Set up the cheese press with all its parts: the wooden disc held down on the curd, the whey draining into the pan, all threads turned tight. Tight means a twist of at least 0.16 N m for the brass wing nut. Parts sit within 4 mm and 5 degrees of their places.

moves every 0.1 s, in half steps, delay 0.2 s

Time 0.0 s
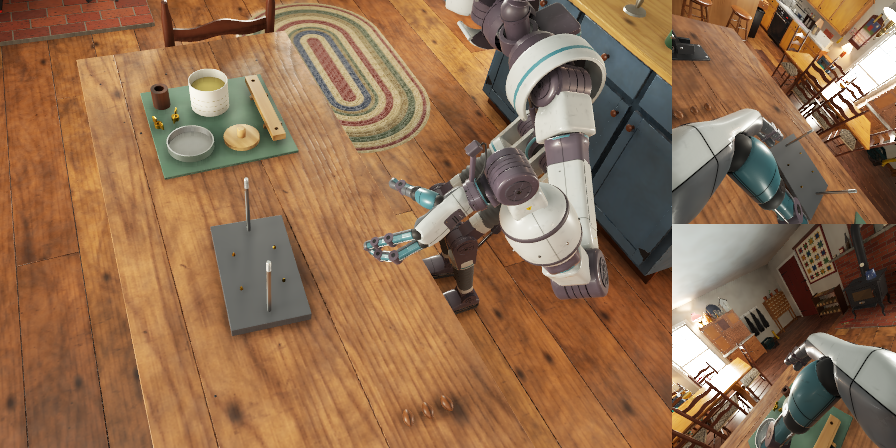C549 R487678614447545428420500560119t521486652i530630654m506630655e548712734 L542712435425547548531461587119t521513652i530370654m506370654e667763444

hold
B502502500
B507508500
B514515500
B522523500
B527529500
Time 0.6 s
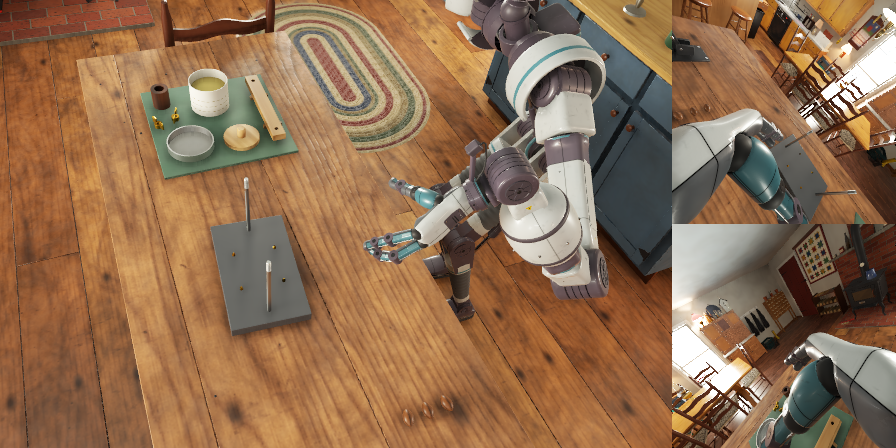C549 R487678613447545428420500560119t521486652i530630654m506630655e547712733 L542711434425547547531461587119t521514652i530370654m506370654e666763443

B531533500
B532534500
B532534500
B530532500
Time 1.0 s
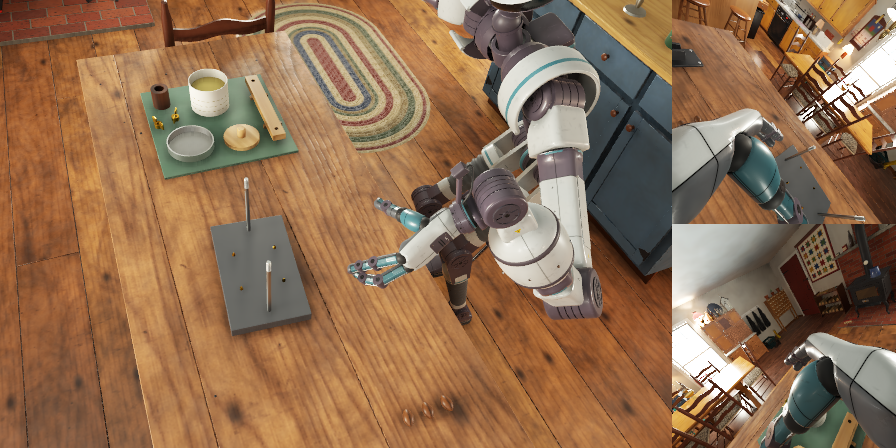C549 R476678595447545428420500560119t521486652i530630654m506630655e537712716 L532712417425547548531461587119t521514652i530370654m506370654e656763425

B526528500
B520521500
B514514500
hold
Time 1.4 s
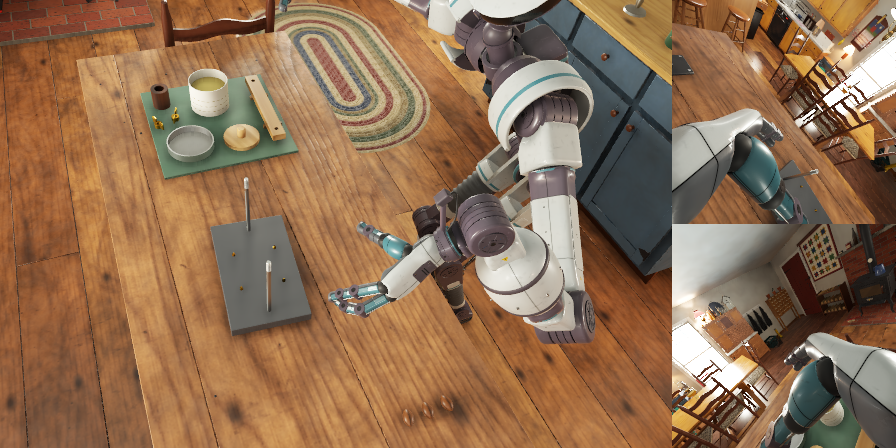C549 R468678580447546429420500560119t521486652i530630654m506630655e529712702 L523713402426547548531461587119t521514652i530370654m506370654e648763411

hold
hold
hold
hold
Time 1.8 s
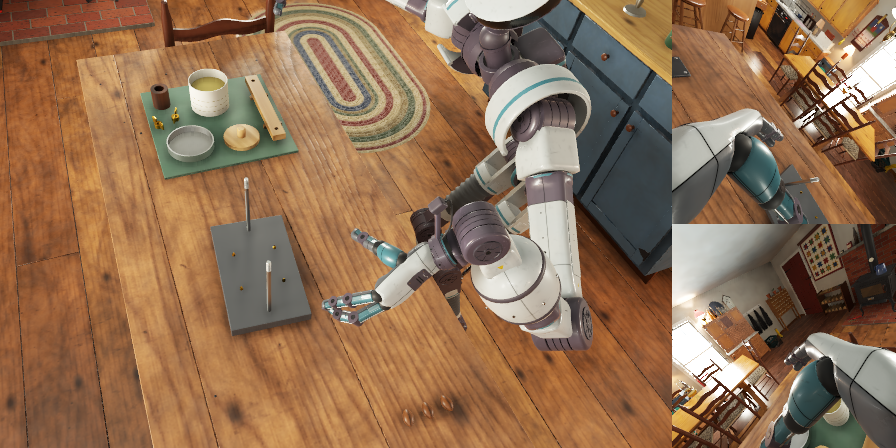C549 R468678580447545428420500560119t521486652i530630654m506630655e528712700 L523712402425547548531461587119t521514652i530370654m506370654e647763410

hold
hold
hold
hold
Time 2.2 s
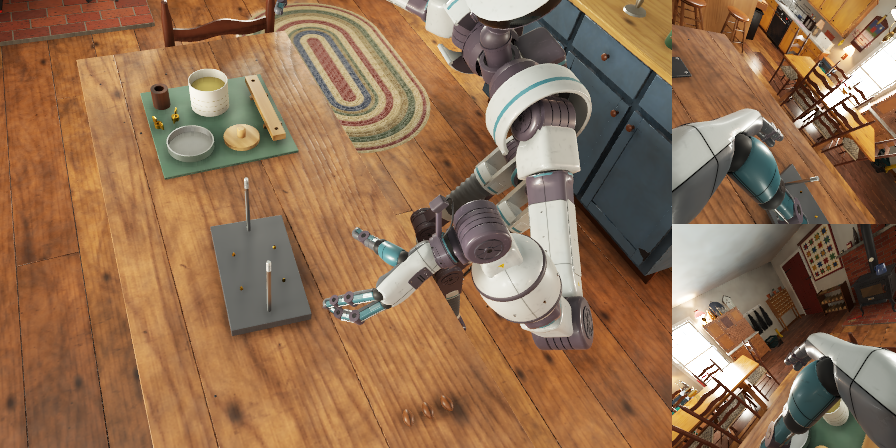C549 R467678579447545428420500560119t521486652i530630654m506630655e528712700 L523712401425547548531461587119t521514652i530370654m506370654e647763410

hold
hold
R493518491t500503501i500497501m500497500 L498486488
R485538483504500500500t500506501i500494501m500493500 L497468475
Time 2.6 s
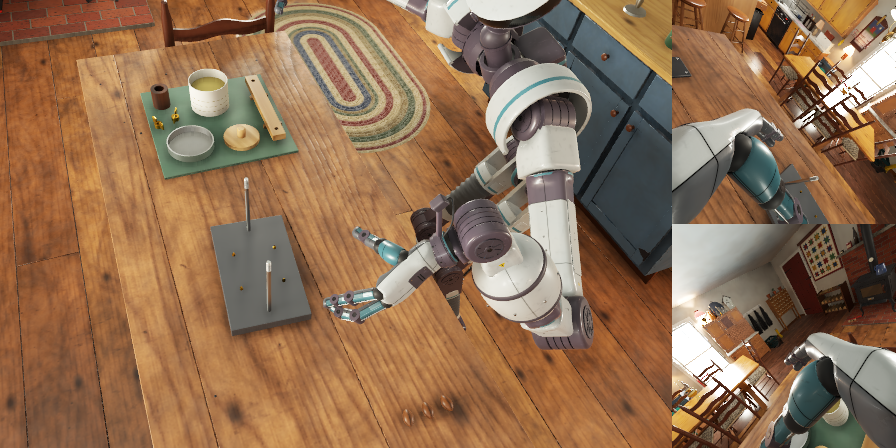C549 R468678580447545428420500560119t521486652i530630654m506630655e528712700 L523712401425547548531461587119t521514652i530370654m506370654e647763410

R474564474514498497500t500509501i500491501m500490500 L497448462
R466580466524496495500t500511501i500490500m500489500 L494438452
R464588461531494493500t500511500i500490500m500489500 L495430446
R465584459535494493500t500511500i500490500m500489500 L495428444
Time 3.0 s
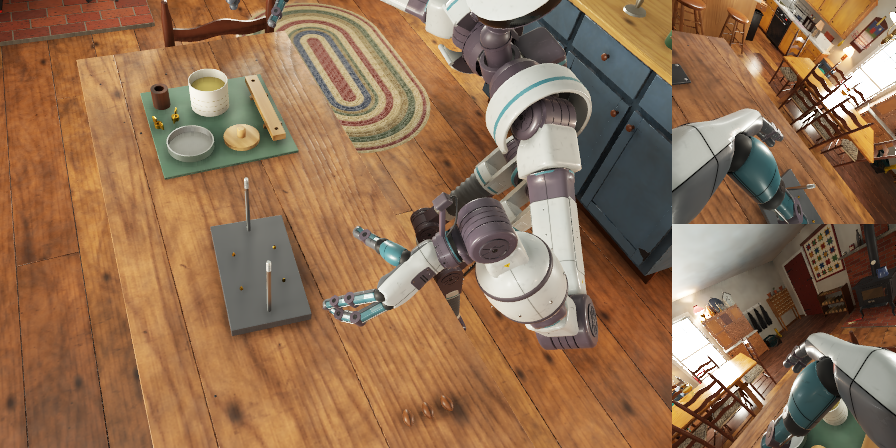C549 R463690575449553432419496558104t522496653i530620655m506620654e525715697 L522703394426547548531461587119t521514652i530370654m506370654e646754405

R469578461537494494500t500510500i500489500m500489500 L495426446
R470572464538494492500t500510500i500489500m500489500 L496426446
R473568467538494492500t500511500i500489500m500489500 L496426446
R473566467535494493500t500510500i500490500m500489500 L496428448e518404484
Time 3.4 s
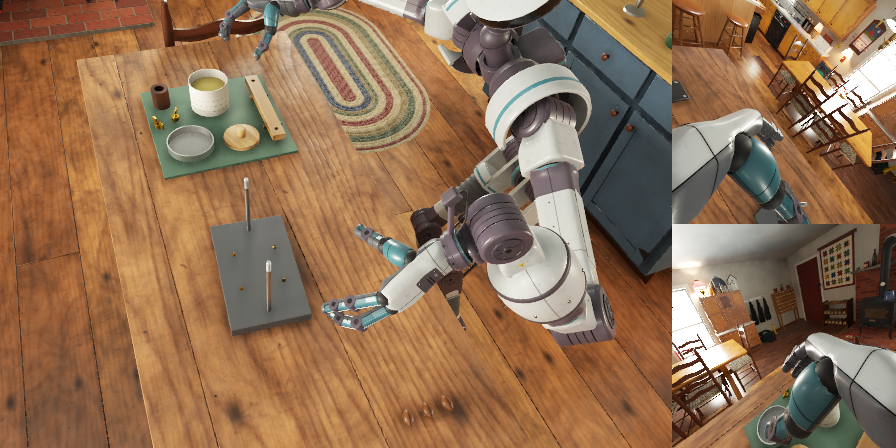C549 R457705568454568444416487553081t522507653i530608655m506608654e520717690 L521690384426547548531461586119t521514652i530370654m506370654e646741401

R477558471533494494500t500509500i500489500m500489500 L495438455e515418489
R480548476528496494500t500509500i500489500m500489500 L497450460e496448494
R483540478524496495500t500509500i500489500m500490500 L497458466e462484497
R478550474528496494500t500509500i500494500m500495500 L495462470
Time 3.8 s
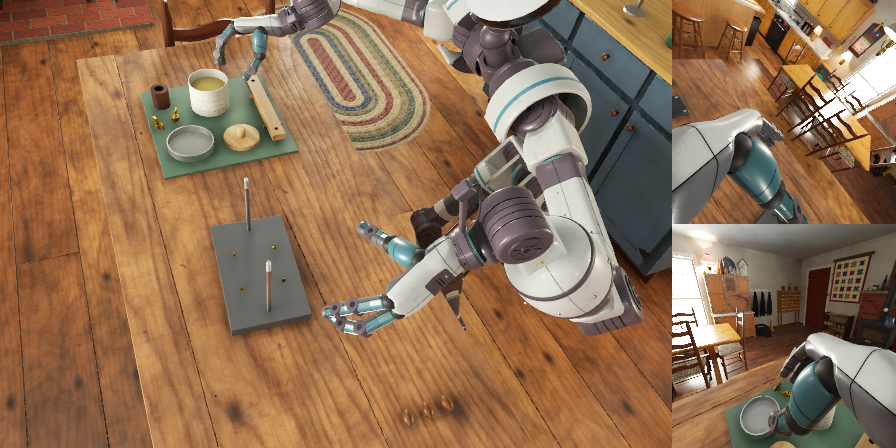C549 R452719562460584463413478545053t522520653i530593655m506593655e513716679 L520675374426547548531461587119t521514652i530370654m506370654e648720398

R475562468533494494500t500500499m500499500 L493468475
R471572462535494493500t501509498i500492498m500495499 L495480485
R471576460537494494500t500501500i500499500m500498500e472492438 L498492495
R472582458537494494500t500503500e472472436
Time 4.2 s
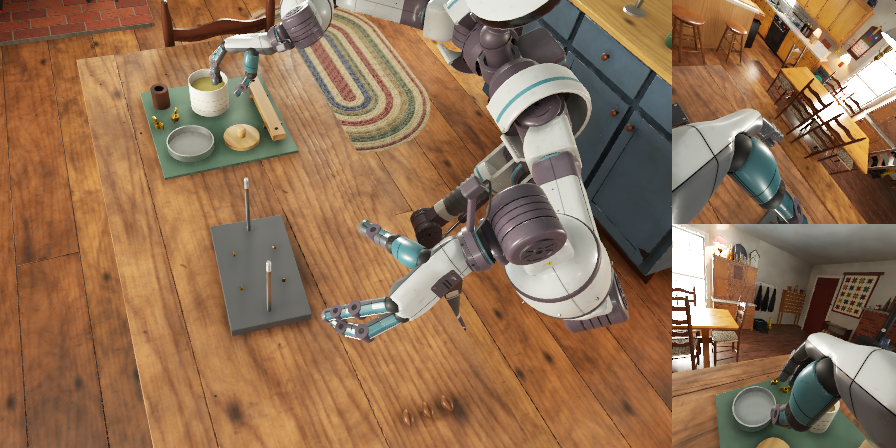C549 R447732557465592480411473536040t522526653i530586655m506588654e508716668 L519669368426547548531461587119t521514652i530370654m506370654e639719397

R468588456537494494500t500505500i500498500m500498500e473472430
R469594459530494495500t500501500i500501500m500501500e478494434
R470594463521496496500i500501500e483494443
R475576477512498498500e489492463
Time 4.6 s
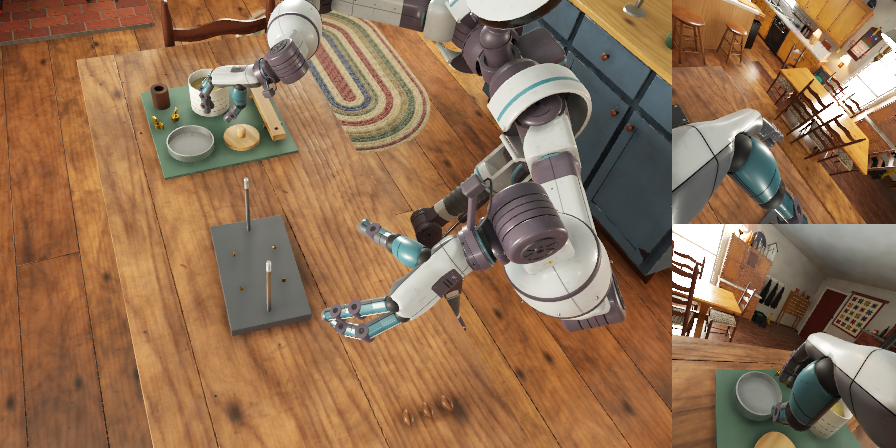C549 R441750549469595503408470525031t522532653i530583654m506585654e502712654 L520669368426547548531461587119t521514652i530370654m506370654e639719397

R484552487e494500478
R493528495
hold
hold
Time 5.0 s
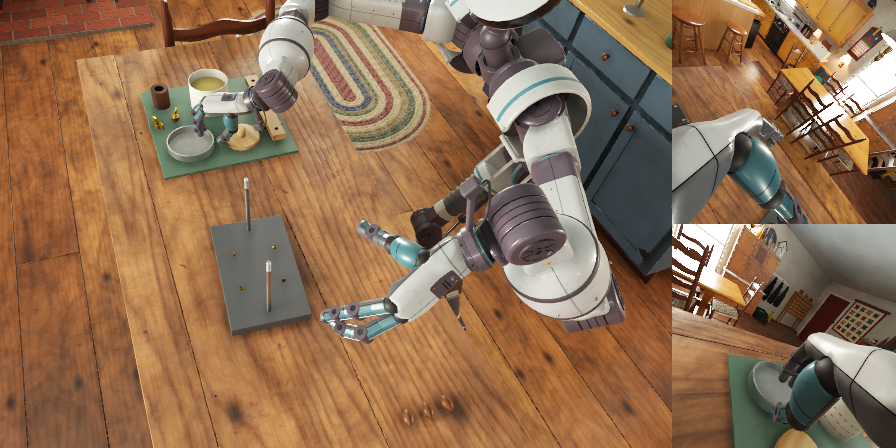C549 R437762545470595508408469523035t522531653i530586655m506586654e501713648 L519669368426547548531461587119t521514652i530370654m506370654e639719397

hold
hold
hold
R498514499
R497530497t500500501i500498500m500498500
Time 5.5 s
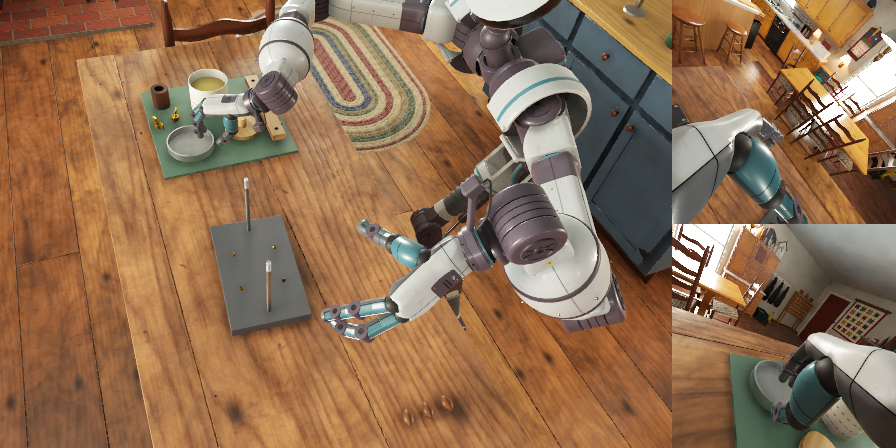C549 R437762545470595508408469523035t522530653i530586655m506586654e501713648 L519669368425547548531461587119t521514652i530370654m506370654e639719397

R495542496t500504500i500495500m500495500
R494542498i500495500
R498536499t500505500i500495500m500495500
R500524500t499504500i500495500m500495500
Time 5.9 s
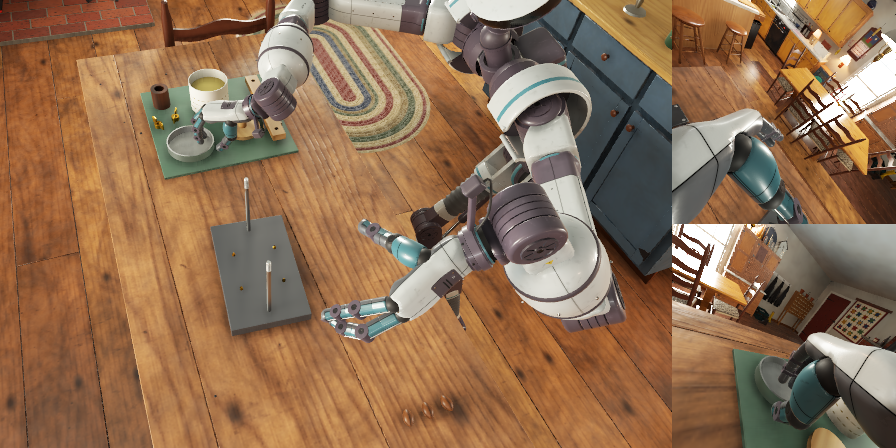C549 R436769545470595508408469523029t522533653i530582655m506582654e501716647 L519669368425547548531461587119t521514652i530370654m506370654e639719397

R500512500
R499512502t500503500i500498500
Rt500504499i500496499m500499499
Rt501510498i500492498m500496499
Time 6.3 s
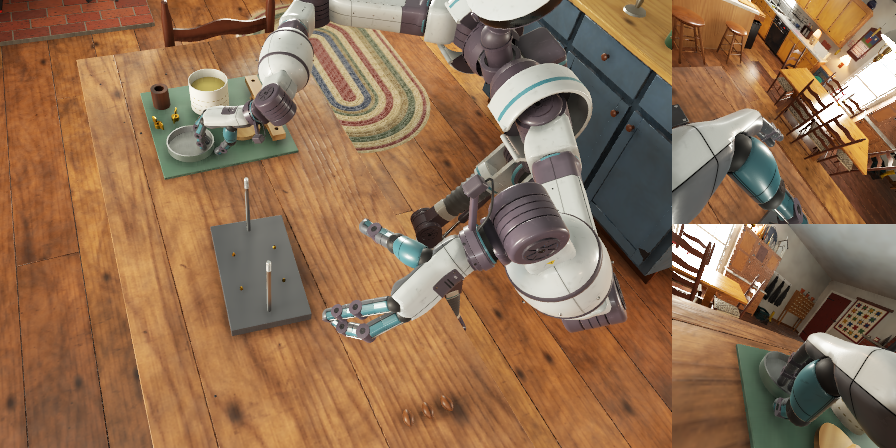C549 R437771544470595507408469523019t521538653i530577655m506578654e501717647 L520668368425547548531461587119t521514652i530370654m506370654e639719397

R495510502t501512496i500490497m500495498
R494512504t501509498i500494498m500496499
R494510504t499491503i500507502m500503501
R496508505t499487504i500509502
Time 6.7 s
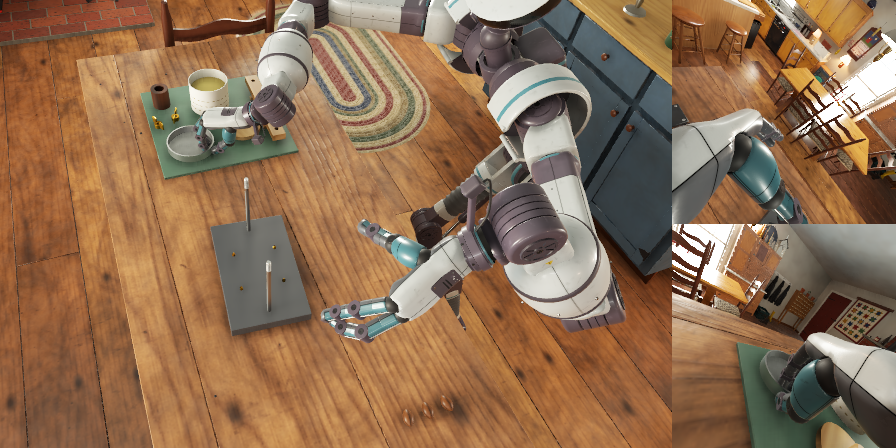C549 R436773545470595507408469523002t522549650i530569653m506573653e501718647 L519669369425547548531461587119t521514652i530370654m506370654e639719397

Rt498485504i500509502
Rt498488504i500500501m500499501
R500512500t498491502i500495500m500496500
Rt498492502m500495500
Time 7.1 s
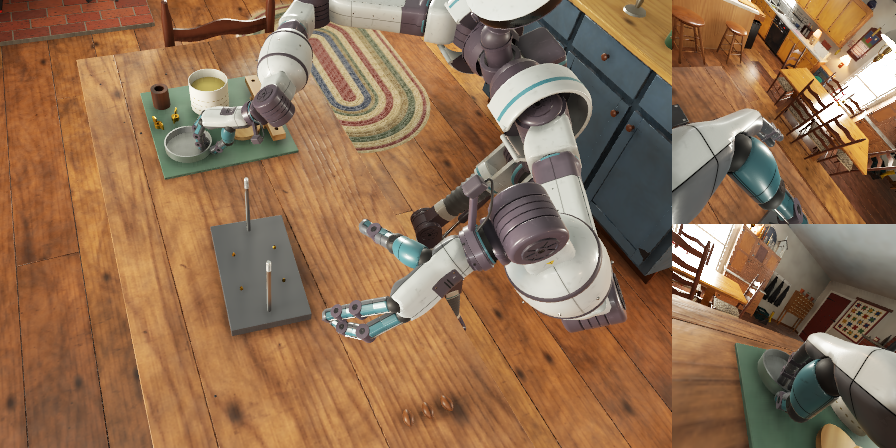C549 R435772545470595507408469523011t523547651i530579655m506577654e501718648 L520669368425547548531461587119t521514652i530370654m506370654e639719397

Ri500493500m500495500
Ri500494500m500495500
Ri500494500m500495500
Ri500494500m500498500
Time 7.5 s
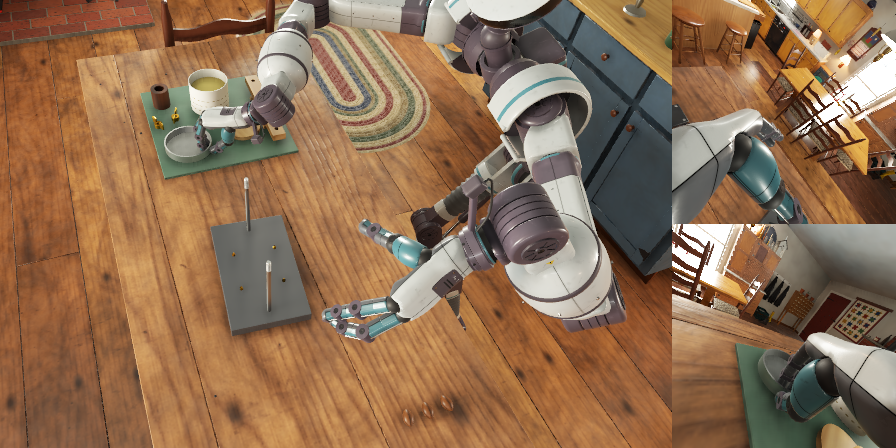C549 R435772545470595507408469523004t523547651i530572655m506572655e501718648 L520669368425547548531461587119t521514652i530370654m506370654e639719397

Rt500503500i500493497m500497498
Rt501514495i499486493m500494496
Rt502523490i499482490m500491495
Rt502521491
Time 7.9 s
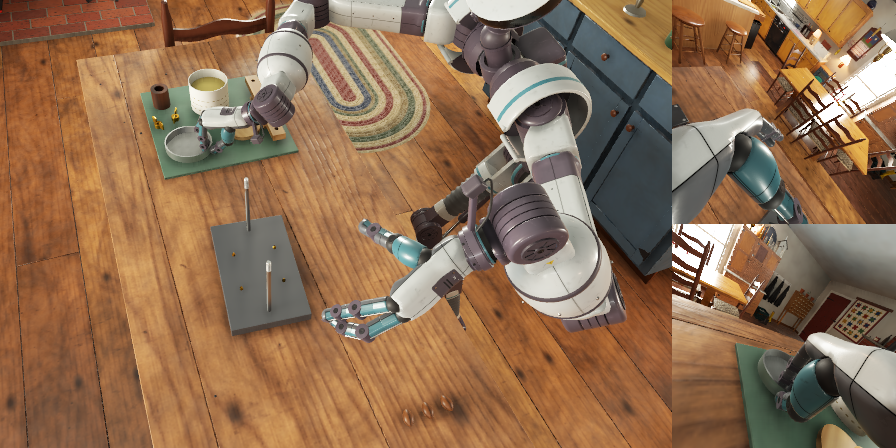C549 R435772545470595507408469523000t523548651i530567655m506569654e501718648 L520669369425547548531461587119t521514652i530370654m506370654e639719397

Rt502521492i500481492m501491496
hold
hold
R497506503
R497494501
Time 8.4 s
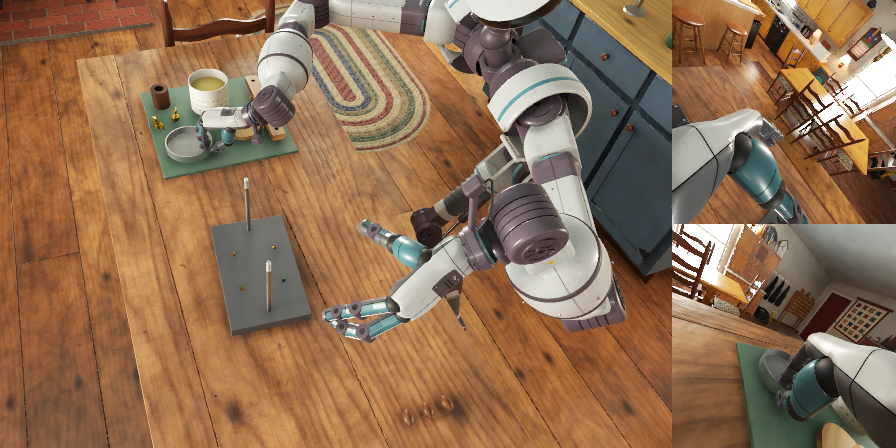C549 R436773545470595507408469523000t523550650i530567654m506569654e501718648 L520669369425547548531461587119t521514652i530370654m506370654e639719397

R497478501
R499452497
R503434493t501518492i499483492m500492496
R508436486t501515494i499484493m500493497
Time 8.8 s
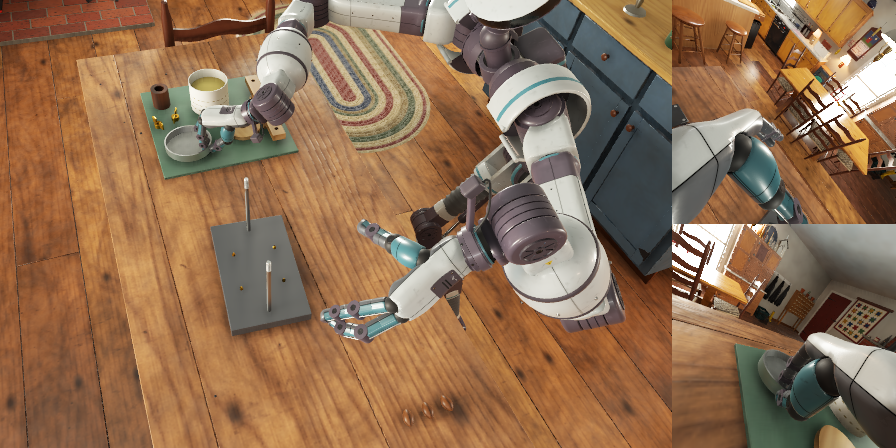C549 R435769545470595507408469523000t523550651i530567654m506569654e501716648 L519669368426547548531461587119t521514652i530370654m506370654e639719397

R509454484t501518492i499482492m500492496
R503476488t502521491i498481491m500491495
R500492496
hold
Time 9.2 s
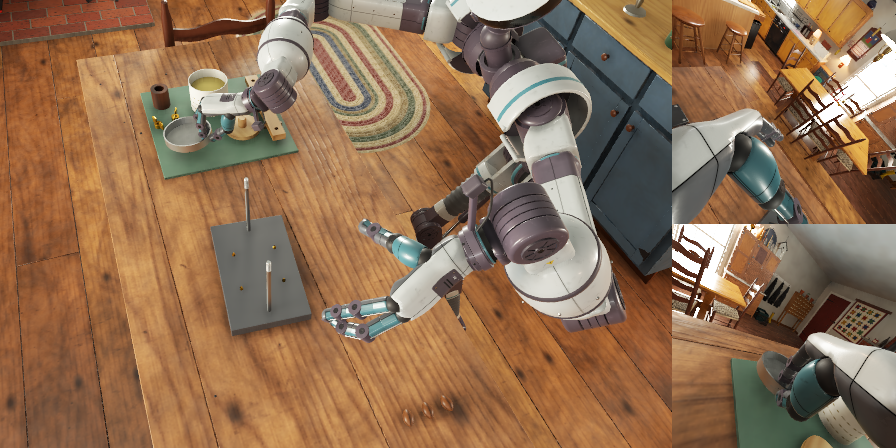C549 R437759543470595507408469523000t523550650i531566654m506569654e500711646 L520669368425547548531461587119t521514652i530370654m506370654e639719397

Rm501491496
R502496496
R509488484
R520478467
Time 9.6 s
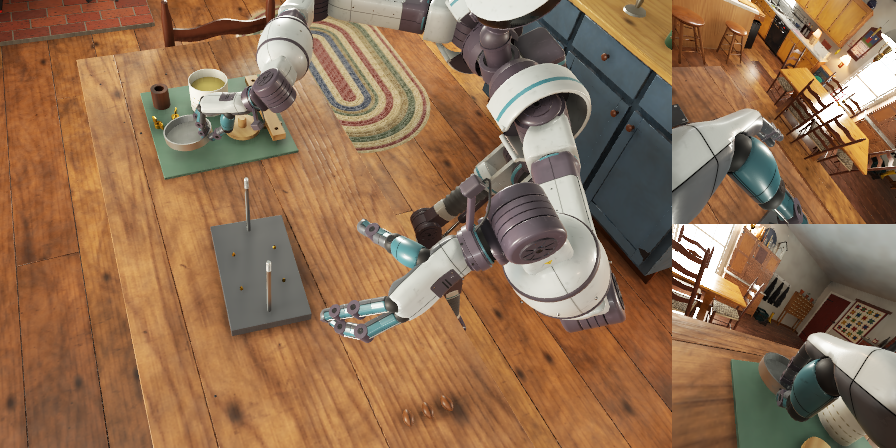C549 R436759543470595507408469523000t522550650i527566654m505568654e500711646 L519669369425547548531461587119t521514652i530370654m506370654e639719397

R533464447501496503500e493464460
R541450433501494503500e493438449
R545438423501490503500
R548434421502488501500
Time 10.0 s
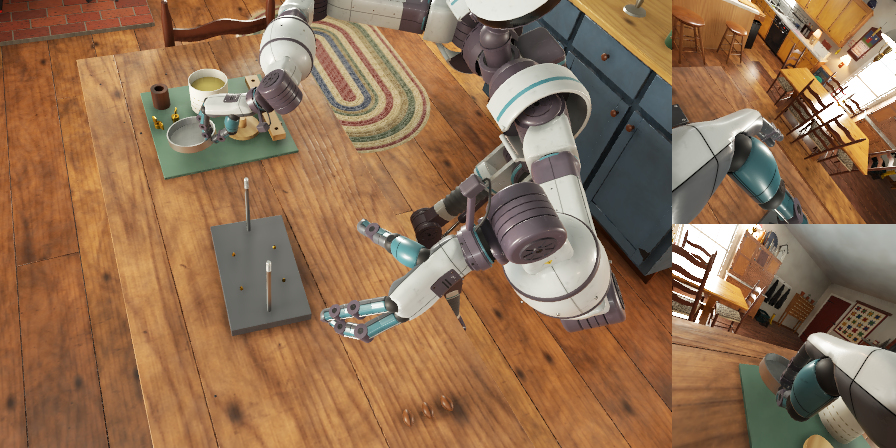C549 R442752533469595507407468521000t523550650i527566654m506568654e499704638 L519669369426547548531461587119t521514652i530370654m506370654e639719397

R548434421502486501500
R548434422499486502500 L500500500
R546434422499484502500
R548434421501482503500t501521491m501492496
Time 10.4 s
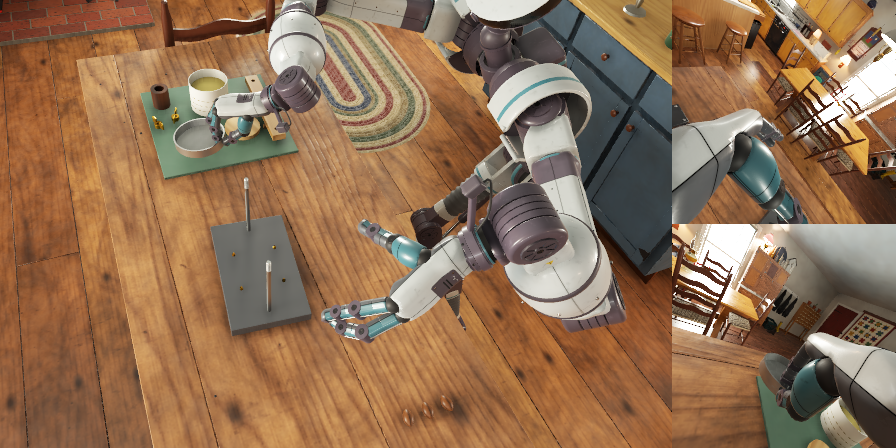C549 R452739517468595504406467512000t523550650i527566654m506568654e498696627 L519669368426547548531461587119t521514652i530370654m506370654e639719397

R548432421500482504500
R550436421500480504500
R549438419501480503500
R550442417501480503500
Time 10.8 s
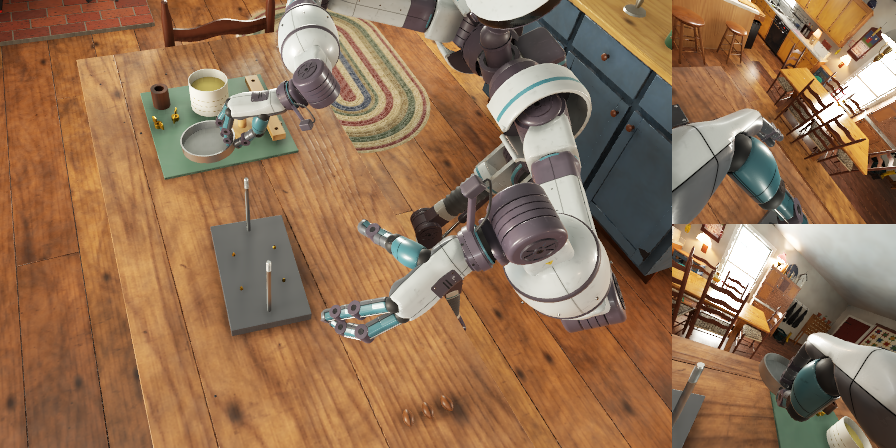C549 R462726500465594501406465500000t523550650i527566654m506568654e499688616 L519669368426547548531461587119t521514652i530370654m506370654e639719397

R551444415498480504500
R553452414498480504500
R554460412500480504500
R556468408500480504500e514488434
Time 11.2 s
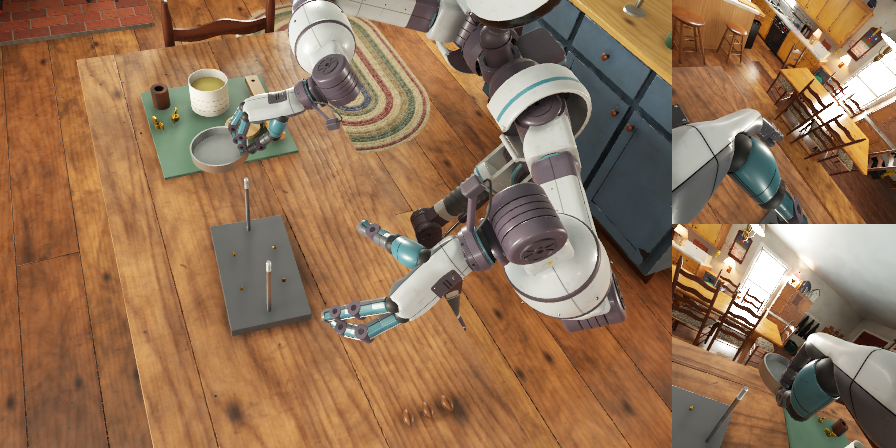C549 R472715483464593496408464486000t523550650i527566654m506568654e502681603 L519669368426547548531461587119t521514652i530370654m506370654e639719397

R558490407500480504500
R556514408498480504500
R549548419499480502500
R540572435499482502500
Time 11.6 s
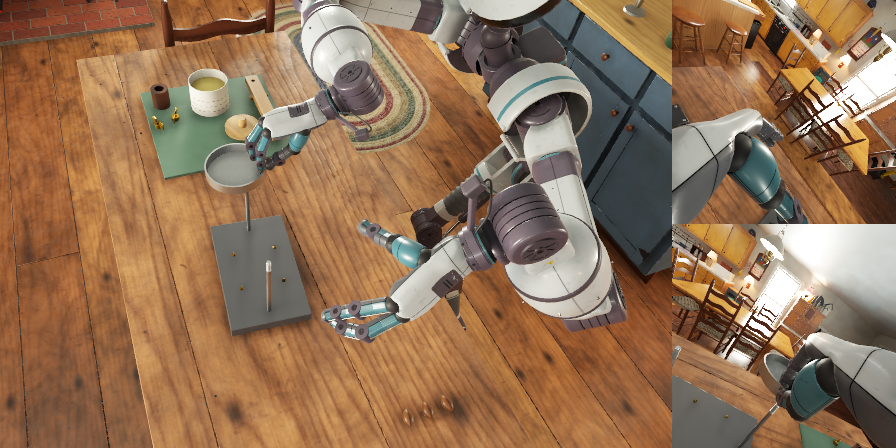C549 R484712464463592492411462473000t523550650i527566654m506568654e505680589 L520669368426547548531461587119t521514652i530370654m506370654e640719397

R530594454498484504500
R519604469498486504500
R512610481499486502500e490566494
R506606490499488502500
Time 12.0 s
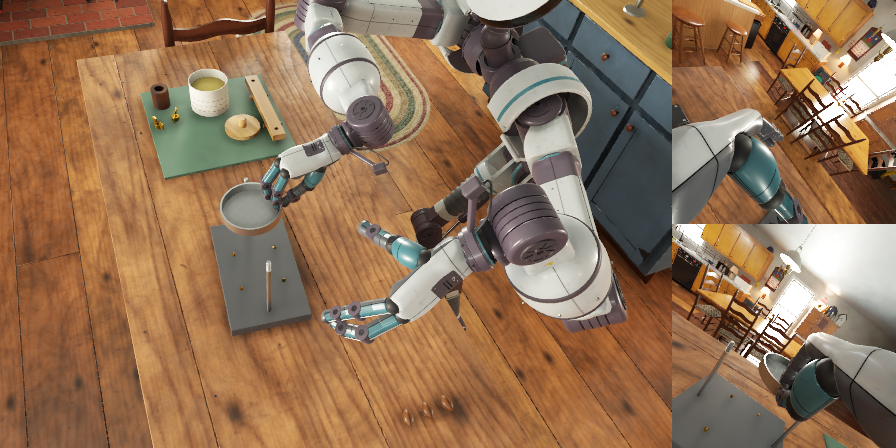C549 R491729453462592488416461464000t523550650i527566654m506568654e506688582 L519669368426547548531461587119t521514652i530370654m506370654e640719397

R503596497499492502500t500521491
R503578499
R502564501
R502552501500498500500
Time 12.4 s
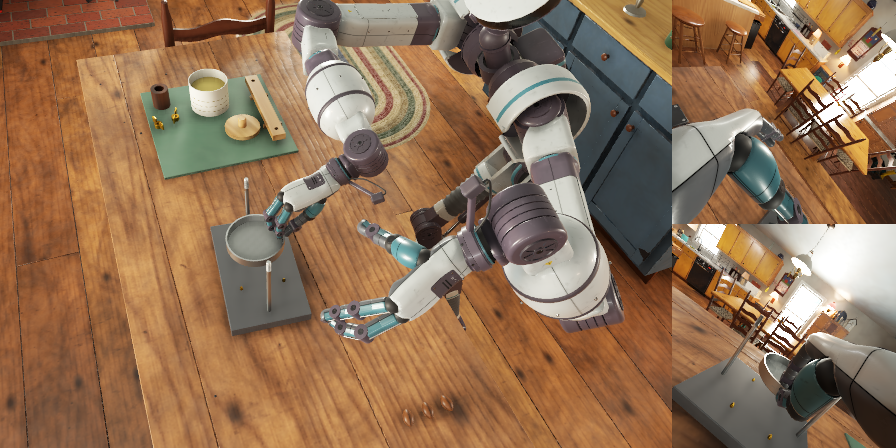C549 R491747451462592486418460459000t523550650i527566654m506568654e504697582 L519669368425547548531461587119t521514652i530370654m506370654e639720397

R499542502
R498536504
R498522504
hold
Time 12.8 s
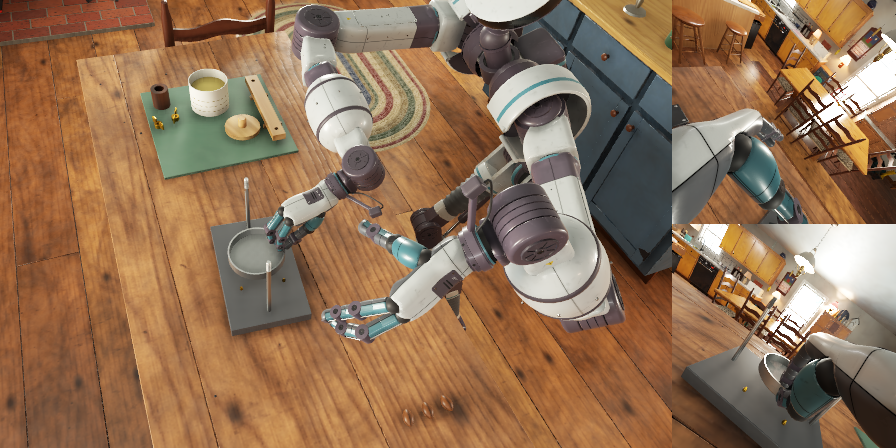C549 R492758451463592486418460458000t522550650i527566654m506568654e504703581 L520669368425547548531461587119t521514652i530370654m506370654e639719397

hold
hold
hold
R504500495494500504500
R508502492491500505500
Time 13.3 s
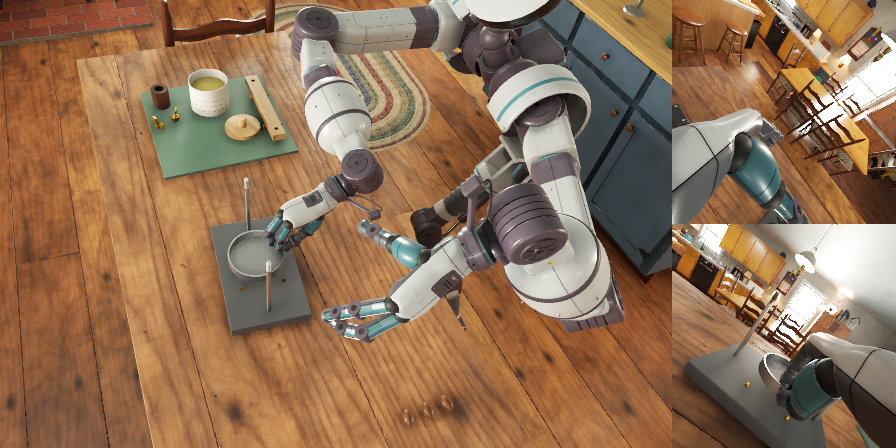C549 R492760452463592486418460458000t522550650i527566654m506568654e504705582 L519669368425547548531461587119t521514652i530370654m506370654e639720397

R508514492494500504500
R503522497
R500528500t499521491m500493497
R500526500
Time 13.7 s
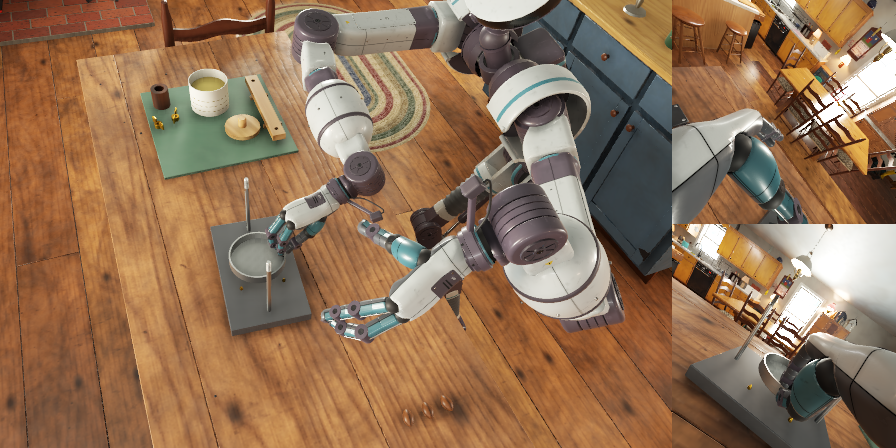C549 R493761450461590482419457460000t522550650i527566654m506568654e504707581 L519669368425547548531461587119t521514652i530370654m506370654e639720397

R500522500
R502518501
R500510500
hold
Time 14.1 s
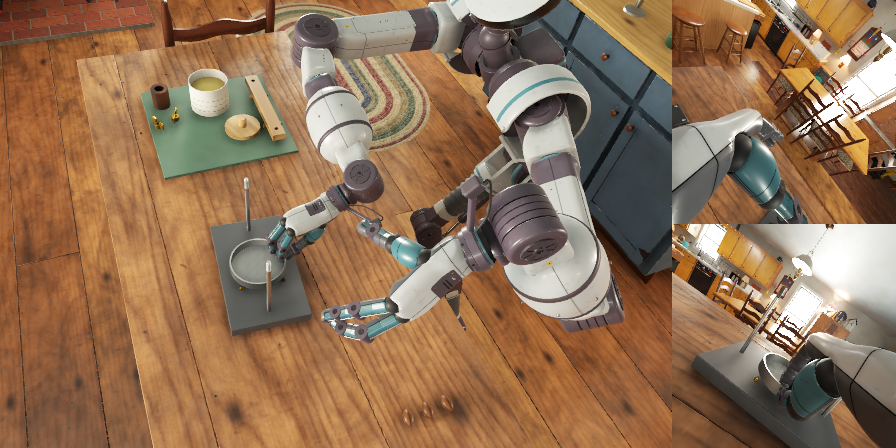C549 R492767450461590482419457460000t522550650i527566654m506568654e504710581 L519669368425547548531461587119t521514652i530370654m506370654e639720397

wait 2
Rt499516493i501484493m500494497
R500500500t499506498i501495498m500498499
Rt500499500i500501500m500501500
hold
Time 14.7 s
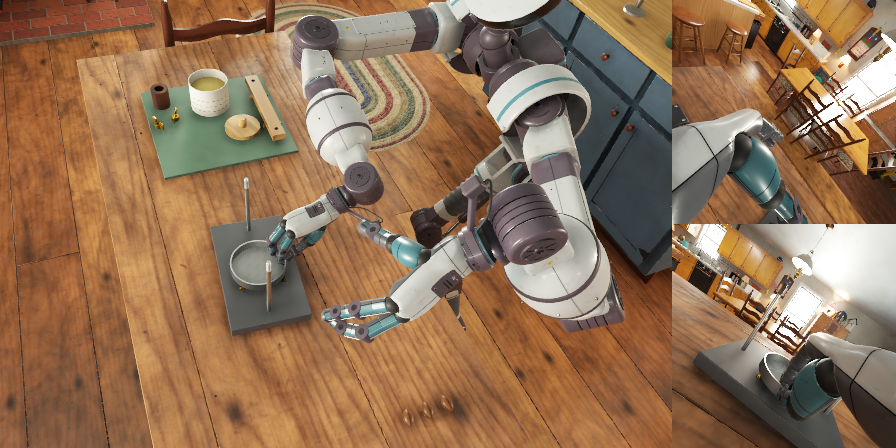C549 R493768450461590482419457460000t522550650i527566654m505568654e504710580 L519669368425547548531461587119t521514652i530370654m506370654e639720397

Rt500499500m500501500
Ri500500499m500501500
Rt500499500i500502500m500502500
Rt500499500i500502500
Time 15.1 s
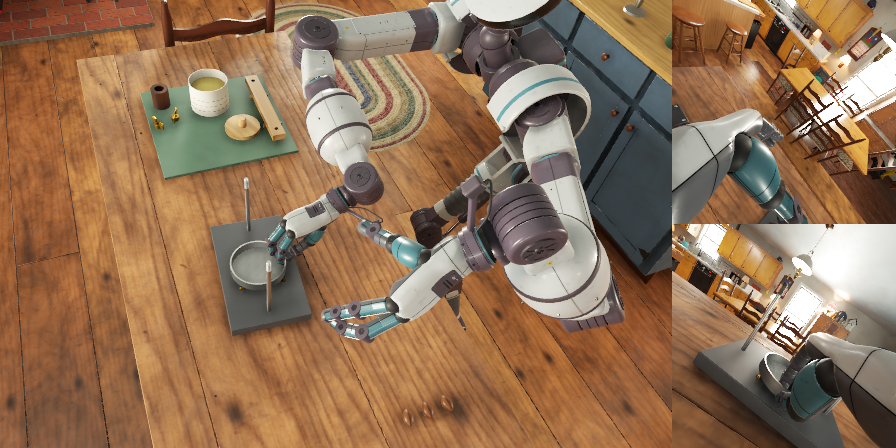C549 R493767450461590482419457460001t522548651i527569654m505570654e504710581 L519669368425547548531461587119t521514652i530370654m506370654e639720397

R500498500t500498500i500502500
R500486500t500492501i500506500m500506500
R500470500t499488502i501508500m500508500
R500462500i502507500
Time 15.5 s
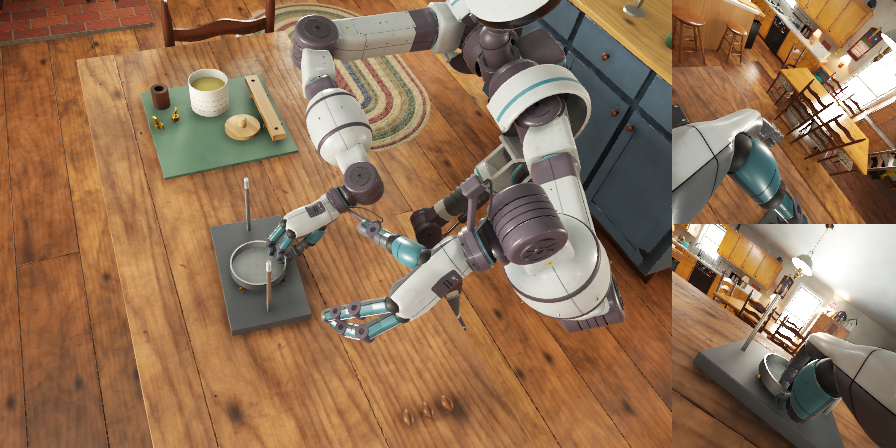C549 R493767450460590482419457460007t522545651i527571654m505572654e504709581 L519669368425547548531461587119t521514652i530370654m506370654e639720397

R500466500t499495501
R500480500t500500501
hold
Ri501501501
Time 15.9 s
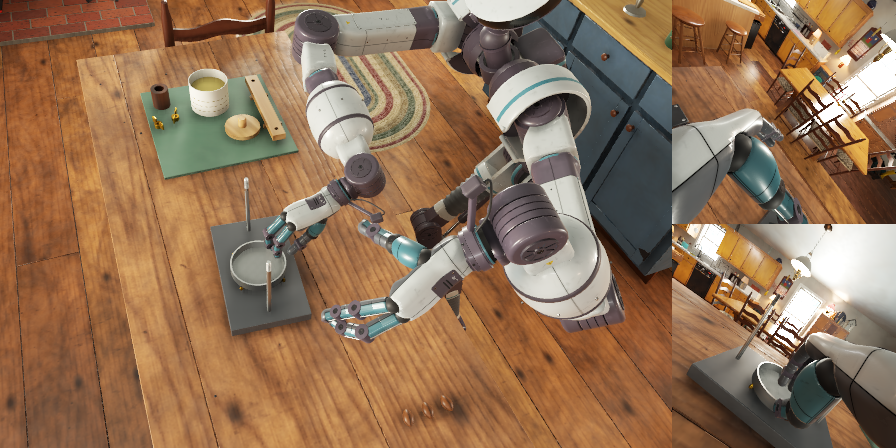C549 R493760450460590482419457460023t521536653i529578654m505579654e504706581 L520669368425547548531461587119t521514652i530370654m506370654e639719397

hold
hold
Rt500491502i500513501m500505501
Rt499466502i500541497m500522501
Rt499440492i500564486m500557492
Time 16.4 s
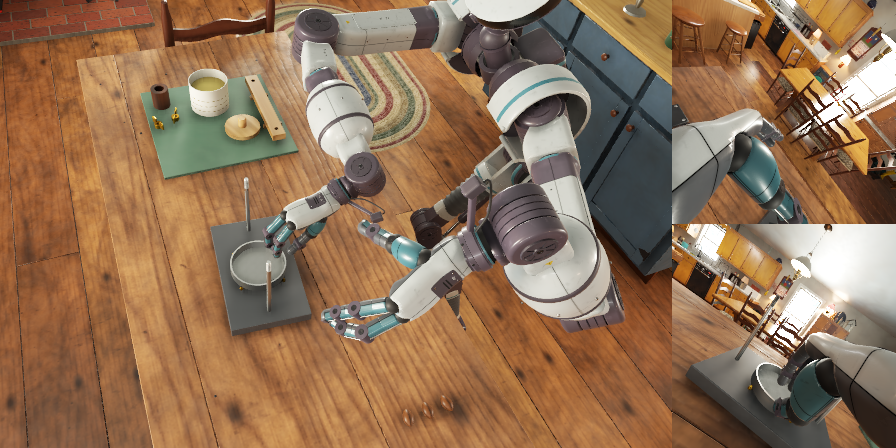C549 R493760450460590482419457460025t521535654i530581655m505580655e504706581 L519669368425547548531461587119t521514652i530370654m506370654e639720397

Rt500433479i500564476m500570479
Rt500450476i500541479m501553480
Rt499474483i500520486m501525486
Rt501491492m500512492
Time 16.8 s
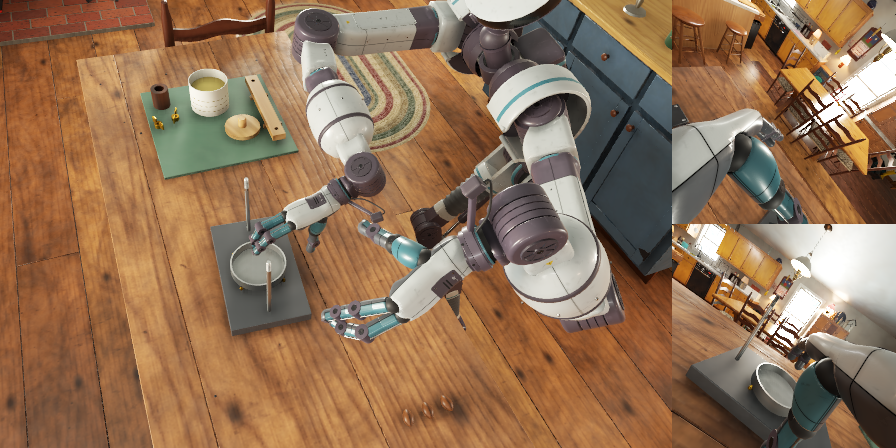C549 R493760450460590482419457460119t521465640i530652636m505648640e504706581 L519669368425547548531461587119t521514652i530370654m506370654e639720397

Rt501497496
Ri500501499
hold
R500496500t500502501i500499502m500498502
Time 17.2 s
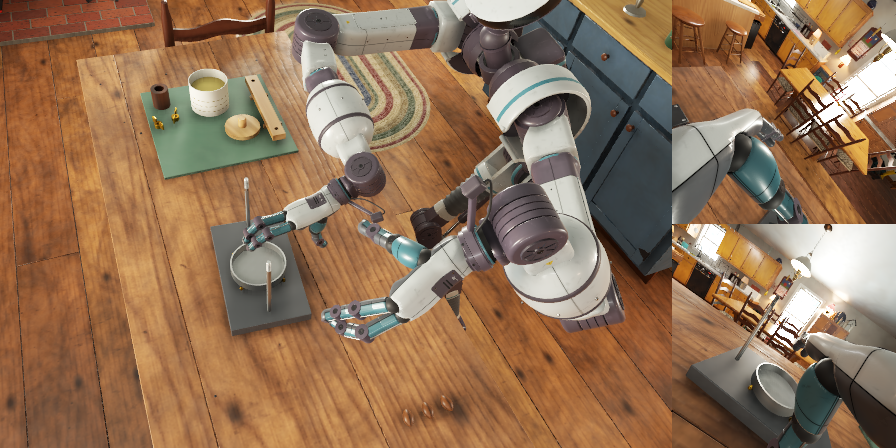C549 R493760450460590482419457460119t521455630i530659630m505660632e504706581 L519669368425547548531461587119t521514652i530370654m506370654e639720397

R501478498t500506504i500495505m500494505
R501456498t500508508i500492508m500491508e500482504
R497426507496502498500t500511510i500489510m500489510e498468516
R491406522495504496500t500512510i500489510m500489510e494460530
R483402547493508495500t500511507i500488509m500489509
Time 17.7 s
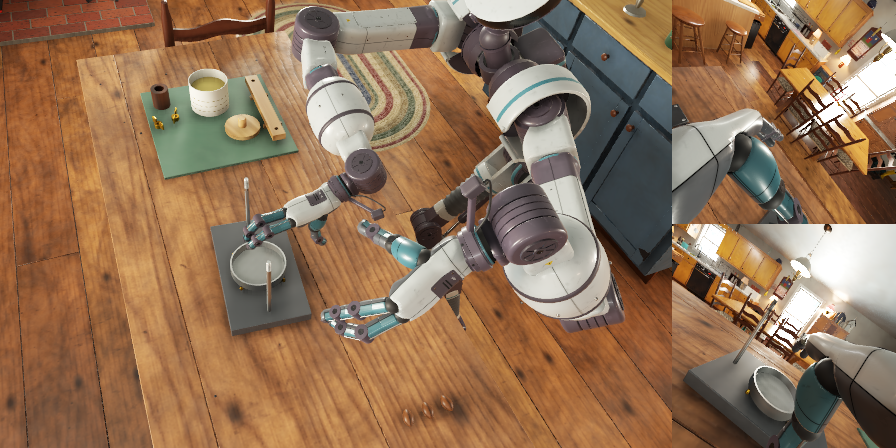C549 R493754450461590482419457460119t521462636i530654636m505653638e504702582 L519669368425547548531461587119t521514652i530370654m506370654e640719397

R476412568490510494500i500493505m500494504
R466426586488510493500t500504502i500493504m500494503
R462438595489510491500t500503502i500496503m500496503
R459450602487512490500t500502501m500497502
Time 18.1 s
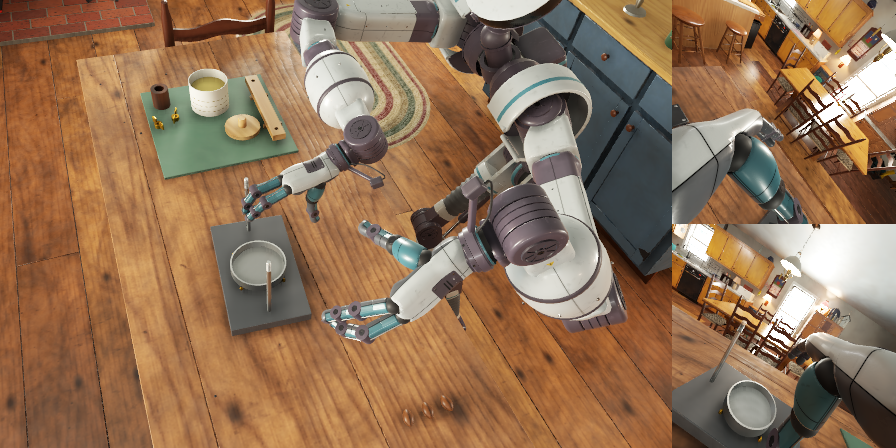C549 R489735460463590478416457467119t521474645i530642646m506642647e501695596 L520669368425547548531461587119t521514652i530370654m506370654e640719397

R460460607487514490500t500501501m500499500
R459470609485514489500t500505501i500492503m500495501
R456476610485514489500t500498499i500499500m500500501
R456484611485514489500t500501500i500499500m500501500
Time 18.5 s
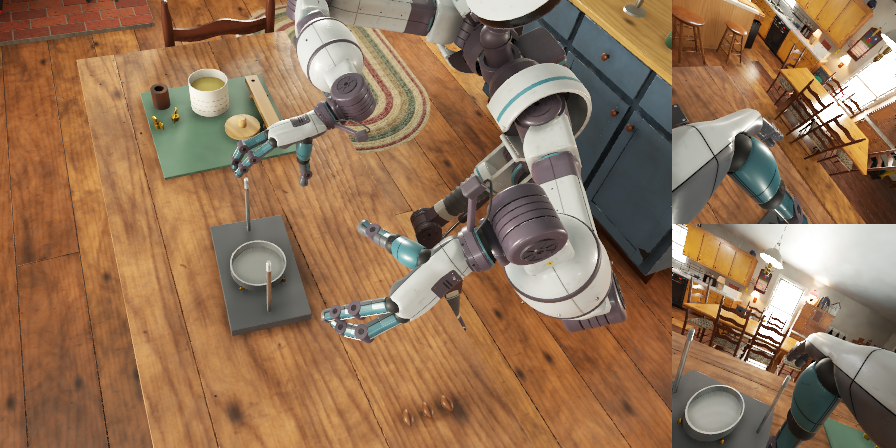C549 R481725481467590473411460478119t521477646i530638649m506639649e498694618 L519669368425547548531461587119t521514652i530370654m506370654e640719397

R455488613486514488500t500499500i500504498
R455494613484516487500t500501501i500502499m500501500
R456496611483516489500
R456500611483516489500
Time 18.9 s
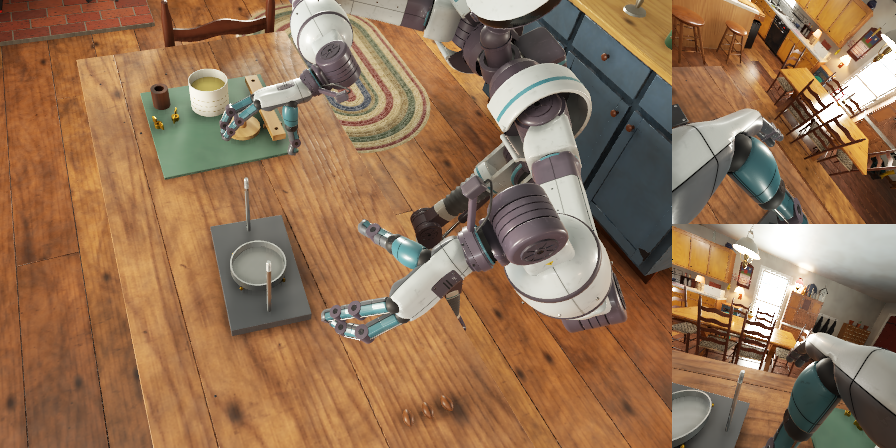C549 R472722503471589465406466491119t521478647i530637649m506639650e500698642 L519669368425547548531461587119t521514652i530370654m506370654e640719397

R456504611483516489500
R456508611483516489500
R454512611483514489500
R454514611483514489500
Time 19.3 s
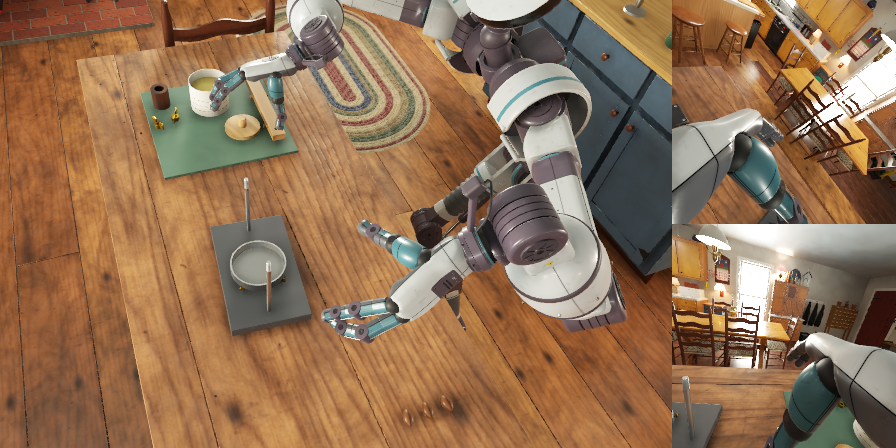C549 R463722526473586457404473506119t521478647i530637649m506639650e506704664 L519669368425547548531461587119t521514652i530370654m506370654e640719397

R456520611485514489500
R456522611485514489500
R454526609485514489500e556516584
R453528606487514490500
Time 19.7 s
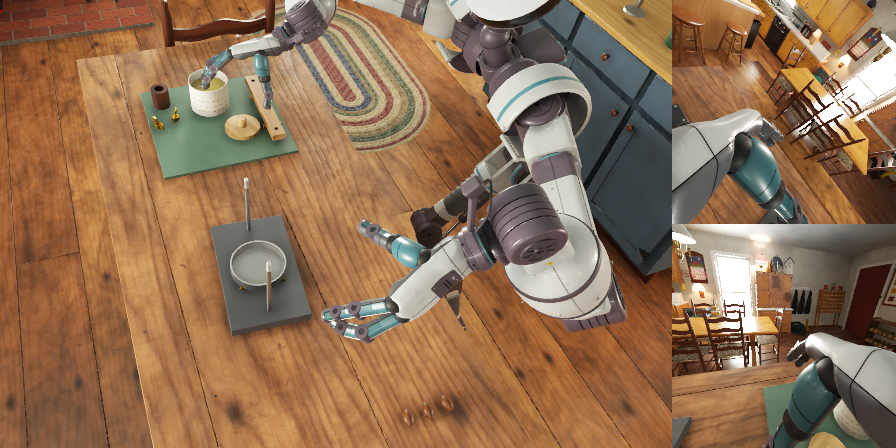C549 R454725548476583450403482518119t521478647i530637649m506639650e516711684 L519669368425547548531461587119t521514652i530370654m506370654e640719397

R453532606487512490500
R454538604489510491500
R454542604488510493500
R454546600490510494500
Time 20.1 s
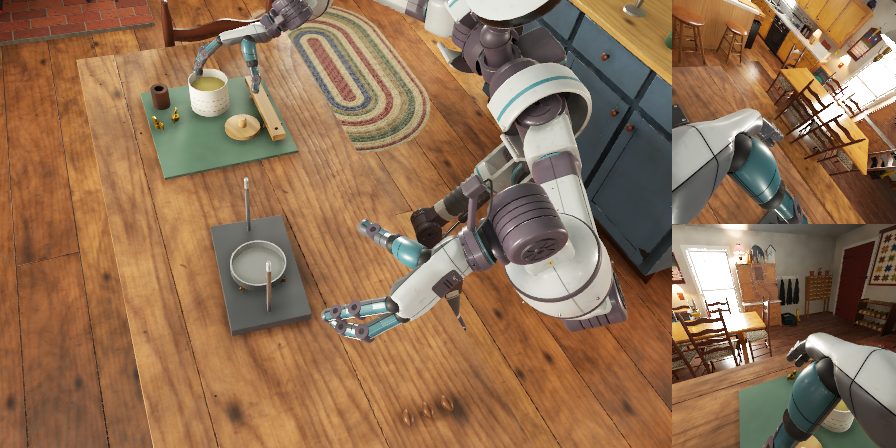C549 R445731570477580444404492528119t521478647i530637649m506639650e528714699 L520669368425547548531461587119t521514652i530370654m506370654e640719397

R453548597491508496500e551510549
R457552586
R461550577
R470542557500502500500
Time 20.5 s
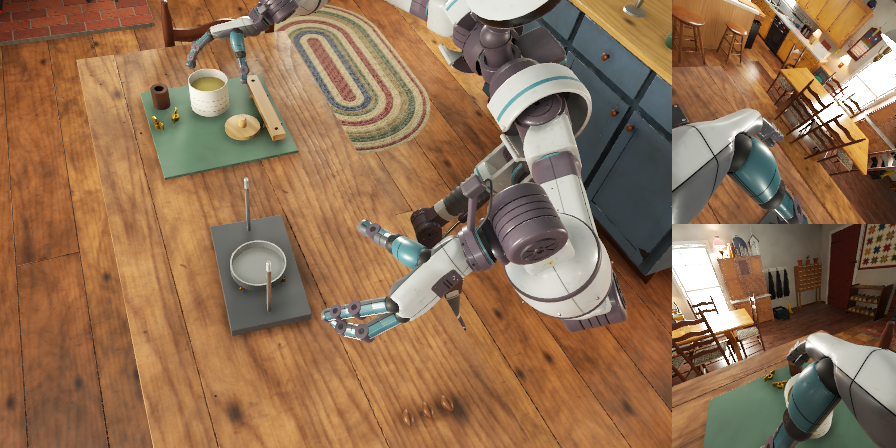C549 R435740590477577440406498533119t521478647i530637649m506639650e538717709 L520669368425547548531461587119t521514652i530370654m506370654e639719397

R480532537
R490518518
R498508506
hold
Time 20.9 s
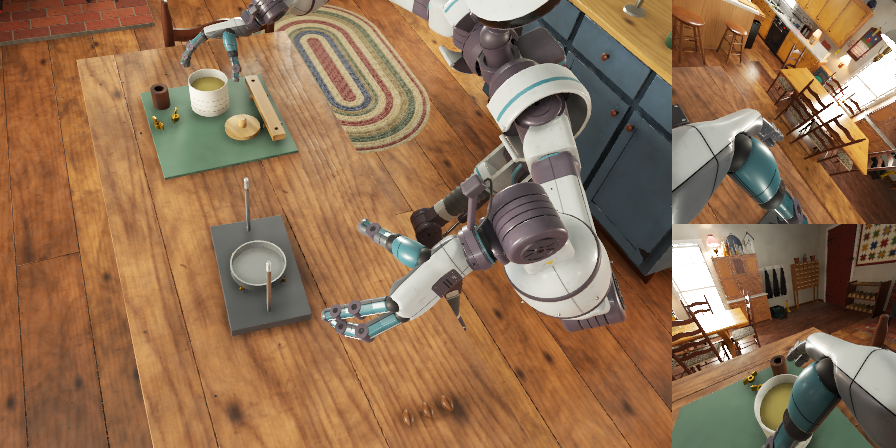C549 R430747600477576440406498534119t521478647i530638649m506639650e541718712 L519669369425547548531461587119t521514652i530370654m506370654e639719397

hold
R497516492
R494534484t500501501i500499501m500497501
R495550481t500505503i500496503m500494503
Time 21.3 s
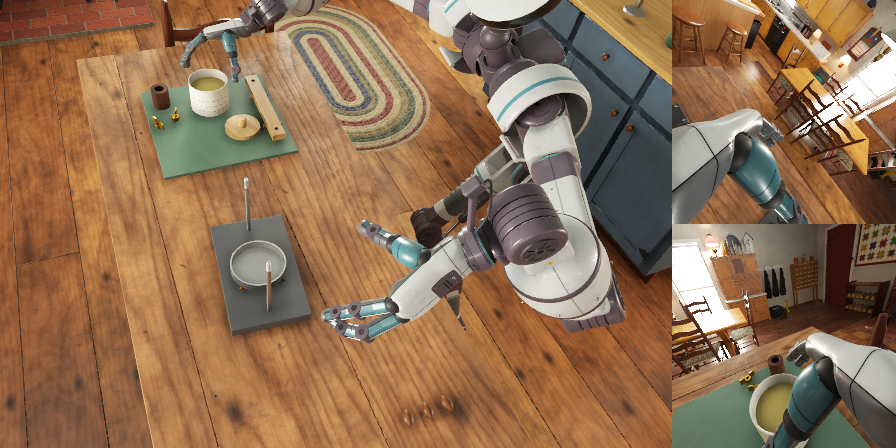C549 R429749601476576440406498534119t521478647i530638649m506639650e541719712 L519669368425547548531461587119t521514652i530370654m506370654e639719397

R495552485m500494503
R497544492t500505503i500494504m500495503
R499530497t500503501i500497501m500499500
R500516500t500510503i500491503m500496501
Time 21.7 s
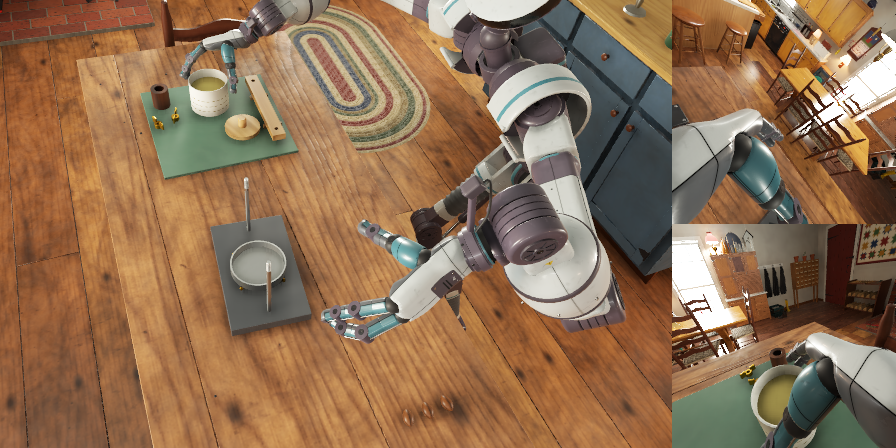C549 R428758597477577440406498534119t521482650i530634651m506633653e539723710 L519669368426547548531461587119t521514652i530370654m506370654e639719397

Rt500502501i500496501m500499500
Ri499498501
Rm500501500
Ri498498500
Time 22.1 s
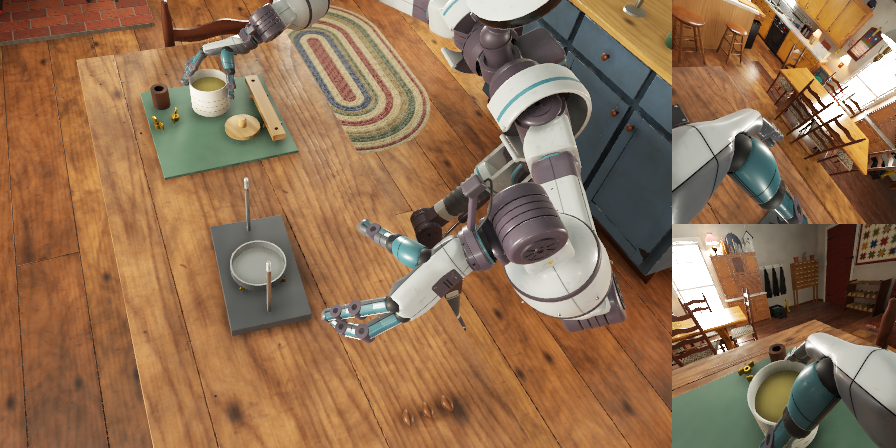C549 R428760597476576440406497534119t521481650i531632653m506631654e539723710 L520669368425547548531461587119t521514652i530370654m506370654e639719397

R503512497t500506502e498492499
R506514496t500505502i498496501m500499501e500496500
R506516496t500504501i499497501m500495500
Rm500492500
Rm500490500
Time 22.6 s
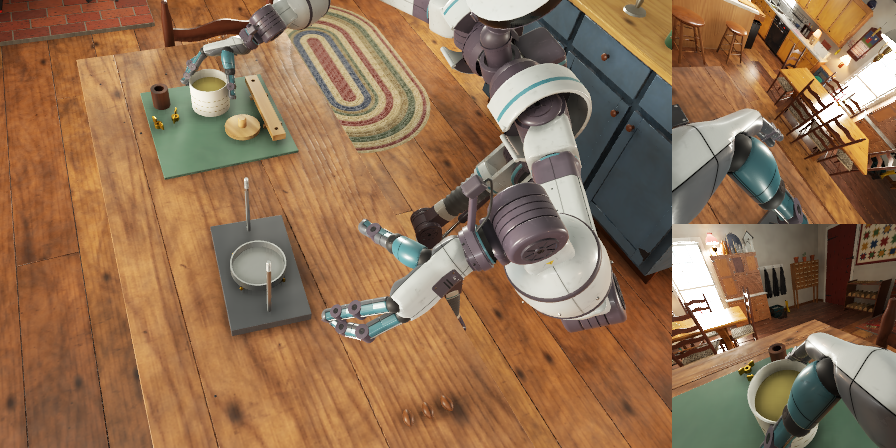C549 R428760597476576440406497534119t522481650i531633652m506631654e540722710 L520669368425547548531461587119t521514652i530370654m506370654e640719397

Rm500494500
Rm500494500
Rt498511504i498492503m500498501
Rt497523506i498484505m500495501
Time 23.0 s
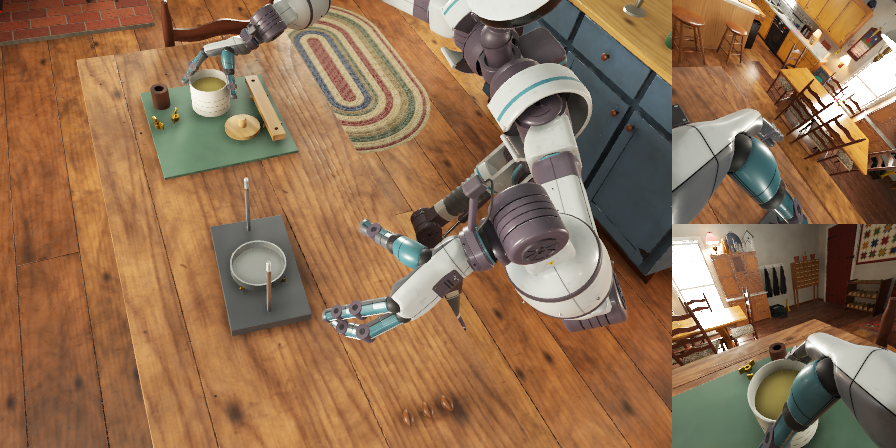C549 R429760597476576440406498534119t524481650i532634652m506621654e540722710 L520669368425547548531461587119t521514652i530370654m506370654e640719397

Rt497535507i498477506m500490501
Rt499536506i498474506m500488500
Rt500532505i498474506m500487500
Ri498476506
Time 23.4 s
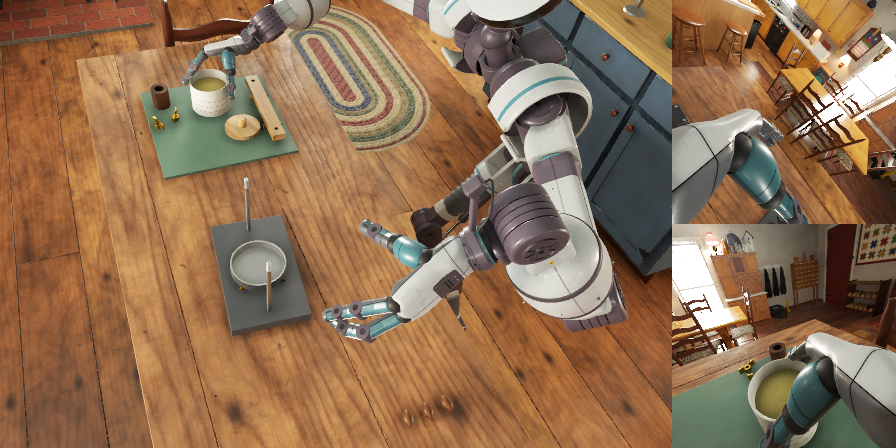C549 R429760597476576440406497534117t522489653i532632653m506621655e540723710 L520669368425547548531461587119t521514652i530370654m506370654e640719397

Rt499529504
hold
R499512497
R499500497
R500484496
R500458494
R502434490t502528505i498476506
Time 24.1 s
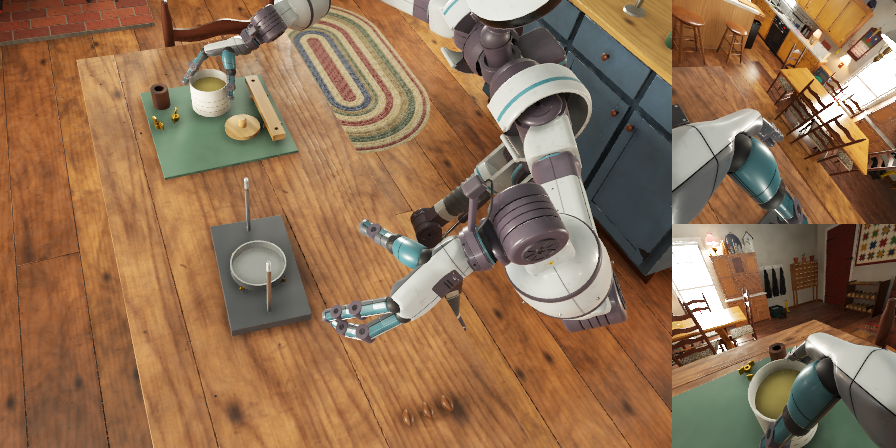C549 R429760597476577440406497534115t521490653i531631653m505620655e539722710 L519669368425547548531461587119t521514652i530370654m506370654e640719397

R505430487
R508444486t504529505
R506468490
hold
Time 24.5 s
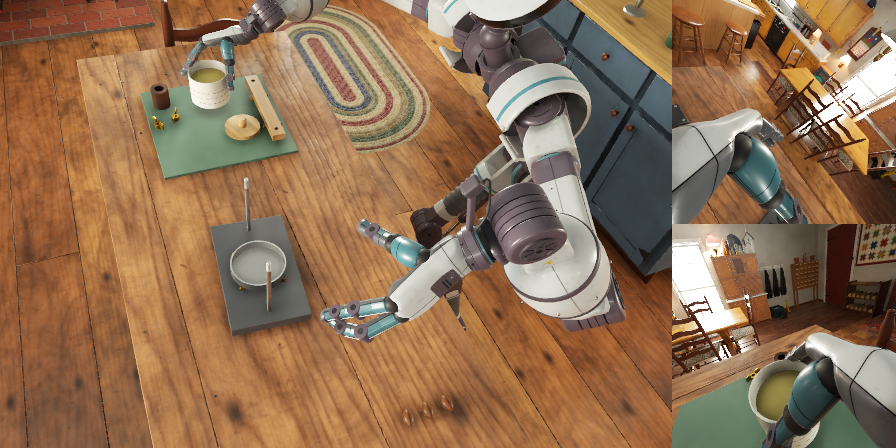C549 R429749594476576440406498534118t520487652i531630653m505620655e538720709 L520669368425547548531461587119t521514652i530370654m506370654e640719397

hold
R501496503
hold
hold
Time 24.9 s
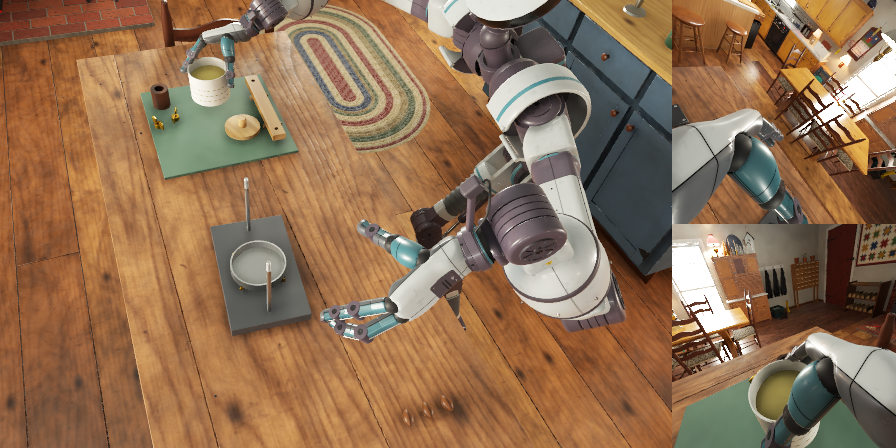C549 R429748594477577440406498534117t521488652i531631653m505620655e537719709 L519669368426547548531461587119t521514652i530370654m506370654e640719397

R502494501
R504494502t504530505i498476505
hold
hold
hold
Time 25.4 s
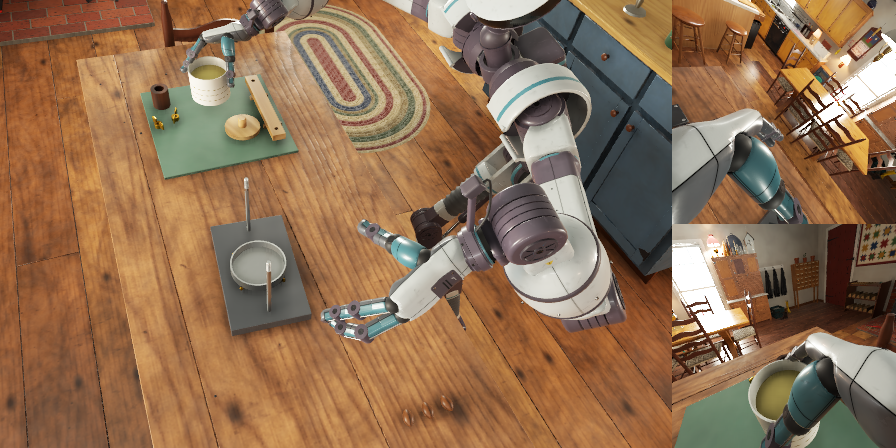C549 R430747594476577440406498534116t522489652i530630654m505620655e538719709 L519669368426547548531461587119t521514652i530370654m506370654e640719397

R508488482
R513480460
R523468429e463490465
R528458412t501528504i500477505e455488457
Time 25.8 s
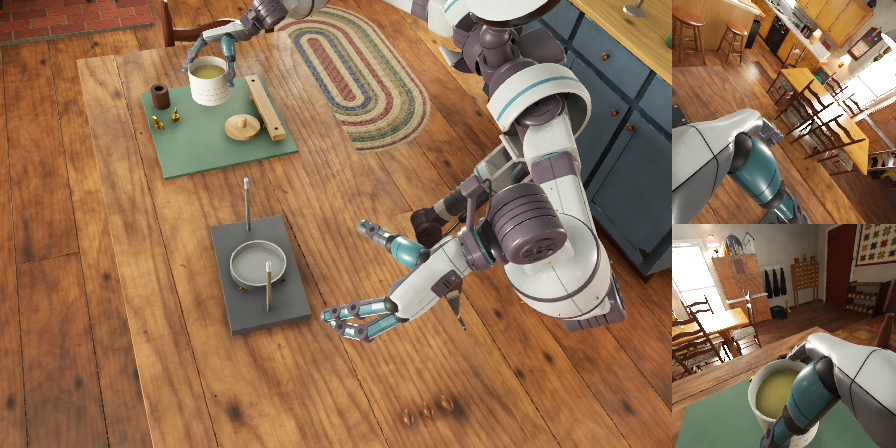C549 R431746592477576440406498534114t523490653i530628654m504620655e536719707 L519669369426547548531461587119t521514652i530370654m506370654e640719397

R534448399e444486442
R532446397e442486437
R532444397e442482432
R532444398e442478426
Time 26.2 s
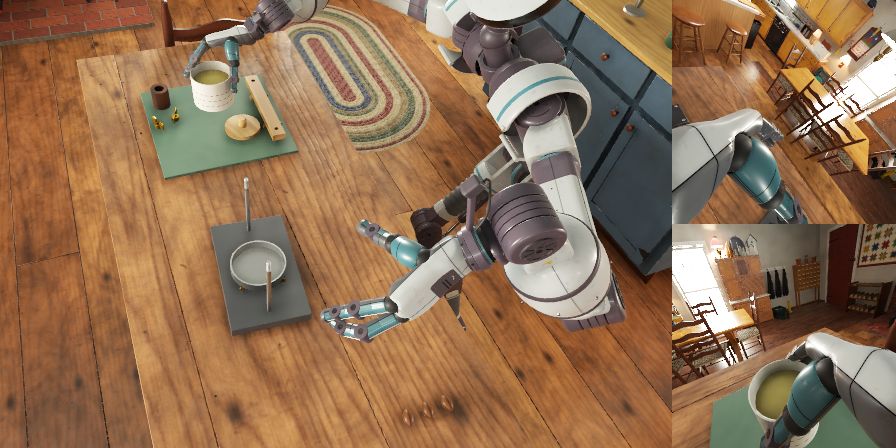C549 R435740577476576440406498534113t522491653i530629654m505620655e529718700 L519669368426547548531461587119t521514652i530370654m506370654e639719397

R534444399e444478420
R534442399e446474417
R534440399500502500500e449472416
R534446399502502501500e451470410
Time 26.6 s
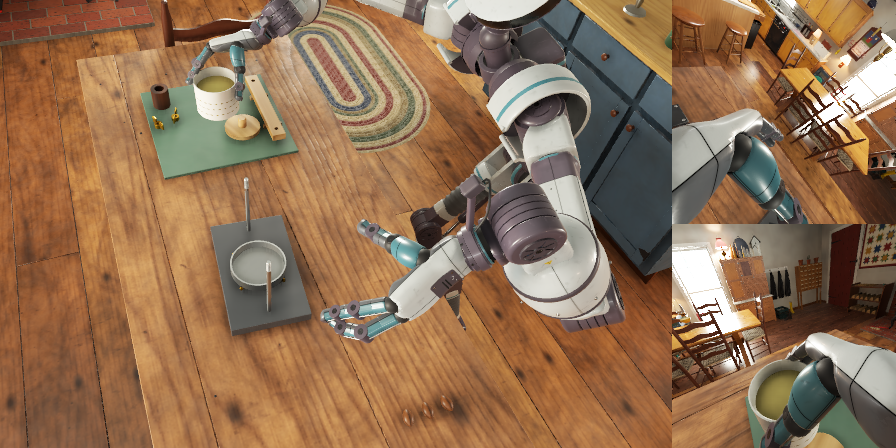C549 R443728553477577440406498534113t522491653i530629654m505620655e514712681 L519669368426547548531461587119t521514652i530370654m506370654e640719397

R532442397e455466405
R532444398e460464403
R534448399t502526504m501487500e465464403
R534448397e470460401
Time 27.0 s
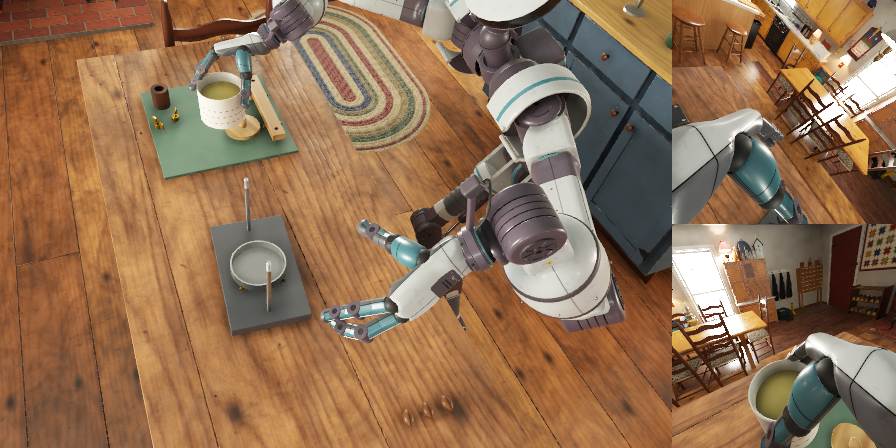C549 R449717532476577441406498535113t522491653i531629654m505620655e505706662 L519669368426547548531461587119t521514652i530370654m506370654e640719397

R534450397499502502500
R535450395
R535456395
R536456394
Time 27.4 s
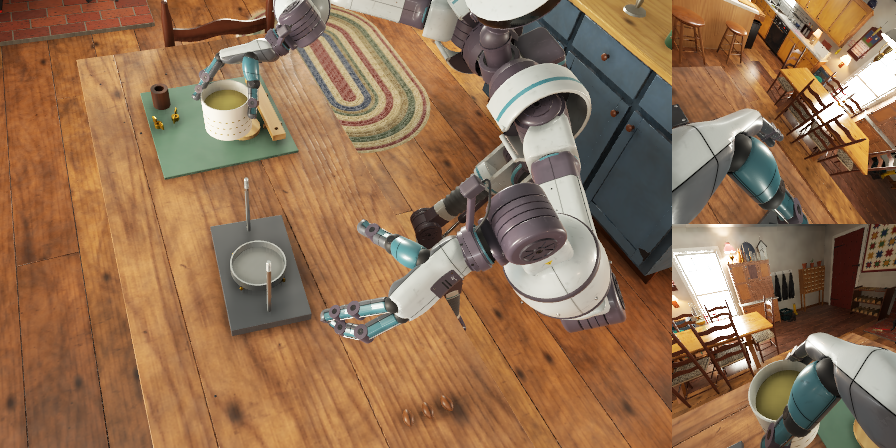C549 R456707511475577441407497536113t522490653i530628654m505619655e500699641 L519669368426547548531461587119t521514652i530370654m506370654e640719397

R536462394
R537468392500502500500
R537476392
R537484390
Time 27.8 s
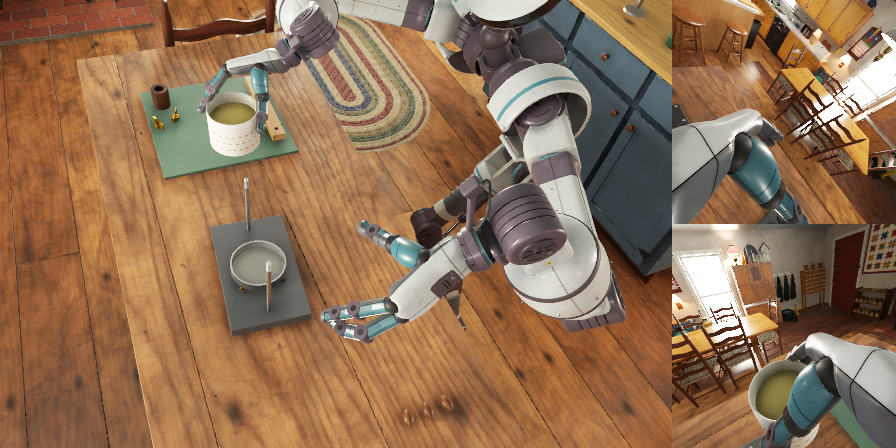C549 R463700489475577441407497536113t522490653i530628654m505619655e499692618 L519669368426547548531461587119t521514652i530370654m506370654e640719397

R537498390
R537514392499500502500
R534536399
R531556411499502502500
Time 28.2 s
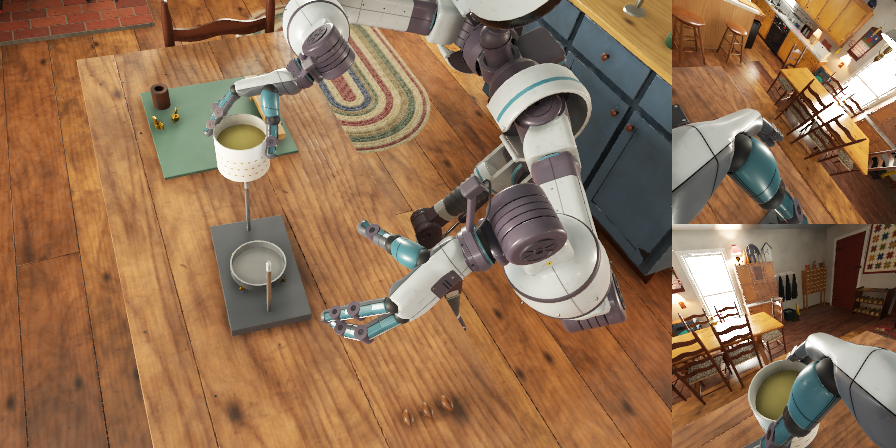C549 R470699466475577441407498537113t522490653i530628654m505619655e502689596 L519669368426547548531461587119t521514652i530370654m506370654e640719397

R526580428
R519594445t502525504m501488500
R513604464499500502500e506522476
R508606480e504506486
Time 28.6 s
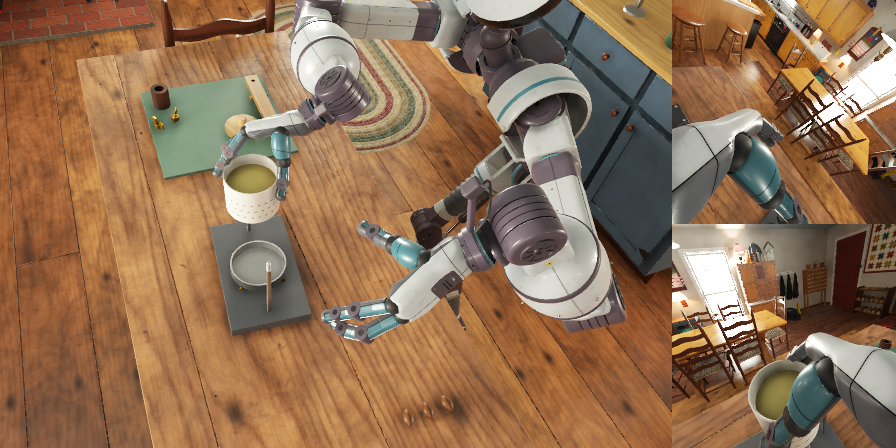C549 R476712449474577442407497538113t522490653i530628654m505619655e505695581 L519669368426547548531461587119t521514652i530370654m506370654e640719397

R505594493e500514496
R504584500e496534498
R501564503e497530503
R502554505
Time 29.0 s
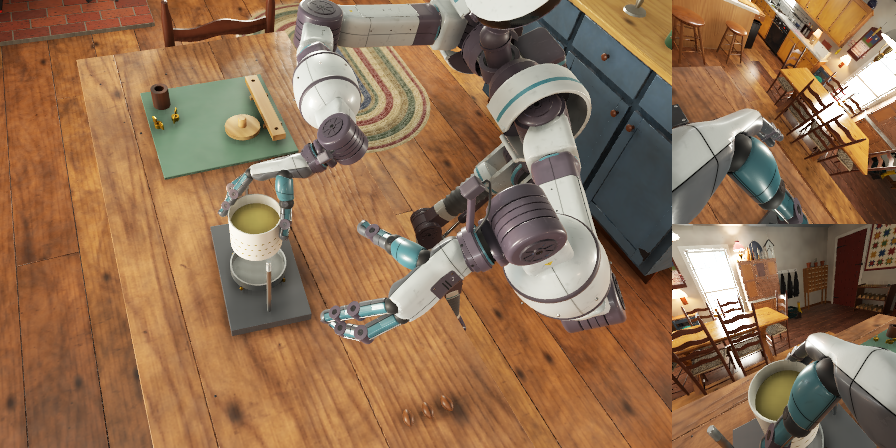C549 R477732444473577442407496538113t522490652i530628654m505619655e505697579 L519669368426547548531461587119t521514652i530370654m506370654e639719397

R500540504
R502532505
R501518503
R501504503
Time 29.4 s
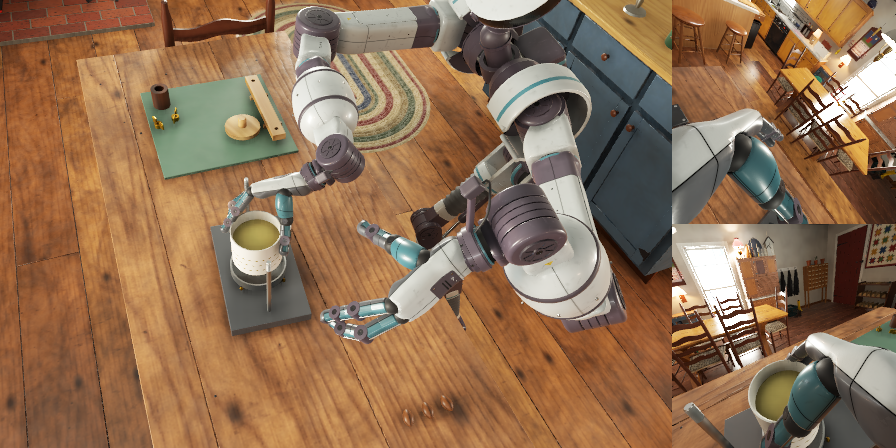C549 R477745444473577442407497538113t522490652i530628654m505619655e505704579 L519669368426547548531461587119t521514652i530370654m506370654e640719397

hold
hold
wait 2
R501496503
hold
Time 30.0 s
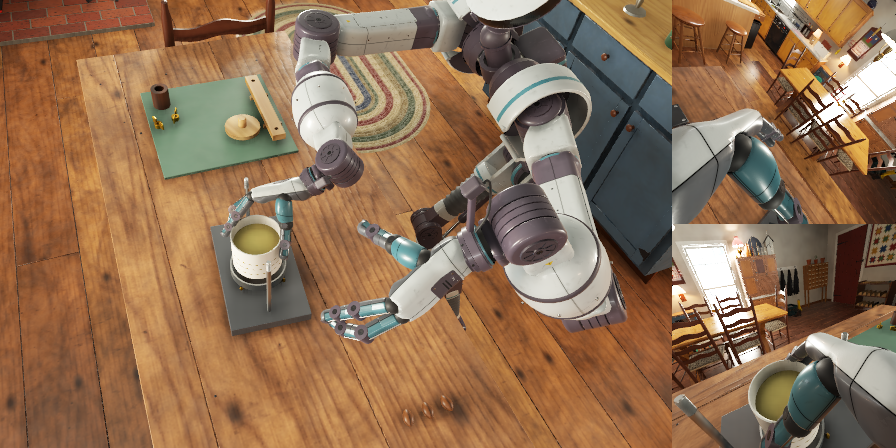C549 R477747445473577442407497538113t522490652i530628654m505619655e505705579 L519669368426547548531461587119t521514652i530370654m506370654e640719397

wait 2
R502500505497500501500
R504508506496500500500
R502516505
R501518503
R501522503
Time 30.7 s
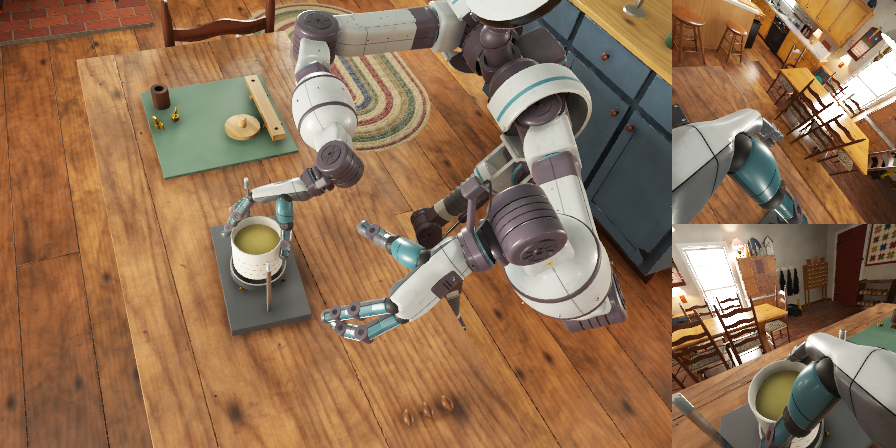C549 R477749445473576440407497538113t522490652i530628654m505619655e504706580 L519669368426547548531461587119t521514652i530370654m506370654e640719397

R503522503
R503518503
R501510503
R502504501t503524504
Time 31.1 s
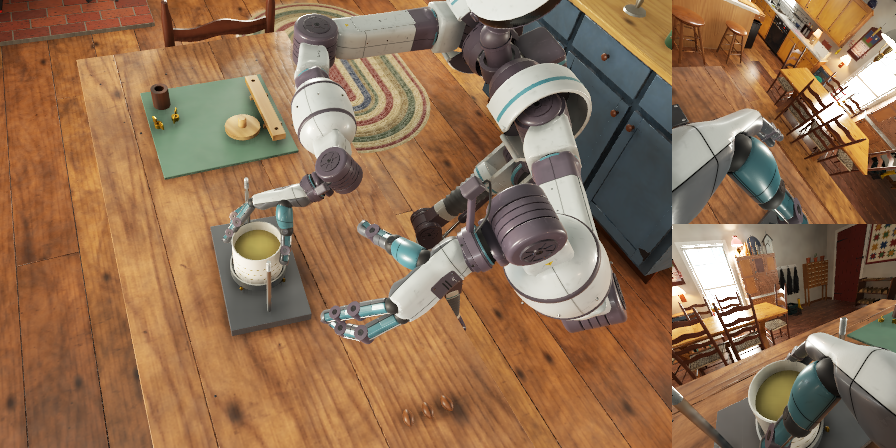C549 R477754445473576440407497538113t522490652i530628654m505619655e504709580 L519669368426547548531461587119t521514652i530370654m506370654e640719397

hold
R502498501
hold
R500502500t502518504i499484504m500491500
Rt500506501i500495501m500497500
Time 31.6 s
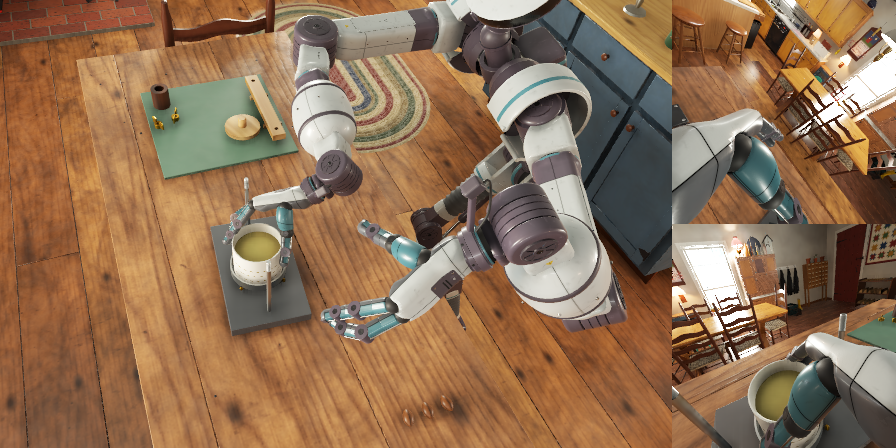C549 R477755445473576440407497538113t522490652i531627654m505618655e504709580 L519669368425547548531461587119t521514652i530370654m506370654e640719397

Rt499500500i500499500m500501500
Rt500501500i500499500
R500500500t500500501i500501500m500501500
Rt500500501i500501500m500501500
Rt500499500i500502499m500503500
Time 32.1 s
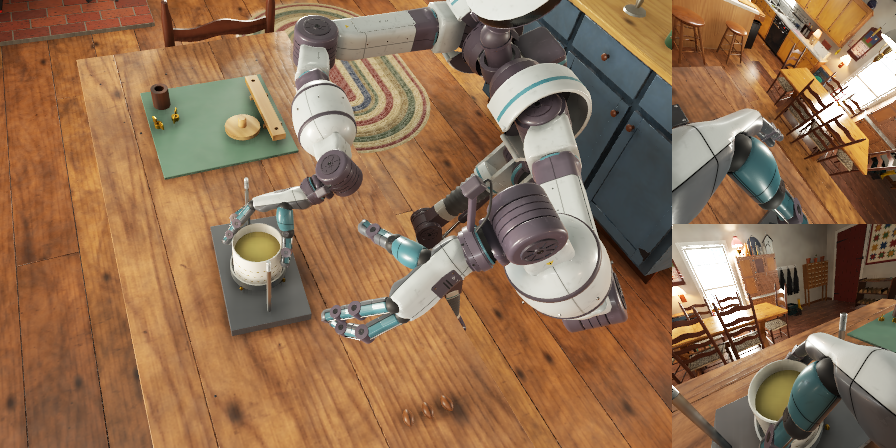C549 R477755445473576440407497538118t522487652i531630653m505620655e504710580 L519669368425547548531461587119t521514652i530370654m506370654e640719397

Rt501501500m500503500
R498498499t501502501i499501499m500507500
R498484499t500501500i499509495m501510498
R498462499t500503501i499510494m501509498
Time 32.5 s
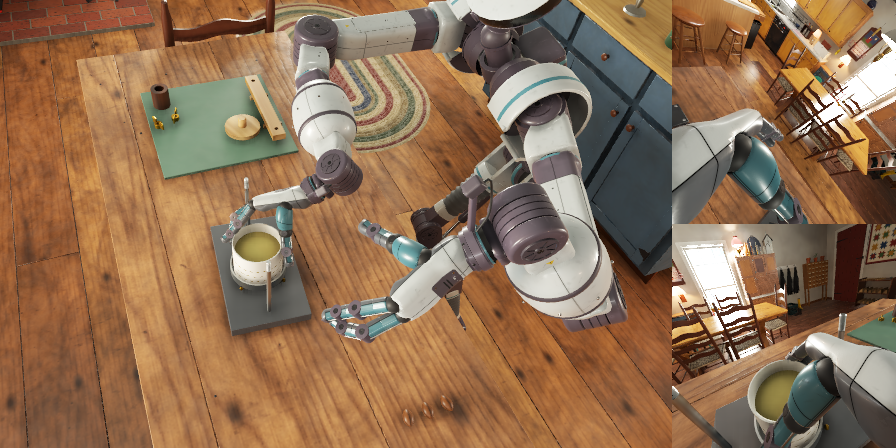C549 R477755445473576440407497538119t522479649i531633652m505624655e504709580 L520669368425547548531461587119t521514652i530370654m506370654e640719397

R500436500t500503500i499511493
R500426500i500505497
R502434501t499501500i500497500
R500452500i500493504
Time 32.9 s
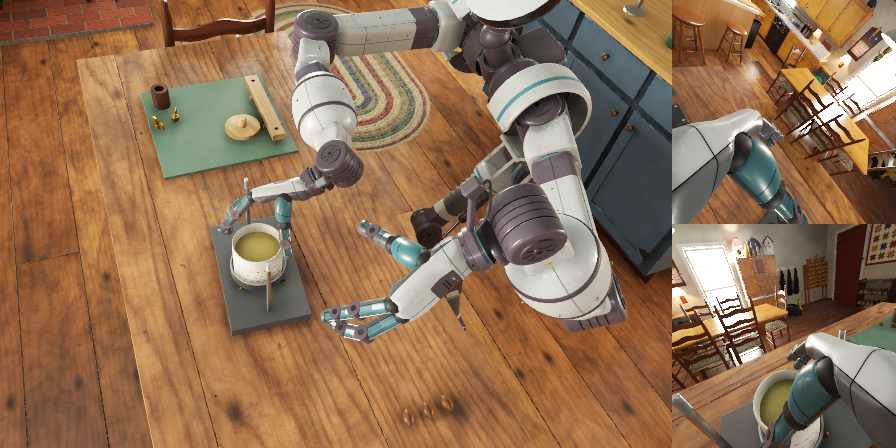C549 R477744445473575440407497538119t522482650i530642648m506633653e504704581 L519669368425547548531461587119t521514652i530370654m506370654e640719397

R500476500t500500499i500492504
Rt500501500
hold
hold
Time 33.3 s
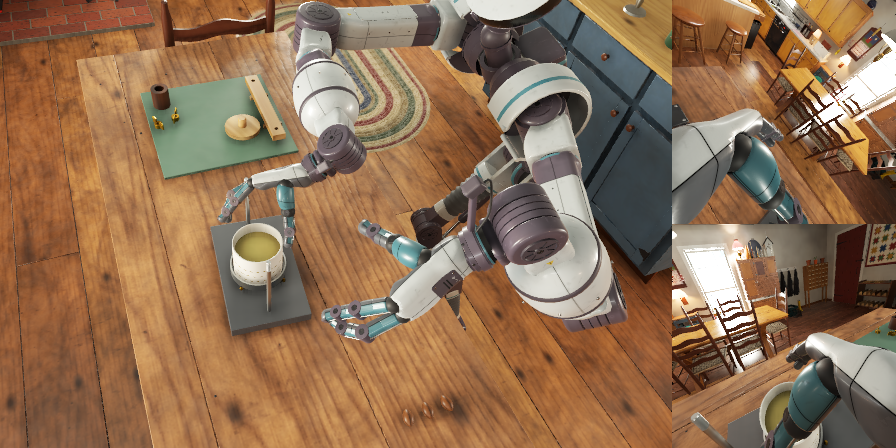C549 R477737445473576440407497538119t521483650i530634651m506633653e504700581 L520669368425547548531461587119t521514652i530370654m506370654e640719397

hold
hold
R498502499
hold
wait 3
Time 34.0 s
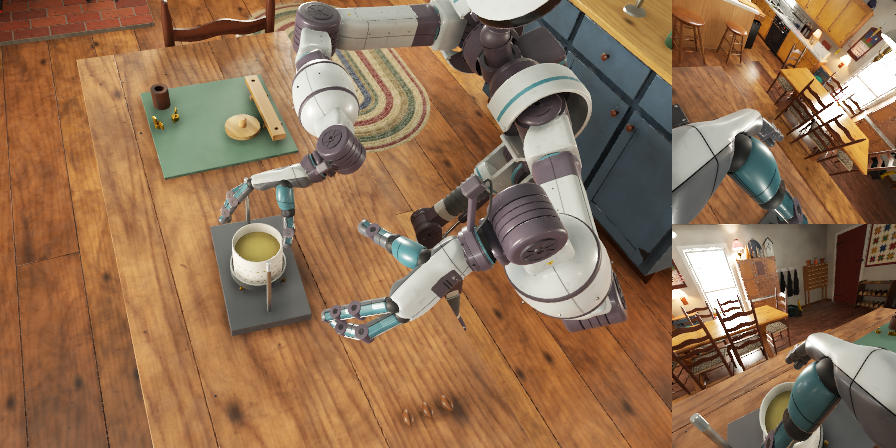C549 R477738445473576440407497538119t521484650i530633652m506633653e504700581 L519669368425547548531461587119t521514652i530370654m506370654e640719397

Ri499500500m500492500
Rt500501501i496499500m500464495
Rt501502502i494498501m501435472
Ri493497501m503433446
Rm503459451
Rm502485471
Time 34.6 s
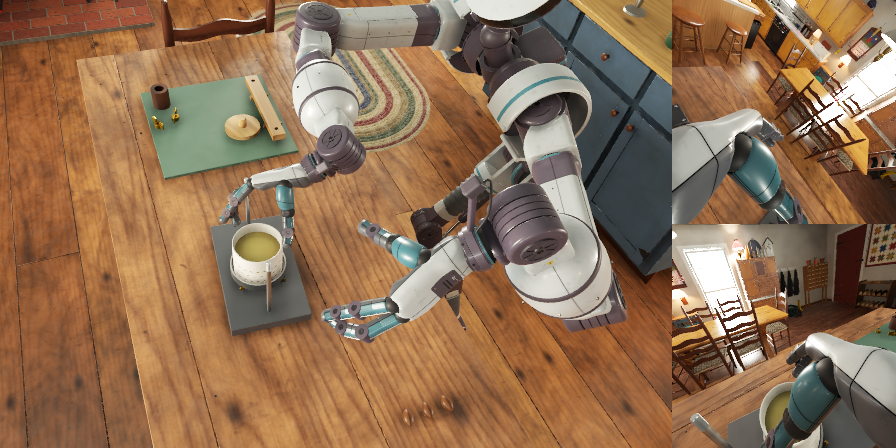C549 R477738445473576440407497538102t521484651i525632652m506582639e504700581 L519669368425547548531461587119t521514652i530370654m506370654e640719397

Rt500501500m500497491
Rm500499493
R500498500t500502501i500498501
R499482508t500504501i500495501
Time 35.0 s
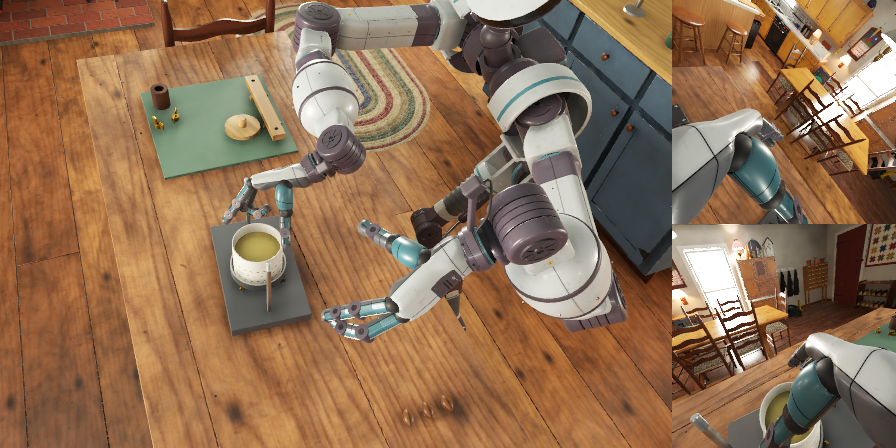C549 R477738445473576440407497538085t522486652i522629653m508555598e504700581 L519669368425547548531461587119t521514652i530370654m506370654e640719397

R497460518t500508501i500492501
R492436540t500510501i500490501
R490424561503498499500t500511500i500490500
R485424583503496499500t500511500i500490500
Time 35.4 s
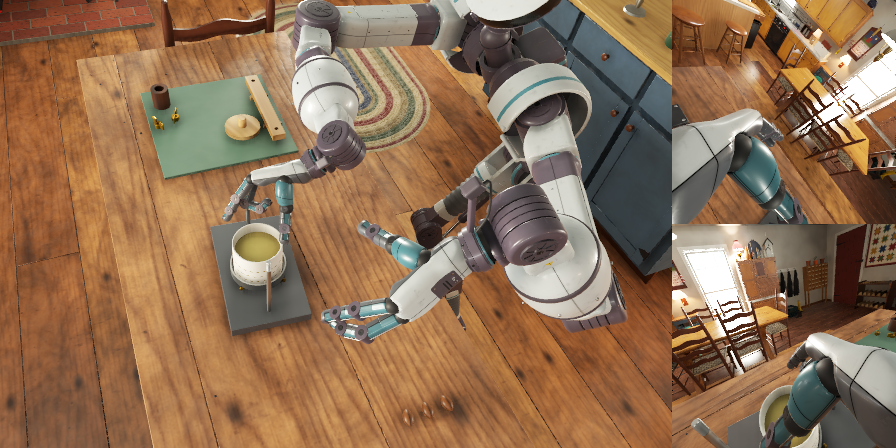C549 R476732448473575440407497538075t522492653i522622654m508555593e503696584 L519669368425547548531461587119t521514652i530370654m506370654e640719397

R484438595503494499500t499511500i499490500
R481456607502492496500t499511500i499489500
R481470613503492497500t500511500i500489500
R479486617503492497500t500512500i500489500
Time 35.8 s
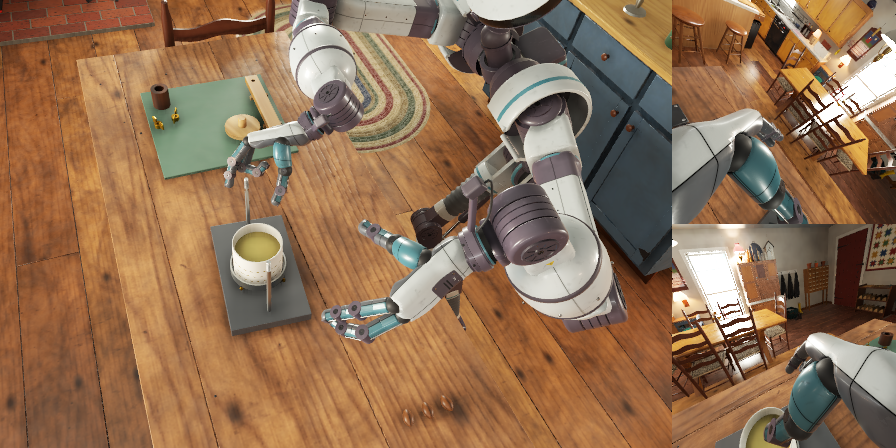C549 R474718465475576440406497535056t521506653i521609655m508555593e500689604 L520669368425547548531461587119t521514652i530370654m506370654e640719397

R480494615503492497500t500511500i500489500
R479506617503492497500t500510500i500495500
R481514618503490497500t500502500i500495500
R481522618506490496500t500502500i500497500
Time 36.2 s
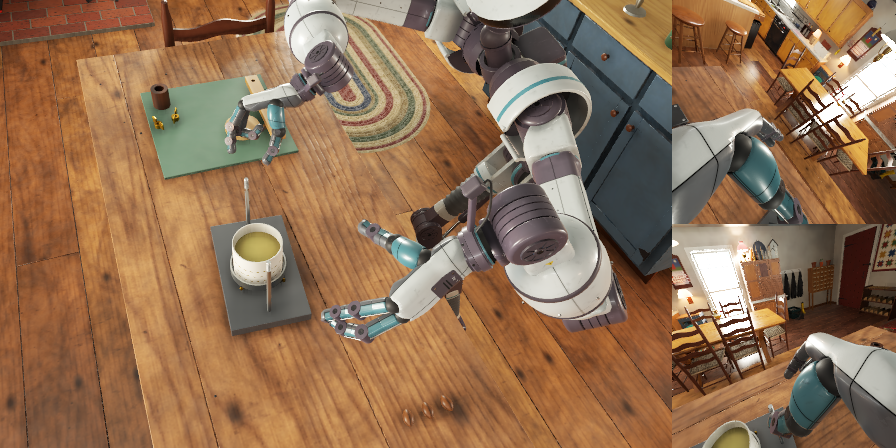C549 R470715488479578440405497530035t521519653i521595655m508555593e499690629 L519669368425547548531461587119t521514652i530370654m506370654e640719397

R480526615504490495500t500502500
R479530613503492497500i500496500
R479534613503492497500t501511498i502488498m500500497
R482538610503490497500t500501500i500499500m500500501
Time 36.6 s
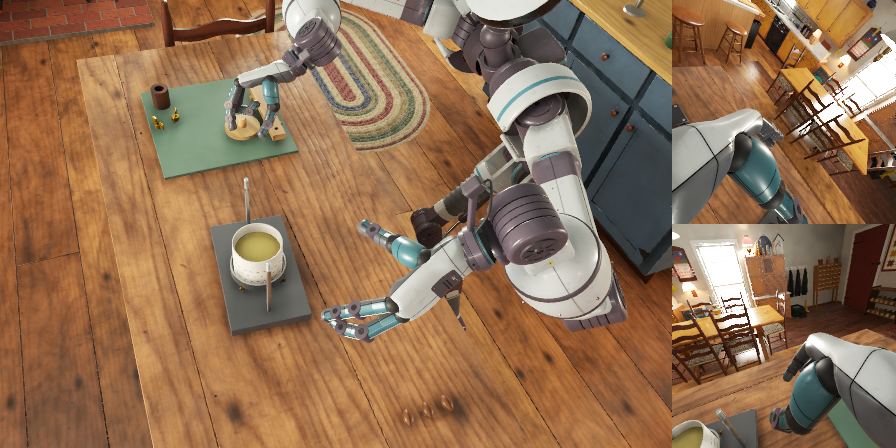C549 R466720512484579441403498523030t521523653i522592655m508554593e503696654 L519669368425547548531461587119t521514652i530370654m506370654e640719397

R482542610503490497500m500500501
R480546609503492497500i499506501e550526603
R481550607503492497500e554526599
R483554603503492497500e558528596
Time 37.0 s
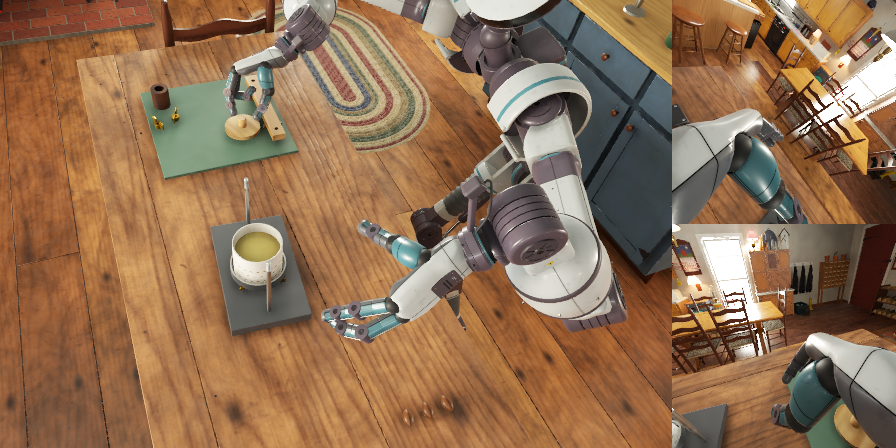C549 R462728535489581442402499517026t521526653i522590655m508554593e512702677 L519669368425547548531461587119t521514652i530370654m506370654e640719397

R484558602503494497500e559528587
R482564599503494499500e560528579
R482568594e561526573
R483572586501496498500
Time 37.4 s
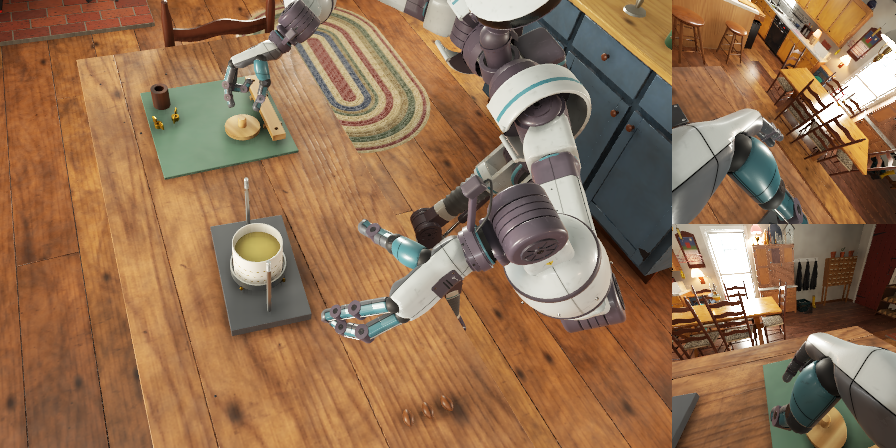C549 R459739556493582444401500513028t521524653i522591655m508554593e524708695 L519669368425547548531461587119t521514652i530370654m506370654e639719397

R487572573
R490562550
R494546530
R497524512
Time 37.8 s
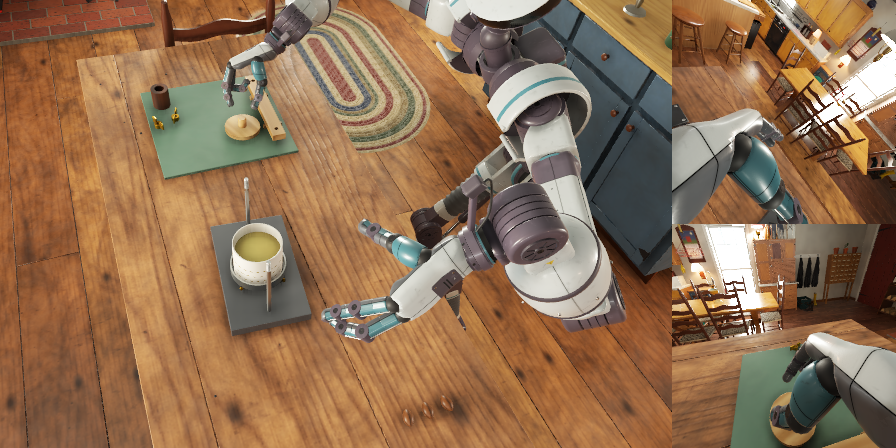C549 R456754572495583444401500510028t521524653i522591655m508554593e534713706 L520669369425547548531461587119t521514652i530370654m506370654e639719397

R498508504
hold
hold
R500514496
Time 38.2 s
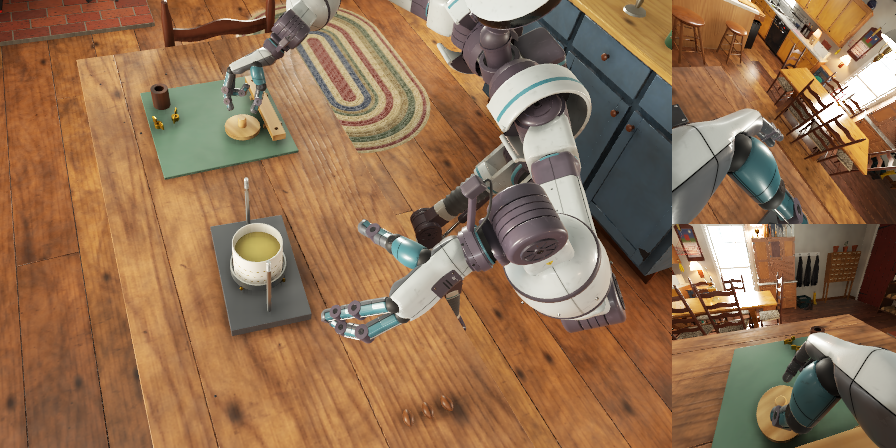C549 R455758575495583444401500510028t521524653i522591655m508554593e535714707 L519669368425547548531461587119t521514652i530370654m506370654e639719397

R499528493t500502500i500498500
R499540493t500506500i500495500
R498540495
R500534496t500505500i500495500
R501524498e497500497
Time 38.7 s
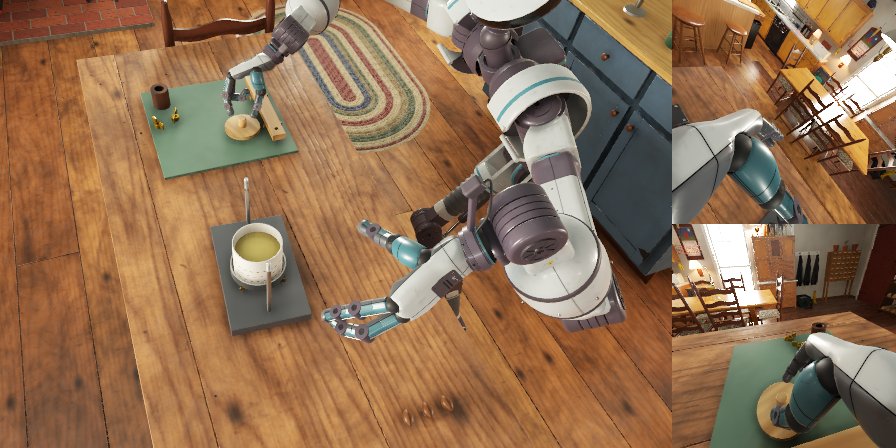C549 R455764574495583444401500510023t521528653i522588655m508554593e534717706 L519669368425547548531461587119t521514652i530370654m506370654e639719397

Rt501510498i502489498m500500497e500498500
R500504500t500501500i500499500m500499500
Rt500504499i501495499m500500499
Rt499496501i499505501m500500502
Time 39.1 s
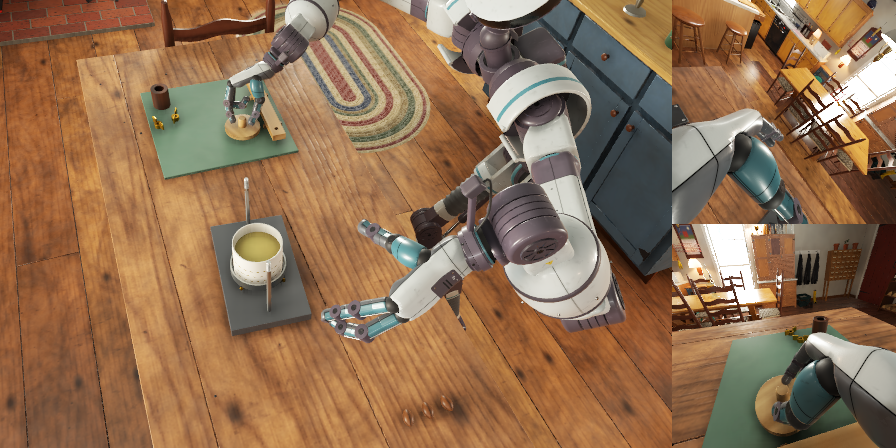C549 R455768573495583444401500510012t522535652i523580654m508554592e534717705 L519669368425547548531461587119t521514652i530370654m506370654e639719397

Rt500499501i500501501
Rt500502501i500498501
Rt500507500i501492500
Rt500510500i501489500
Rt500501500i501494500
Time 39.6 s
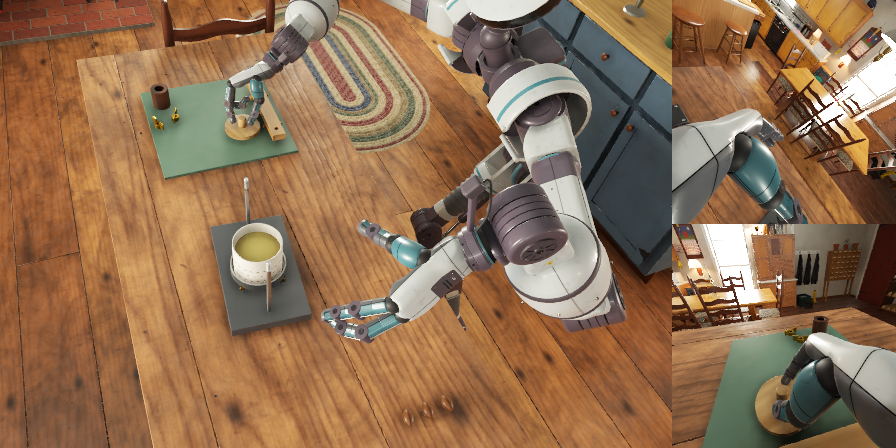C549 R455768573495583444401500510013t522535653i523581655m509554593e534718705 L519669368425547548531461587119t521514652i530370654m506370654e640719397

Rt501510497i502490497m500500498
Rt502522492i503479491m500499496
Rt504533488i505471487
R500496500m500500496
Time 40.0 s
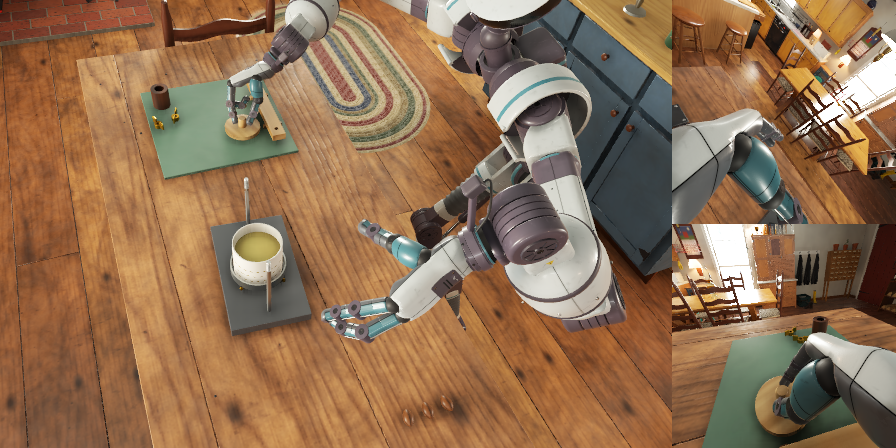C549 R455768573495583444401500510008t521537654i524576655m509554592e534718705 L519669368425547548531461587119t521514652i530370654m506370654e640719397

R500484500i505470488m500500496
R500470500i502470487m500500496
R502450496m500500496
R501436492
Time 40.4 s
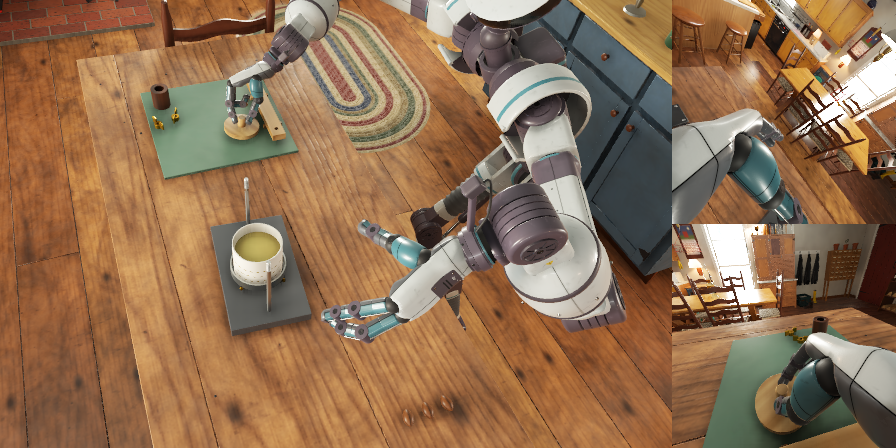C549 R455766573495583444401500510005t520539653i528576655m509554587e534717705 L519669368425547548531461587119t521514652i530370654m506370654e639719397

R502440486t509529489i498470486m500500496
R502456484
R503476488t512528490i498469486m500500496e492484492
Rt513529489i502470487m500501497
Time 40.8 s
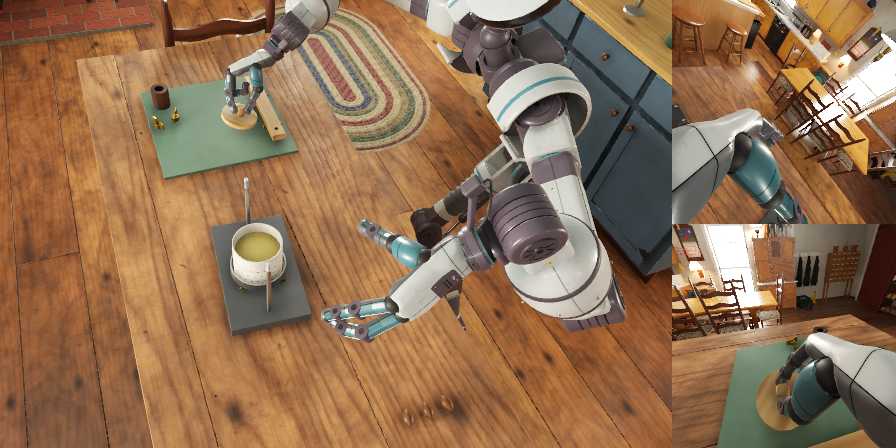C549 R455755571494583444401500510003t516541652i529576655m509554583e532713704 L520669368425547548531461587119t521514652i530370654m506370654e640719397

hold
R499500502
Ri499469486m500501499
hold
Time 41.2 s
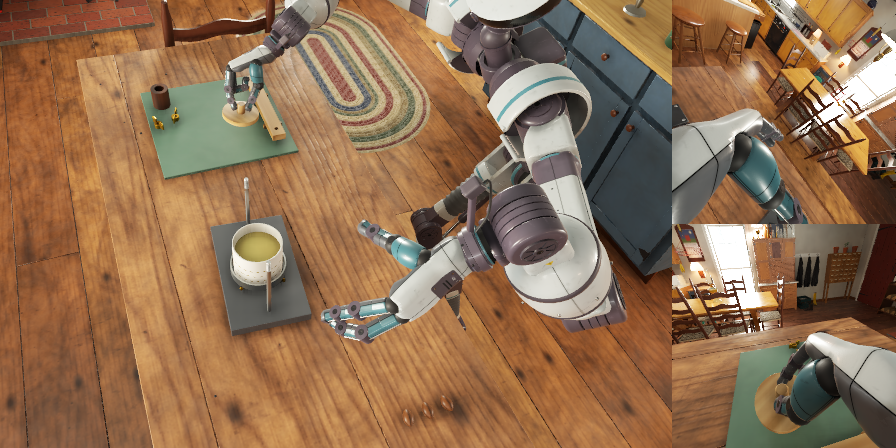C549 R455753570495583444401500510005t522540653i531576655m509555579e532712704 L519669368425547548531461587119t521514652i530370654m506370654e640719397

R500492494
R503476482t507531488i505471488
R507454462
R509436441
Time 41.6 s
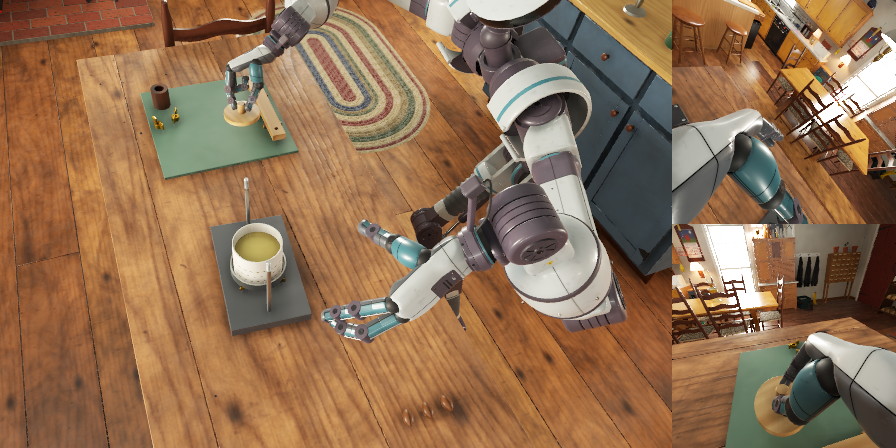C549 R455752570495583444401500510007t525539653i524576655m509556578e531711703 L519669368425547548531461587119t521514652i530370654m506370654e640719397

R513426423t508529489i488469485
R515426413503502499500t513526490i487468484e444462431
R517428407t516525490i490467483e443456420
R516432405503500499500t517528489i500469486e445454414
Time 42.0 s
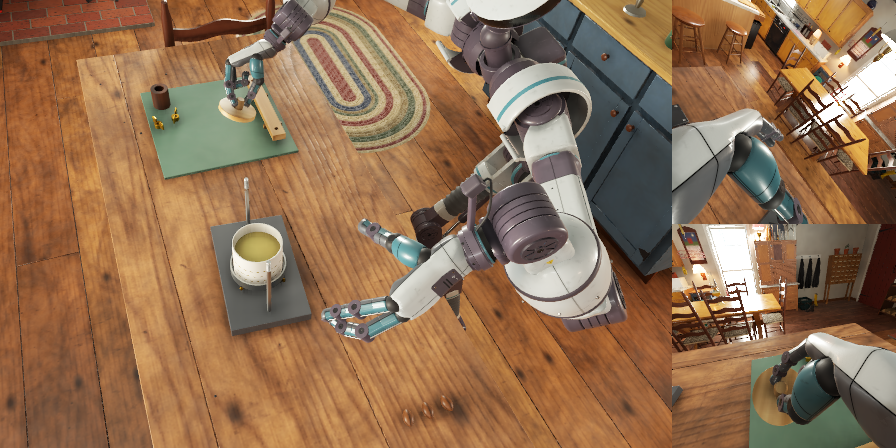C549 R457739557495583444401501510001t517544651i535575655m509556578e522706692 L519669368425547548531461587119t521514652i530370654m506370654e640719397

R517434403501500498500t512531488i504471488
R518440401501502498500t503532488i505474490
R518442399503502499500t498530488i505474489
R517446397t496529489i505473489
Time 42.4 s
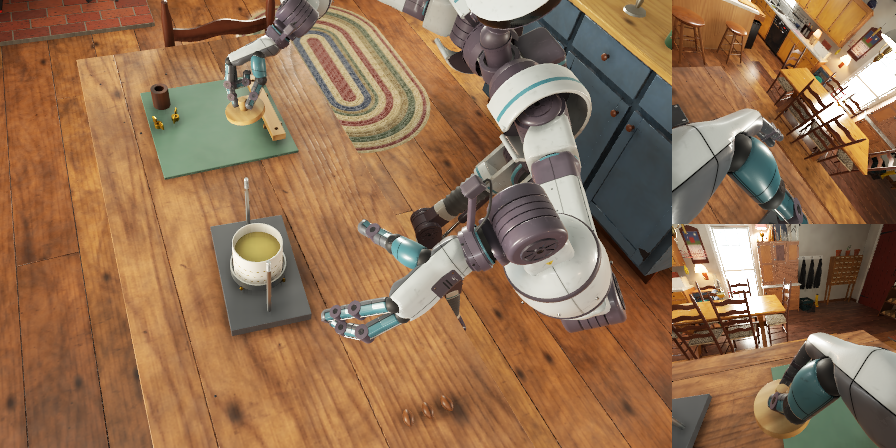C549 R461726538496584445401502511005t534540653i524574654m509556578e511698674 L519669368426547548531461587119t521514652i530370654m506370654e639719397

R518450395503500499500t495528489i503471487e465456392
R519456393502502496500i501469486e470456394
R520458391e476460390
R520466391501502498500i505471488e481466386
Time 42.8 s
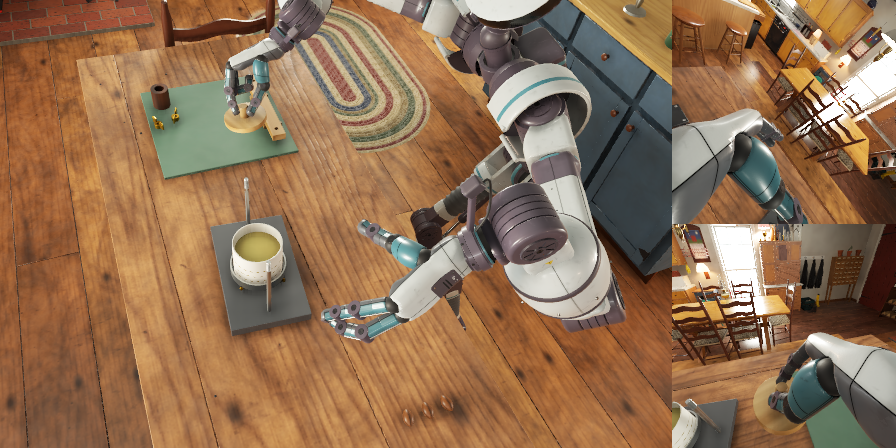C549 R464716520496585447401503512004t531541653i531575655m509556578e505692658 L519669368426547548531461587119t521514652i530370654m506370654e639719397

R518472388e486470388
R519478387503500499500
R521488387503502499500t497525490i497475488
R522498386501502498500t497519492i496482491
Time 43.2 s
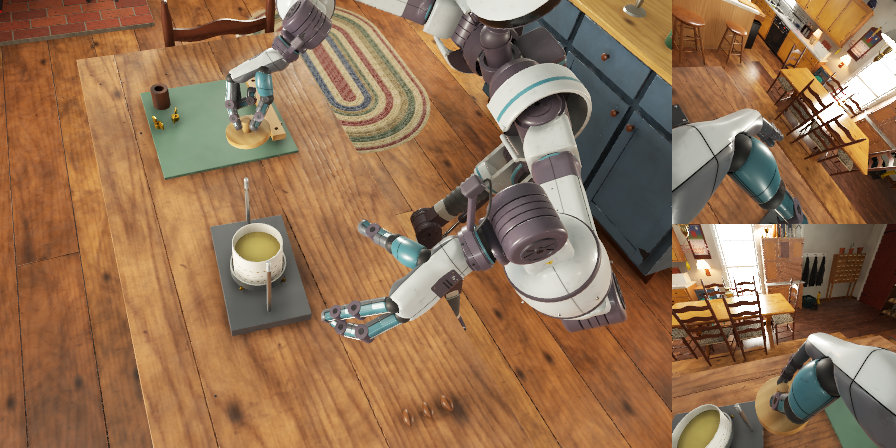C549 R469708494497585448401505513000t528550650i532564652m509556578e501683630 L519669368426547548531461587119t521514652i530370654m506370654e640719397

R519512387t494491503i491510503m500499515
R518526388500502500500t495494503i492507503
R517544397500502500500t497499501i492503501m500500511
R518562406t501515495i500486494m500500499
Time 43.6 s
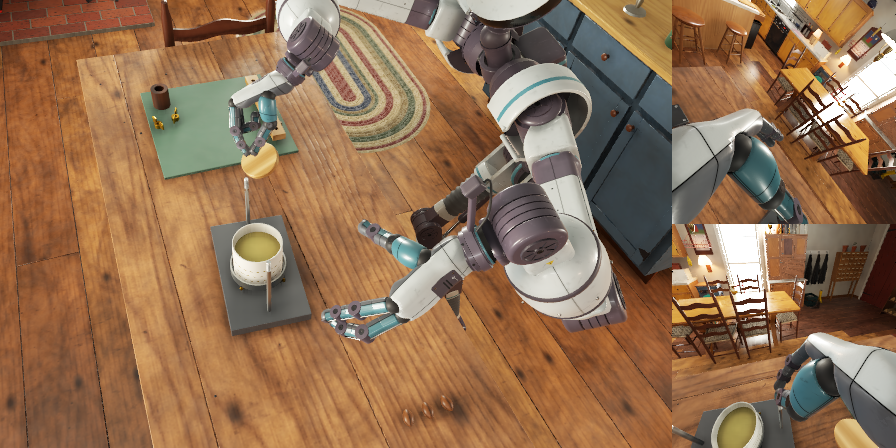C549 R473709471499586449401507514000t524549651i530567653m509554585e502681606 L520669368426547548531461587119t521514652i530370654m506370654e640719397

R514568426500500500500t499500501i499501501m500500501
R507546462t500504499i500497499m500500499
Rt500499501i500500501m500500496
Rt500496501i500503501m500500501
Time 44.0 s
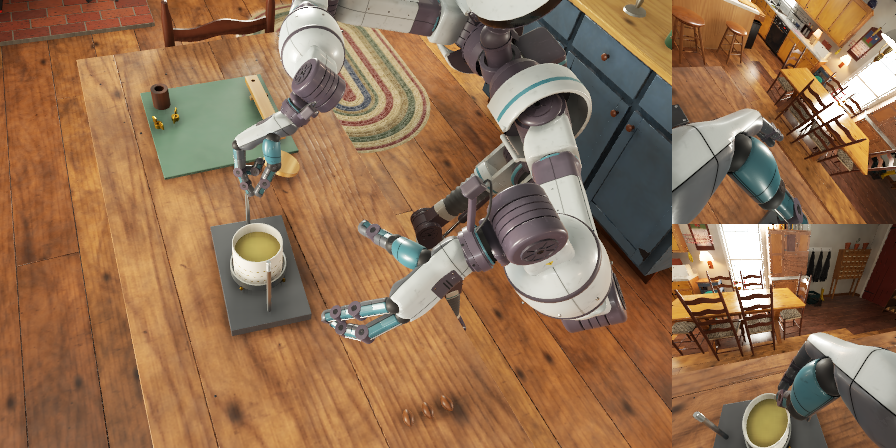C549 R477721453499587450401507514000t522549652i525568654m509554591e503686591 L519669368426547548531461587119t521514652i530370654m506370654e640719397

Rt500498501i500501501m500500501
R500500500t499497501i499503501m500500505
Rt500498501
hold
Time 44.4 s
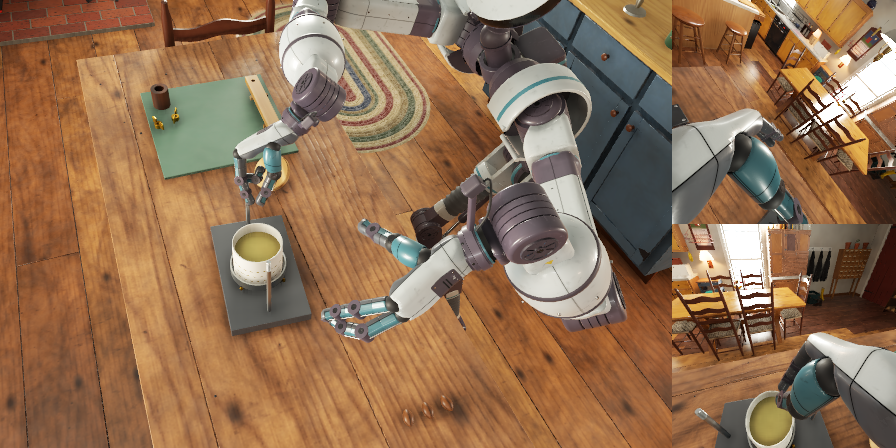C549 R476721454499586449401507515000t522547652i525569655m509554591e503686591 L519668369425547548531461587119t521514652i530370654m506370654e640719397

hold
hold
R508504518502498501500t500499500i500501500
R516508535504496502500t500496500i500505500
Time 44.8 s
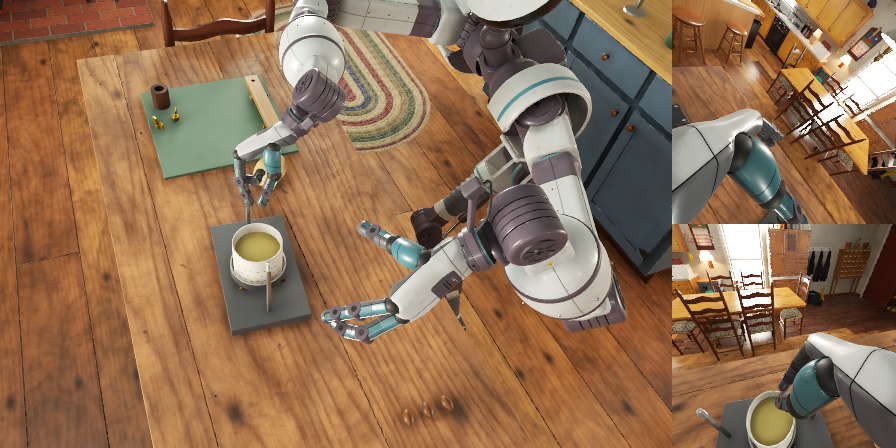C549 R476721453499586450401507514000t521545653i524571655m509554593e503686591 L519669368425547548531461587119t521514652i530370654m506370654e640719397

R525504549510488506500t500492500i499508500
R530498552519480512500t500490500i499510500
R533492551524476516500t500489500i498511500
R533492544524474516500t500489500i498511500
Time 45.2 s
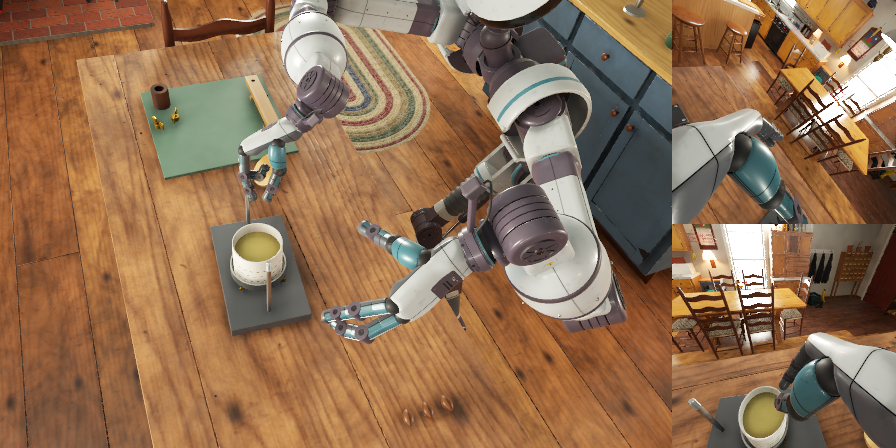C549 R480722461498589454400503509005t521540653i524576655m509554593e502684599 L519669368425547548531461587119t521514652i530370654m506370654e640719397

R531492541524474514500t500488500i498511500
R528494538526474515500t500488500i499511500
R525496539526474515500t500488500i499511500
R524496536524474514500t500488500i500512500
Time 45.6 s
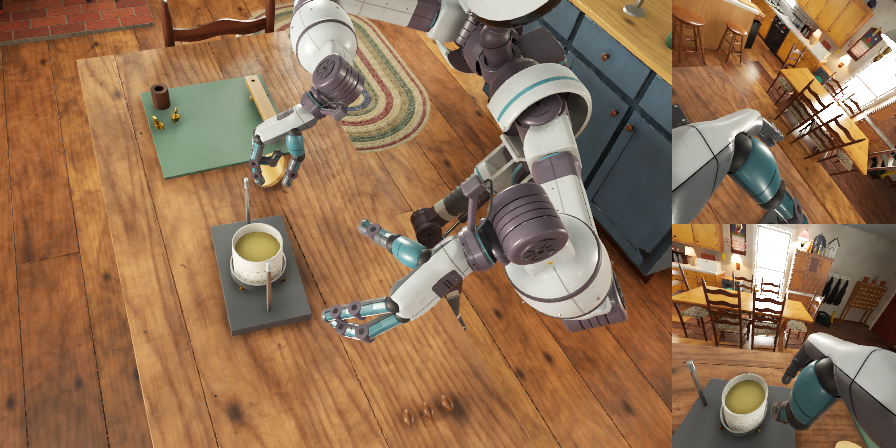C549 R486721470494595468401491491025t521527653i522590655m509554593e503678606 L520669368425547548531461587119t521514652i530370654m506370654e640719397

R522498535524474514500t500488500i500512500
R520498534524474516500t500488500i500512500
R521502533524474516500t500488500i500511500
R519504532524474516500t500488500i500511500
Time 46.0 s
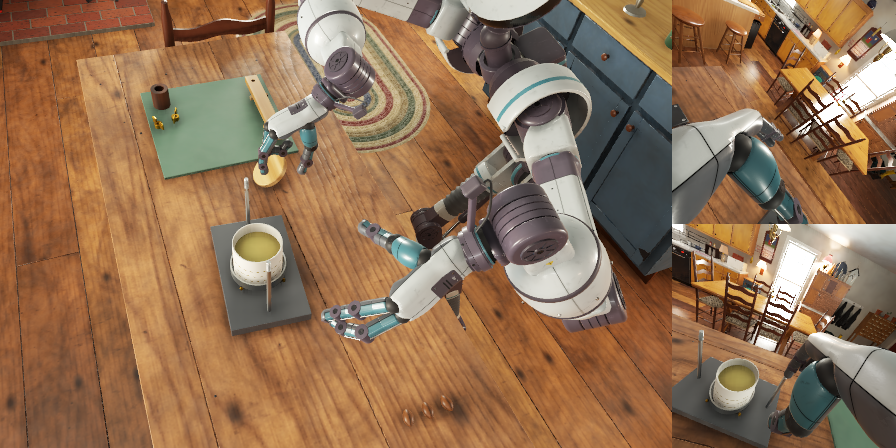C549 R491721479487598483406482471047t521512653i521604655m509554593e504672611 L519669368425547548531461587119t521514652i530370654m506370654e640719397

R517506533526474515500t500489500i500511500
R516506535526474515500t500489500i500511500
R515508532524474514500t500489499i500510498
R512512533524474516500i500507498
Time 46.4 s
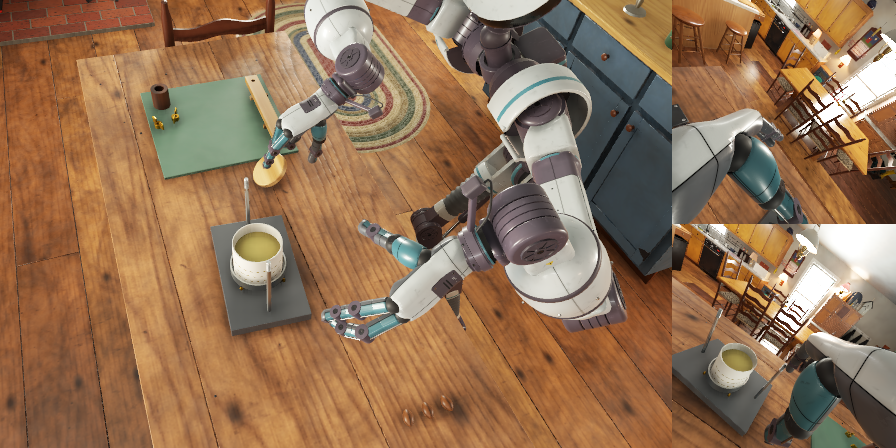C549 R494722486477597497416478450069t521498654i521619655m509554593e505667615 L519669368425547548531461587119t521514652i530370654m506370654e640719397

R510514532524474516500
R510516532524476516500
R508520532524476514500
R508520532524474514500i500503499
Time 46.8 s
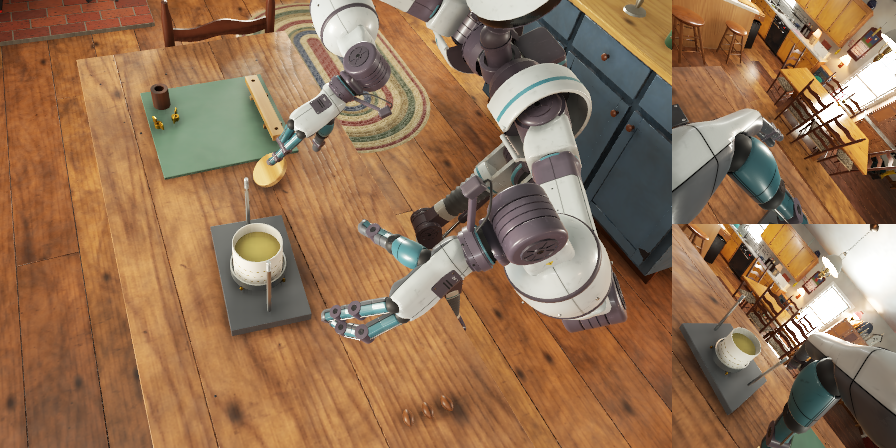C549 R496724493464593507430478432080t521489653i521625654m509554593e507664620 L519669368425547548531461587119t521514652i530370654m506370654e640719397

R506522533526474515500
R502524531525474517500
R502528531524474516500
R500528530524474516500
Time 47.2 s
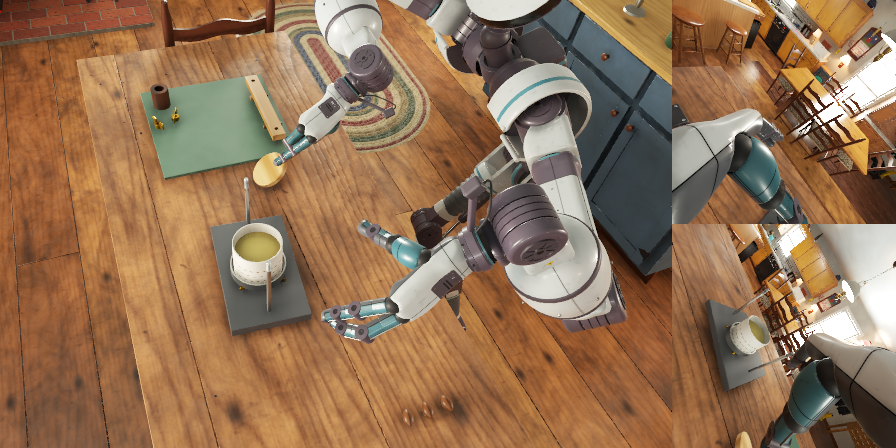C549 R497728500452586516445484418081t521488652i521625654m509554593e508661623 L519669368425547548531461587119t521514652i530370654m506370654e640719397

R498530530524476514500
R497532529524474514500
R495534528524474516500
R494538530524474516500e505492515
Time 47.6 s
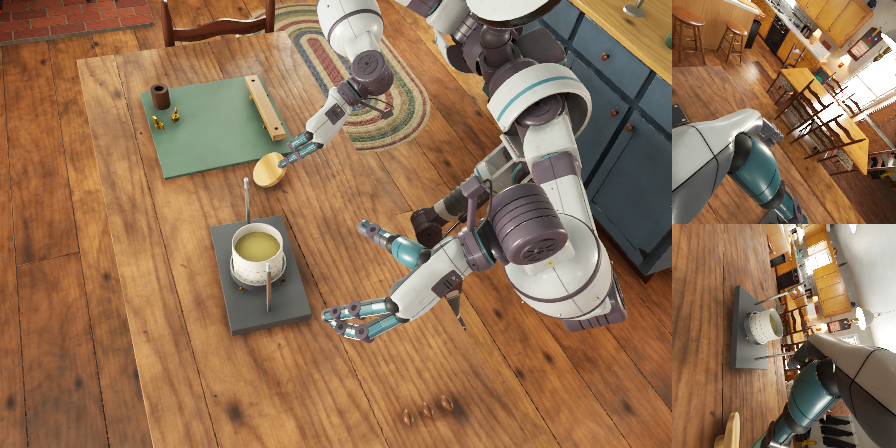C549 R496734506439577519463494407081t521488652i521625654m509554593e508660627 L519669368425547548531461587119t521514652i530370654m506370654e640719397

R491540531524476516500
R489542532524474516500
R484548532524474514500
R482552534524476514500
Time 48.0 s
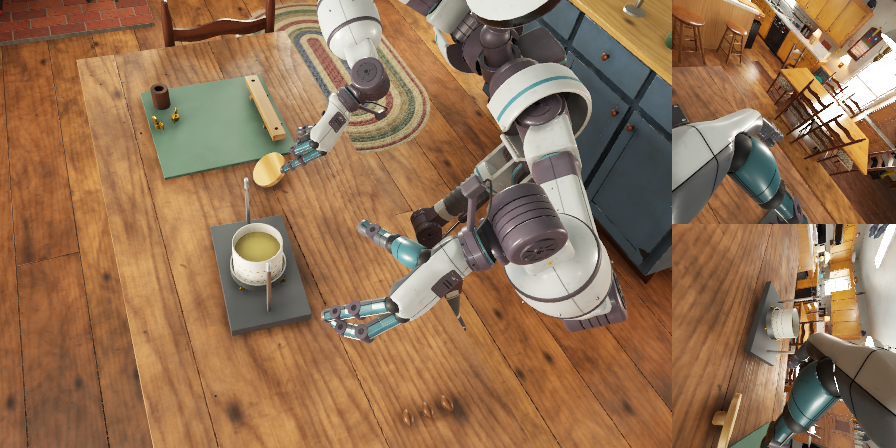C549 R494741513426565519480506402081t521488652i521625654m509554593e509659630 L519669368425547548531461587119t521514652i530370654m506370654e640719397

R477558534521480513500
R475562533515484511500
R478554528508490506500
R483540521
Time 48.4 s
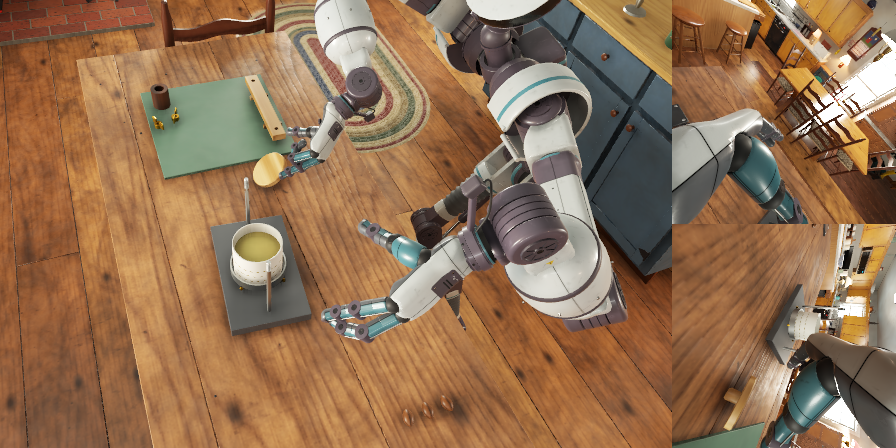C549 R490750518418555516494519402081t521488652i521625654m509554593e508661633 L519669368425547548531461587119t521514652i530370654m506370654e640719397

R491520511
hold
hold
hold
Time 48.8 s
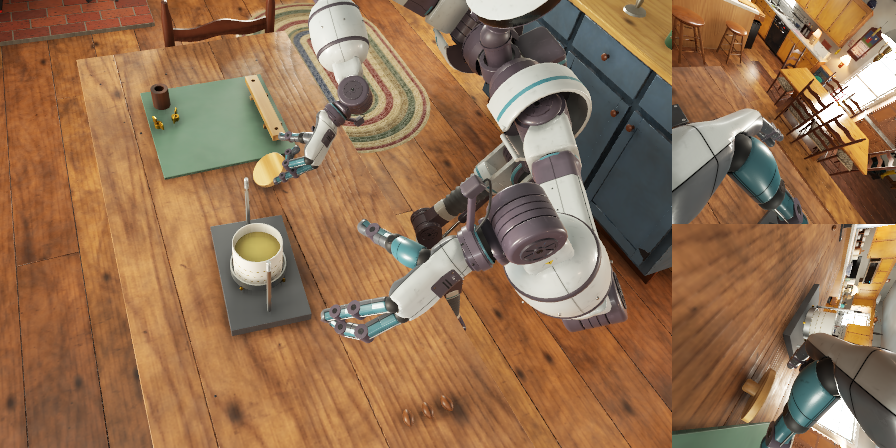C549 R486758523416552514498523403081t521488652i521625654m509554593e507667636 L519669369426547548531461587119t521514652i530370654m506370654e640719397

R493516501
R485532505498498499500
R478544506
R476544505498498499500t500502501i501500500
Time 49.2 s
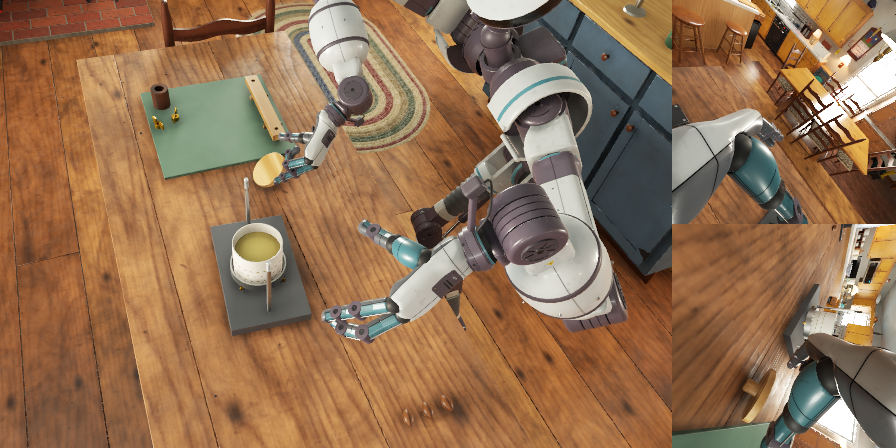C549 R486760523416552514498523403081t521488652i521625654m509554593e506669637 L520669368425547548531461587119t521514652i530370654m506370654e640719397

R481538503i501500500
R486528503i500501500
R486520503i499502499
R486516503
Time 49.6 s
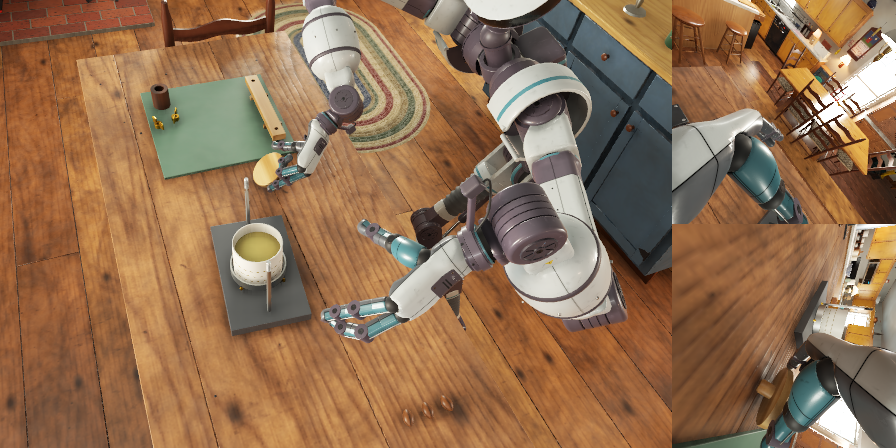C549 R481768524416553513499522402078t521490653i522622655m509554593e504675638 L519669368426547548531461587119t521514652i530370654m506370654e640719397

R490510502
Ri500501500
hold
hold
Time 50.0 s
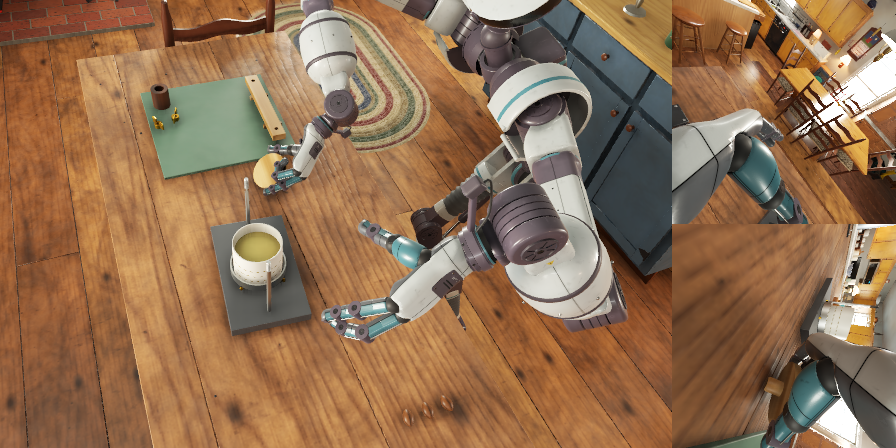C549 R479771524416553513499522402079t521490653i521625654m509554593e503677639 L519669368425547548531461587119t521514652i530370654m506370654e640719397

Rm500500499
hold
Rt500502500i500498500
R499502493510494498500
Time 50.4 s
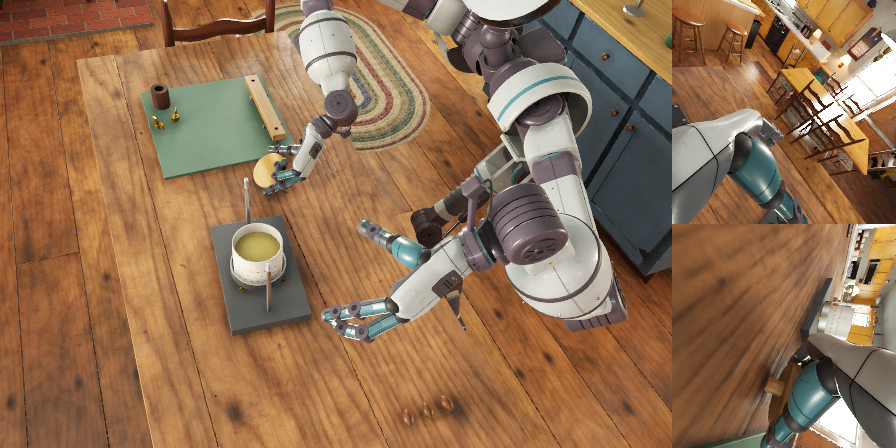C549 R479771524416553513499522402079t521490653i521626654m509554593e503677639 L520669368425547548531461587119t521514652i530370654m506370654e640719397

R497502486520488498500t500505501i500495501m500500499
Rt500509501i500491502m500500496
R498500495507498499500t500513502i500487503
Rt500498499i500502499m500500502
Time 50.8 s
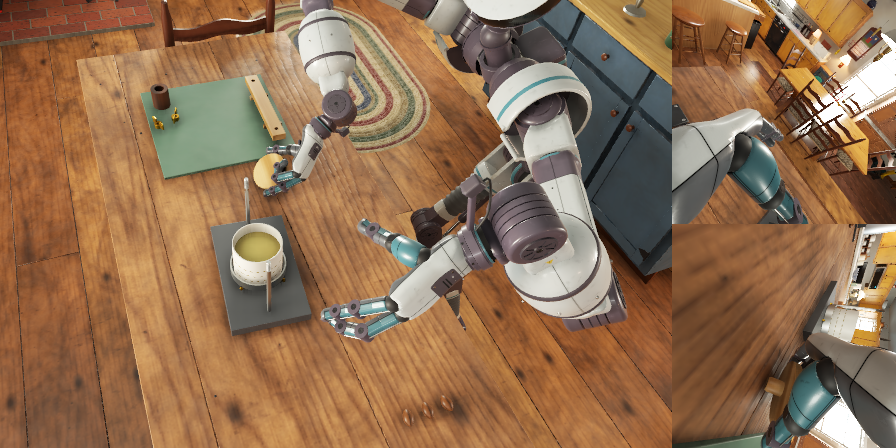C549 R479771523416552513504530405074t521494654i521622655m509554592e504672634 L519669369425547548531461587119t521514652i530370654m506370654e640719397

Rt501500500i501500500m500500503
Rt501505501i501495501m500500499
Rt500510502i500489502
Rm500500496
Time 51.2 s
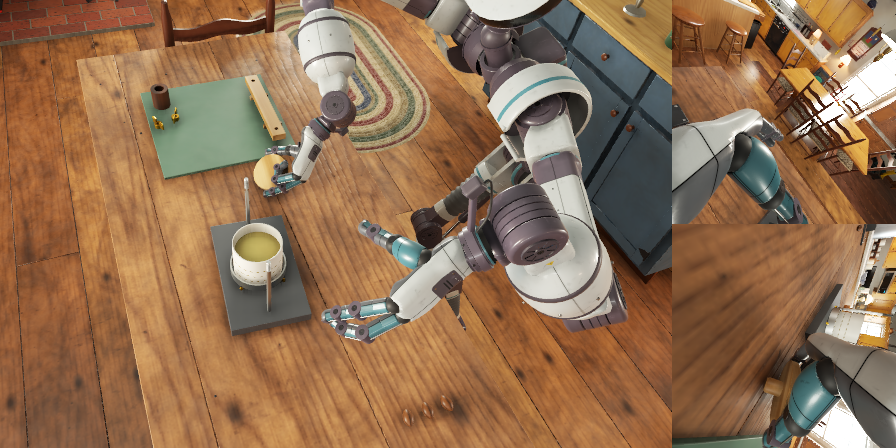C549 R479772522416553514504531405070t521496654i522619655m509554592e504672634 L519669368425547548531461587119t521514652i530370654m506370654e640719397

R500498500t500510501i500491501m500500496
R500490500m500500496
R500482500m500500496
R498472499i501494500m500500496e511472500
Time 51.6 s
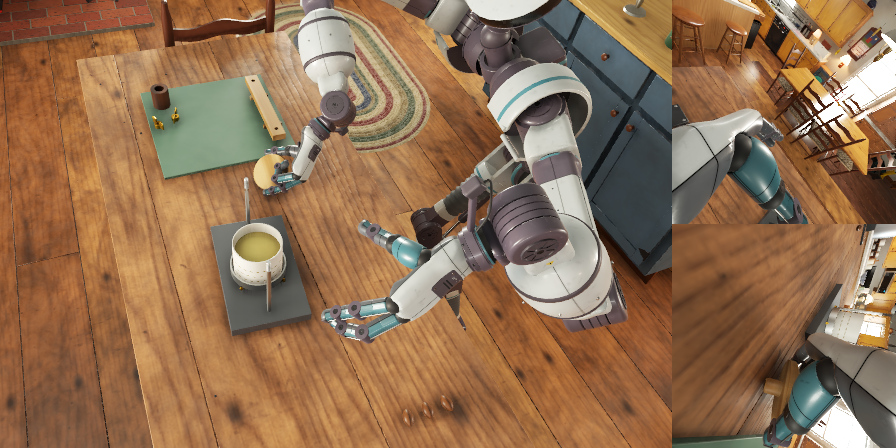C549 R479771522416553514504531405065t520499654i521615656m509554588e504672634 L520669368425547548531461587119t521514652i530370654m506370654e640719397

R498464499t501504500i501496500m500500496
R500462500t500503500i500497500m500500496
R500466500t500504500i500497500m500501497
R500480500t499492498i499507498m500500512
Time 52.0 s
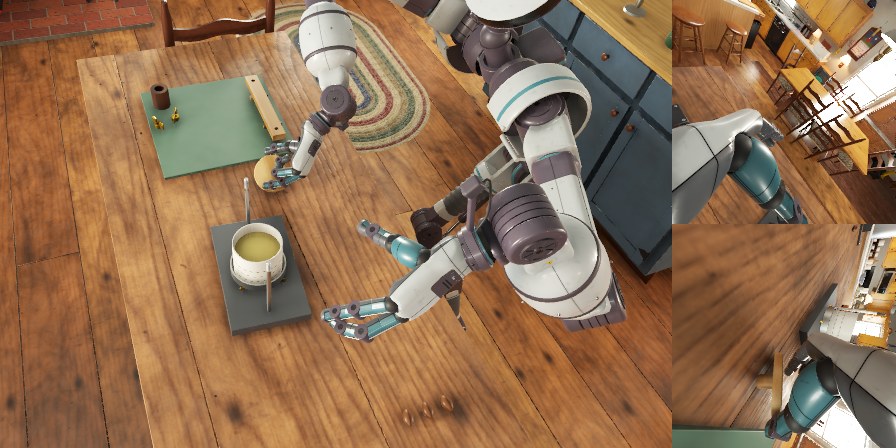C549 R479766522416553513504531405053t522508655i522607656m509554582e506667634 L519669368426547548531461587119t521514652i530370654m506370654e640719397

Rt500494498i500507498
Rt500496499i500505499m500500510
Rt500498500i500502500m500501503
R500498500t500499500
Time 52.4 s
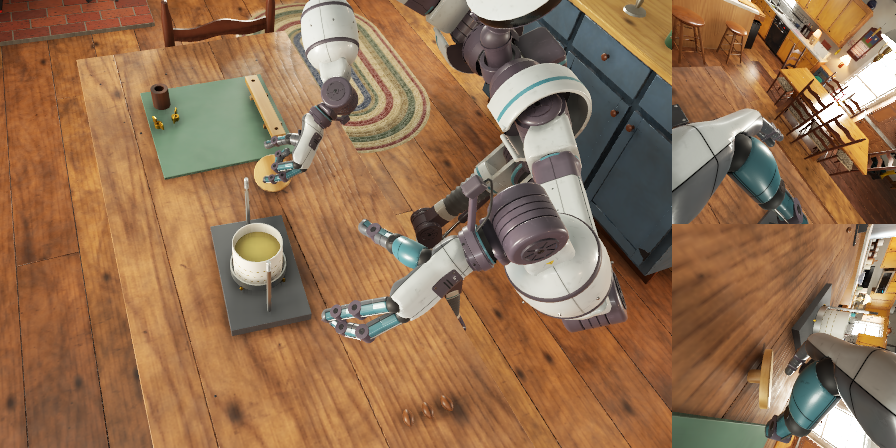C549 R479761522416553513504531405057t521505654i521610655m509554590e508664635 L520669368425547548531461587119t521514652i530370654m506370654e640719397

R502494501494504498500t500499500
R503488499490508494500
R504480500483514489500
R504472500478520486500
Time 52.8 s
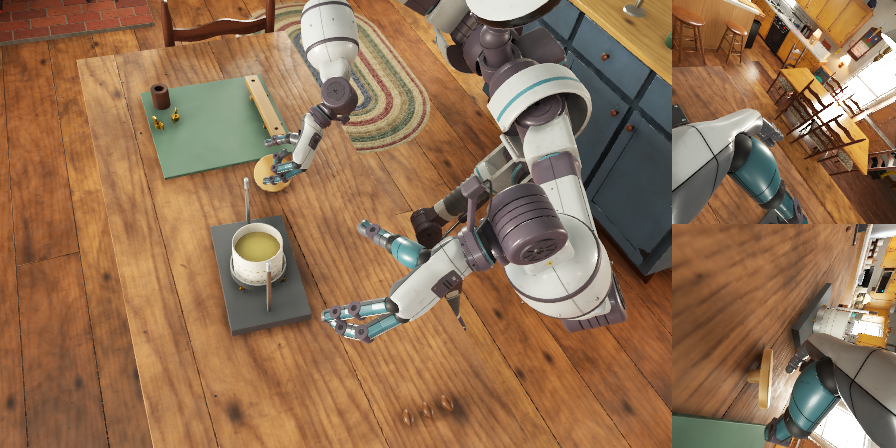C549 R479761522417554514503529404060t521503654i521613655m509555592e508664637 L520669368425547548531461587119t521514652i530370654m506370654e640719397

R504472502474522485500
R501474503471522486500
R498480504471522486500
R497486503472522484500
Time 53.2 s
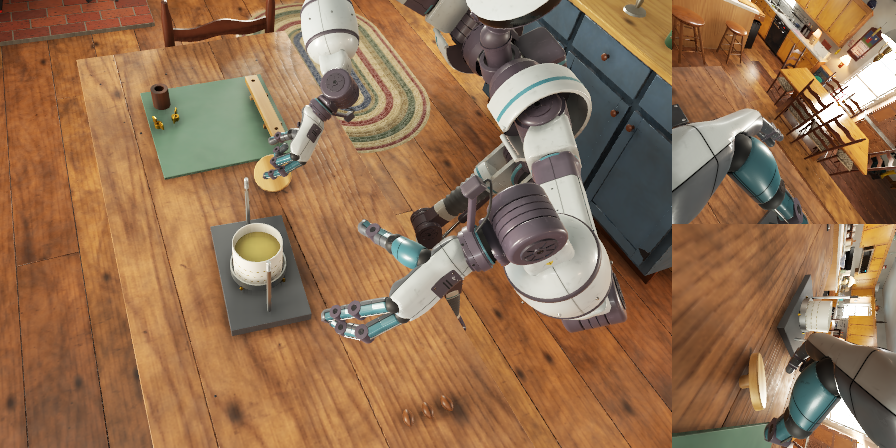C549 R480756522425564515492513401060t521503654i521613655m509555592e508667643 L519669368425547548531461587119t521514652i530370654m506370654e640719397

R497490503472522484500
R497490503472524484500
R496492505472524484500
R496490505471522486500
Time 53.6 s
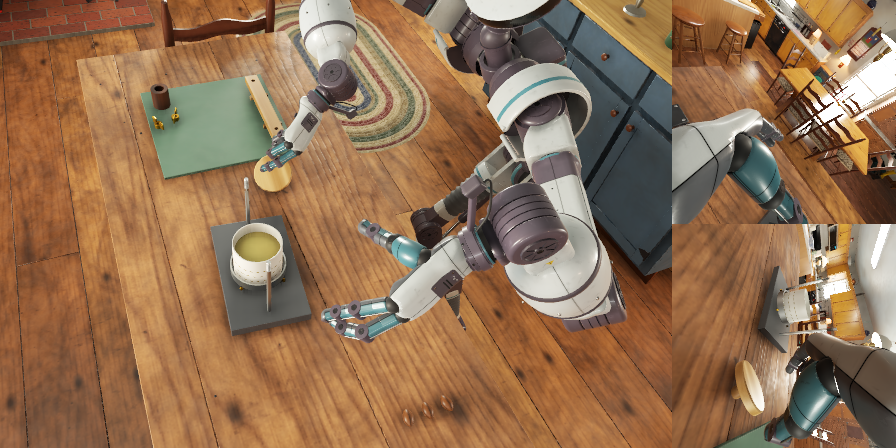C549 R480754523436575512476495403060t521503654i521613655m509555592e507674650 L519669368425547548531461587119t521514652i530370654m506370654e640719397

R496490505471522486500e500528530
R496490505472522484500
R495492507472522484500
R495492507472522484500
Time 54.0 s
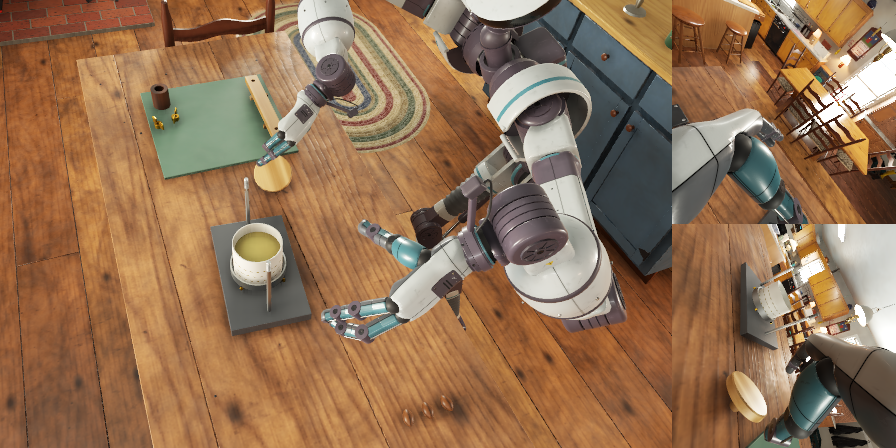C549 R480752524446584506460480411060t521503654i521613655m509555592e507680655 L519669368425547548531461587119t521514652i530370654m506370654e639719397

R495494507474524485500
R495494507474524485500
R497496507471522486500
R497496507471522486500
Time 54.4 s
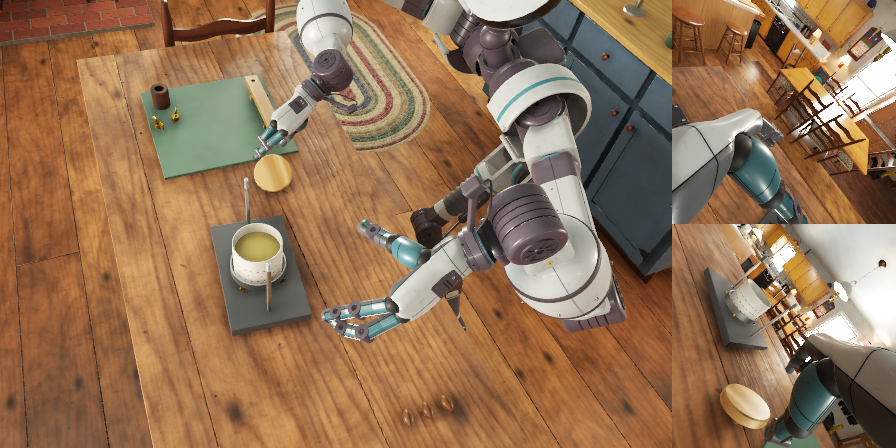C549 R479750524457590497443470424060t521503654i521613655m509555592e507687660 L519669368425547548531461587119t521514652i530370654m506370654e639719397

R497498507472522484500
R497500507472522484500
R495500507473520482500e505530524
R497502507474518478500e507526525
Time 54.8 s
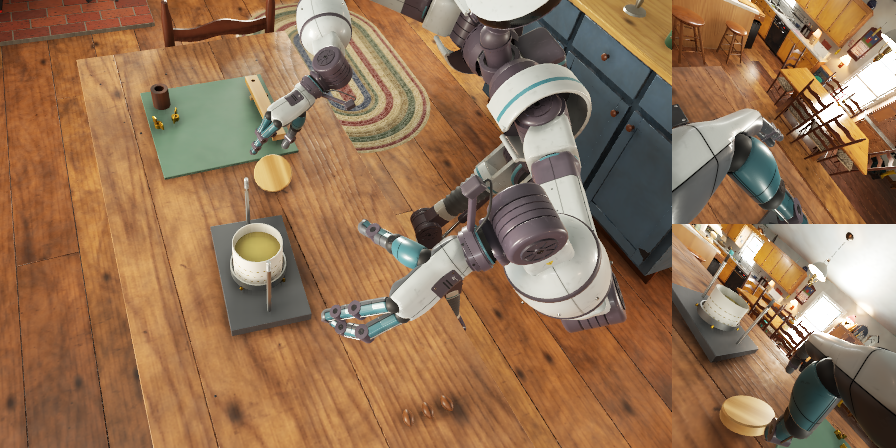C549 R479750525465593486430464438060t521503654i521613655m509555592e507693664 L519669368425547548531461587119t521514652i530370654m506370654e639719397

R494502508473516476500e510526528
R496506509474514474500
R496508509474514474500
R496508509474514474500
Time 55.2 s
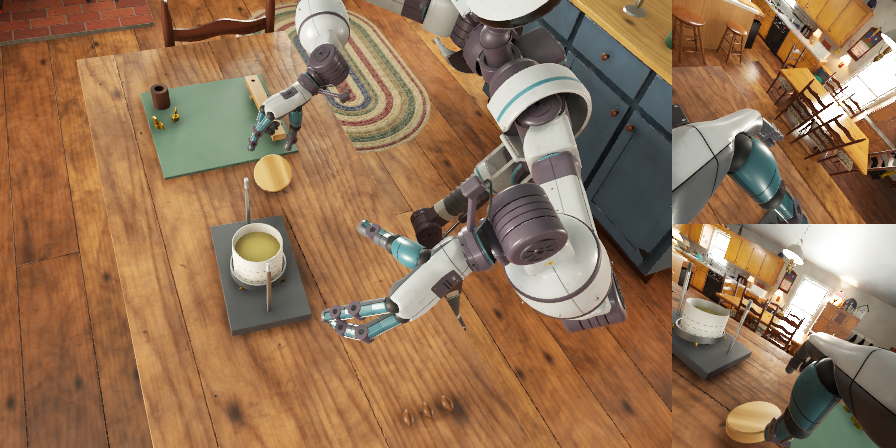C549 R479750526478593470416467457060t521503654i521613655m509555592e509700671 L520669368425547548531461587119t521514652i530370654m506370654e640719397

R497510507474512474500
R497512507474512474500
R497514507471514475500
R497514507471514475500
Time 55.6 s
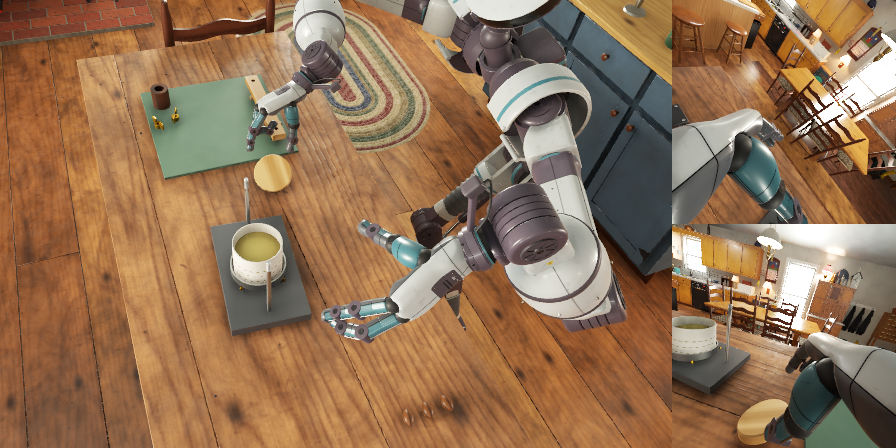C549 R479751527492589455407477470060t521503654i521613655m509555592e512707676 L519669368425547548531461587119t521514652i530370654m506370654e640719397

R499516508472514473500e516532528
R499516508474512474500
R499516508474512474500
R499514508474512474500
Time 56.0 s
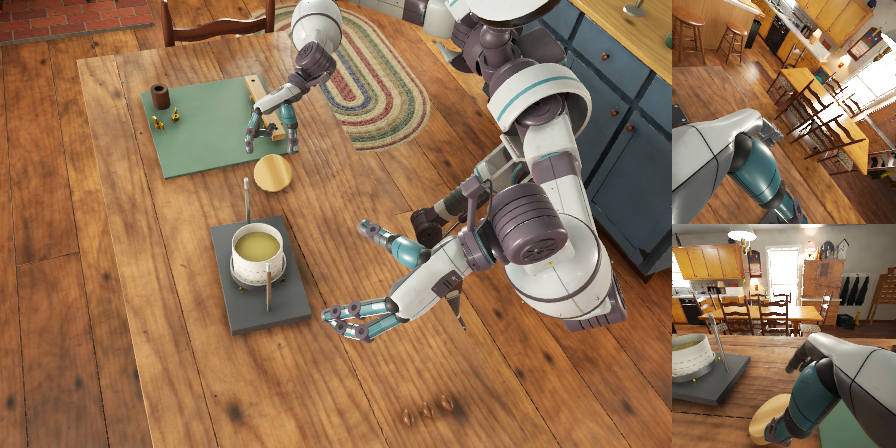C549 R479754528503579439402491483060t521503654i521613655m509555592e515714682 L519669368425547548531461587119t521514652i530370654m506370654e640719397

R499514508474514474500
R500514506477512477500
R500512504482510482500
R498508504488506488500
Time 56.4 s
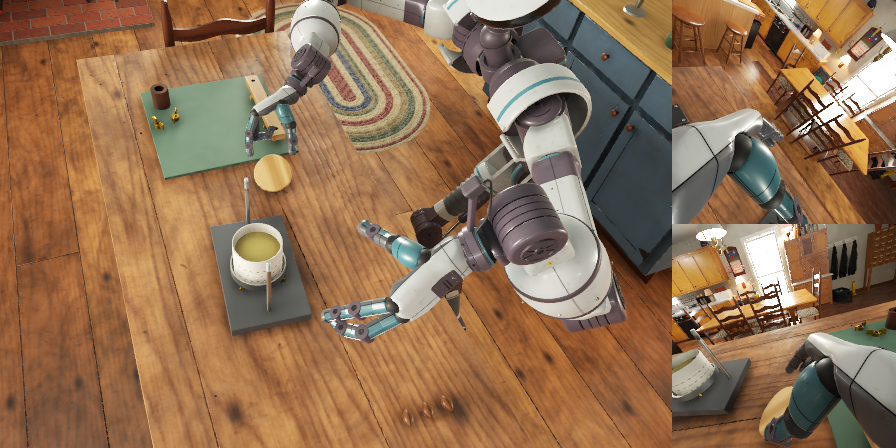C549 R479756529510566425401507492060t521503654i521613655m509555592e518722686 L519669368425547548531461587119t521514652i530370654m506370654e640719397

hold
hold
R501498498498500499500
hold
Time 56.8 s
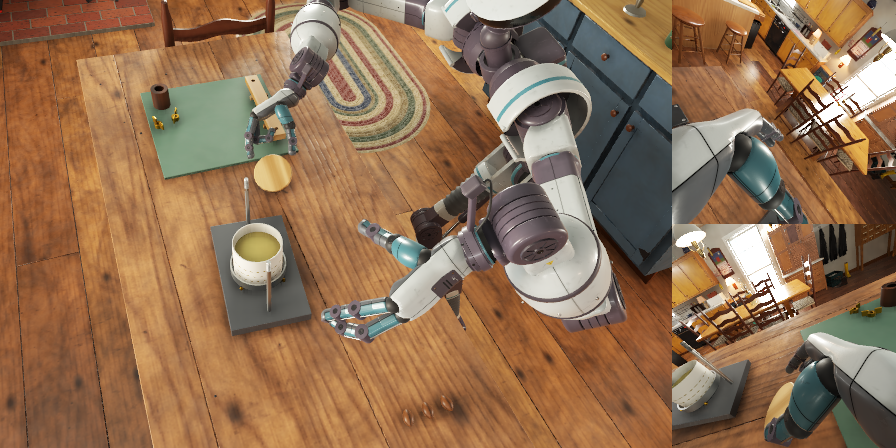C549 R479757530512559420401513495060t521503654i521613655m509555592e519724687 L519669368425547548531461587119t521514652i530370654m506370654e640719397

R500500500500500500500
hold
Rt500499500i501502500m499500505
Rt500493500i503508500m498505526
Rt500488499i506514499m497532552
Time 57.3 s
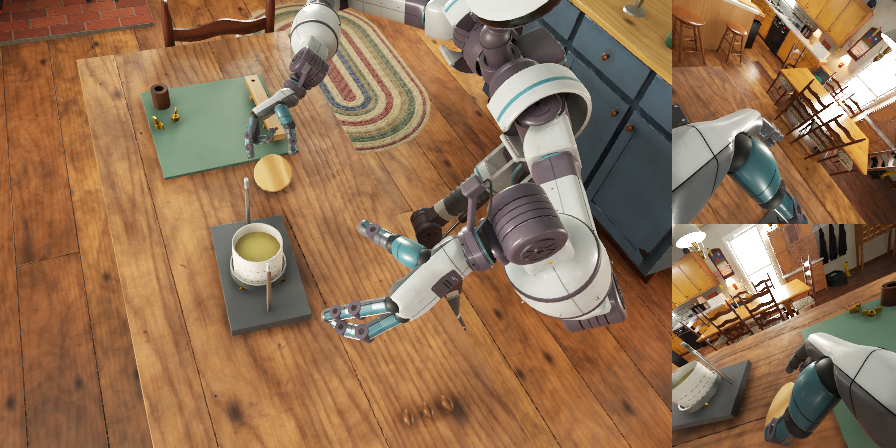C549 R479757530512559420401514495060t521503654i522613655m509555593e519724687 L519669368425547548531461587119t521514652i530370654m506370654e640719397

Rt500488500i507514499m498563555
Rt501492499i503509498m499561535
Rt500494499i503504499m499541511
Rm500520500
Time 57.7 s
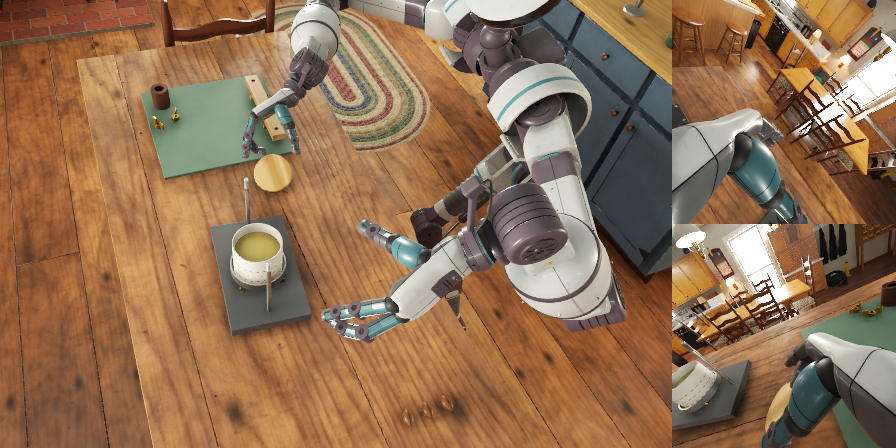C549 R479757530512559420401514495101t521491653i528627654m506596651e519724687 L519669368425547548531461587119t521514652i530370654m506370654e640719397

Rm500513499
Rm500508500
R500502500
R503516493501502503500
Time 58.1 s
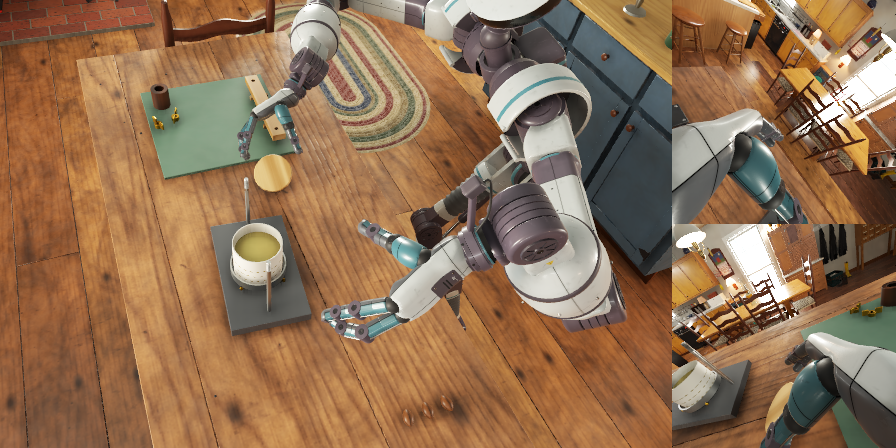C549 R479757530512559420401514495119t521487652i530630653m506629654e519724687 L519669368425547548531461587119t521514652i530370654m506370654e640719397

R504530484503506503500t500501500i500498501m500498500
R507540479505508504500e486522472
R507538479507506505500
R506534481505504504500
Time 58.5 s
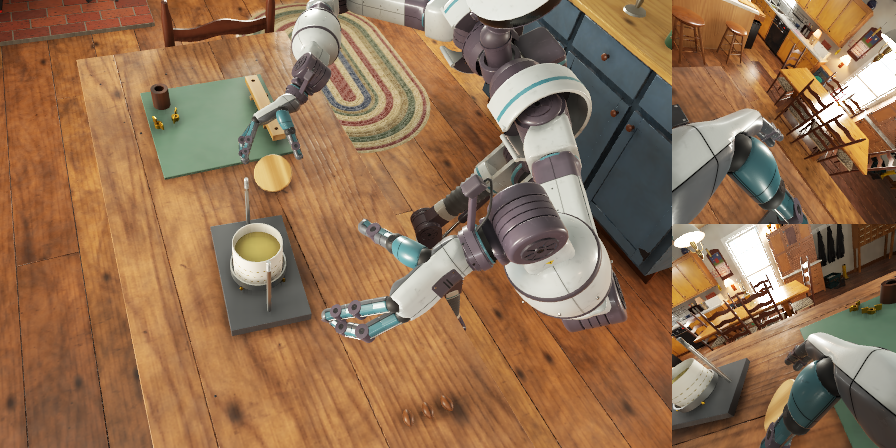C549 R479761528509560421401512498119t521487652i530629654m506629655e519727686 L520669368425547548531461587119t521514652i530370654m506370654e640719397

R504528484
R502522486
R501520487
hold
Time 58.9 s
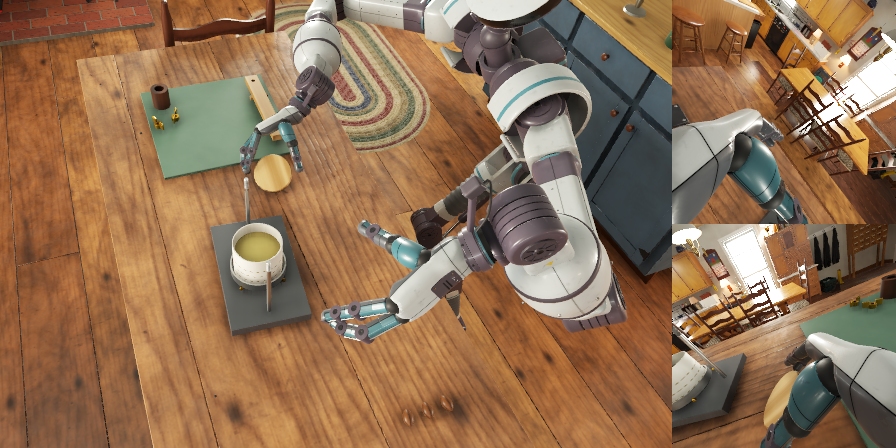C549 R480768524506562422400510500119t521488652i530628654m506628655e516731680 L519669368425547548531461587119t521514652i530370654m506370654e640719397

hold
hold
R500500500
Rt500506501i500499500m500498500
Rt500510501i500495500m500495500
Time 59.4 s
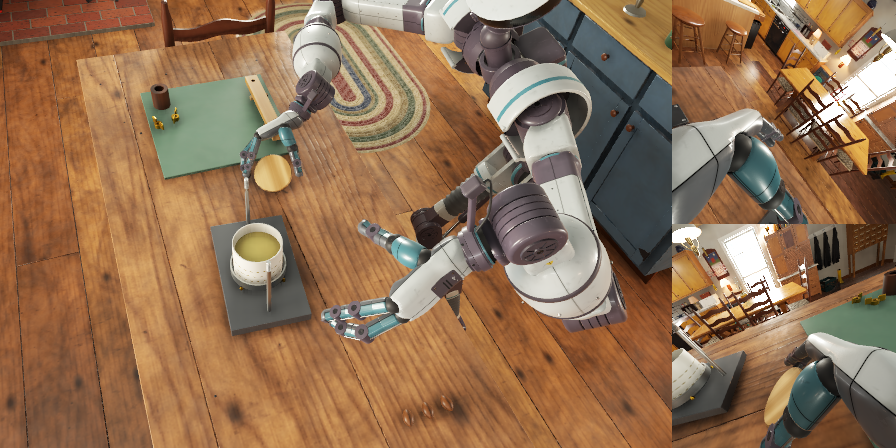C549 R480770523506562422401510500119t521488652i530628654m506628655e516733679 L520669368425547548531461587119t521514652i530370654m506370654e640719397

Rt500512501i500492500m500492500
Rt500506500i500490500m500490500
Rt500501500i500494500m500489500
Rt500498500i500495500m500495500
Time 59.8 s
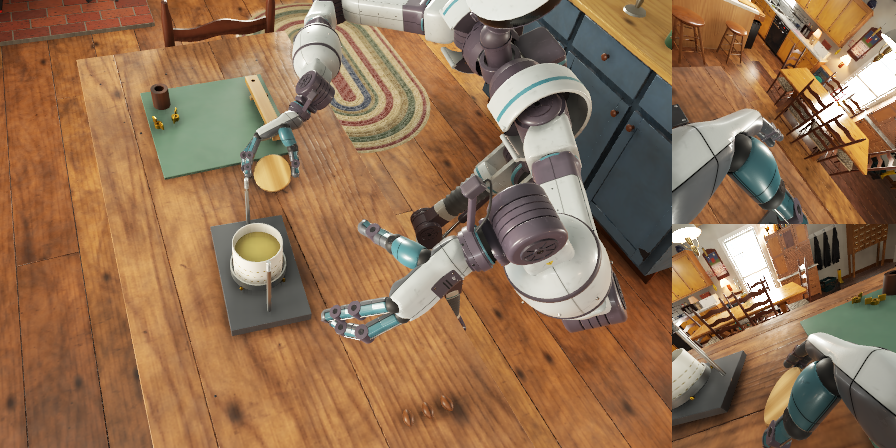C549 R480770523506562422401510500100t521499653i530619655m506621654e516733679 L519669368425547548531461587119t521514652i530370654m506370654e640719397

Rt500504500i500499500m500501500
Rt500511501i500497501m500502500
Rt500515501i500495501m500499500
Rt500512501i500493501m500495500
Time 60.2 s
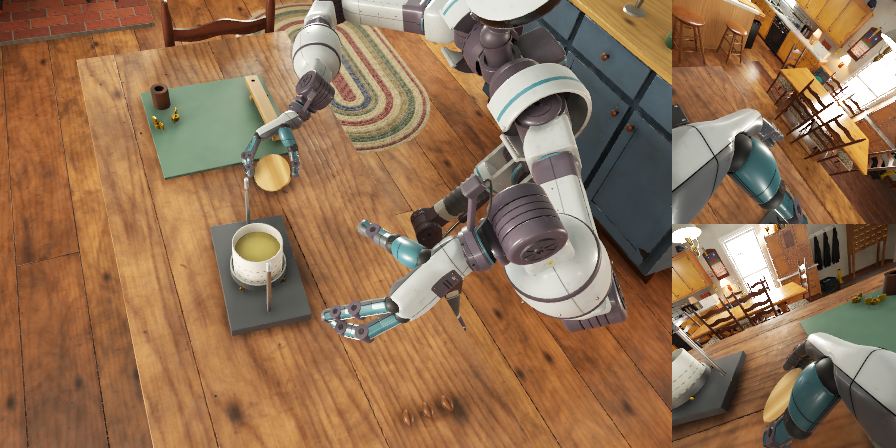C549 R480770523506562422401510500096t522501653i530615655m506618654e516733679 L519669368425547548531461587119t521514652i530370654m506370654e640719397

Rm500492500
R500500500m500491500
R500498500i500498500
R500490500m501491500
R500478500t499509500
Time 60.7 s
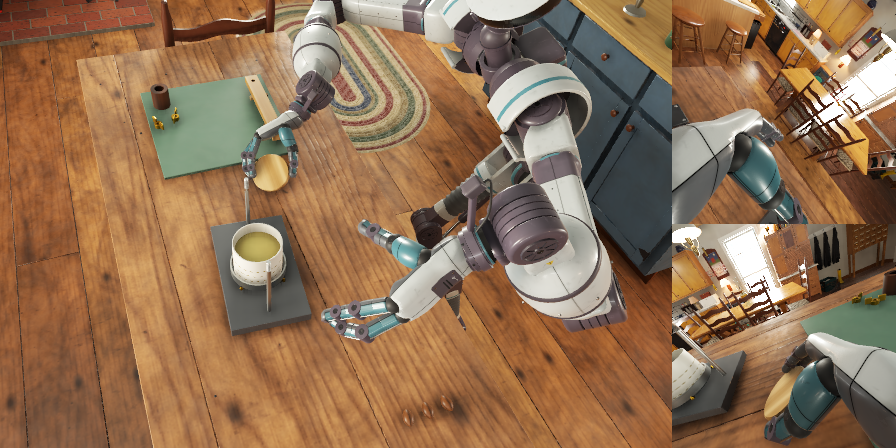C549 R480770523506562422401510500089t522505654i530609656m505619654e516733679 L519669368425547548531461587119t521514652i530370654m506370654e640719397

R500466500
R500458500
R500456500t499510500i500498500m501490500
R500462500e496472500
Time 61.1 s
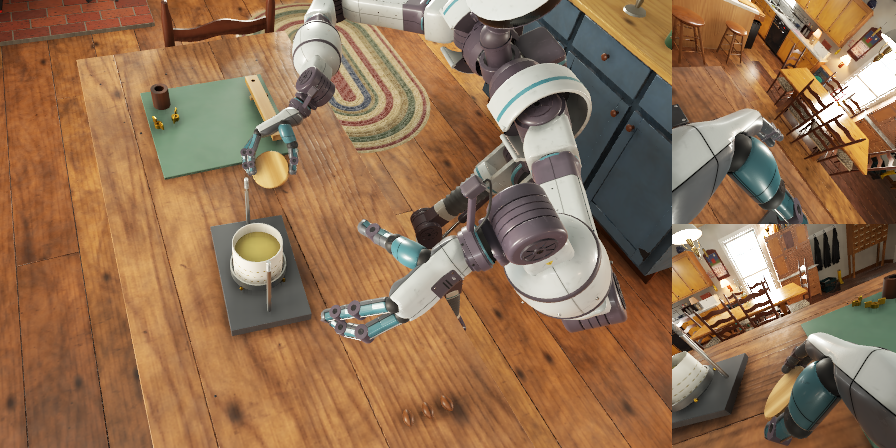C549 R480765523506562422401510500088t522505654i530608656m505619654e515730679 L519669368425547548531461587119t521514652i530370654m506370654e640719397

R500478500
R500490500
Rt499509500i500501500m501492500
Rm501493500
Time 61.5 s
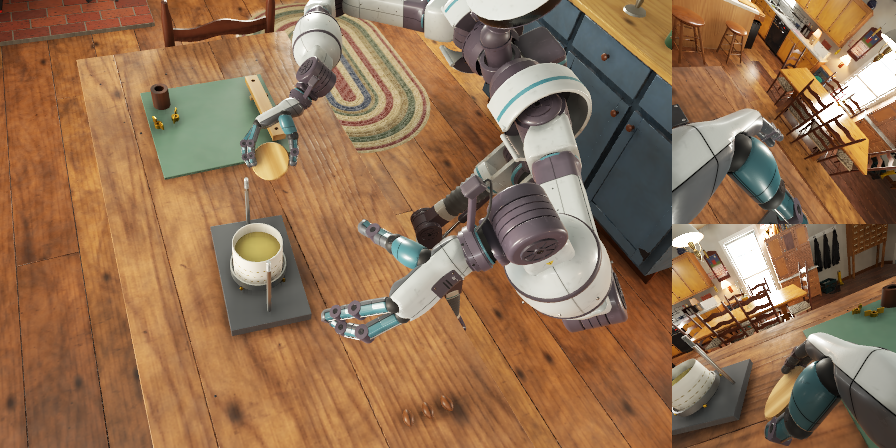C549 R480759523506562422401510500088t521505653i530606656m506619654e515726679 L519669368425547548531461587119t521514652i530370654m506370654e640719397

Rt499508500
R501498498506498502500
R499498497514496504500t500507500i500501499
R500494496524494506500m500493500
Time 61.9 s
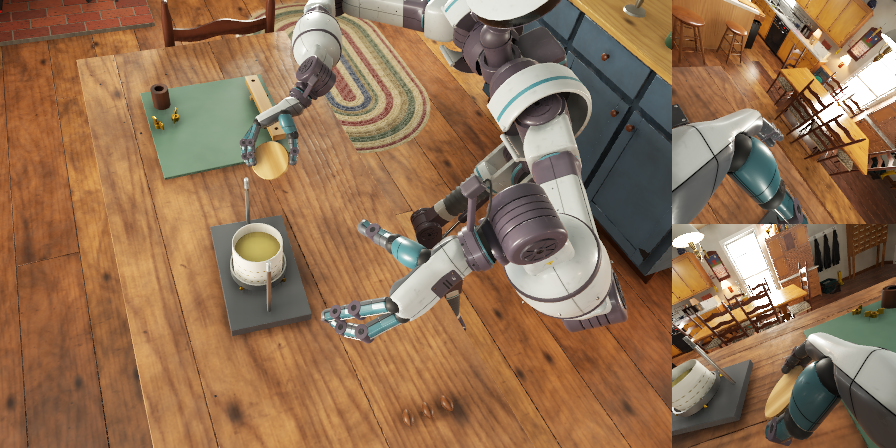C549 R480759523506563423400509500088t521505653i530607656m506620654e514726679 L519669368425547548531461587119t521514652i530370654m506370654e640719397

R499494493529494508500t500506501i500502500
R499492491535492510500t500505500i500503500m500494500
R499492491537492511500t500503500i500503500
R500492489537492511500t500504500i500501500m501493500e472440447
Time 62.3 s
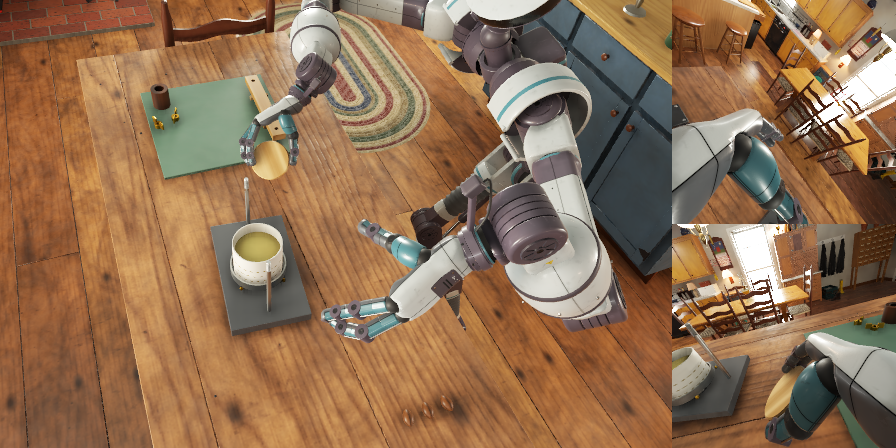C549 R480758522505577436400504497090t521505653i530609655m505620654e510718673 L519669368425547548531461587119t521514652i530370654m506370654e640719397

R500494489537492509500t500507500i500498500m501491500
R498494490539492510500
R499492491538492512500
R500494489537492511500m500494500
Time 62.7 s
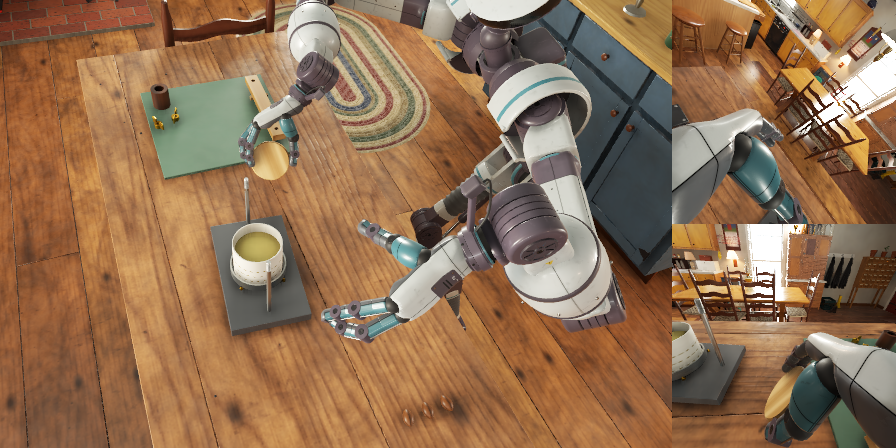C549 R479758521502591458400499492090t521504653i530609655m506619654e505707662 L519669368425547548531461587119t521514652i530370654m506370654e639719397

R500496489537492509500t500505501i500501500
R501498487537490509500t500504501i500502500
R501498487537490511500t499503501i500503500m500495501
R502500490537492511500t499505500i500501500m501494500
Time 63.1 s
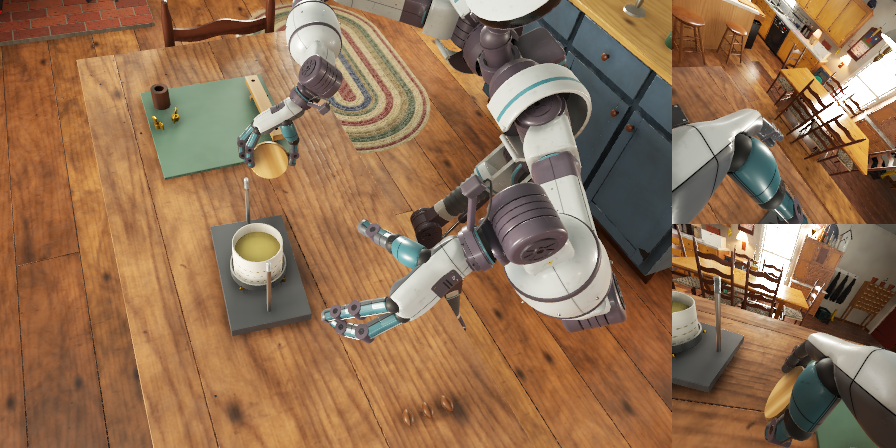C549 R479757520498598480401495486090t521504653i530609655m506619654e502700652 L519669368425547548531461587119t521514652i530370654m506370654e639719397

R500500489538492512500t500508500i500498500m501492500
R502504490538492512500t500512500i500495500m501491500
R501504487537492511500t500513500m500491500e497458423
R501506487537492511500t500511500m500493500
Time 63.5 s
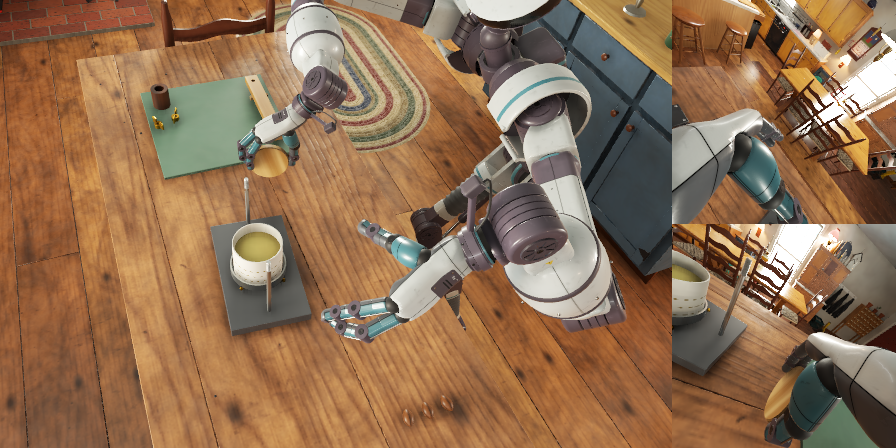C549 R479758519489599509403491477090t522503653i530609655m506618654e500689635 L519669368426547548531461587119t521514652i530370654m506370654e639719397

R500506489537492511500t499508500i500501500m500493500
R502512490537492509500t499505500i500503500m500494500
R502512490537492511500t499504500i500504500
R502516490537492511500t499503501i500504500m501495500
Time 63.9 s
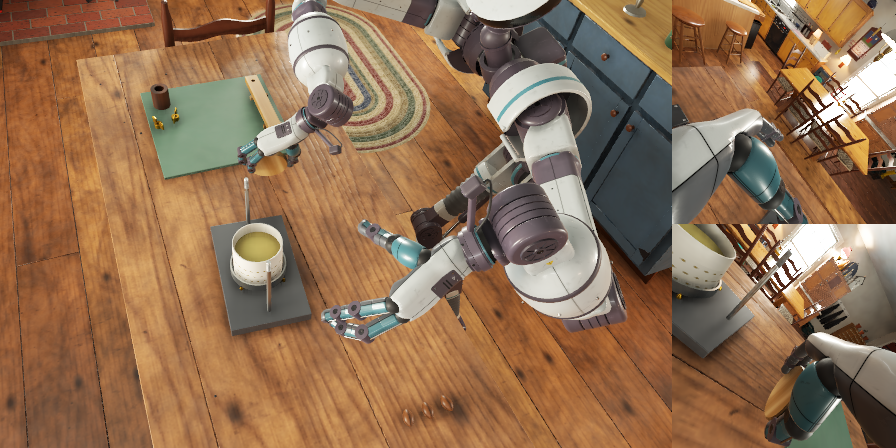C549 R479760518481593532405491469089t522504653i530607655m506619654e500683620 L519669368426547548531461587119t521514652i530370654m506370654e640719397

R502516490537490511500
R502516490537490511500
R502516490537492511500t499507500i500498500m500492500
R502516490537492511500t500511500i500495500m500491500
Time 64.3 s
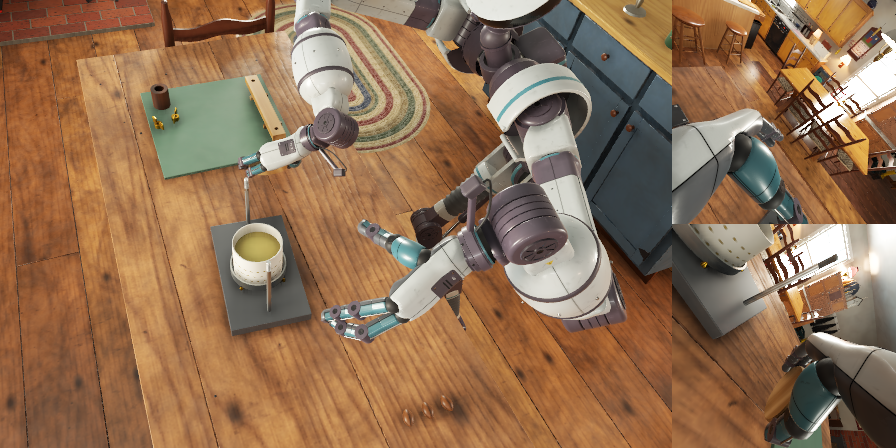C549 R479762517472580553408493461092t522503653i530611655m506619654e502680605 L519669368426547548531461587119t521514652i530370654m506370654e640719397

R502518490537492511500t500512500i500494500m500490500
R501516492535492510500
R503516493531492509500t499509500i500499500m500493500
R502510494526494506500t499507500i500502500m500494500
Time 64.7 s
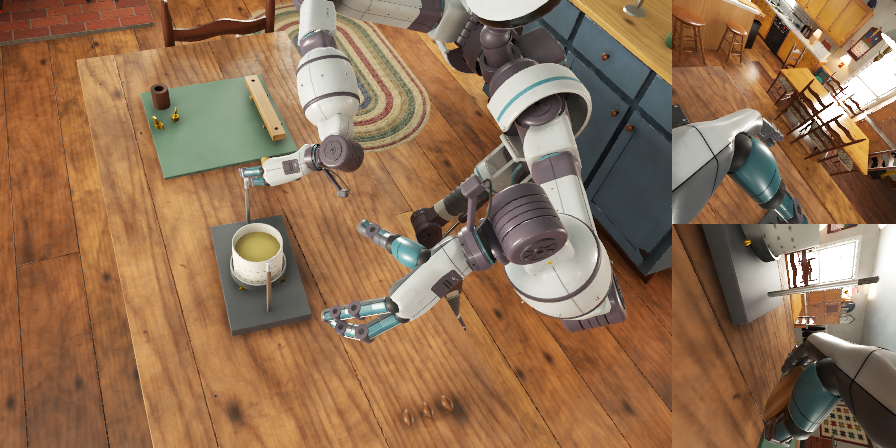C549 R479765516463561570411497455088t522504653i530606655m506619654e505678590 L519669368426547548531461587119t521514652i530370654m506370654e640719397

R502508496517496505500t498505500i500504500
Rt498503500i500504500m501494500
R500502500502498501500i500504500m501495500
hold
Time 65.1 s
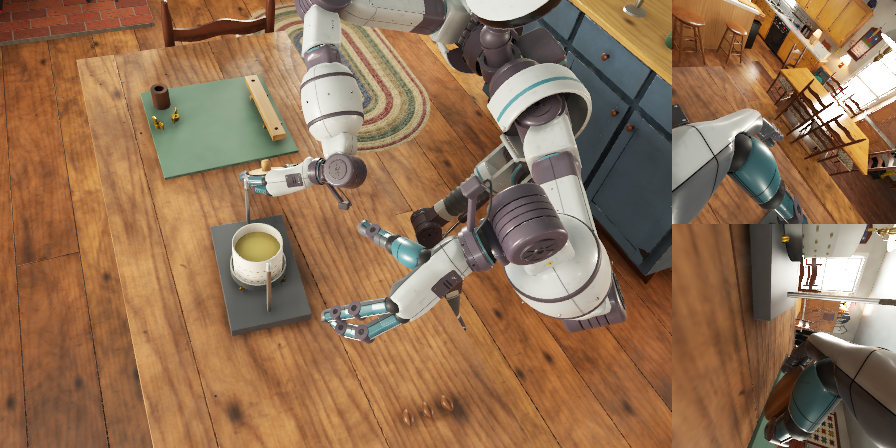C549 R479767515459550576412500452090t522504653i530609655m506619654e508679583 L519669368425547548531461587119t521514652i530370654m506370654e640719397

Rt499505500i499500500m500493500
R500502500t499508501i499497500m500491500
R500512500t500509501i499496500
R501524498i500497500m500491500
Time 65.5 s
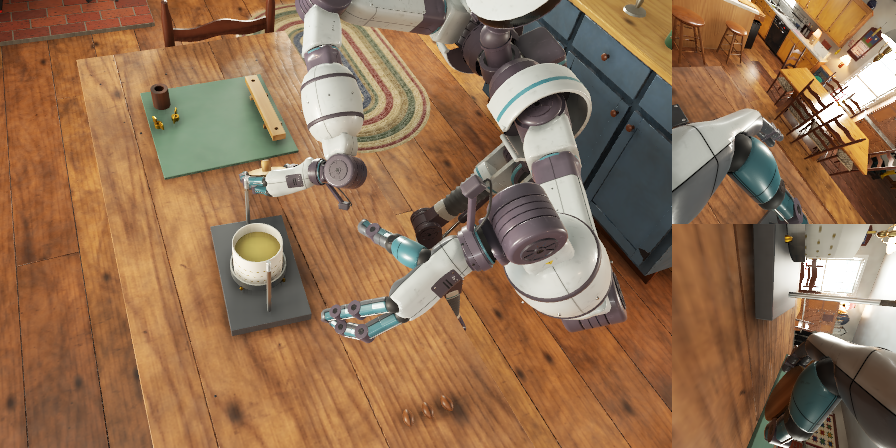C549 R479767516458550576412500452091t521503653i530610655m506618654e508678583 L519669368425547548531461587119t521514652i530370654m506370654e640719397

R501526498e494530493
R502522496t499510500e491534501
R504518495m500493500e494528498
R506514492e499518493
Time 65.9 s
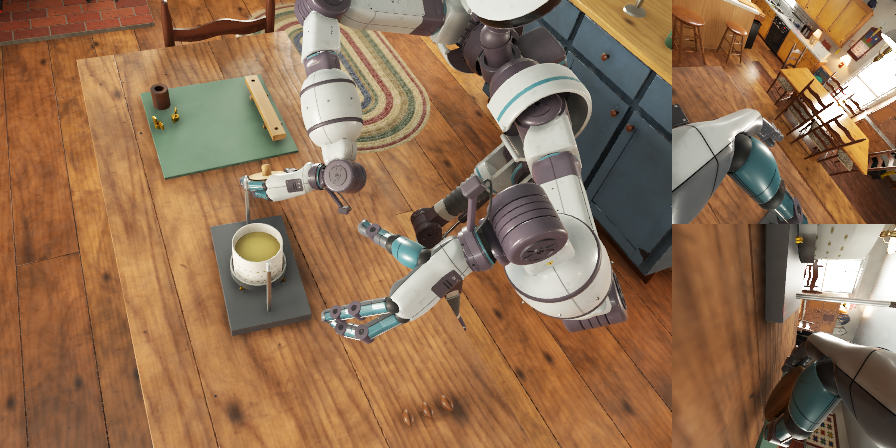C549 R479771515459550576412500452089t522504653i530608655m506618654e506683582 L519669368425547548531461587119t521514652i530370654m506370654e640719397

R506512490t498507500i500501500m501494500e499518493
R506512490t499504500m501495500e496522498
Rt500501500i500501500m500498500e497520497
Rt501500500m499500500
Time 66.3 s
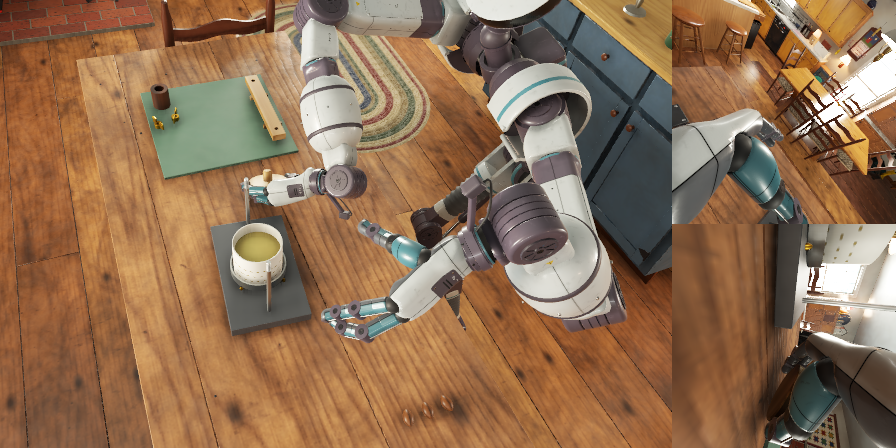C549 R480774513459550576412500452089t521504653i530608655m506619654e506688581 L519669368426547548531461587119t521514652i530370654m506370654e640719397

Rt501500500m500501500
Rt500499500i500501500
Rt500499500m501501500
Rt500497500i500504500m500503500
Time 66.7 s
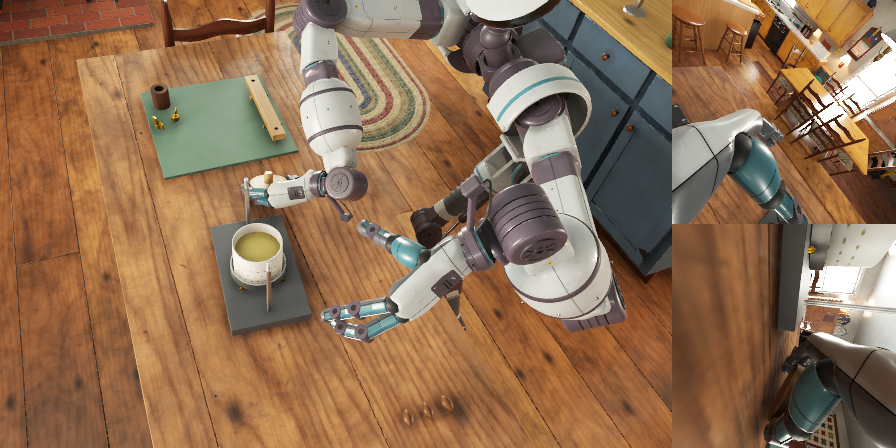C549 R480775513458550576412500452091t522503653i530609655m505620654e506689581 L519669368425547548531461587119t521514652i530370654m506370654e640719397

Rt500492500i500511500m500507500
Rt500490500i500516499m500509500
Rt500489499i499514499
Rt500492499i500510498
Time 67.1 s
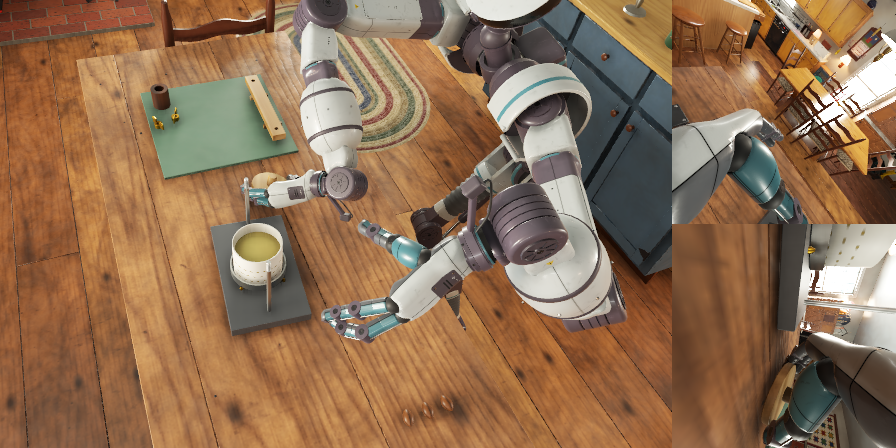C549 R480775513458550576412500452107t522495653i530620655m505627654e506689581 L519669368425547548531461587119t521514652i530370654m506370654e640719397

Ri500504499
Ri500501500
hold
hold
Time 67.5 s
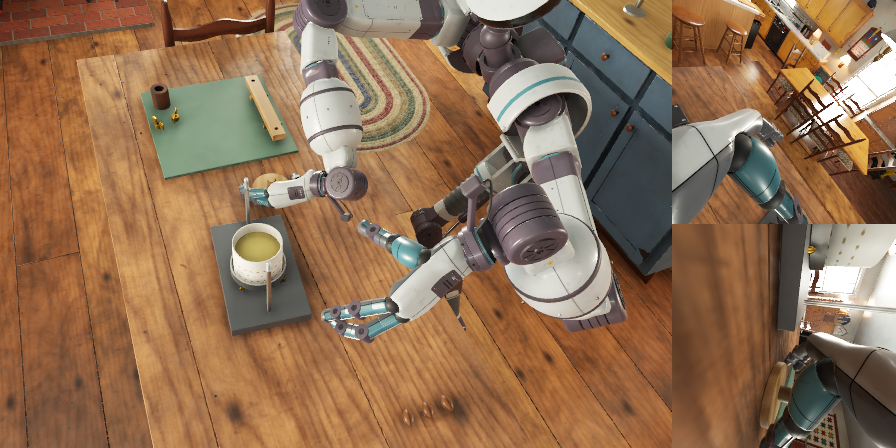C549 R480775513458550576412500452119t522487652i530629653m506630654e506689581 L519669368425547548531461587119t521514652i530370654m506370654e640719397

hold
Rm500499500
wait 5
R501498498
R502484494
R506468490
R507456488496502498500
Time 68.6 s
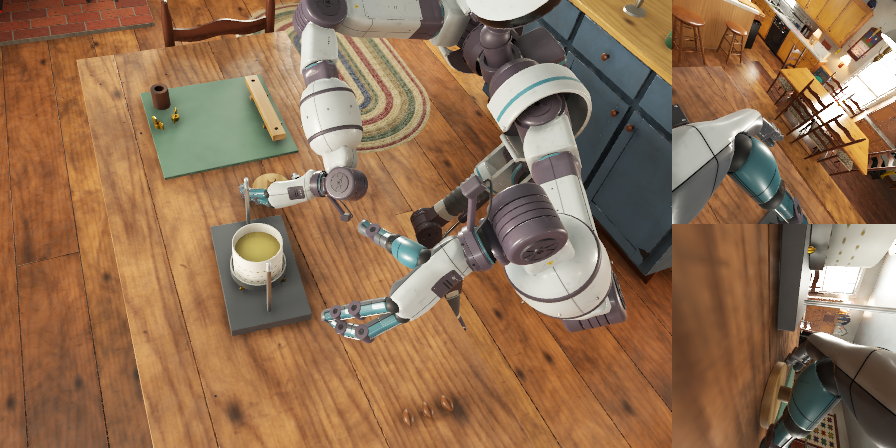C549 R480774513458550576412500452119t522487652i530629654m506629654e506688581 L519669368425547548531461587119t521514652i530370654m506370654e640719397

R505456489493502497500
R500460496483504493500
R500466500475506487500
R496466505469508485500
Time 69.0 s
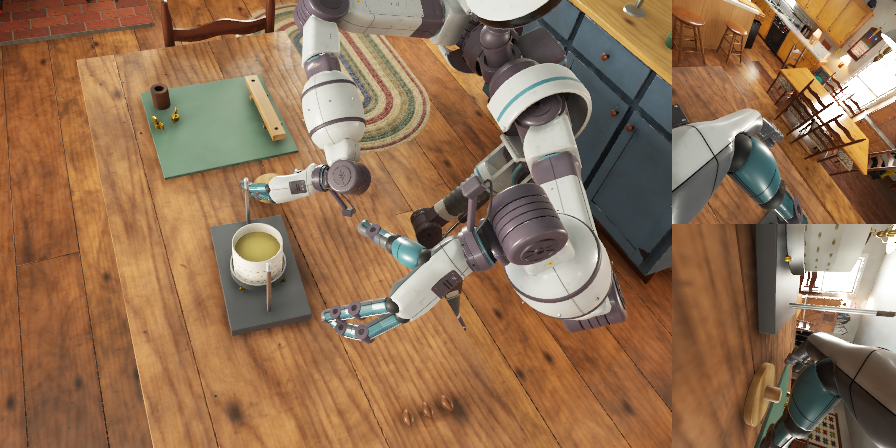C549 R481766510460553574412500453119t522487652i530629654m506629654e506683584 L520669368425547548531461587119t521514652i530370654m506370654e640719397

R496466505468508484500
R496466505467508486500
R498466506468508484500e486508566
R496468505469508485500e486514564
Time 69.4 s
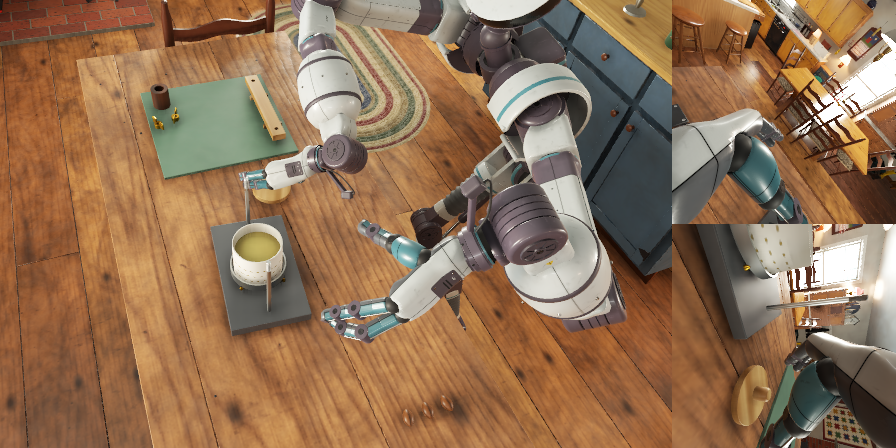C549 R481760511470572563410499457119t522487652i530629654m506629654e503682596 L519669368425547548531461587119t521514652i530370654m506370654e640719397

R496472505473508487500e490510554
R498480504478506491500
R499486502485504494500
R500494500
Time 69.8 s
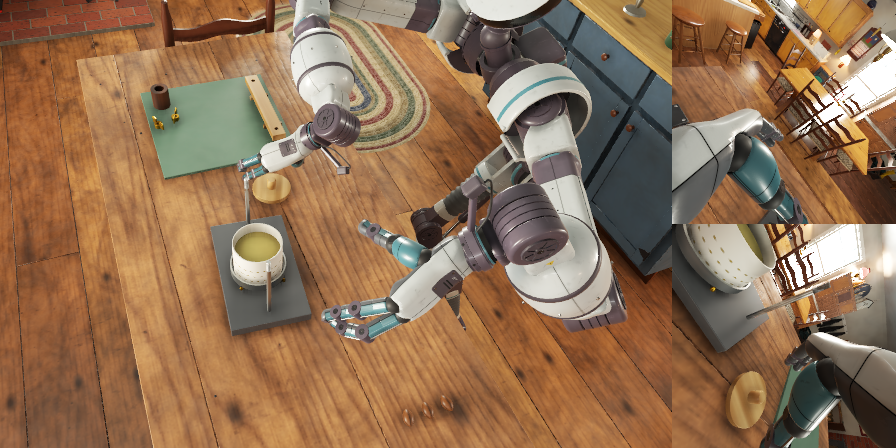C549 R481754511480586548407500462119t522487652i530629654m506629654e501684608 L519669368425547548531461587119t521514652i530370654m506370654e640719397

hold
hold
Rm500498500
Ri498500500m500482499
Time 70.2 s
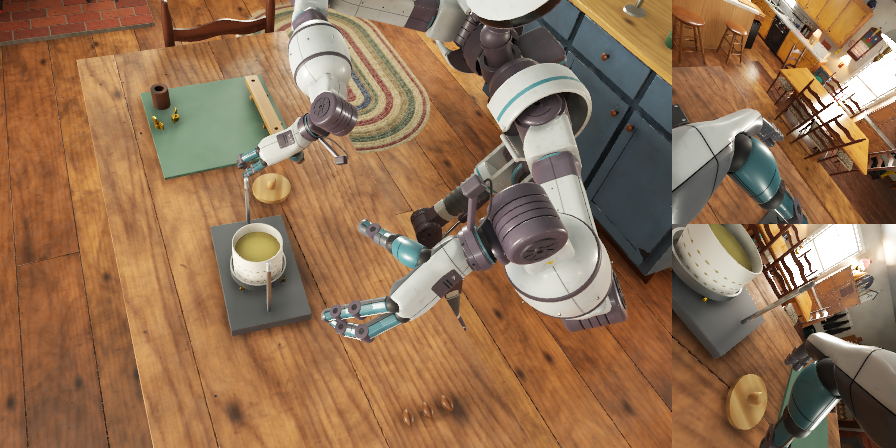C549 R481753511483588544407500463119t522487652i530629654m506629654e501684609 L520669368425547548531461587119t521514652i530370654m506370654e640719397

Ri495501499m501444481
Rt500499500i493501499m502435457
Ri494501499m503448443
Rm502477457
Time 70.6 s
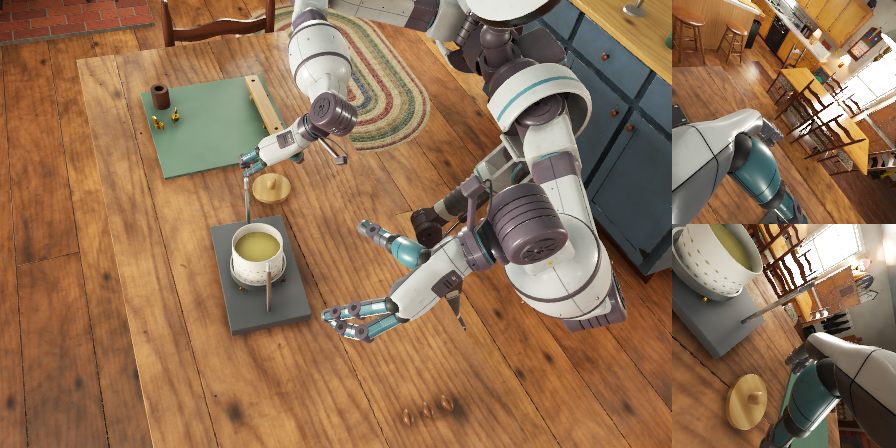C549 R481753511483588544407500463102t522487652i526628654m506591646e501684609 L519669368425547548531461587119t521514652i530370654m506370654e640719397

Rm501493479
hold
Rm500500498
R498498504496500498500t500503501i500497501
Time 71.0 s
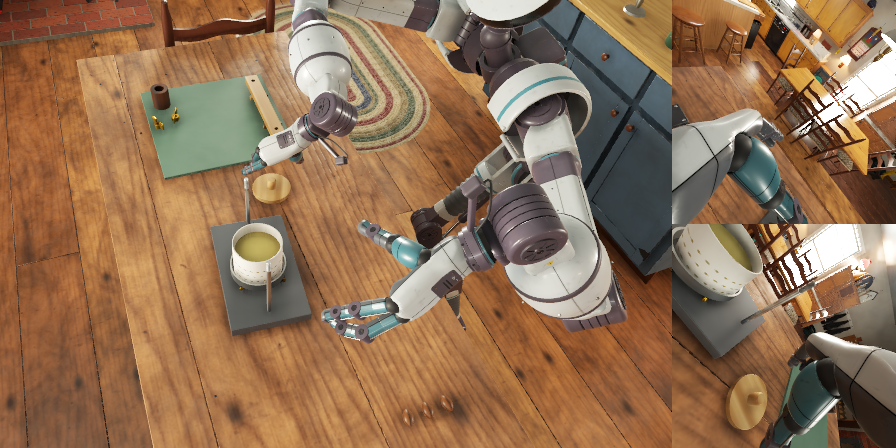C549 R481753511483588544407500463085t522486652i522629653m508554594e501684609 L519669368425547548531461587119t521514652i530370654m506370654e640719397

R497498507491500496500t500507502i500493502
R495498513481502494500t500510501i500490501
R496502516473502491500t500511501i500490501
R495506517466502488500t499511500i499491500
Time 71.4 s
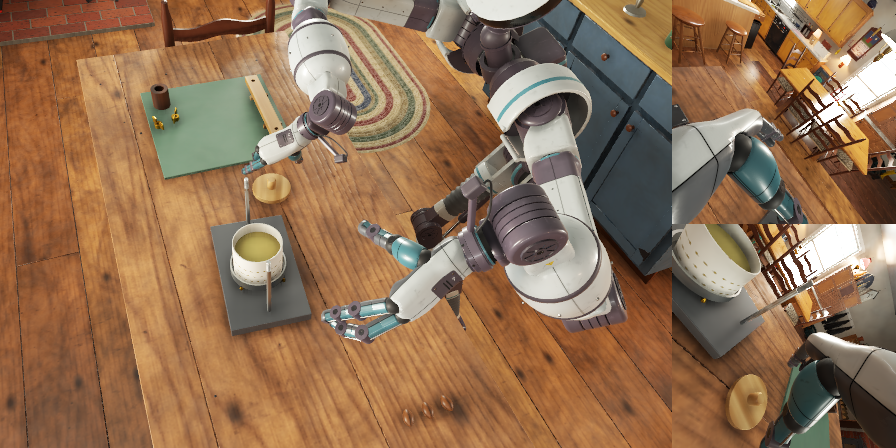C549 R481753511484590540407500463079t522490653i522625654m508554593e500685614 L520669368425547548531461587119t521514652i530370654m506370654e640719397

R496508516464502487500t499510500i499491500
R494506515462502486500t500510500i500489500
R495506511462502486500t500510500i500489500
R495508513462504486500t500510500i500489500
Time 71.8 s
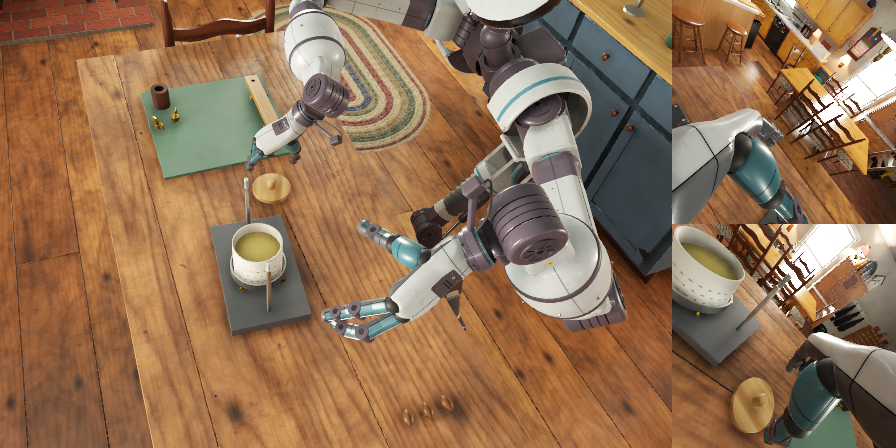C549 R480754513492598519406499465059t521504654i521612655m508554593e499693630 L519669369425547548531461587119t521514652i530370654m506370654e640719397

R496508514462504486500t500509500i500489500
R495508513462504488500t500509500i500489500
R496508514462502488500t500509500i500495500
R496510514462502486500t500508500i500495500
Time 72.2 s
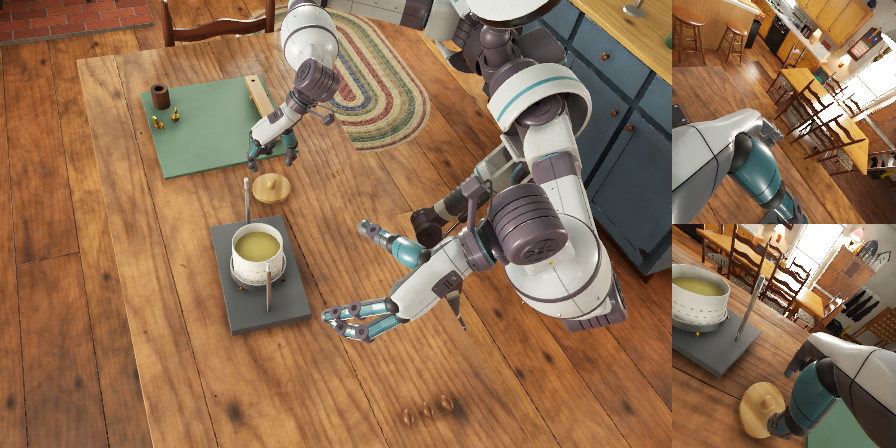C549 R480755515501600493406499467041t521515654i521598655m508554593e500703646 L519669368425547548531461587119t521514652i530370654m506370654e640719397

R497512512460502486500t500504499i501492499m500500499
R495512511460504486500t500499500i500498500m501500500
R495514511462504486500t500501500i500499500m500500501
R495514513463502489500t501507499i501494499m500500499
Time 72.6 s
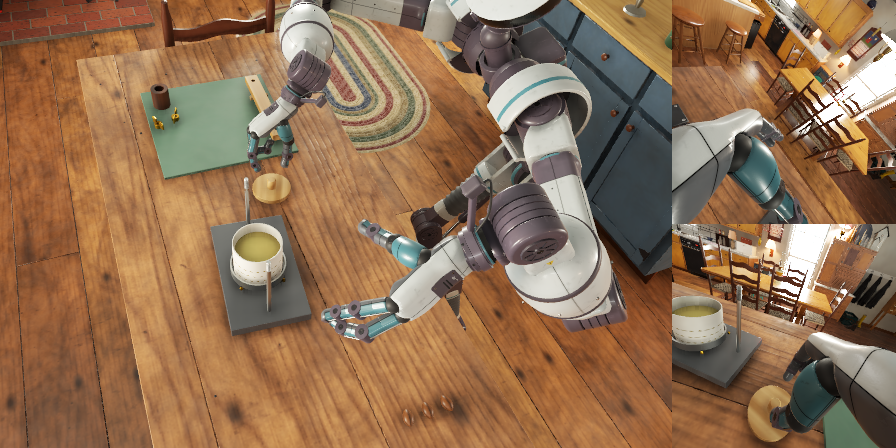C549 R479757516510594467405499469028t521524653i522590654m508554592e504714660 L519669368425547548531461587119t521514652i530370654m506370654e640719397

R496514514463502489500t501517497i502484497m500500496
R497514512470502489500t500501500i500501500m499500500
R499516508479502493500t499495501m500500502
R498512504486500496500m500500503
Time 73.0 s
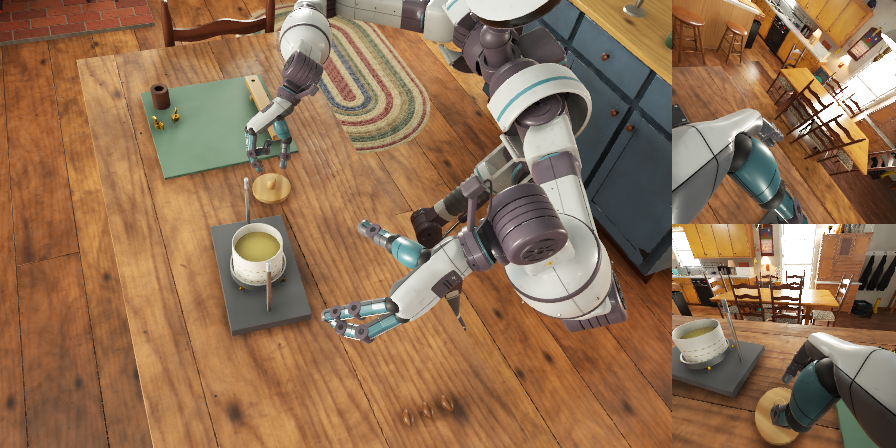C549 R479759518516582445404500471014t522533652i523581653m509554590e510725671 L519669368425547548531461587119t521514652i530370654m506370654e640719397

R500508500494500498500
hold
hold
hold
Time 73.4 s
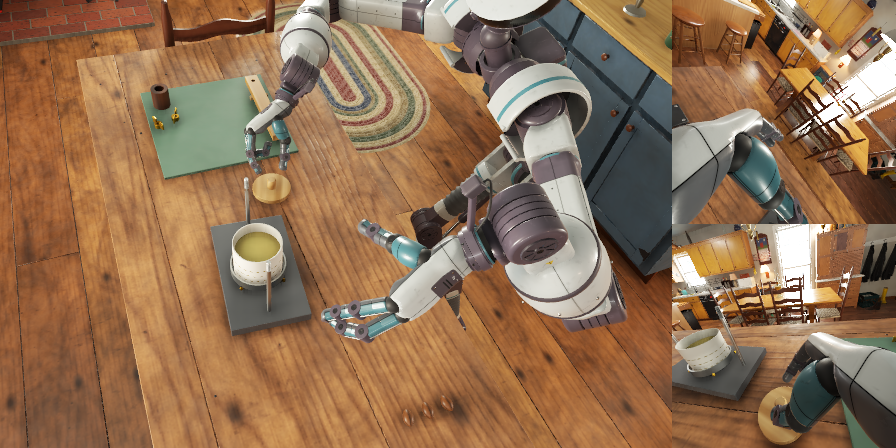C549 R479760518518577438404500471027t521525653i522591654m509554593e512728673 L519669368425547548531461587119t521514652i530370654m506370654e640719397

R502514494e498502495
R503530488t501504500i500499500e496512488
R504542484t500507500i500496500e497522486
R503544488e500526489
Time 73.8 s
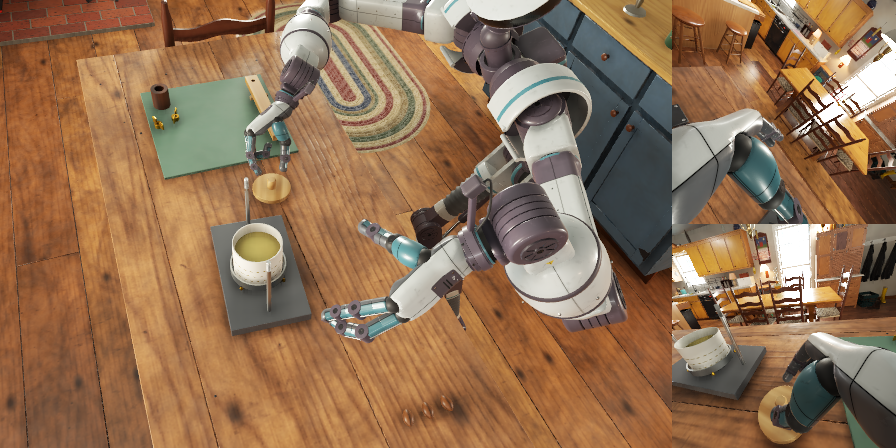C549 R479763517518577439404500471027t521525653i522591654m509554593e511729672 L520669369425547548531461587119t521514652i530370654m506370654e640719397

R501536492t500504500i500496500e502522496
R501526498t500501500i500501500e503514499
R500514500t501506498i501495499m500500499
Rt500501500i500499500m499500500
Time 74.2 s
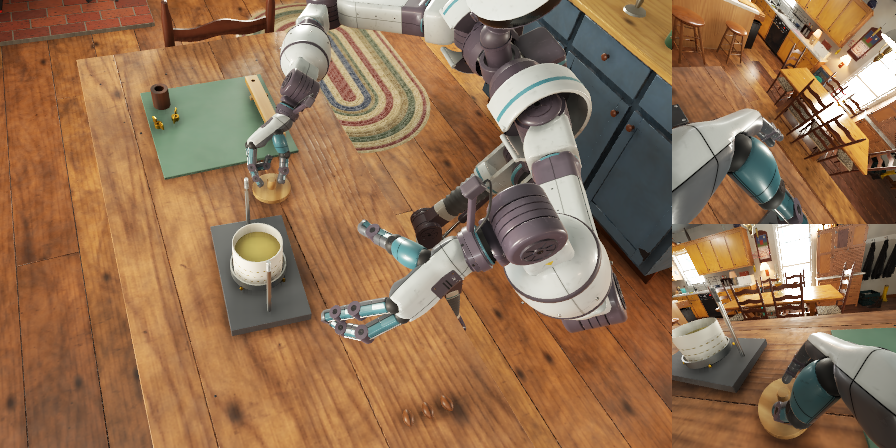C549 R479771515519577439404500471019t521531653i522587654m509554593e511733671 L519669368426547548531461587119t521514652i530370654m506370654e640719397

Rt500501500m499500500
Rt500506499i500495499m500500498
Rt501514496i502487497m501499496
R499498502t500498500i500499500m500500501
Rt500495501i499505501
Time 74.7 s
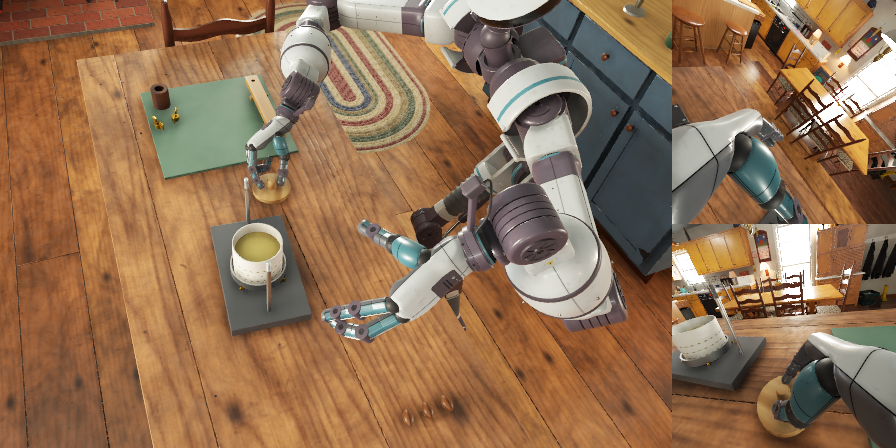C549 R479771515518577439404500471012t522536653i523583654m508554592e512734671 L519669368425547548531461587119t521514652i530370654m506370654e640719397

Rt500505499i500496499m500501501
Rt502520495i503482495m500500497
Rt503529490i505472491
Rt500500501i500501501m500500501
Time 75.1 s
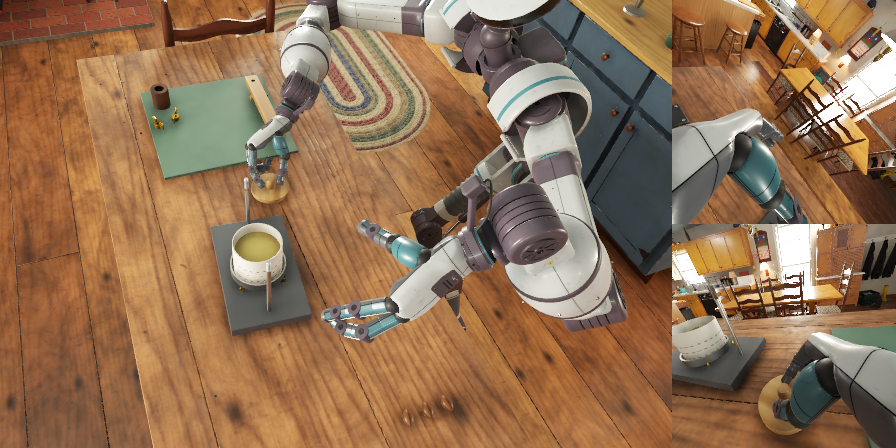C549 R479771515518577439404500471009t522538652i523581653m508554592e512733671 L519669368425547548531461587119t521514652i530370654m506370654e640719397

Rt501510497i501490497m500500499
Rt503521493i503479493m500500497
Rt503525491i504475491
R500498500t503527491i504474491m500500496
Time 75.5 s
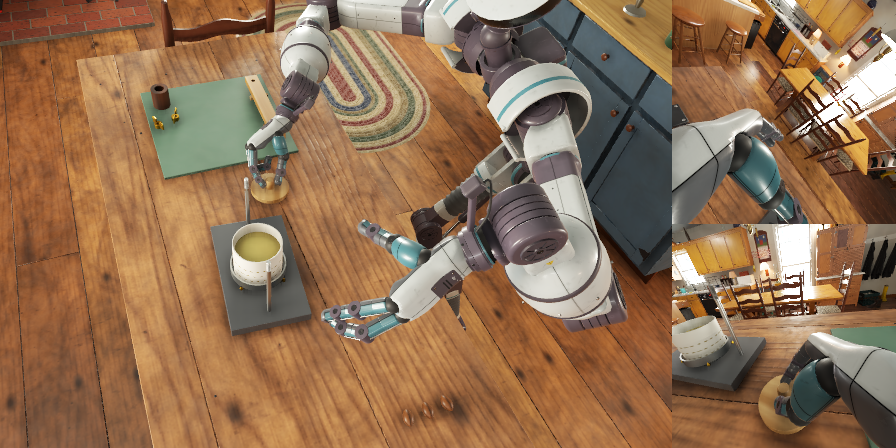C549 R479771515518577439404500471006t522541652i524579654m508554590e512733671 L519669368425547548531461587119t521514652i530370654m506370654e640719397

R500484500m500500496
R500468500t503526490m500500496
R500448496m500500496
R499440491
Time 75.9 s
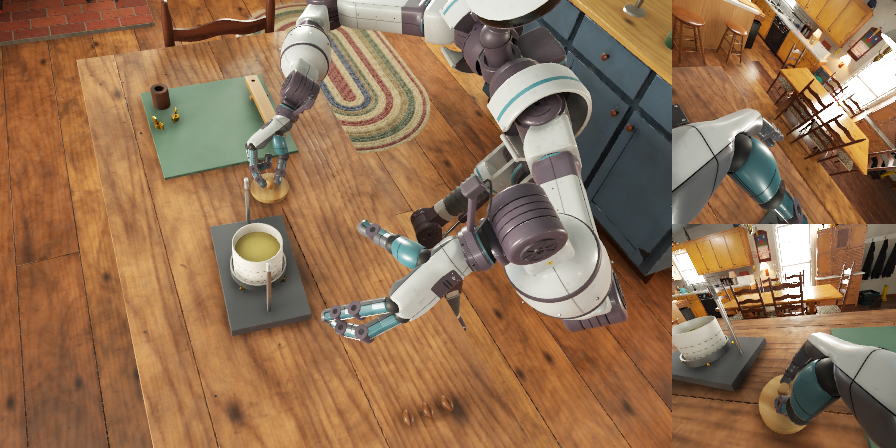C549 R479769515518577439404500471004t521542652i523579654m509554585e511732671 L519669368425547548531461587119t521514652i530370654m506370654e640719397

R500440485m500500497
R500454485
R498476488i505473490m500501498
hold
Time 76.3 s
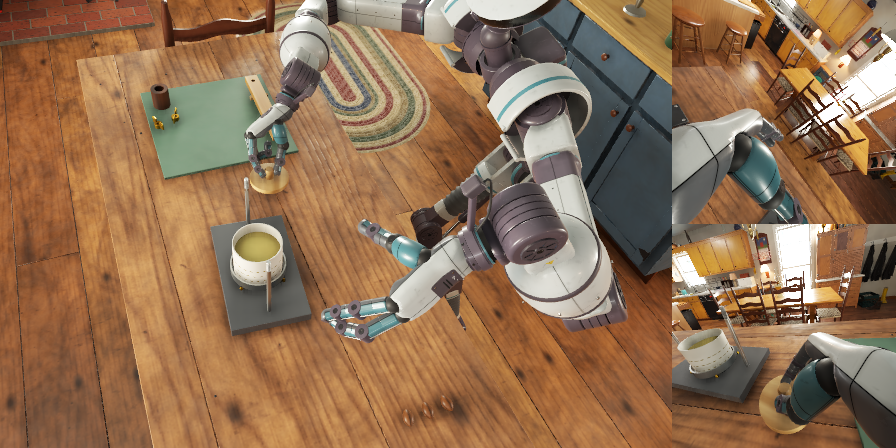C549 R479758513518577439404500471004t521542652i523579654m509554581e509727669 L520669368425547548531461587119t521514652i530370654m506370654e640719397

R500500500
hold
R500496500
R500480496
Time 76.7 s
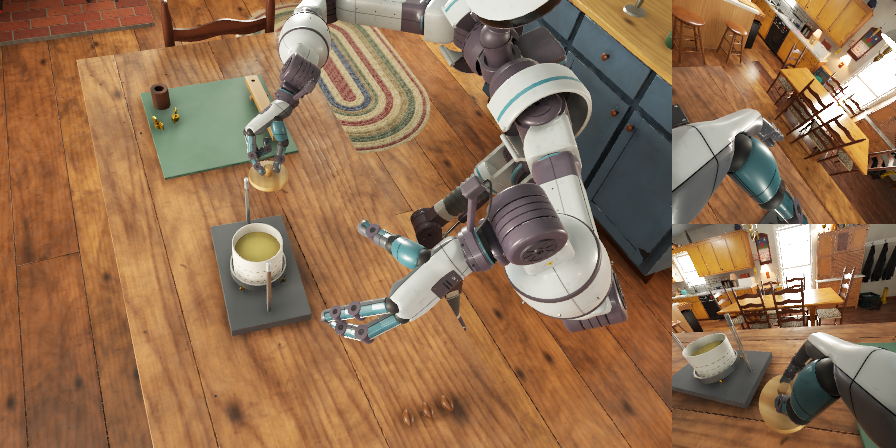C549 R479756512518577439404500471004t521542652i525579654m509555579e509726668 L519669368425547548531461587119t521514652i530370654m506370654e640719397

R500458489500502500500e491474490
R500430478500506500500t505525491m500501499e484460476
R500410470498512499500e480452466
R500398463498516499500
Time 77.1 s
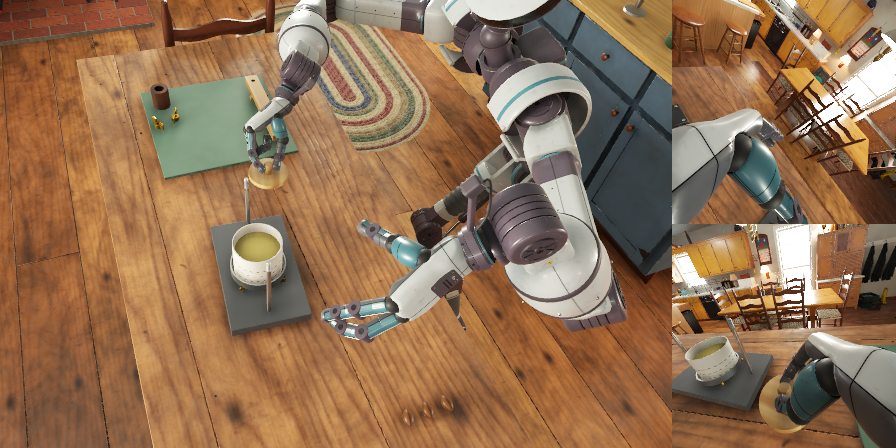C549 R479750511518577438404500472004t521542652i525579654m509555579e507722666 L519669368425547548531461587119t521514652i530370654m506370654e640719397

R501394457500518500500
R500396448500520500500
R502402438500524500500
R502412427500526500500e476438401
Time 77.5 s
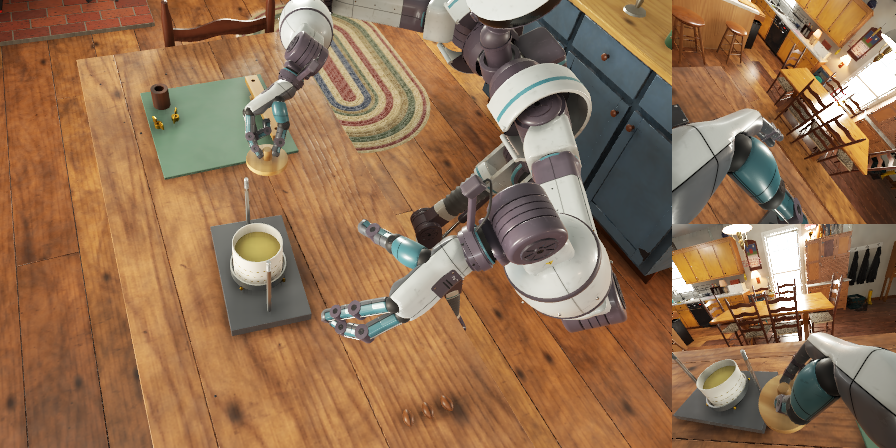C549 R479730503511576436401501483005t522542652i525579654m509556579e502711654 L519669368425547548531461587119t521514652i530370654m506370654e640719397

R502420416498526499500e481436390
R501440405498526499500
R501460394500526500500
R501490388500526500500
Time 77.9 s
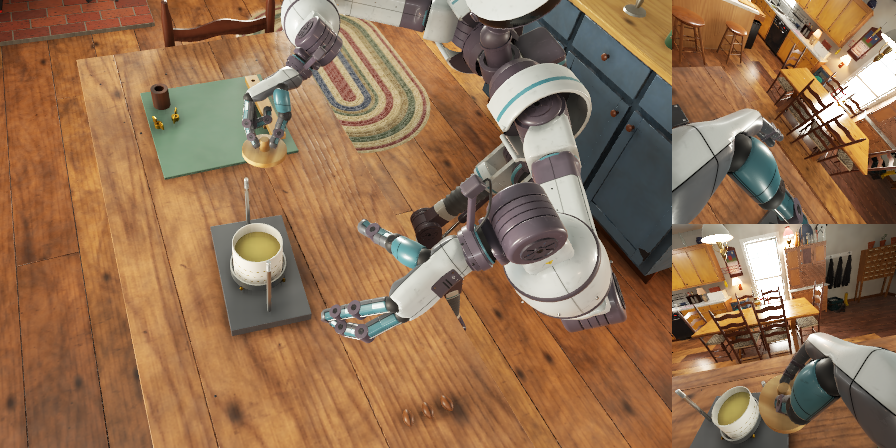C549 R479714490502575434400502498005t522542652i525579654m509556579e499702638 L519669368426547548531461587119t521514652i530370654m506370654e640719397

R500512387500526500500
R500540392498524499500t506526490
R500554400497522501500
R501572414499520502500
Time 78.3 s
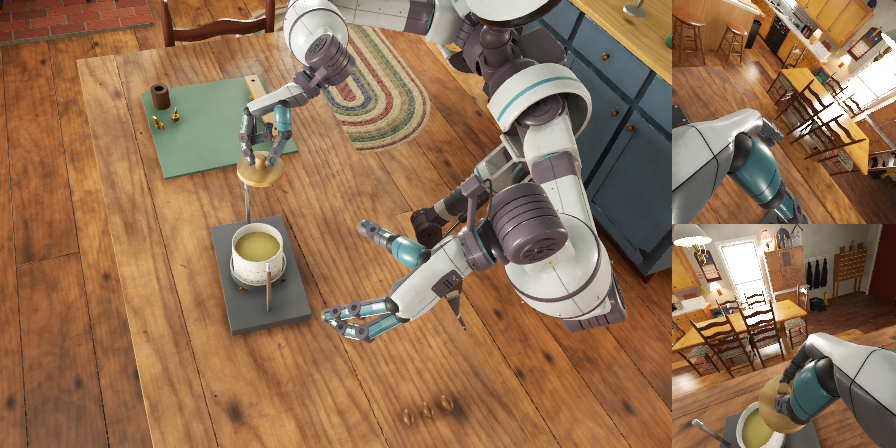C549 R478711466491575435402503518005t522542652i525579654m509556579e499696605 L519669368426547548531461587119t521514652i530370654m506370654e640719397

R500578428499516502500
R500578448499510502500
R499570465497506501500
R500558485
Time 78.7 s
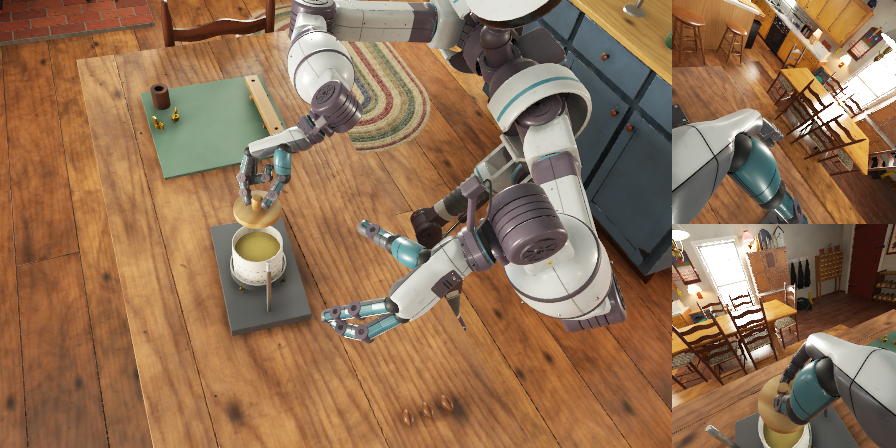C549 R478723450483575436404504529005t523542652i525579654m509556579e502700590 L519669368426547548531461587119t521514652i530370654m506370654e640719397

R499542497
R499522502500500500500
hold
hold
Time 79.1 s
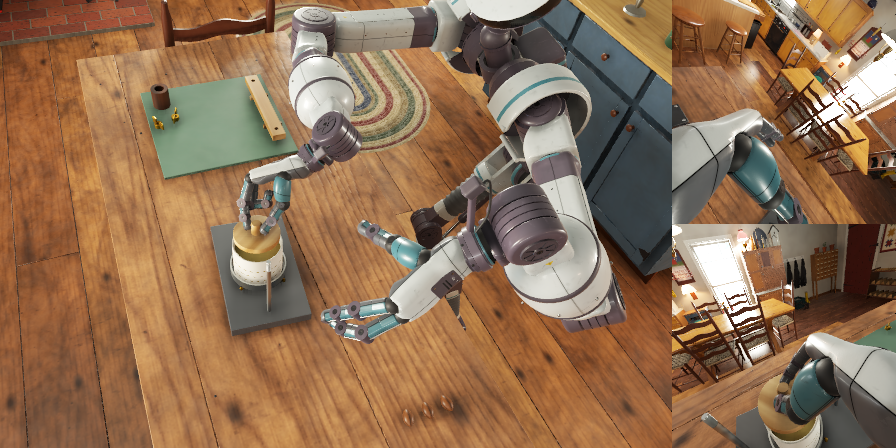C549 R478735446481574436405504532005t523542652i525579654m509556579e503706585 L519669368426547548531461587119t521514652i530370654m506370654e640719397

R500500500
R499502502502500501500
R502502501506500502500
R503504499507500503500
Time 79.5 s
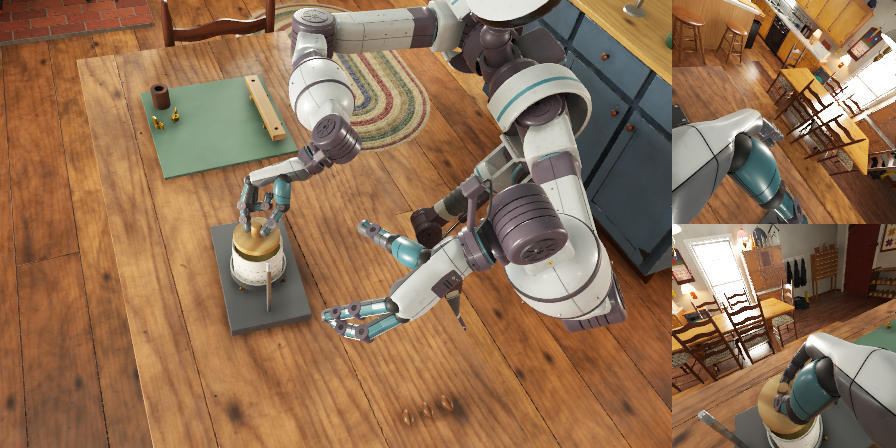C549 R478736446482574436405504532005t523542652i525579654m509556579e503706585 L520669368425547548531461587119t521514652i530370654m506370654e640719397

R503512499506500502500
R501522498504500502500
R500528500
R500530500
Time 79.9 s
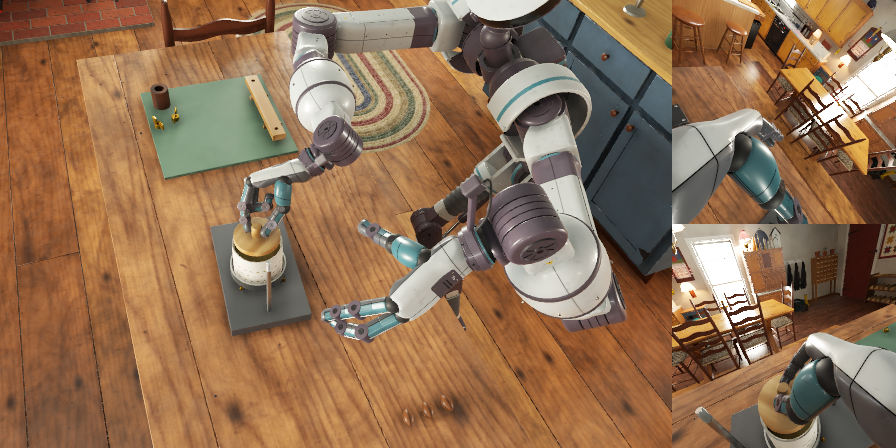C549 R478738446480577439405501532005t523542652i525579654m509556579e503706584 L520669368425547548531461587119t521514652i530370654m506370654e640719397

R502530501
R502528501
R500524500
R500520500
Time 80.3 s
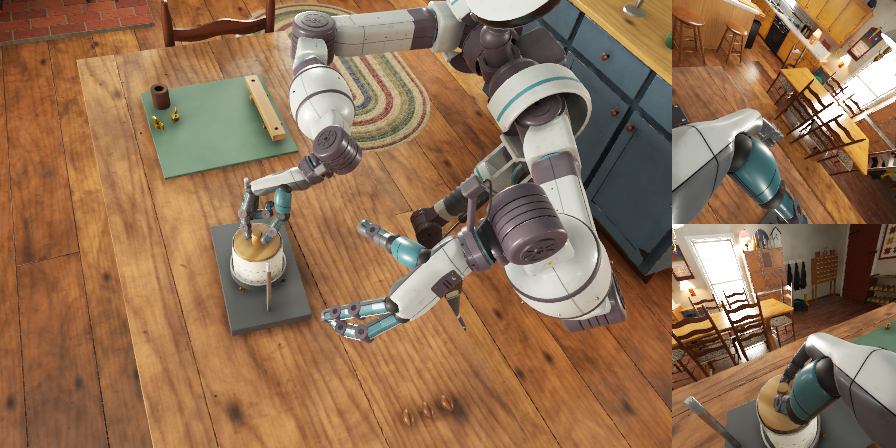C549 R478744446480577439405501532005t523542652i525579654m509556579e503709584 L519669368426547548531461587119t521514652i530370654m506370654e640719397

hold
hold
R500504500
hold
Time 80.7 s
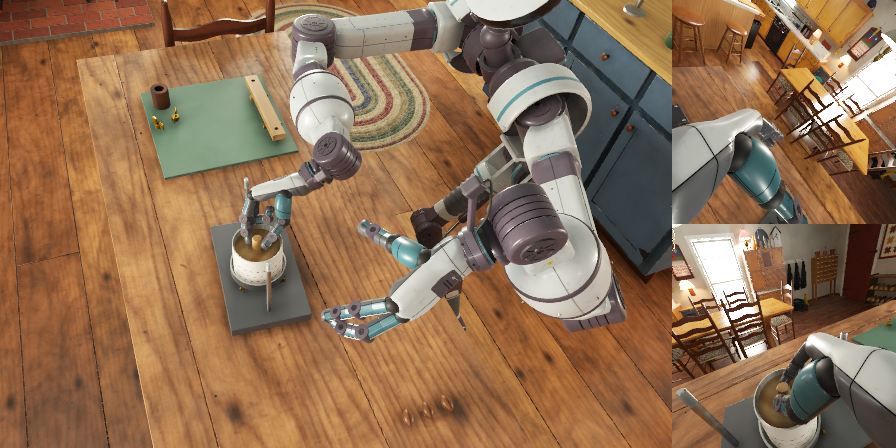C549 R478747446480577439405500532005t523542652i525579654m509556579e503710584 L520669368425547548531461587119t521514652i530370654m506370654e640719397

Rt504520493i502480493
Rt501507498i500493498
Rt500499500i500501500
hold
R500500500
R500482500
R500460500t500498500i500501500
R500438500t500492500i499506500m500499503
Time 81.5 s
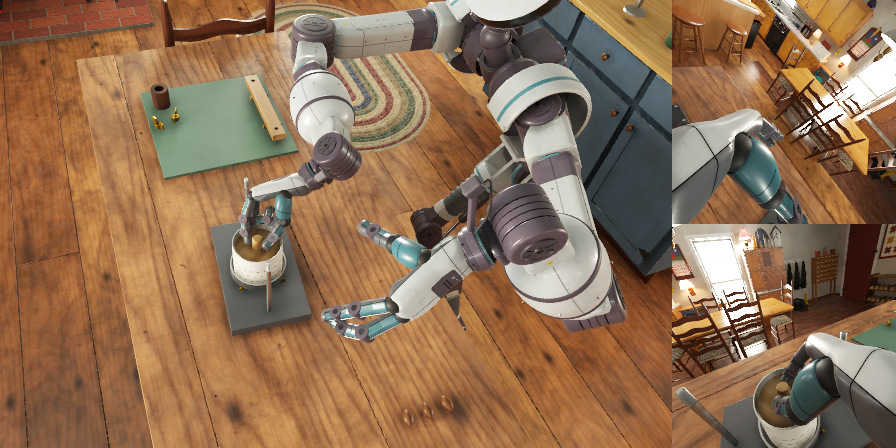C549 R478746446480577439405501532009t523540652i525581654m509556579e503710584 L519669368425547548531461587119t521514652i530370654m506370654e640719397

R498426504t499489500i498508500m500498508
R489422526t498491501m500498509
R476430553t498496501i498502501m500499509
R463442578500502500500t499495501i498503501m500500507
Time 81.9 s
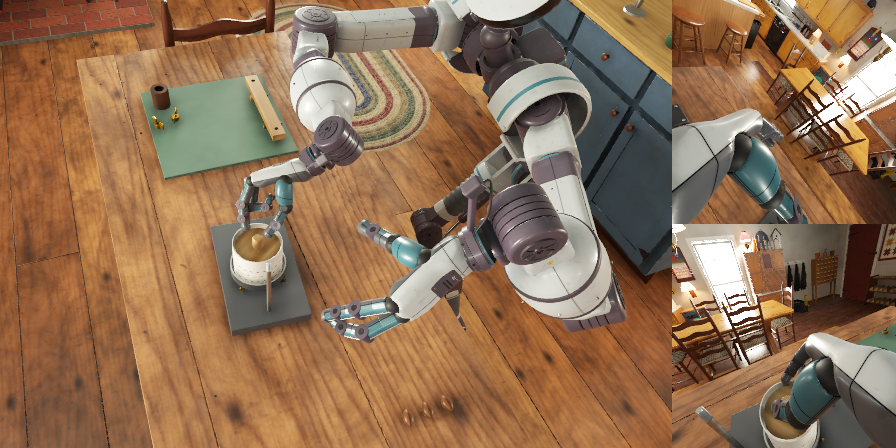C549 R478732447480577439405500532020t523530653i524588654m509554585e503702585 L520669368425547548531461587119t521514652i530370654m506370654e640719397

R457456593t499493500i498506500
R454468600501504498500t500490500i499509500
R451474601t500489500i500511500
R452480599t500488500i500511500
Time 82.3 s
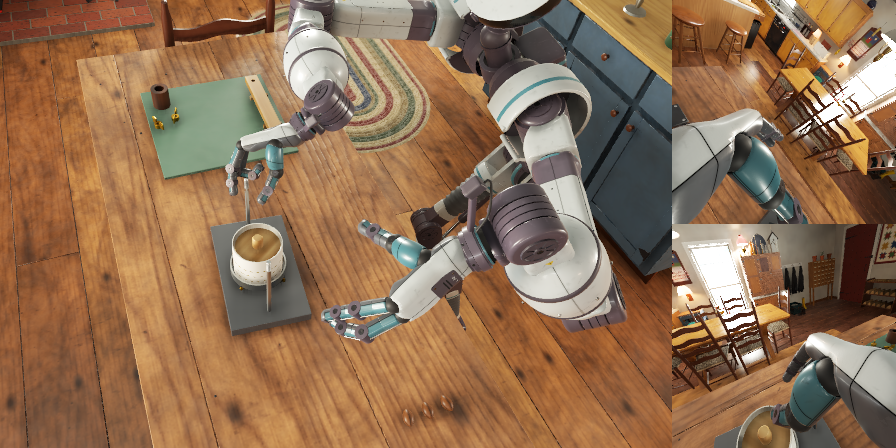C549 R470722465479577439406500533030t521523653i521594655m509554592e499698602 L519669369425547548531461587119t521514652i530370654m506370654e640719397

R451486601500502500500t500490500i500510500
R451490601500504500500i500505500
R450492603500504500500
R449496602500504500500
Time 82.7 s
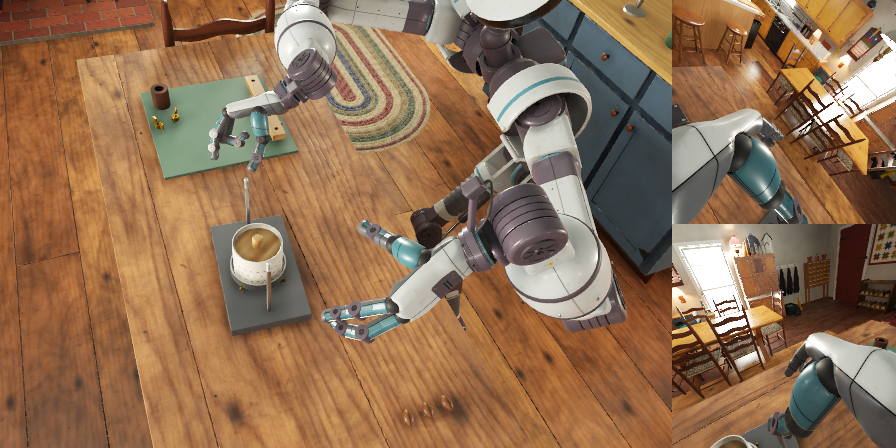C549 R460719486478577440406500535049t521511653i521606655m509554592e498698622 L519669368425547548531461587119t521514652i530370654m506370654e640719397

R449500602500504500500
R449502600501504498500
R449504600501504498500
R449506600500504500500
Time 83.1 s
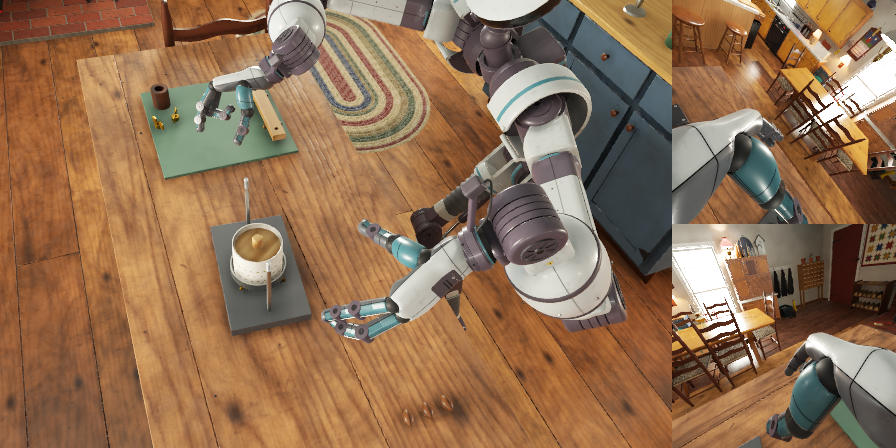C549 R449719507476577440407501538050t521510653i522606655m509554592e500699641 L519669368425547548531461587119t521514652i530370654m506370654e640719397

R447510601502506501500m500500501
R447512601
R448514599500504500500
R448518599500504500500
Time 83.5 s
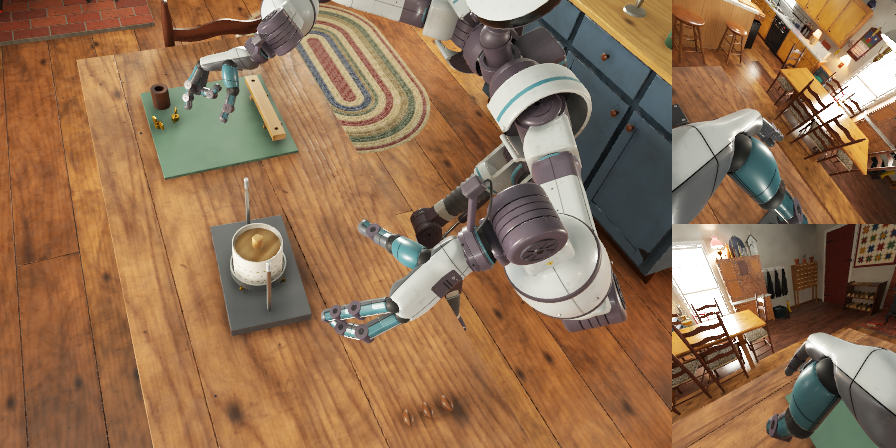C549 R438720527474577442409500541050t521510653i522606655m509554593e504702657 L519669368425547548531461587119t521514652i530370654m506370654e640719397

R448520598500504500500
R446522597500504500500
R446524597500504500500e530512563
R446530597500504500500e529512555
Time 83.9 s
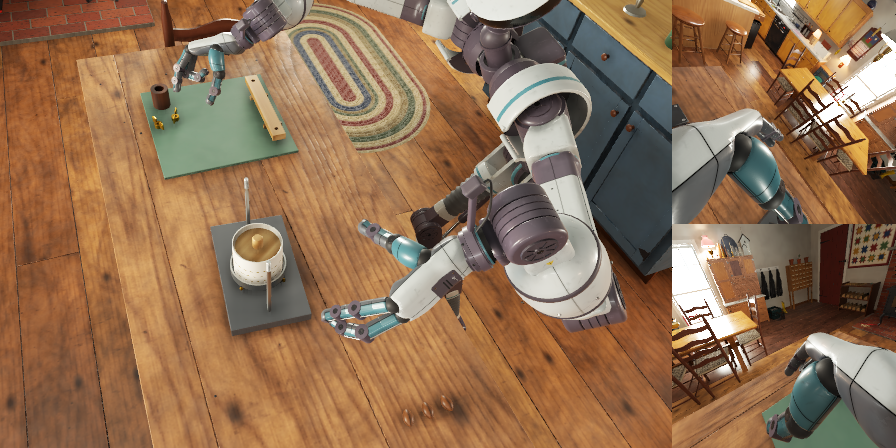C549 R427724547473577442410500543050t521510653i522606655m509554593e509706672 L519669368425547548531461587119t521514652i530370654m506370654e640719397

R447532595499504502500e529516551
R446538592499504502500e529518549
R446540592500504500500
R445546590500504500500
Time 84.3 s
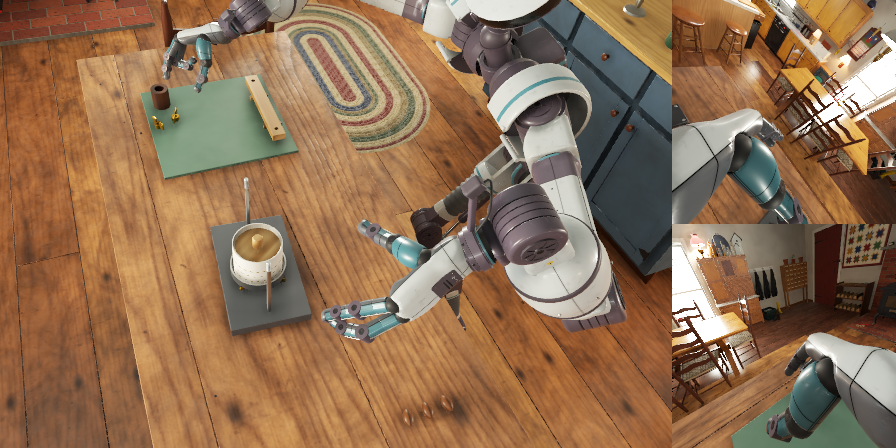C549 R416730566471577443411500545050t521510653i522606655m509554593e515709683 L519669368425547548531461587119t521514652i530370654m506370654e640719397

R447548586
R446554583499502502500
R447558580500504500500
R451560571
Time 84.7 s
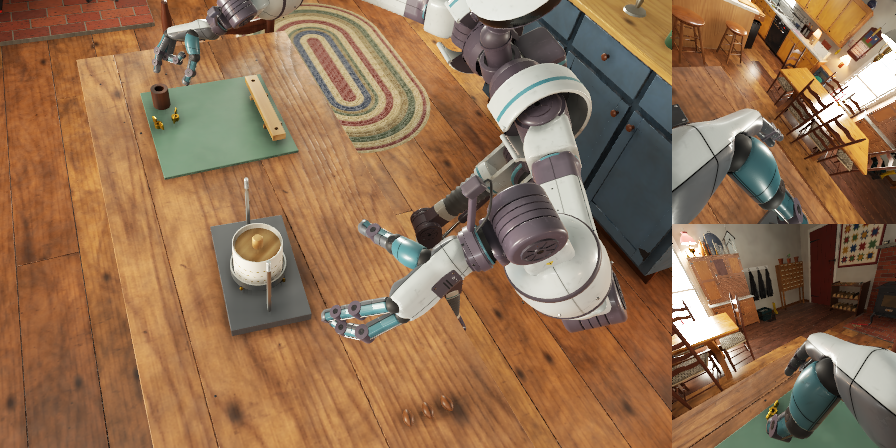C549 R406739582470577443412500547050t521510653i522606655m509554593e519712688 L519669368425547548531461587119t521514652i530370654m506370654e640719397

R459556557
R468546541499500502500
R478532528e503508503
R489516515e501498503
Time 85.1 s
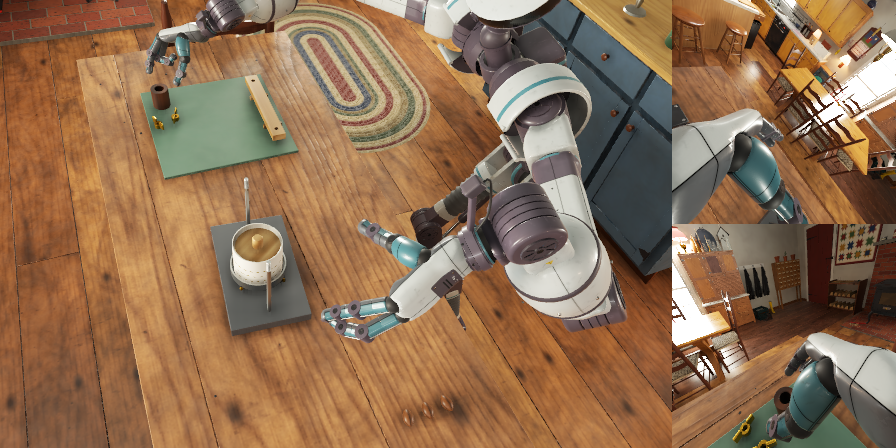C549 R397751596470577444412501548050t521510653i522606655m509554593e521717692 L519669368425547548531461587119t521514652i530370654m506370654e640719397

hold
hold
hold
R495518491
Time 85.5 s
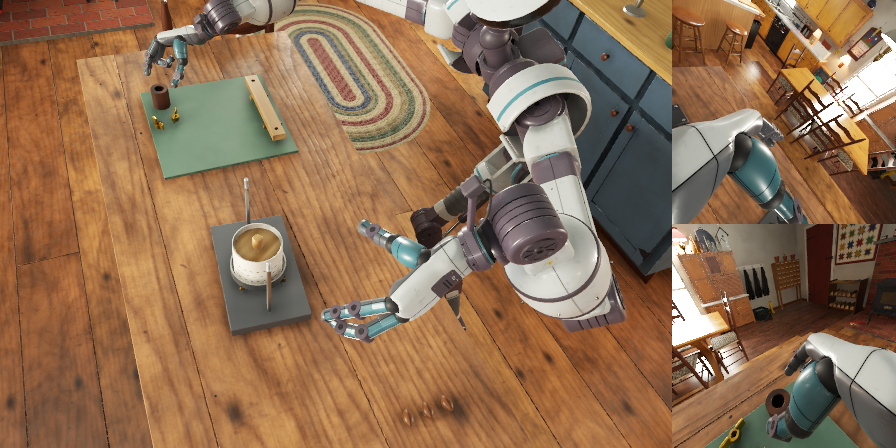C549 R395754598469576443412500548050t521510653i522606655m509554593e522718692 L520669368425547548531461587119t521514652i530370654m506370654e639719397

R491536485t500501500
R492554484t500505500i500497500
R493554486i500493500
R498546490i500497500
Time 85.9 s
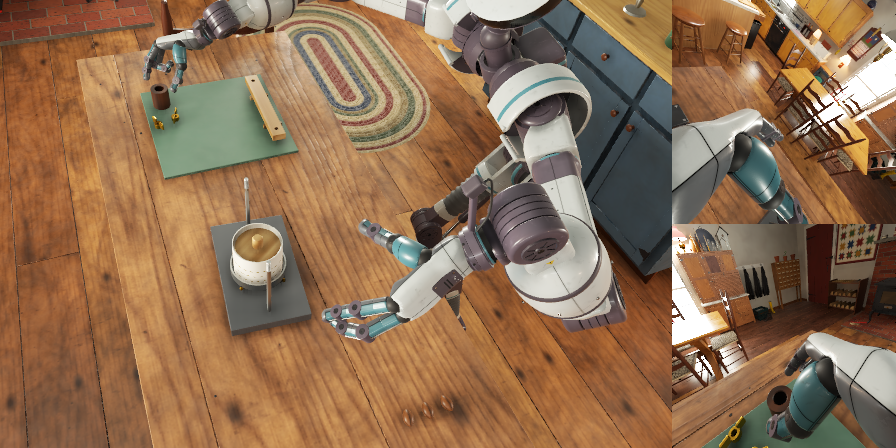C549 R393760596469577444412500548049t521511653i522606655m509554593e521720690 L519669368425547548531461587119t521514652i530370654m506370654e640719397

R499530497t500504500i500497500
R499516502t500501500
Rt501507499i501492499m500500498
Rt500500499i500499500m500501500
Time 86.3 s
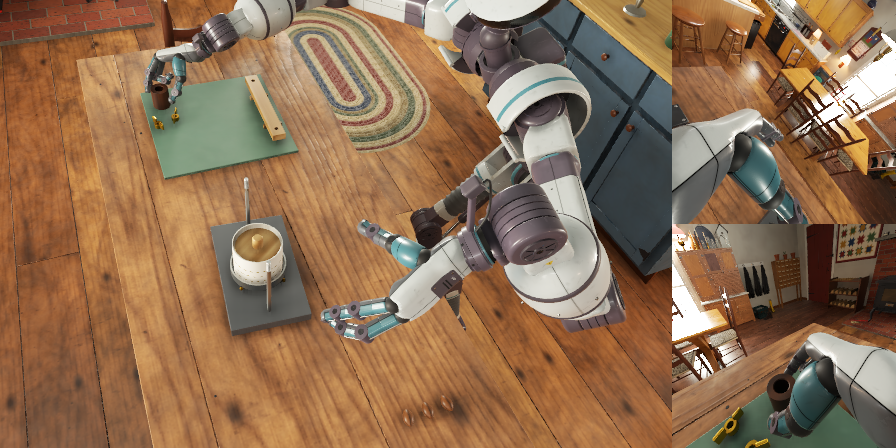C549 R393767595469577444412500548041t521516653i522601655m509554593e520723689 L519669368425547548531461587119t521514652i530370654m506370654e639719397

R501500498t500503500i500497500
Rt499499500i499502500m500500501
hold
Rt500502501i500497500
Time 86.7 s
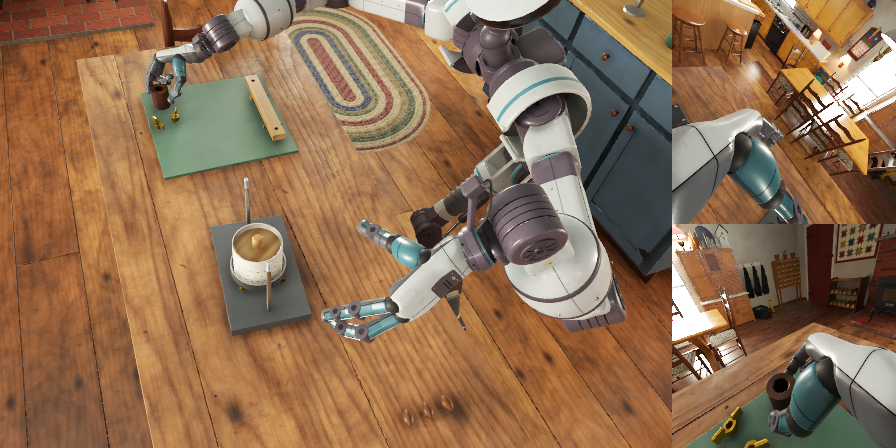C549 R393767595469577444412500548038t521518653i521598655m509554593e520723689 L519669368425547548531461587119t521514652i530370654m506370654e639719397

Rt500506500i500493500
Rt501509500i501490500
Rt500511500i500494500
Rt501507499i501493499m500500499
Rt501516497i502483496m500500496
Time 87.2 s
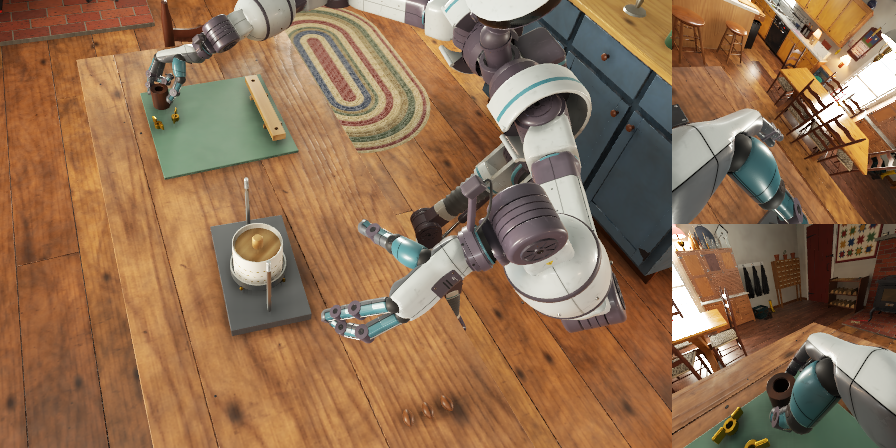C549 R393767595469577443412500548027t522525653i522591655m509554593e520723689 L519669368425547548531461587119t521514652i530370654m506370654e639719397

Rt502526493i504471492
Rt503529492i505470491m500500496
R500492500t503531491i505469491m500500496
R500478500m500500496
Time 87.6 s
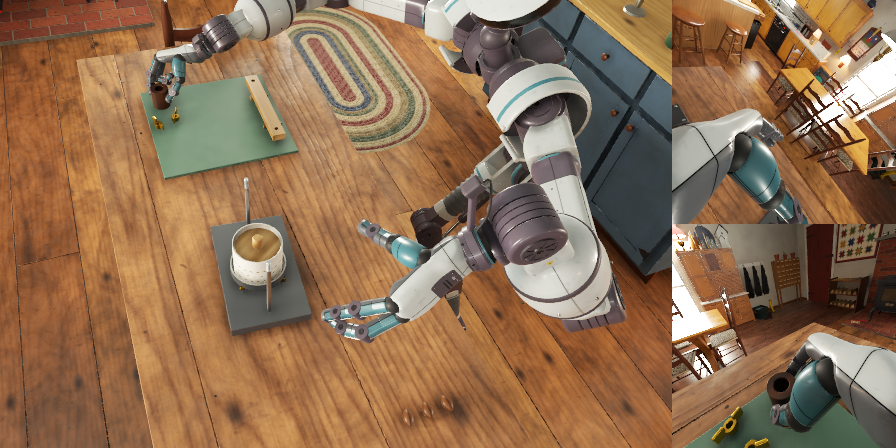C549 R393767595469577444412500548024t522527653i522589654m509554589e520723689 L519669368425547548531461587119t521514652i530370654m506370654e639719397

R501458498m500500496
R504440495m500500496
R506438492
R508448486t502529492m500500496
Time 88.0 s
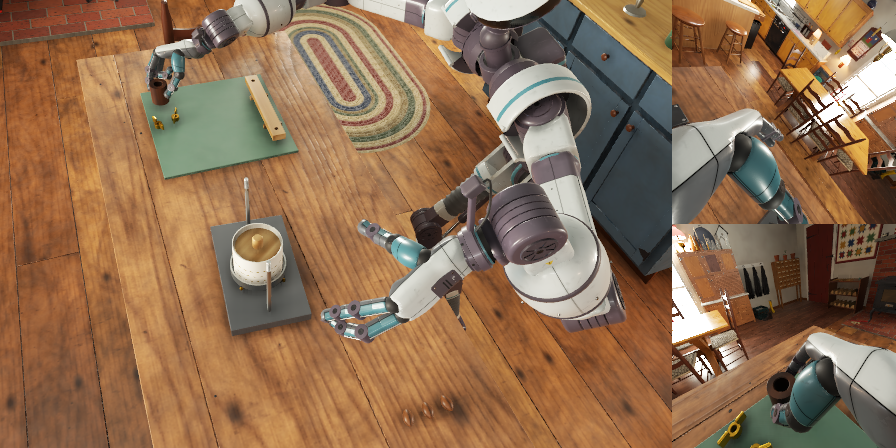C549 R393759594469576443412500548024t522528653i522589654m509554584e520721689 L519669368425547548531461587119t521514652i530370654m506370654e639719397

R505466487
R503484493i505470492m500501497
hold
Rt502528492i504471492
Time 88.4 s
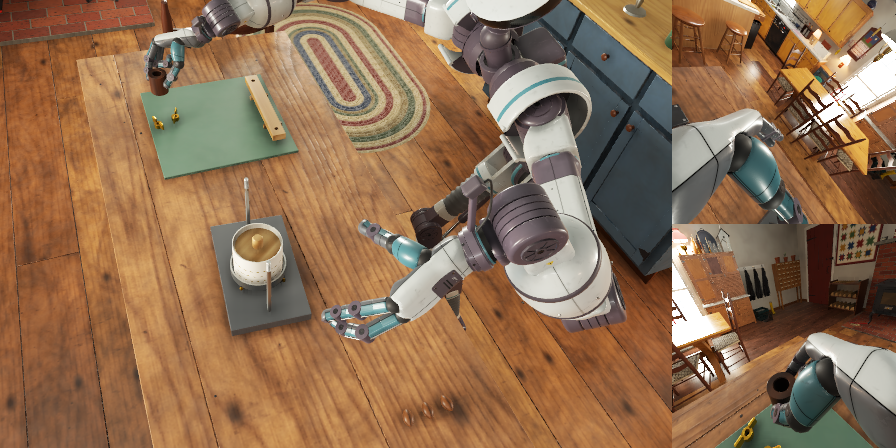C549 R394752592469577444412500548024t522528653i522589654m509555580e519718689 L520669368425547548531461587119t521514652i530370654m506370654e640719397

Rt503527493i504472492m500501499
R505492493t503526494i504473493
R510478482t502525494e497484497
R520460463i504474493
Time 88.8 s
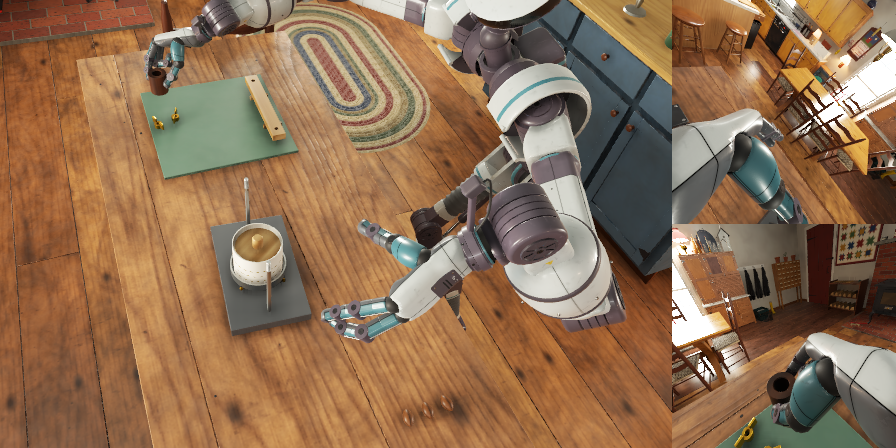C549 R394751592469577443412500548025t522528653i522589655m509556579e519718689 L519669368425547548531461587119t521514652i530370654m506370654e639719397

R531446441
R542444425501498498500
R545440417
R548444416500496500500
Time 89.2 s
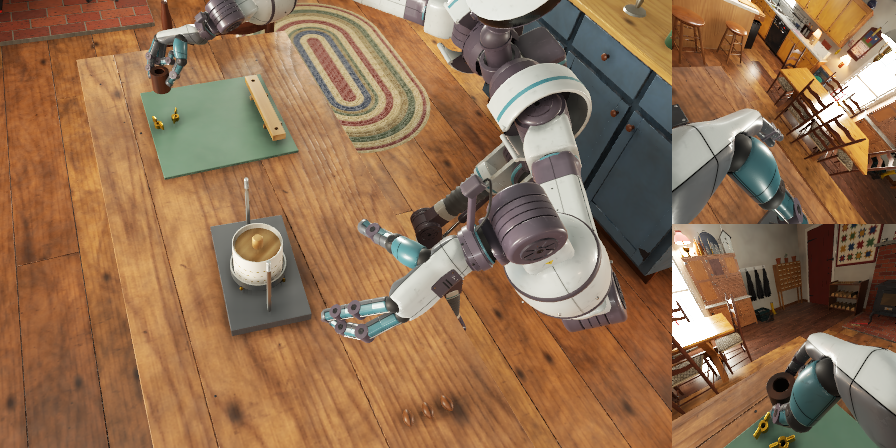C549 R399744584469576443412500548025t521527653i523589655m509556578e518715687 L519669368426547548531461587119t521514652i530370654m506370654e640719397

R550448411
R549450410500496500500e476472460
R549452408
R551454409500496500500
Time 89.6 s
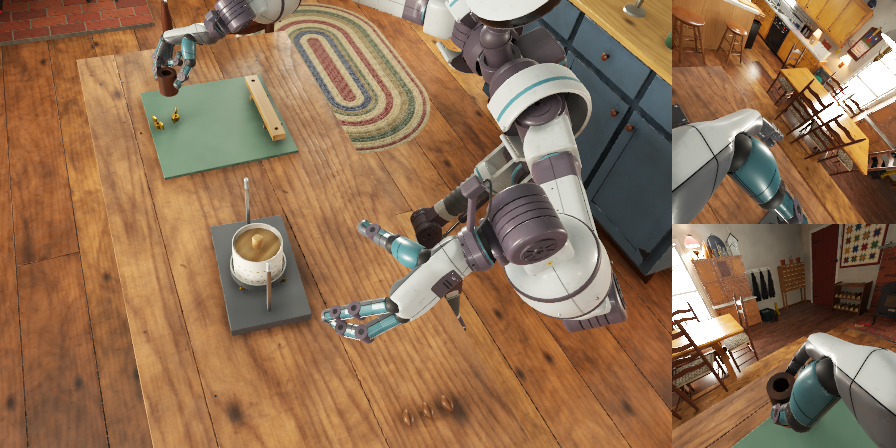C549 R411731564470576442411500546025t521527653i523589655m509556578e513710678 L519669369425547548531461587119t521514652i530370654m506370654e640719397

R552460407500496500500
R553460405500494500500
R552462407
R553466405501496498500t503525494i503475494e476474438
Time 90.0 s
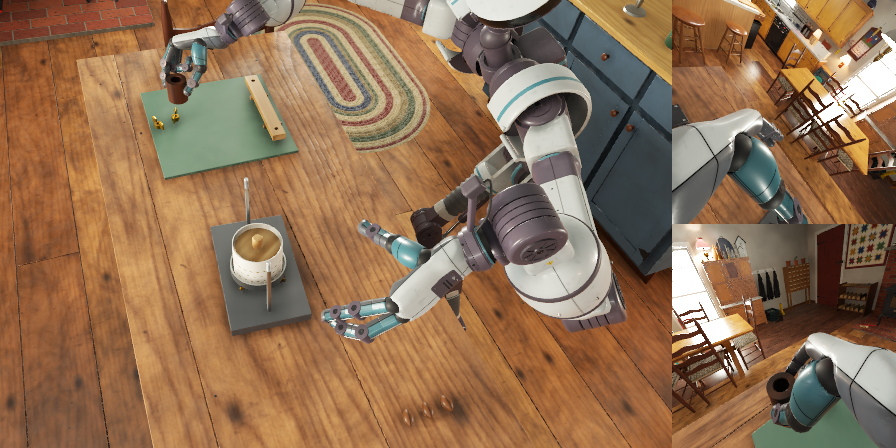C549 R421722545472576442410500543025t521527653i523589655m509556578e508705668 L519669368426547548531461587119t521514652i530370654m506370654e640719397

R554468403501496498500e478472434
R554468403500494500500e479472431
R554470403t503524494
R555476404500496500500i504476494
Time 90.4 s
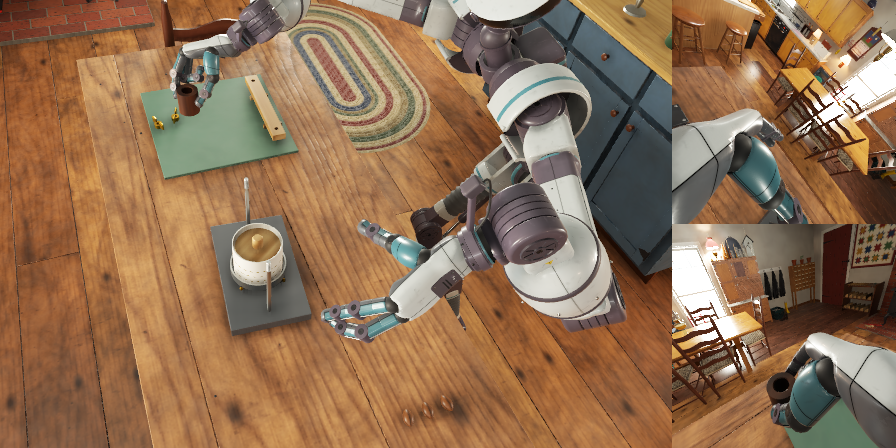C549 R432715525474576441409500541025t522527653i522589655m509556578e503700655 L519669368425547548531461587119t521514652i530370654m506370654e640719397

R555478404500494500500
R554482403
R554484401500496500500
R557486400500496500500
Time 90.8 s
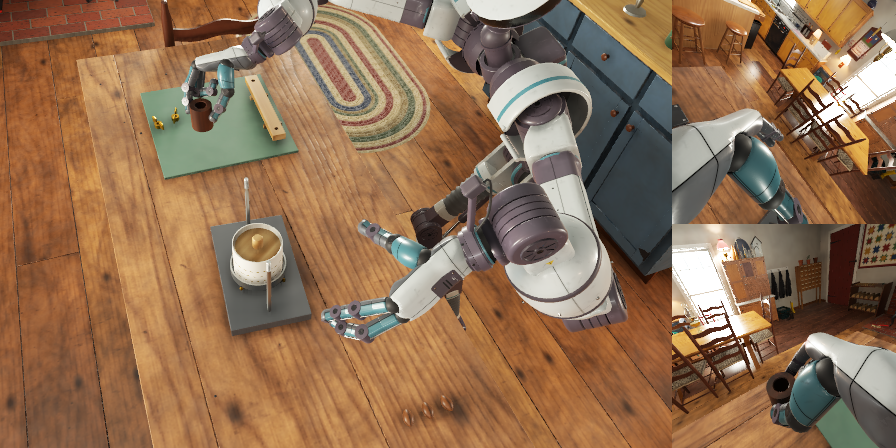C549 R444711506476576440407500538025t522527653i523589655m509556578e500696639 L519669368426547548531461587119t521514652i530370654m506370654e640719397

R556490402500496500500
R556496402500496500500
R556502402499496502500
R554508401497496501500
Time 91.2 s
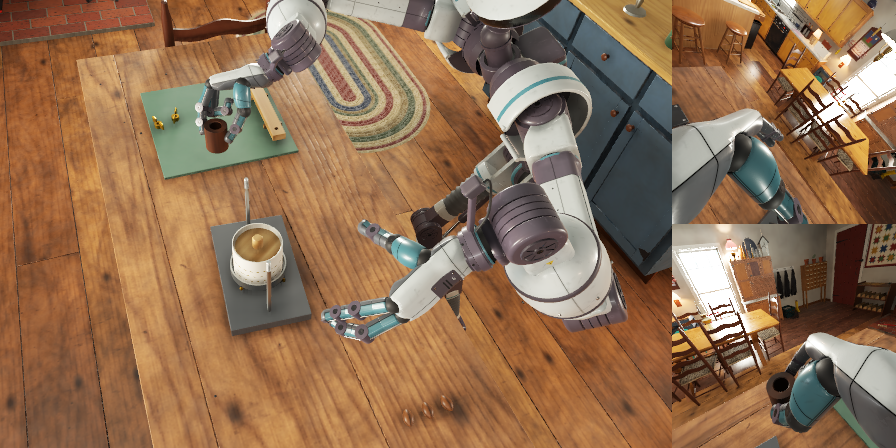C549 R455709486478577440406500535025t522527653i523589655m509556578e498693621 L519669368426547548531461587119t521514652i530370654m506370654e640719397

R554516401
R555526404500498500500
R554536408500496500500
R548548416
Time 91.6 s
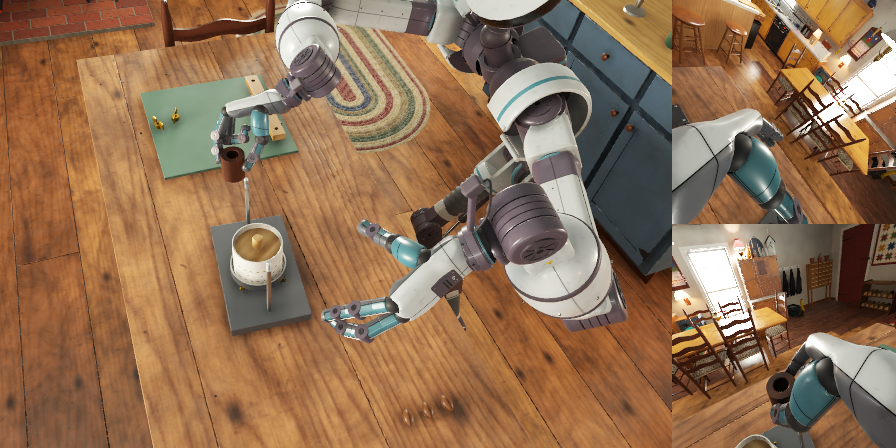C549 R467712466479576439406500533025t522527653i523589655m509556578e500693602 L519669368426547548531461587119t521514652i530370654m506370654e640719397

R541556428
R532556444
R523554460
R515548474
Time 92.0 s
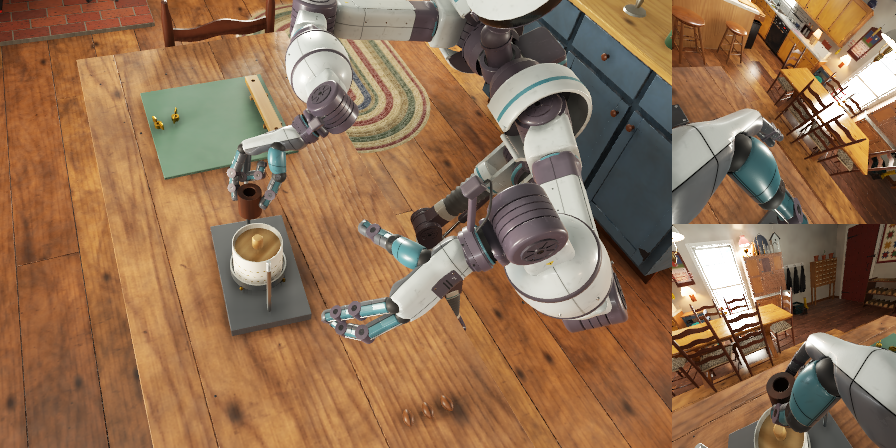C549 R475723450480576439405501532025t522527653i523589655m509556578e502698588 L519669368426547548531461587119t521514652i530370654m506370654e640719397

R511540483
R506526492
R503512497
hold
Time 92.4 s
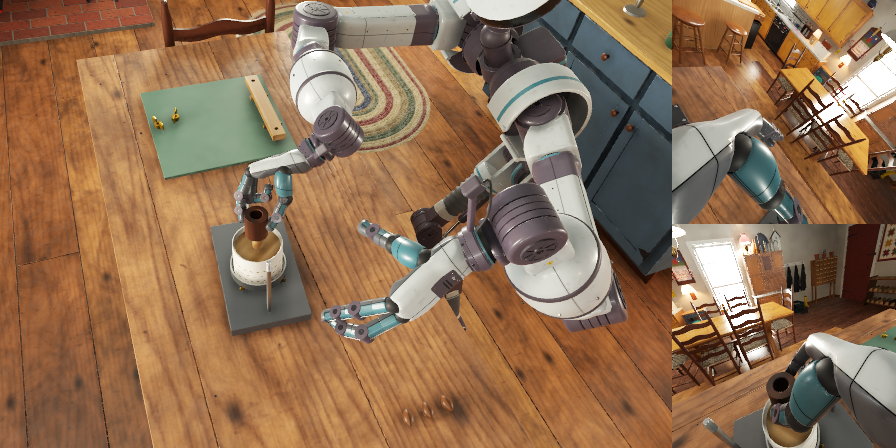C549 R478731446480576438405500532025t522527653i523589655m509556578e503702584 L519669368425547548531461587119t521514652i530370654m506370654e640719397

hold
hold
R500510500
R501518503
R501526503
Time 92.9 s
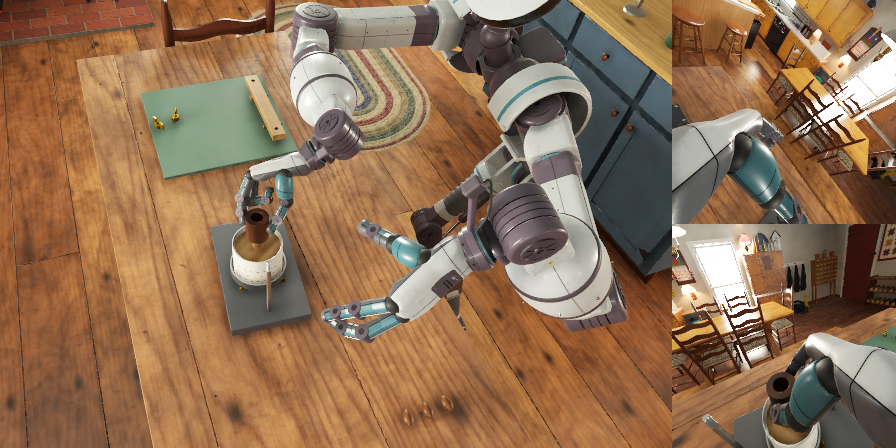C549 R478732446480576438405500532025t522527653i523589655m509556578e503702584 L520669368425547548531461587119t521514652i530370654m506370654e640719397

R499526502
R500528500
R500528500
R500524500
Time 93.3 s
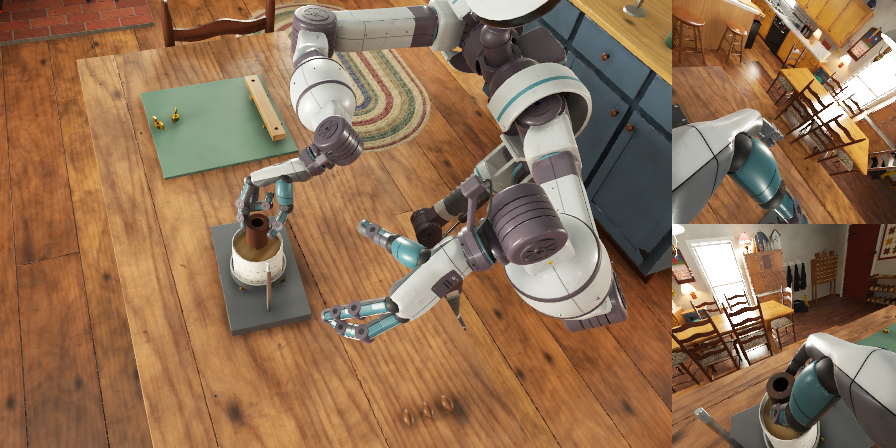C549 R478738446480576438405501532025t522527653i523589655m509556578e503705584 L519669368425547548531461587119t521514652i530370654m506370654e640719397

R500520500
R500510500
hold
hold
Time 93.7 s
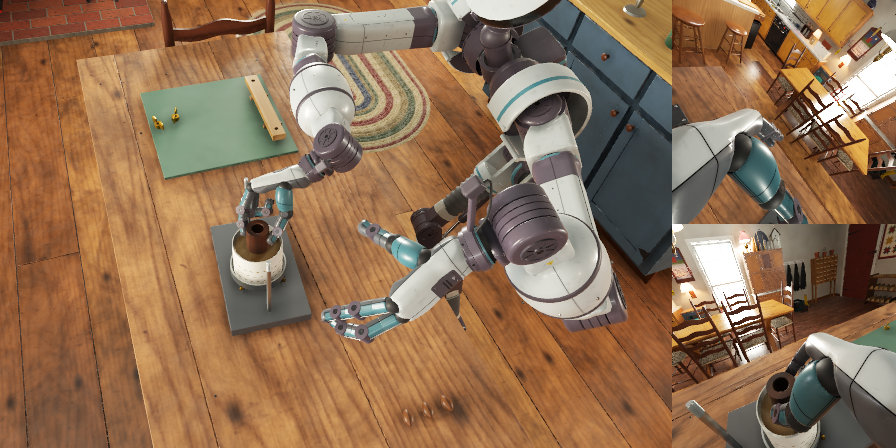C549 R478742446480576438405501532025t522527653i523589655m509556578e503707584 L519669368425547548531461587119t521514652i530370654m506370654e640719397

Rt501512498i501487498
Rt500499500i500499500
Ri500501500
R500502500
Rt500500499i500501500
Rt500499500i500501500
R500500500t500495500i500505500m500500501
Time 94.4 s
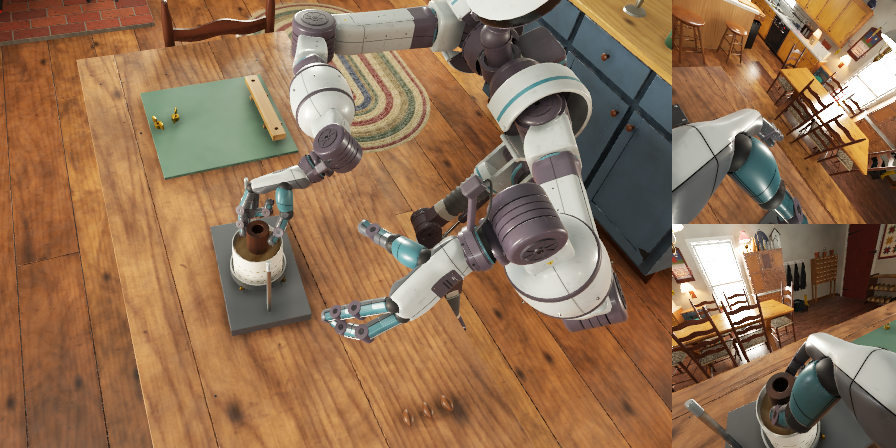C549 R478742446480576438405500532029t522525653i523591655m509556578e503707584 L520669368425547548531461587119t521514652i530370654m506370654e640719397

Ri499505499m500499506
Rt499497500i499503499m500500507
Ri499500500m500500507
R500488500t499497500i499502500m500500507
R500470500t500496500i500504500m500499506
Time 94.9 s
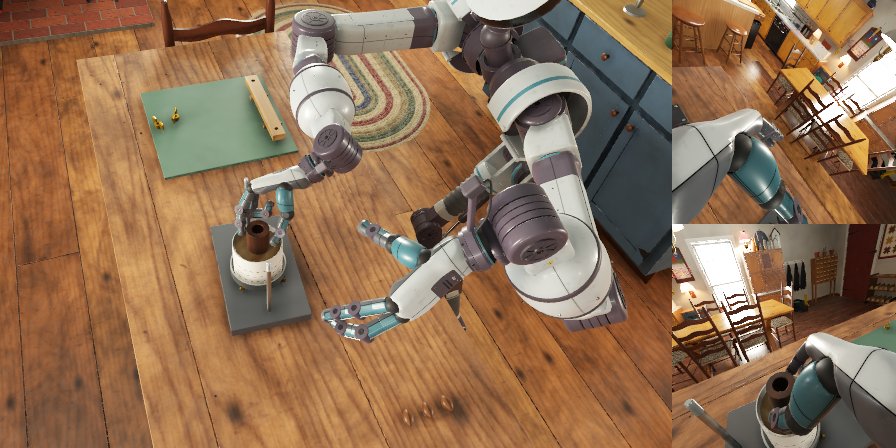C549 R478742446480576438405501532034t522521653i522595654m509556584e503707584 L519669368425547548531461587119t521514652i530370654m506370654e640719397

R499444508i500503500m500499506
R498424521t500497500i500503500
R495418548502498501500
R495432580502494501500
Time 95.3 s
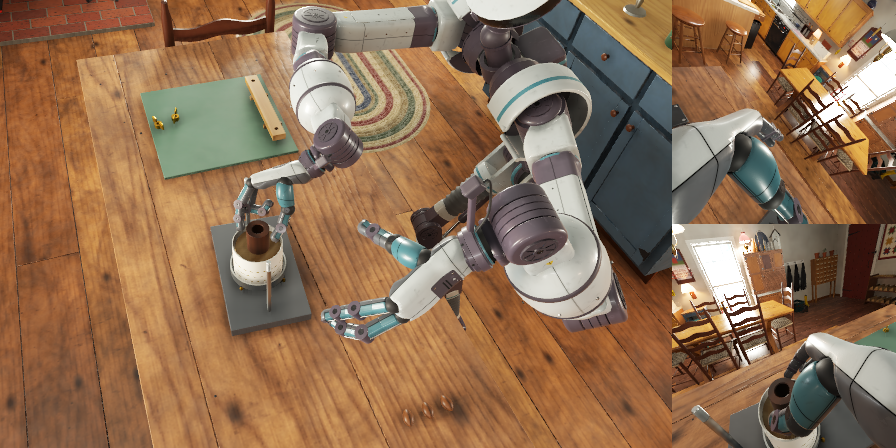C549 R478734447480576438405500532039t521517653i521599654m509555592e503702586 L519669368425547548531461587119t521514652i530370654m506370654e640719397

R491452605500492500500
R488470616501488498500
R487480618503486499500
R487488618503484499500
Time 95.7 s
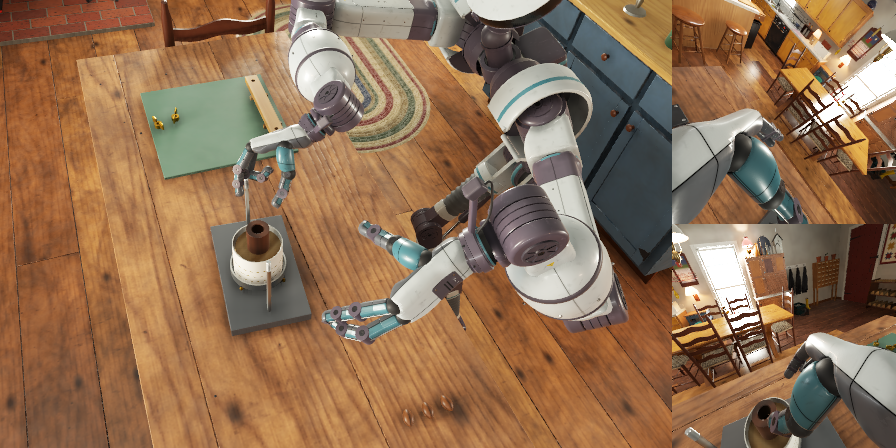C549 R477721464481576438404499528041t521516653i521600654m509554593e499697606 L520669368425546548531461587119t521514652i530370654m506370654e640719397

R487494618503484499500
R488500621503482497500
R488504621503480497500
R488508621503480499500
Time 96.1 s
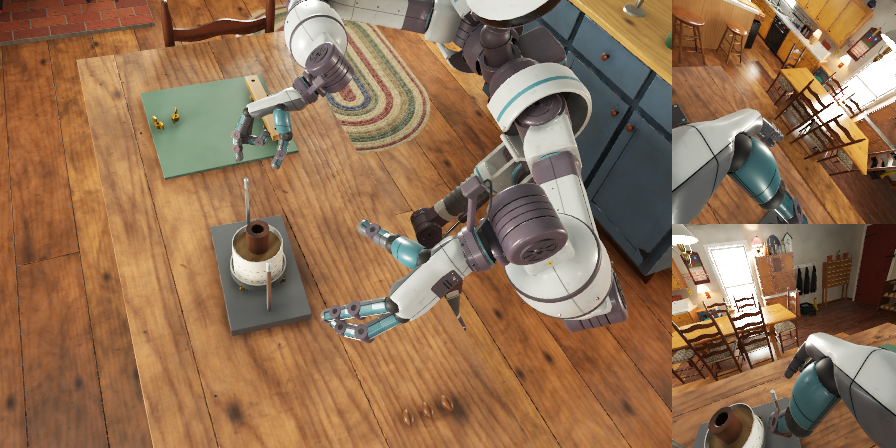C549 R475719488488577437402499518041t521516653i521600654m509555593e499698633 L519669368425546548531461587119t521514652i530370654m506370654e640719397

R488512621503480499500
R487514618503480499500
R487518618502478496500
R487520618502478496500e558518626
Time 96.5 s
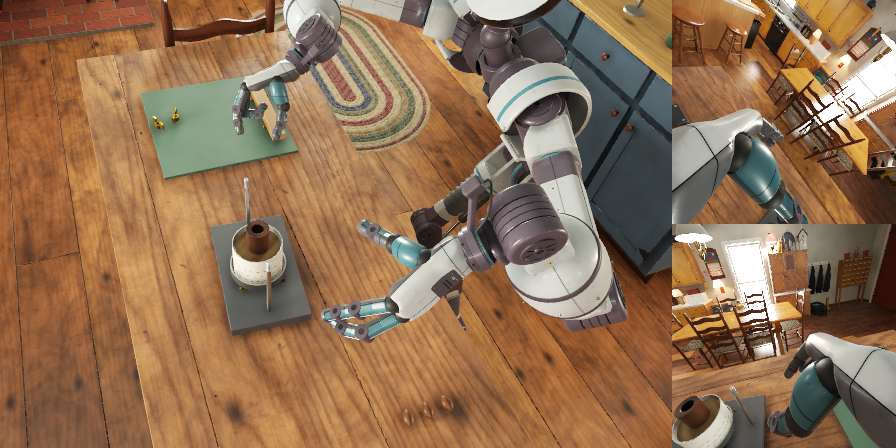C549 R473720512496578438400499505041t521516653i521600654m509555593e505702661 L519669368425547548531461587119t521514652i530370654m506370654e640719397

R489522619503480499500e565516625
R490526617503480499500e569518615
R491530615503480499500e573520606
R489532615501480498500e576520599
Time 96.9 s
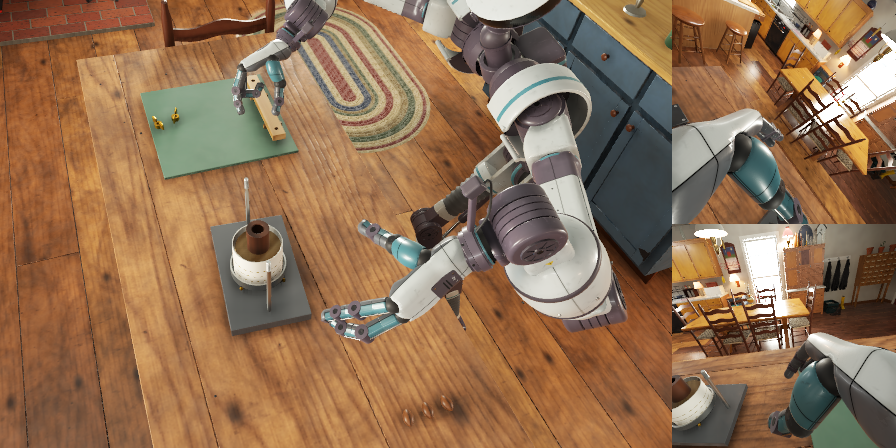C549 R471725536505579439400499490041t521516653i521600654m509555593e518706686 L519669368425547548531461587119t521514652i530370654m506370654e640719397

R490536613501480498500e576516588
R490544613503482499500e575516579
R489544610503484499500e573514569
R492550607501484498500e571516562
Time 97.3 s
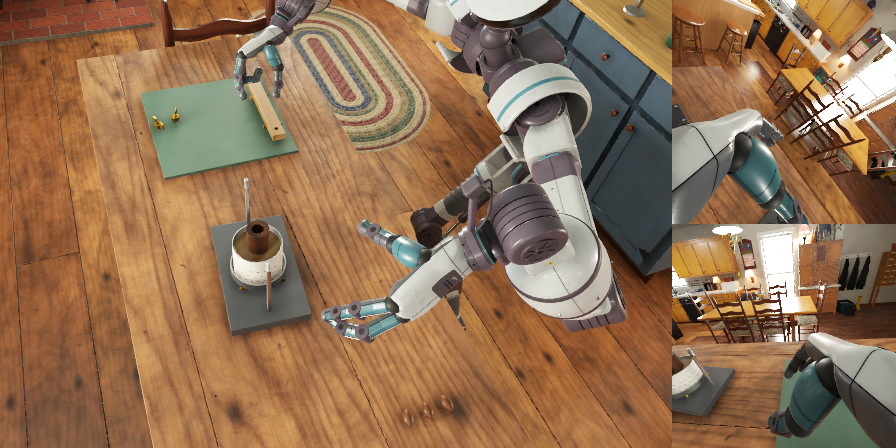C549 R469732559514580442403499477041t521516653i521600654m509555593e533710705 L519669368425547548531461587119t521514652i530370654m506370654e640719397

R494558604501486498500e568516555
R493566599501488498500e564514549
R495572589501490498500
R499580575
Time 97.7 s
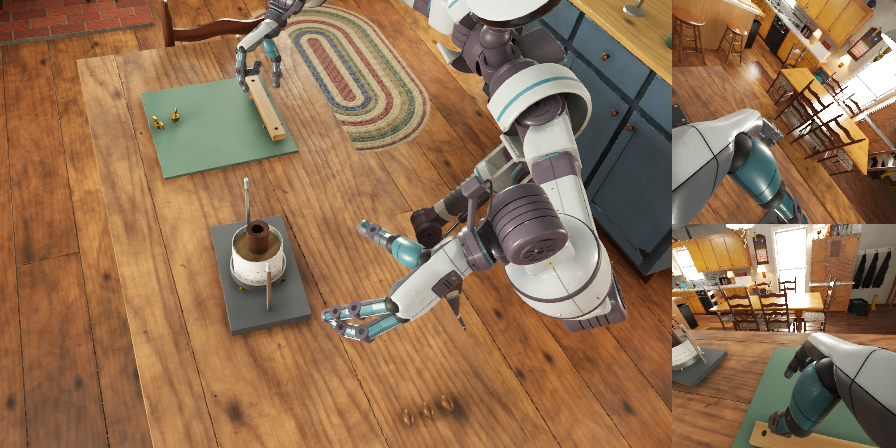C549 R468742581519581444406500467041t521516653i521600654m509555593e547713717 L519669368425547548531461587119t521514652i530370654m506370654e640719397

R498572556
R501560533
R503536514
R502516505
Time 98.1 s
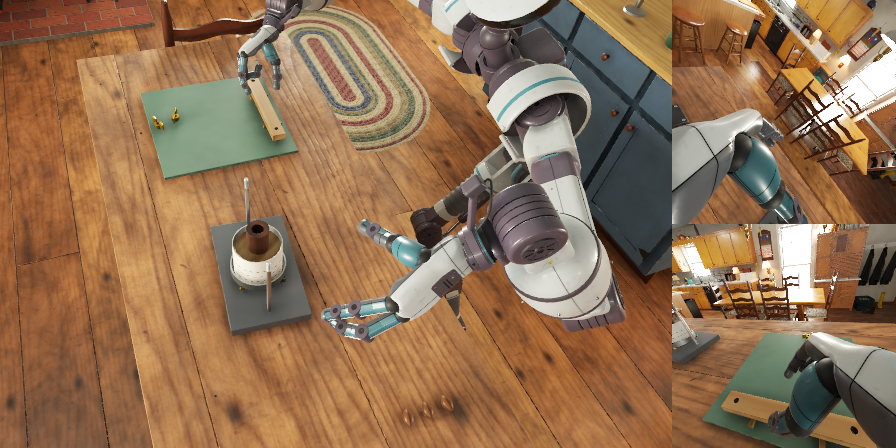C549 R467757595522581445407500464041t521516653i521600654m509555593e555716722 L519669369425547548531461587119t521514652i530370654m506370654e639719397

hold
hold
hold
R502514496
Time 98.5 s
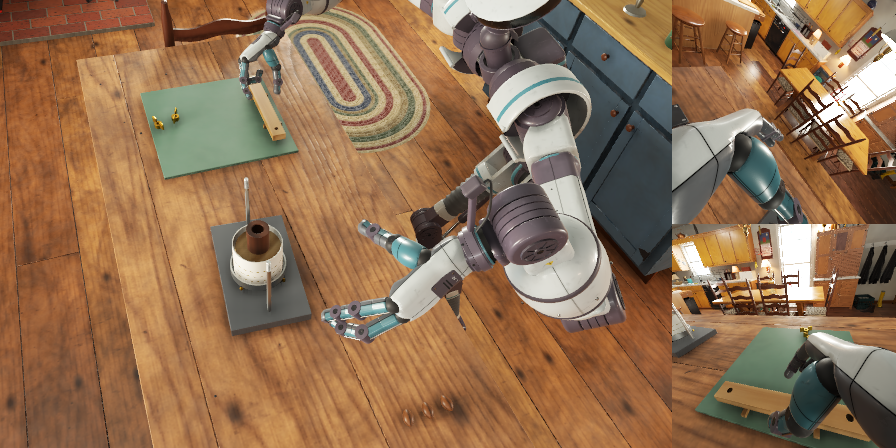C549 R467760596522581445407500464041t521516653i521600654m509555593e556716723 L519669368425547548531461587119t521514652i530370654m506370654e639719397

R503528493t500503500i500498500
R503540493t500506500i500495500
R502540494
R503534497t500505500i500495500
R503526499t501506500i501493500m500500499
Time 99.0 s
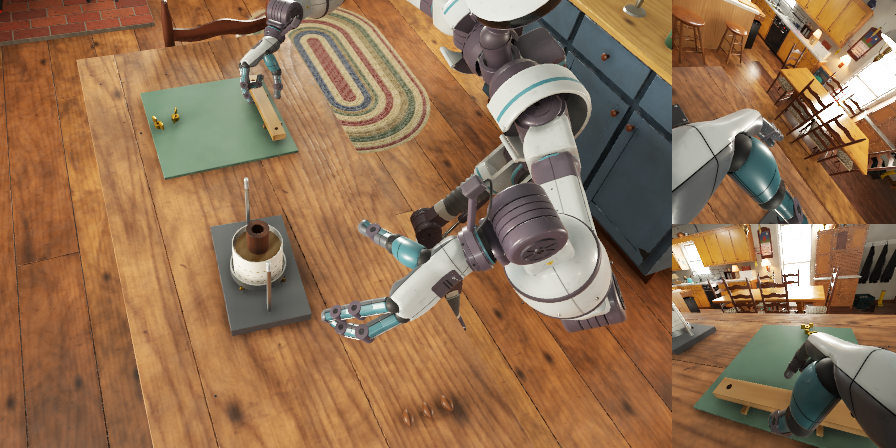C549 R468766595522581445407501464036t521519653i521597654m509555593e555718722 L519669368425547548531461587119t521514652i530370654m506370654e639719397

Rt500499500i500499500m499500500
Rt500502500i500497500m499500500
Rt500499500i500502500m500500501
R500500500i500501500
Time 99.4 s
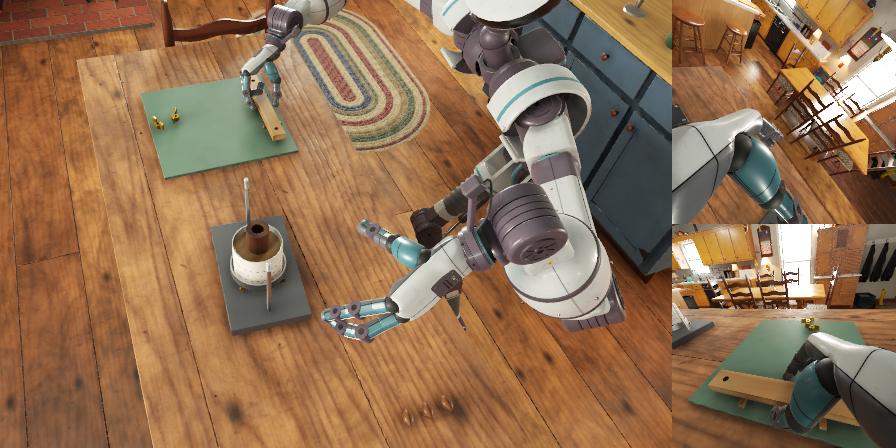C549 R468770595522581445407500464030t522523653i522592654m508554592e555719722 L519669368425547548531461587119t521514652i530370654m506370654e639719397

Rt500501500i500499500
Rt500504500i500494500
Rt500508500i501491500
Rt500510500i501489500
Rt499500500i500499500
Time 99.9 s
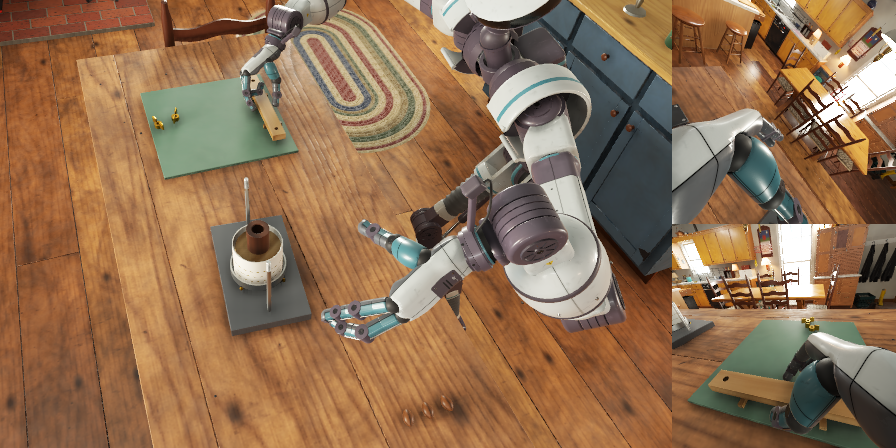C549 R468770595522581445407500464027t522525653i522590655m509554593e555719722 L519669368425547548531461587119t521514652i530370654m506370654e639719397

Rt500507498i501493498m500500498
Rt502518495i503481495m500499496
Rt503530491i505471491
R500496500m500500496
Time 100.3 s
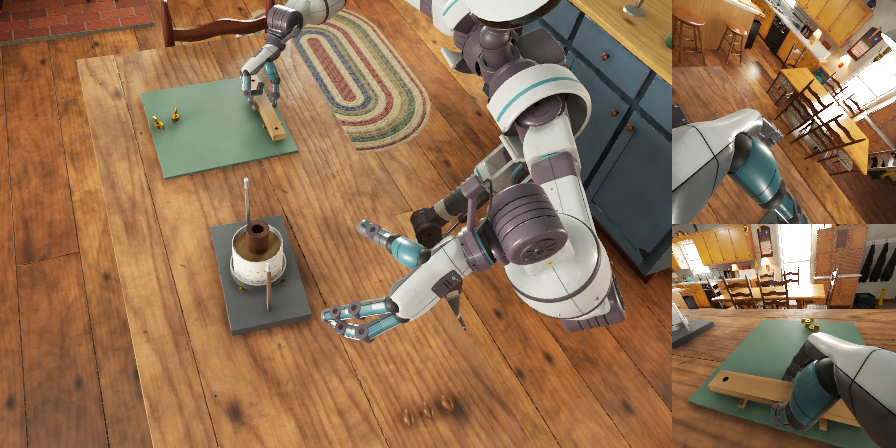C549 R468770595522581445407500464018t521531653i523584654m509554592e555719722 L519669368425547548531461587119t521514652i530370654m506370654e639719397

R500484500t503530491i505471490m500500496
R498468499i504471490m500500496
R500450496m500500496e496480498
R501438492m500500496
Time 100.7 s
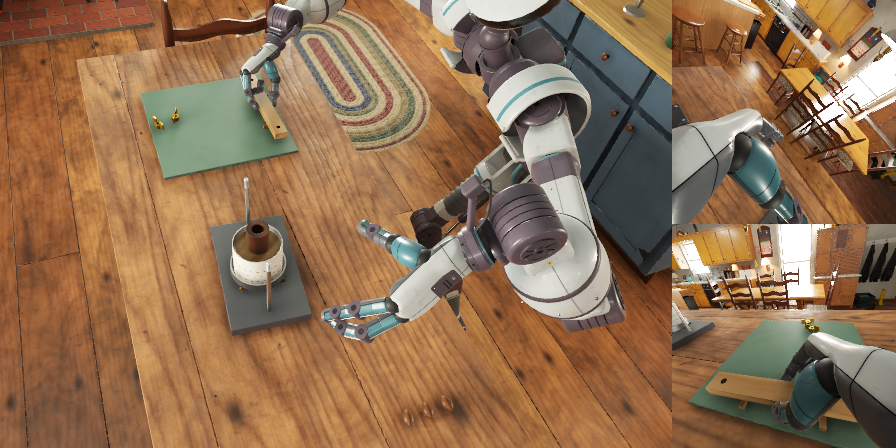C549 R468768595522581445407500464017t521532653i524583654m509554586e555719722 L519669368425547548531461587119t521514652i530370654m506370654e639719397

R501440487
R500454485m500500496
R498476488
R500490496
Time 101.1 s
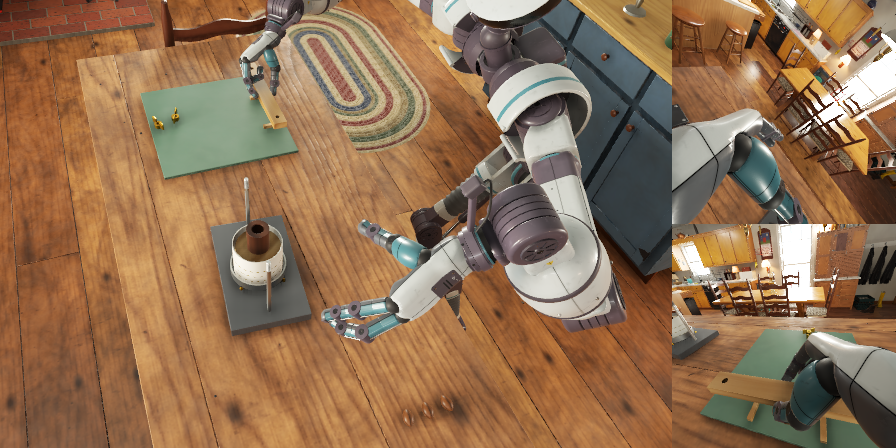C549 R468757593522581445407500464017t521532653i523583654m509554583e554716722 L520669368425547548531461587119t521514652i530370654m506370654e640719397

Rt505530491m500501498
hold
R501498498
R501488483
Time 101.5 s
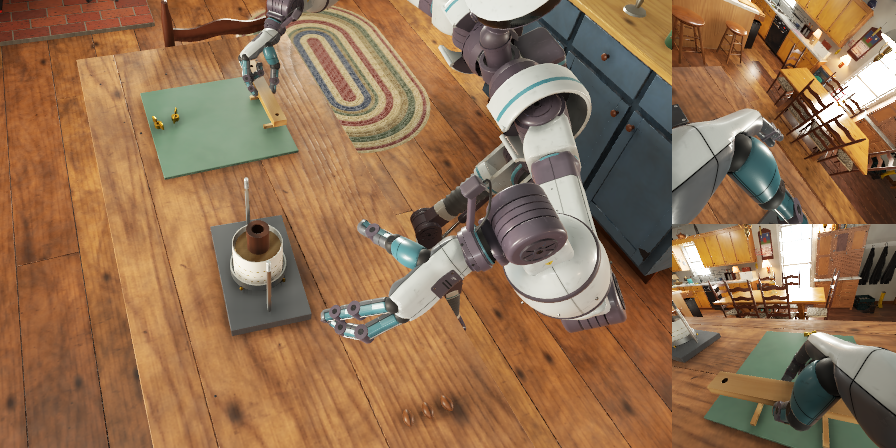C549 R468755592522581445407500464017t521532653i523583654m509555579e553715721 L519669368426547548531461587119t521514652i530370654m506370654e640719397

R500476463
R503460436
R504452417
R506448403
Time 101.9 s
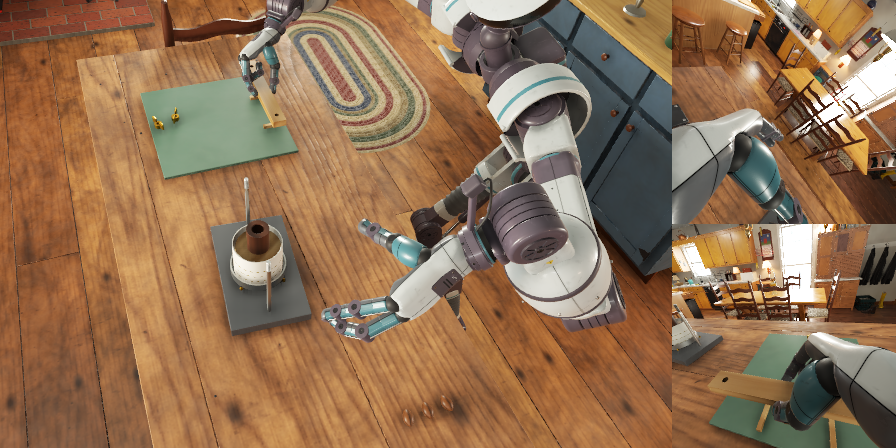C549 R468752587522581445407500464017t521532653i523583654m509555579e551715720 L519669369425547548531461587119t521514652i530370654m506370654e640719397

R505448396501502503500e429484442
R505450394499504502500
R505450394
R507456395500504500500
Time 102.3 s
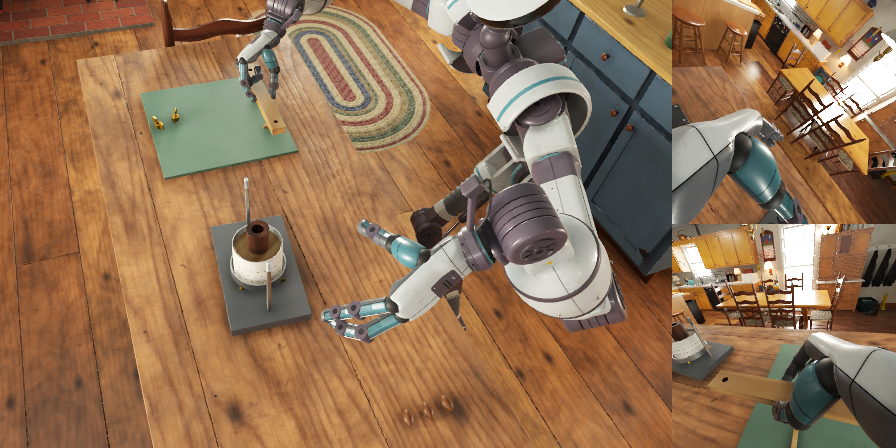C549 R469742568521581445407500464017t521532653i523583654m509555579e538714710 L519669368426547548531461587119t521514652i530370654m506370654e640719397

R506454392500504500500e429480421
R507458390500504500500e433478418
R507458390e437476413
R505458389499504502500e441474408
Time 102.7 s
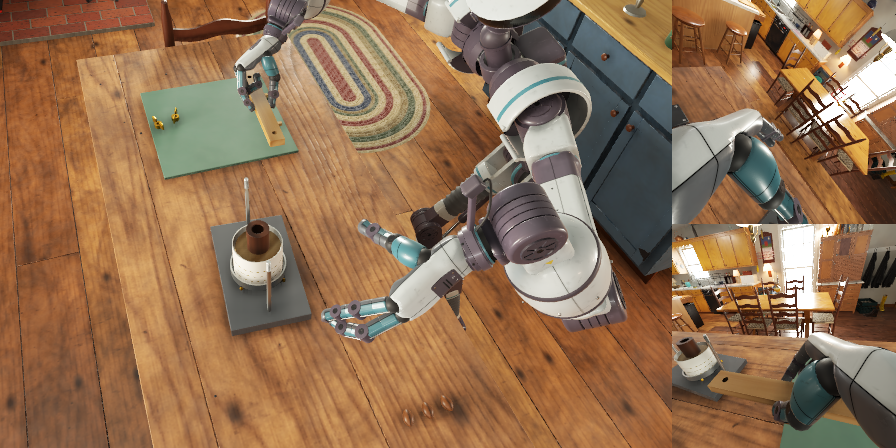C549 R471732543520581445406501467017t521532653i523583654m509555579e520709691 L519669368426547548531461587119t521514652i530370654m506370654e639719397

R506462392e445474403
R507466390500504500500e450476403
R507466390500504500500e454476398
R506466388500504500500e459474396
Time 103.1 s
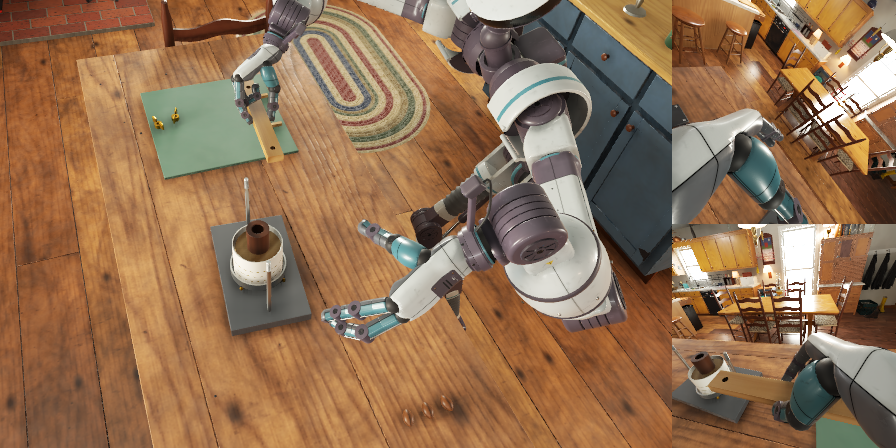C549 R472724520519581444405501469017t521532653i523583654m509555579e509704671 L519669368426547548531461587119t521514652i530370654m506370654e640719397

R506470388497504501500e465476397
R506470388497504501500
R508474388499504502500
R508476386499504502500
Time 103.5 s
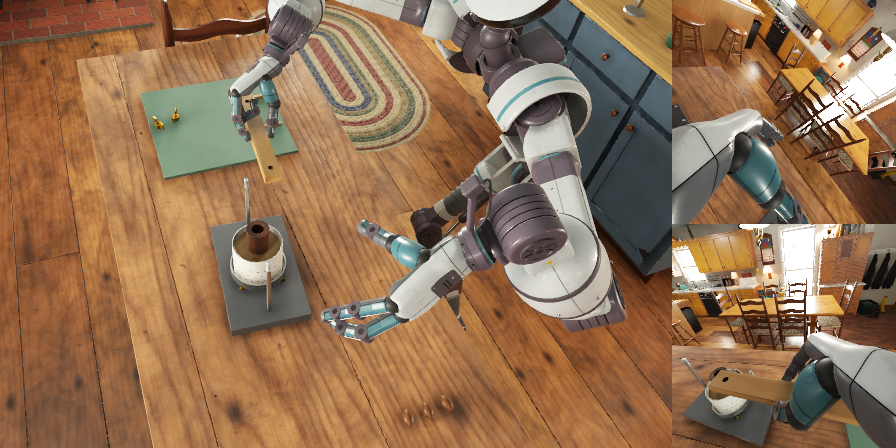C549 R474718497518580443404501471017t521532653i523583654m509555579e501699649 L519669368426547548531461587119t521514652i530370654m506370654e640719397

R507482386499504502500
R507486386
R507492386499504502500
R507502390e502490392
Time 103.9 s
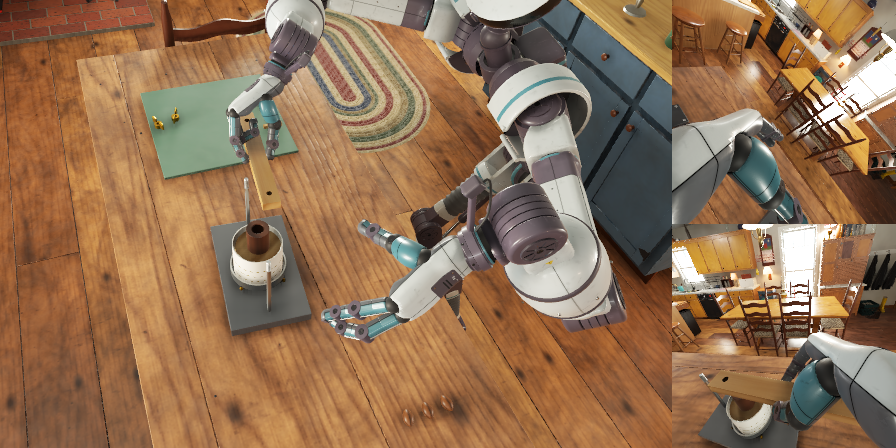C549 R475714474517580443404501473017t521532653i523583654m509555579e498695625 L519669368426547548531461587119t521514652i530370654m506370654e640719397

R506510398e506492403
R504520417
R503526436
R501530457
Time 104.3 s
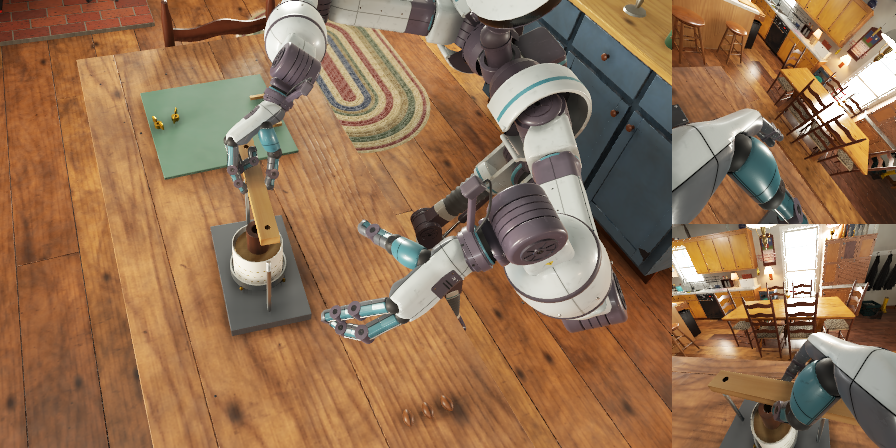C549 R477715453517581443404501474017t522532653i523583654m509555579e499694605 L519669368426547548531461587119t521514652i530370654m506370654e640719397

R499526471
R499518487
hold
hold
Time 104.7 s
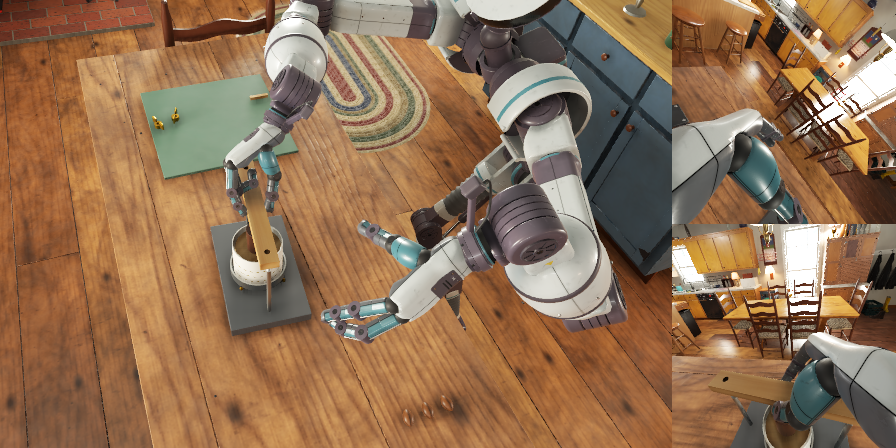C549 R477721446516580443403501474017t521532653i523583654m509555579e500697598 L519669368426547548531461587119t521514652i530370654m506370654e640719397

hold
R502506501500498500500
R502512501
R502518501501498498500
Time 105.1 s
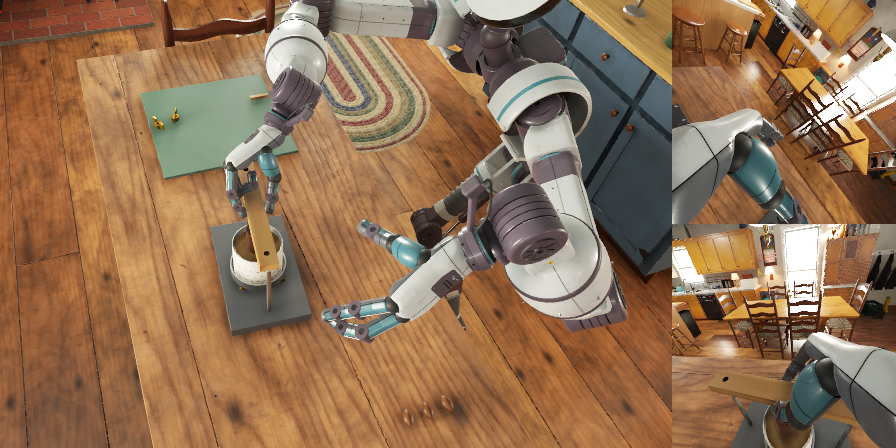C549 R477721446516580443404501474017t521532653i523583654m509555579e500697599 L519669368425547548531461587119t521514652i530370654m506370654e640719397

R501518503
R499512502
hold
hold
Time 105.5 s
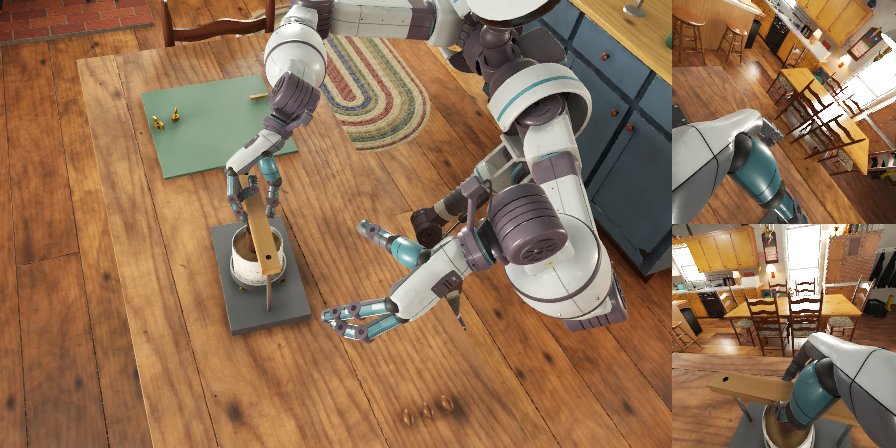C549 R477725446517580443404502473017t521532653i523583654m509555579e500699599 L519669368425547548531461587119t521514652i530370654m506370654e640719397

hold
R500508500
R500520500
R500528500
R500528500
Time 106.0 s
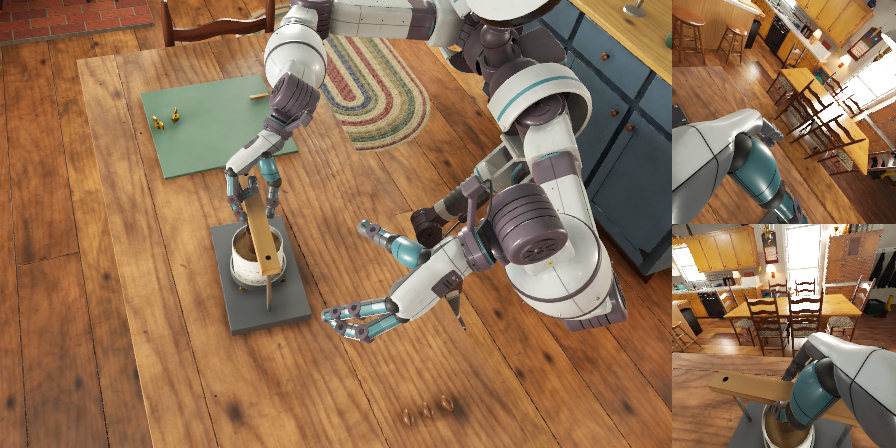C549 R477726446517580443404501473017t521532653i523583654m509555579e500700599 L520669368425547548531461587119t521514652i530370654m506370654e640719397

R500526500
R500522500
hold
hold
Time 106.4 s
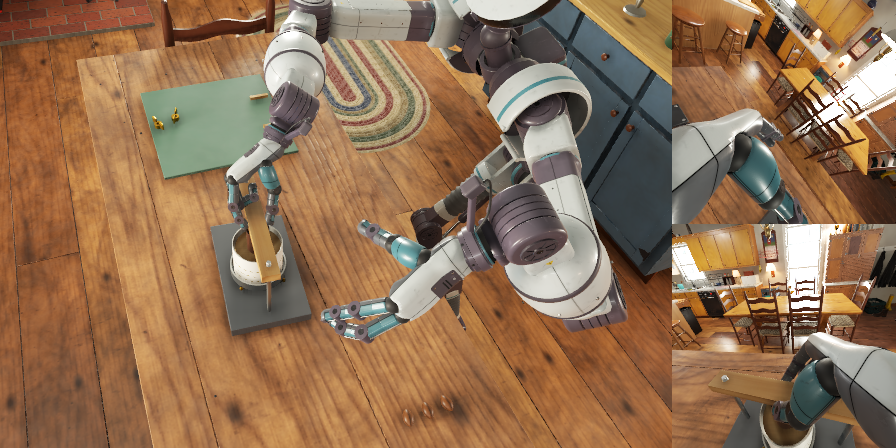C549 R477731446517580443404501473017t521532653i523583654m509555579e499703599 L519669368425547548531461587119t521514652i530370654m506370654e640719397

hold
R502502501t503523494i503478494m500501500
Rt501508498i501492498m500501500
Rt500499500i500501500m500499500
R500502500m500499500
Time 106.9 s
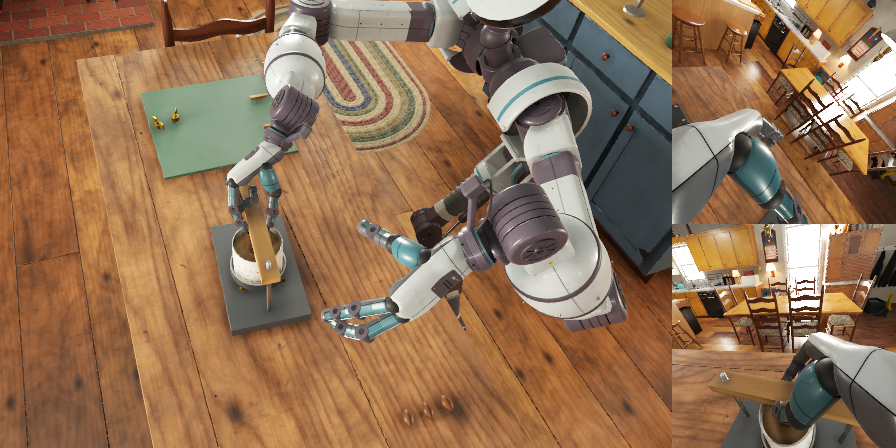C549 R477732446517580443404501473018t522532653i523584654m509556579e499703599 L519669368425547548531461587119t521514652i530370654m506370654e640719397

Rt500499500
Rt500499500i500500499
Rt500497500i500502500
Rt500496500i499504500
hold
Rm500500505
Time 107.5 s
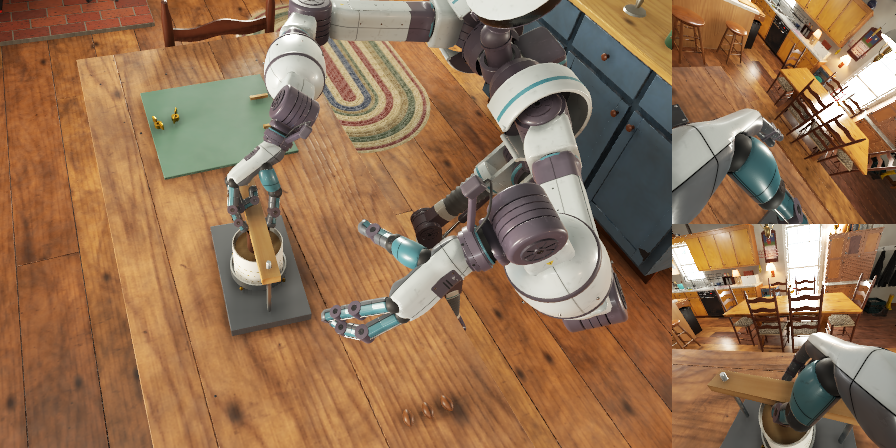C549 R477733446517580443404501473022t521528653i523587654m509555579e499703599 L519669368425547548531461587119t521514652i530370654m506370654e640719397

R500496500t500498500i500502500m500500507
R500484500t500495500i499505500m500500507
R500470500m500500508
R500454500i500504500m500500507
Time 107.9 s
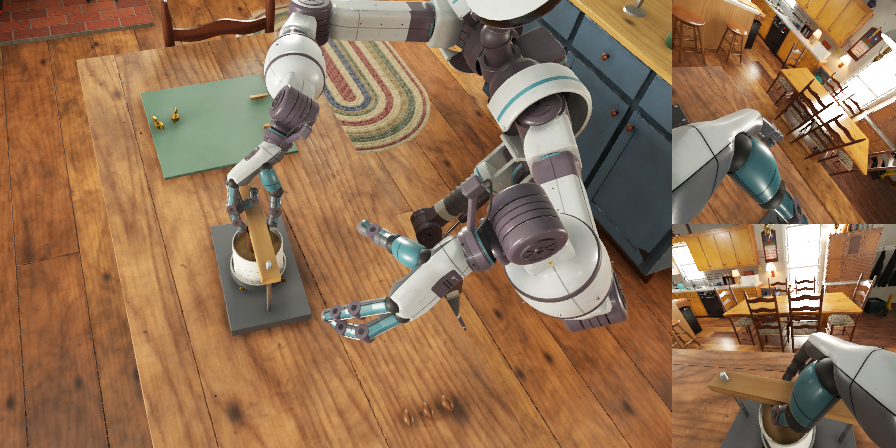C549 R477732446517580443404501473027t521525653i522590654m509555584e499703599 L519669368425547548531461587119t521514652i530370654m506370654e640719397

R500444500
R500434500m500500503
R500434500
R500448500
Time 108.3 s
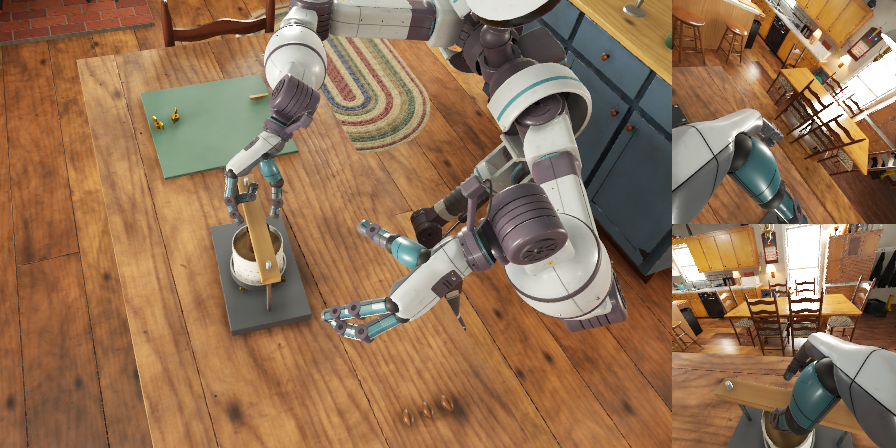C549 R477724446517580443404501473033t521521653i522595654m509554591e500699599 L519669368425547548531461587119t521514652i530370654m506370654e640719397

R500464500
R498484499
R499494497
hold
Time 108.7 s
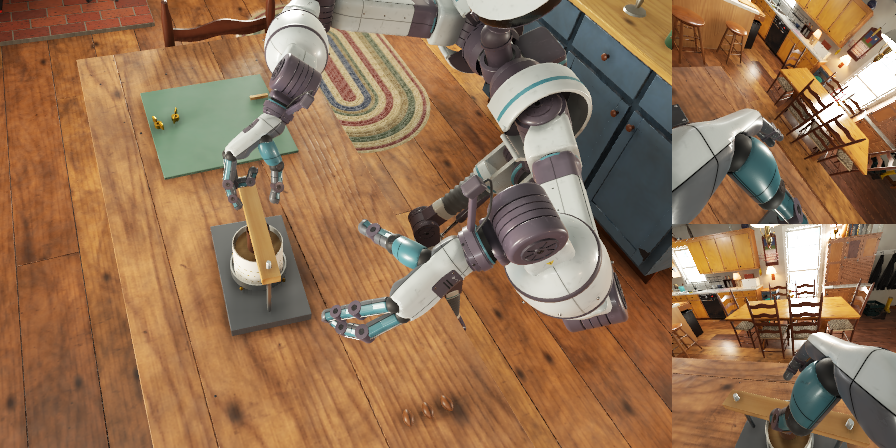C549 R477713446517580443404501473034t521521653i522595654m509554593e501693598 L520669368425547548531461587119t521514652i530370654m506370654e640719397

hold
B500500501
B501500509
B504500524
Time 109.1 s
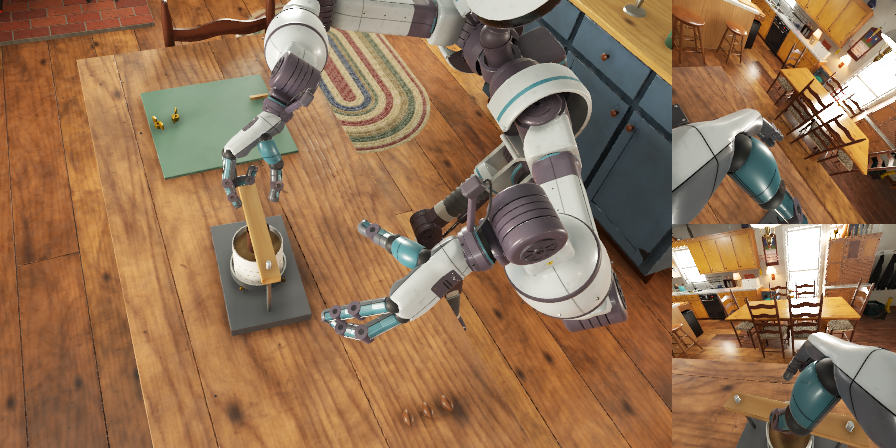C549 R477712446517580443404501473034t521521653i522595654m509554593e501693598 L520669368425547548531461587119t521514652i530370654m506370654e640719397

B507499541
B509499556
B510499566
R503500499500500500500 B511500571
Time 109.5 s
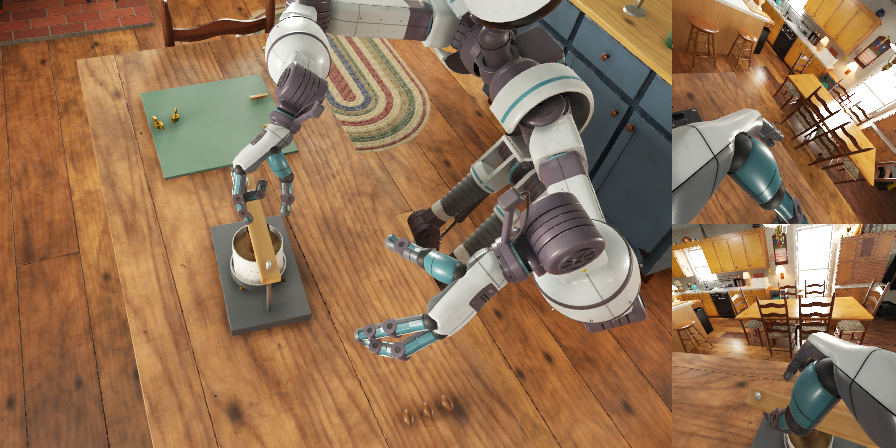C549 R488712429523580445407502463034t521521653i522595654m509554593e497693582 L538669356421547540522461589119t521514652i530370654m506370654e655719397

B511499571
B510499567
B509499558
B507500544
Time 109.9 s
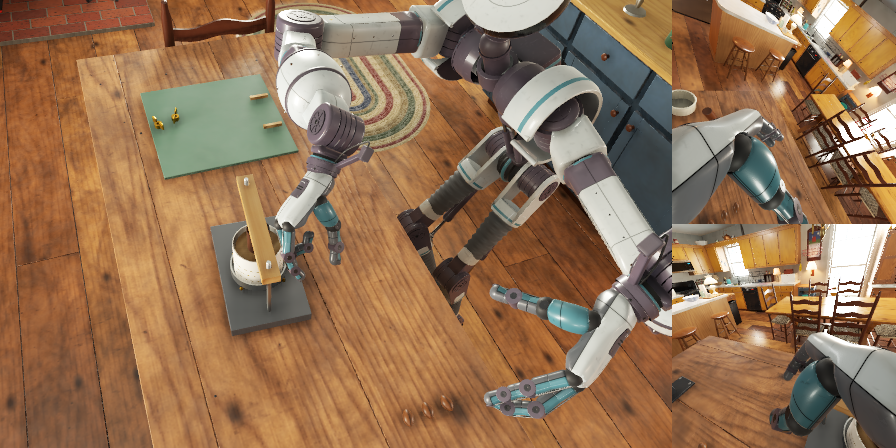C549 R516712399534580451416502445034t521521653i522595654m509554593e493693551 L580669338415546523504461592119t521514652i530370654m506370654e686719401

B504500527
hold
hold
hold
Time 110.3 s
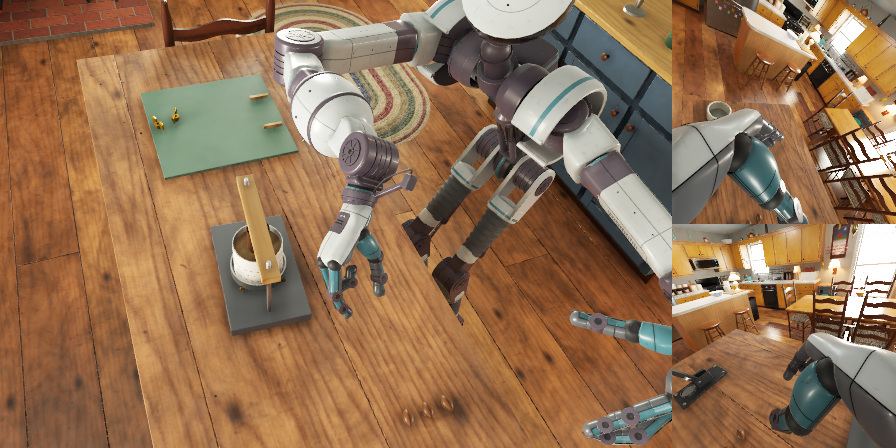C549 R531713388538581454422502438034t521521653i522595654m509554593e494693537 L600669332413546516496461592119t521514652i530370654m506370654e699719405

hold
hold
hold
hold
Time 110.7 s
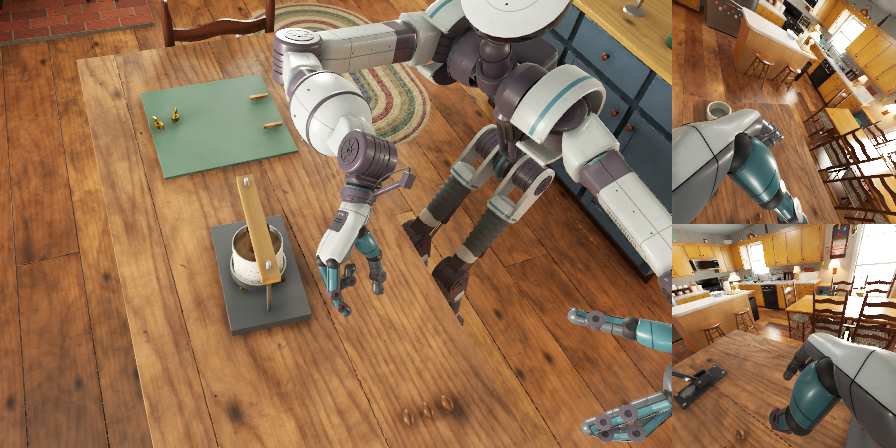C549 R529712389538580454421502438034t521521653i522595654m509554593e494693538 L598669333413547516496461592119t521514652i530370654m506370654e699719405

hold
hold
R490488516t500502500i500499500
R480478531t500505500i500496500
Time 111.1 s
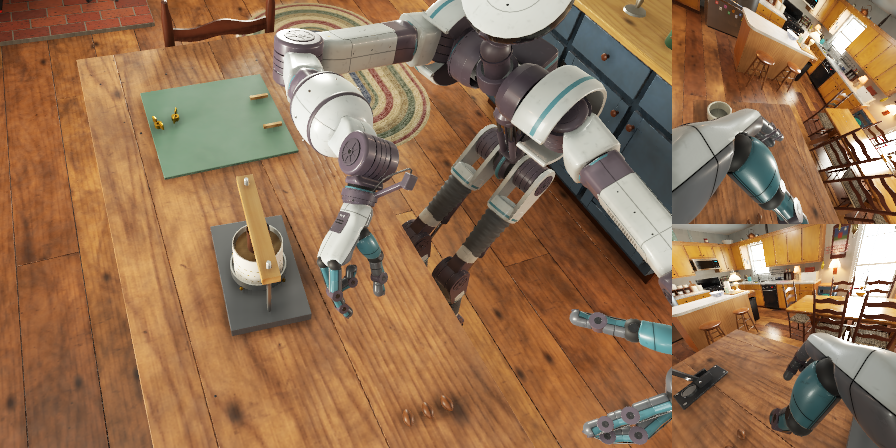C549 R530712388538580454421502438034t521521653i522595654m509554593e494693538 L598669333413547516496461592119t521514652i530370654m506370654e699719405

R465468555500502500500
R451468575503502500500t500504500i500496500
R441472590506504500500t500503500i500496500
R436480595507506501500t500503500
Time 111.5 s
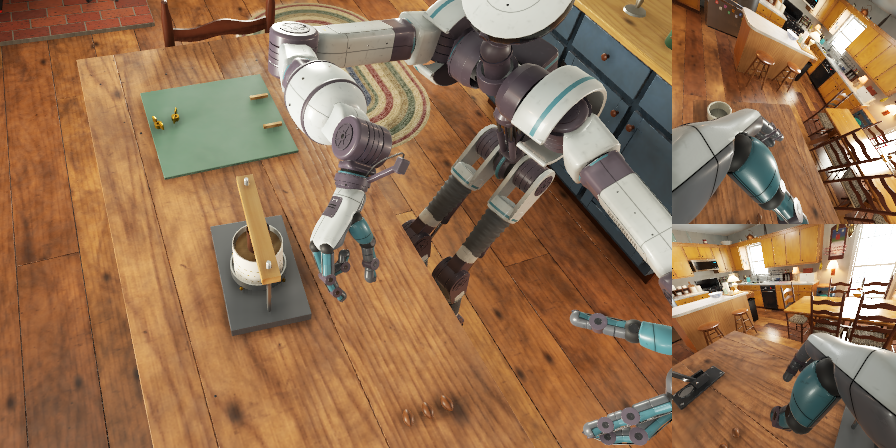C549 R523707398537581454421501439027t521525653i522591654m509554593e489691547 L599669332413547516496461592119t521514652i530370654m506370654e699719405

R438490596508508503500t500501500i500499500
R439494595510510501500t501511498i502490498m500500498
R439498595510510501500t500501500i500499500m499500500
R438500596510510501500t500506499i500494499m500500499
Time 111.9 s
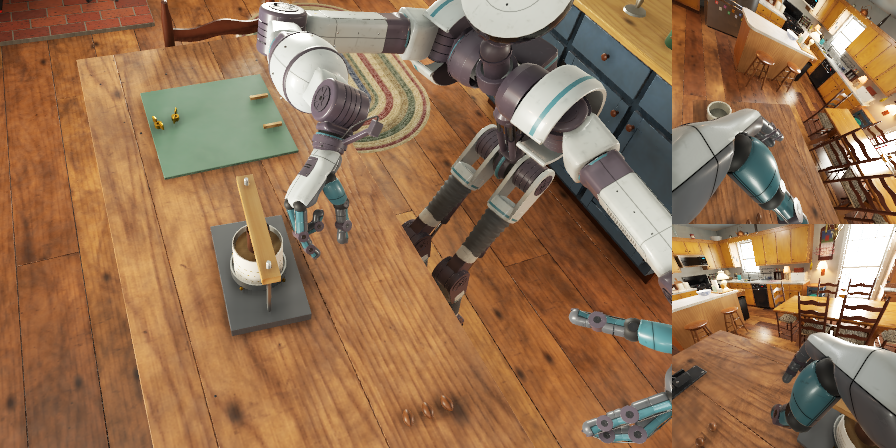C549 R511704418533583455417503444022t522529653i522587654m509554592e482689564 L598669332413547516496461592119t521514652i530370654m506370654e699719405

R436504598511510503500t500512498i501488498m500500497e480486588
R436506598511512503500t500499500i500501500m500500501e484486583
R438506596514512503500t499494501i499506501
R441512596514512503500
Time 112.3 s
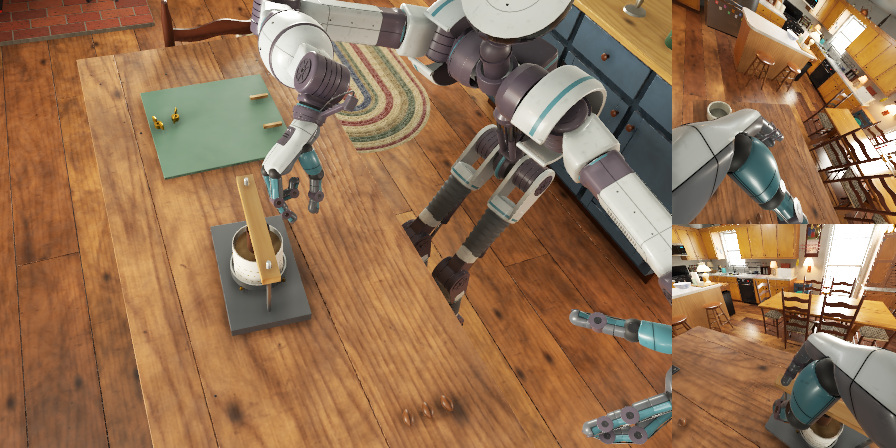C549 R498705437528586458413504451007t522539651i524577653m509554590e477687582 L598669333413547516496461592119t521514652i530370654m506370654e699719405

R439512595514514503500t500495501
R439514595514514503500
R436514595514514503500
R439518595513514504500e501498572
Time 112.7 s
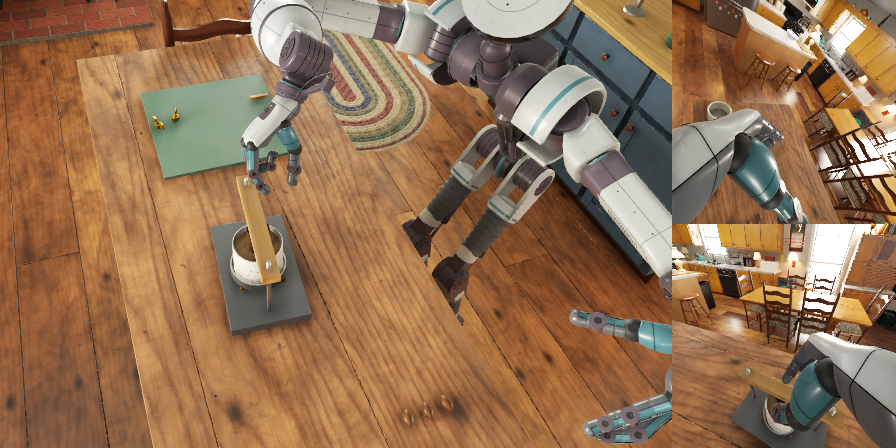C549 R485707457523590463409507460021t521529653i522587654m508554593e476687598 L598669332413547516496461592119t521514652i530370654m506370654e699719405

R439518595513514504500e504494575
R441520593514514503500
R438520593514516503500
R441524593514516503500
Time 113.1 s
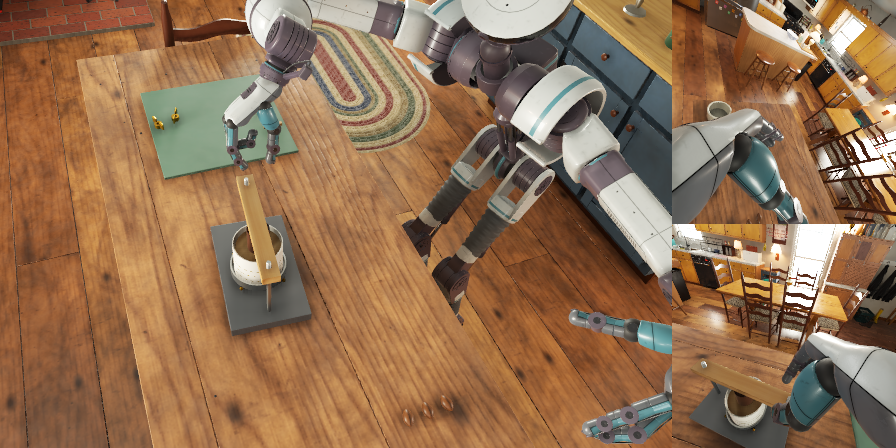C549 R474711474518593467405507469021t521529653i522587654m508554593e476687610 L598669332413547516496461592119t521514652i530370654m506370654e699719405

R441524593514516503500
R439524592514514503500
R439526592513514504500e513506558
R441528591514514506500e514504559
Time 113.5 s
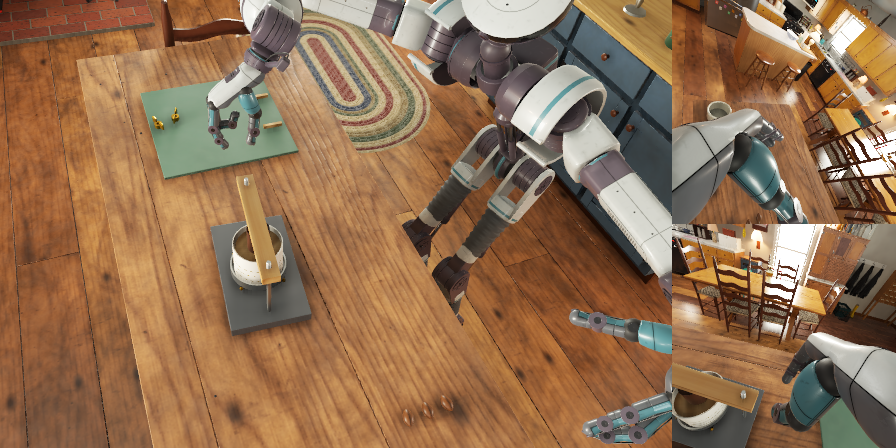C549 R460716495512596475402507481021t522529653i522587654m508554593e478690627 L598669332413547516496461592119t521514652i530370654m506370654e699719405

R442528592513514504500
R441530591514514503500
R441534590514514503500
R442534589513514504500
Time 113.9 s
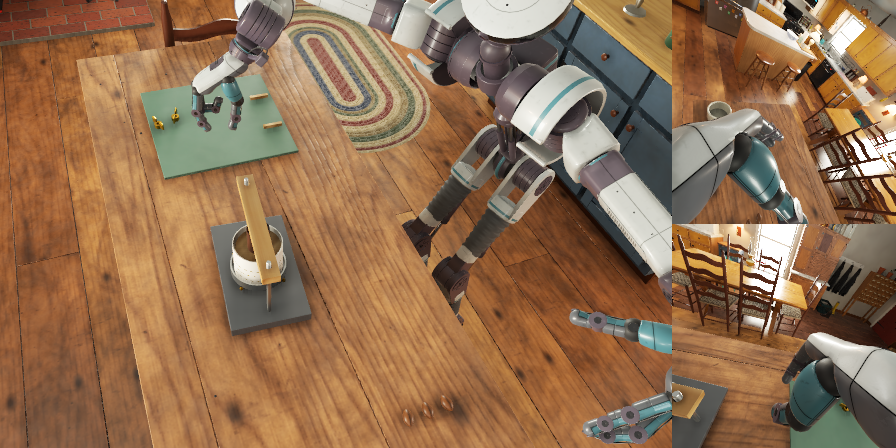C549 R447722515507598483401506492021t522529653i522587654m508554593e481692639 L599669332413547516496461592119t521514652i530370654m506370654e699719405

R442536589511514503500e518514552
R442536589510514504500e520510551
R442538589510512504500
R443540588510512504500
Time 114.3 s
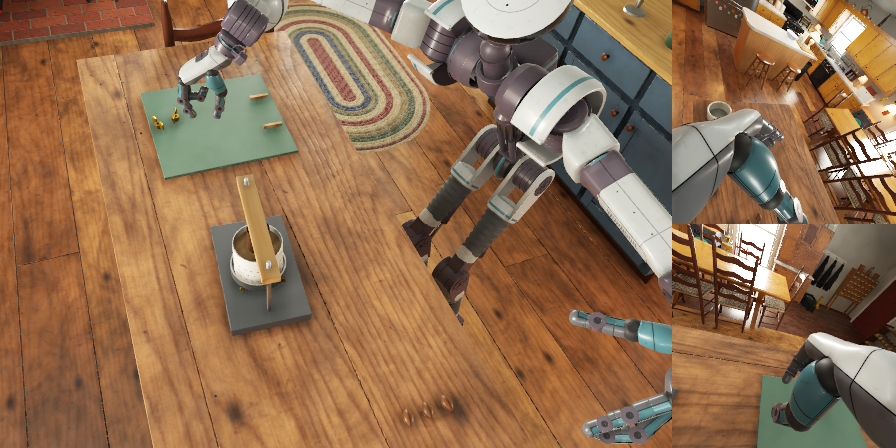C549 R435730533504599490400504502021t522529653i522587654m508554593e484695650 L598669332413547516496461592119t521514652i530370654m506370654e699719405

R443544588510510501500
R443548588508510503500
R445550586508510503500
R446552585508508503500
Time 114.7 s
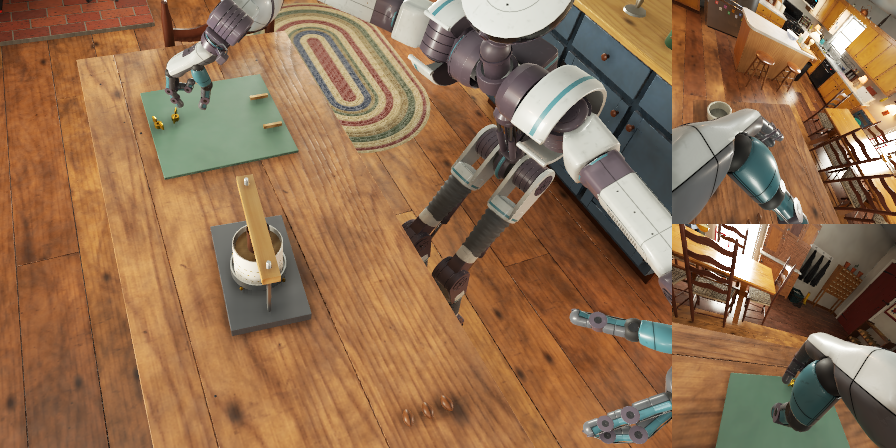C549 R423738551502600496400502510021t522529653i522587654m508554593e488700659 L598669332413547516496461592119t521514652i530370654m506370654e699719405

R446558582506506503500e521514538
R448562581503504503500
R453564572501502501500
R460562562
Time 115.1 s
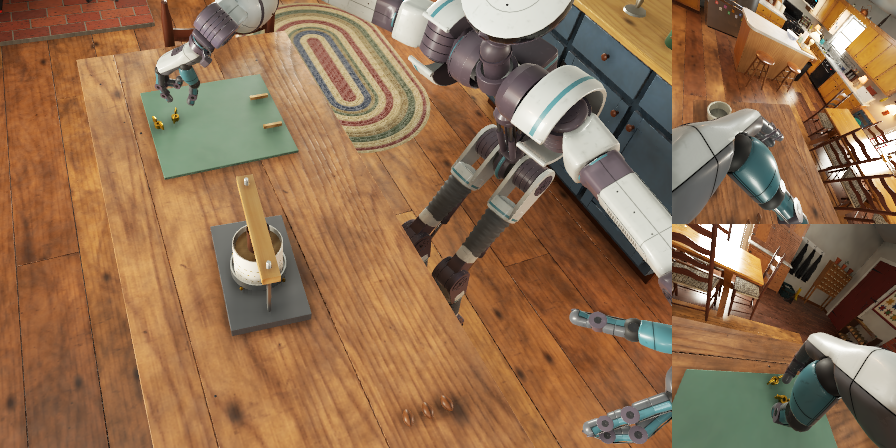C549 R412750568500600500401500514021t522529653i522587654m508554593e493703667 L598669332413547516496461592119t521514652i530370654m506370654e699719405

R473552544
R483538528
R492520511
hold
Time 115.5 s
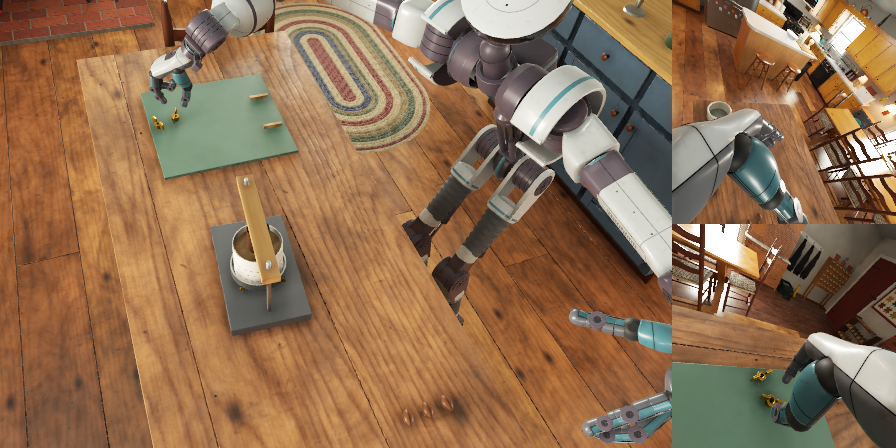C549 R405761578501600500401501515021t522529653i522587654m508554593e495707671 L598669333413547516496461592119t521514652i530370654m506370654e699719405

hold
hold
R501516499
R501534499500498500500t500502500
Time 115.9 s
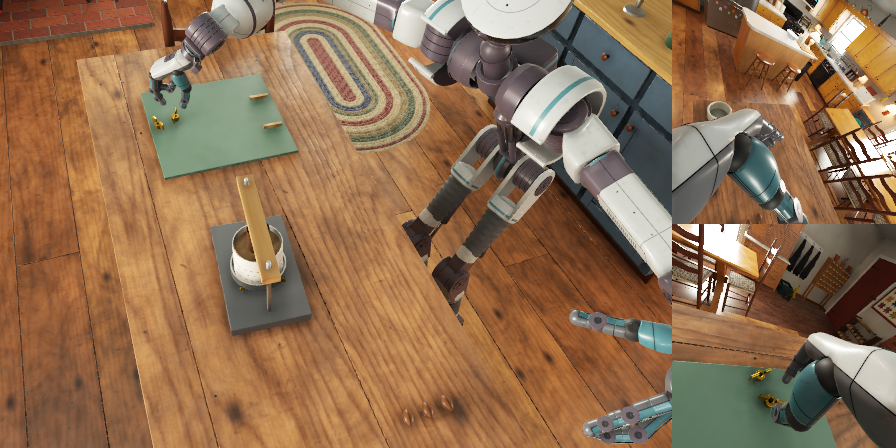C549 R405762579500600500401500515021t522529653i522587654m508554593e496707671 L598669332413547516496461592119t521514652i530370654m506370654e699719405

R501548499t500501500i500501500
R501546499500498500500t500507499i500495499m500500499
R501538499t500501500i500501500m500501500
R501528501m500501500
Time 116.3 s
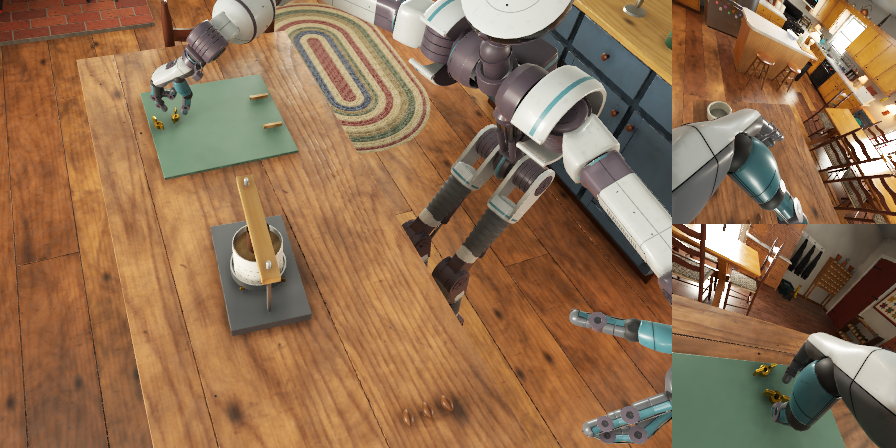C549 R405770578500600500401500514019t522531653i523587654m508554593e496709671 L598669332413547516496461592119t521514652i530370654m506370654e699719405

Rt501507499i501494499m500500498
Rt501515496i502485497m500499496
R500504500t502519495i503481496
Rt501512497i502488498m500500496
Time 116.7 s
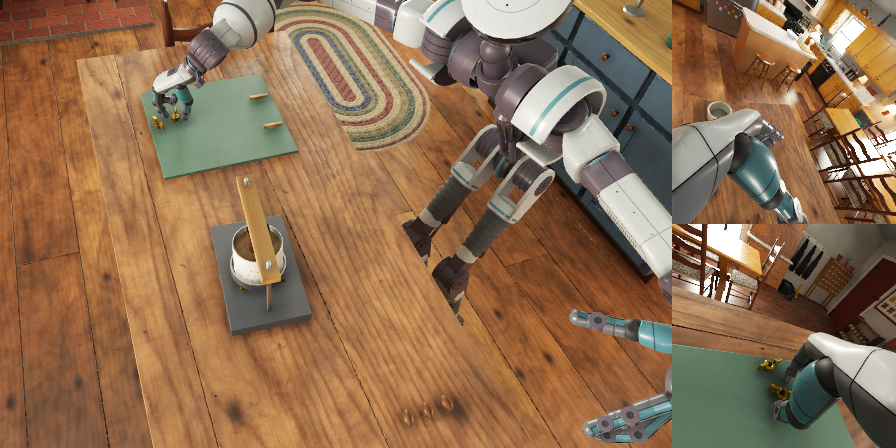C549 R405773578500600500401500513009t522538652i524581653m508554591e496710672 L599669332413547516496461592119t521514652i530370654m506370654e699719405

Rt500504500i500496500m500500496
R501504499t500497501i499504501m500500496
R500506497t500494501i498507501m500500496
R499506499t501499500i499503500m500501497
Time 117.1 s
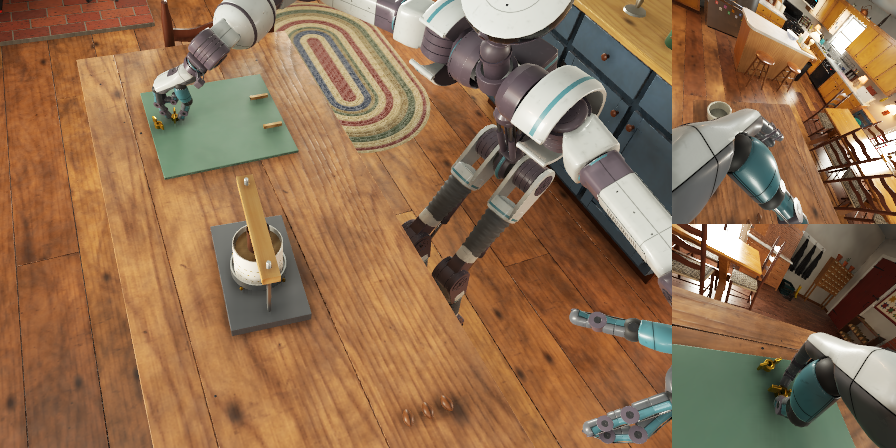C549 R405773578500600500401500513006t521540652i524578653m509554586e496710672 L599669333413547516496461592119t521514652i530370654m506370654e699719405

Rt500503500i500498500
Rt501507499i501495499m500501497
Rm500501497
R500498500
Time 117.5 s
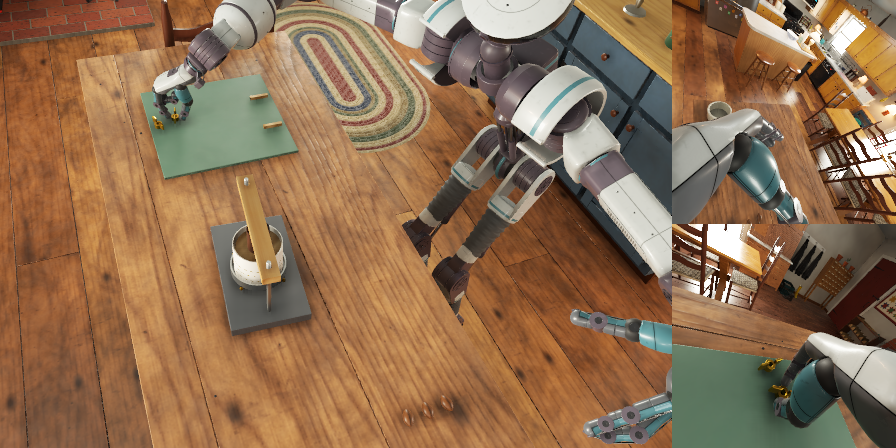C549 R405773578500600500401500513007t522540652i523579653m509555582e495710671 L599669332413547516496461592119t521514652i530370654m506370654e699719405

R500488500m500500498
R500478500t500504499
R500468500e500486500
R503454494
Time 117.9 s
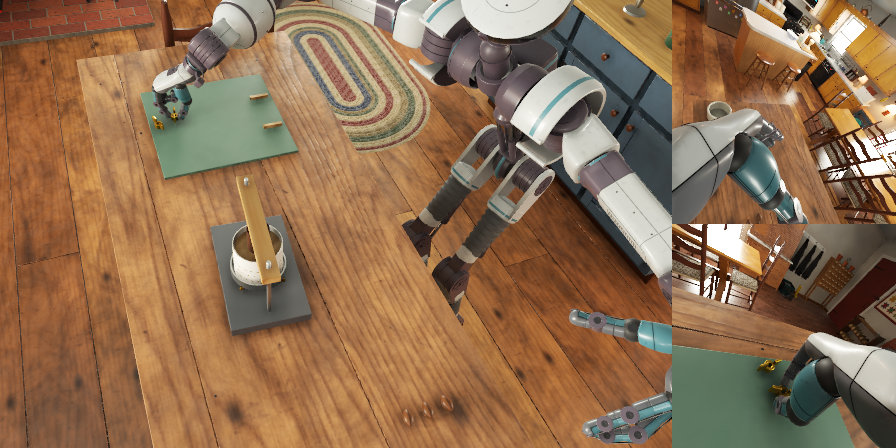C549 R405771578500600500401500513006t522541652i524578653m509556579e496709671 L598669332413547516496461592119t521514652i530370654m506370654e699719405

R504442490
R507448487i500496499
R507464487
R504482490
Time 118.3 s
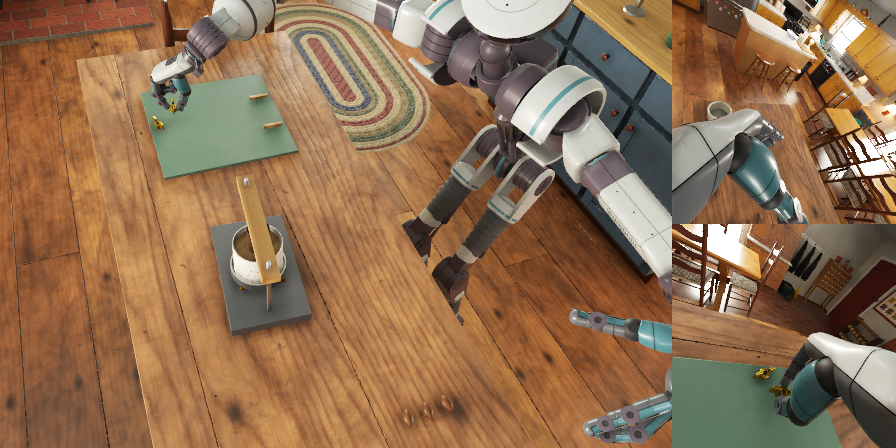C549 R406761577500600500401500513006t521541652i524578653m509556579e495707671 L599669332413547516496461592119t521514652i530370654m506370654e699719405

hold
hold
hold
R508488486t501504499
R516476467
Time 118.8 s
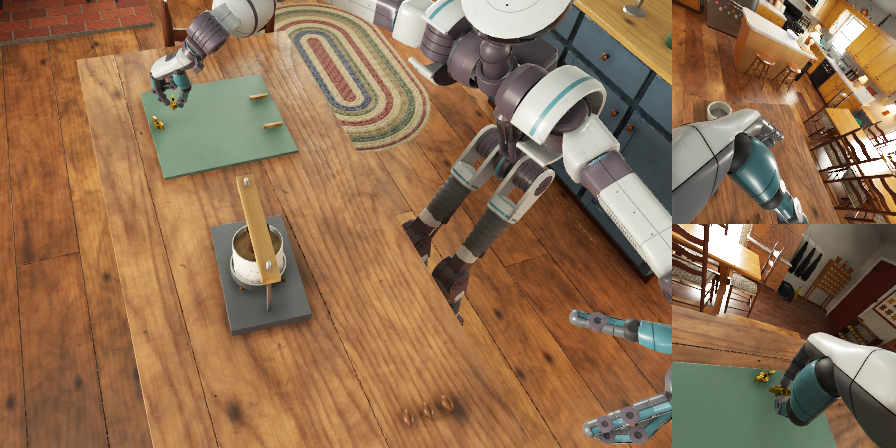C549 R406759575500600500401500513006t521541652i524578653m509555579e495706670 L598669332413547516496461592119t521514652i530370654m506370654e699719405

R527464442500496500500
R537458424500492500500
R544454411500488500500e475478458
R545454407501484499500e475474455
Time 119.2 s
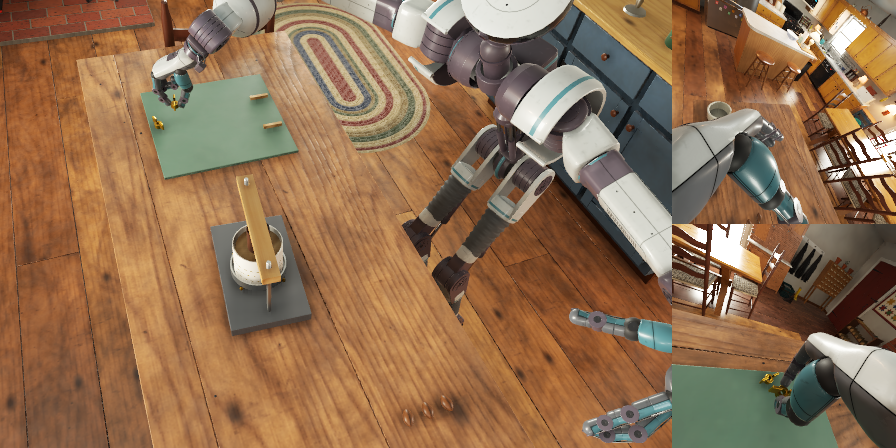C549 R410754568500600500401500512006t522541652i524578653m509555579e492704666 L598669333413547516496461592119t521514652i530370654m506370654e699719405

R545454407501480499500
R547456405500478500500
R547458405499478499500
R545458404499476499500
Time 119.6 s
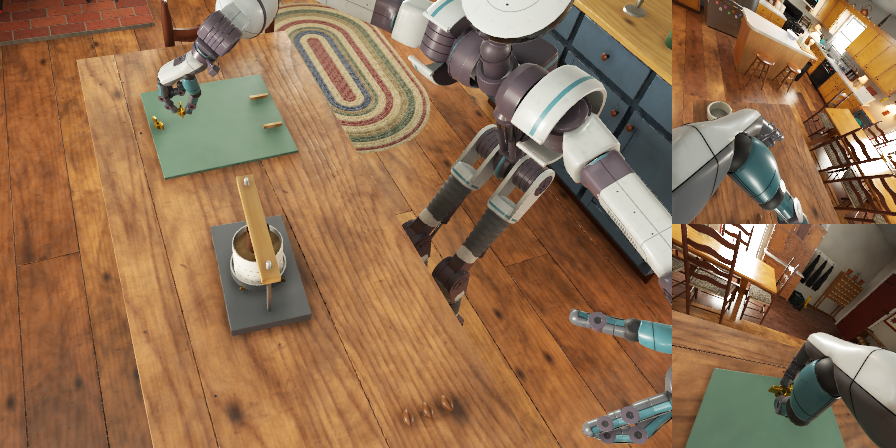C549 R420744549500600500400500500006t522541652i524578653m509555579e487700656 L599669332413547516496461592119t521514652i530370654m506370654e699719405

R545460404500474500500e477476446
R547460402500474500500e480474443
R548462404499474499500e480476441
R548462404499472499500e483480441
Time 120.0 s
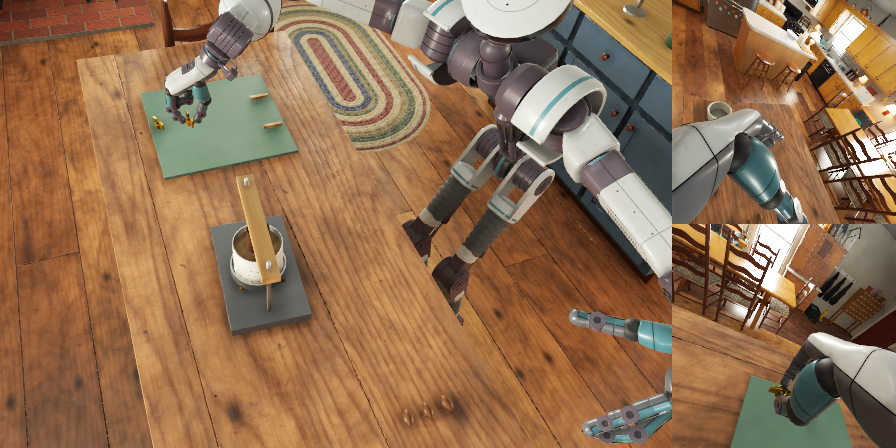C549 R429736529500600500402500482006t522541652i524578653m509555579e482696644 L598669333413547516496461592119t521514652i530370654m506370654e699719405

R548464404499470499500i500496500e483482438
R548466404499470499500e484482434
R548466401499470499500e486482432
R548466401500470500500t501505499i501494499e487482428
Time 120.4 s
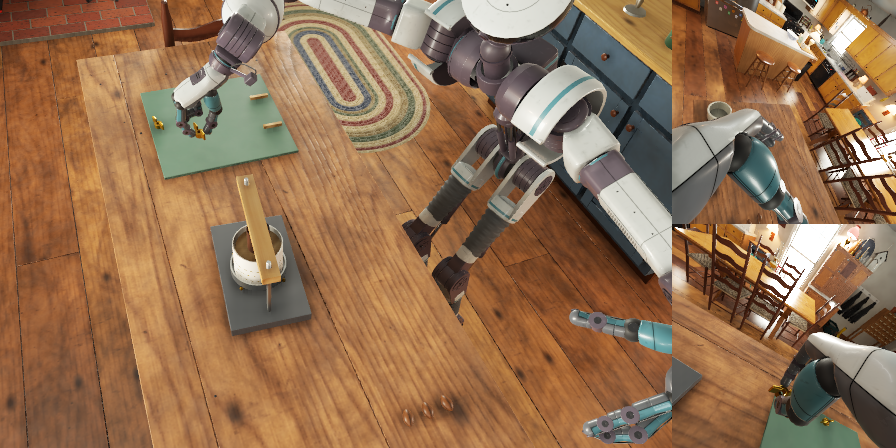C549 R440728510500600500407500463006t522541652i523578654m509555579e479692631 L598669333413547516496461592119t521514652i530370654m506370654e699719405

R548468401500470500500t501506499e490482428
R548470401497470500500e493480428
R548472401497472500500e494486426
R548470401497472500500t501507499i501493498e497484424
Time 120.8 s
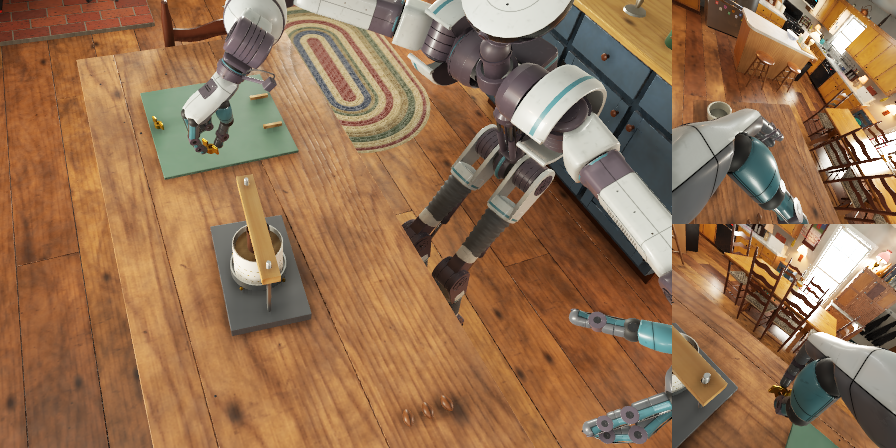C549 R448722492500600501416501446005t522541652i524578654m509555579e477688620 L598669332413547516496461592119t521514652i530370654m506370654e699719405

R550476402499472499500
R548476401499474499500
R550478400500476500500
R550480400500476500500
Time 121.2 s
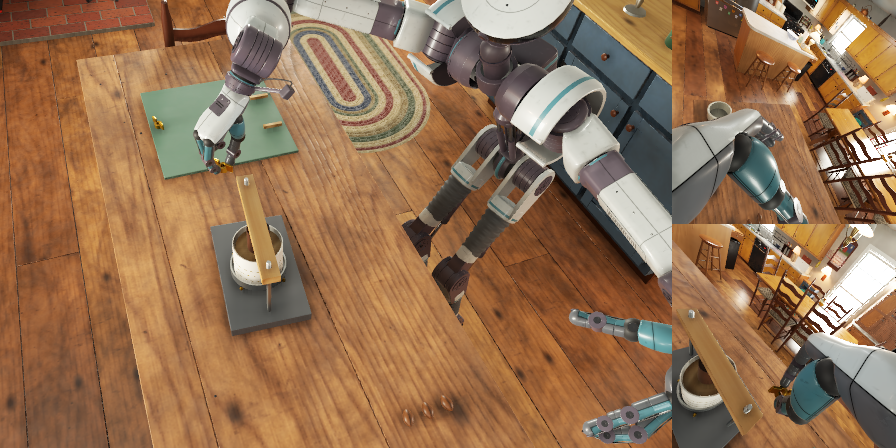C549 R460716469501600500430501429005t522541653i524577654m509555579e476685599 L598669333413547516496461592119t521514652i530370654m506370654e699719405

R551482398499476501500
R550486400497478500500
R551492398497482500500
R550496400497484500500
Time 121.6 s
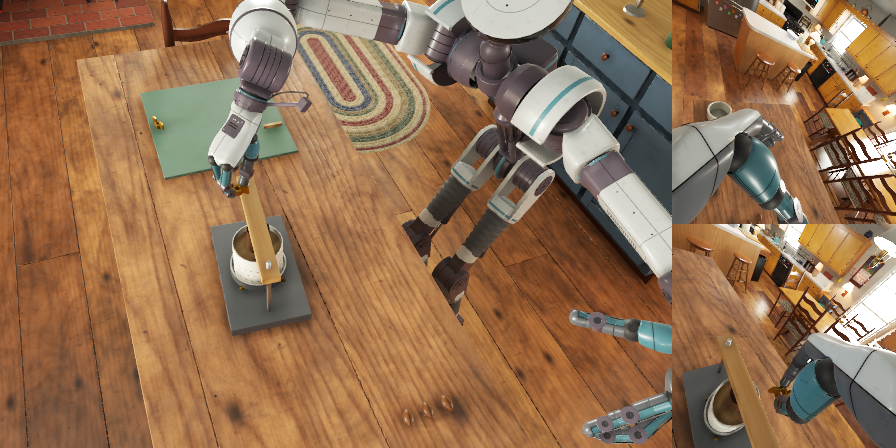C549 R470712448500600501443501418005t522541653i524577654m509555579e479683580 L598669332413547516496461592119t521514652i530370654m506370654e699719405

R548504404499488501500e527492414
R542510412499492501500
R537516426
R528524443
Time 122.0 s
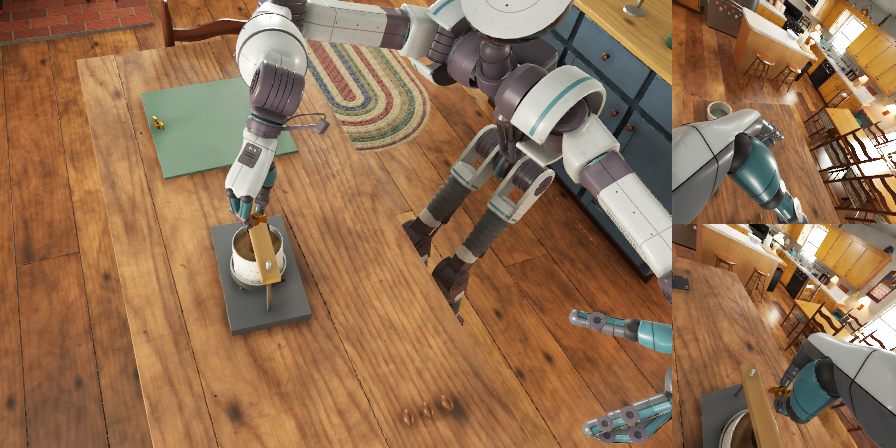C549 R480712428501600501452501413005t522541653i524577654m509555579e484682561 L598669332413547516496461592119t521514652i530370654m506370654e699719405

R520526460
R511524475
R507514487
R503506497
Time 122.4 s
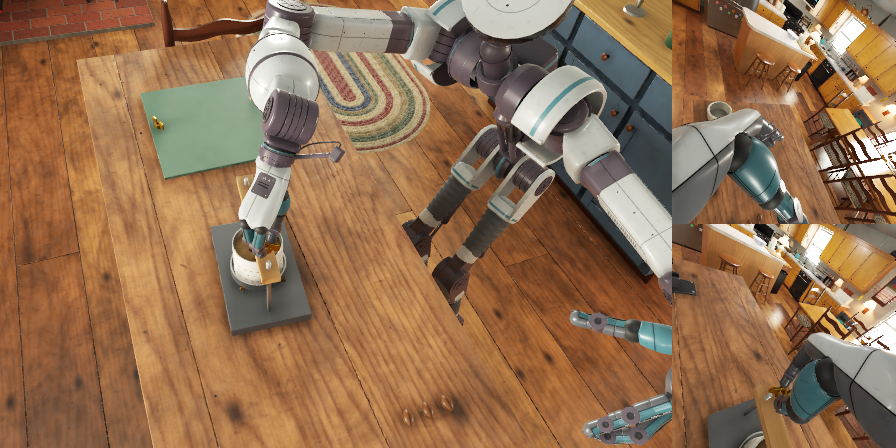C549 R485717417500600501452501412005t522541653i524577654m509555579e487684553 L598669332413547516496461592119t521514652i530370654m506370654e699719405

hold
R500500500
R500500500
R500508500
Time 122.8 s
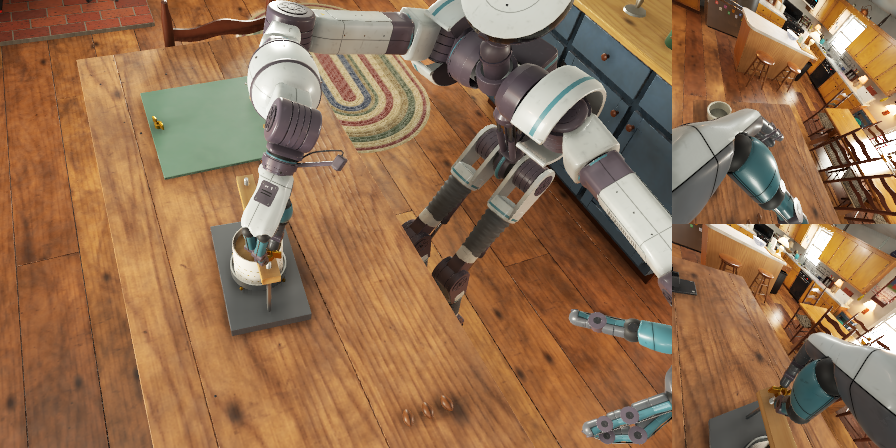C549 R486718416500600500452500412005t522541653i524577654m509555579e487684552 L598669332413547516496461592119t521514652i530370654m506370654e699719405

R500514503
R499520504
R499520501
R499520501
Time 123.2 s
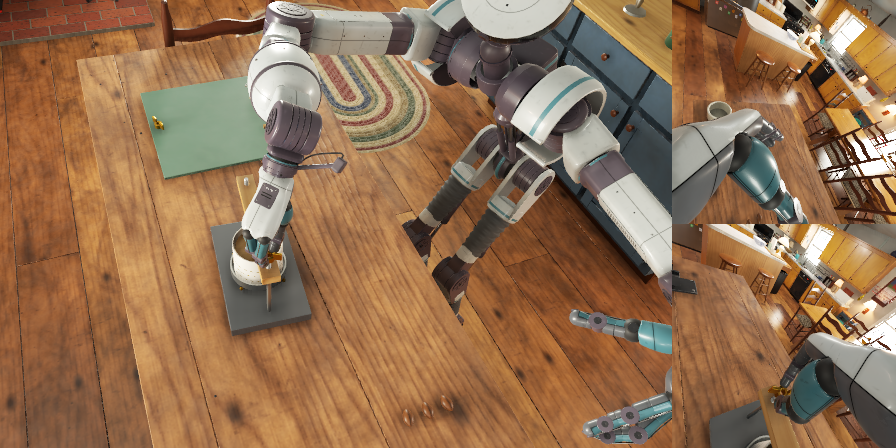C549 R486721417500600500452500412005t522541653i524577654m509555579e487686553 L598669332413547516496461592119t521514652i530370654m506370654e699719405

R500516500
hold
hold
hold
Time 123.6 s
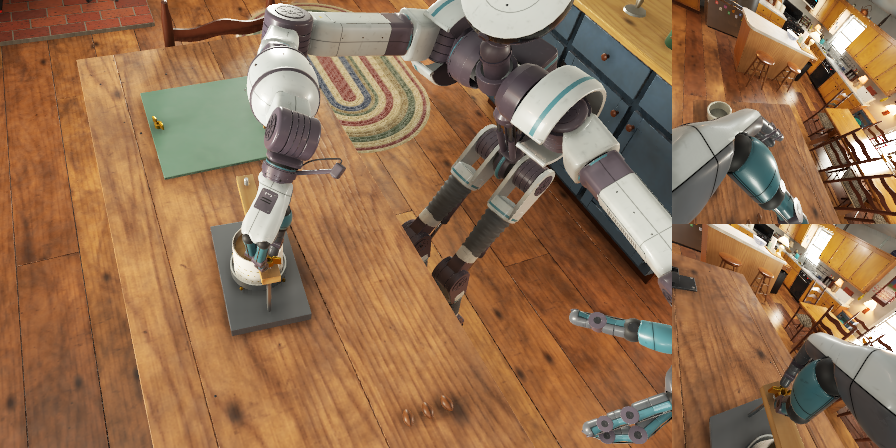C549 R486724417500600500452500412005t522541653i524577654m509555579e486687553 L598669332413547516496461592119t521514652i530370654m506370654e699719405

R500506500
R500512500t501506499i500495499
R500512500t500502500i500498500
R500504500t500500499i500501500
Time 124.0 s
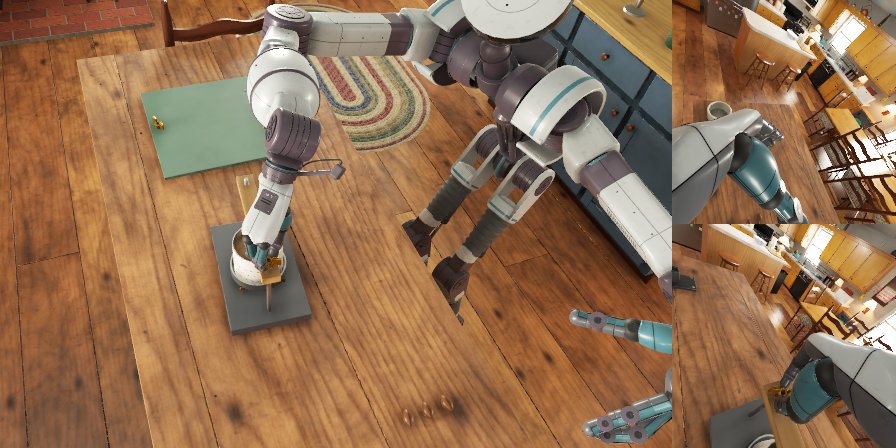C549 R486725417500600500452500412005t522541653i524577654m509555579e486687553 L599669332413547516496461592119t521514652i530370654m506370654e699719405

Rt500499500i500501500
Ri500501500
Rt500499500i500501500
Rt501497500i500503500
Rt500491500i499507500m500499503
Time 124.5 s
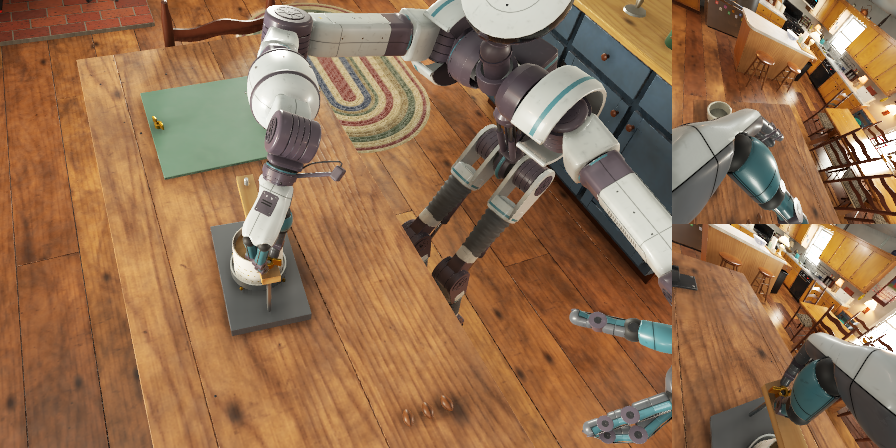C549 R486726417500600500452500412008t521539653i524579654m509555579e486688553 L598669332413547516496461592119t521514652i530370654m506370654e699719405

Rt500491500m500499508
Rm500498509
Rt500498500m500499509
Rm500500506
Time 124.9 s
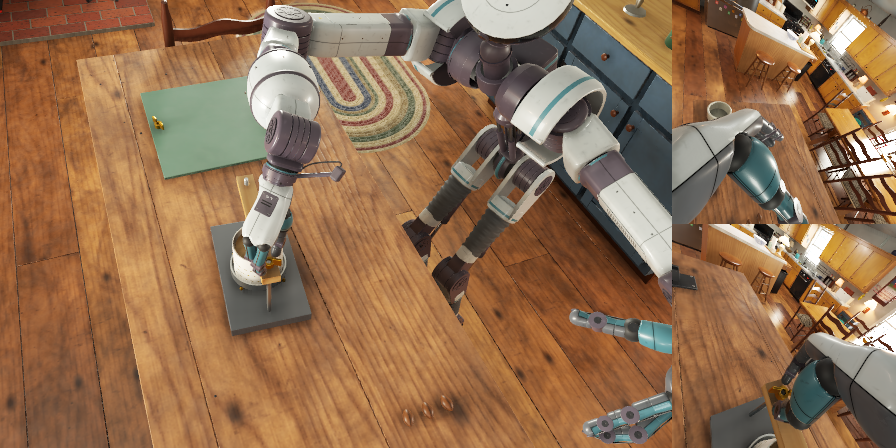C549 R486725417500600500452500412019t521530653i523586654m509554586e486688553 L598669332413547516496461592119t521514652i530370654m506370654e699719405

Rm500500503
Rm500501502
R500498500m500501502
hold
hold
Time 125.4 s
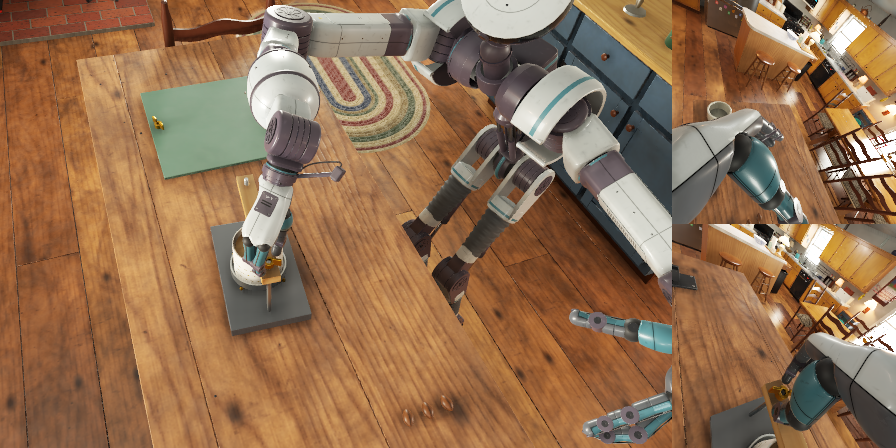C549 R486725417500600500452500412020t521530653i523586654m509554591e486688553 L598669332413547516496461592119t521514652i530370654m506370654e699719405

hold
R510496484t500497500i499503500
R517494469500498500500t500494500i499506500
R518494453500490500500t500493500i499507500
R510498448500482500500
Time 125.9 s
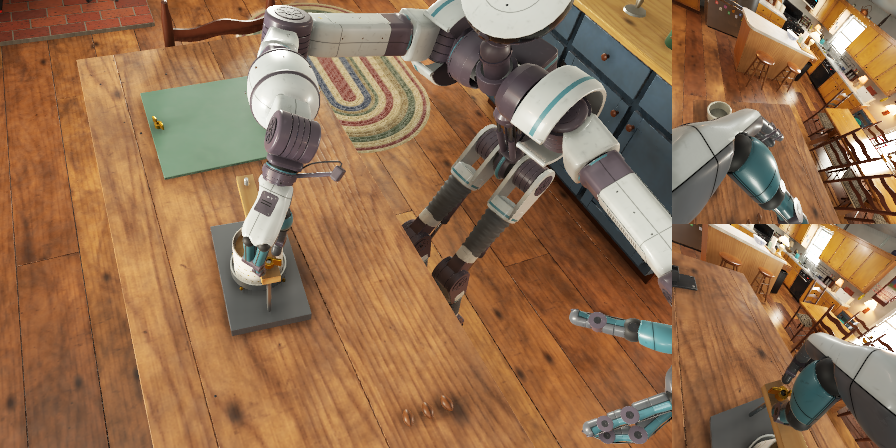C549 R487725415500600500452500412022t521529653i522587654m509554593e488688550 L598669333413547516496461592119t521514652i530370654m506370654e699719405

R494500449499476501500
R479502453499474501500
R463502472499476501500t501502500
R456502490499476499500t501503500
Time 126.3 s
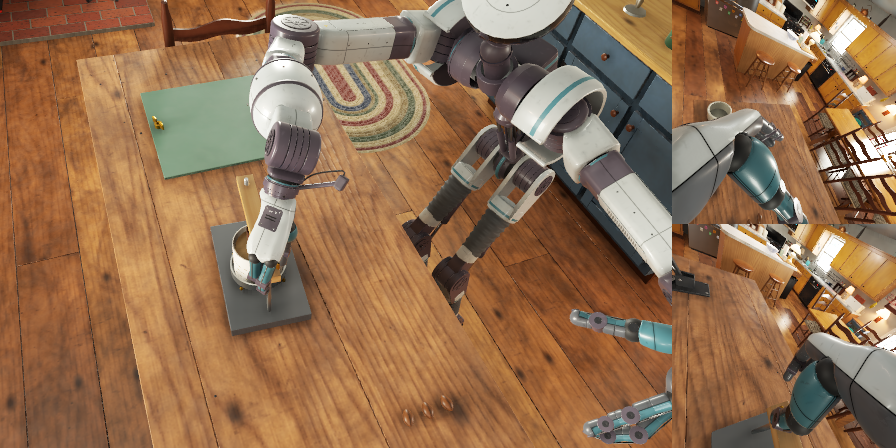C549 R488724405500600500464500407033t521520653i522593654m509554593e492690541 L599669332413547516496461592119t521514652i530370654m506370654e699719405

R458500514499476499500t499503500
R466502531499478499500t498503500e483496528
R482500549499486501500t496501500
R500500559500492500500t496498500
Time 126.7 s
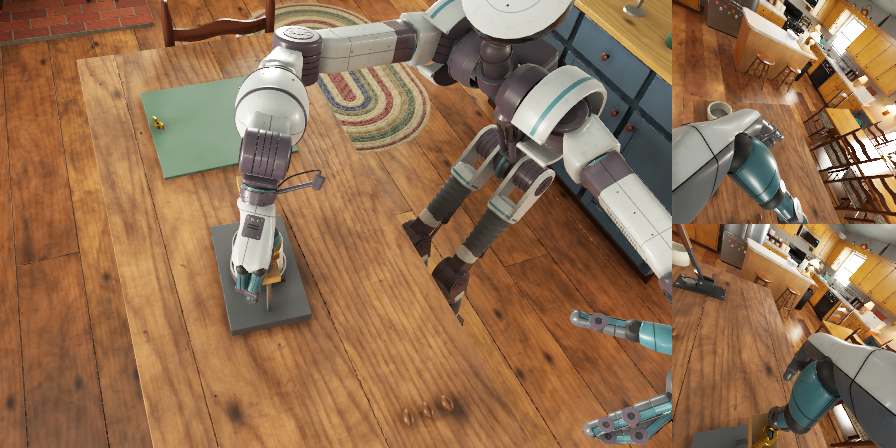C549 R481724404500600500481500402029t524524653i522593654m509554593e492692542 L599669332413547516496461592119t521514652i530370654m506370654e699719405

R525502554t497496500
R544500535
R555500507500500500500t500496500
R554500480t501496500
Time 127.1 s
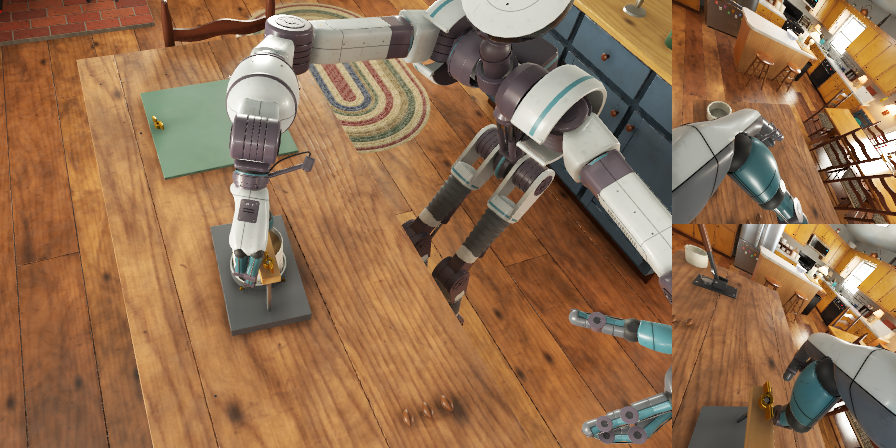C549 R482725414500600500486500401028t519525653i522593654m509554593e486691552 L598669333413547516496461592119t521514652i530370654m506370654e699719405

R538500459t502497500
R518502448t503499500
R490502448t504501500
R467502456
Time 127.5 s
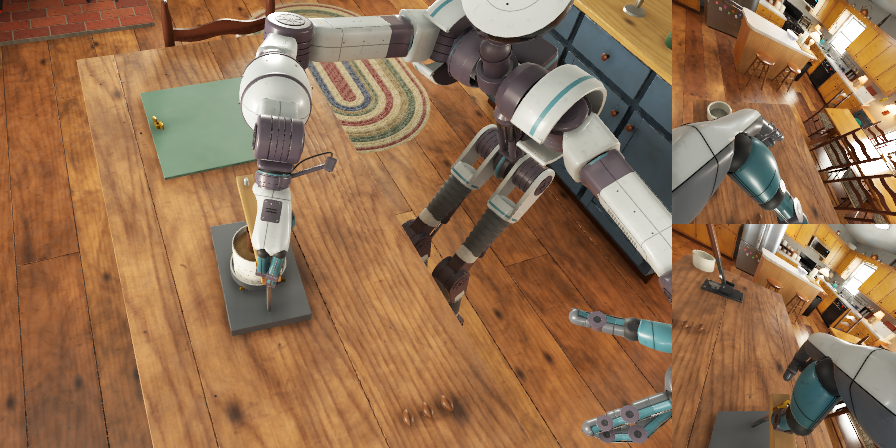C549 R491724410500600500486500401034t519520653i522593654m509554593e489690546 L599669333413547516496461592119t521514652i530370654m506370654e699719405

R452500477t502504500
R453502496t500505500e504492493
R467500504t498505500e499488507
Rt496503500e499488507
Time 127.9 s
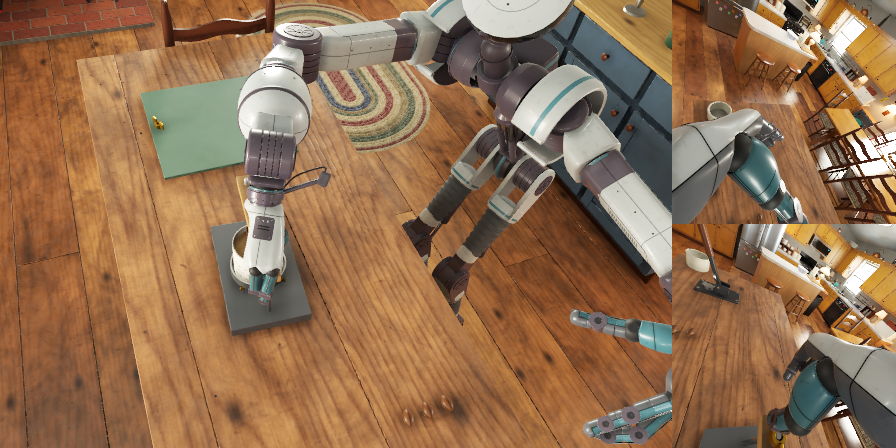C549 R485725402501600500486501401034t525520653i522593654m509554593e493691539 L599669332413547516496461592119t521514652i530370654m506370654e699719405

hold
Rt495500500
R496504504500502500500t496499500
R484504513500512500500t497498500
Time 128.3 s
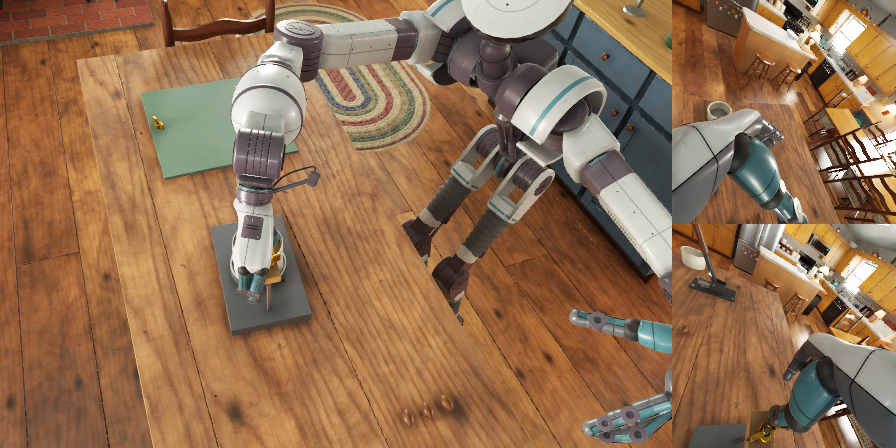C549 R482724402500600500486500401029t523525653i522593654m509554593e493689540 L598668332413547516496461592119t521514652i530370654m506370654e699719405

R472504523499524501500t497497500
R470502538499530501500
R480500548500530500500t497496500
R503500551500520500500t498495500
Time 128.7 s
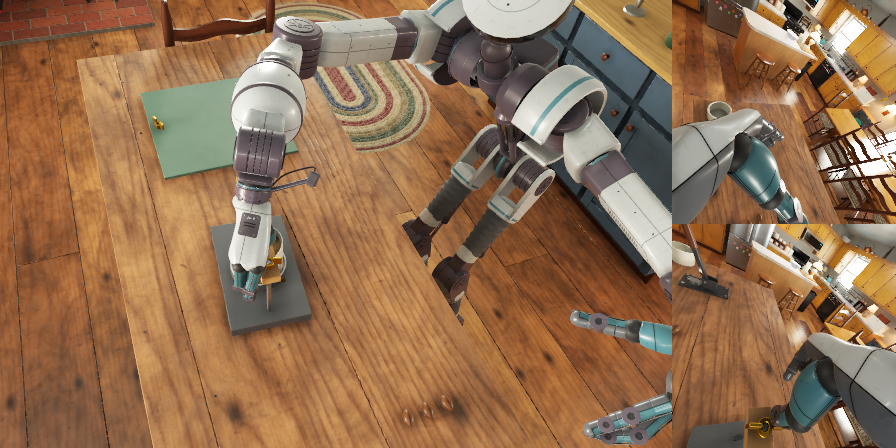C549 R479725405500600500475500403028t521526653i522593654m509554593e491687545 L599669332413547516496461592119t521514652i530370654m506370654e699719405

R527502544
R547500524t501495500
R554500503
R549500476t503498500
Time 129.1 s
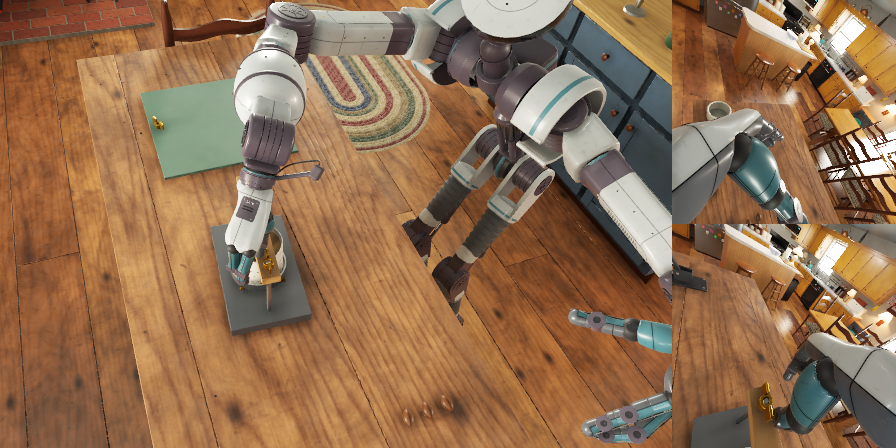C549 R479725414500600500463500407030t518523653i522593654m509554593e487685552 L598669333413547516496461592119t521514652i530370654m506370654e699719405

R535500456t504499501
R513502445
R490502448t504502501
R466502460t503504500
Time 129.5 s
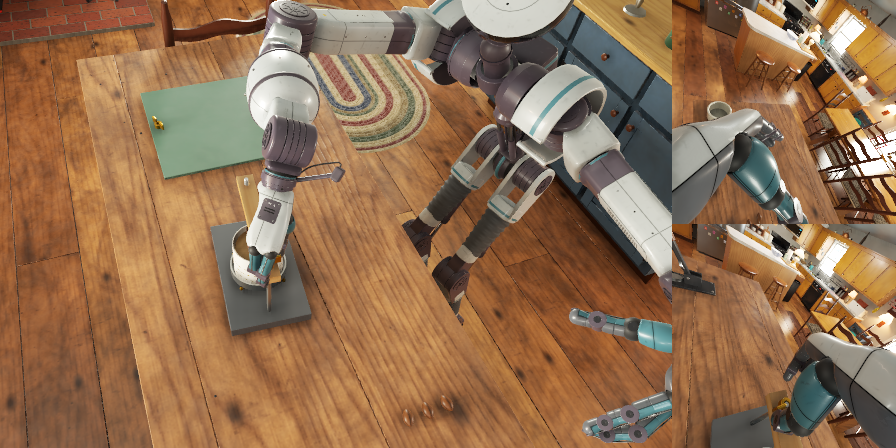C549 R489725411500600500464500407034t519519653i522593654m509554593e489684549 L598669333413547516496461592119t521514652i530370654m506370654e699719405

R451500479t502505500
R445500504t501506499
R450500527t497506499
R466500545t496504499
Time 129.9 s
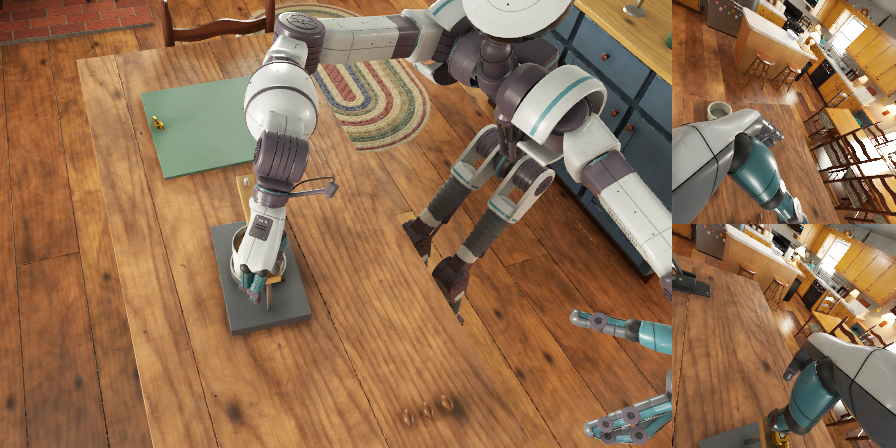C549 R483725402500600501464501407034t526520654i522593654m509554593e493686541 L599669332413547516496461592119t521514652i530370654m506370654e699719405

R487502555t494501500
R513502555t494497500
R535500544t496495500
R552498518t498495500
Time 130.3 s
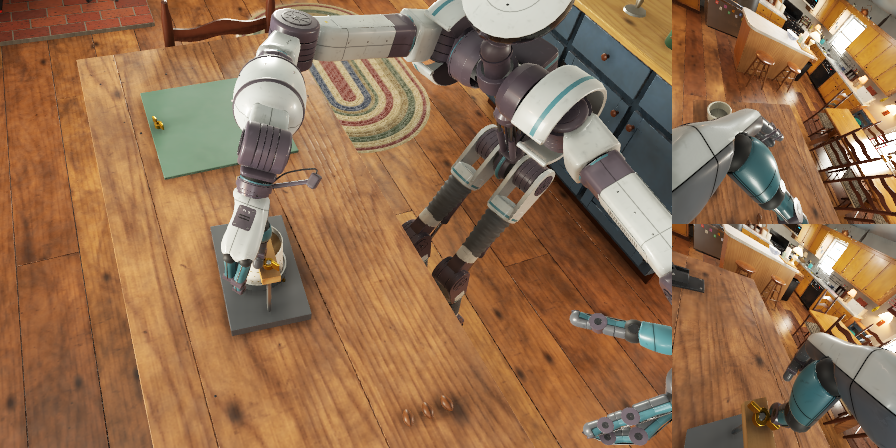C549 R477726411500600500463500407026t522528653i522593654m509554593e488686551 L598669332413547516496461592119t521514652i530370654m506370654e699719405

R557500491t500495501
R545502466t501496501
R528502452t502497501
R503502446t504499500
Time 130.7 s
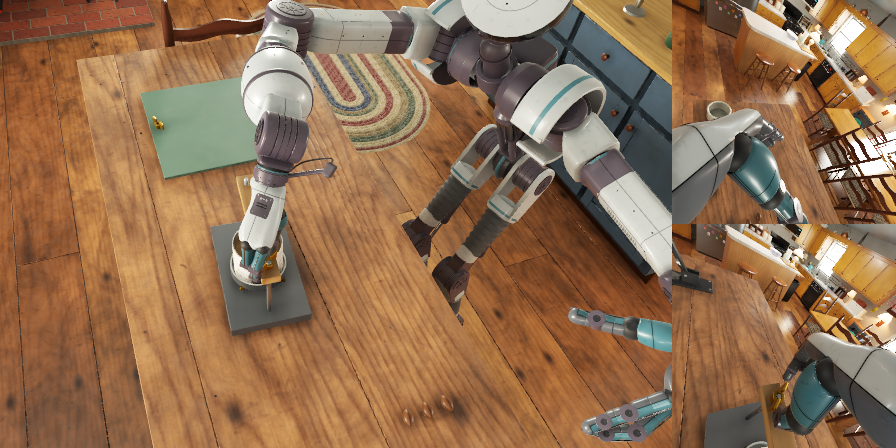C549 R487725414500600500464499407031t518523653i522593654m509554593e488685551 L598669333413547516496461592119t521514652i530370654m506370654e699719405

R482500450t504501500
R459500467t504503500
R448500487
R446502511t501506500
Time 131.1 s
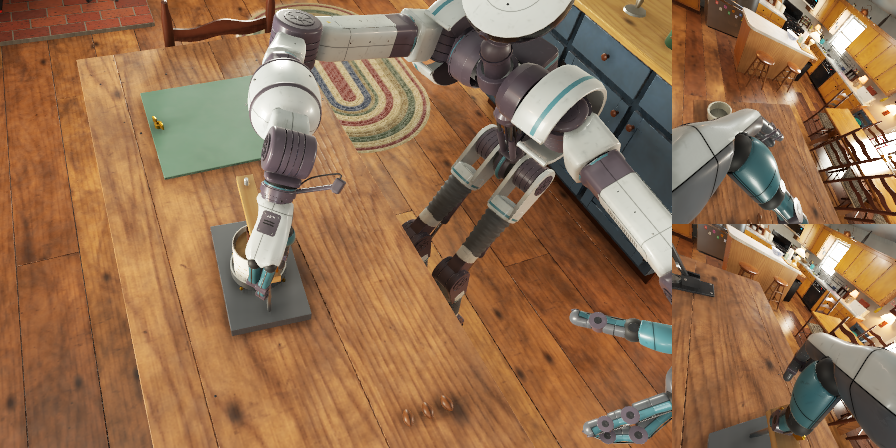C549 R487726404500600500464500407036t521518654i522593654m509554593e493686541 L599669332413547516496461592119t521514652i530370654m506370654e699719405

R452502534t496505499
R475502551499492501500t495503499
R500504557500482500500t494500500
R525504548500478500500t495496500
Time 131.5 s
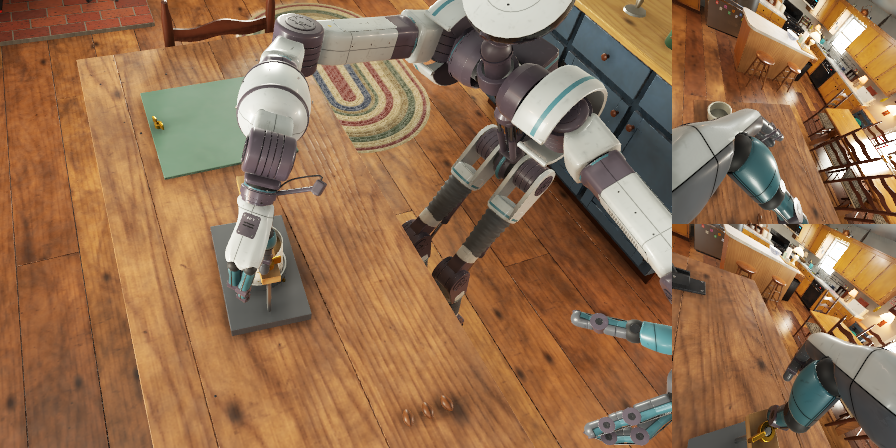C549 R478725406500600500464500407027t526527653i522593654m509554593e490687546 L599669332413547516496461592119t521514652i530370654m506370654e699719405

R542502531499478499500t497495500e482504535
R551500511499478499500t499495500
R548500497501480499500t500496501
R530498493501486499500t501497501
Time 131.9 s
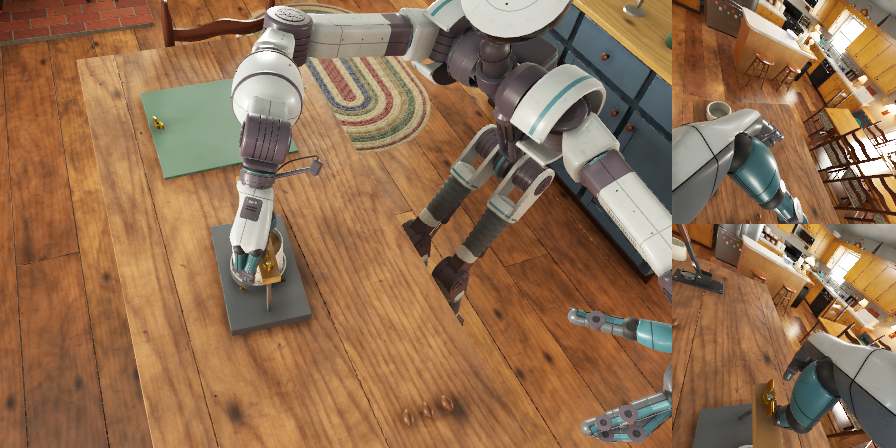C549 R483726415499600499478499403029t519525653i522593654m509554593e486688554 L598669333413547516496461592119t521514652i530370654m506370654e698719405

Rt502498501
Rt503500500
Rt504500500
Rt503501500i500499500
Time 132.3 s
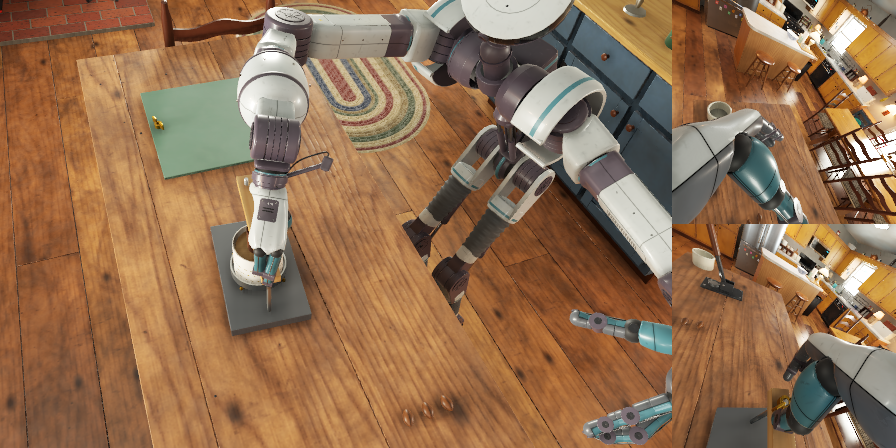C549 R488726414500600500486500401033t518521653i522593654m509554593e486689552 L599669332413547516496461592119t521514652i530370654m506370654e699719405

R496500504i501496500
R490500510t501501500i501492501
R489500511i501490501
R492500511t500504500i500498500
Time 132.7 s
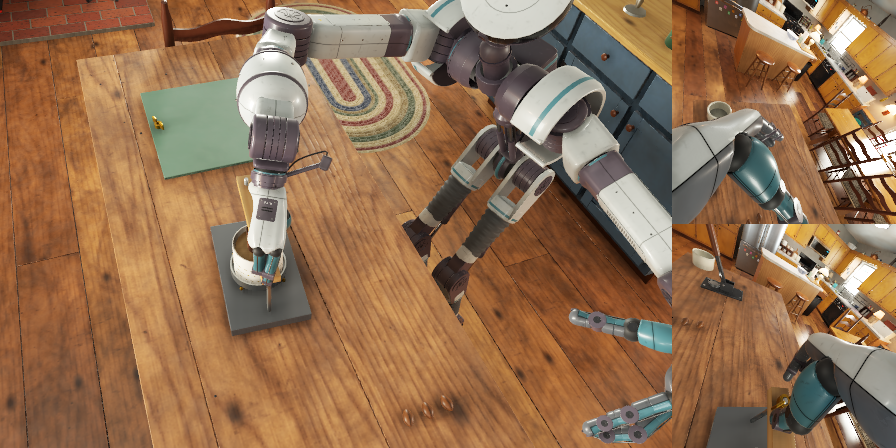C549 R487726414500600500486500401032t521521653i522591654m509554593e486689553 L598669332413547516496461592119t521514652i530370654m506370654e699719405

Rt501517498i501489497m500500498
R500500506t500503500i500496500m499500500
Rt500503500
R501500504500504500500t500501500m500500501
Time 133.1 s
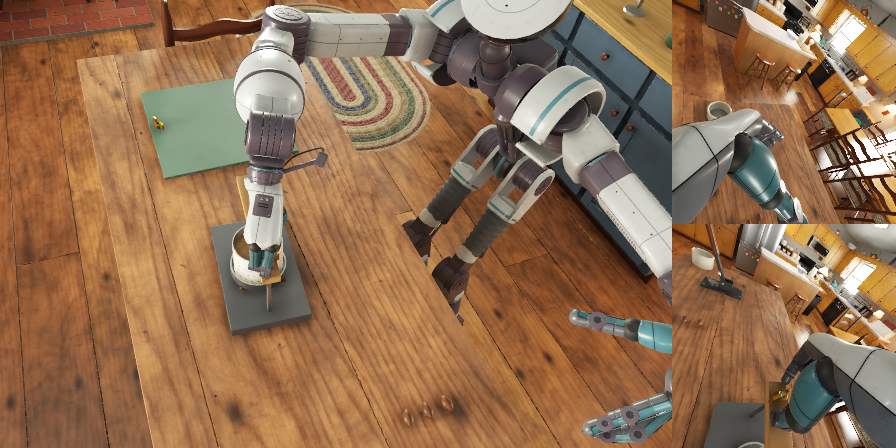C549 R486726416500600499486499401018t522530653i523581654m509555592e485689555 L598669333413547516496461592119t521514652i530370654m506370654e699719405

R500500503500516500500t500504500
R500500503500532500500t500505500
R500500500501556501500t499504500
R503498500501574501500t500506499i501492498m500500499
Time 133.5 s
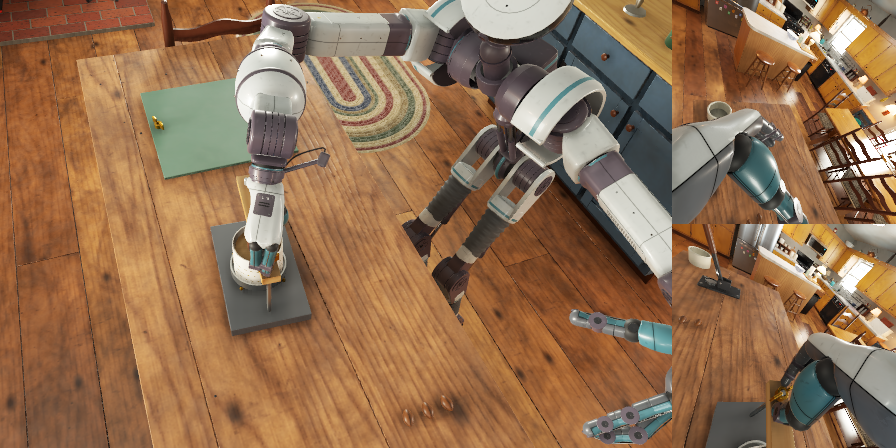C549 R486726417500600499481500402016t522531653i523581655m508554593e485688556 L598669332413547516496461592119t521514652i530370654m506370654e699719405

R501498499500584503500t500502500i500499499m500500501
R500498500500586503500
R500498500500586503500m500500501
R500498500501582501500
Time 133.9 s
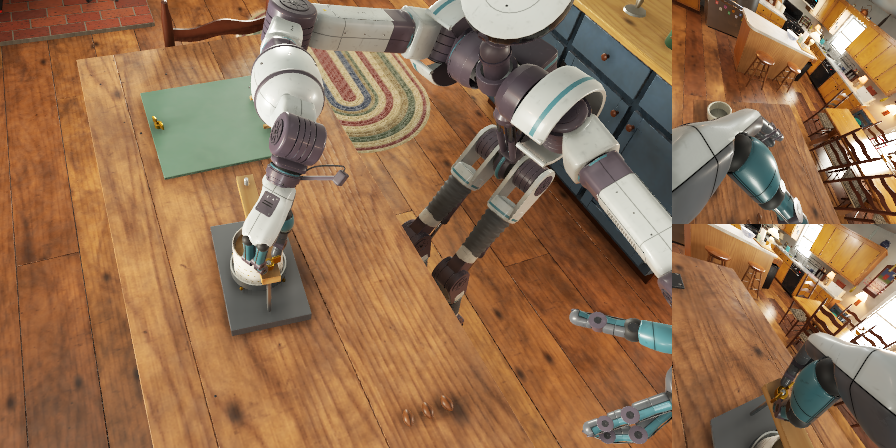C549 R486726417501600500433500426011t521535653i523580655m509554593e490678551 L599669332413547516496461592119t521514652i530370654m506370654e699719405

R499498499501568501500t501504499i500496499m500500498
R499498499503554503500t503508498i501492498m500499496
R500498500503544503500t504510498i501491498
R500498500501542501500t505509498m500500496
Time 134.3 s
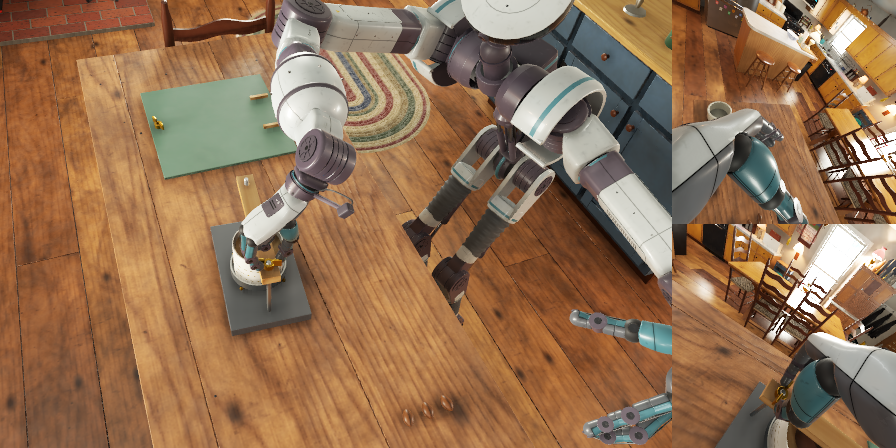C549 R486726416501600499405501469012t518534653i524580654m509555592e498674540 L599669332413547516496461592119t521514652i530370654m506370654e699719405

R499496499500542503500m500500496
R500496497501540501500m500500496
R501496499501526501500t508508499i499494498m500500496
R500496500501512501500i499495499m500500496
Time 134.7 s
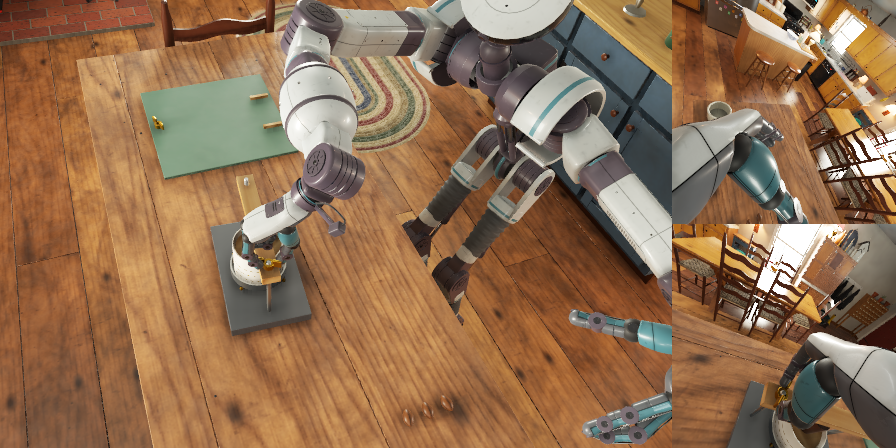C549 R486726416501600499400501494011t514534652i525578654m509554588e502674534 L598669332413547516496461592119t521514652i530370654m506370654e698719405

Rt512507500m500500496
Ri499496499m500500496
Rt512506500i499497499m500501497
R500498503503490500500t511505500i498499499m500501500
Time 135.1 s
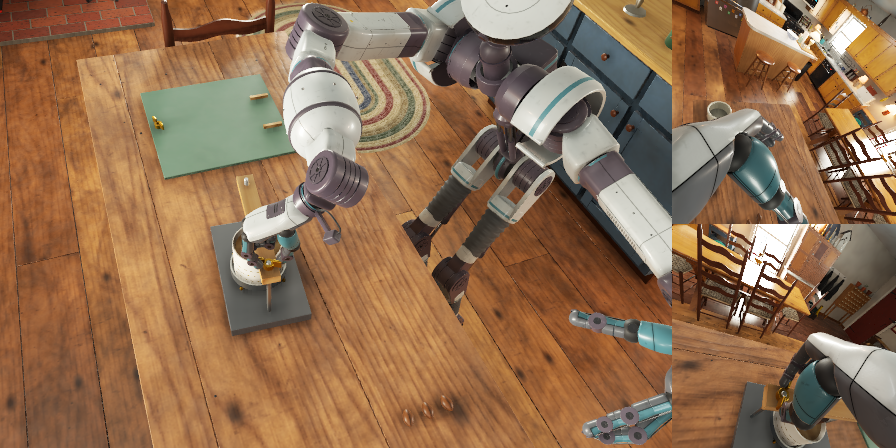C549 R486726416500600499400500503011t510534652i525578655m509554583e504674531 L598669332413547516496461592119t521514652i530370654m506370654e699719405

R501498504503474500500t511504501i499499500m500501502
R500498506500464500500t510502501i498501500m500500505
R500498506500462500500t509497501i498505500m500500507
R500498506500460500500t507495501i498508500m500499509
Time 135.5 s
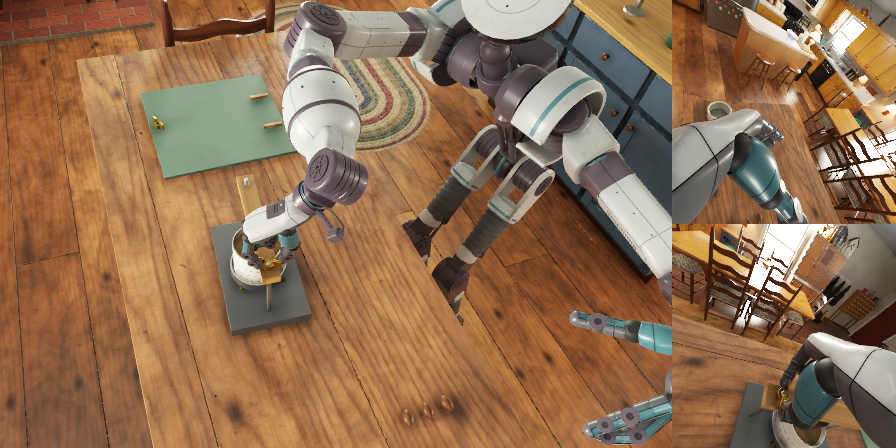C549 R486726416500600500400500490012t514535652i525579655m509555582e501673535 L599669332413547516496461592119t521514652i530370654m506370654e699719405

R499498504500460497500t504494500i498509500m500498506
R499492504500462497500t502495500i498507500m500499504
R500484503499464499500t500498500i499503500m500501502
R500470500499476499500i499500500m500501502
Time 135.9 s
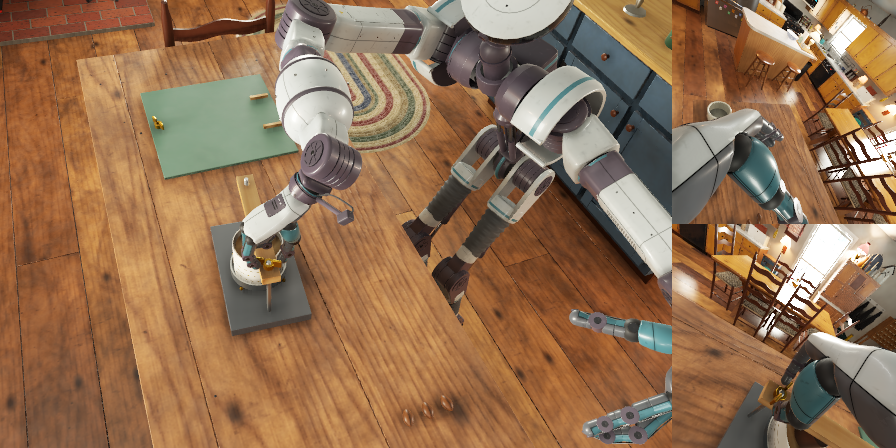C549 R486725417500600500407500463020t521530653i523587655m509553591e496674543 L598669332413547516496461592119t521514652i530370654m506370654e699719405

R499456504i500499500
R487448524
R470448549e483472554
R453462578e472476574
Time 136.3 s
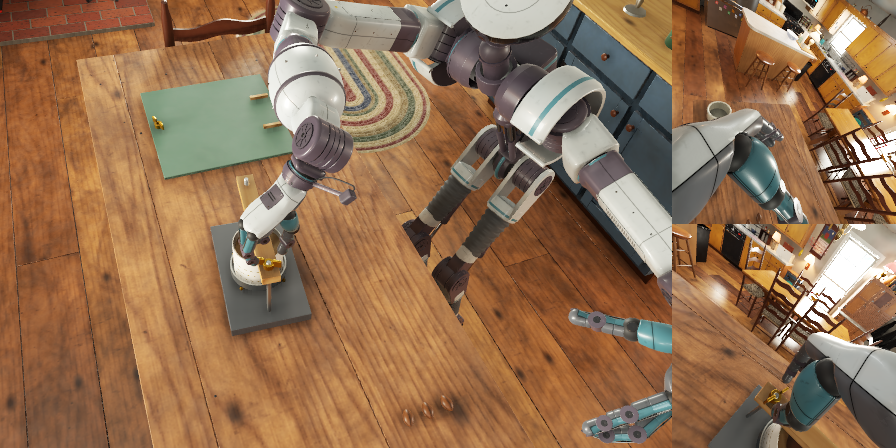C549 R486719418500600500413500450023t521528653i522588655m509554593e494671547 L598669332413547516496461592119t521514652i530370654m506370654e699719405

R442476595
R436492603
R438496602
R439504600501502499500
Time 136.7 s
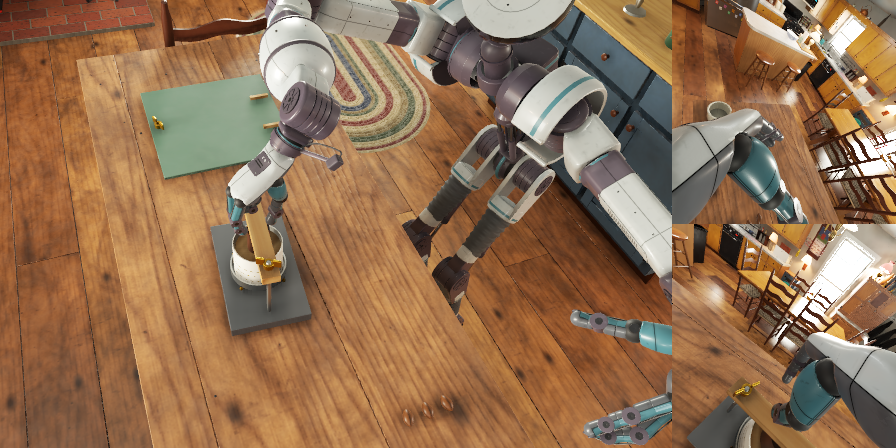C549 R478712431500600499413500451022t521528653i522588655m509554593e489668560 L599669332413547516496461592119t521514652i530370654m506370654e699719405

R442506600
R442510600
R442512600501502499500
R439514600e487514595
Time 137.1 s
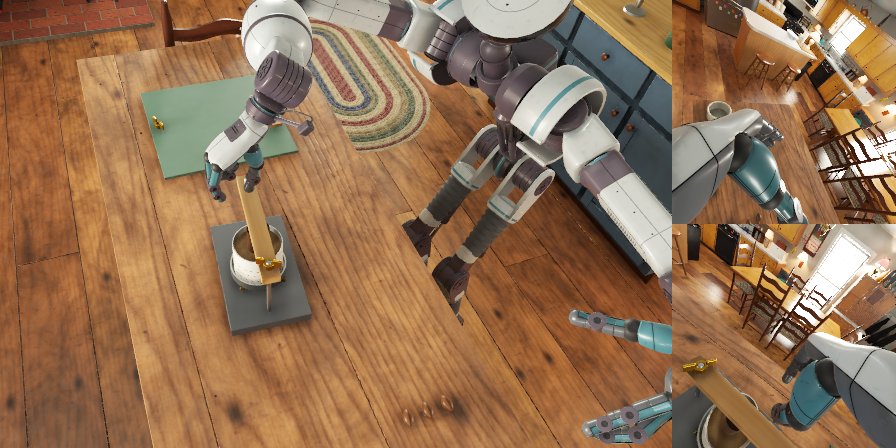C549 R464712454500600499413499451022t521528653i522588655m509554593e481671586 L599669332413547516496461592119t521514652i530370654m506370654e699719405

R439516600e491514596
R441518599500502500500e494518593
R443520599
R441520599501502499500
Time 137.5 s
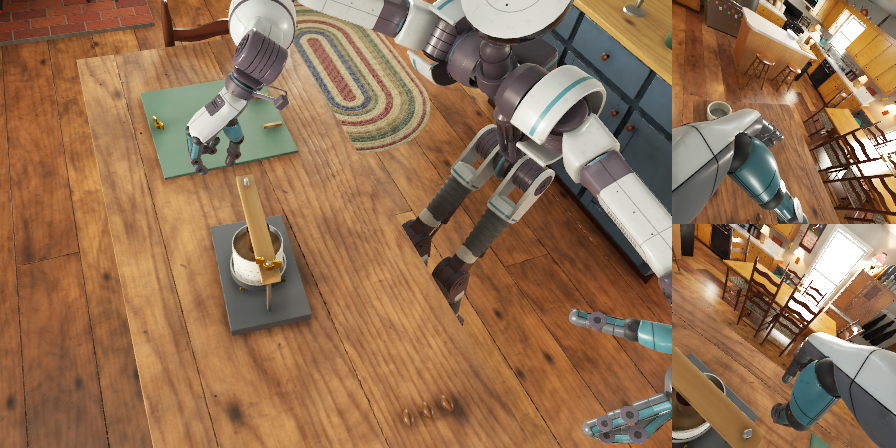C549 R451715475500600499412500452022t521528653i522588655m509554593e479675606 L598669332413547516496461592119t521514652i530370654m506370654e699719405

R441524599501502499500
R441526599
R442528598501502501500e510524581
R442528598e514520579
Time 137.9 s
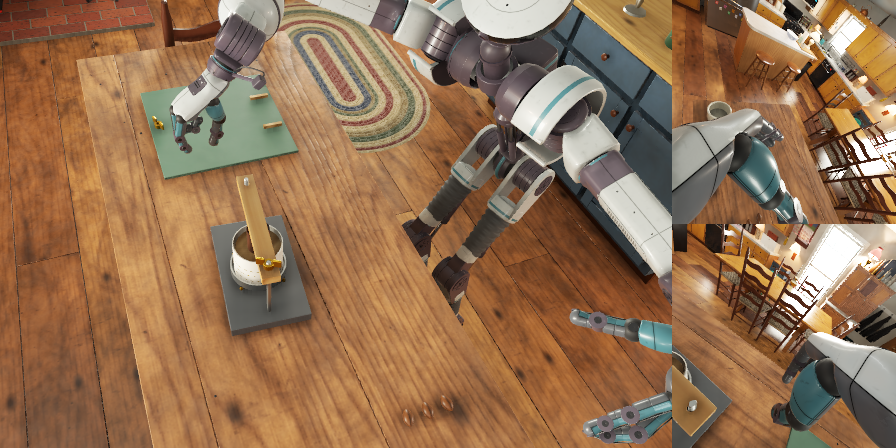C549 R439720495500600499412500453022t521528653i522588655m509554593e479681624 L599669332413547516496461592119t521514652i530370654m506370654e699719405

R443530596500502500500
R443534599
R442536598500502500500
R442540598500504500500
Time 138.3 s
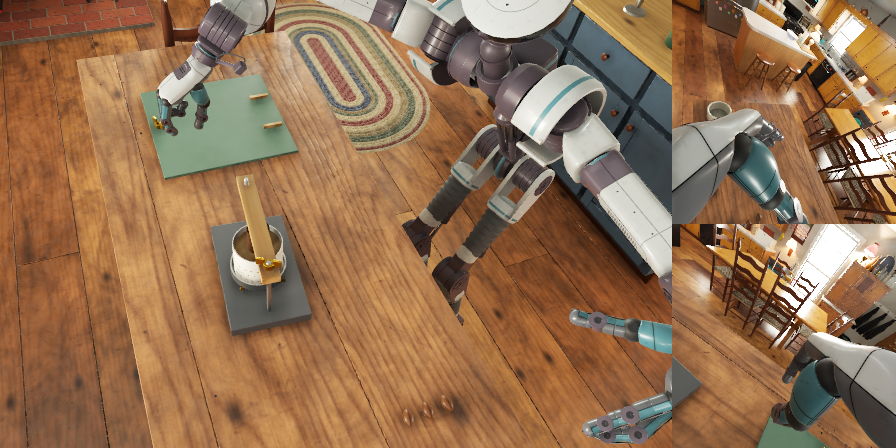C549 R427726515500600500411500454022t521528653i522588655m509554593e482687640 L599669332413547516496461592119t521514652i530370654m506370654e699719405

R443540593e521524561
R445544592e521522555
R446546591e521526552
R448554592501502499500e521530549
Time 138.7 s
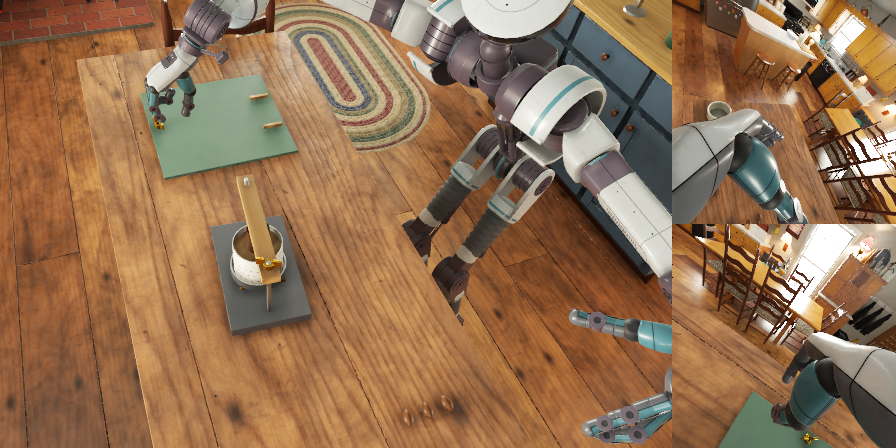C549 R415734534500600499410500456022t521528653i522588655m509554593e486693653 L598669333413547516496461592119t521514652i530370654m506370654e699719405

R446554590e523528548
R449560588e521526541
R452566582e521526538
R459568572e518522533
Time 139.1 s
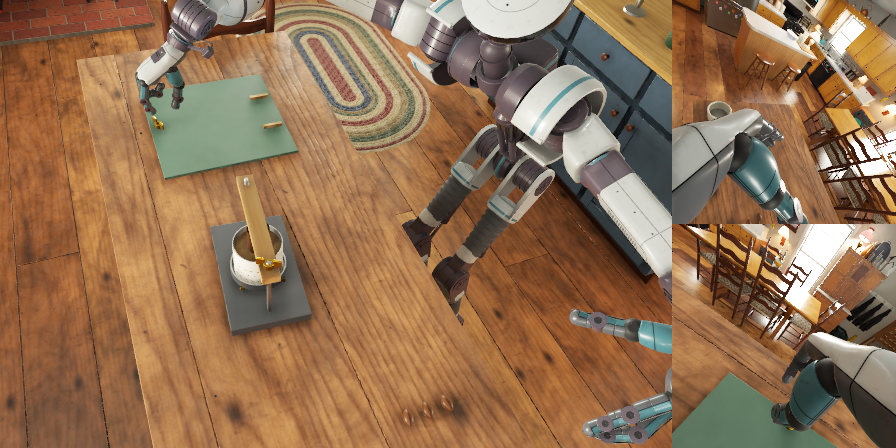C549 R406743551501600500410500457022t521528653i522588655m509554593e489697660 L599669332413547516496461592119t521514652i530370654m506370654e699719405

R465570561
R475560542
R484544527
R493522513
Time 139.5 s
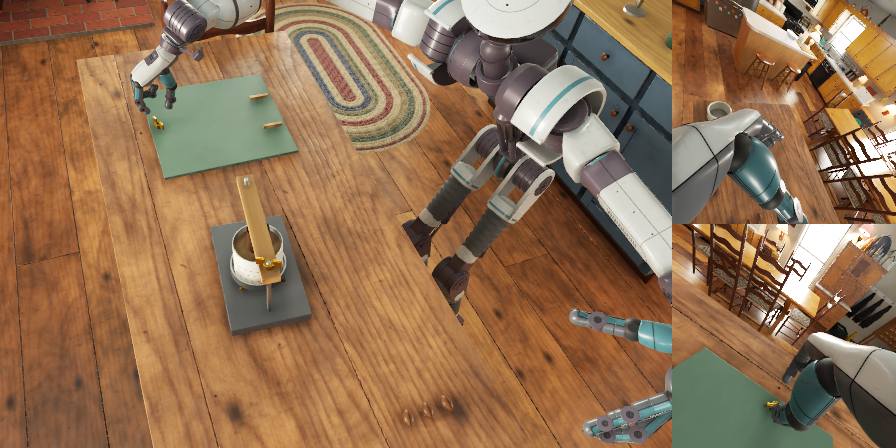C549 R396758567501600500410501457022t521528653i522588655m509554593e493703667 L598669333413547516496461592119t521514652i530370654m506370654e699719405

hold
hold
hold
R500514497
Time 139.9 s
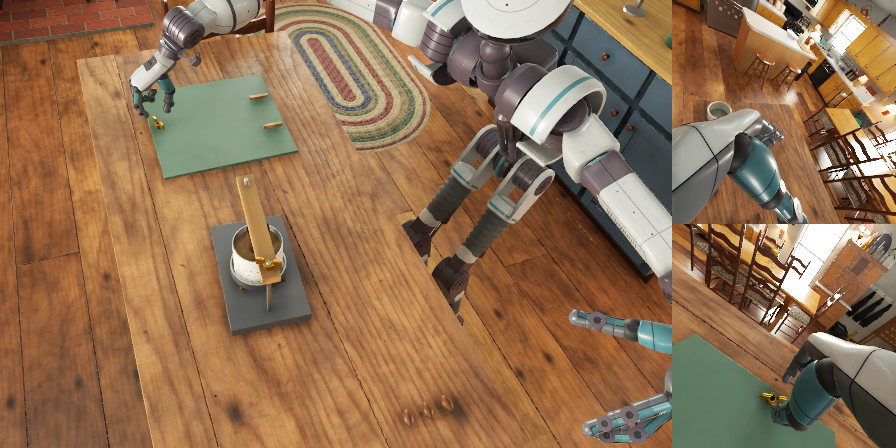C549 R395763569500600500410500457022t521528653i522588655m509554593e493704668 L598669332413547516496461592119t521514652i530370654m506370654e699719405

R500530497t500502500i500498500
R500544497t500503500i500497500
R499542499t500509498i501491498m500500497
R500536500t500501500i500498500m499500500
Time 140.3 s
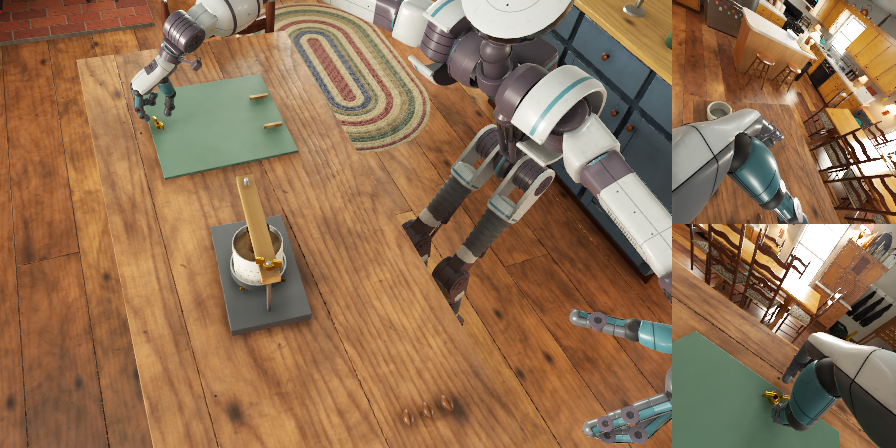C549 R395768569500600500410500457020t521530653i522587655m509554593e493705667 L598669332413547516496461592119t521514652i530370654m506370654e699719405

R500524500i500501500
R500514500m500500502
hold
hold
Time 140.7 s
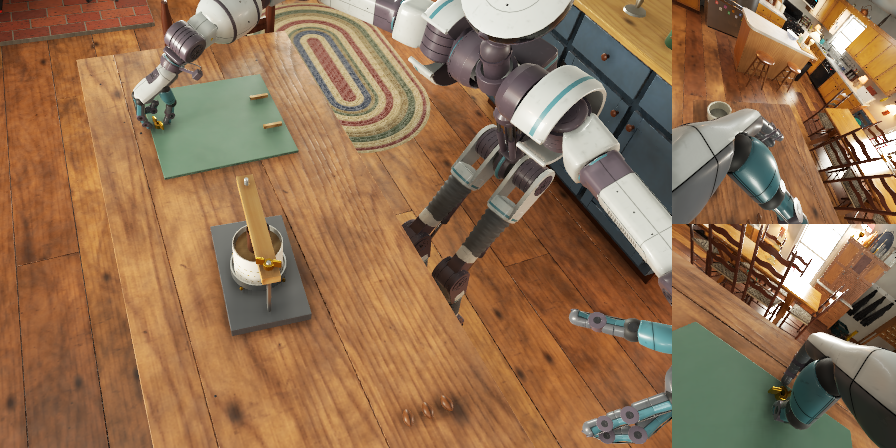C549 R395773569500600500410500457017t521532653i523585655m508554593e493706667 L599669333413547516496461592119t521514652i530370654m506370654e699719405

Rt500498500
hold
R501508501t500497500
Rt500500501i500499500
Rt500503500i500496500
R500508503
Rt500504500i500496500
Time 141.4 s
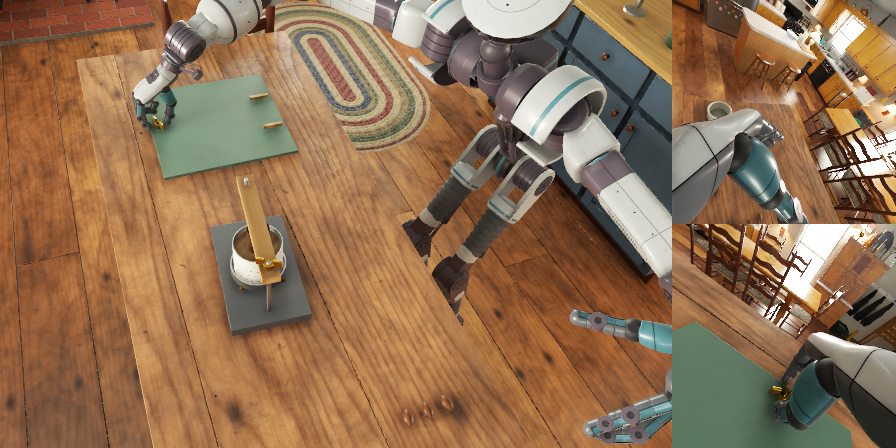C549 R395773569501600500410500457016t521533653i523585655m509554593e493706667 L599669332413547516496461592119t521514652i530370654m506370654e699719405

R499510501i500501500
hold
Rt500504500
Rt500505500
hold
Rt500506500
Rt500507499
hold
Rt500508499
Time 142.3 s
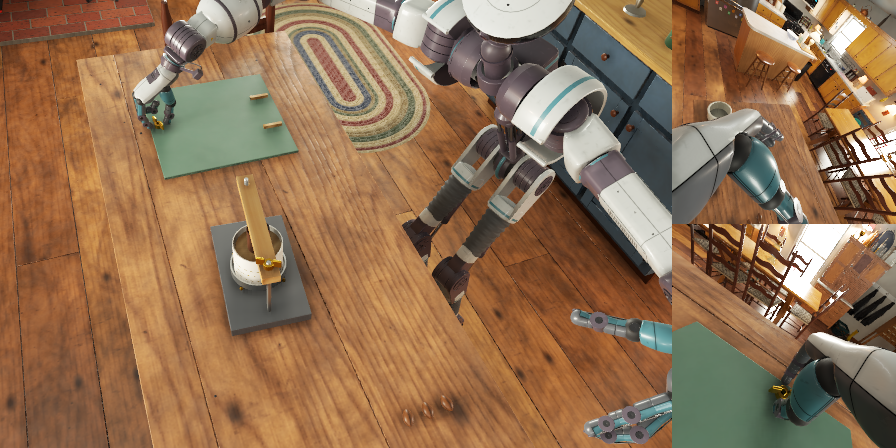C549 R395773569501600500410501457012t521536654i523584655m509554593e493706667 L599669333413547516496461592119t521514652i530370654m506370654e699719405

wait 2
Rt501507499
Rt501507499
hold
Rt501507499
Rt500507499
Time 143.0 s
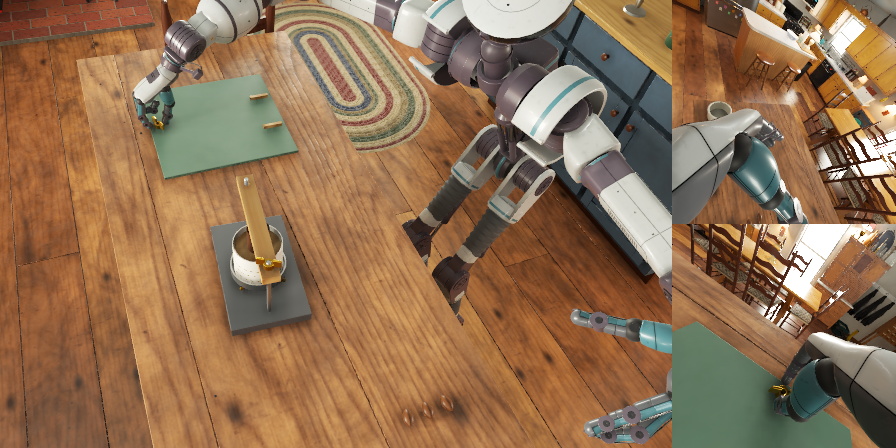C549 R395772569501600500410501457008t521541654i523584655m509554593e493706667 L599669333413547516496461592119t521514652i530370654m506370654e699719405

hold
Rt500507499
hold
Rt501507499
Rt501507499
hold
Rt501503499i500499500
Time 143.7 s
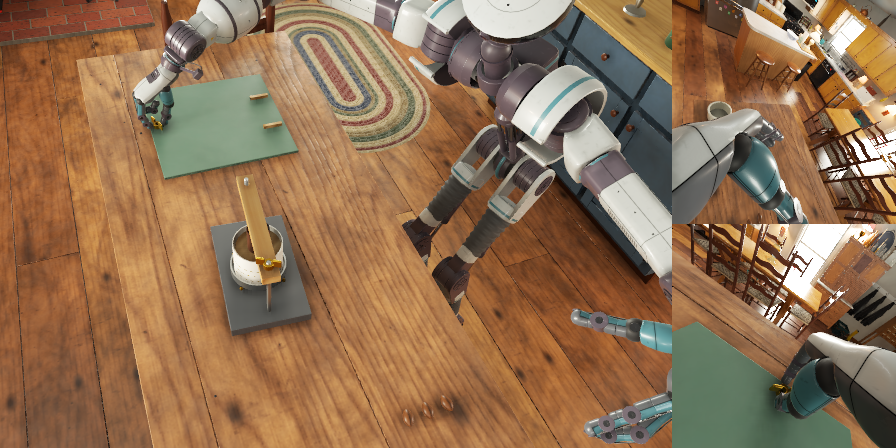C549 R395772569501600500410501457004t521544654i523584655m509554593e493706667 L599669333413547516496461592119t521514652i530370654m506370654e699719405

Rt501506498i501496499m500500498
Rt501509497i501492499m500499496
Rt501512496i501491498
R497510500m500500496
R499502501m500500496
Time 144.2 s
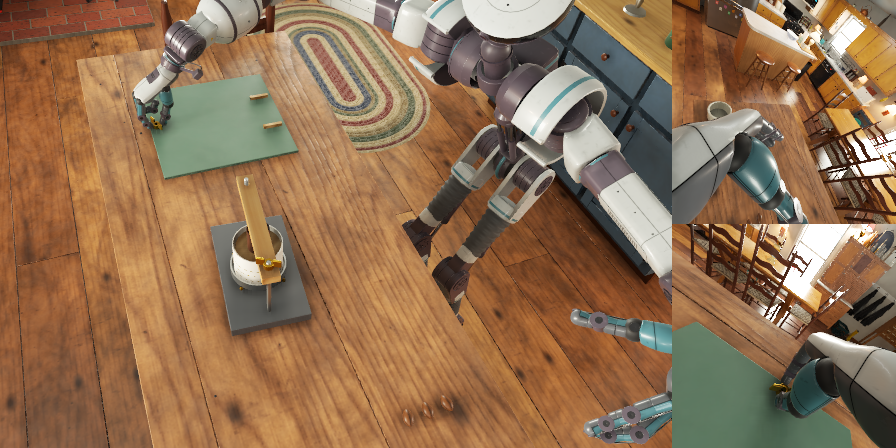C549 R395773569501600500410500457002t521546653i523583655m509553590e493706667 L599669333413547516496461592119t521514652i530370654m506370654e699719405

R499494501m500500496
R499482501i501491498m500500496
R501468499
R504452496t502509498m500500496
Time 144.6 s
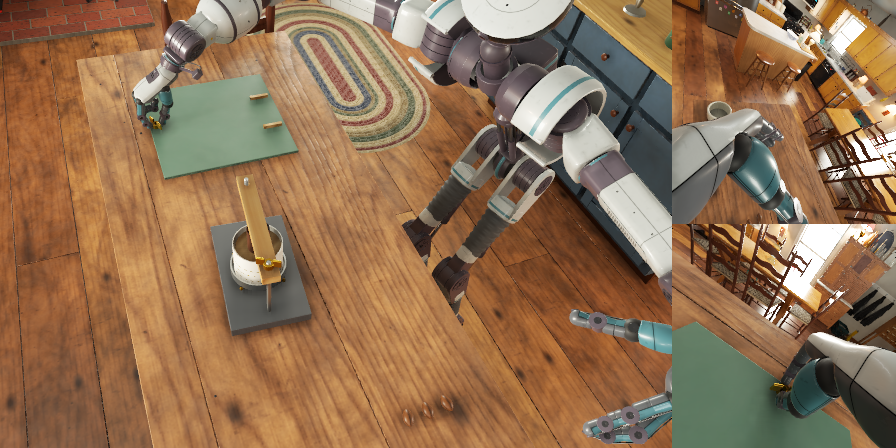C549 R394771569501600500410501457001t521547653i523583655m509554585e493706667 L598669332413547516496461592119t521514652i530370654m506370654e699719405

R507442490e501480501
R507448487m500500496
R507464487
R506482492
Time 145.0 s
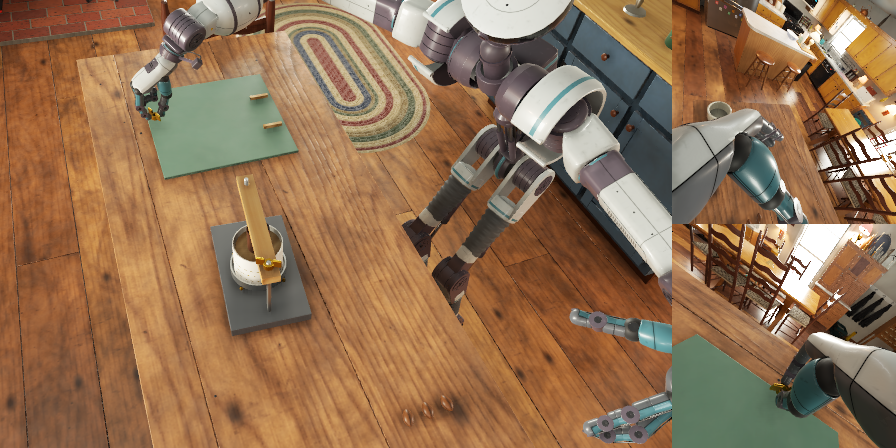C549 R396761568500600500410500457001t521547653i523583655m509554581e493703667 L599669333413547516496461592119t521514652i530370654m506370654e699719405

Rm500502499
hold
hold
R508488489
R518474473
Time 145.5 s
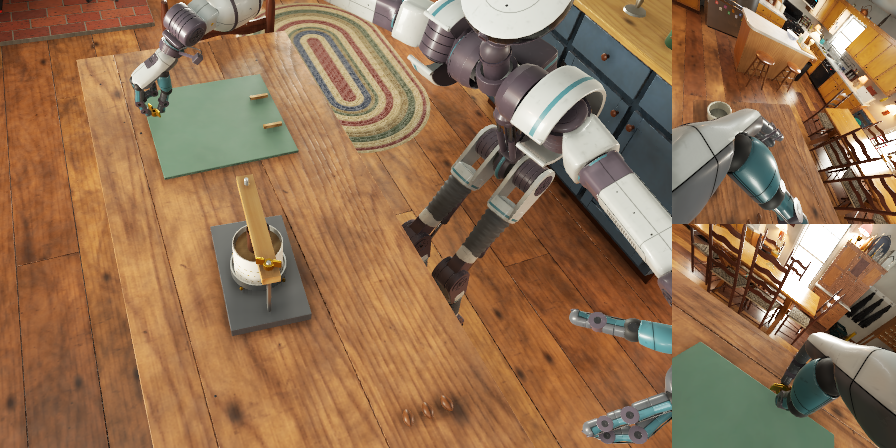C549 R396759567500600500410500457002t521547653i523583655m509555579e493703667 L598669332413547516496461592119t521514652i530370654m506370654e699719405

R534456452500498500500
R547450439500494500500
R557446426500488500500
R559446424500486500500e489474475
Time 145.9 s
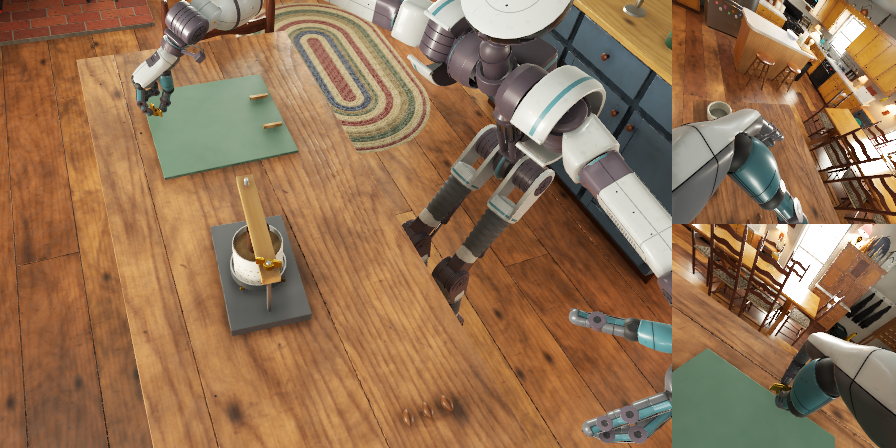C549 R400754562500600500410500456002t521547653i523583655m509556579e492702666 L598669333413547516496461592119t521514652i530370654m506370654e699719405

R561448422500486500500
R562450421500484500500
R564454419500482500500
R562454418500480500500
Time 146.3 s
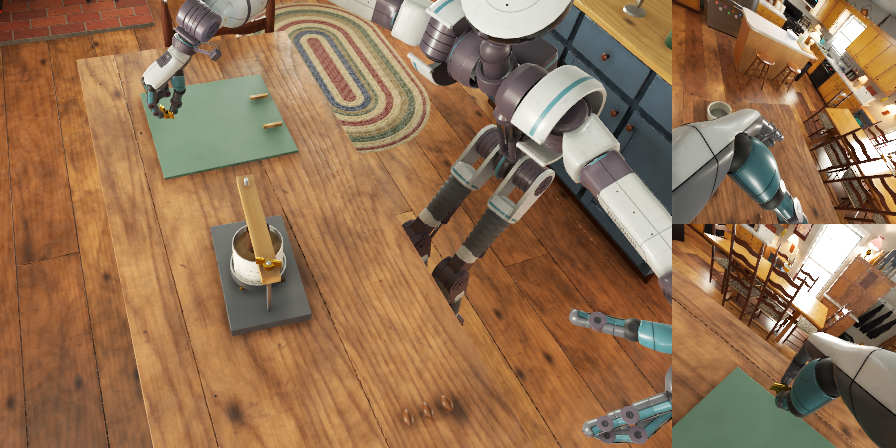C549 R414742545500600500415500448002t521547653i523583655m509556579e489696660 L598669332413547516496461592119t521514652i530370654m506370654e699719405

R562458418500480497500e482476456
R564458417500480497500e482474453
R564460417500480500500e483472452
R564462417500480500500e483474449
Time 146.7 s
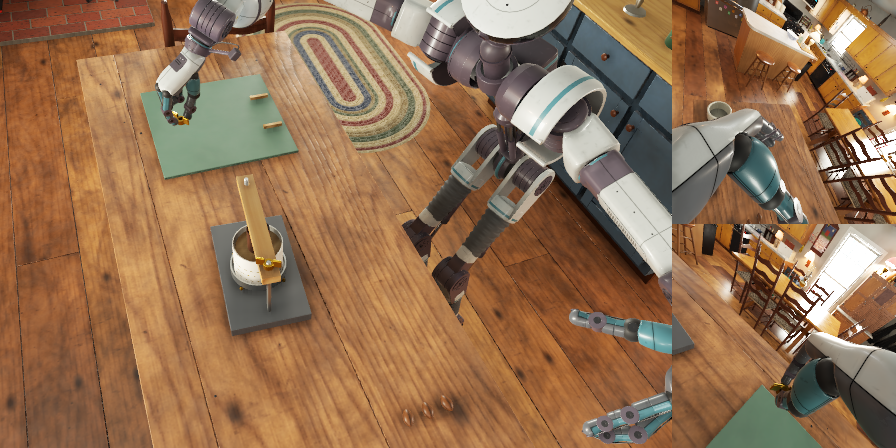C549 R427733528500600500423500437002t521547653i523583655m509556579e485692651 L598669333413547516496461592119t521514652i530370654m506370654e699719405

R564462417500480500500e483476446
R565464415499482499500e483476441
R566468414499482499500e484476439
R566472414499482499500e486476438
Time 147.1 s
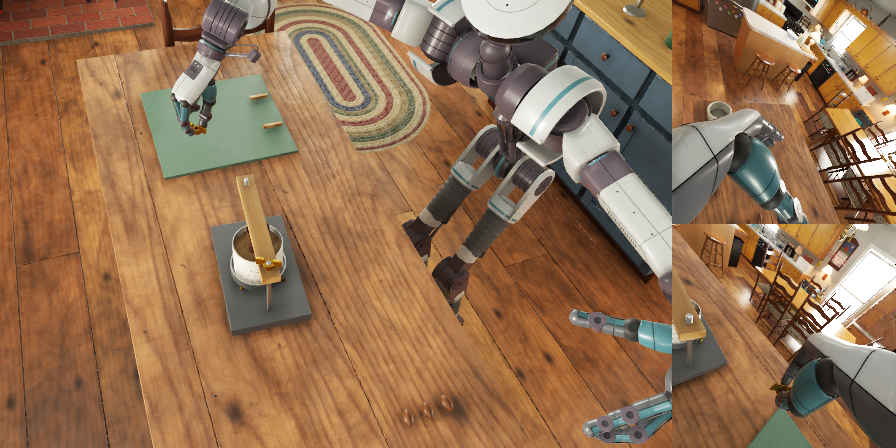C549 R440725511499600500433500426002t521547653i523583655m509556579e482687640 L598669332413547516496461592119t521514652i530370654m506370654e699719405

R566474414500484500500e487476434
R568478415500486500500e489478432
R565484418500488500500e490480431
R559490421499490499500e493482434
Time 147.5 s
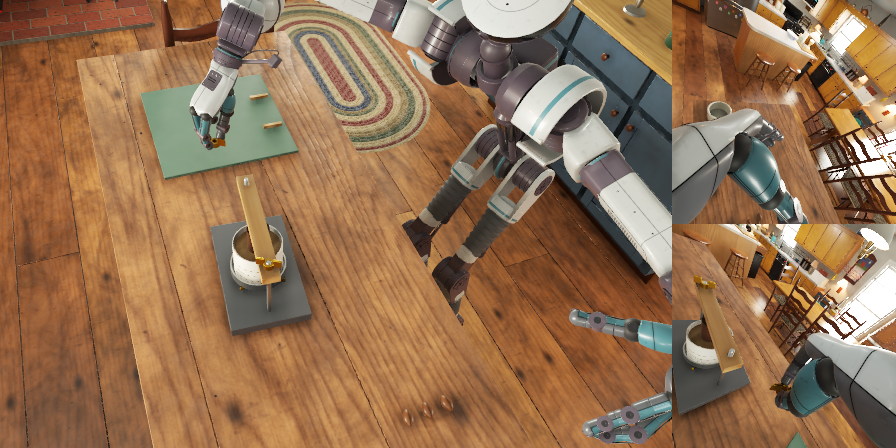C549 R452720496500600500441500419002t521547653i523583655m509556579e480683630 L598669333413547516496461592119t521514652i530370654m506370654e699719405

R552502434
R542510446
R531512460499500501500
R521518473
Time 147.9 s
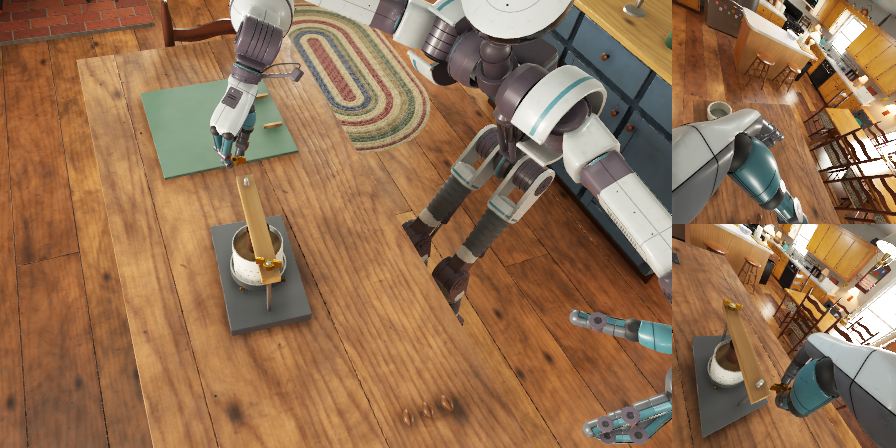C549 R466719479500600501446501416002t521547653i523583655m509556579e478679614 L599669332413547516496461592119t521514652i530370654m506370654e699719405

R510514487
hold
R500500500
hold
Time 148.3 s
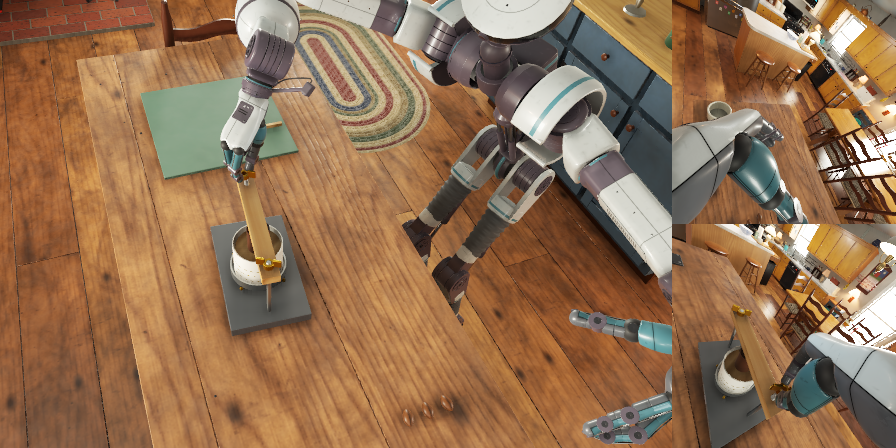C549 R469721474500600500446500416002t521547653i523583655m509556579e478679610 L598669332413547516496461592119t521514652i530370654m506370654e699719405

hold
R503506503
R504512504
R503516503
R501514501
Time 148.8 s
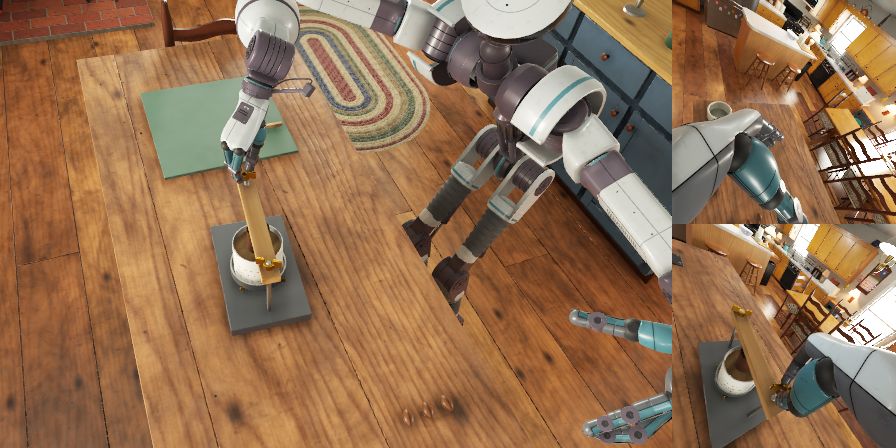C549 R470722474500600500446500416002t521547653i523583655m509556579e478680611 L599669332413547516496461592119t521514652i530370654m506370654e699719405

R500510500
hold
Rt501508497
hold
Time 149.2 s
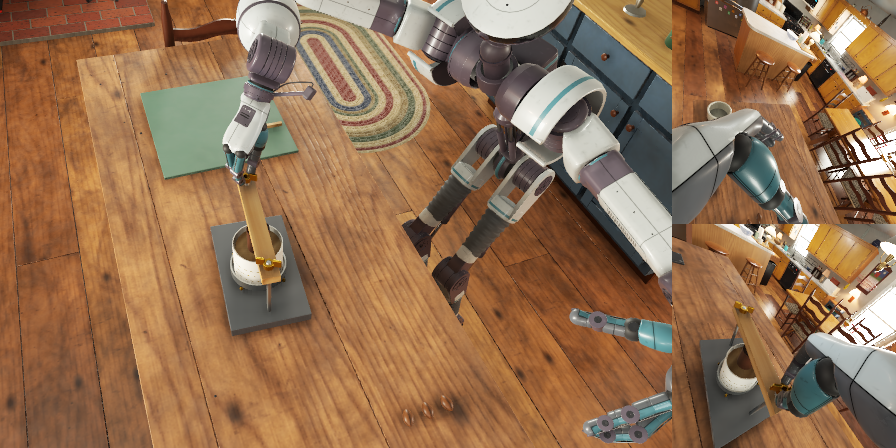C549 R470724474500600500446500416002t521547653i523583655m509556579e477681611 L599669333413547516496461592119t521514652i530370654m506370654e699719405

R499500499
R499506499
R499512499t501507498i501494498
R499512499t500503500i500498500
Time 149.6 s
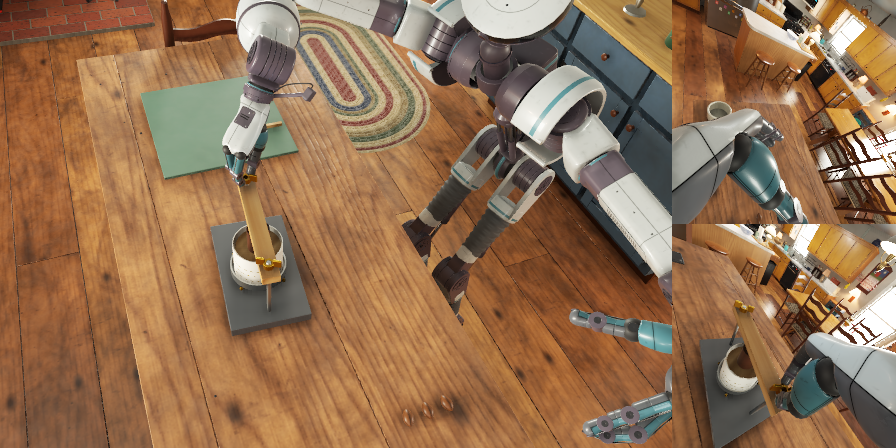C549 R470725474500600500446500416003t521546653i523582655m509556579e477681611 L599669333413547516496461592119t521514652i530370654m506370654e699719405

R499506499t500501500i500501500
Rt501500500i499502501
Ri500502500
Rt501500499i500502500
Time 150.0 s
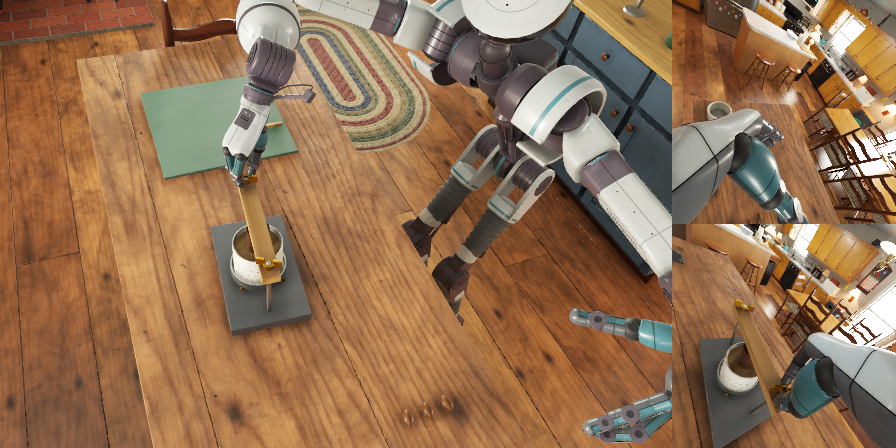C549 R470726474499600500446500416004t521544654i523582654m509556579e477682611 L599669333413547516496461592119t521514652i530370654m506370654e699719405

Rt500498499i500503499
Rt500492499i499507500m500499504
Rt500485499i499507500m500500507
Rm500500507
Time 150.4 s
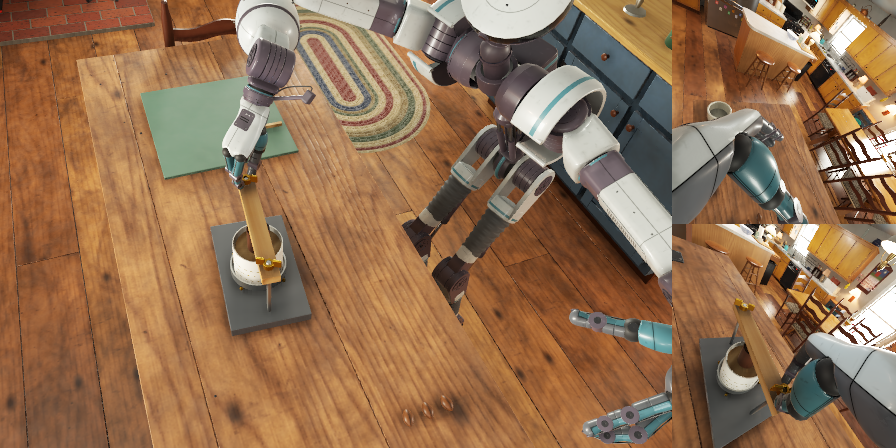C549 R470726474500600500446500416008t521542653i523585654m509556579e477682611 L598669333413547516496461592119t521514652i530370654m506370654e699719405

Rt500493500i500501500m500500508
Ri500498500m500499506
Ri500497500m500499506
Ri500497500m500500502
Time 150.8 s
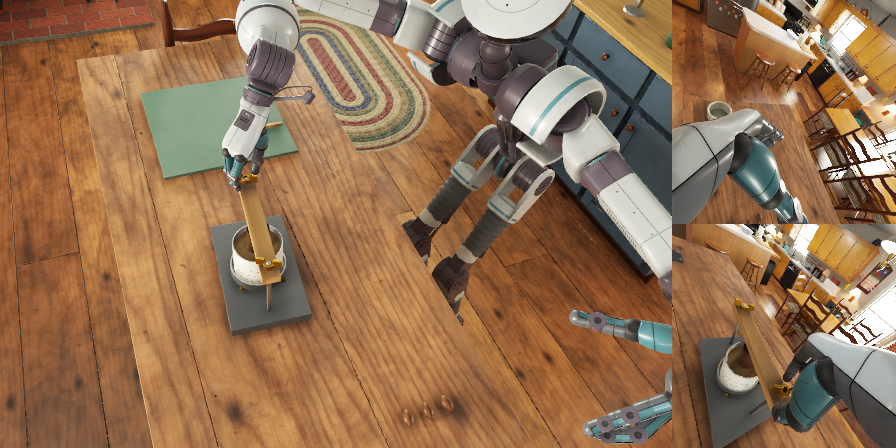C549 R470726474500600500446500416024t521529653i522591654m509555588e477682611 L598669332413547516496461592119t521514652i530370654m506370654e699719405

Ri500497500m500500502
hold
hold
hold
hold
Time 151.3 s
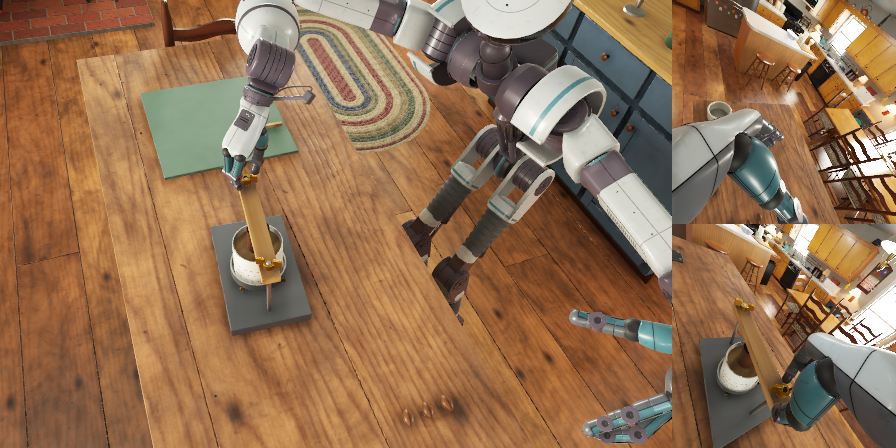C549 R470726474500600500446500416021t521530653i522587655m509554593e477682611 L598669332413547516496461592119t521514652i530370654m506370654e699719405

hold
R500498500
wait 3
R506496480t500497500i499503500
R511492460t500493500i499506500e501484462
R510492448500492500500
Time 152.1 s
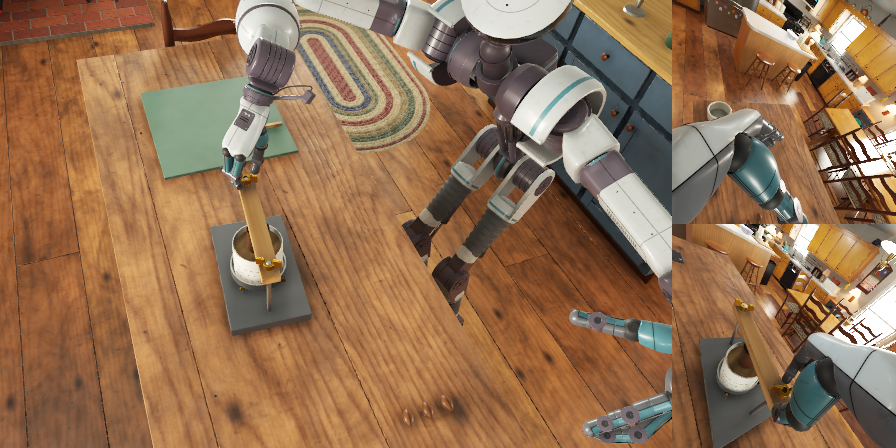C549 R470726474500600500446500416021t521530653i522587655m509554593e477682610 L598669333413547516496461592119t521514652i530370654m506370654e699719405

R504496448500486500500
R489502452500484500500
R475502458499484501500
R460502475500482500500t502502500
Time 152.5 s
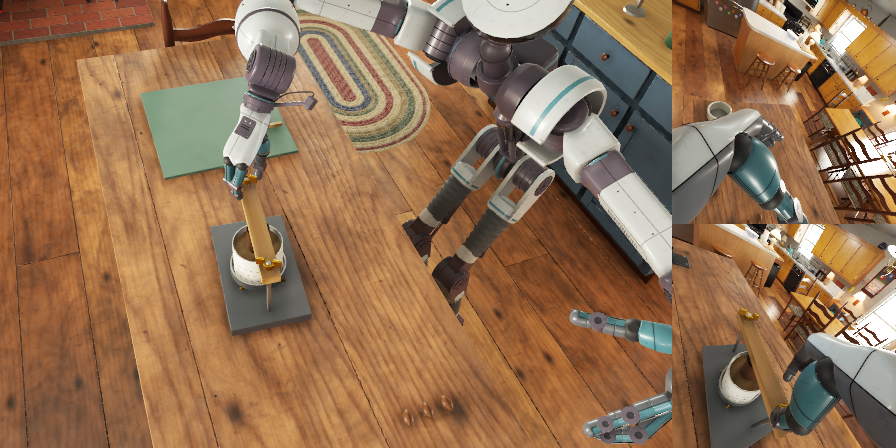C549 R471725464500600500452500412032t520521653i522593655m509554593e477681600 L599669332413547516496461592119t521514652i530370654m506370654e699719405

R456502493499482499500t501503500
R456502516499482499500t499504500
R465502535499484499500t497504500
R482500552
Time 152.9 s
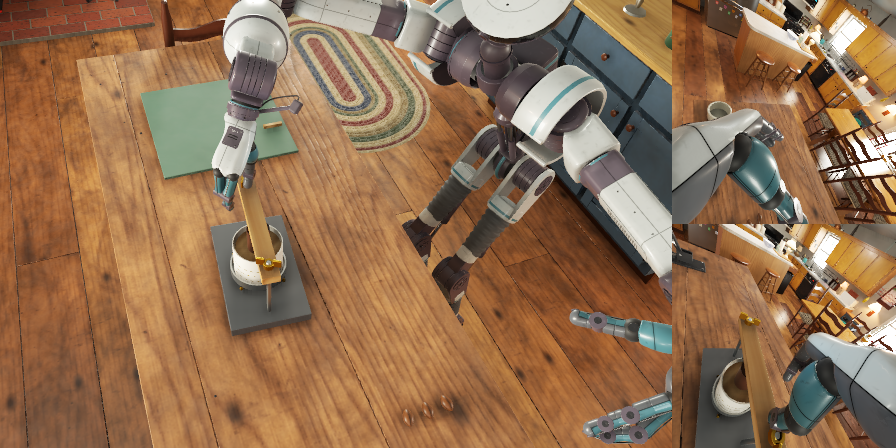C549 R464725459500600500463500407032t524521653i522593655m509554593e476684598 L599669332413547516496461592119t521514652i530370654m506370654e699719405

R503502559500496500500t495499500e500504557
R528502551t497496500e503496554
R547500533t498495501e503496537
R555500504t500495501e503490511
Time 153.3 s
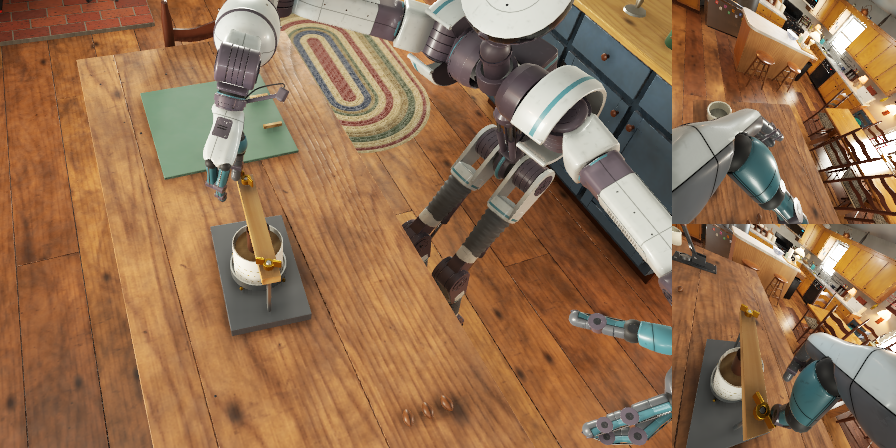C549 R461725467500600500468500405026t521527653i522593655m509554593e476686605 L598669332413547516496461592119t521514652i530370654m506370654e699719405

R551500477500500500500t501496501
R537500455
R516502445t503499500
R487500448t504500500
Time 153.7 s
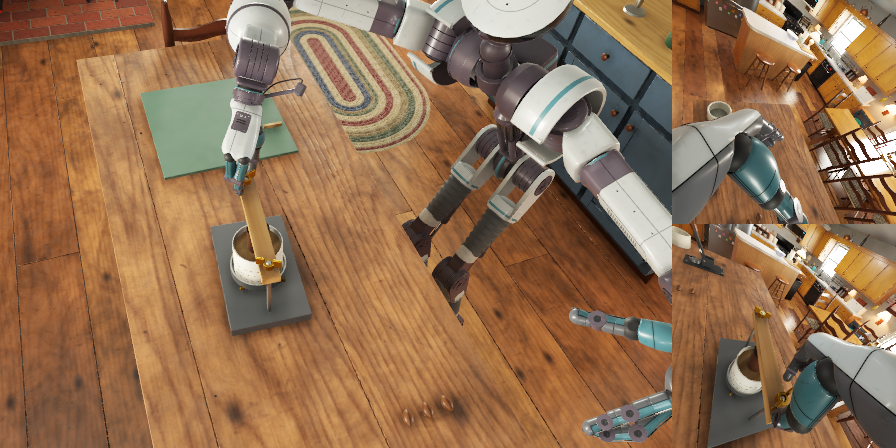C549 R472725469500600500469500405032t518521654i522593655m509554593e477684606 L598669333413547516496461592119t521514652i530370654m506370654e699719405

R465502459t504502499
R449502480t503504499
R445502501t501505499
R450500530t498505499
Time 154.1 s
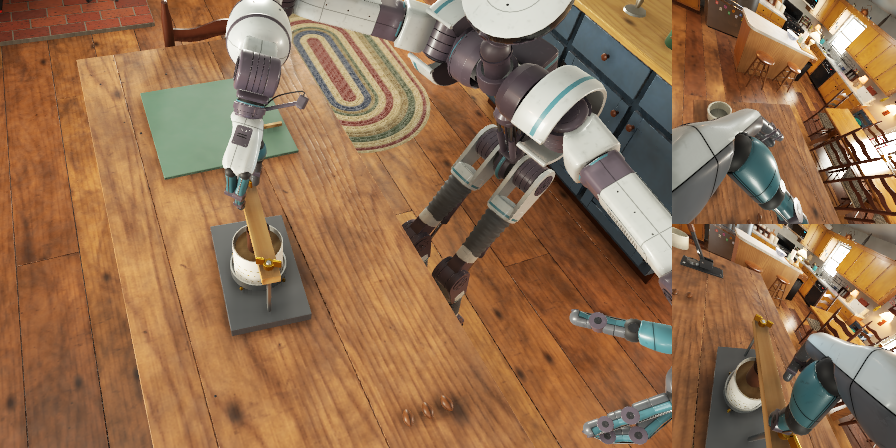C549 R469725459500600500469500405035t523518654i522593655m509554593e476684597 L599669332413547516496461592119t521514652i530370654m506370654e699719405

R466502548t496504500e499506547
R491502559t494501500e500502557
R516502558t495496501e501500555
R541500541t496495501e503496542
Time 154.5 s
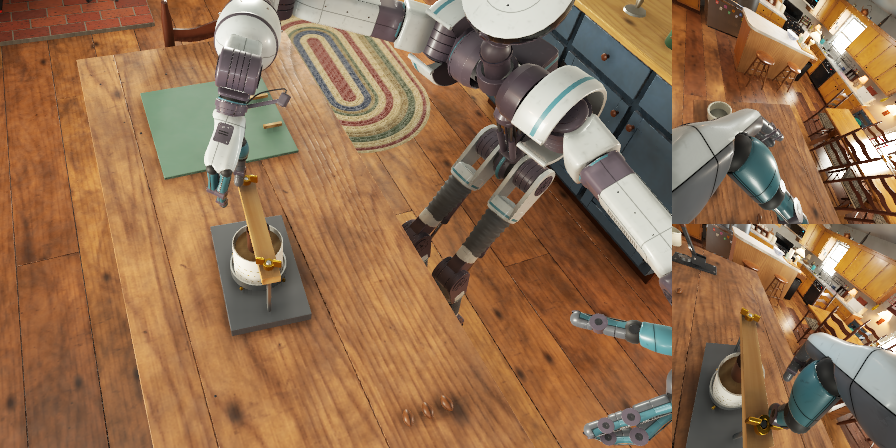C549 R461725464500600500468500405025t524528652i522593655m509554593e476685604 L599669332413547516496461592119t521514652i530370654m506370654e699719405

R555500516t499494501
R554500486t500495500
R544500462t502496500
R523502449
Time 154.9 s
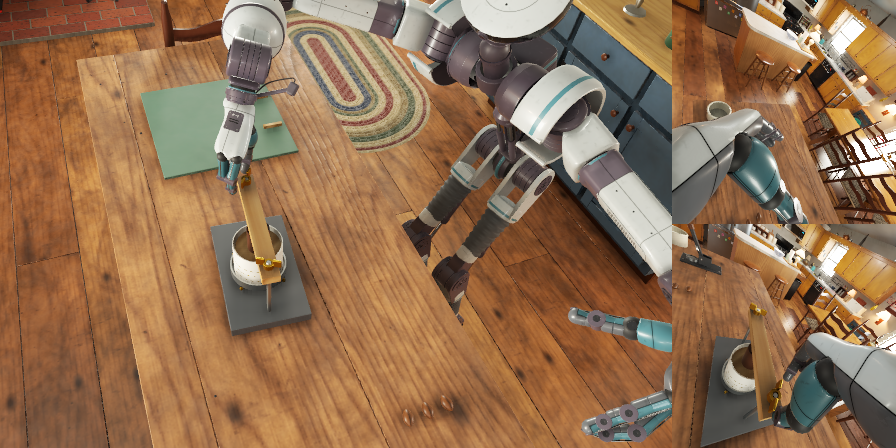C549 R469725472500600500468499405030t518524653i522593655m509554593e476685609 L598668333413547516496461592119t521514652i530370654m506370654e699719405

R499502445t503500500
R472502455t503501500
R455500469t503503500
R445500496t502504500e500500494
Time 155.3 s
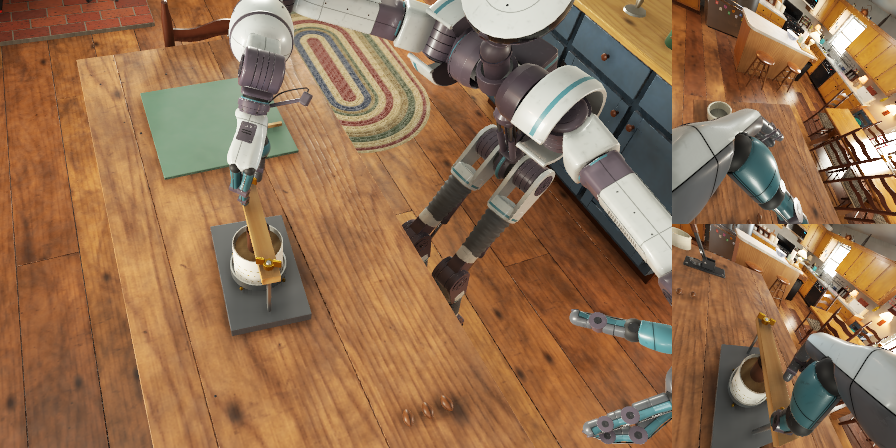C549 R472725461500600500469500405035t520518653i522593655m509554593e476684599 L599669332413547516496461592119t521514652i530370654m506370654e699719405

R446502520t499505500
R459502544t497505500
R480504557t495502500
R510502558t494497500
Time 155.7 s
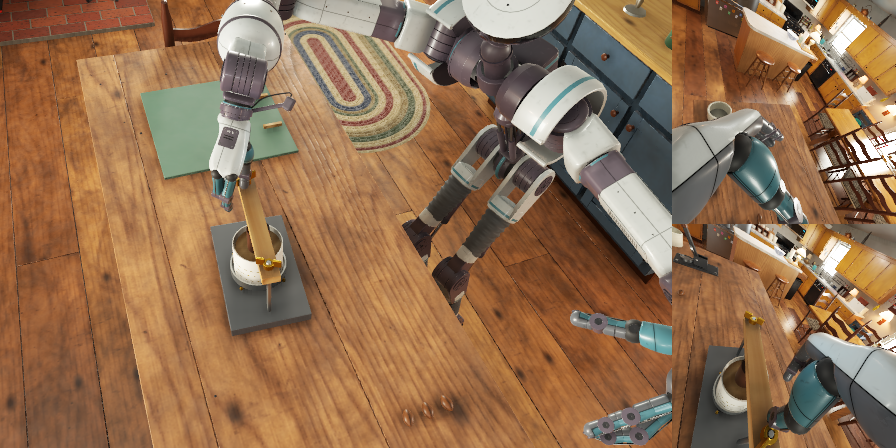C549 R462725461500600500468500405029t526524653i522593655m509554593e476685600 L599669332413547516496461592119t521514652i530370654m506370654e699719405

R534502548t496495500
R549500524t498494500
R555500499t500495500
R549500470t501496500
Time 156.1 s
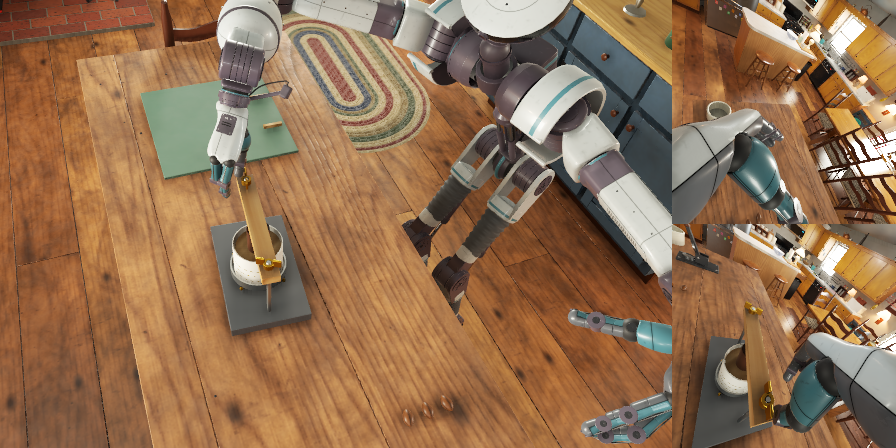C549 R465726471500600500468500405028t519525653i522593655m509554593e476686610 L598669333413547516496461592119t521514652i530370654m506370654e699719405

R533500453t502497500e501484456
R506500446t503499500
R482500448t504501501
R460502463
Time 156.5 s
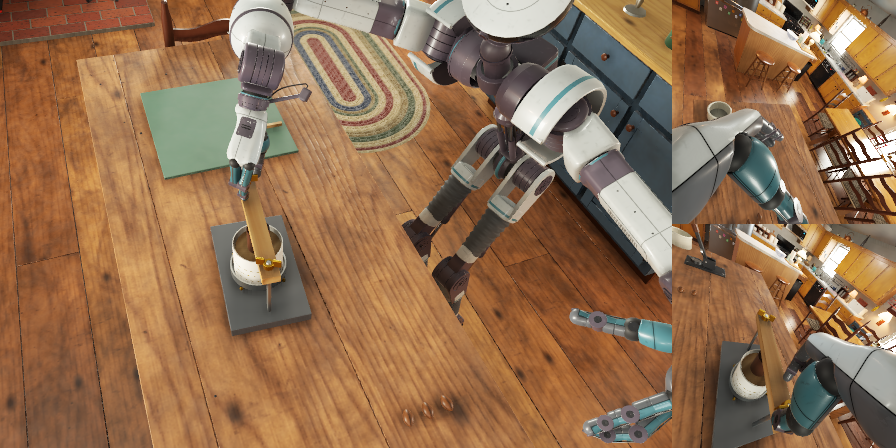C549 R473726465500600500469500405034t518519653i522593655m509554593e476683603 L598669333413547516496461592119t521514652i530370654m506370654e699719405

R448502484t502505500
R446502511t501506500
R450502535t495506499
R473502552499494501500t495503500
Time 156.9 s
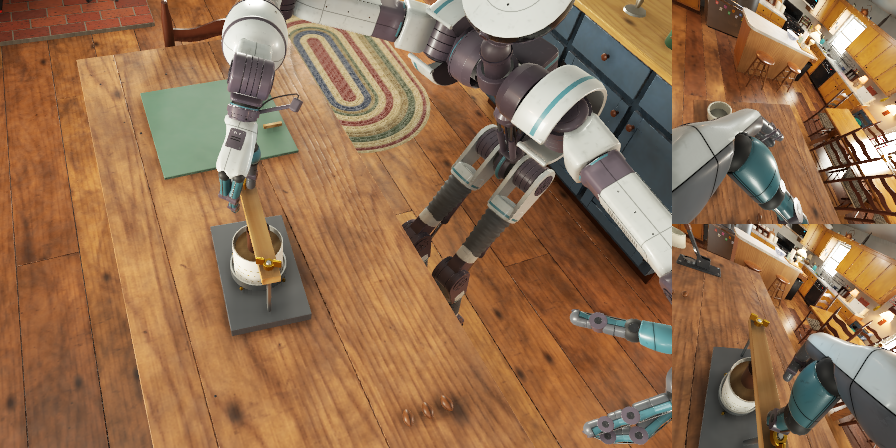C549 R466726459500600500468500405033t526520654i522593655m509554593e476685598 L599669332413547516496461592119t521514652i530370654m506370654e699719405

R499504558500488500500t494499500
R524502550500486500500t495496500e501502549
R541500533500486500500t497495500
R549498510500486500500t499495500
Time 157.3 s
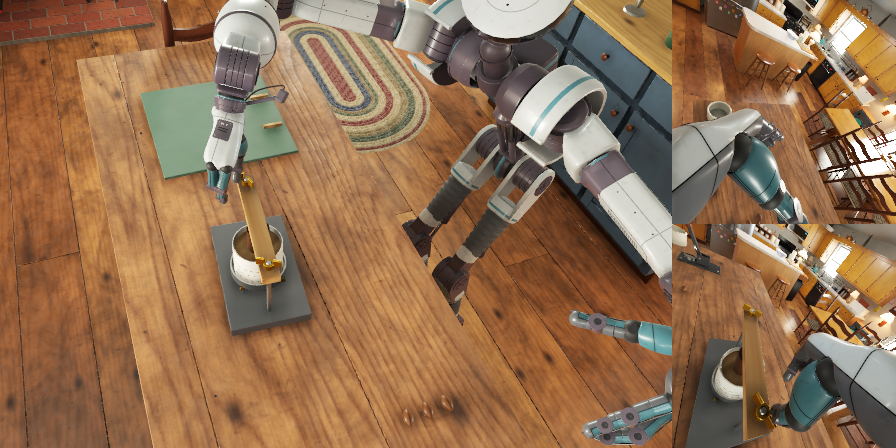C549 R462726468500600500473500404026t521527653i522593655m509554593e476687608 L598669332413547516496461592119t521514652i530370654m506370654e699719405

R545500497501488499500t501496500
R528502492501492499500t502496500
Rt503498500
R500500500t503499500
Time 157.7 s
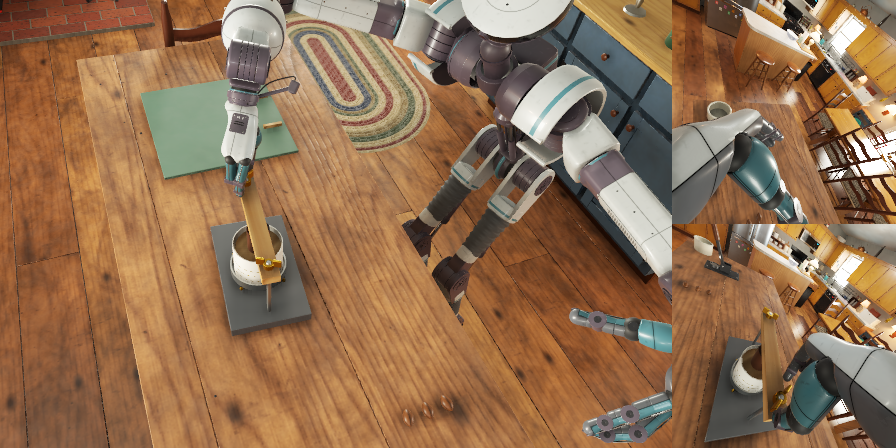C549 R471726471499600500482500402031t518522653i522593655m509554593e476687609 L599669332413547516496461592119t521514652i530370654m506370654e699719405

Rt504500501
Rt503501501
hold
R501500499t502502500
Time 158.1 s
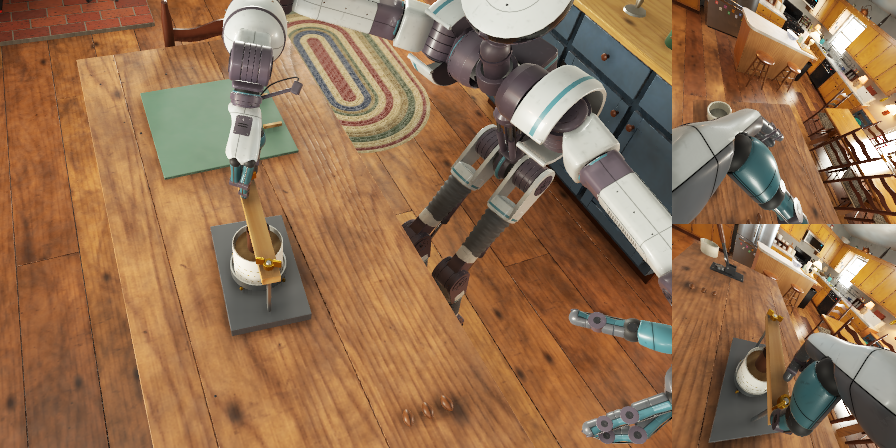C549 R471726470500600500482500402033t521520653i522593655m509554593e476687609 L598669333413547516496461592119t521514652i530370654m506370654e699719405

Rt502503500
R501500499
hold
Rt501503499
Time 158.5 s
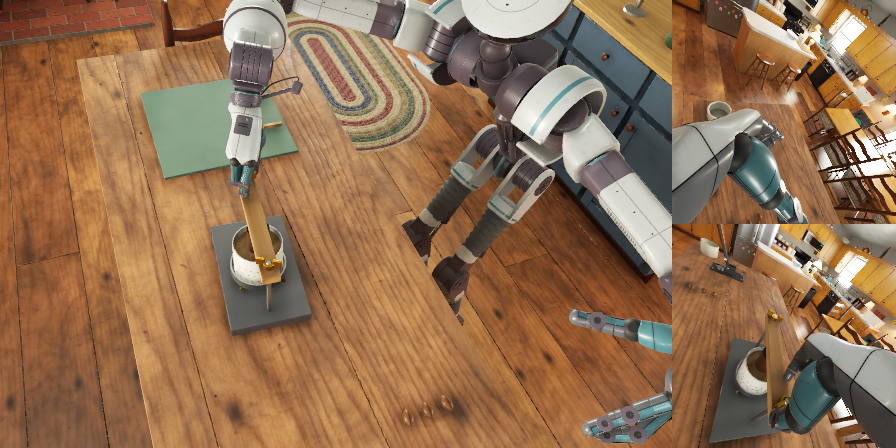C549 R471726470500600500482500402032t522521654i522593655m509554593e476687609 L598669332413547516496461592119t521514652i530370654m506370654e699719405

hold
R497500503t500501499i500497500
R492500508i501493500
R489498511t499500500i501490500
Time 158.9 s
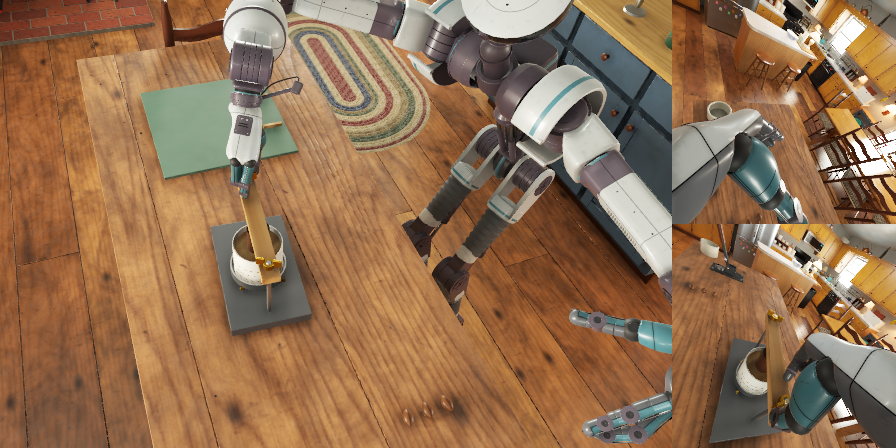C549 R471726470500600500482500402031t522522653i522593655m509554593e476687609 L598669332413547516496461592119t521514652i530370654m506370654e699719405

R492500511i500496500
R496500507t500509500i501494499m500500499
R500500506t500501500i500499500m499500500
R501500504t500503500i500496500
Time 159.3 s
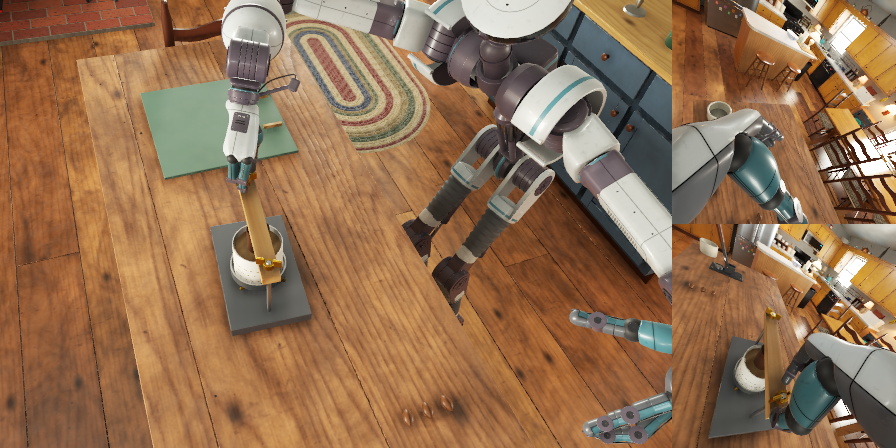C549 R470726473500600500482500402026t521524653i523585654m509554593e476688611 L598669333413547516496461592119t521514652i530370654m506370654e699719405

R501500504t500503501i500498501m500500501
R500500503500508500500t500508500i500497500
R499500501500524500500t500503500i500497500
R499500501500544500500t501515497i503484496m500500497
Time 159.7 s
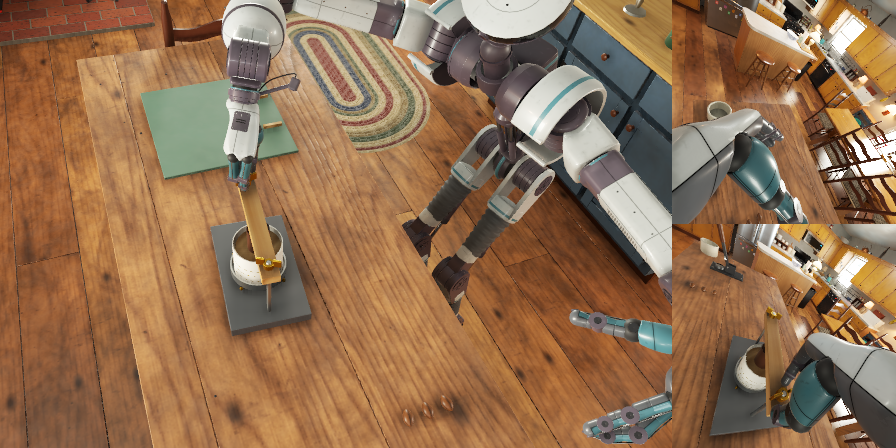C549 R470726473500600500480500402018t522529654i523581655m509554593e476687612 L598669332413547516496461592119t521514652i530370654m506370654e699719405

R501500501499566501500t500501500i500499500m499500500e507464493
R501498501500580503500t500503500i500502500
R501498501500586503500t500501500i500495499m500500499
R503498500501586501500t501507498i501490497m501500496e510454445
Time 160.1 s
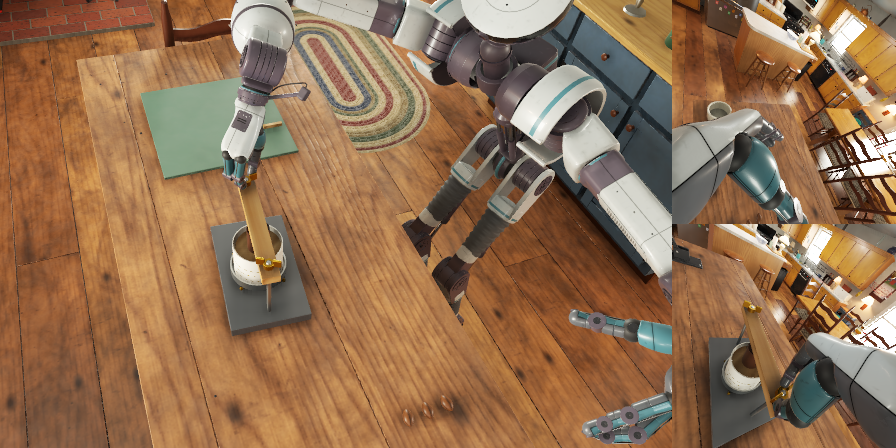C549 R469726473501600500442500418011t521535653i524579655m508554593e477681610 L598669332413547516496461592119t521514652i530370654m506370654e699719405

R501498499501586501500
R501498499503576503500t501506499i501490498m500500496
R501498499501560504500t502505499i501492498m500500496
R501498499503548503500m500500496
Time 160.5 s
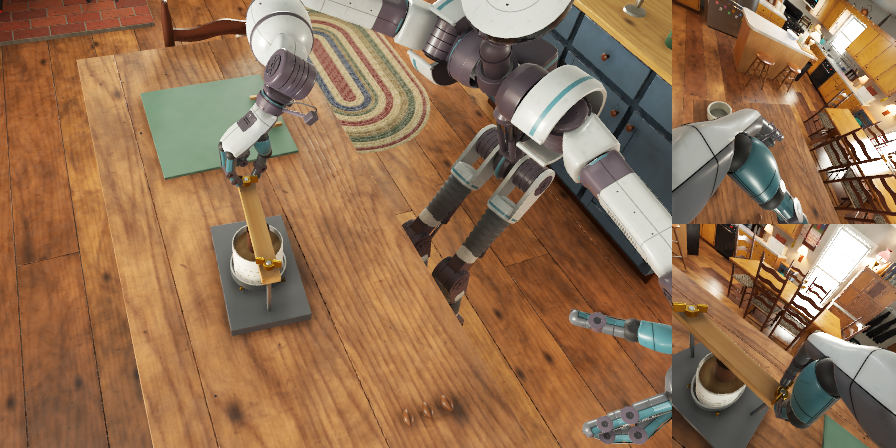C549 R470726473501600499407501463010t519536652i524578654m509554588e479674599 L598669332413547516496461592119t521514652i530370654m506370654e699719405

R501498499501544501500t505505500i501493499m500500496
R501498499501544501500t505503500i500495499m500500496e511480452
R500498497501544501500t505502500i499496499
R501498496503534500500i498500499m500500499
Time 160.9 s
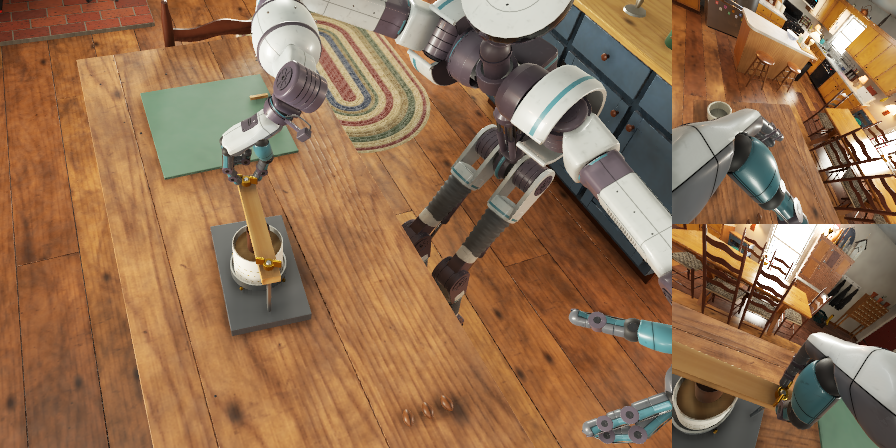C549 R469726473500600499400500494011t515534652i525577655m509554583e481671590 L598669333413547516496461592119t521514652i530370654m506370654e699719405

R501498499503520500500m500500502
Rt511502501i498501500m500500504
R501498501501504501500m500500505
hold
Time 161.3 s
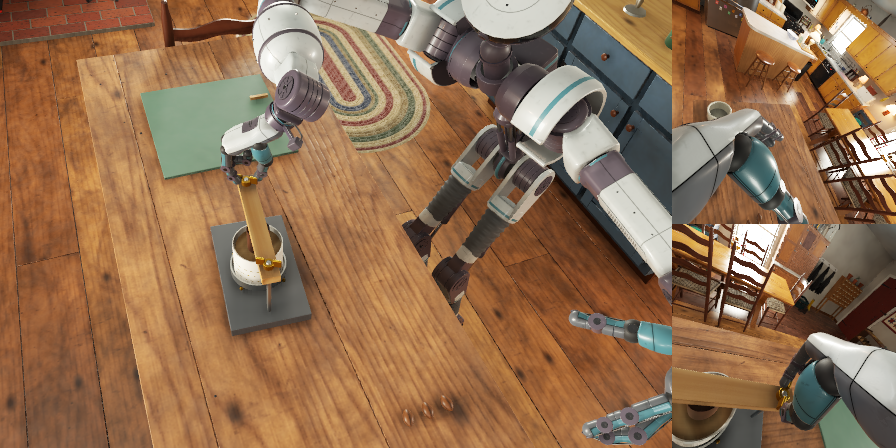C549 R469726472500600499400500508011t509534652i525578655m509554584e482670585 L598669332413547516496461592119t521514652i530370654m506370654e699719405

Rm500500503
R501498501503496500500
R501498504503480500500i498501500m500500502
R501498504500468500500t511501501i499502500
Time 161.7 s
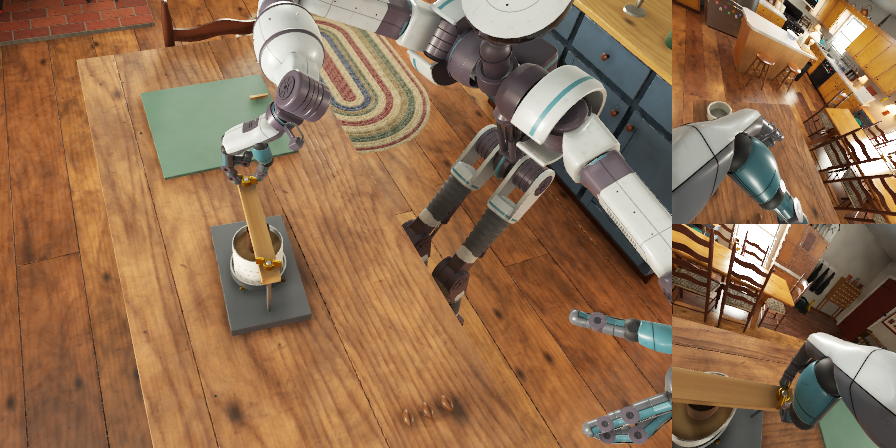C549 R470726472500600499400500505011t510534652i525578655m509554588e482670585 L598669332413547516496461592119t521514652i530370654m506370654e699719405

R501498507500464500500t510498501i499504500m500500502
R500498506500462500500t508495501i498507500m500500503
R499500504500462500500t505494501i498508500
R499496504500462500500t503495501i498507500m500500502
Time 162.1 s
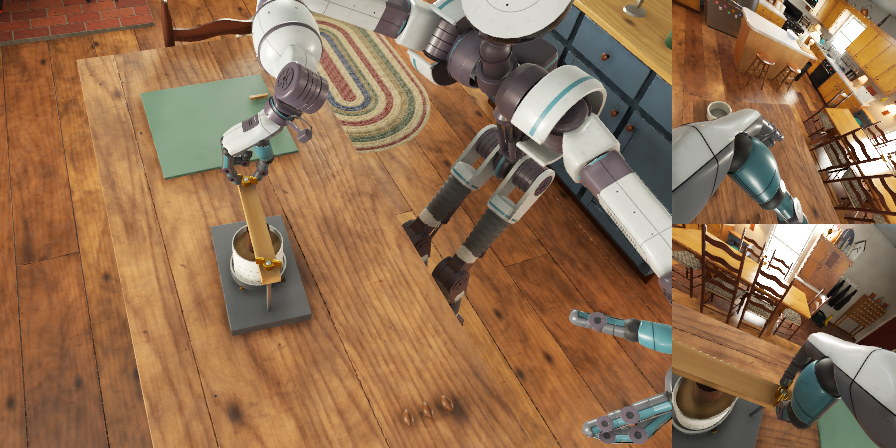C549 R470726473500600500402500480014t519533653i524581655m509554591e480672593 L598669333413547516496461592119t521514652i530370654m506370654e699719405

R500490503499460499500i499505500
R500478500499468499500i500501500
R500470500e503490517
R501458507t500499500i500501500e507478513
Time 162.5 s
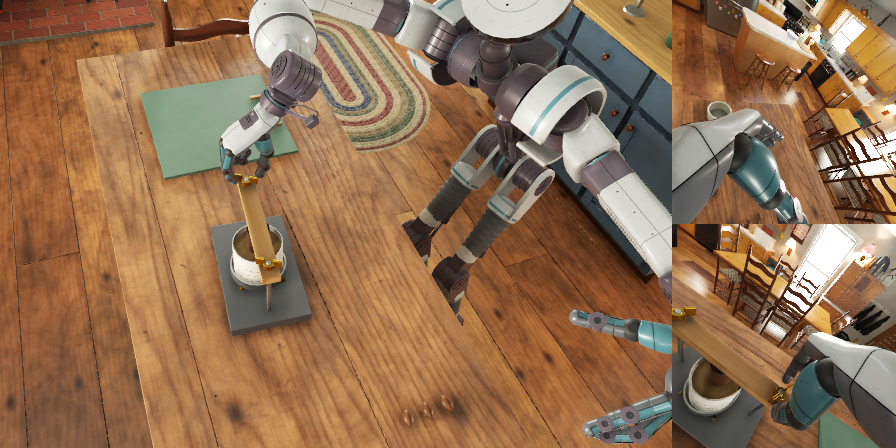C549 R470724474500600500411500455023t521528654i522588655m509554592e479674601 L598669333413547516496461592119t521514652i530370654m506370654e699719405

R501446521t500495500i499505500
R499436541t500492500i499508500
R497438562t500491500i499509500
R497442574
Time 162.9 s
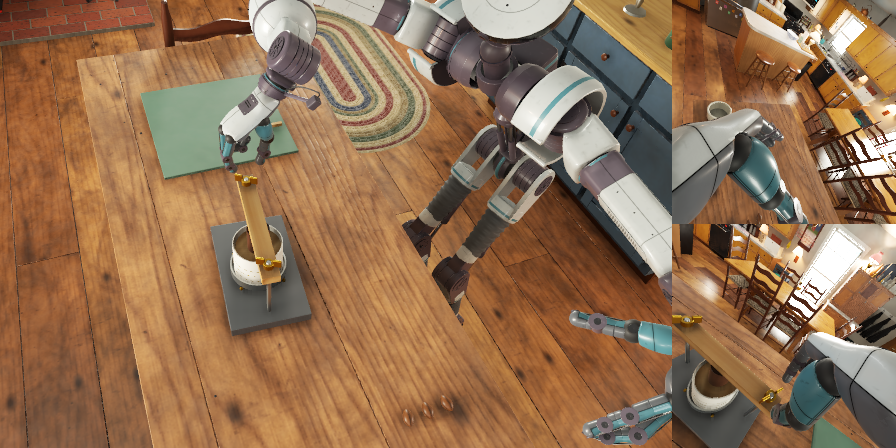C549 R470714477500600500411500454029t521524654i522592655m509554592e480670605 L599669332413547516496461592119t521514652i530370654m506370654e699719405

R497450571
R499460555
R500472537
R499484521
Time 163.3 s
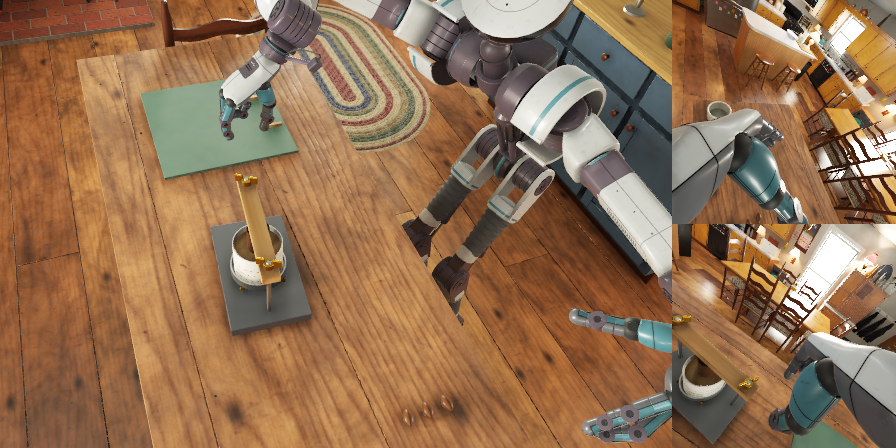C549 R469703491500600499411499454037t521519654i521598655m509554592e482668618 L598668333413547516496461592119t521514652i530370654m506370654e699719405

hold
hold
hold
R500500500
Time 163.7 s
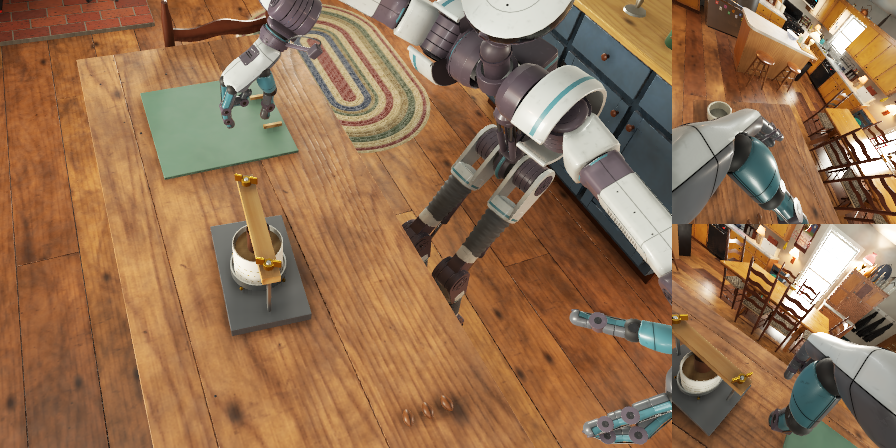C549 R469701494500600500411500454037t521518654i521598655m509554592e483668620 L599669332413547516496461592119t521514652i530370654m506370654e699719405

hold
hold
hold
hold
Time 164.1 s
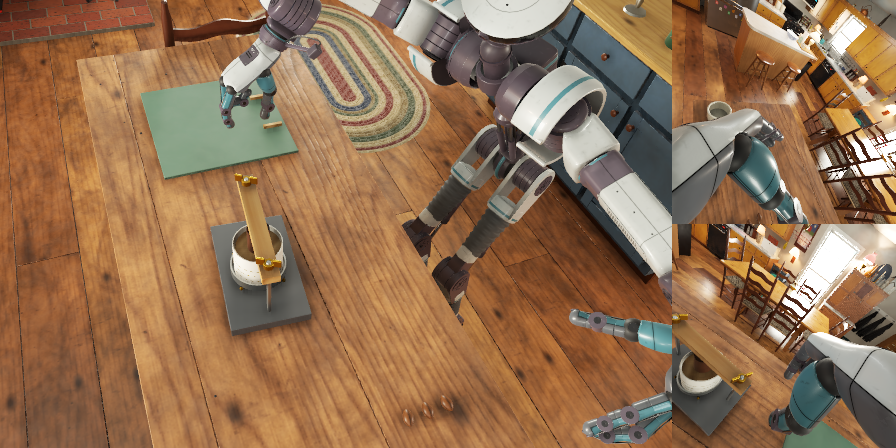C549 R469701494500600500411500454037t521518654i521598655m509554592e483668620 L598669332413547516496461592119t521514652i530370654m506370654e699719405

hold
hold
hold
hold
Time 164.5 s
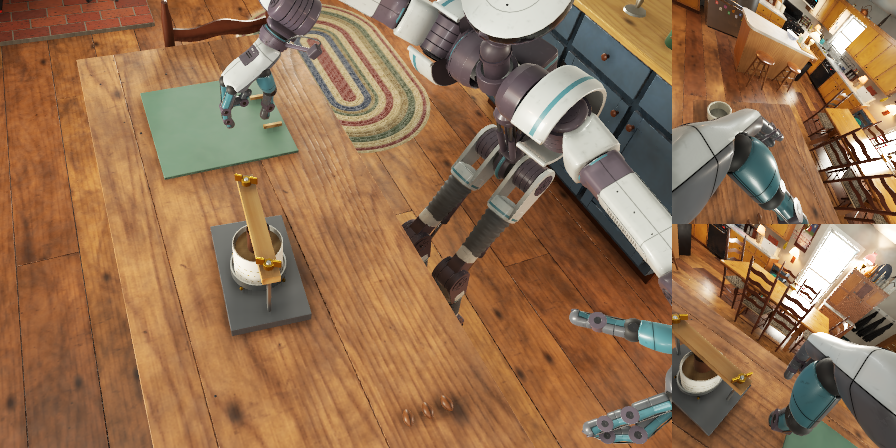C549 R469701494500600500411500454037t521518654i521598655m509554592e483668620 L598669332413547516496461592119t521514652i530370654m506370654e699719405

done
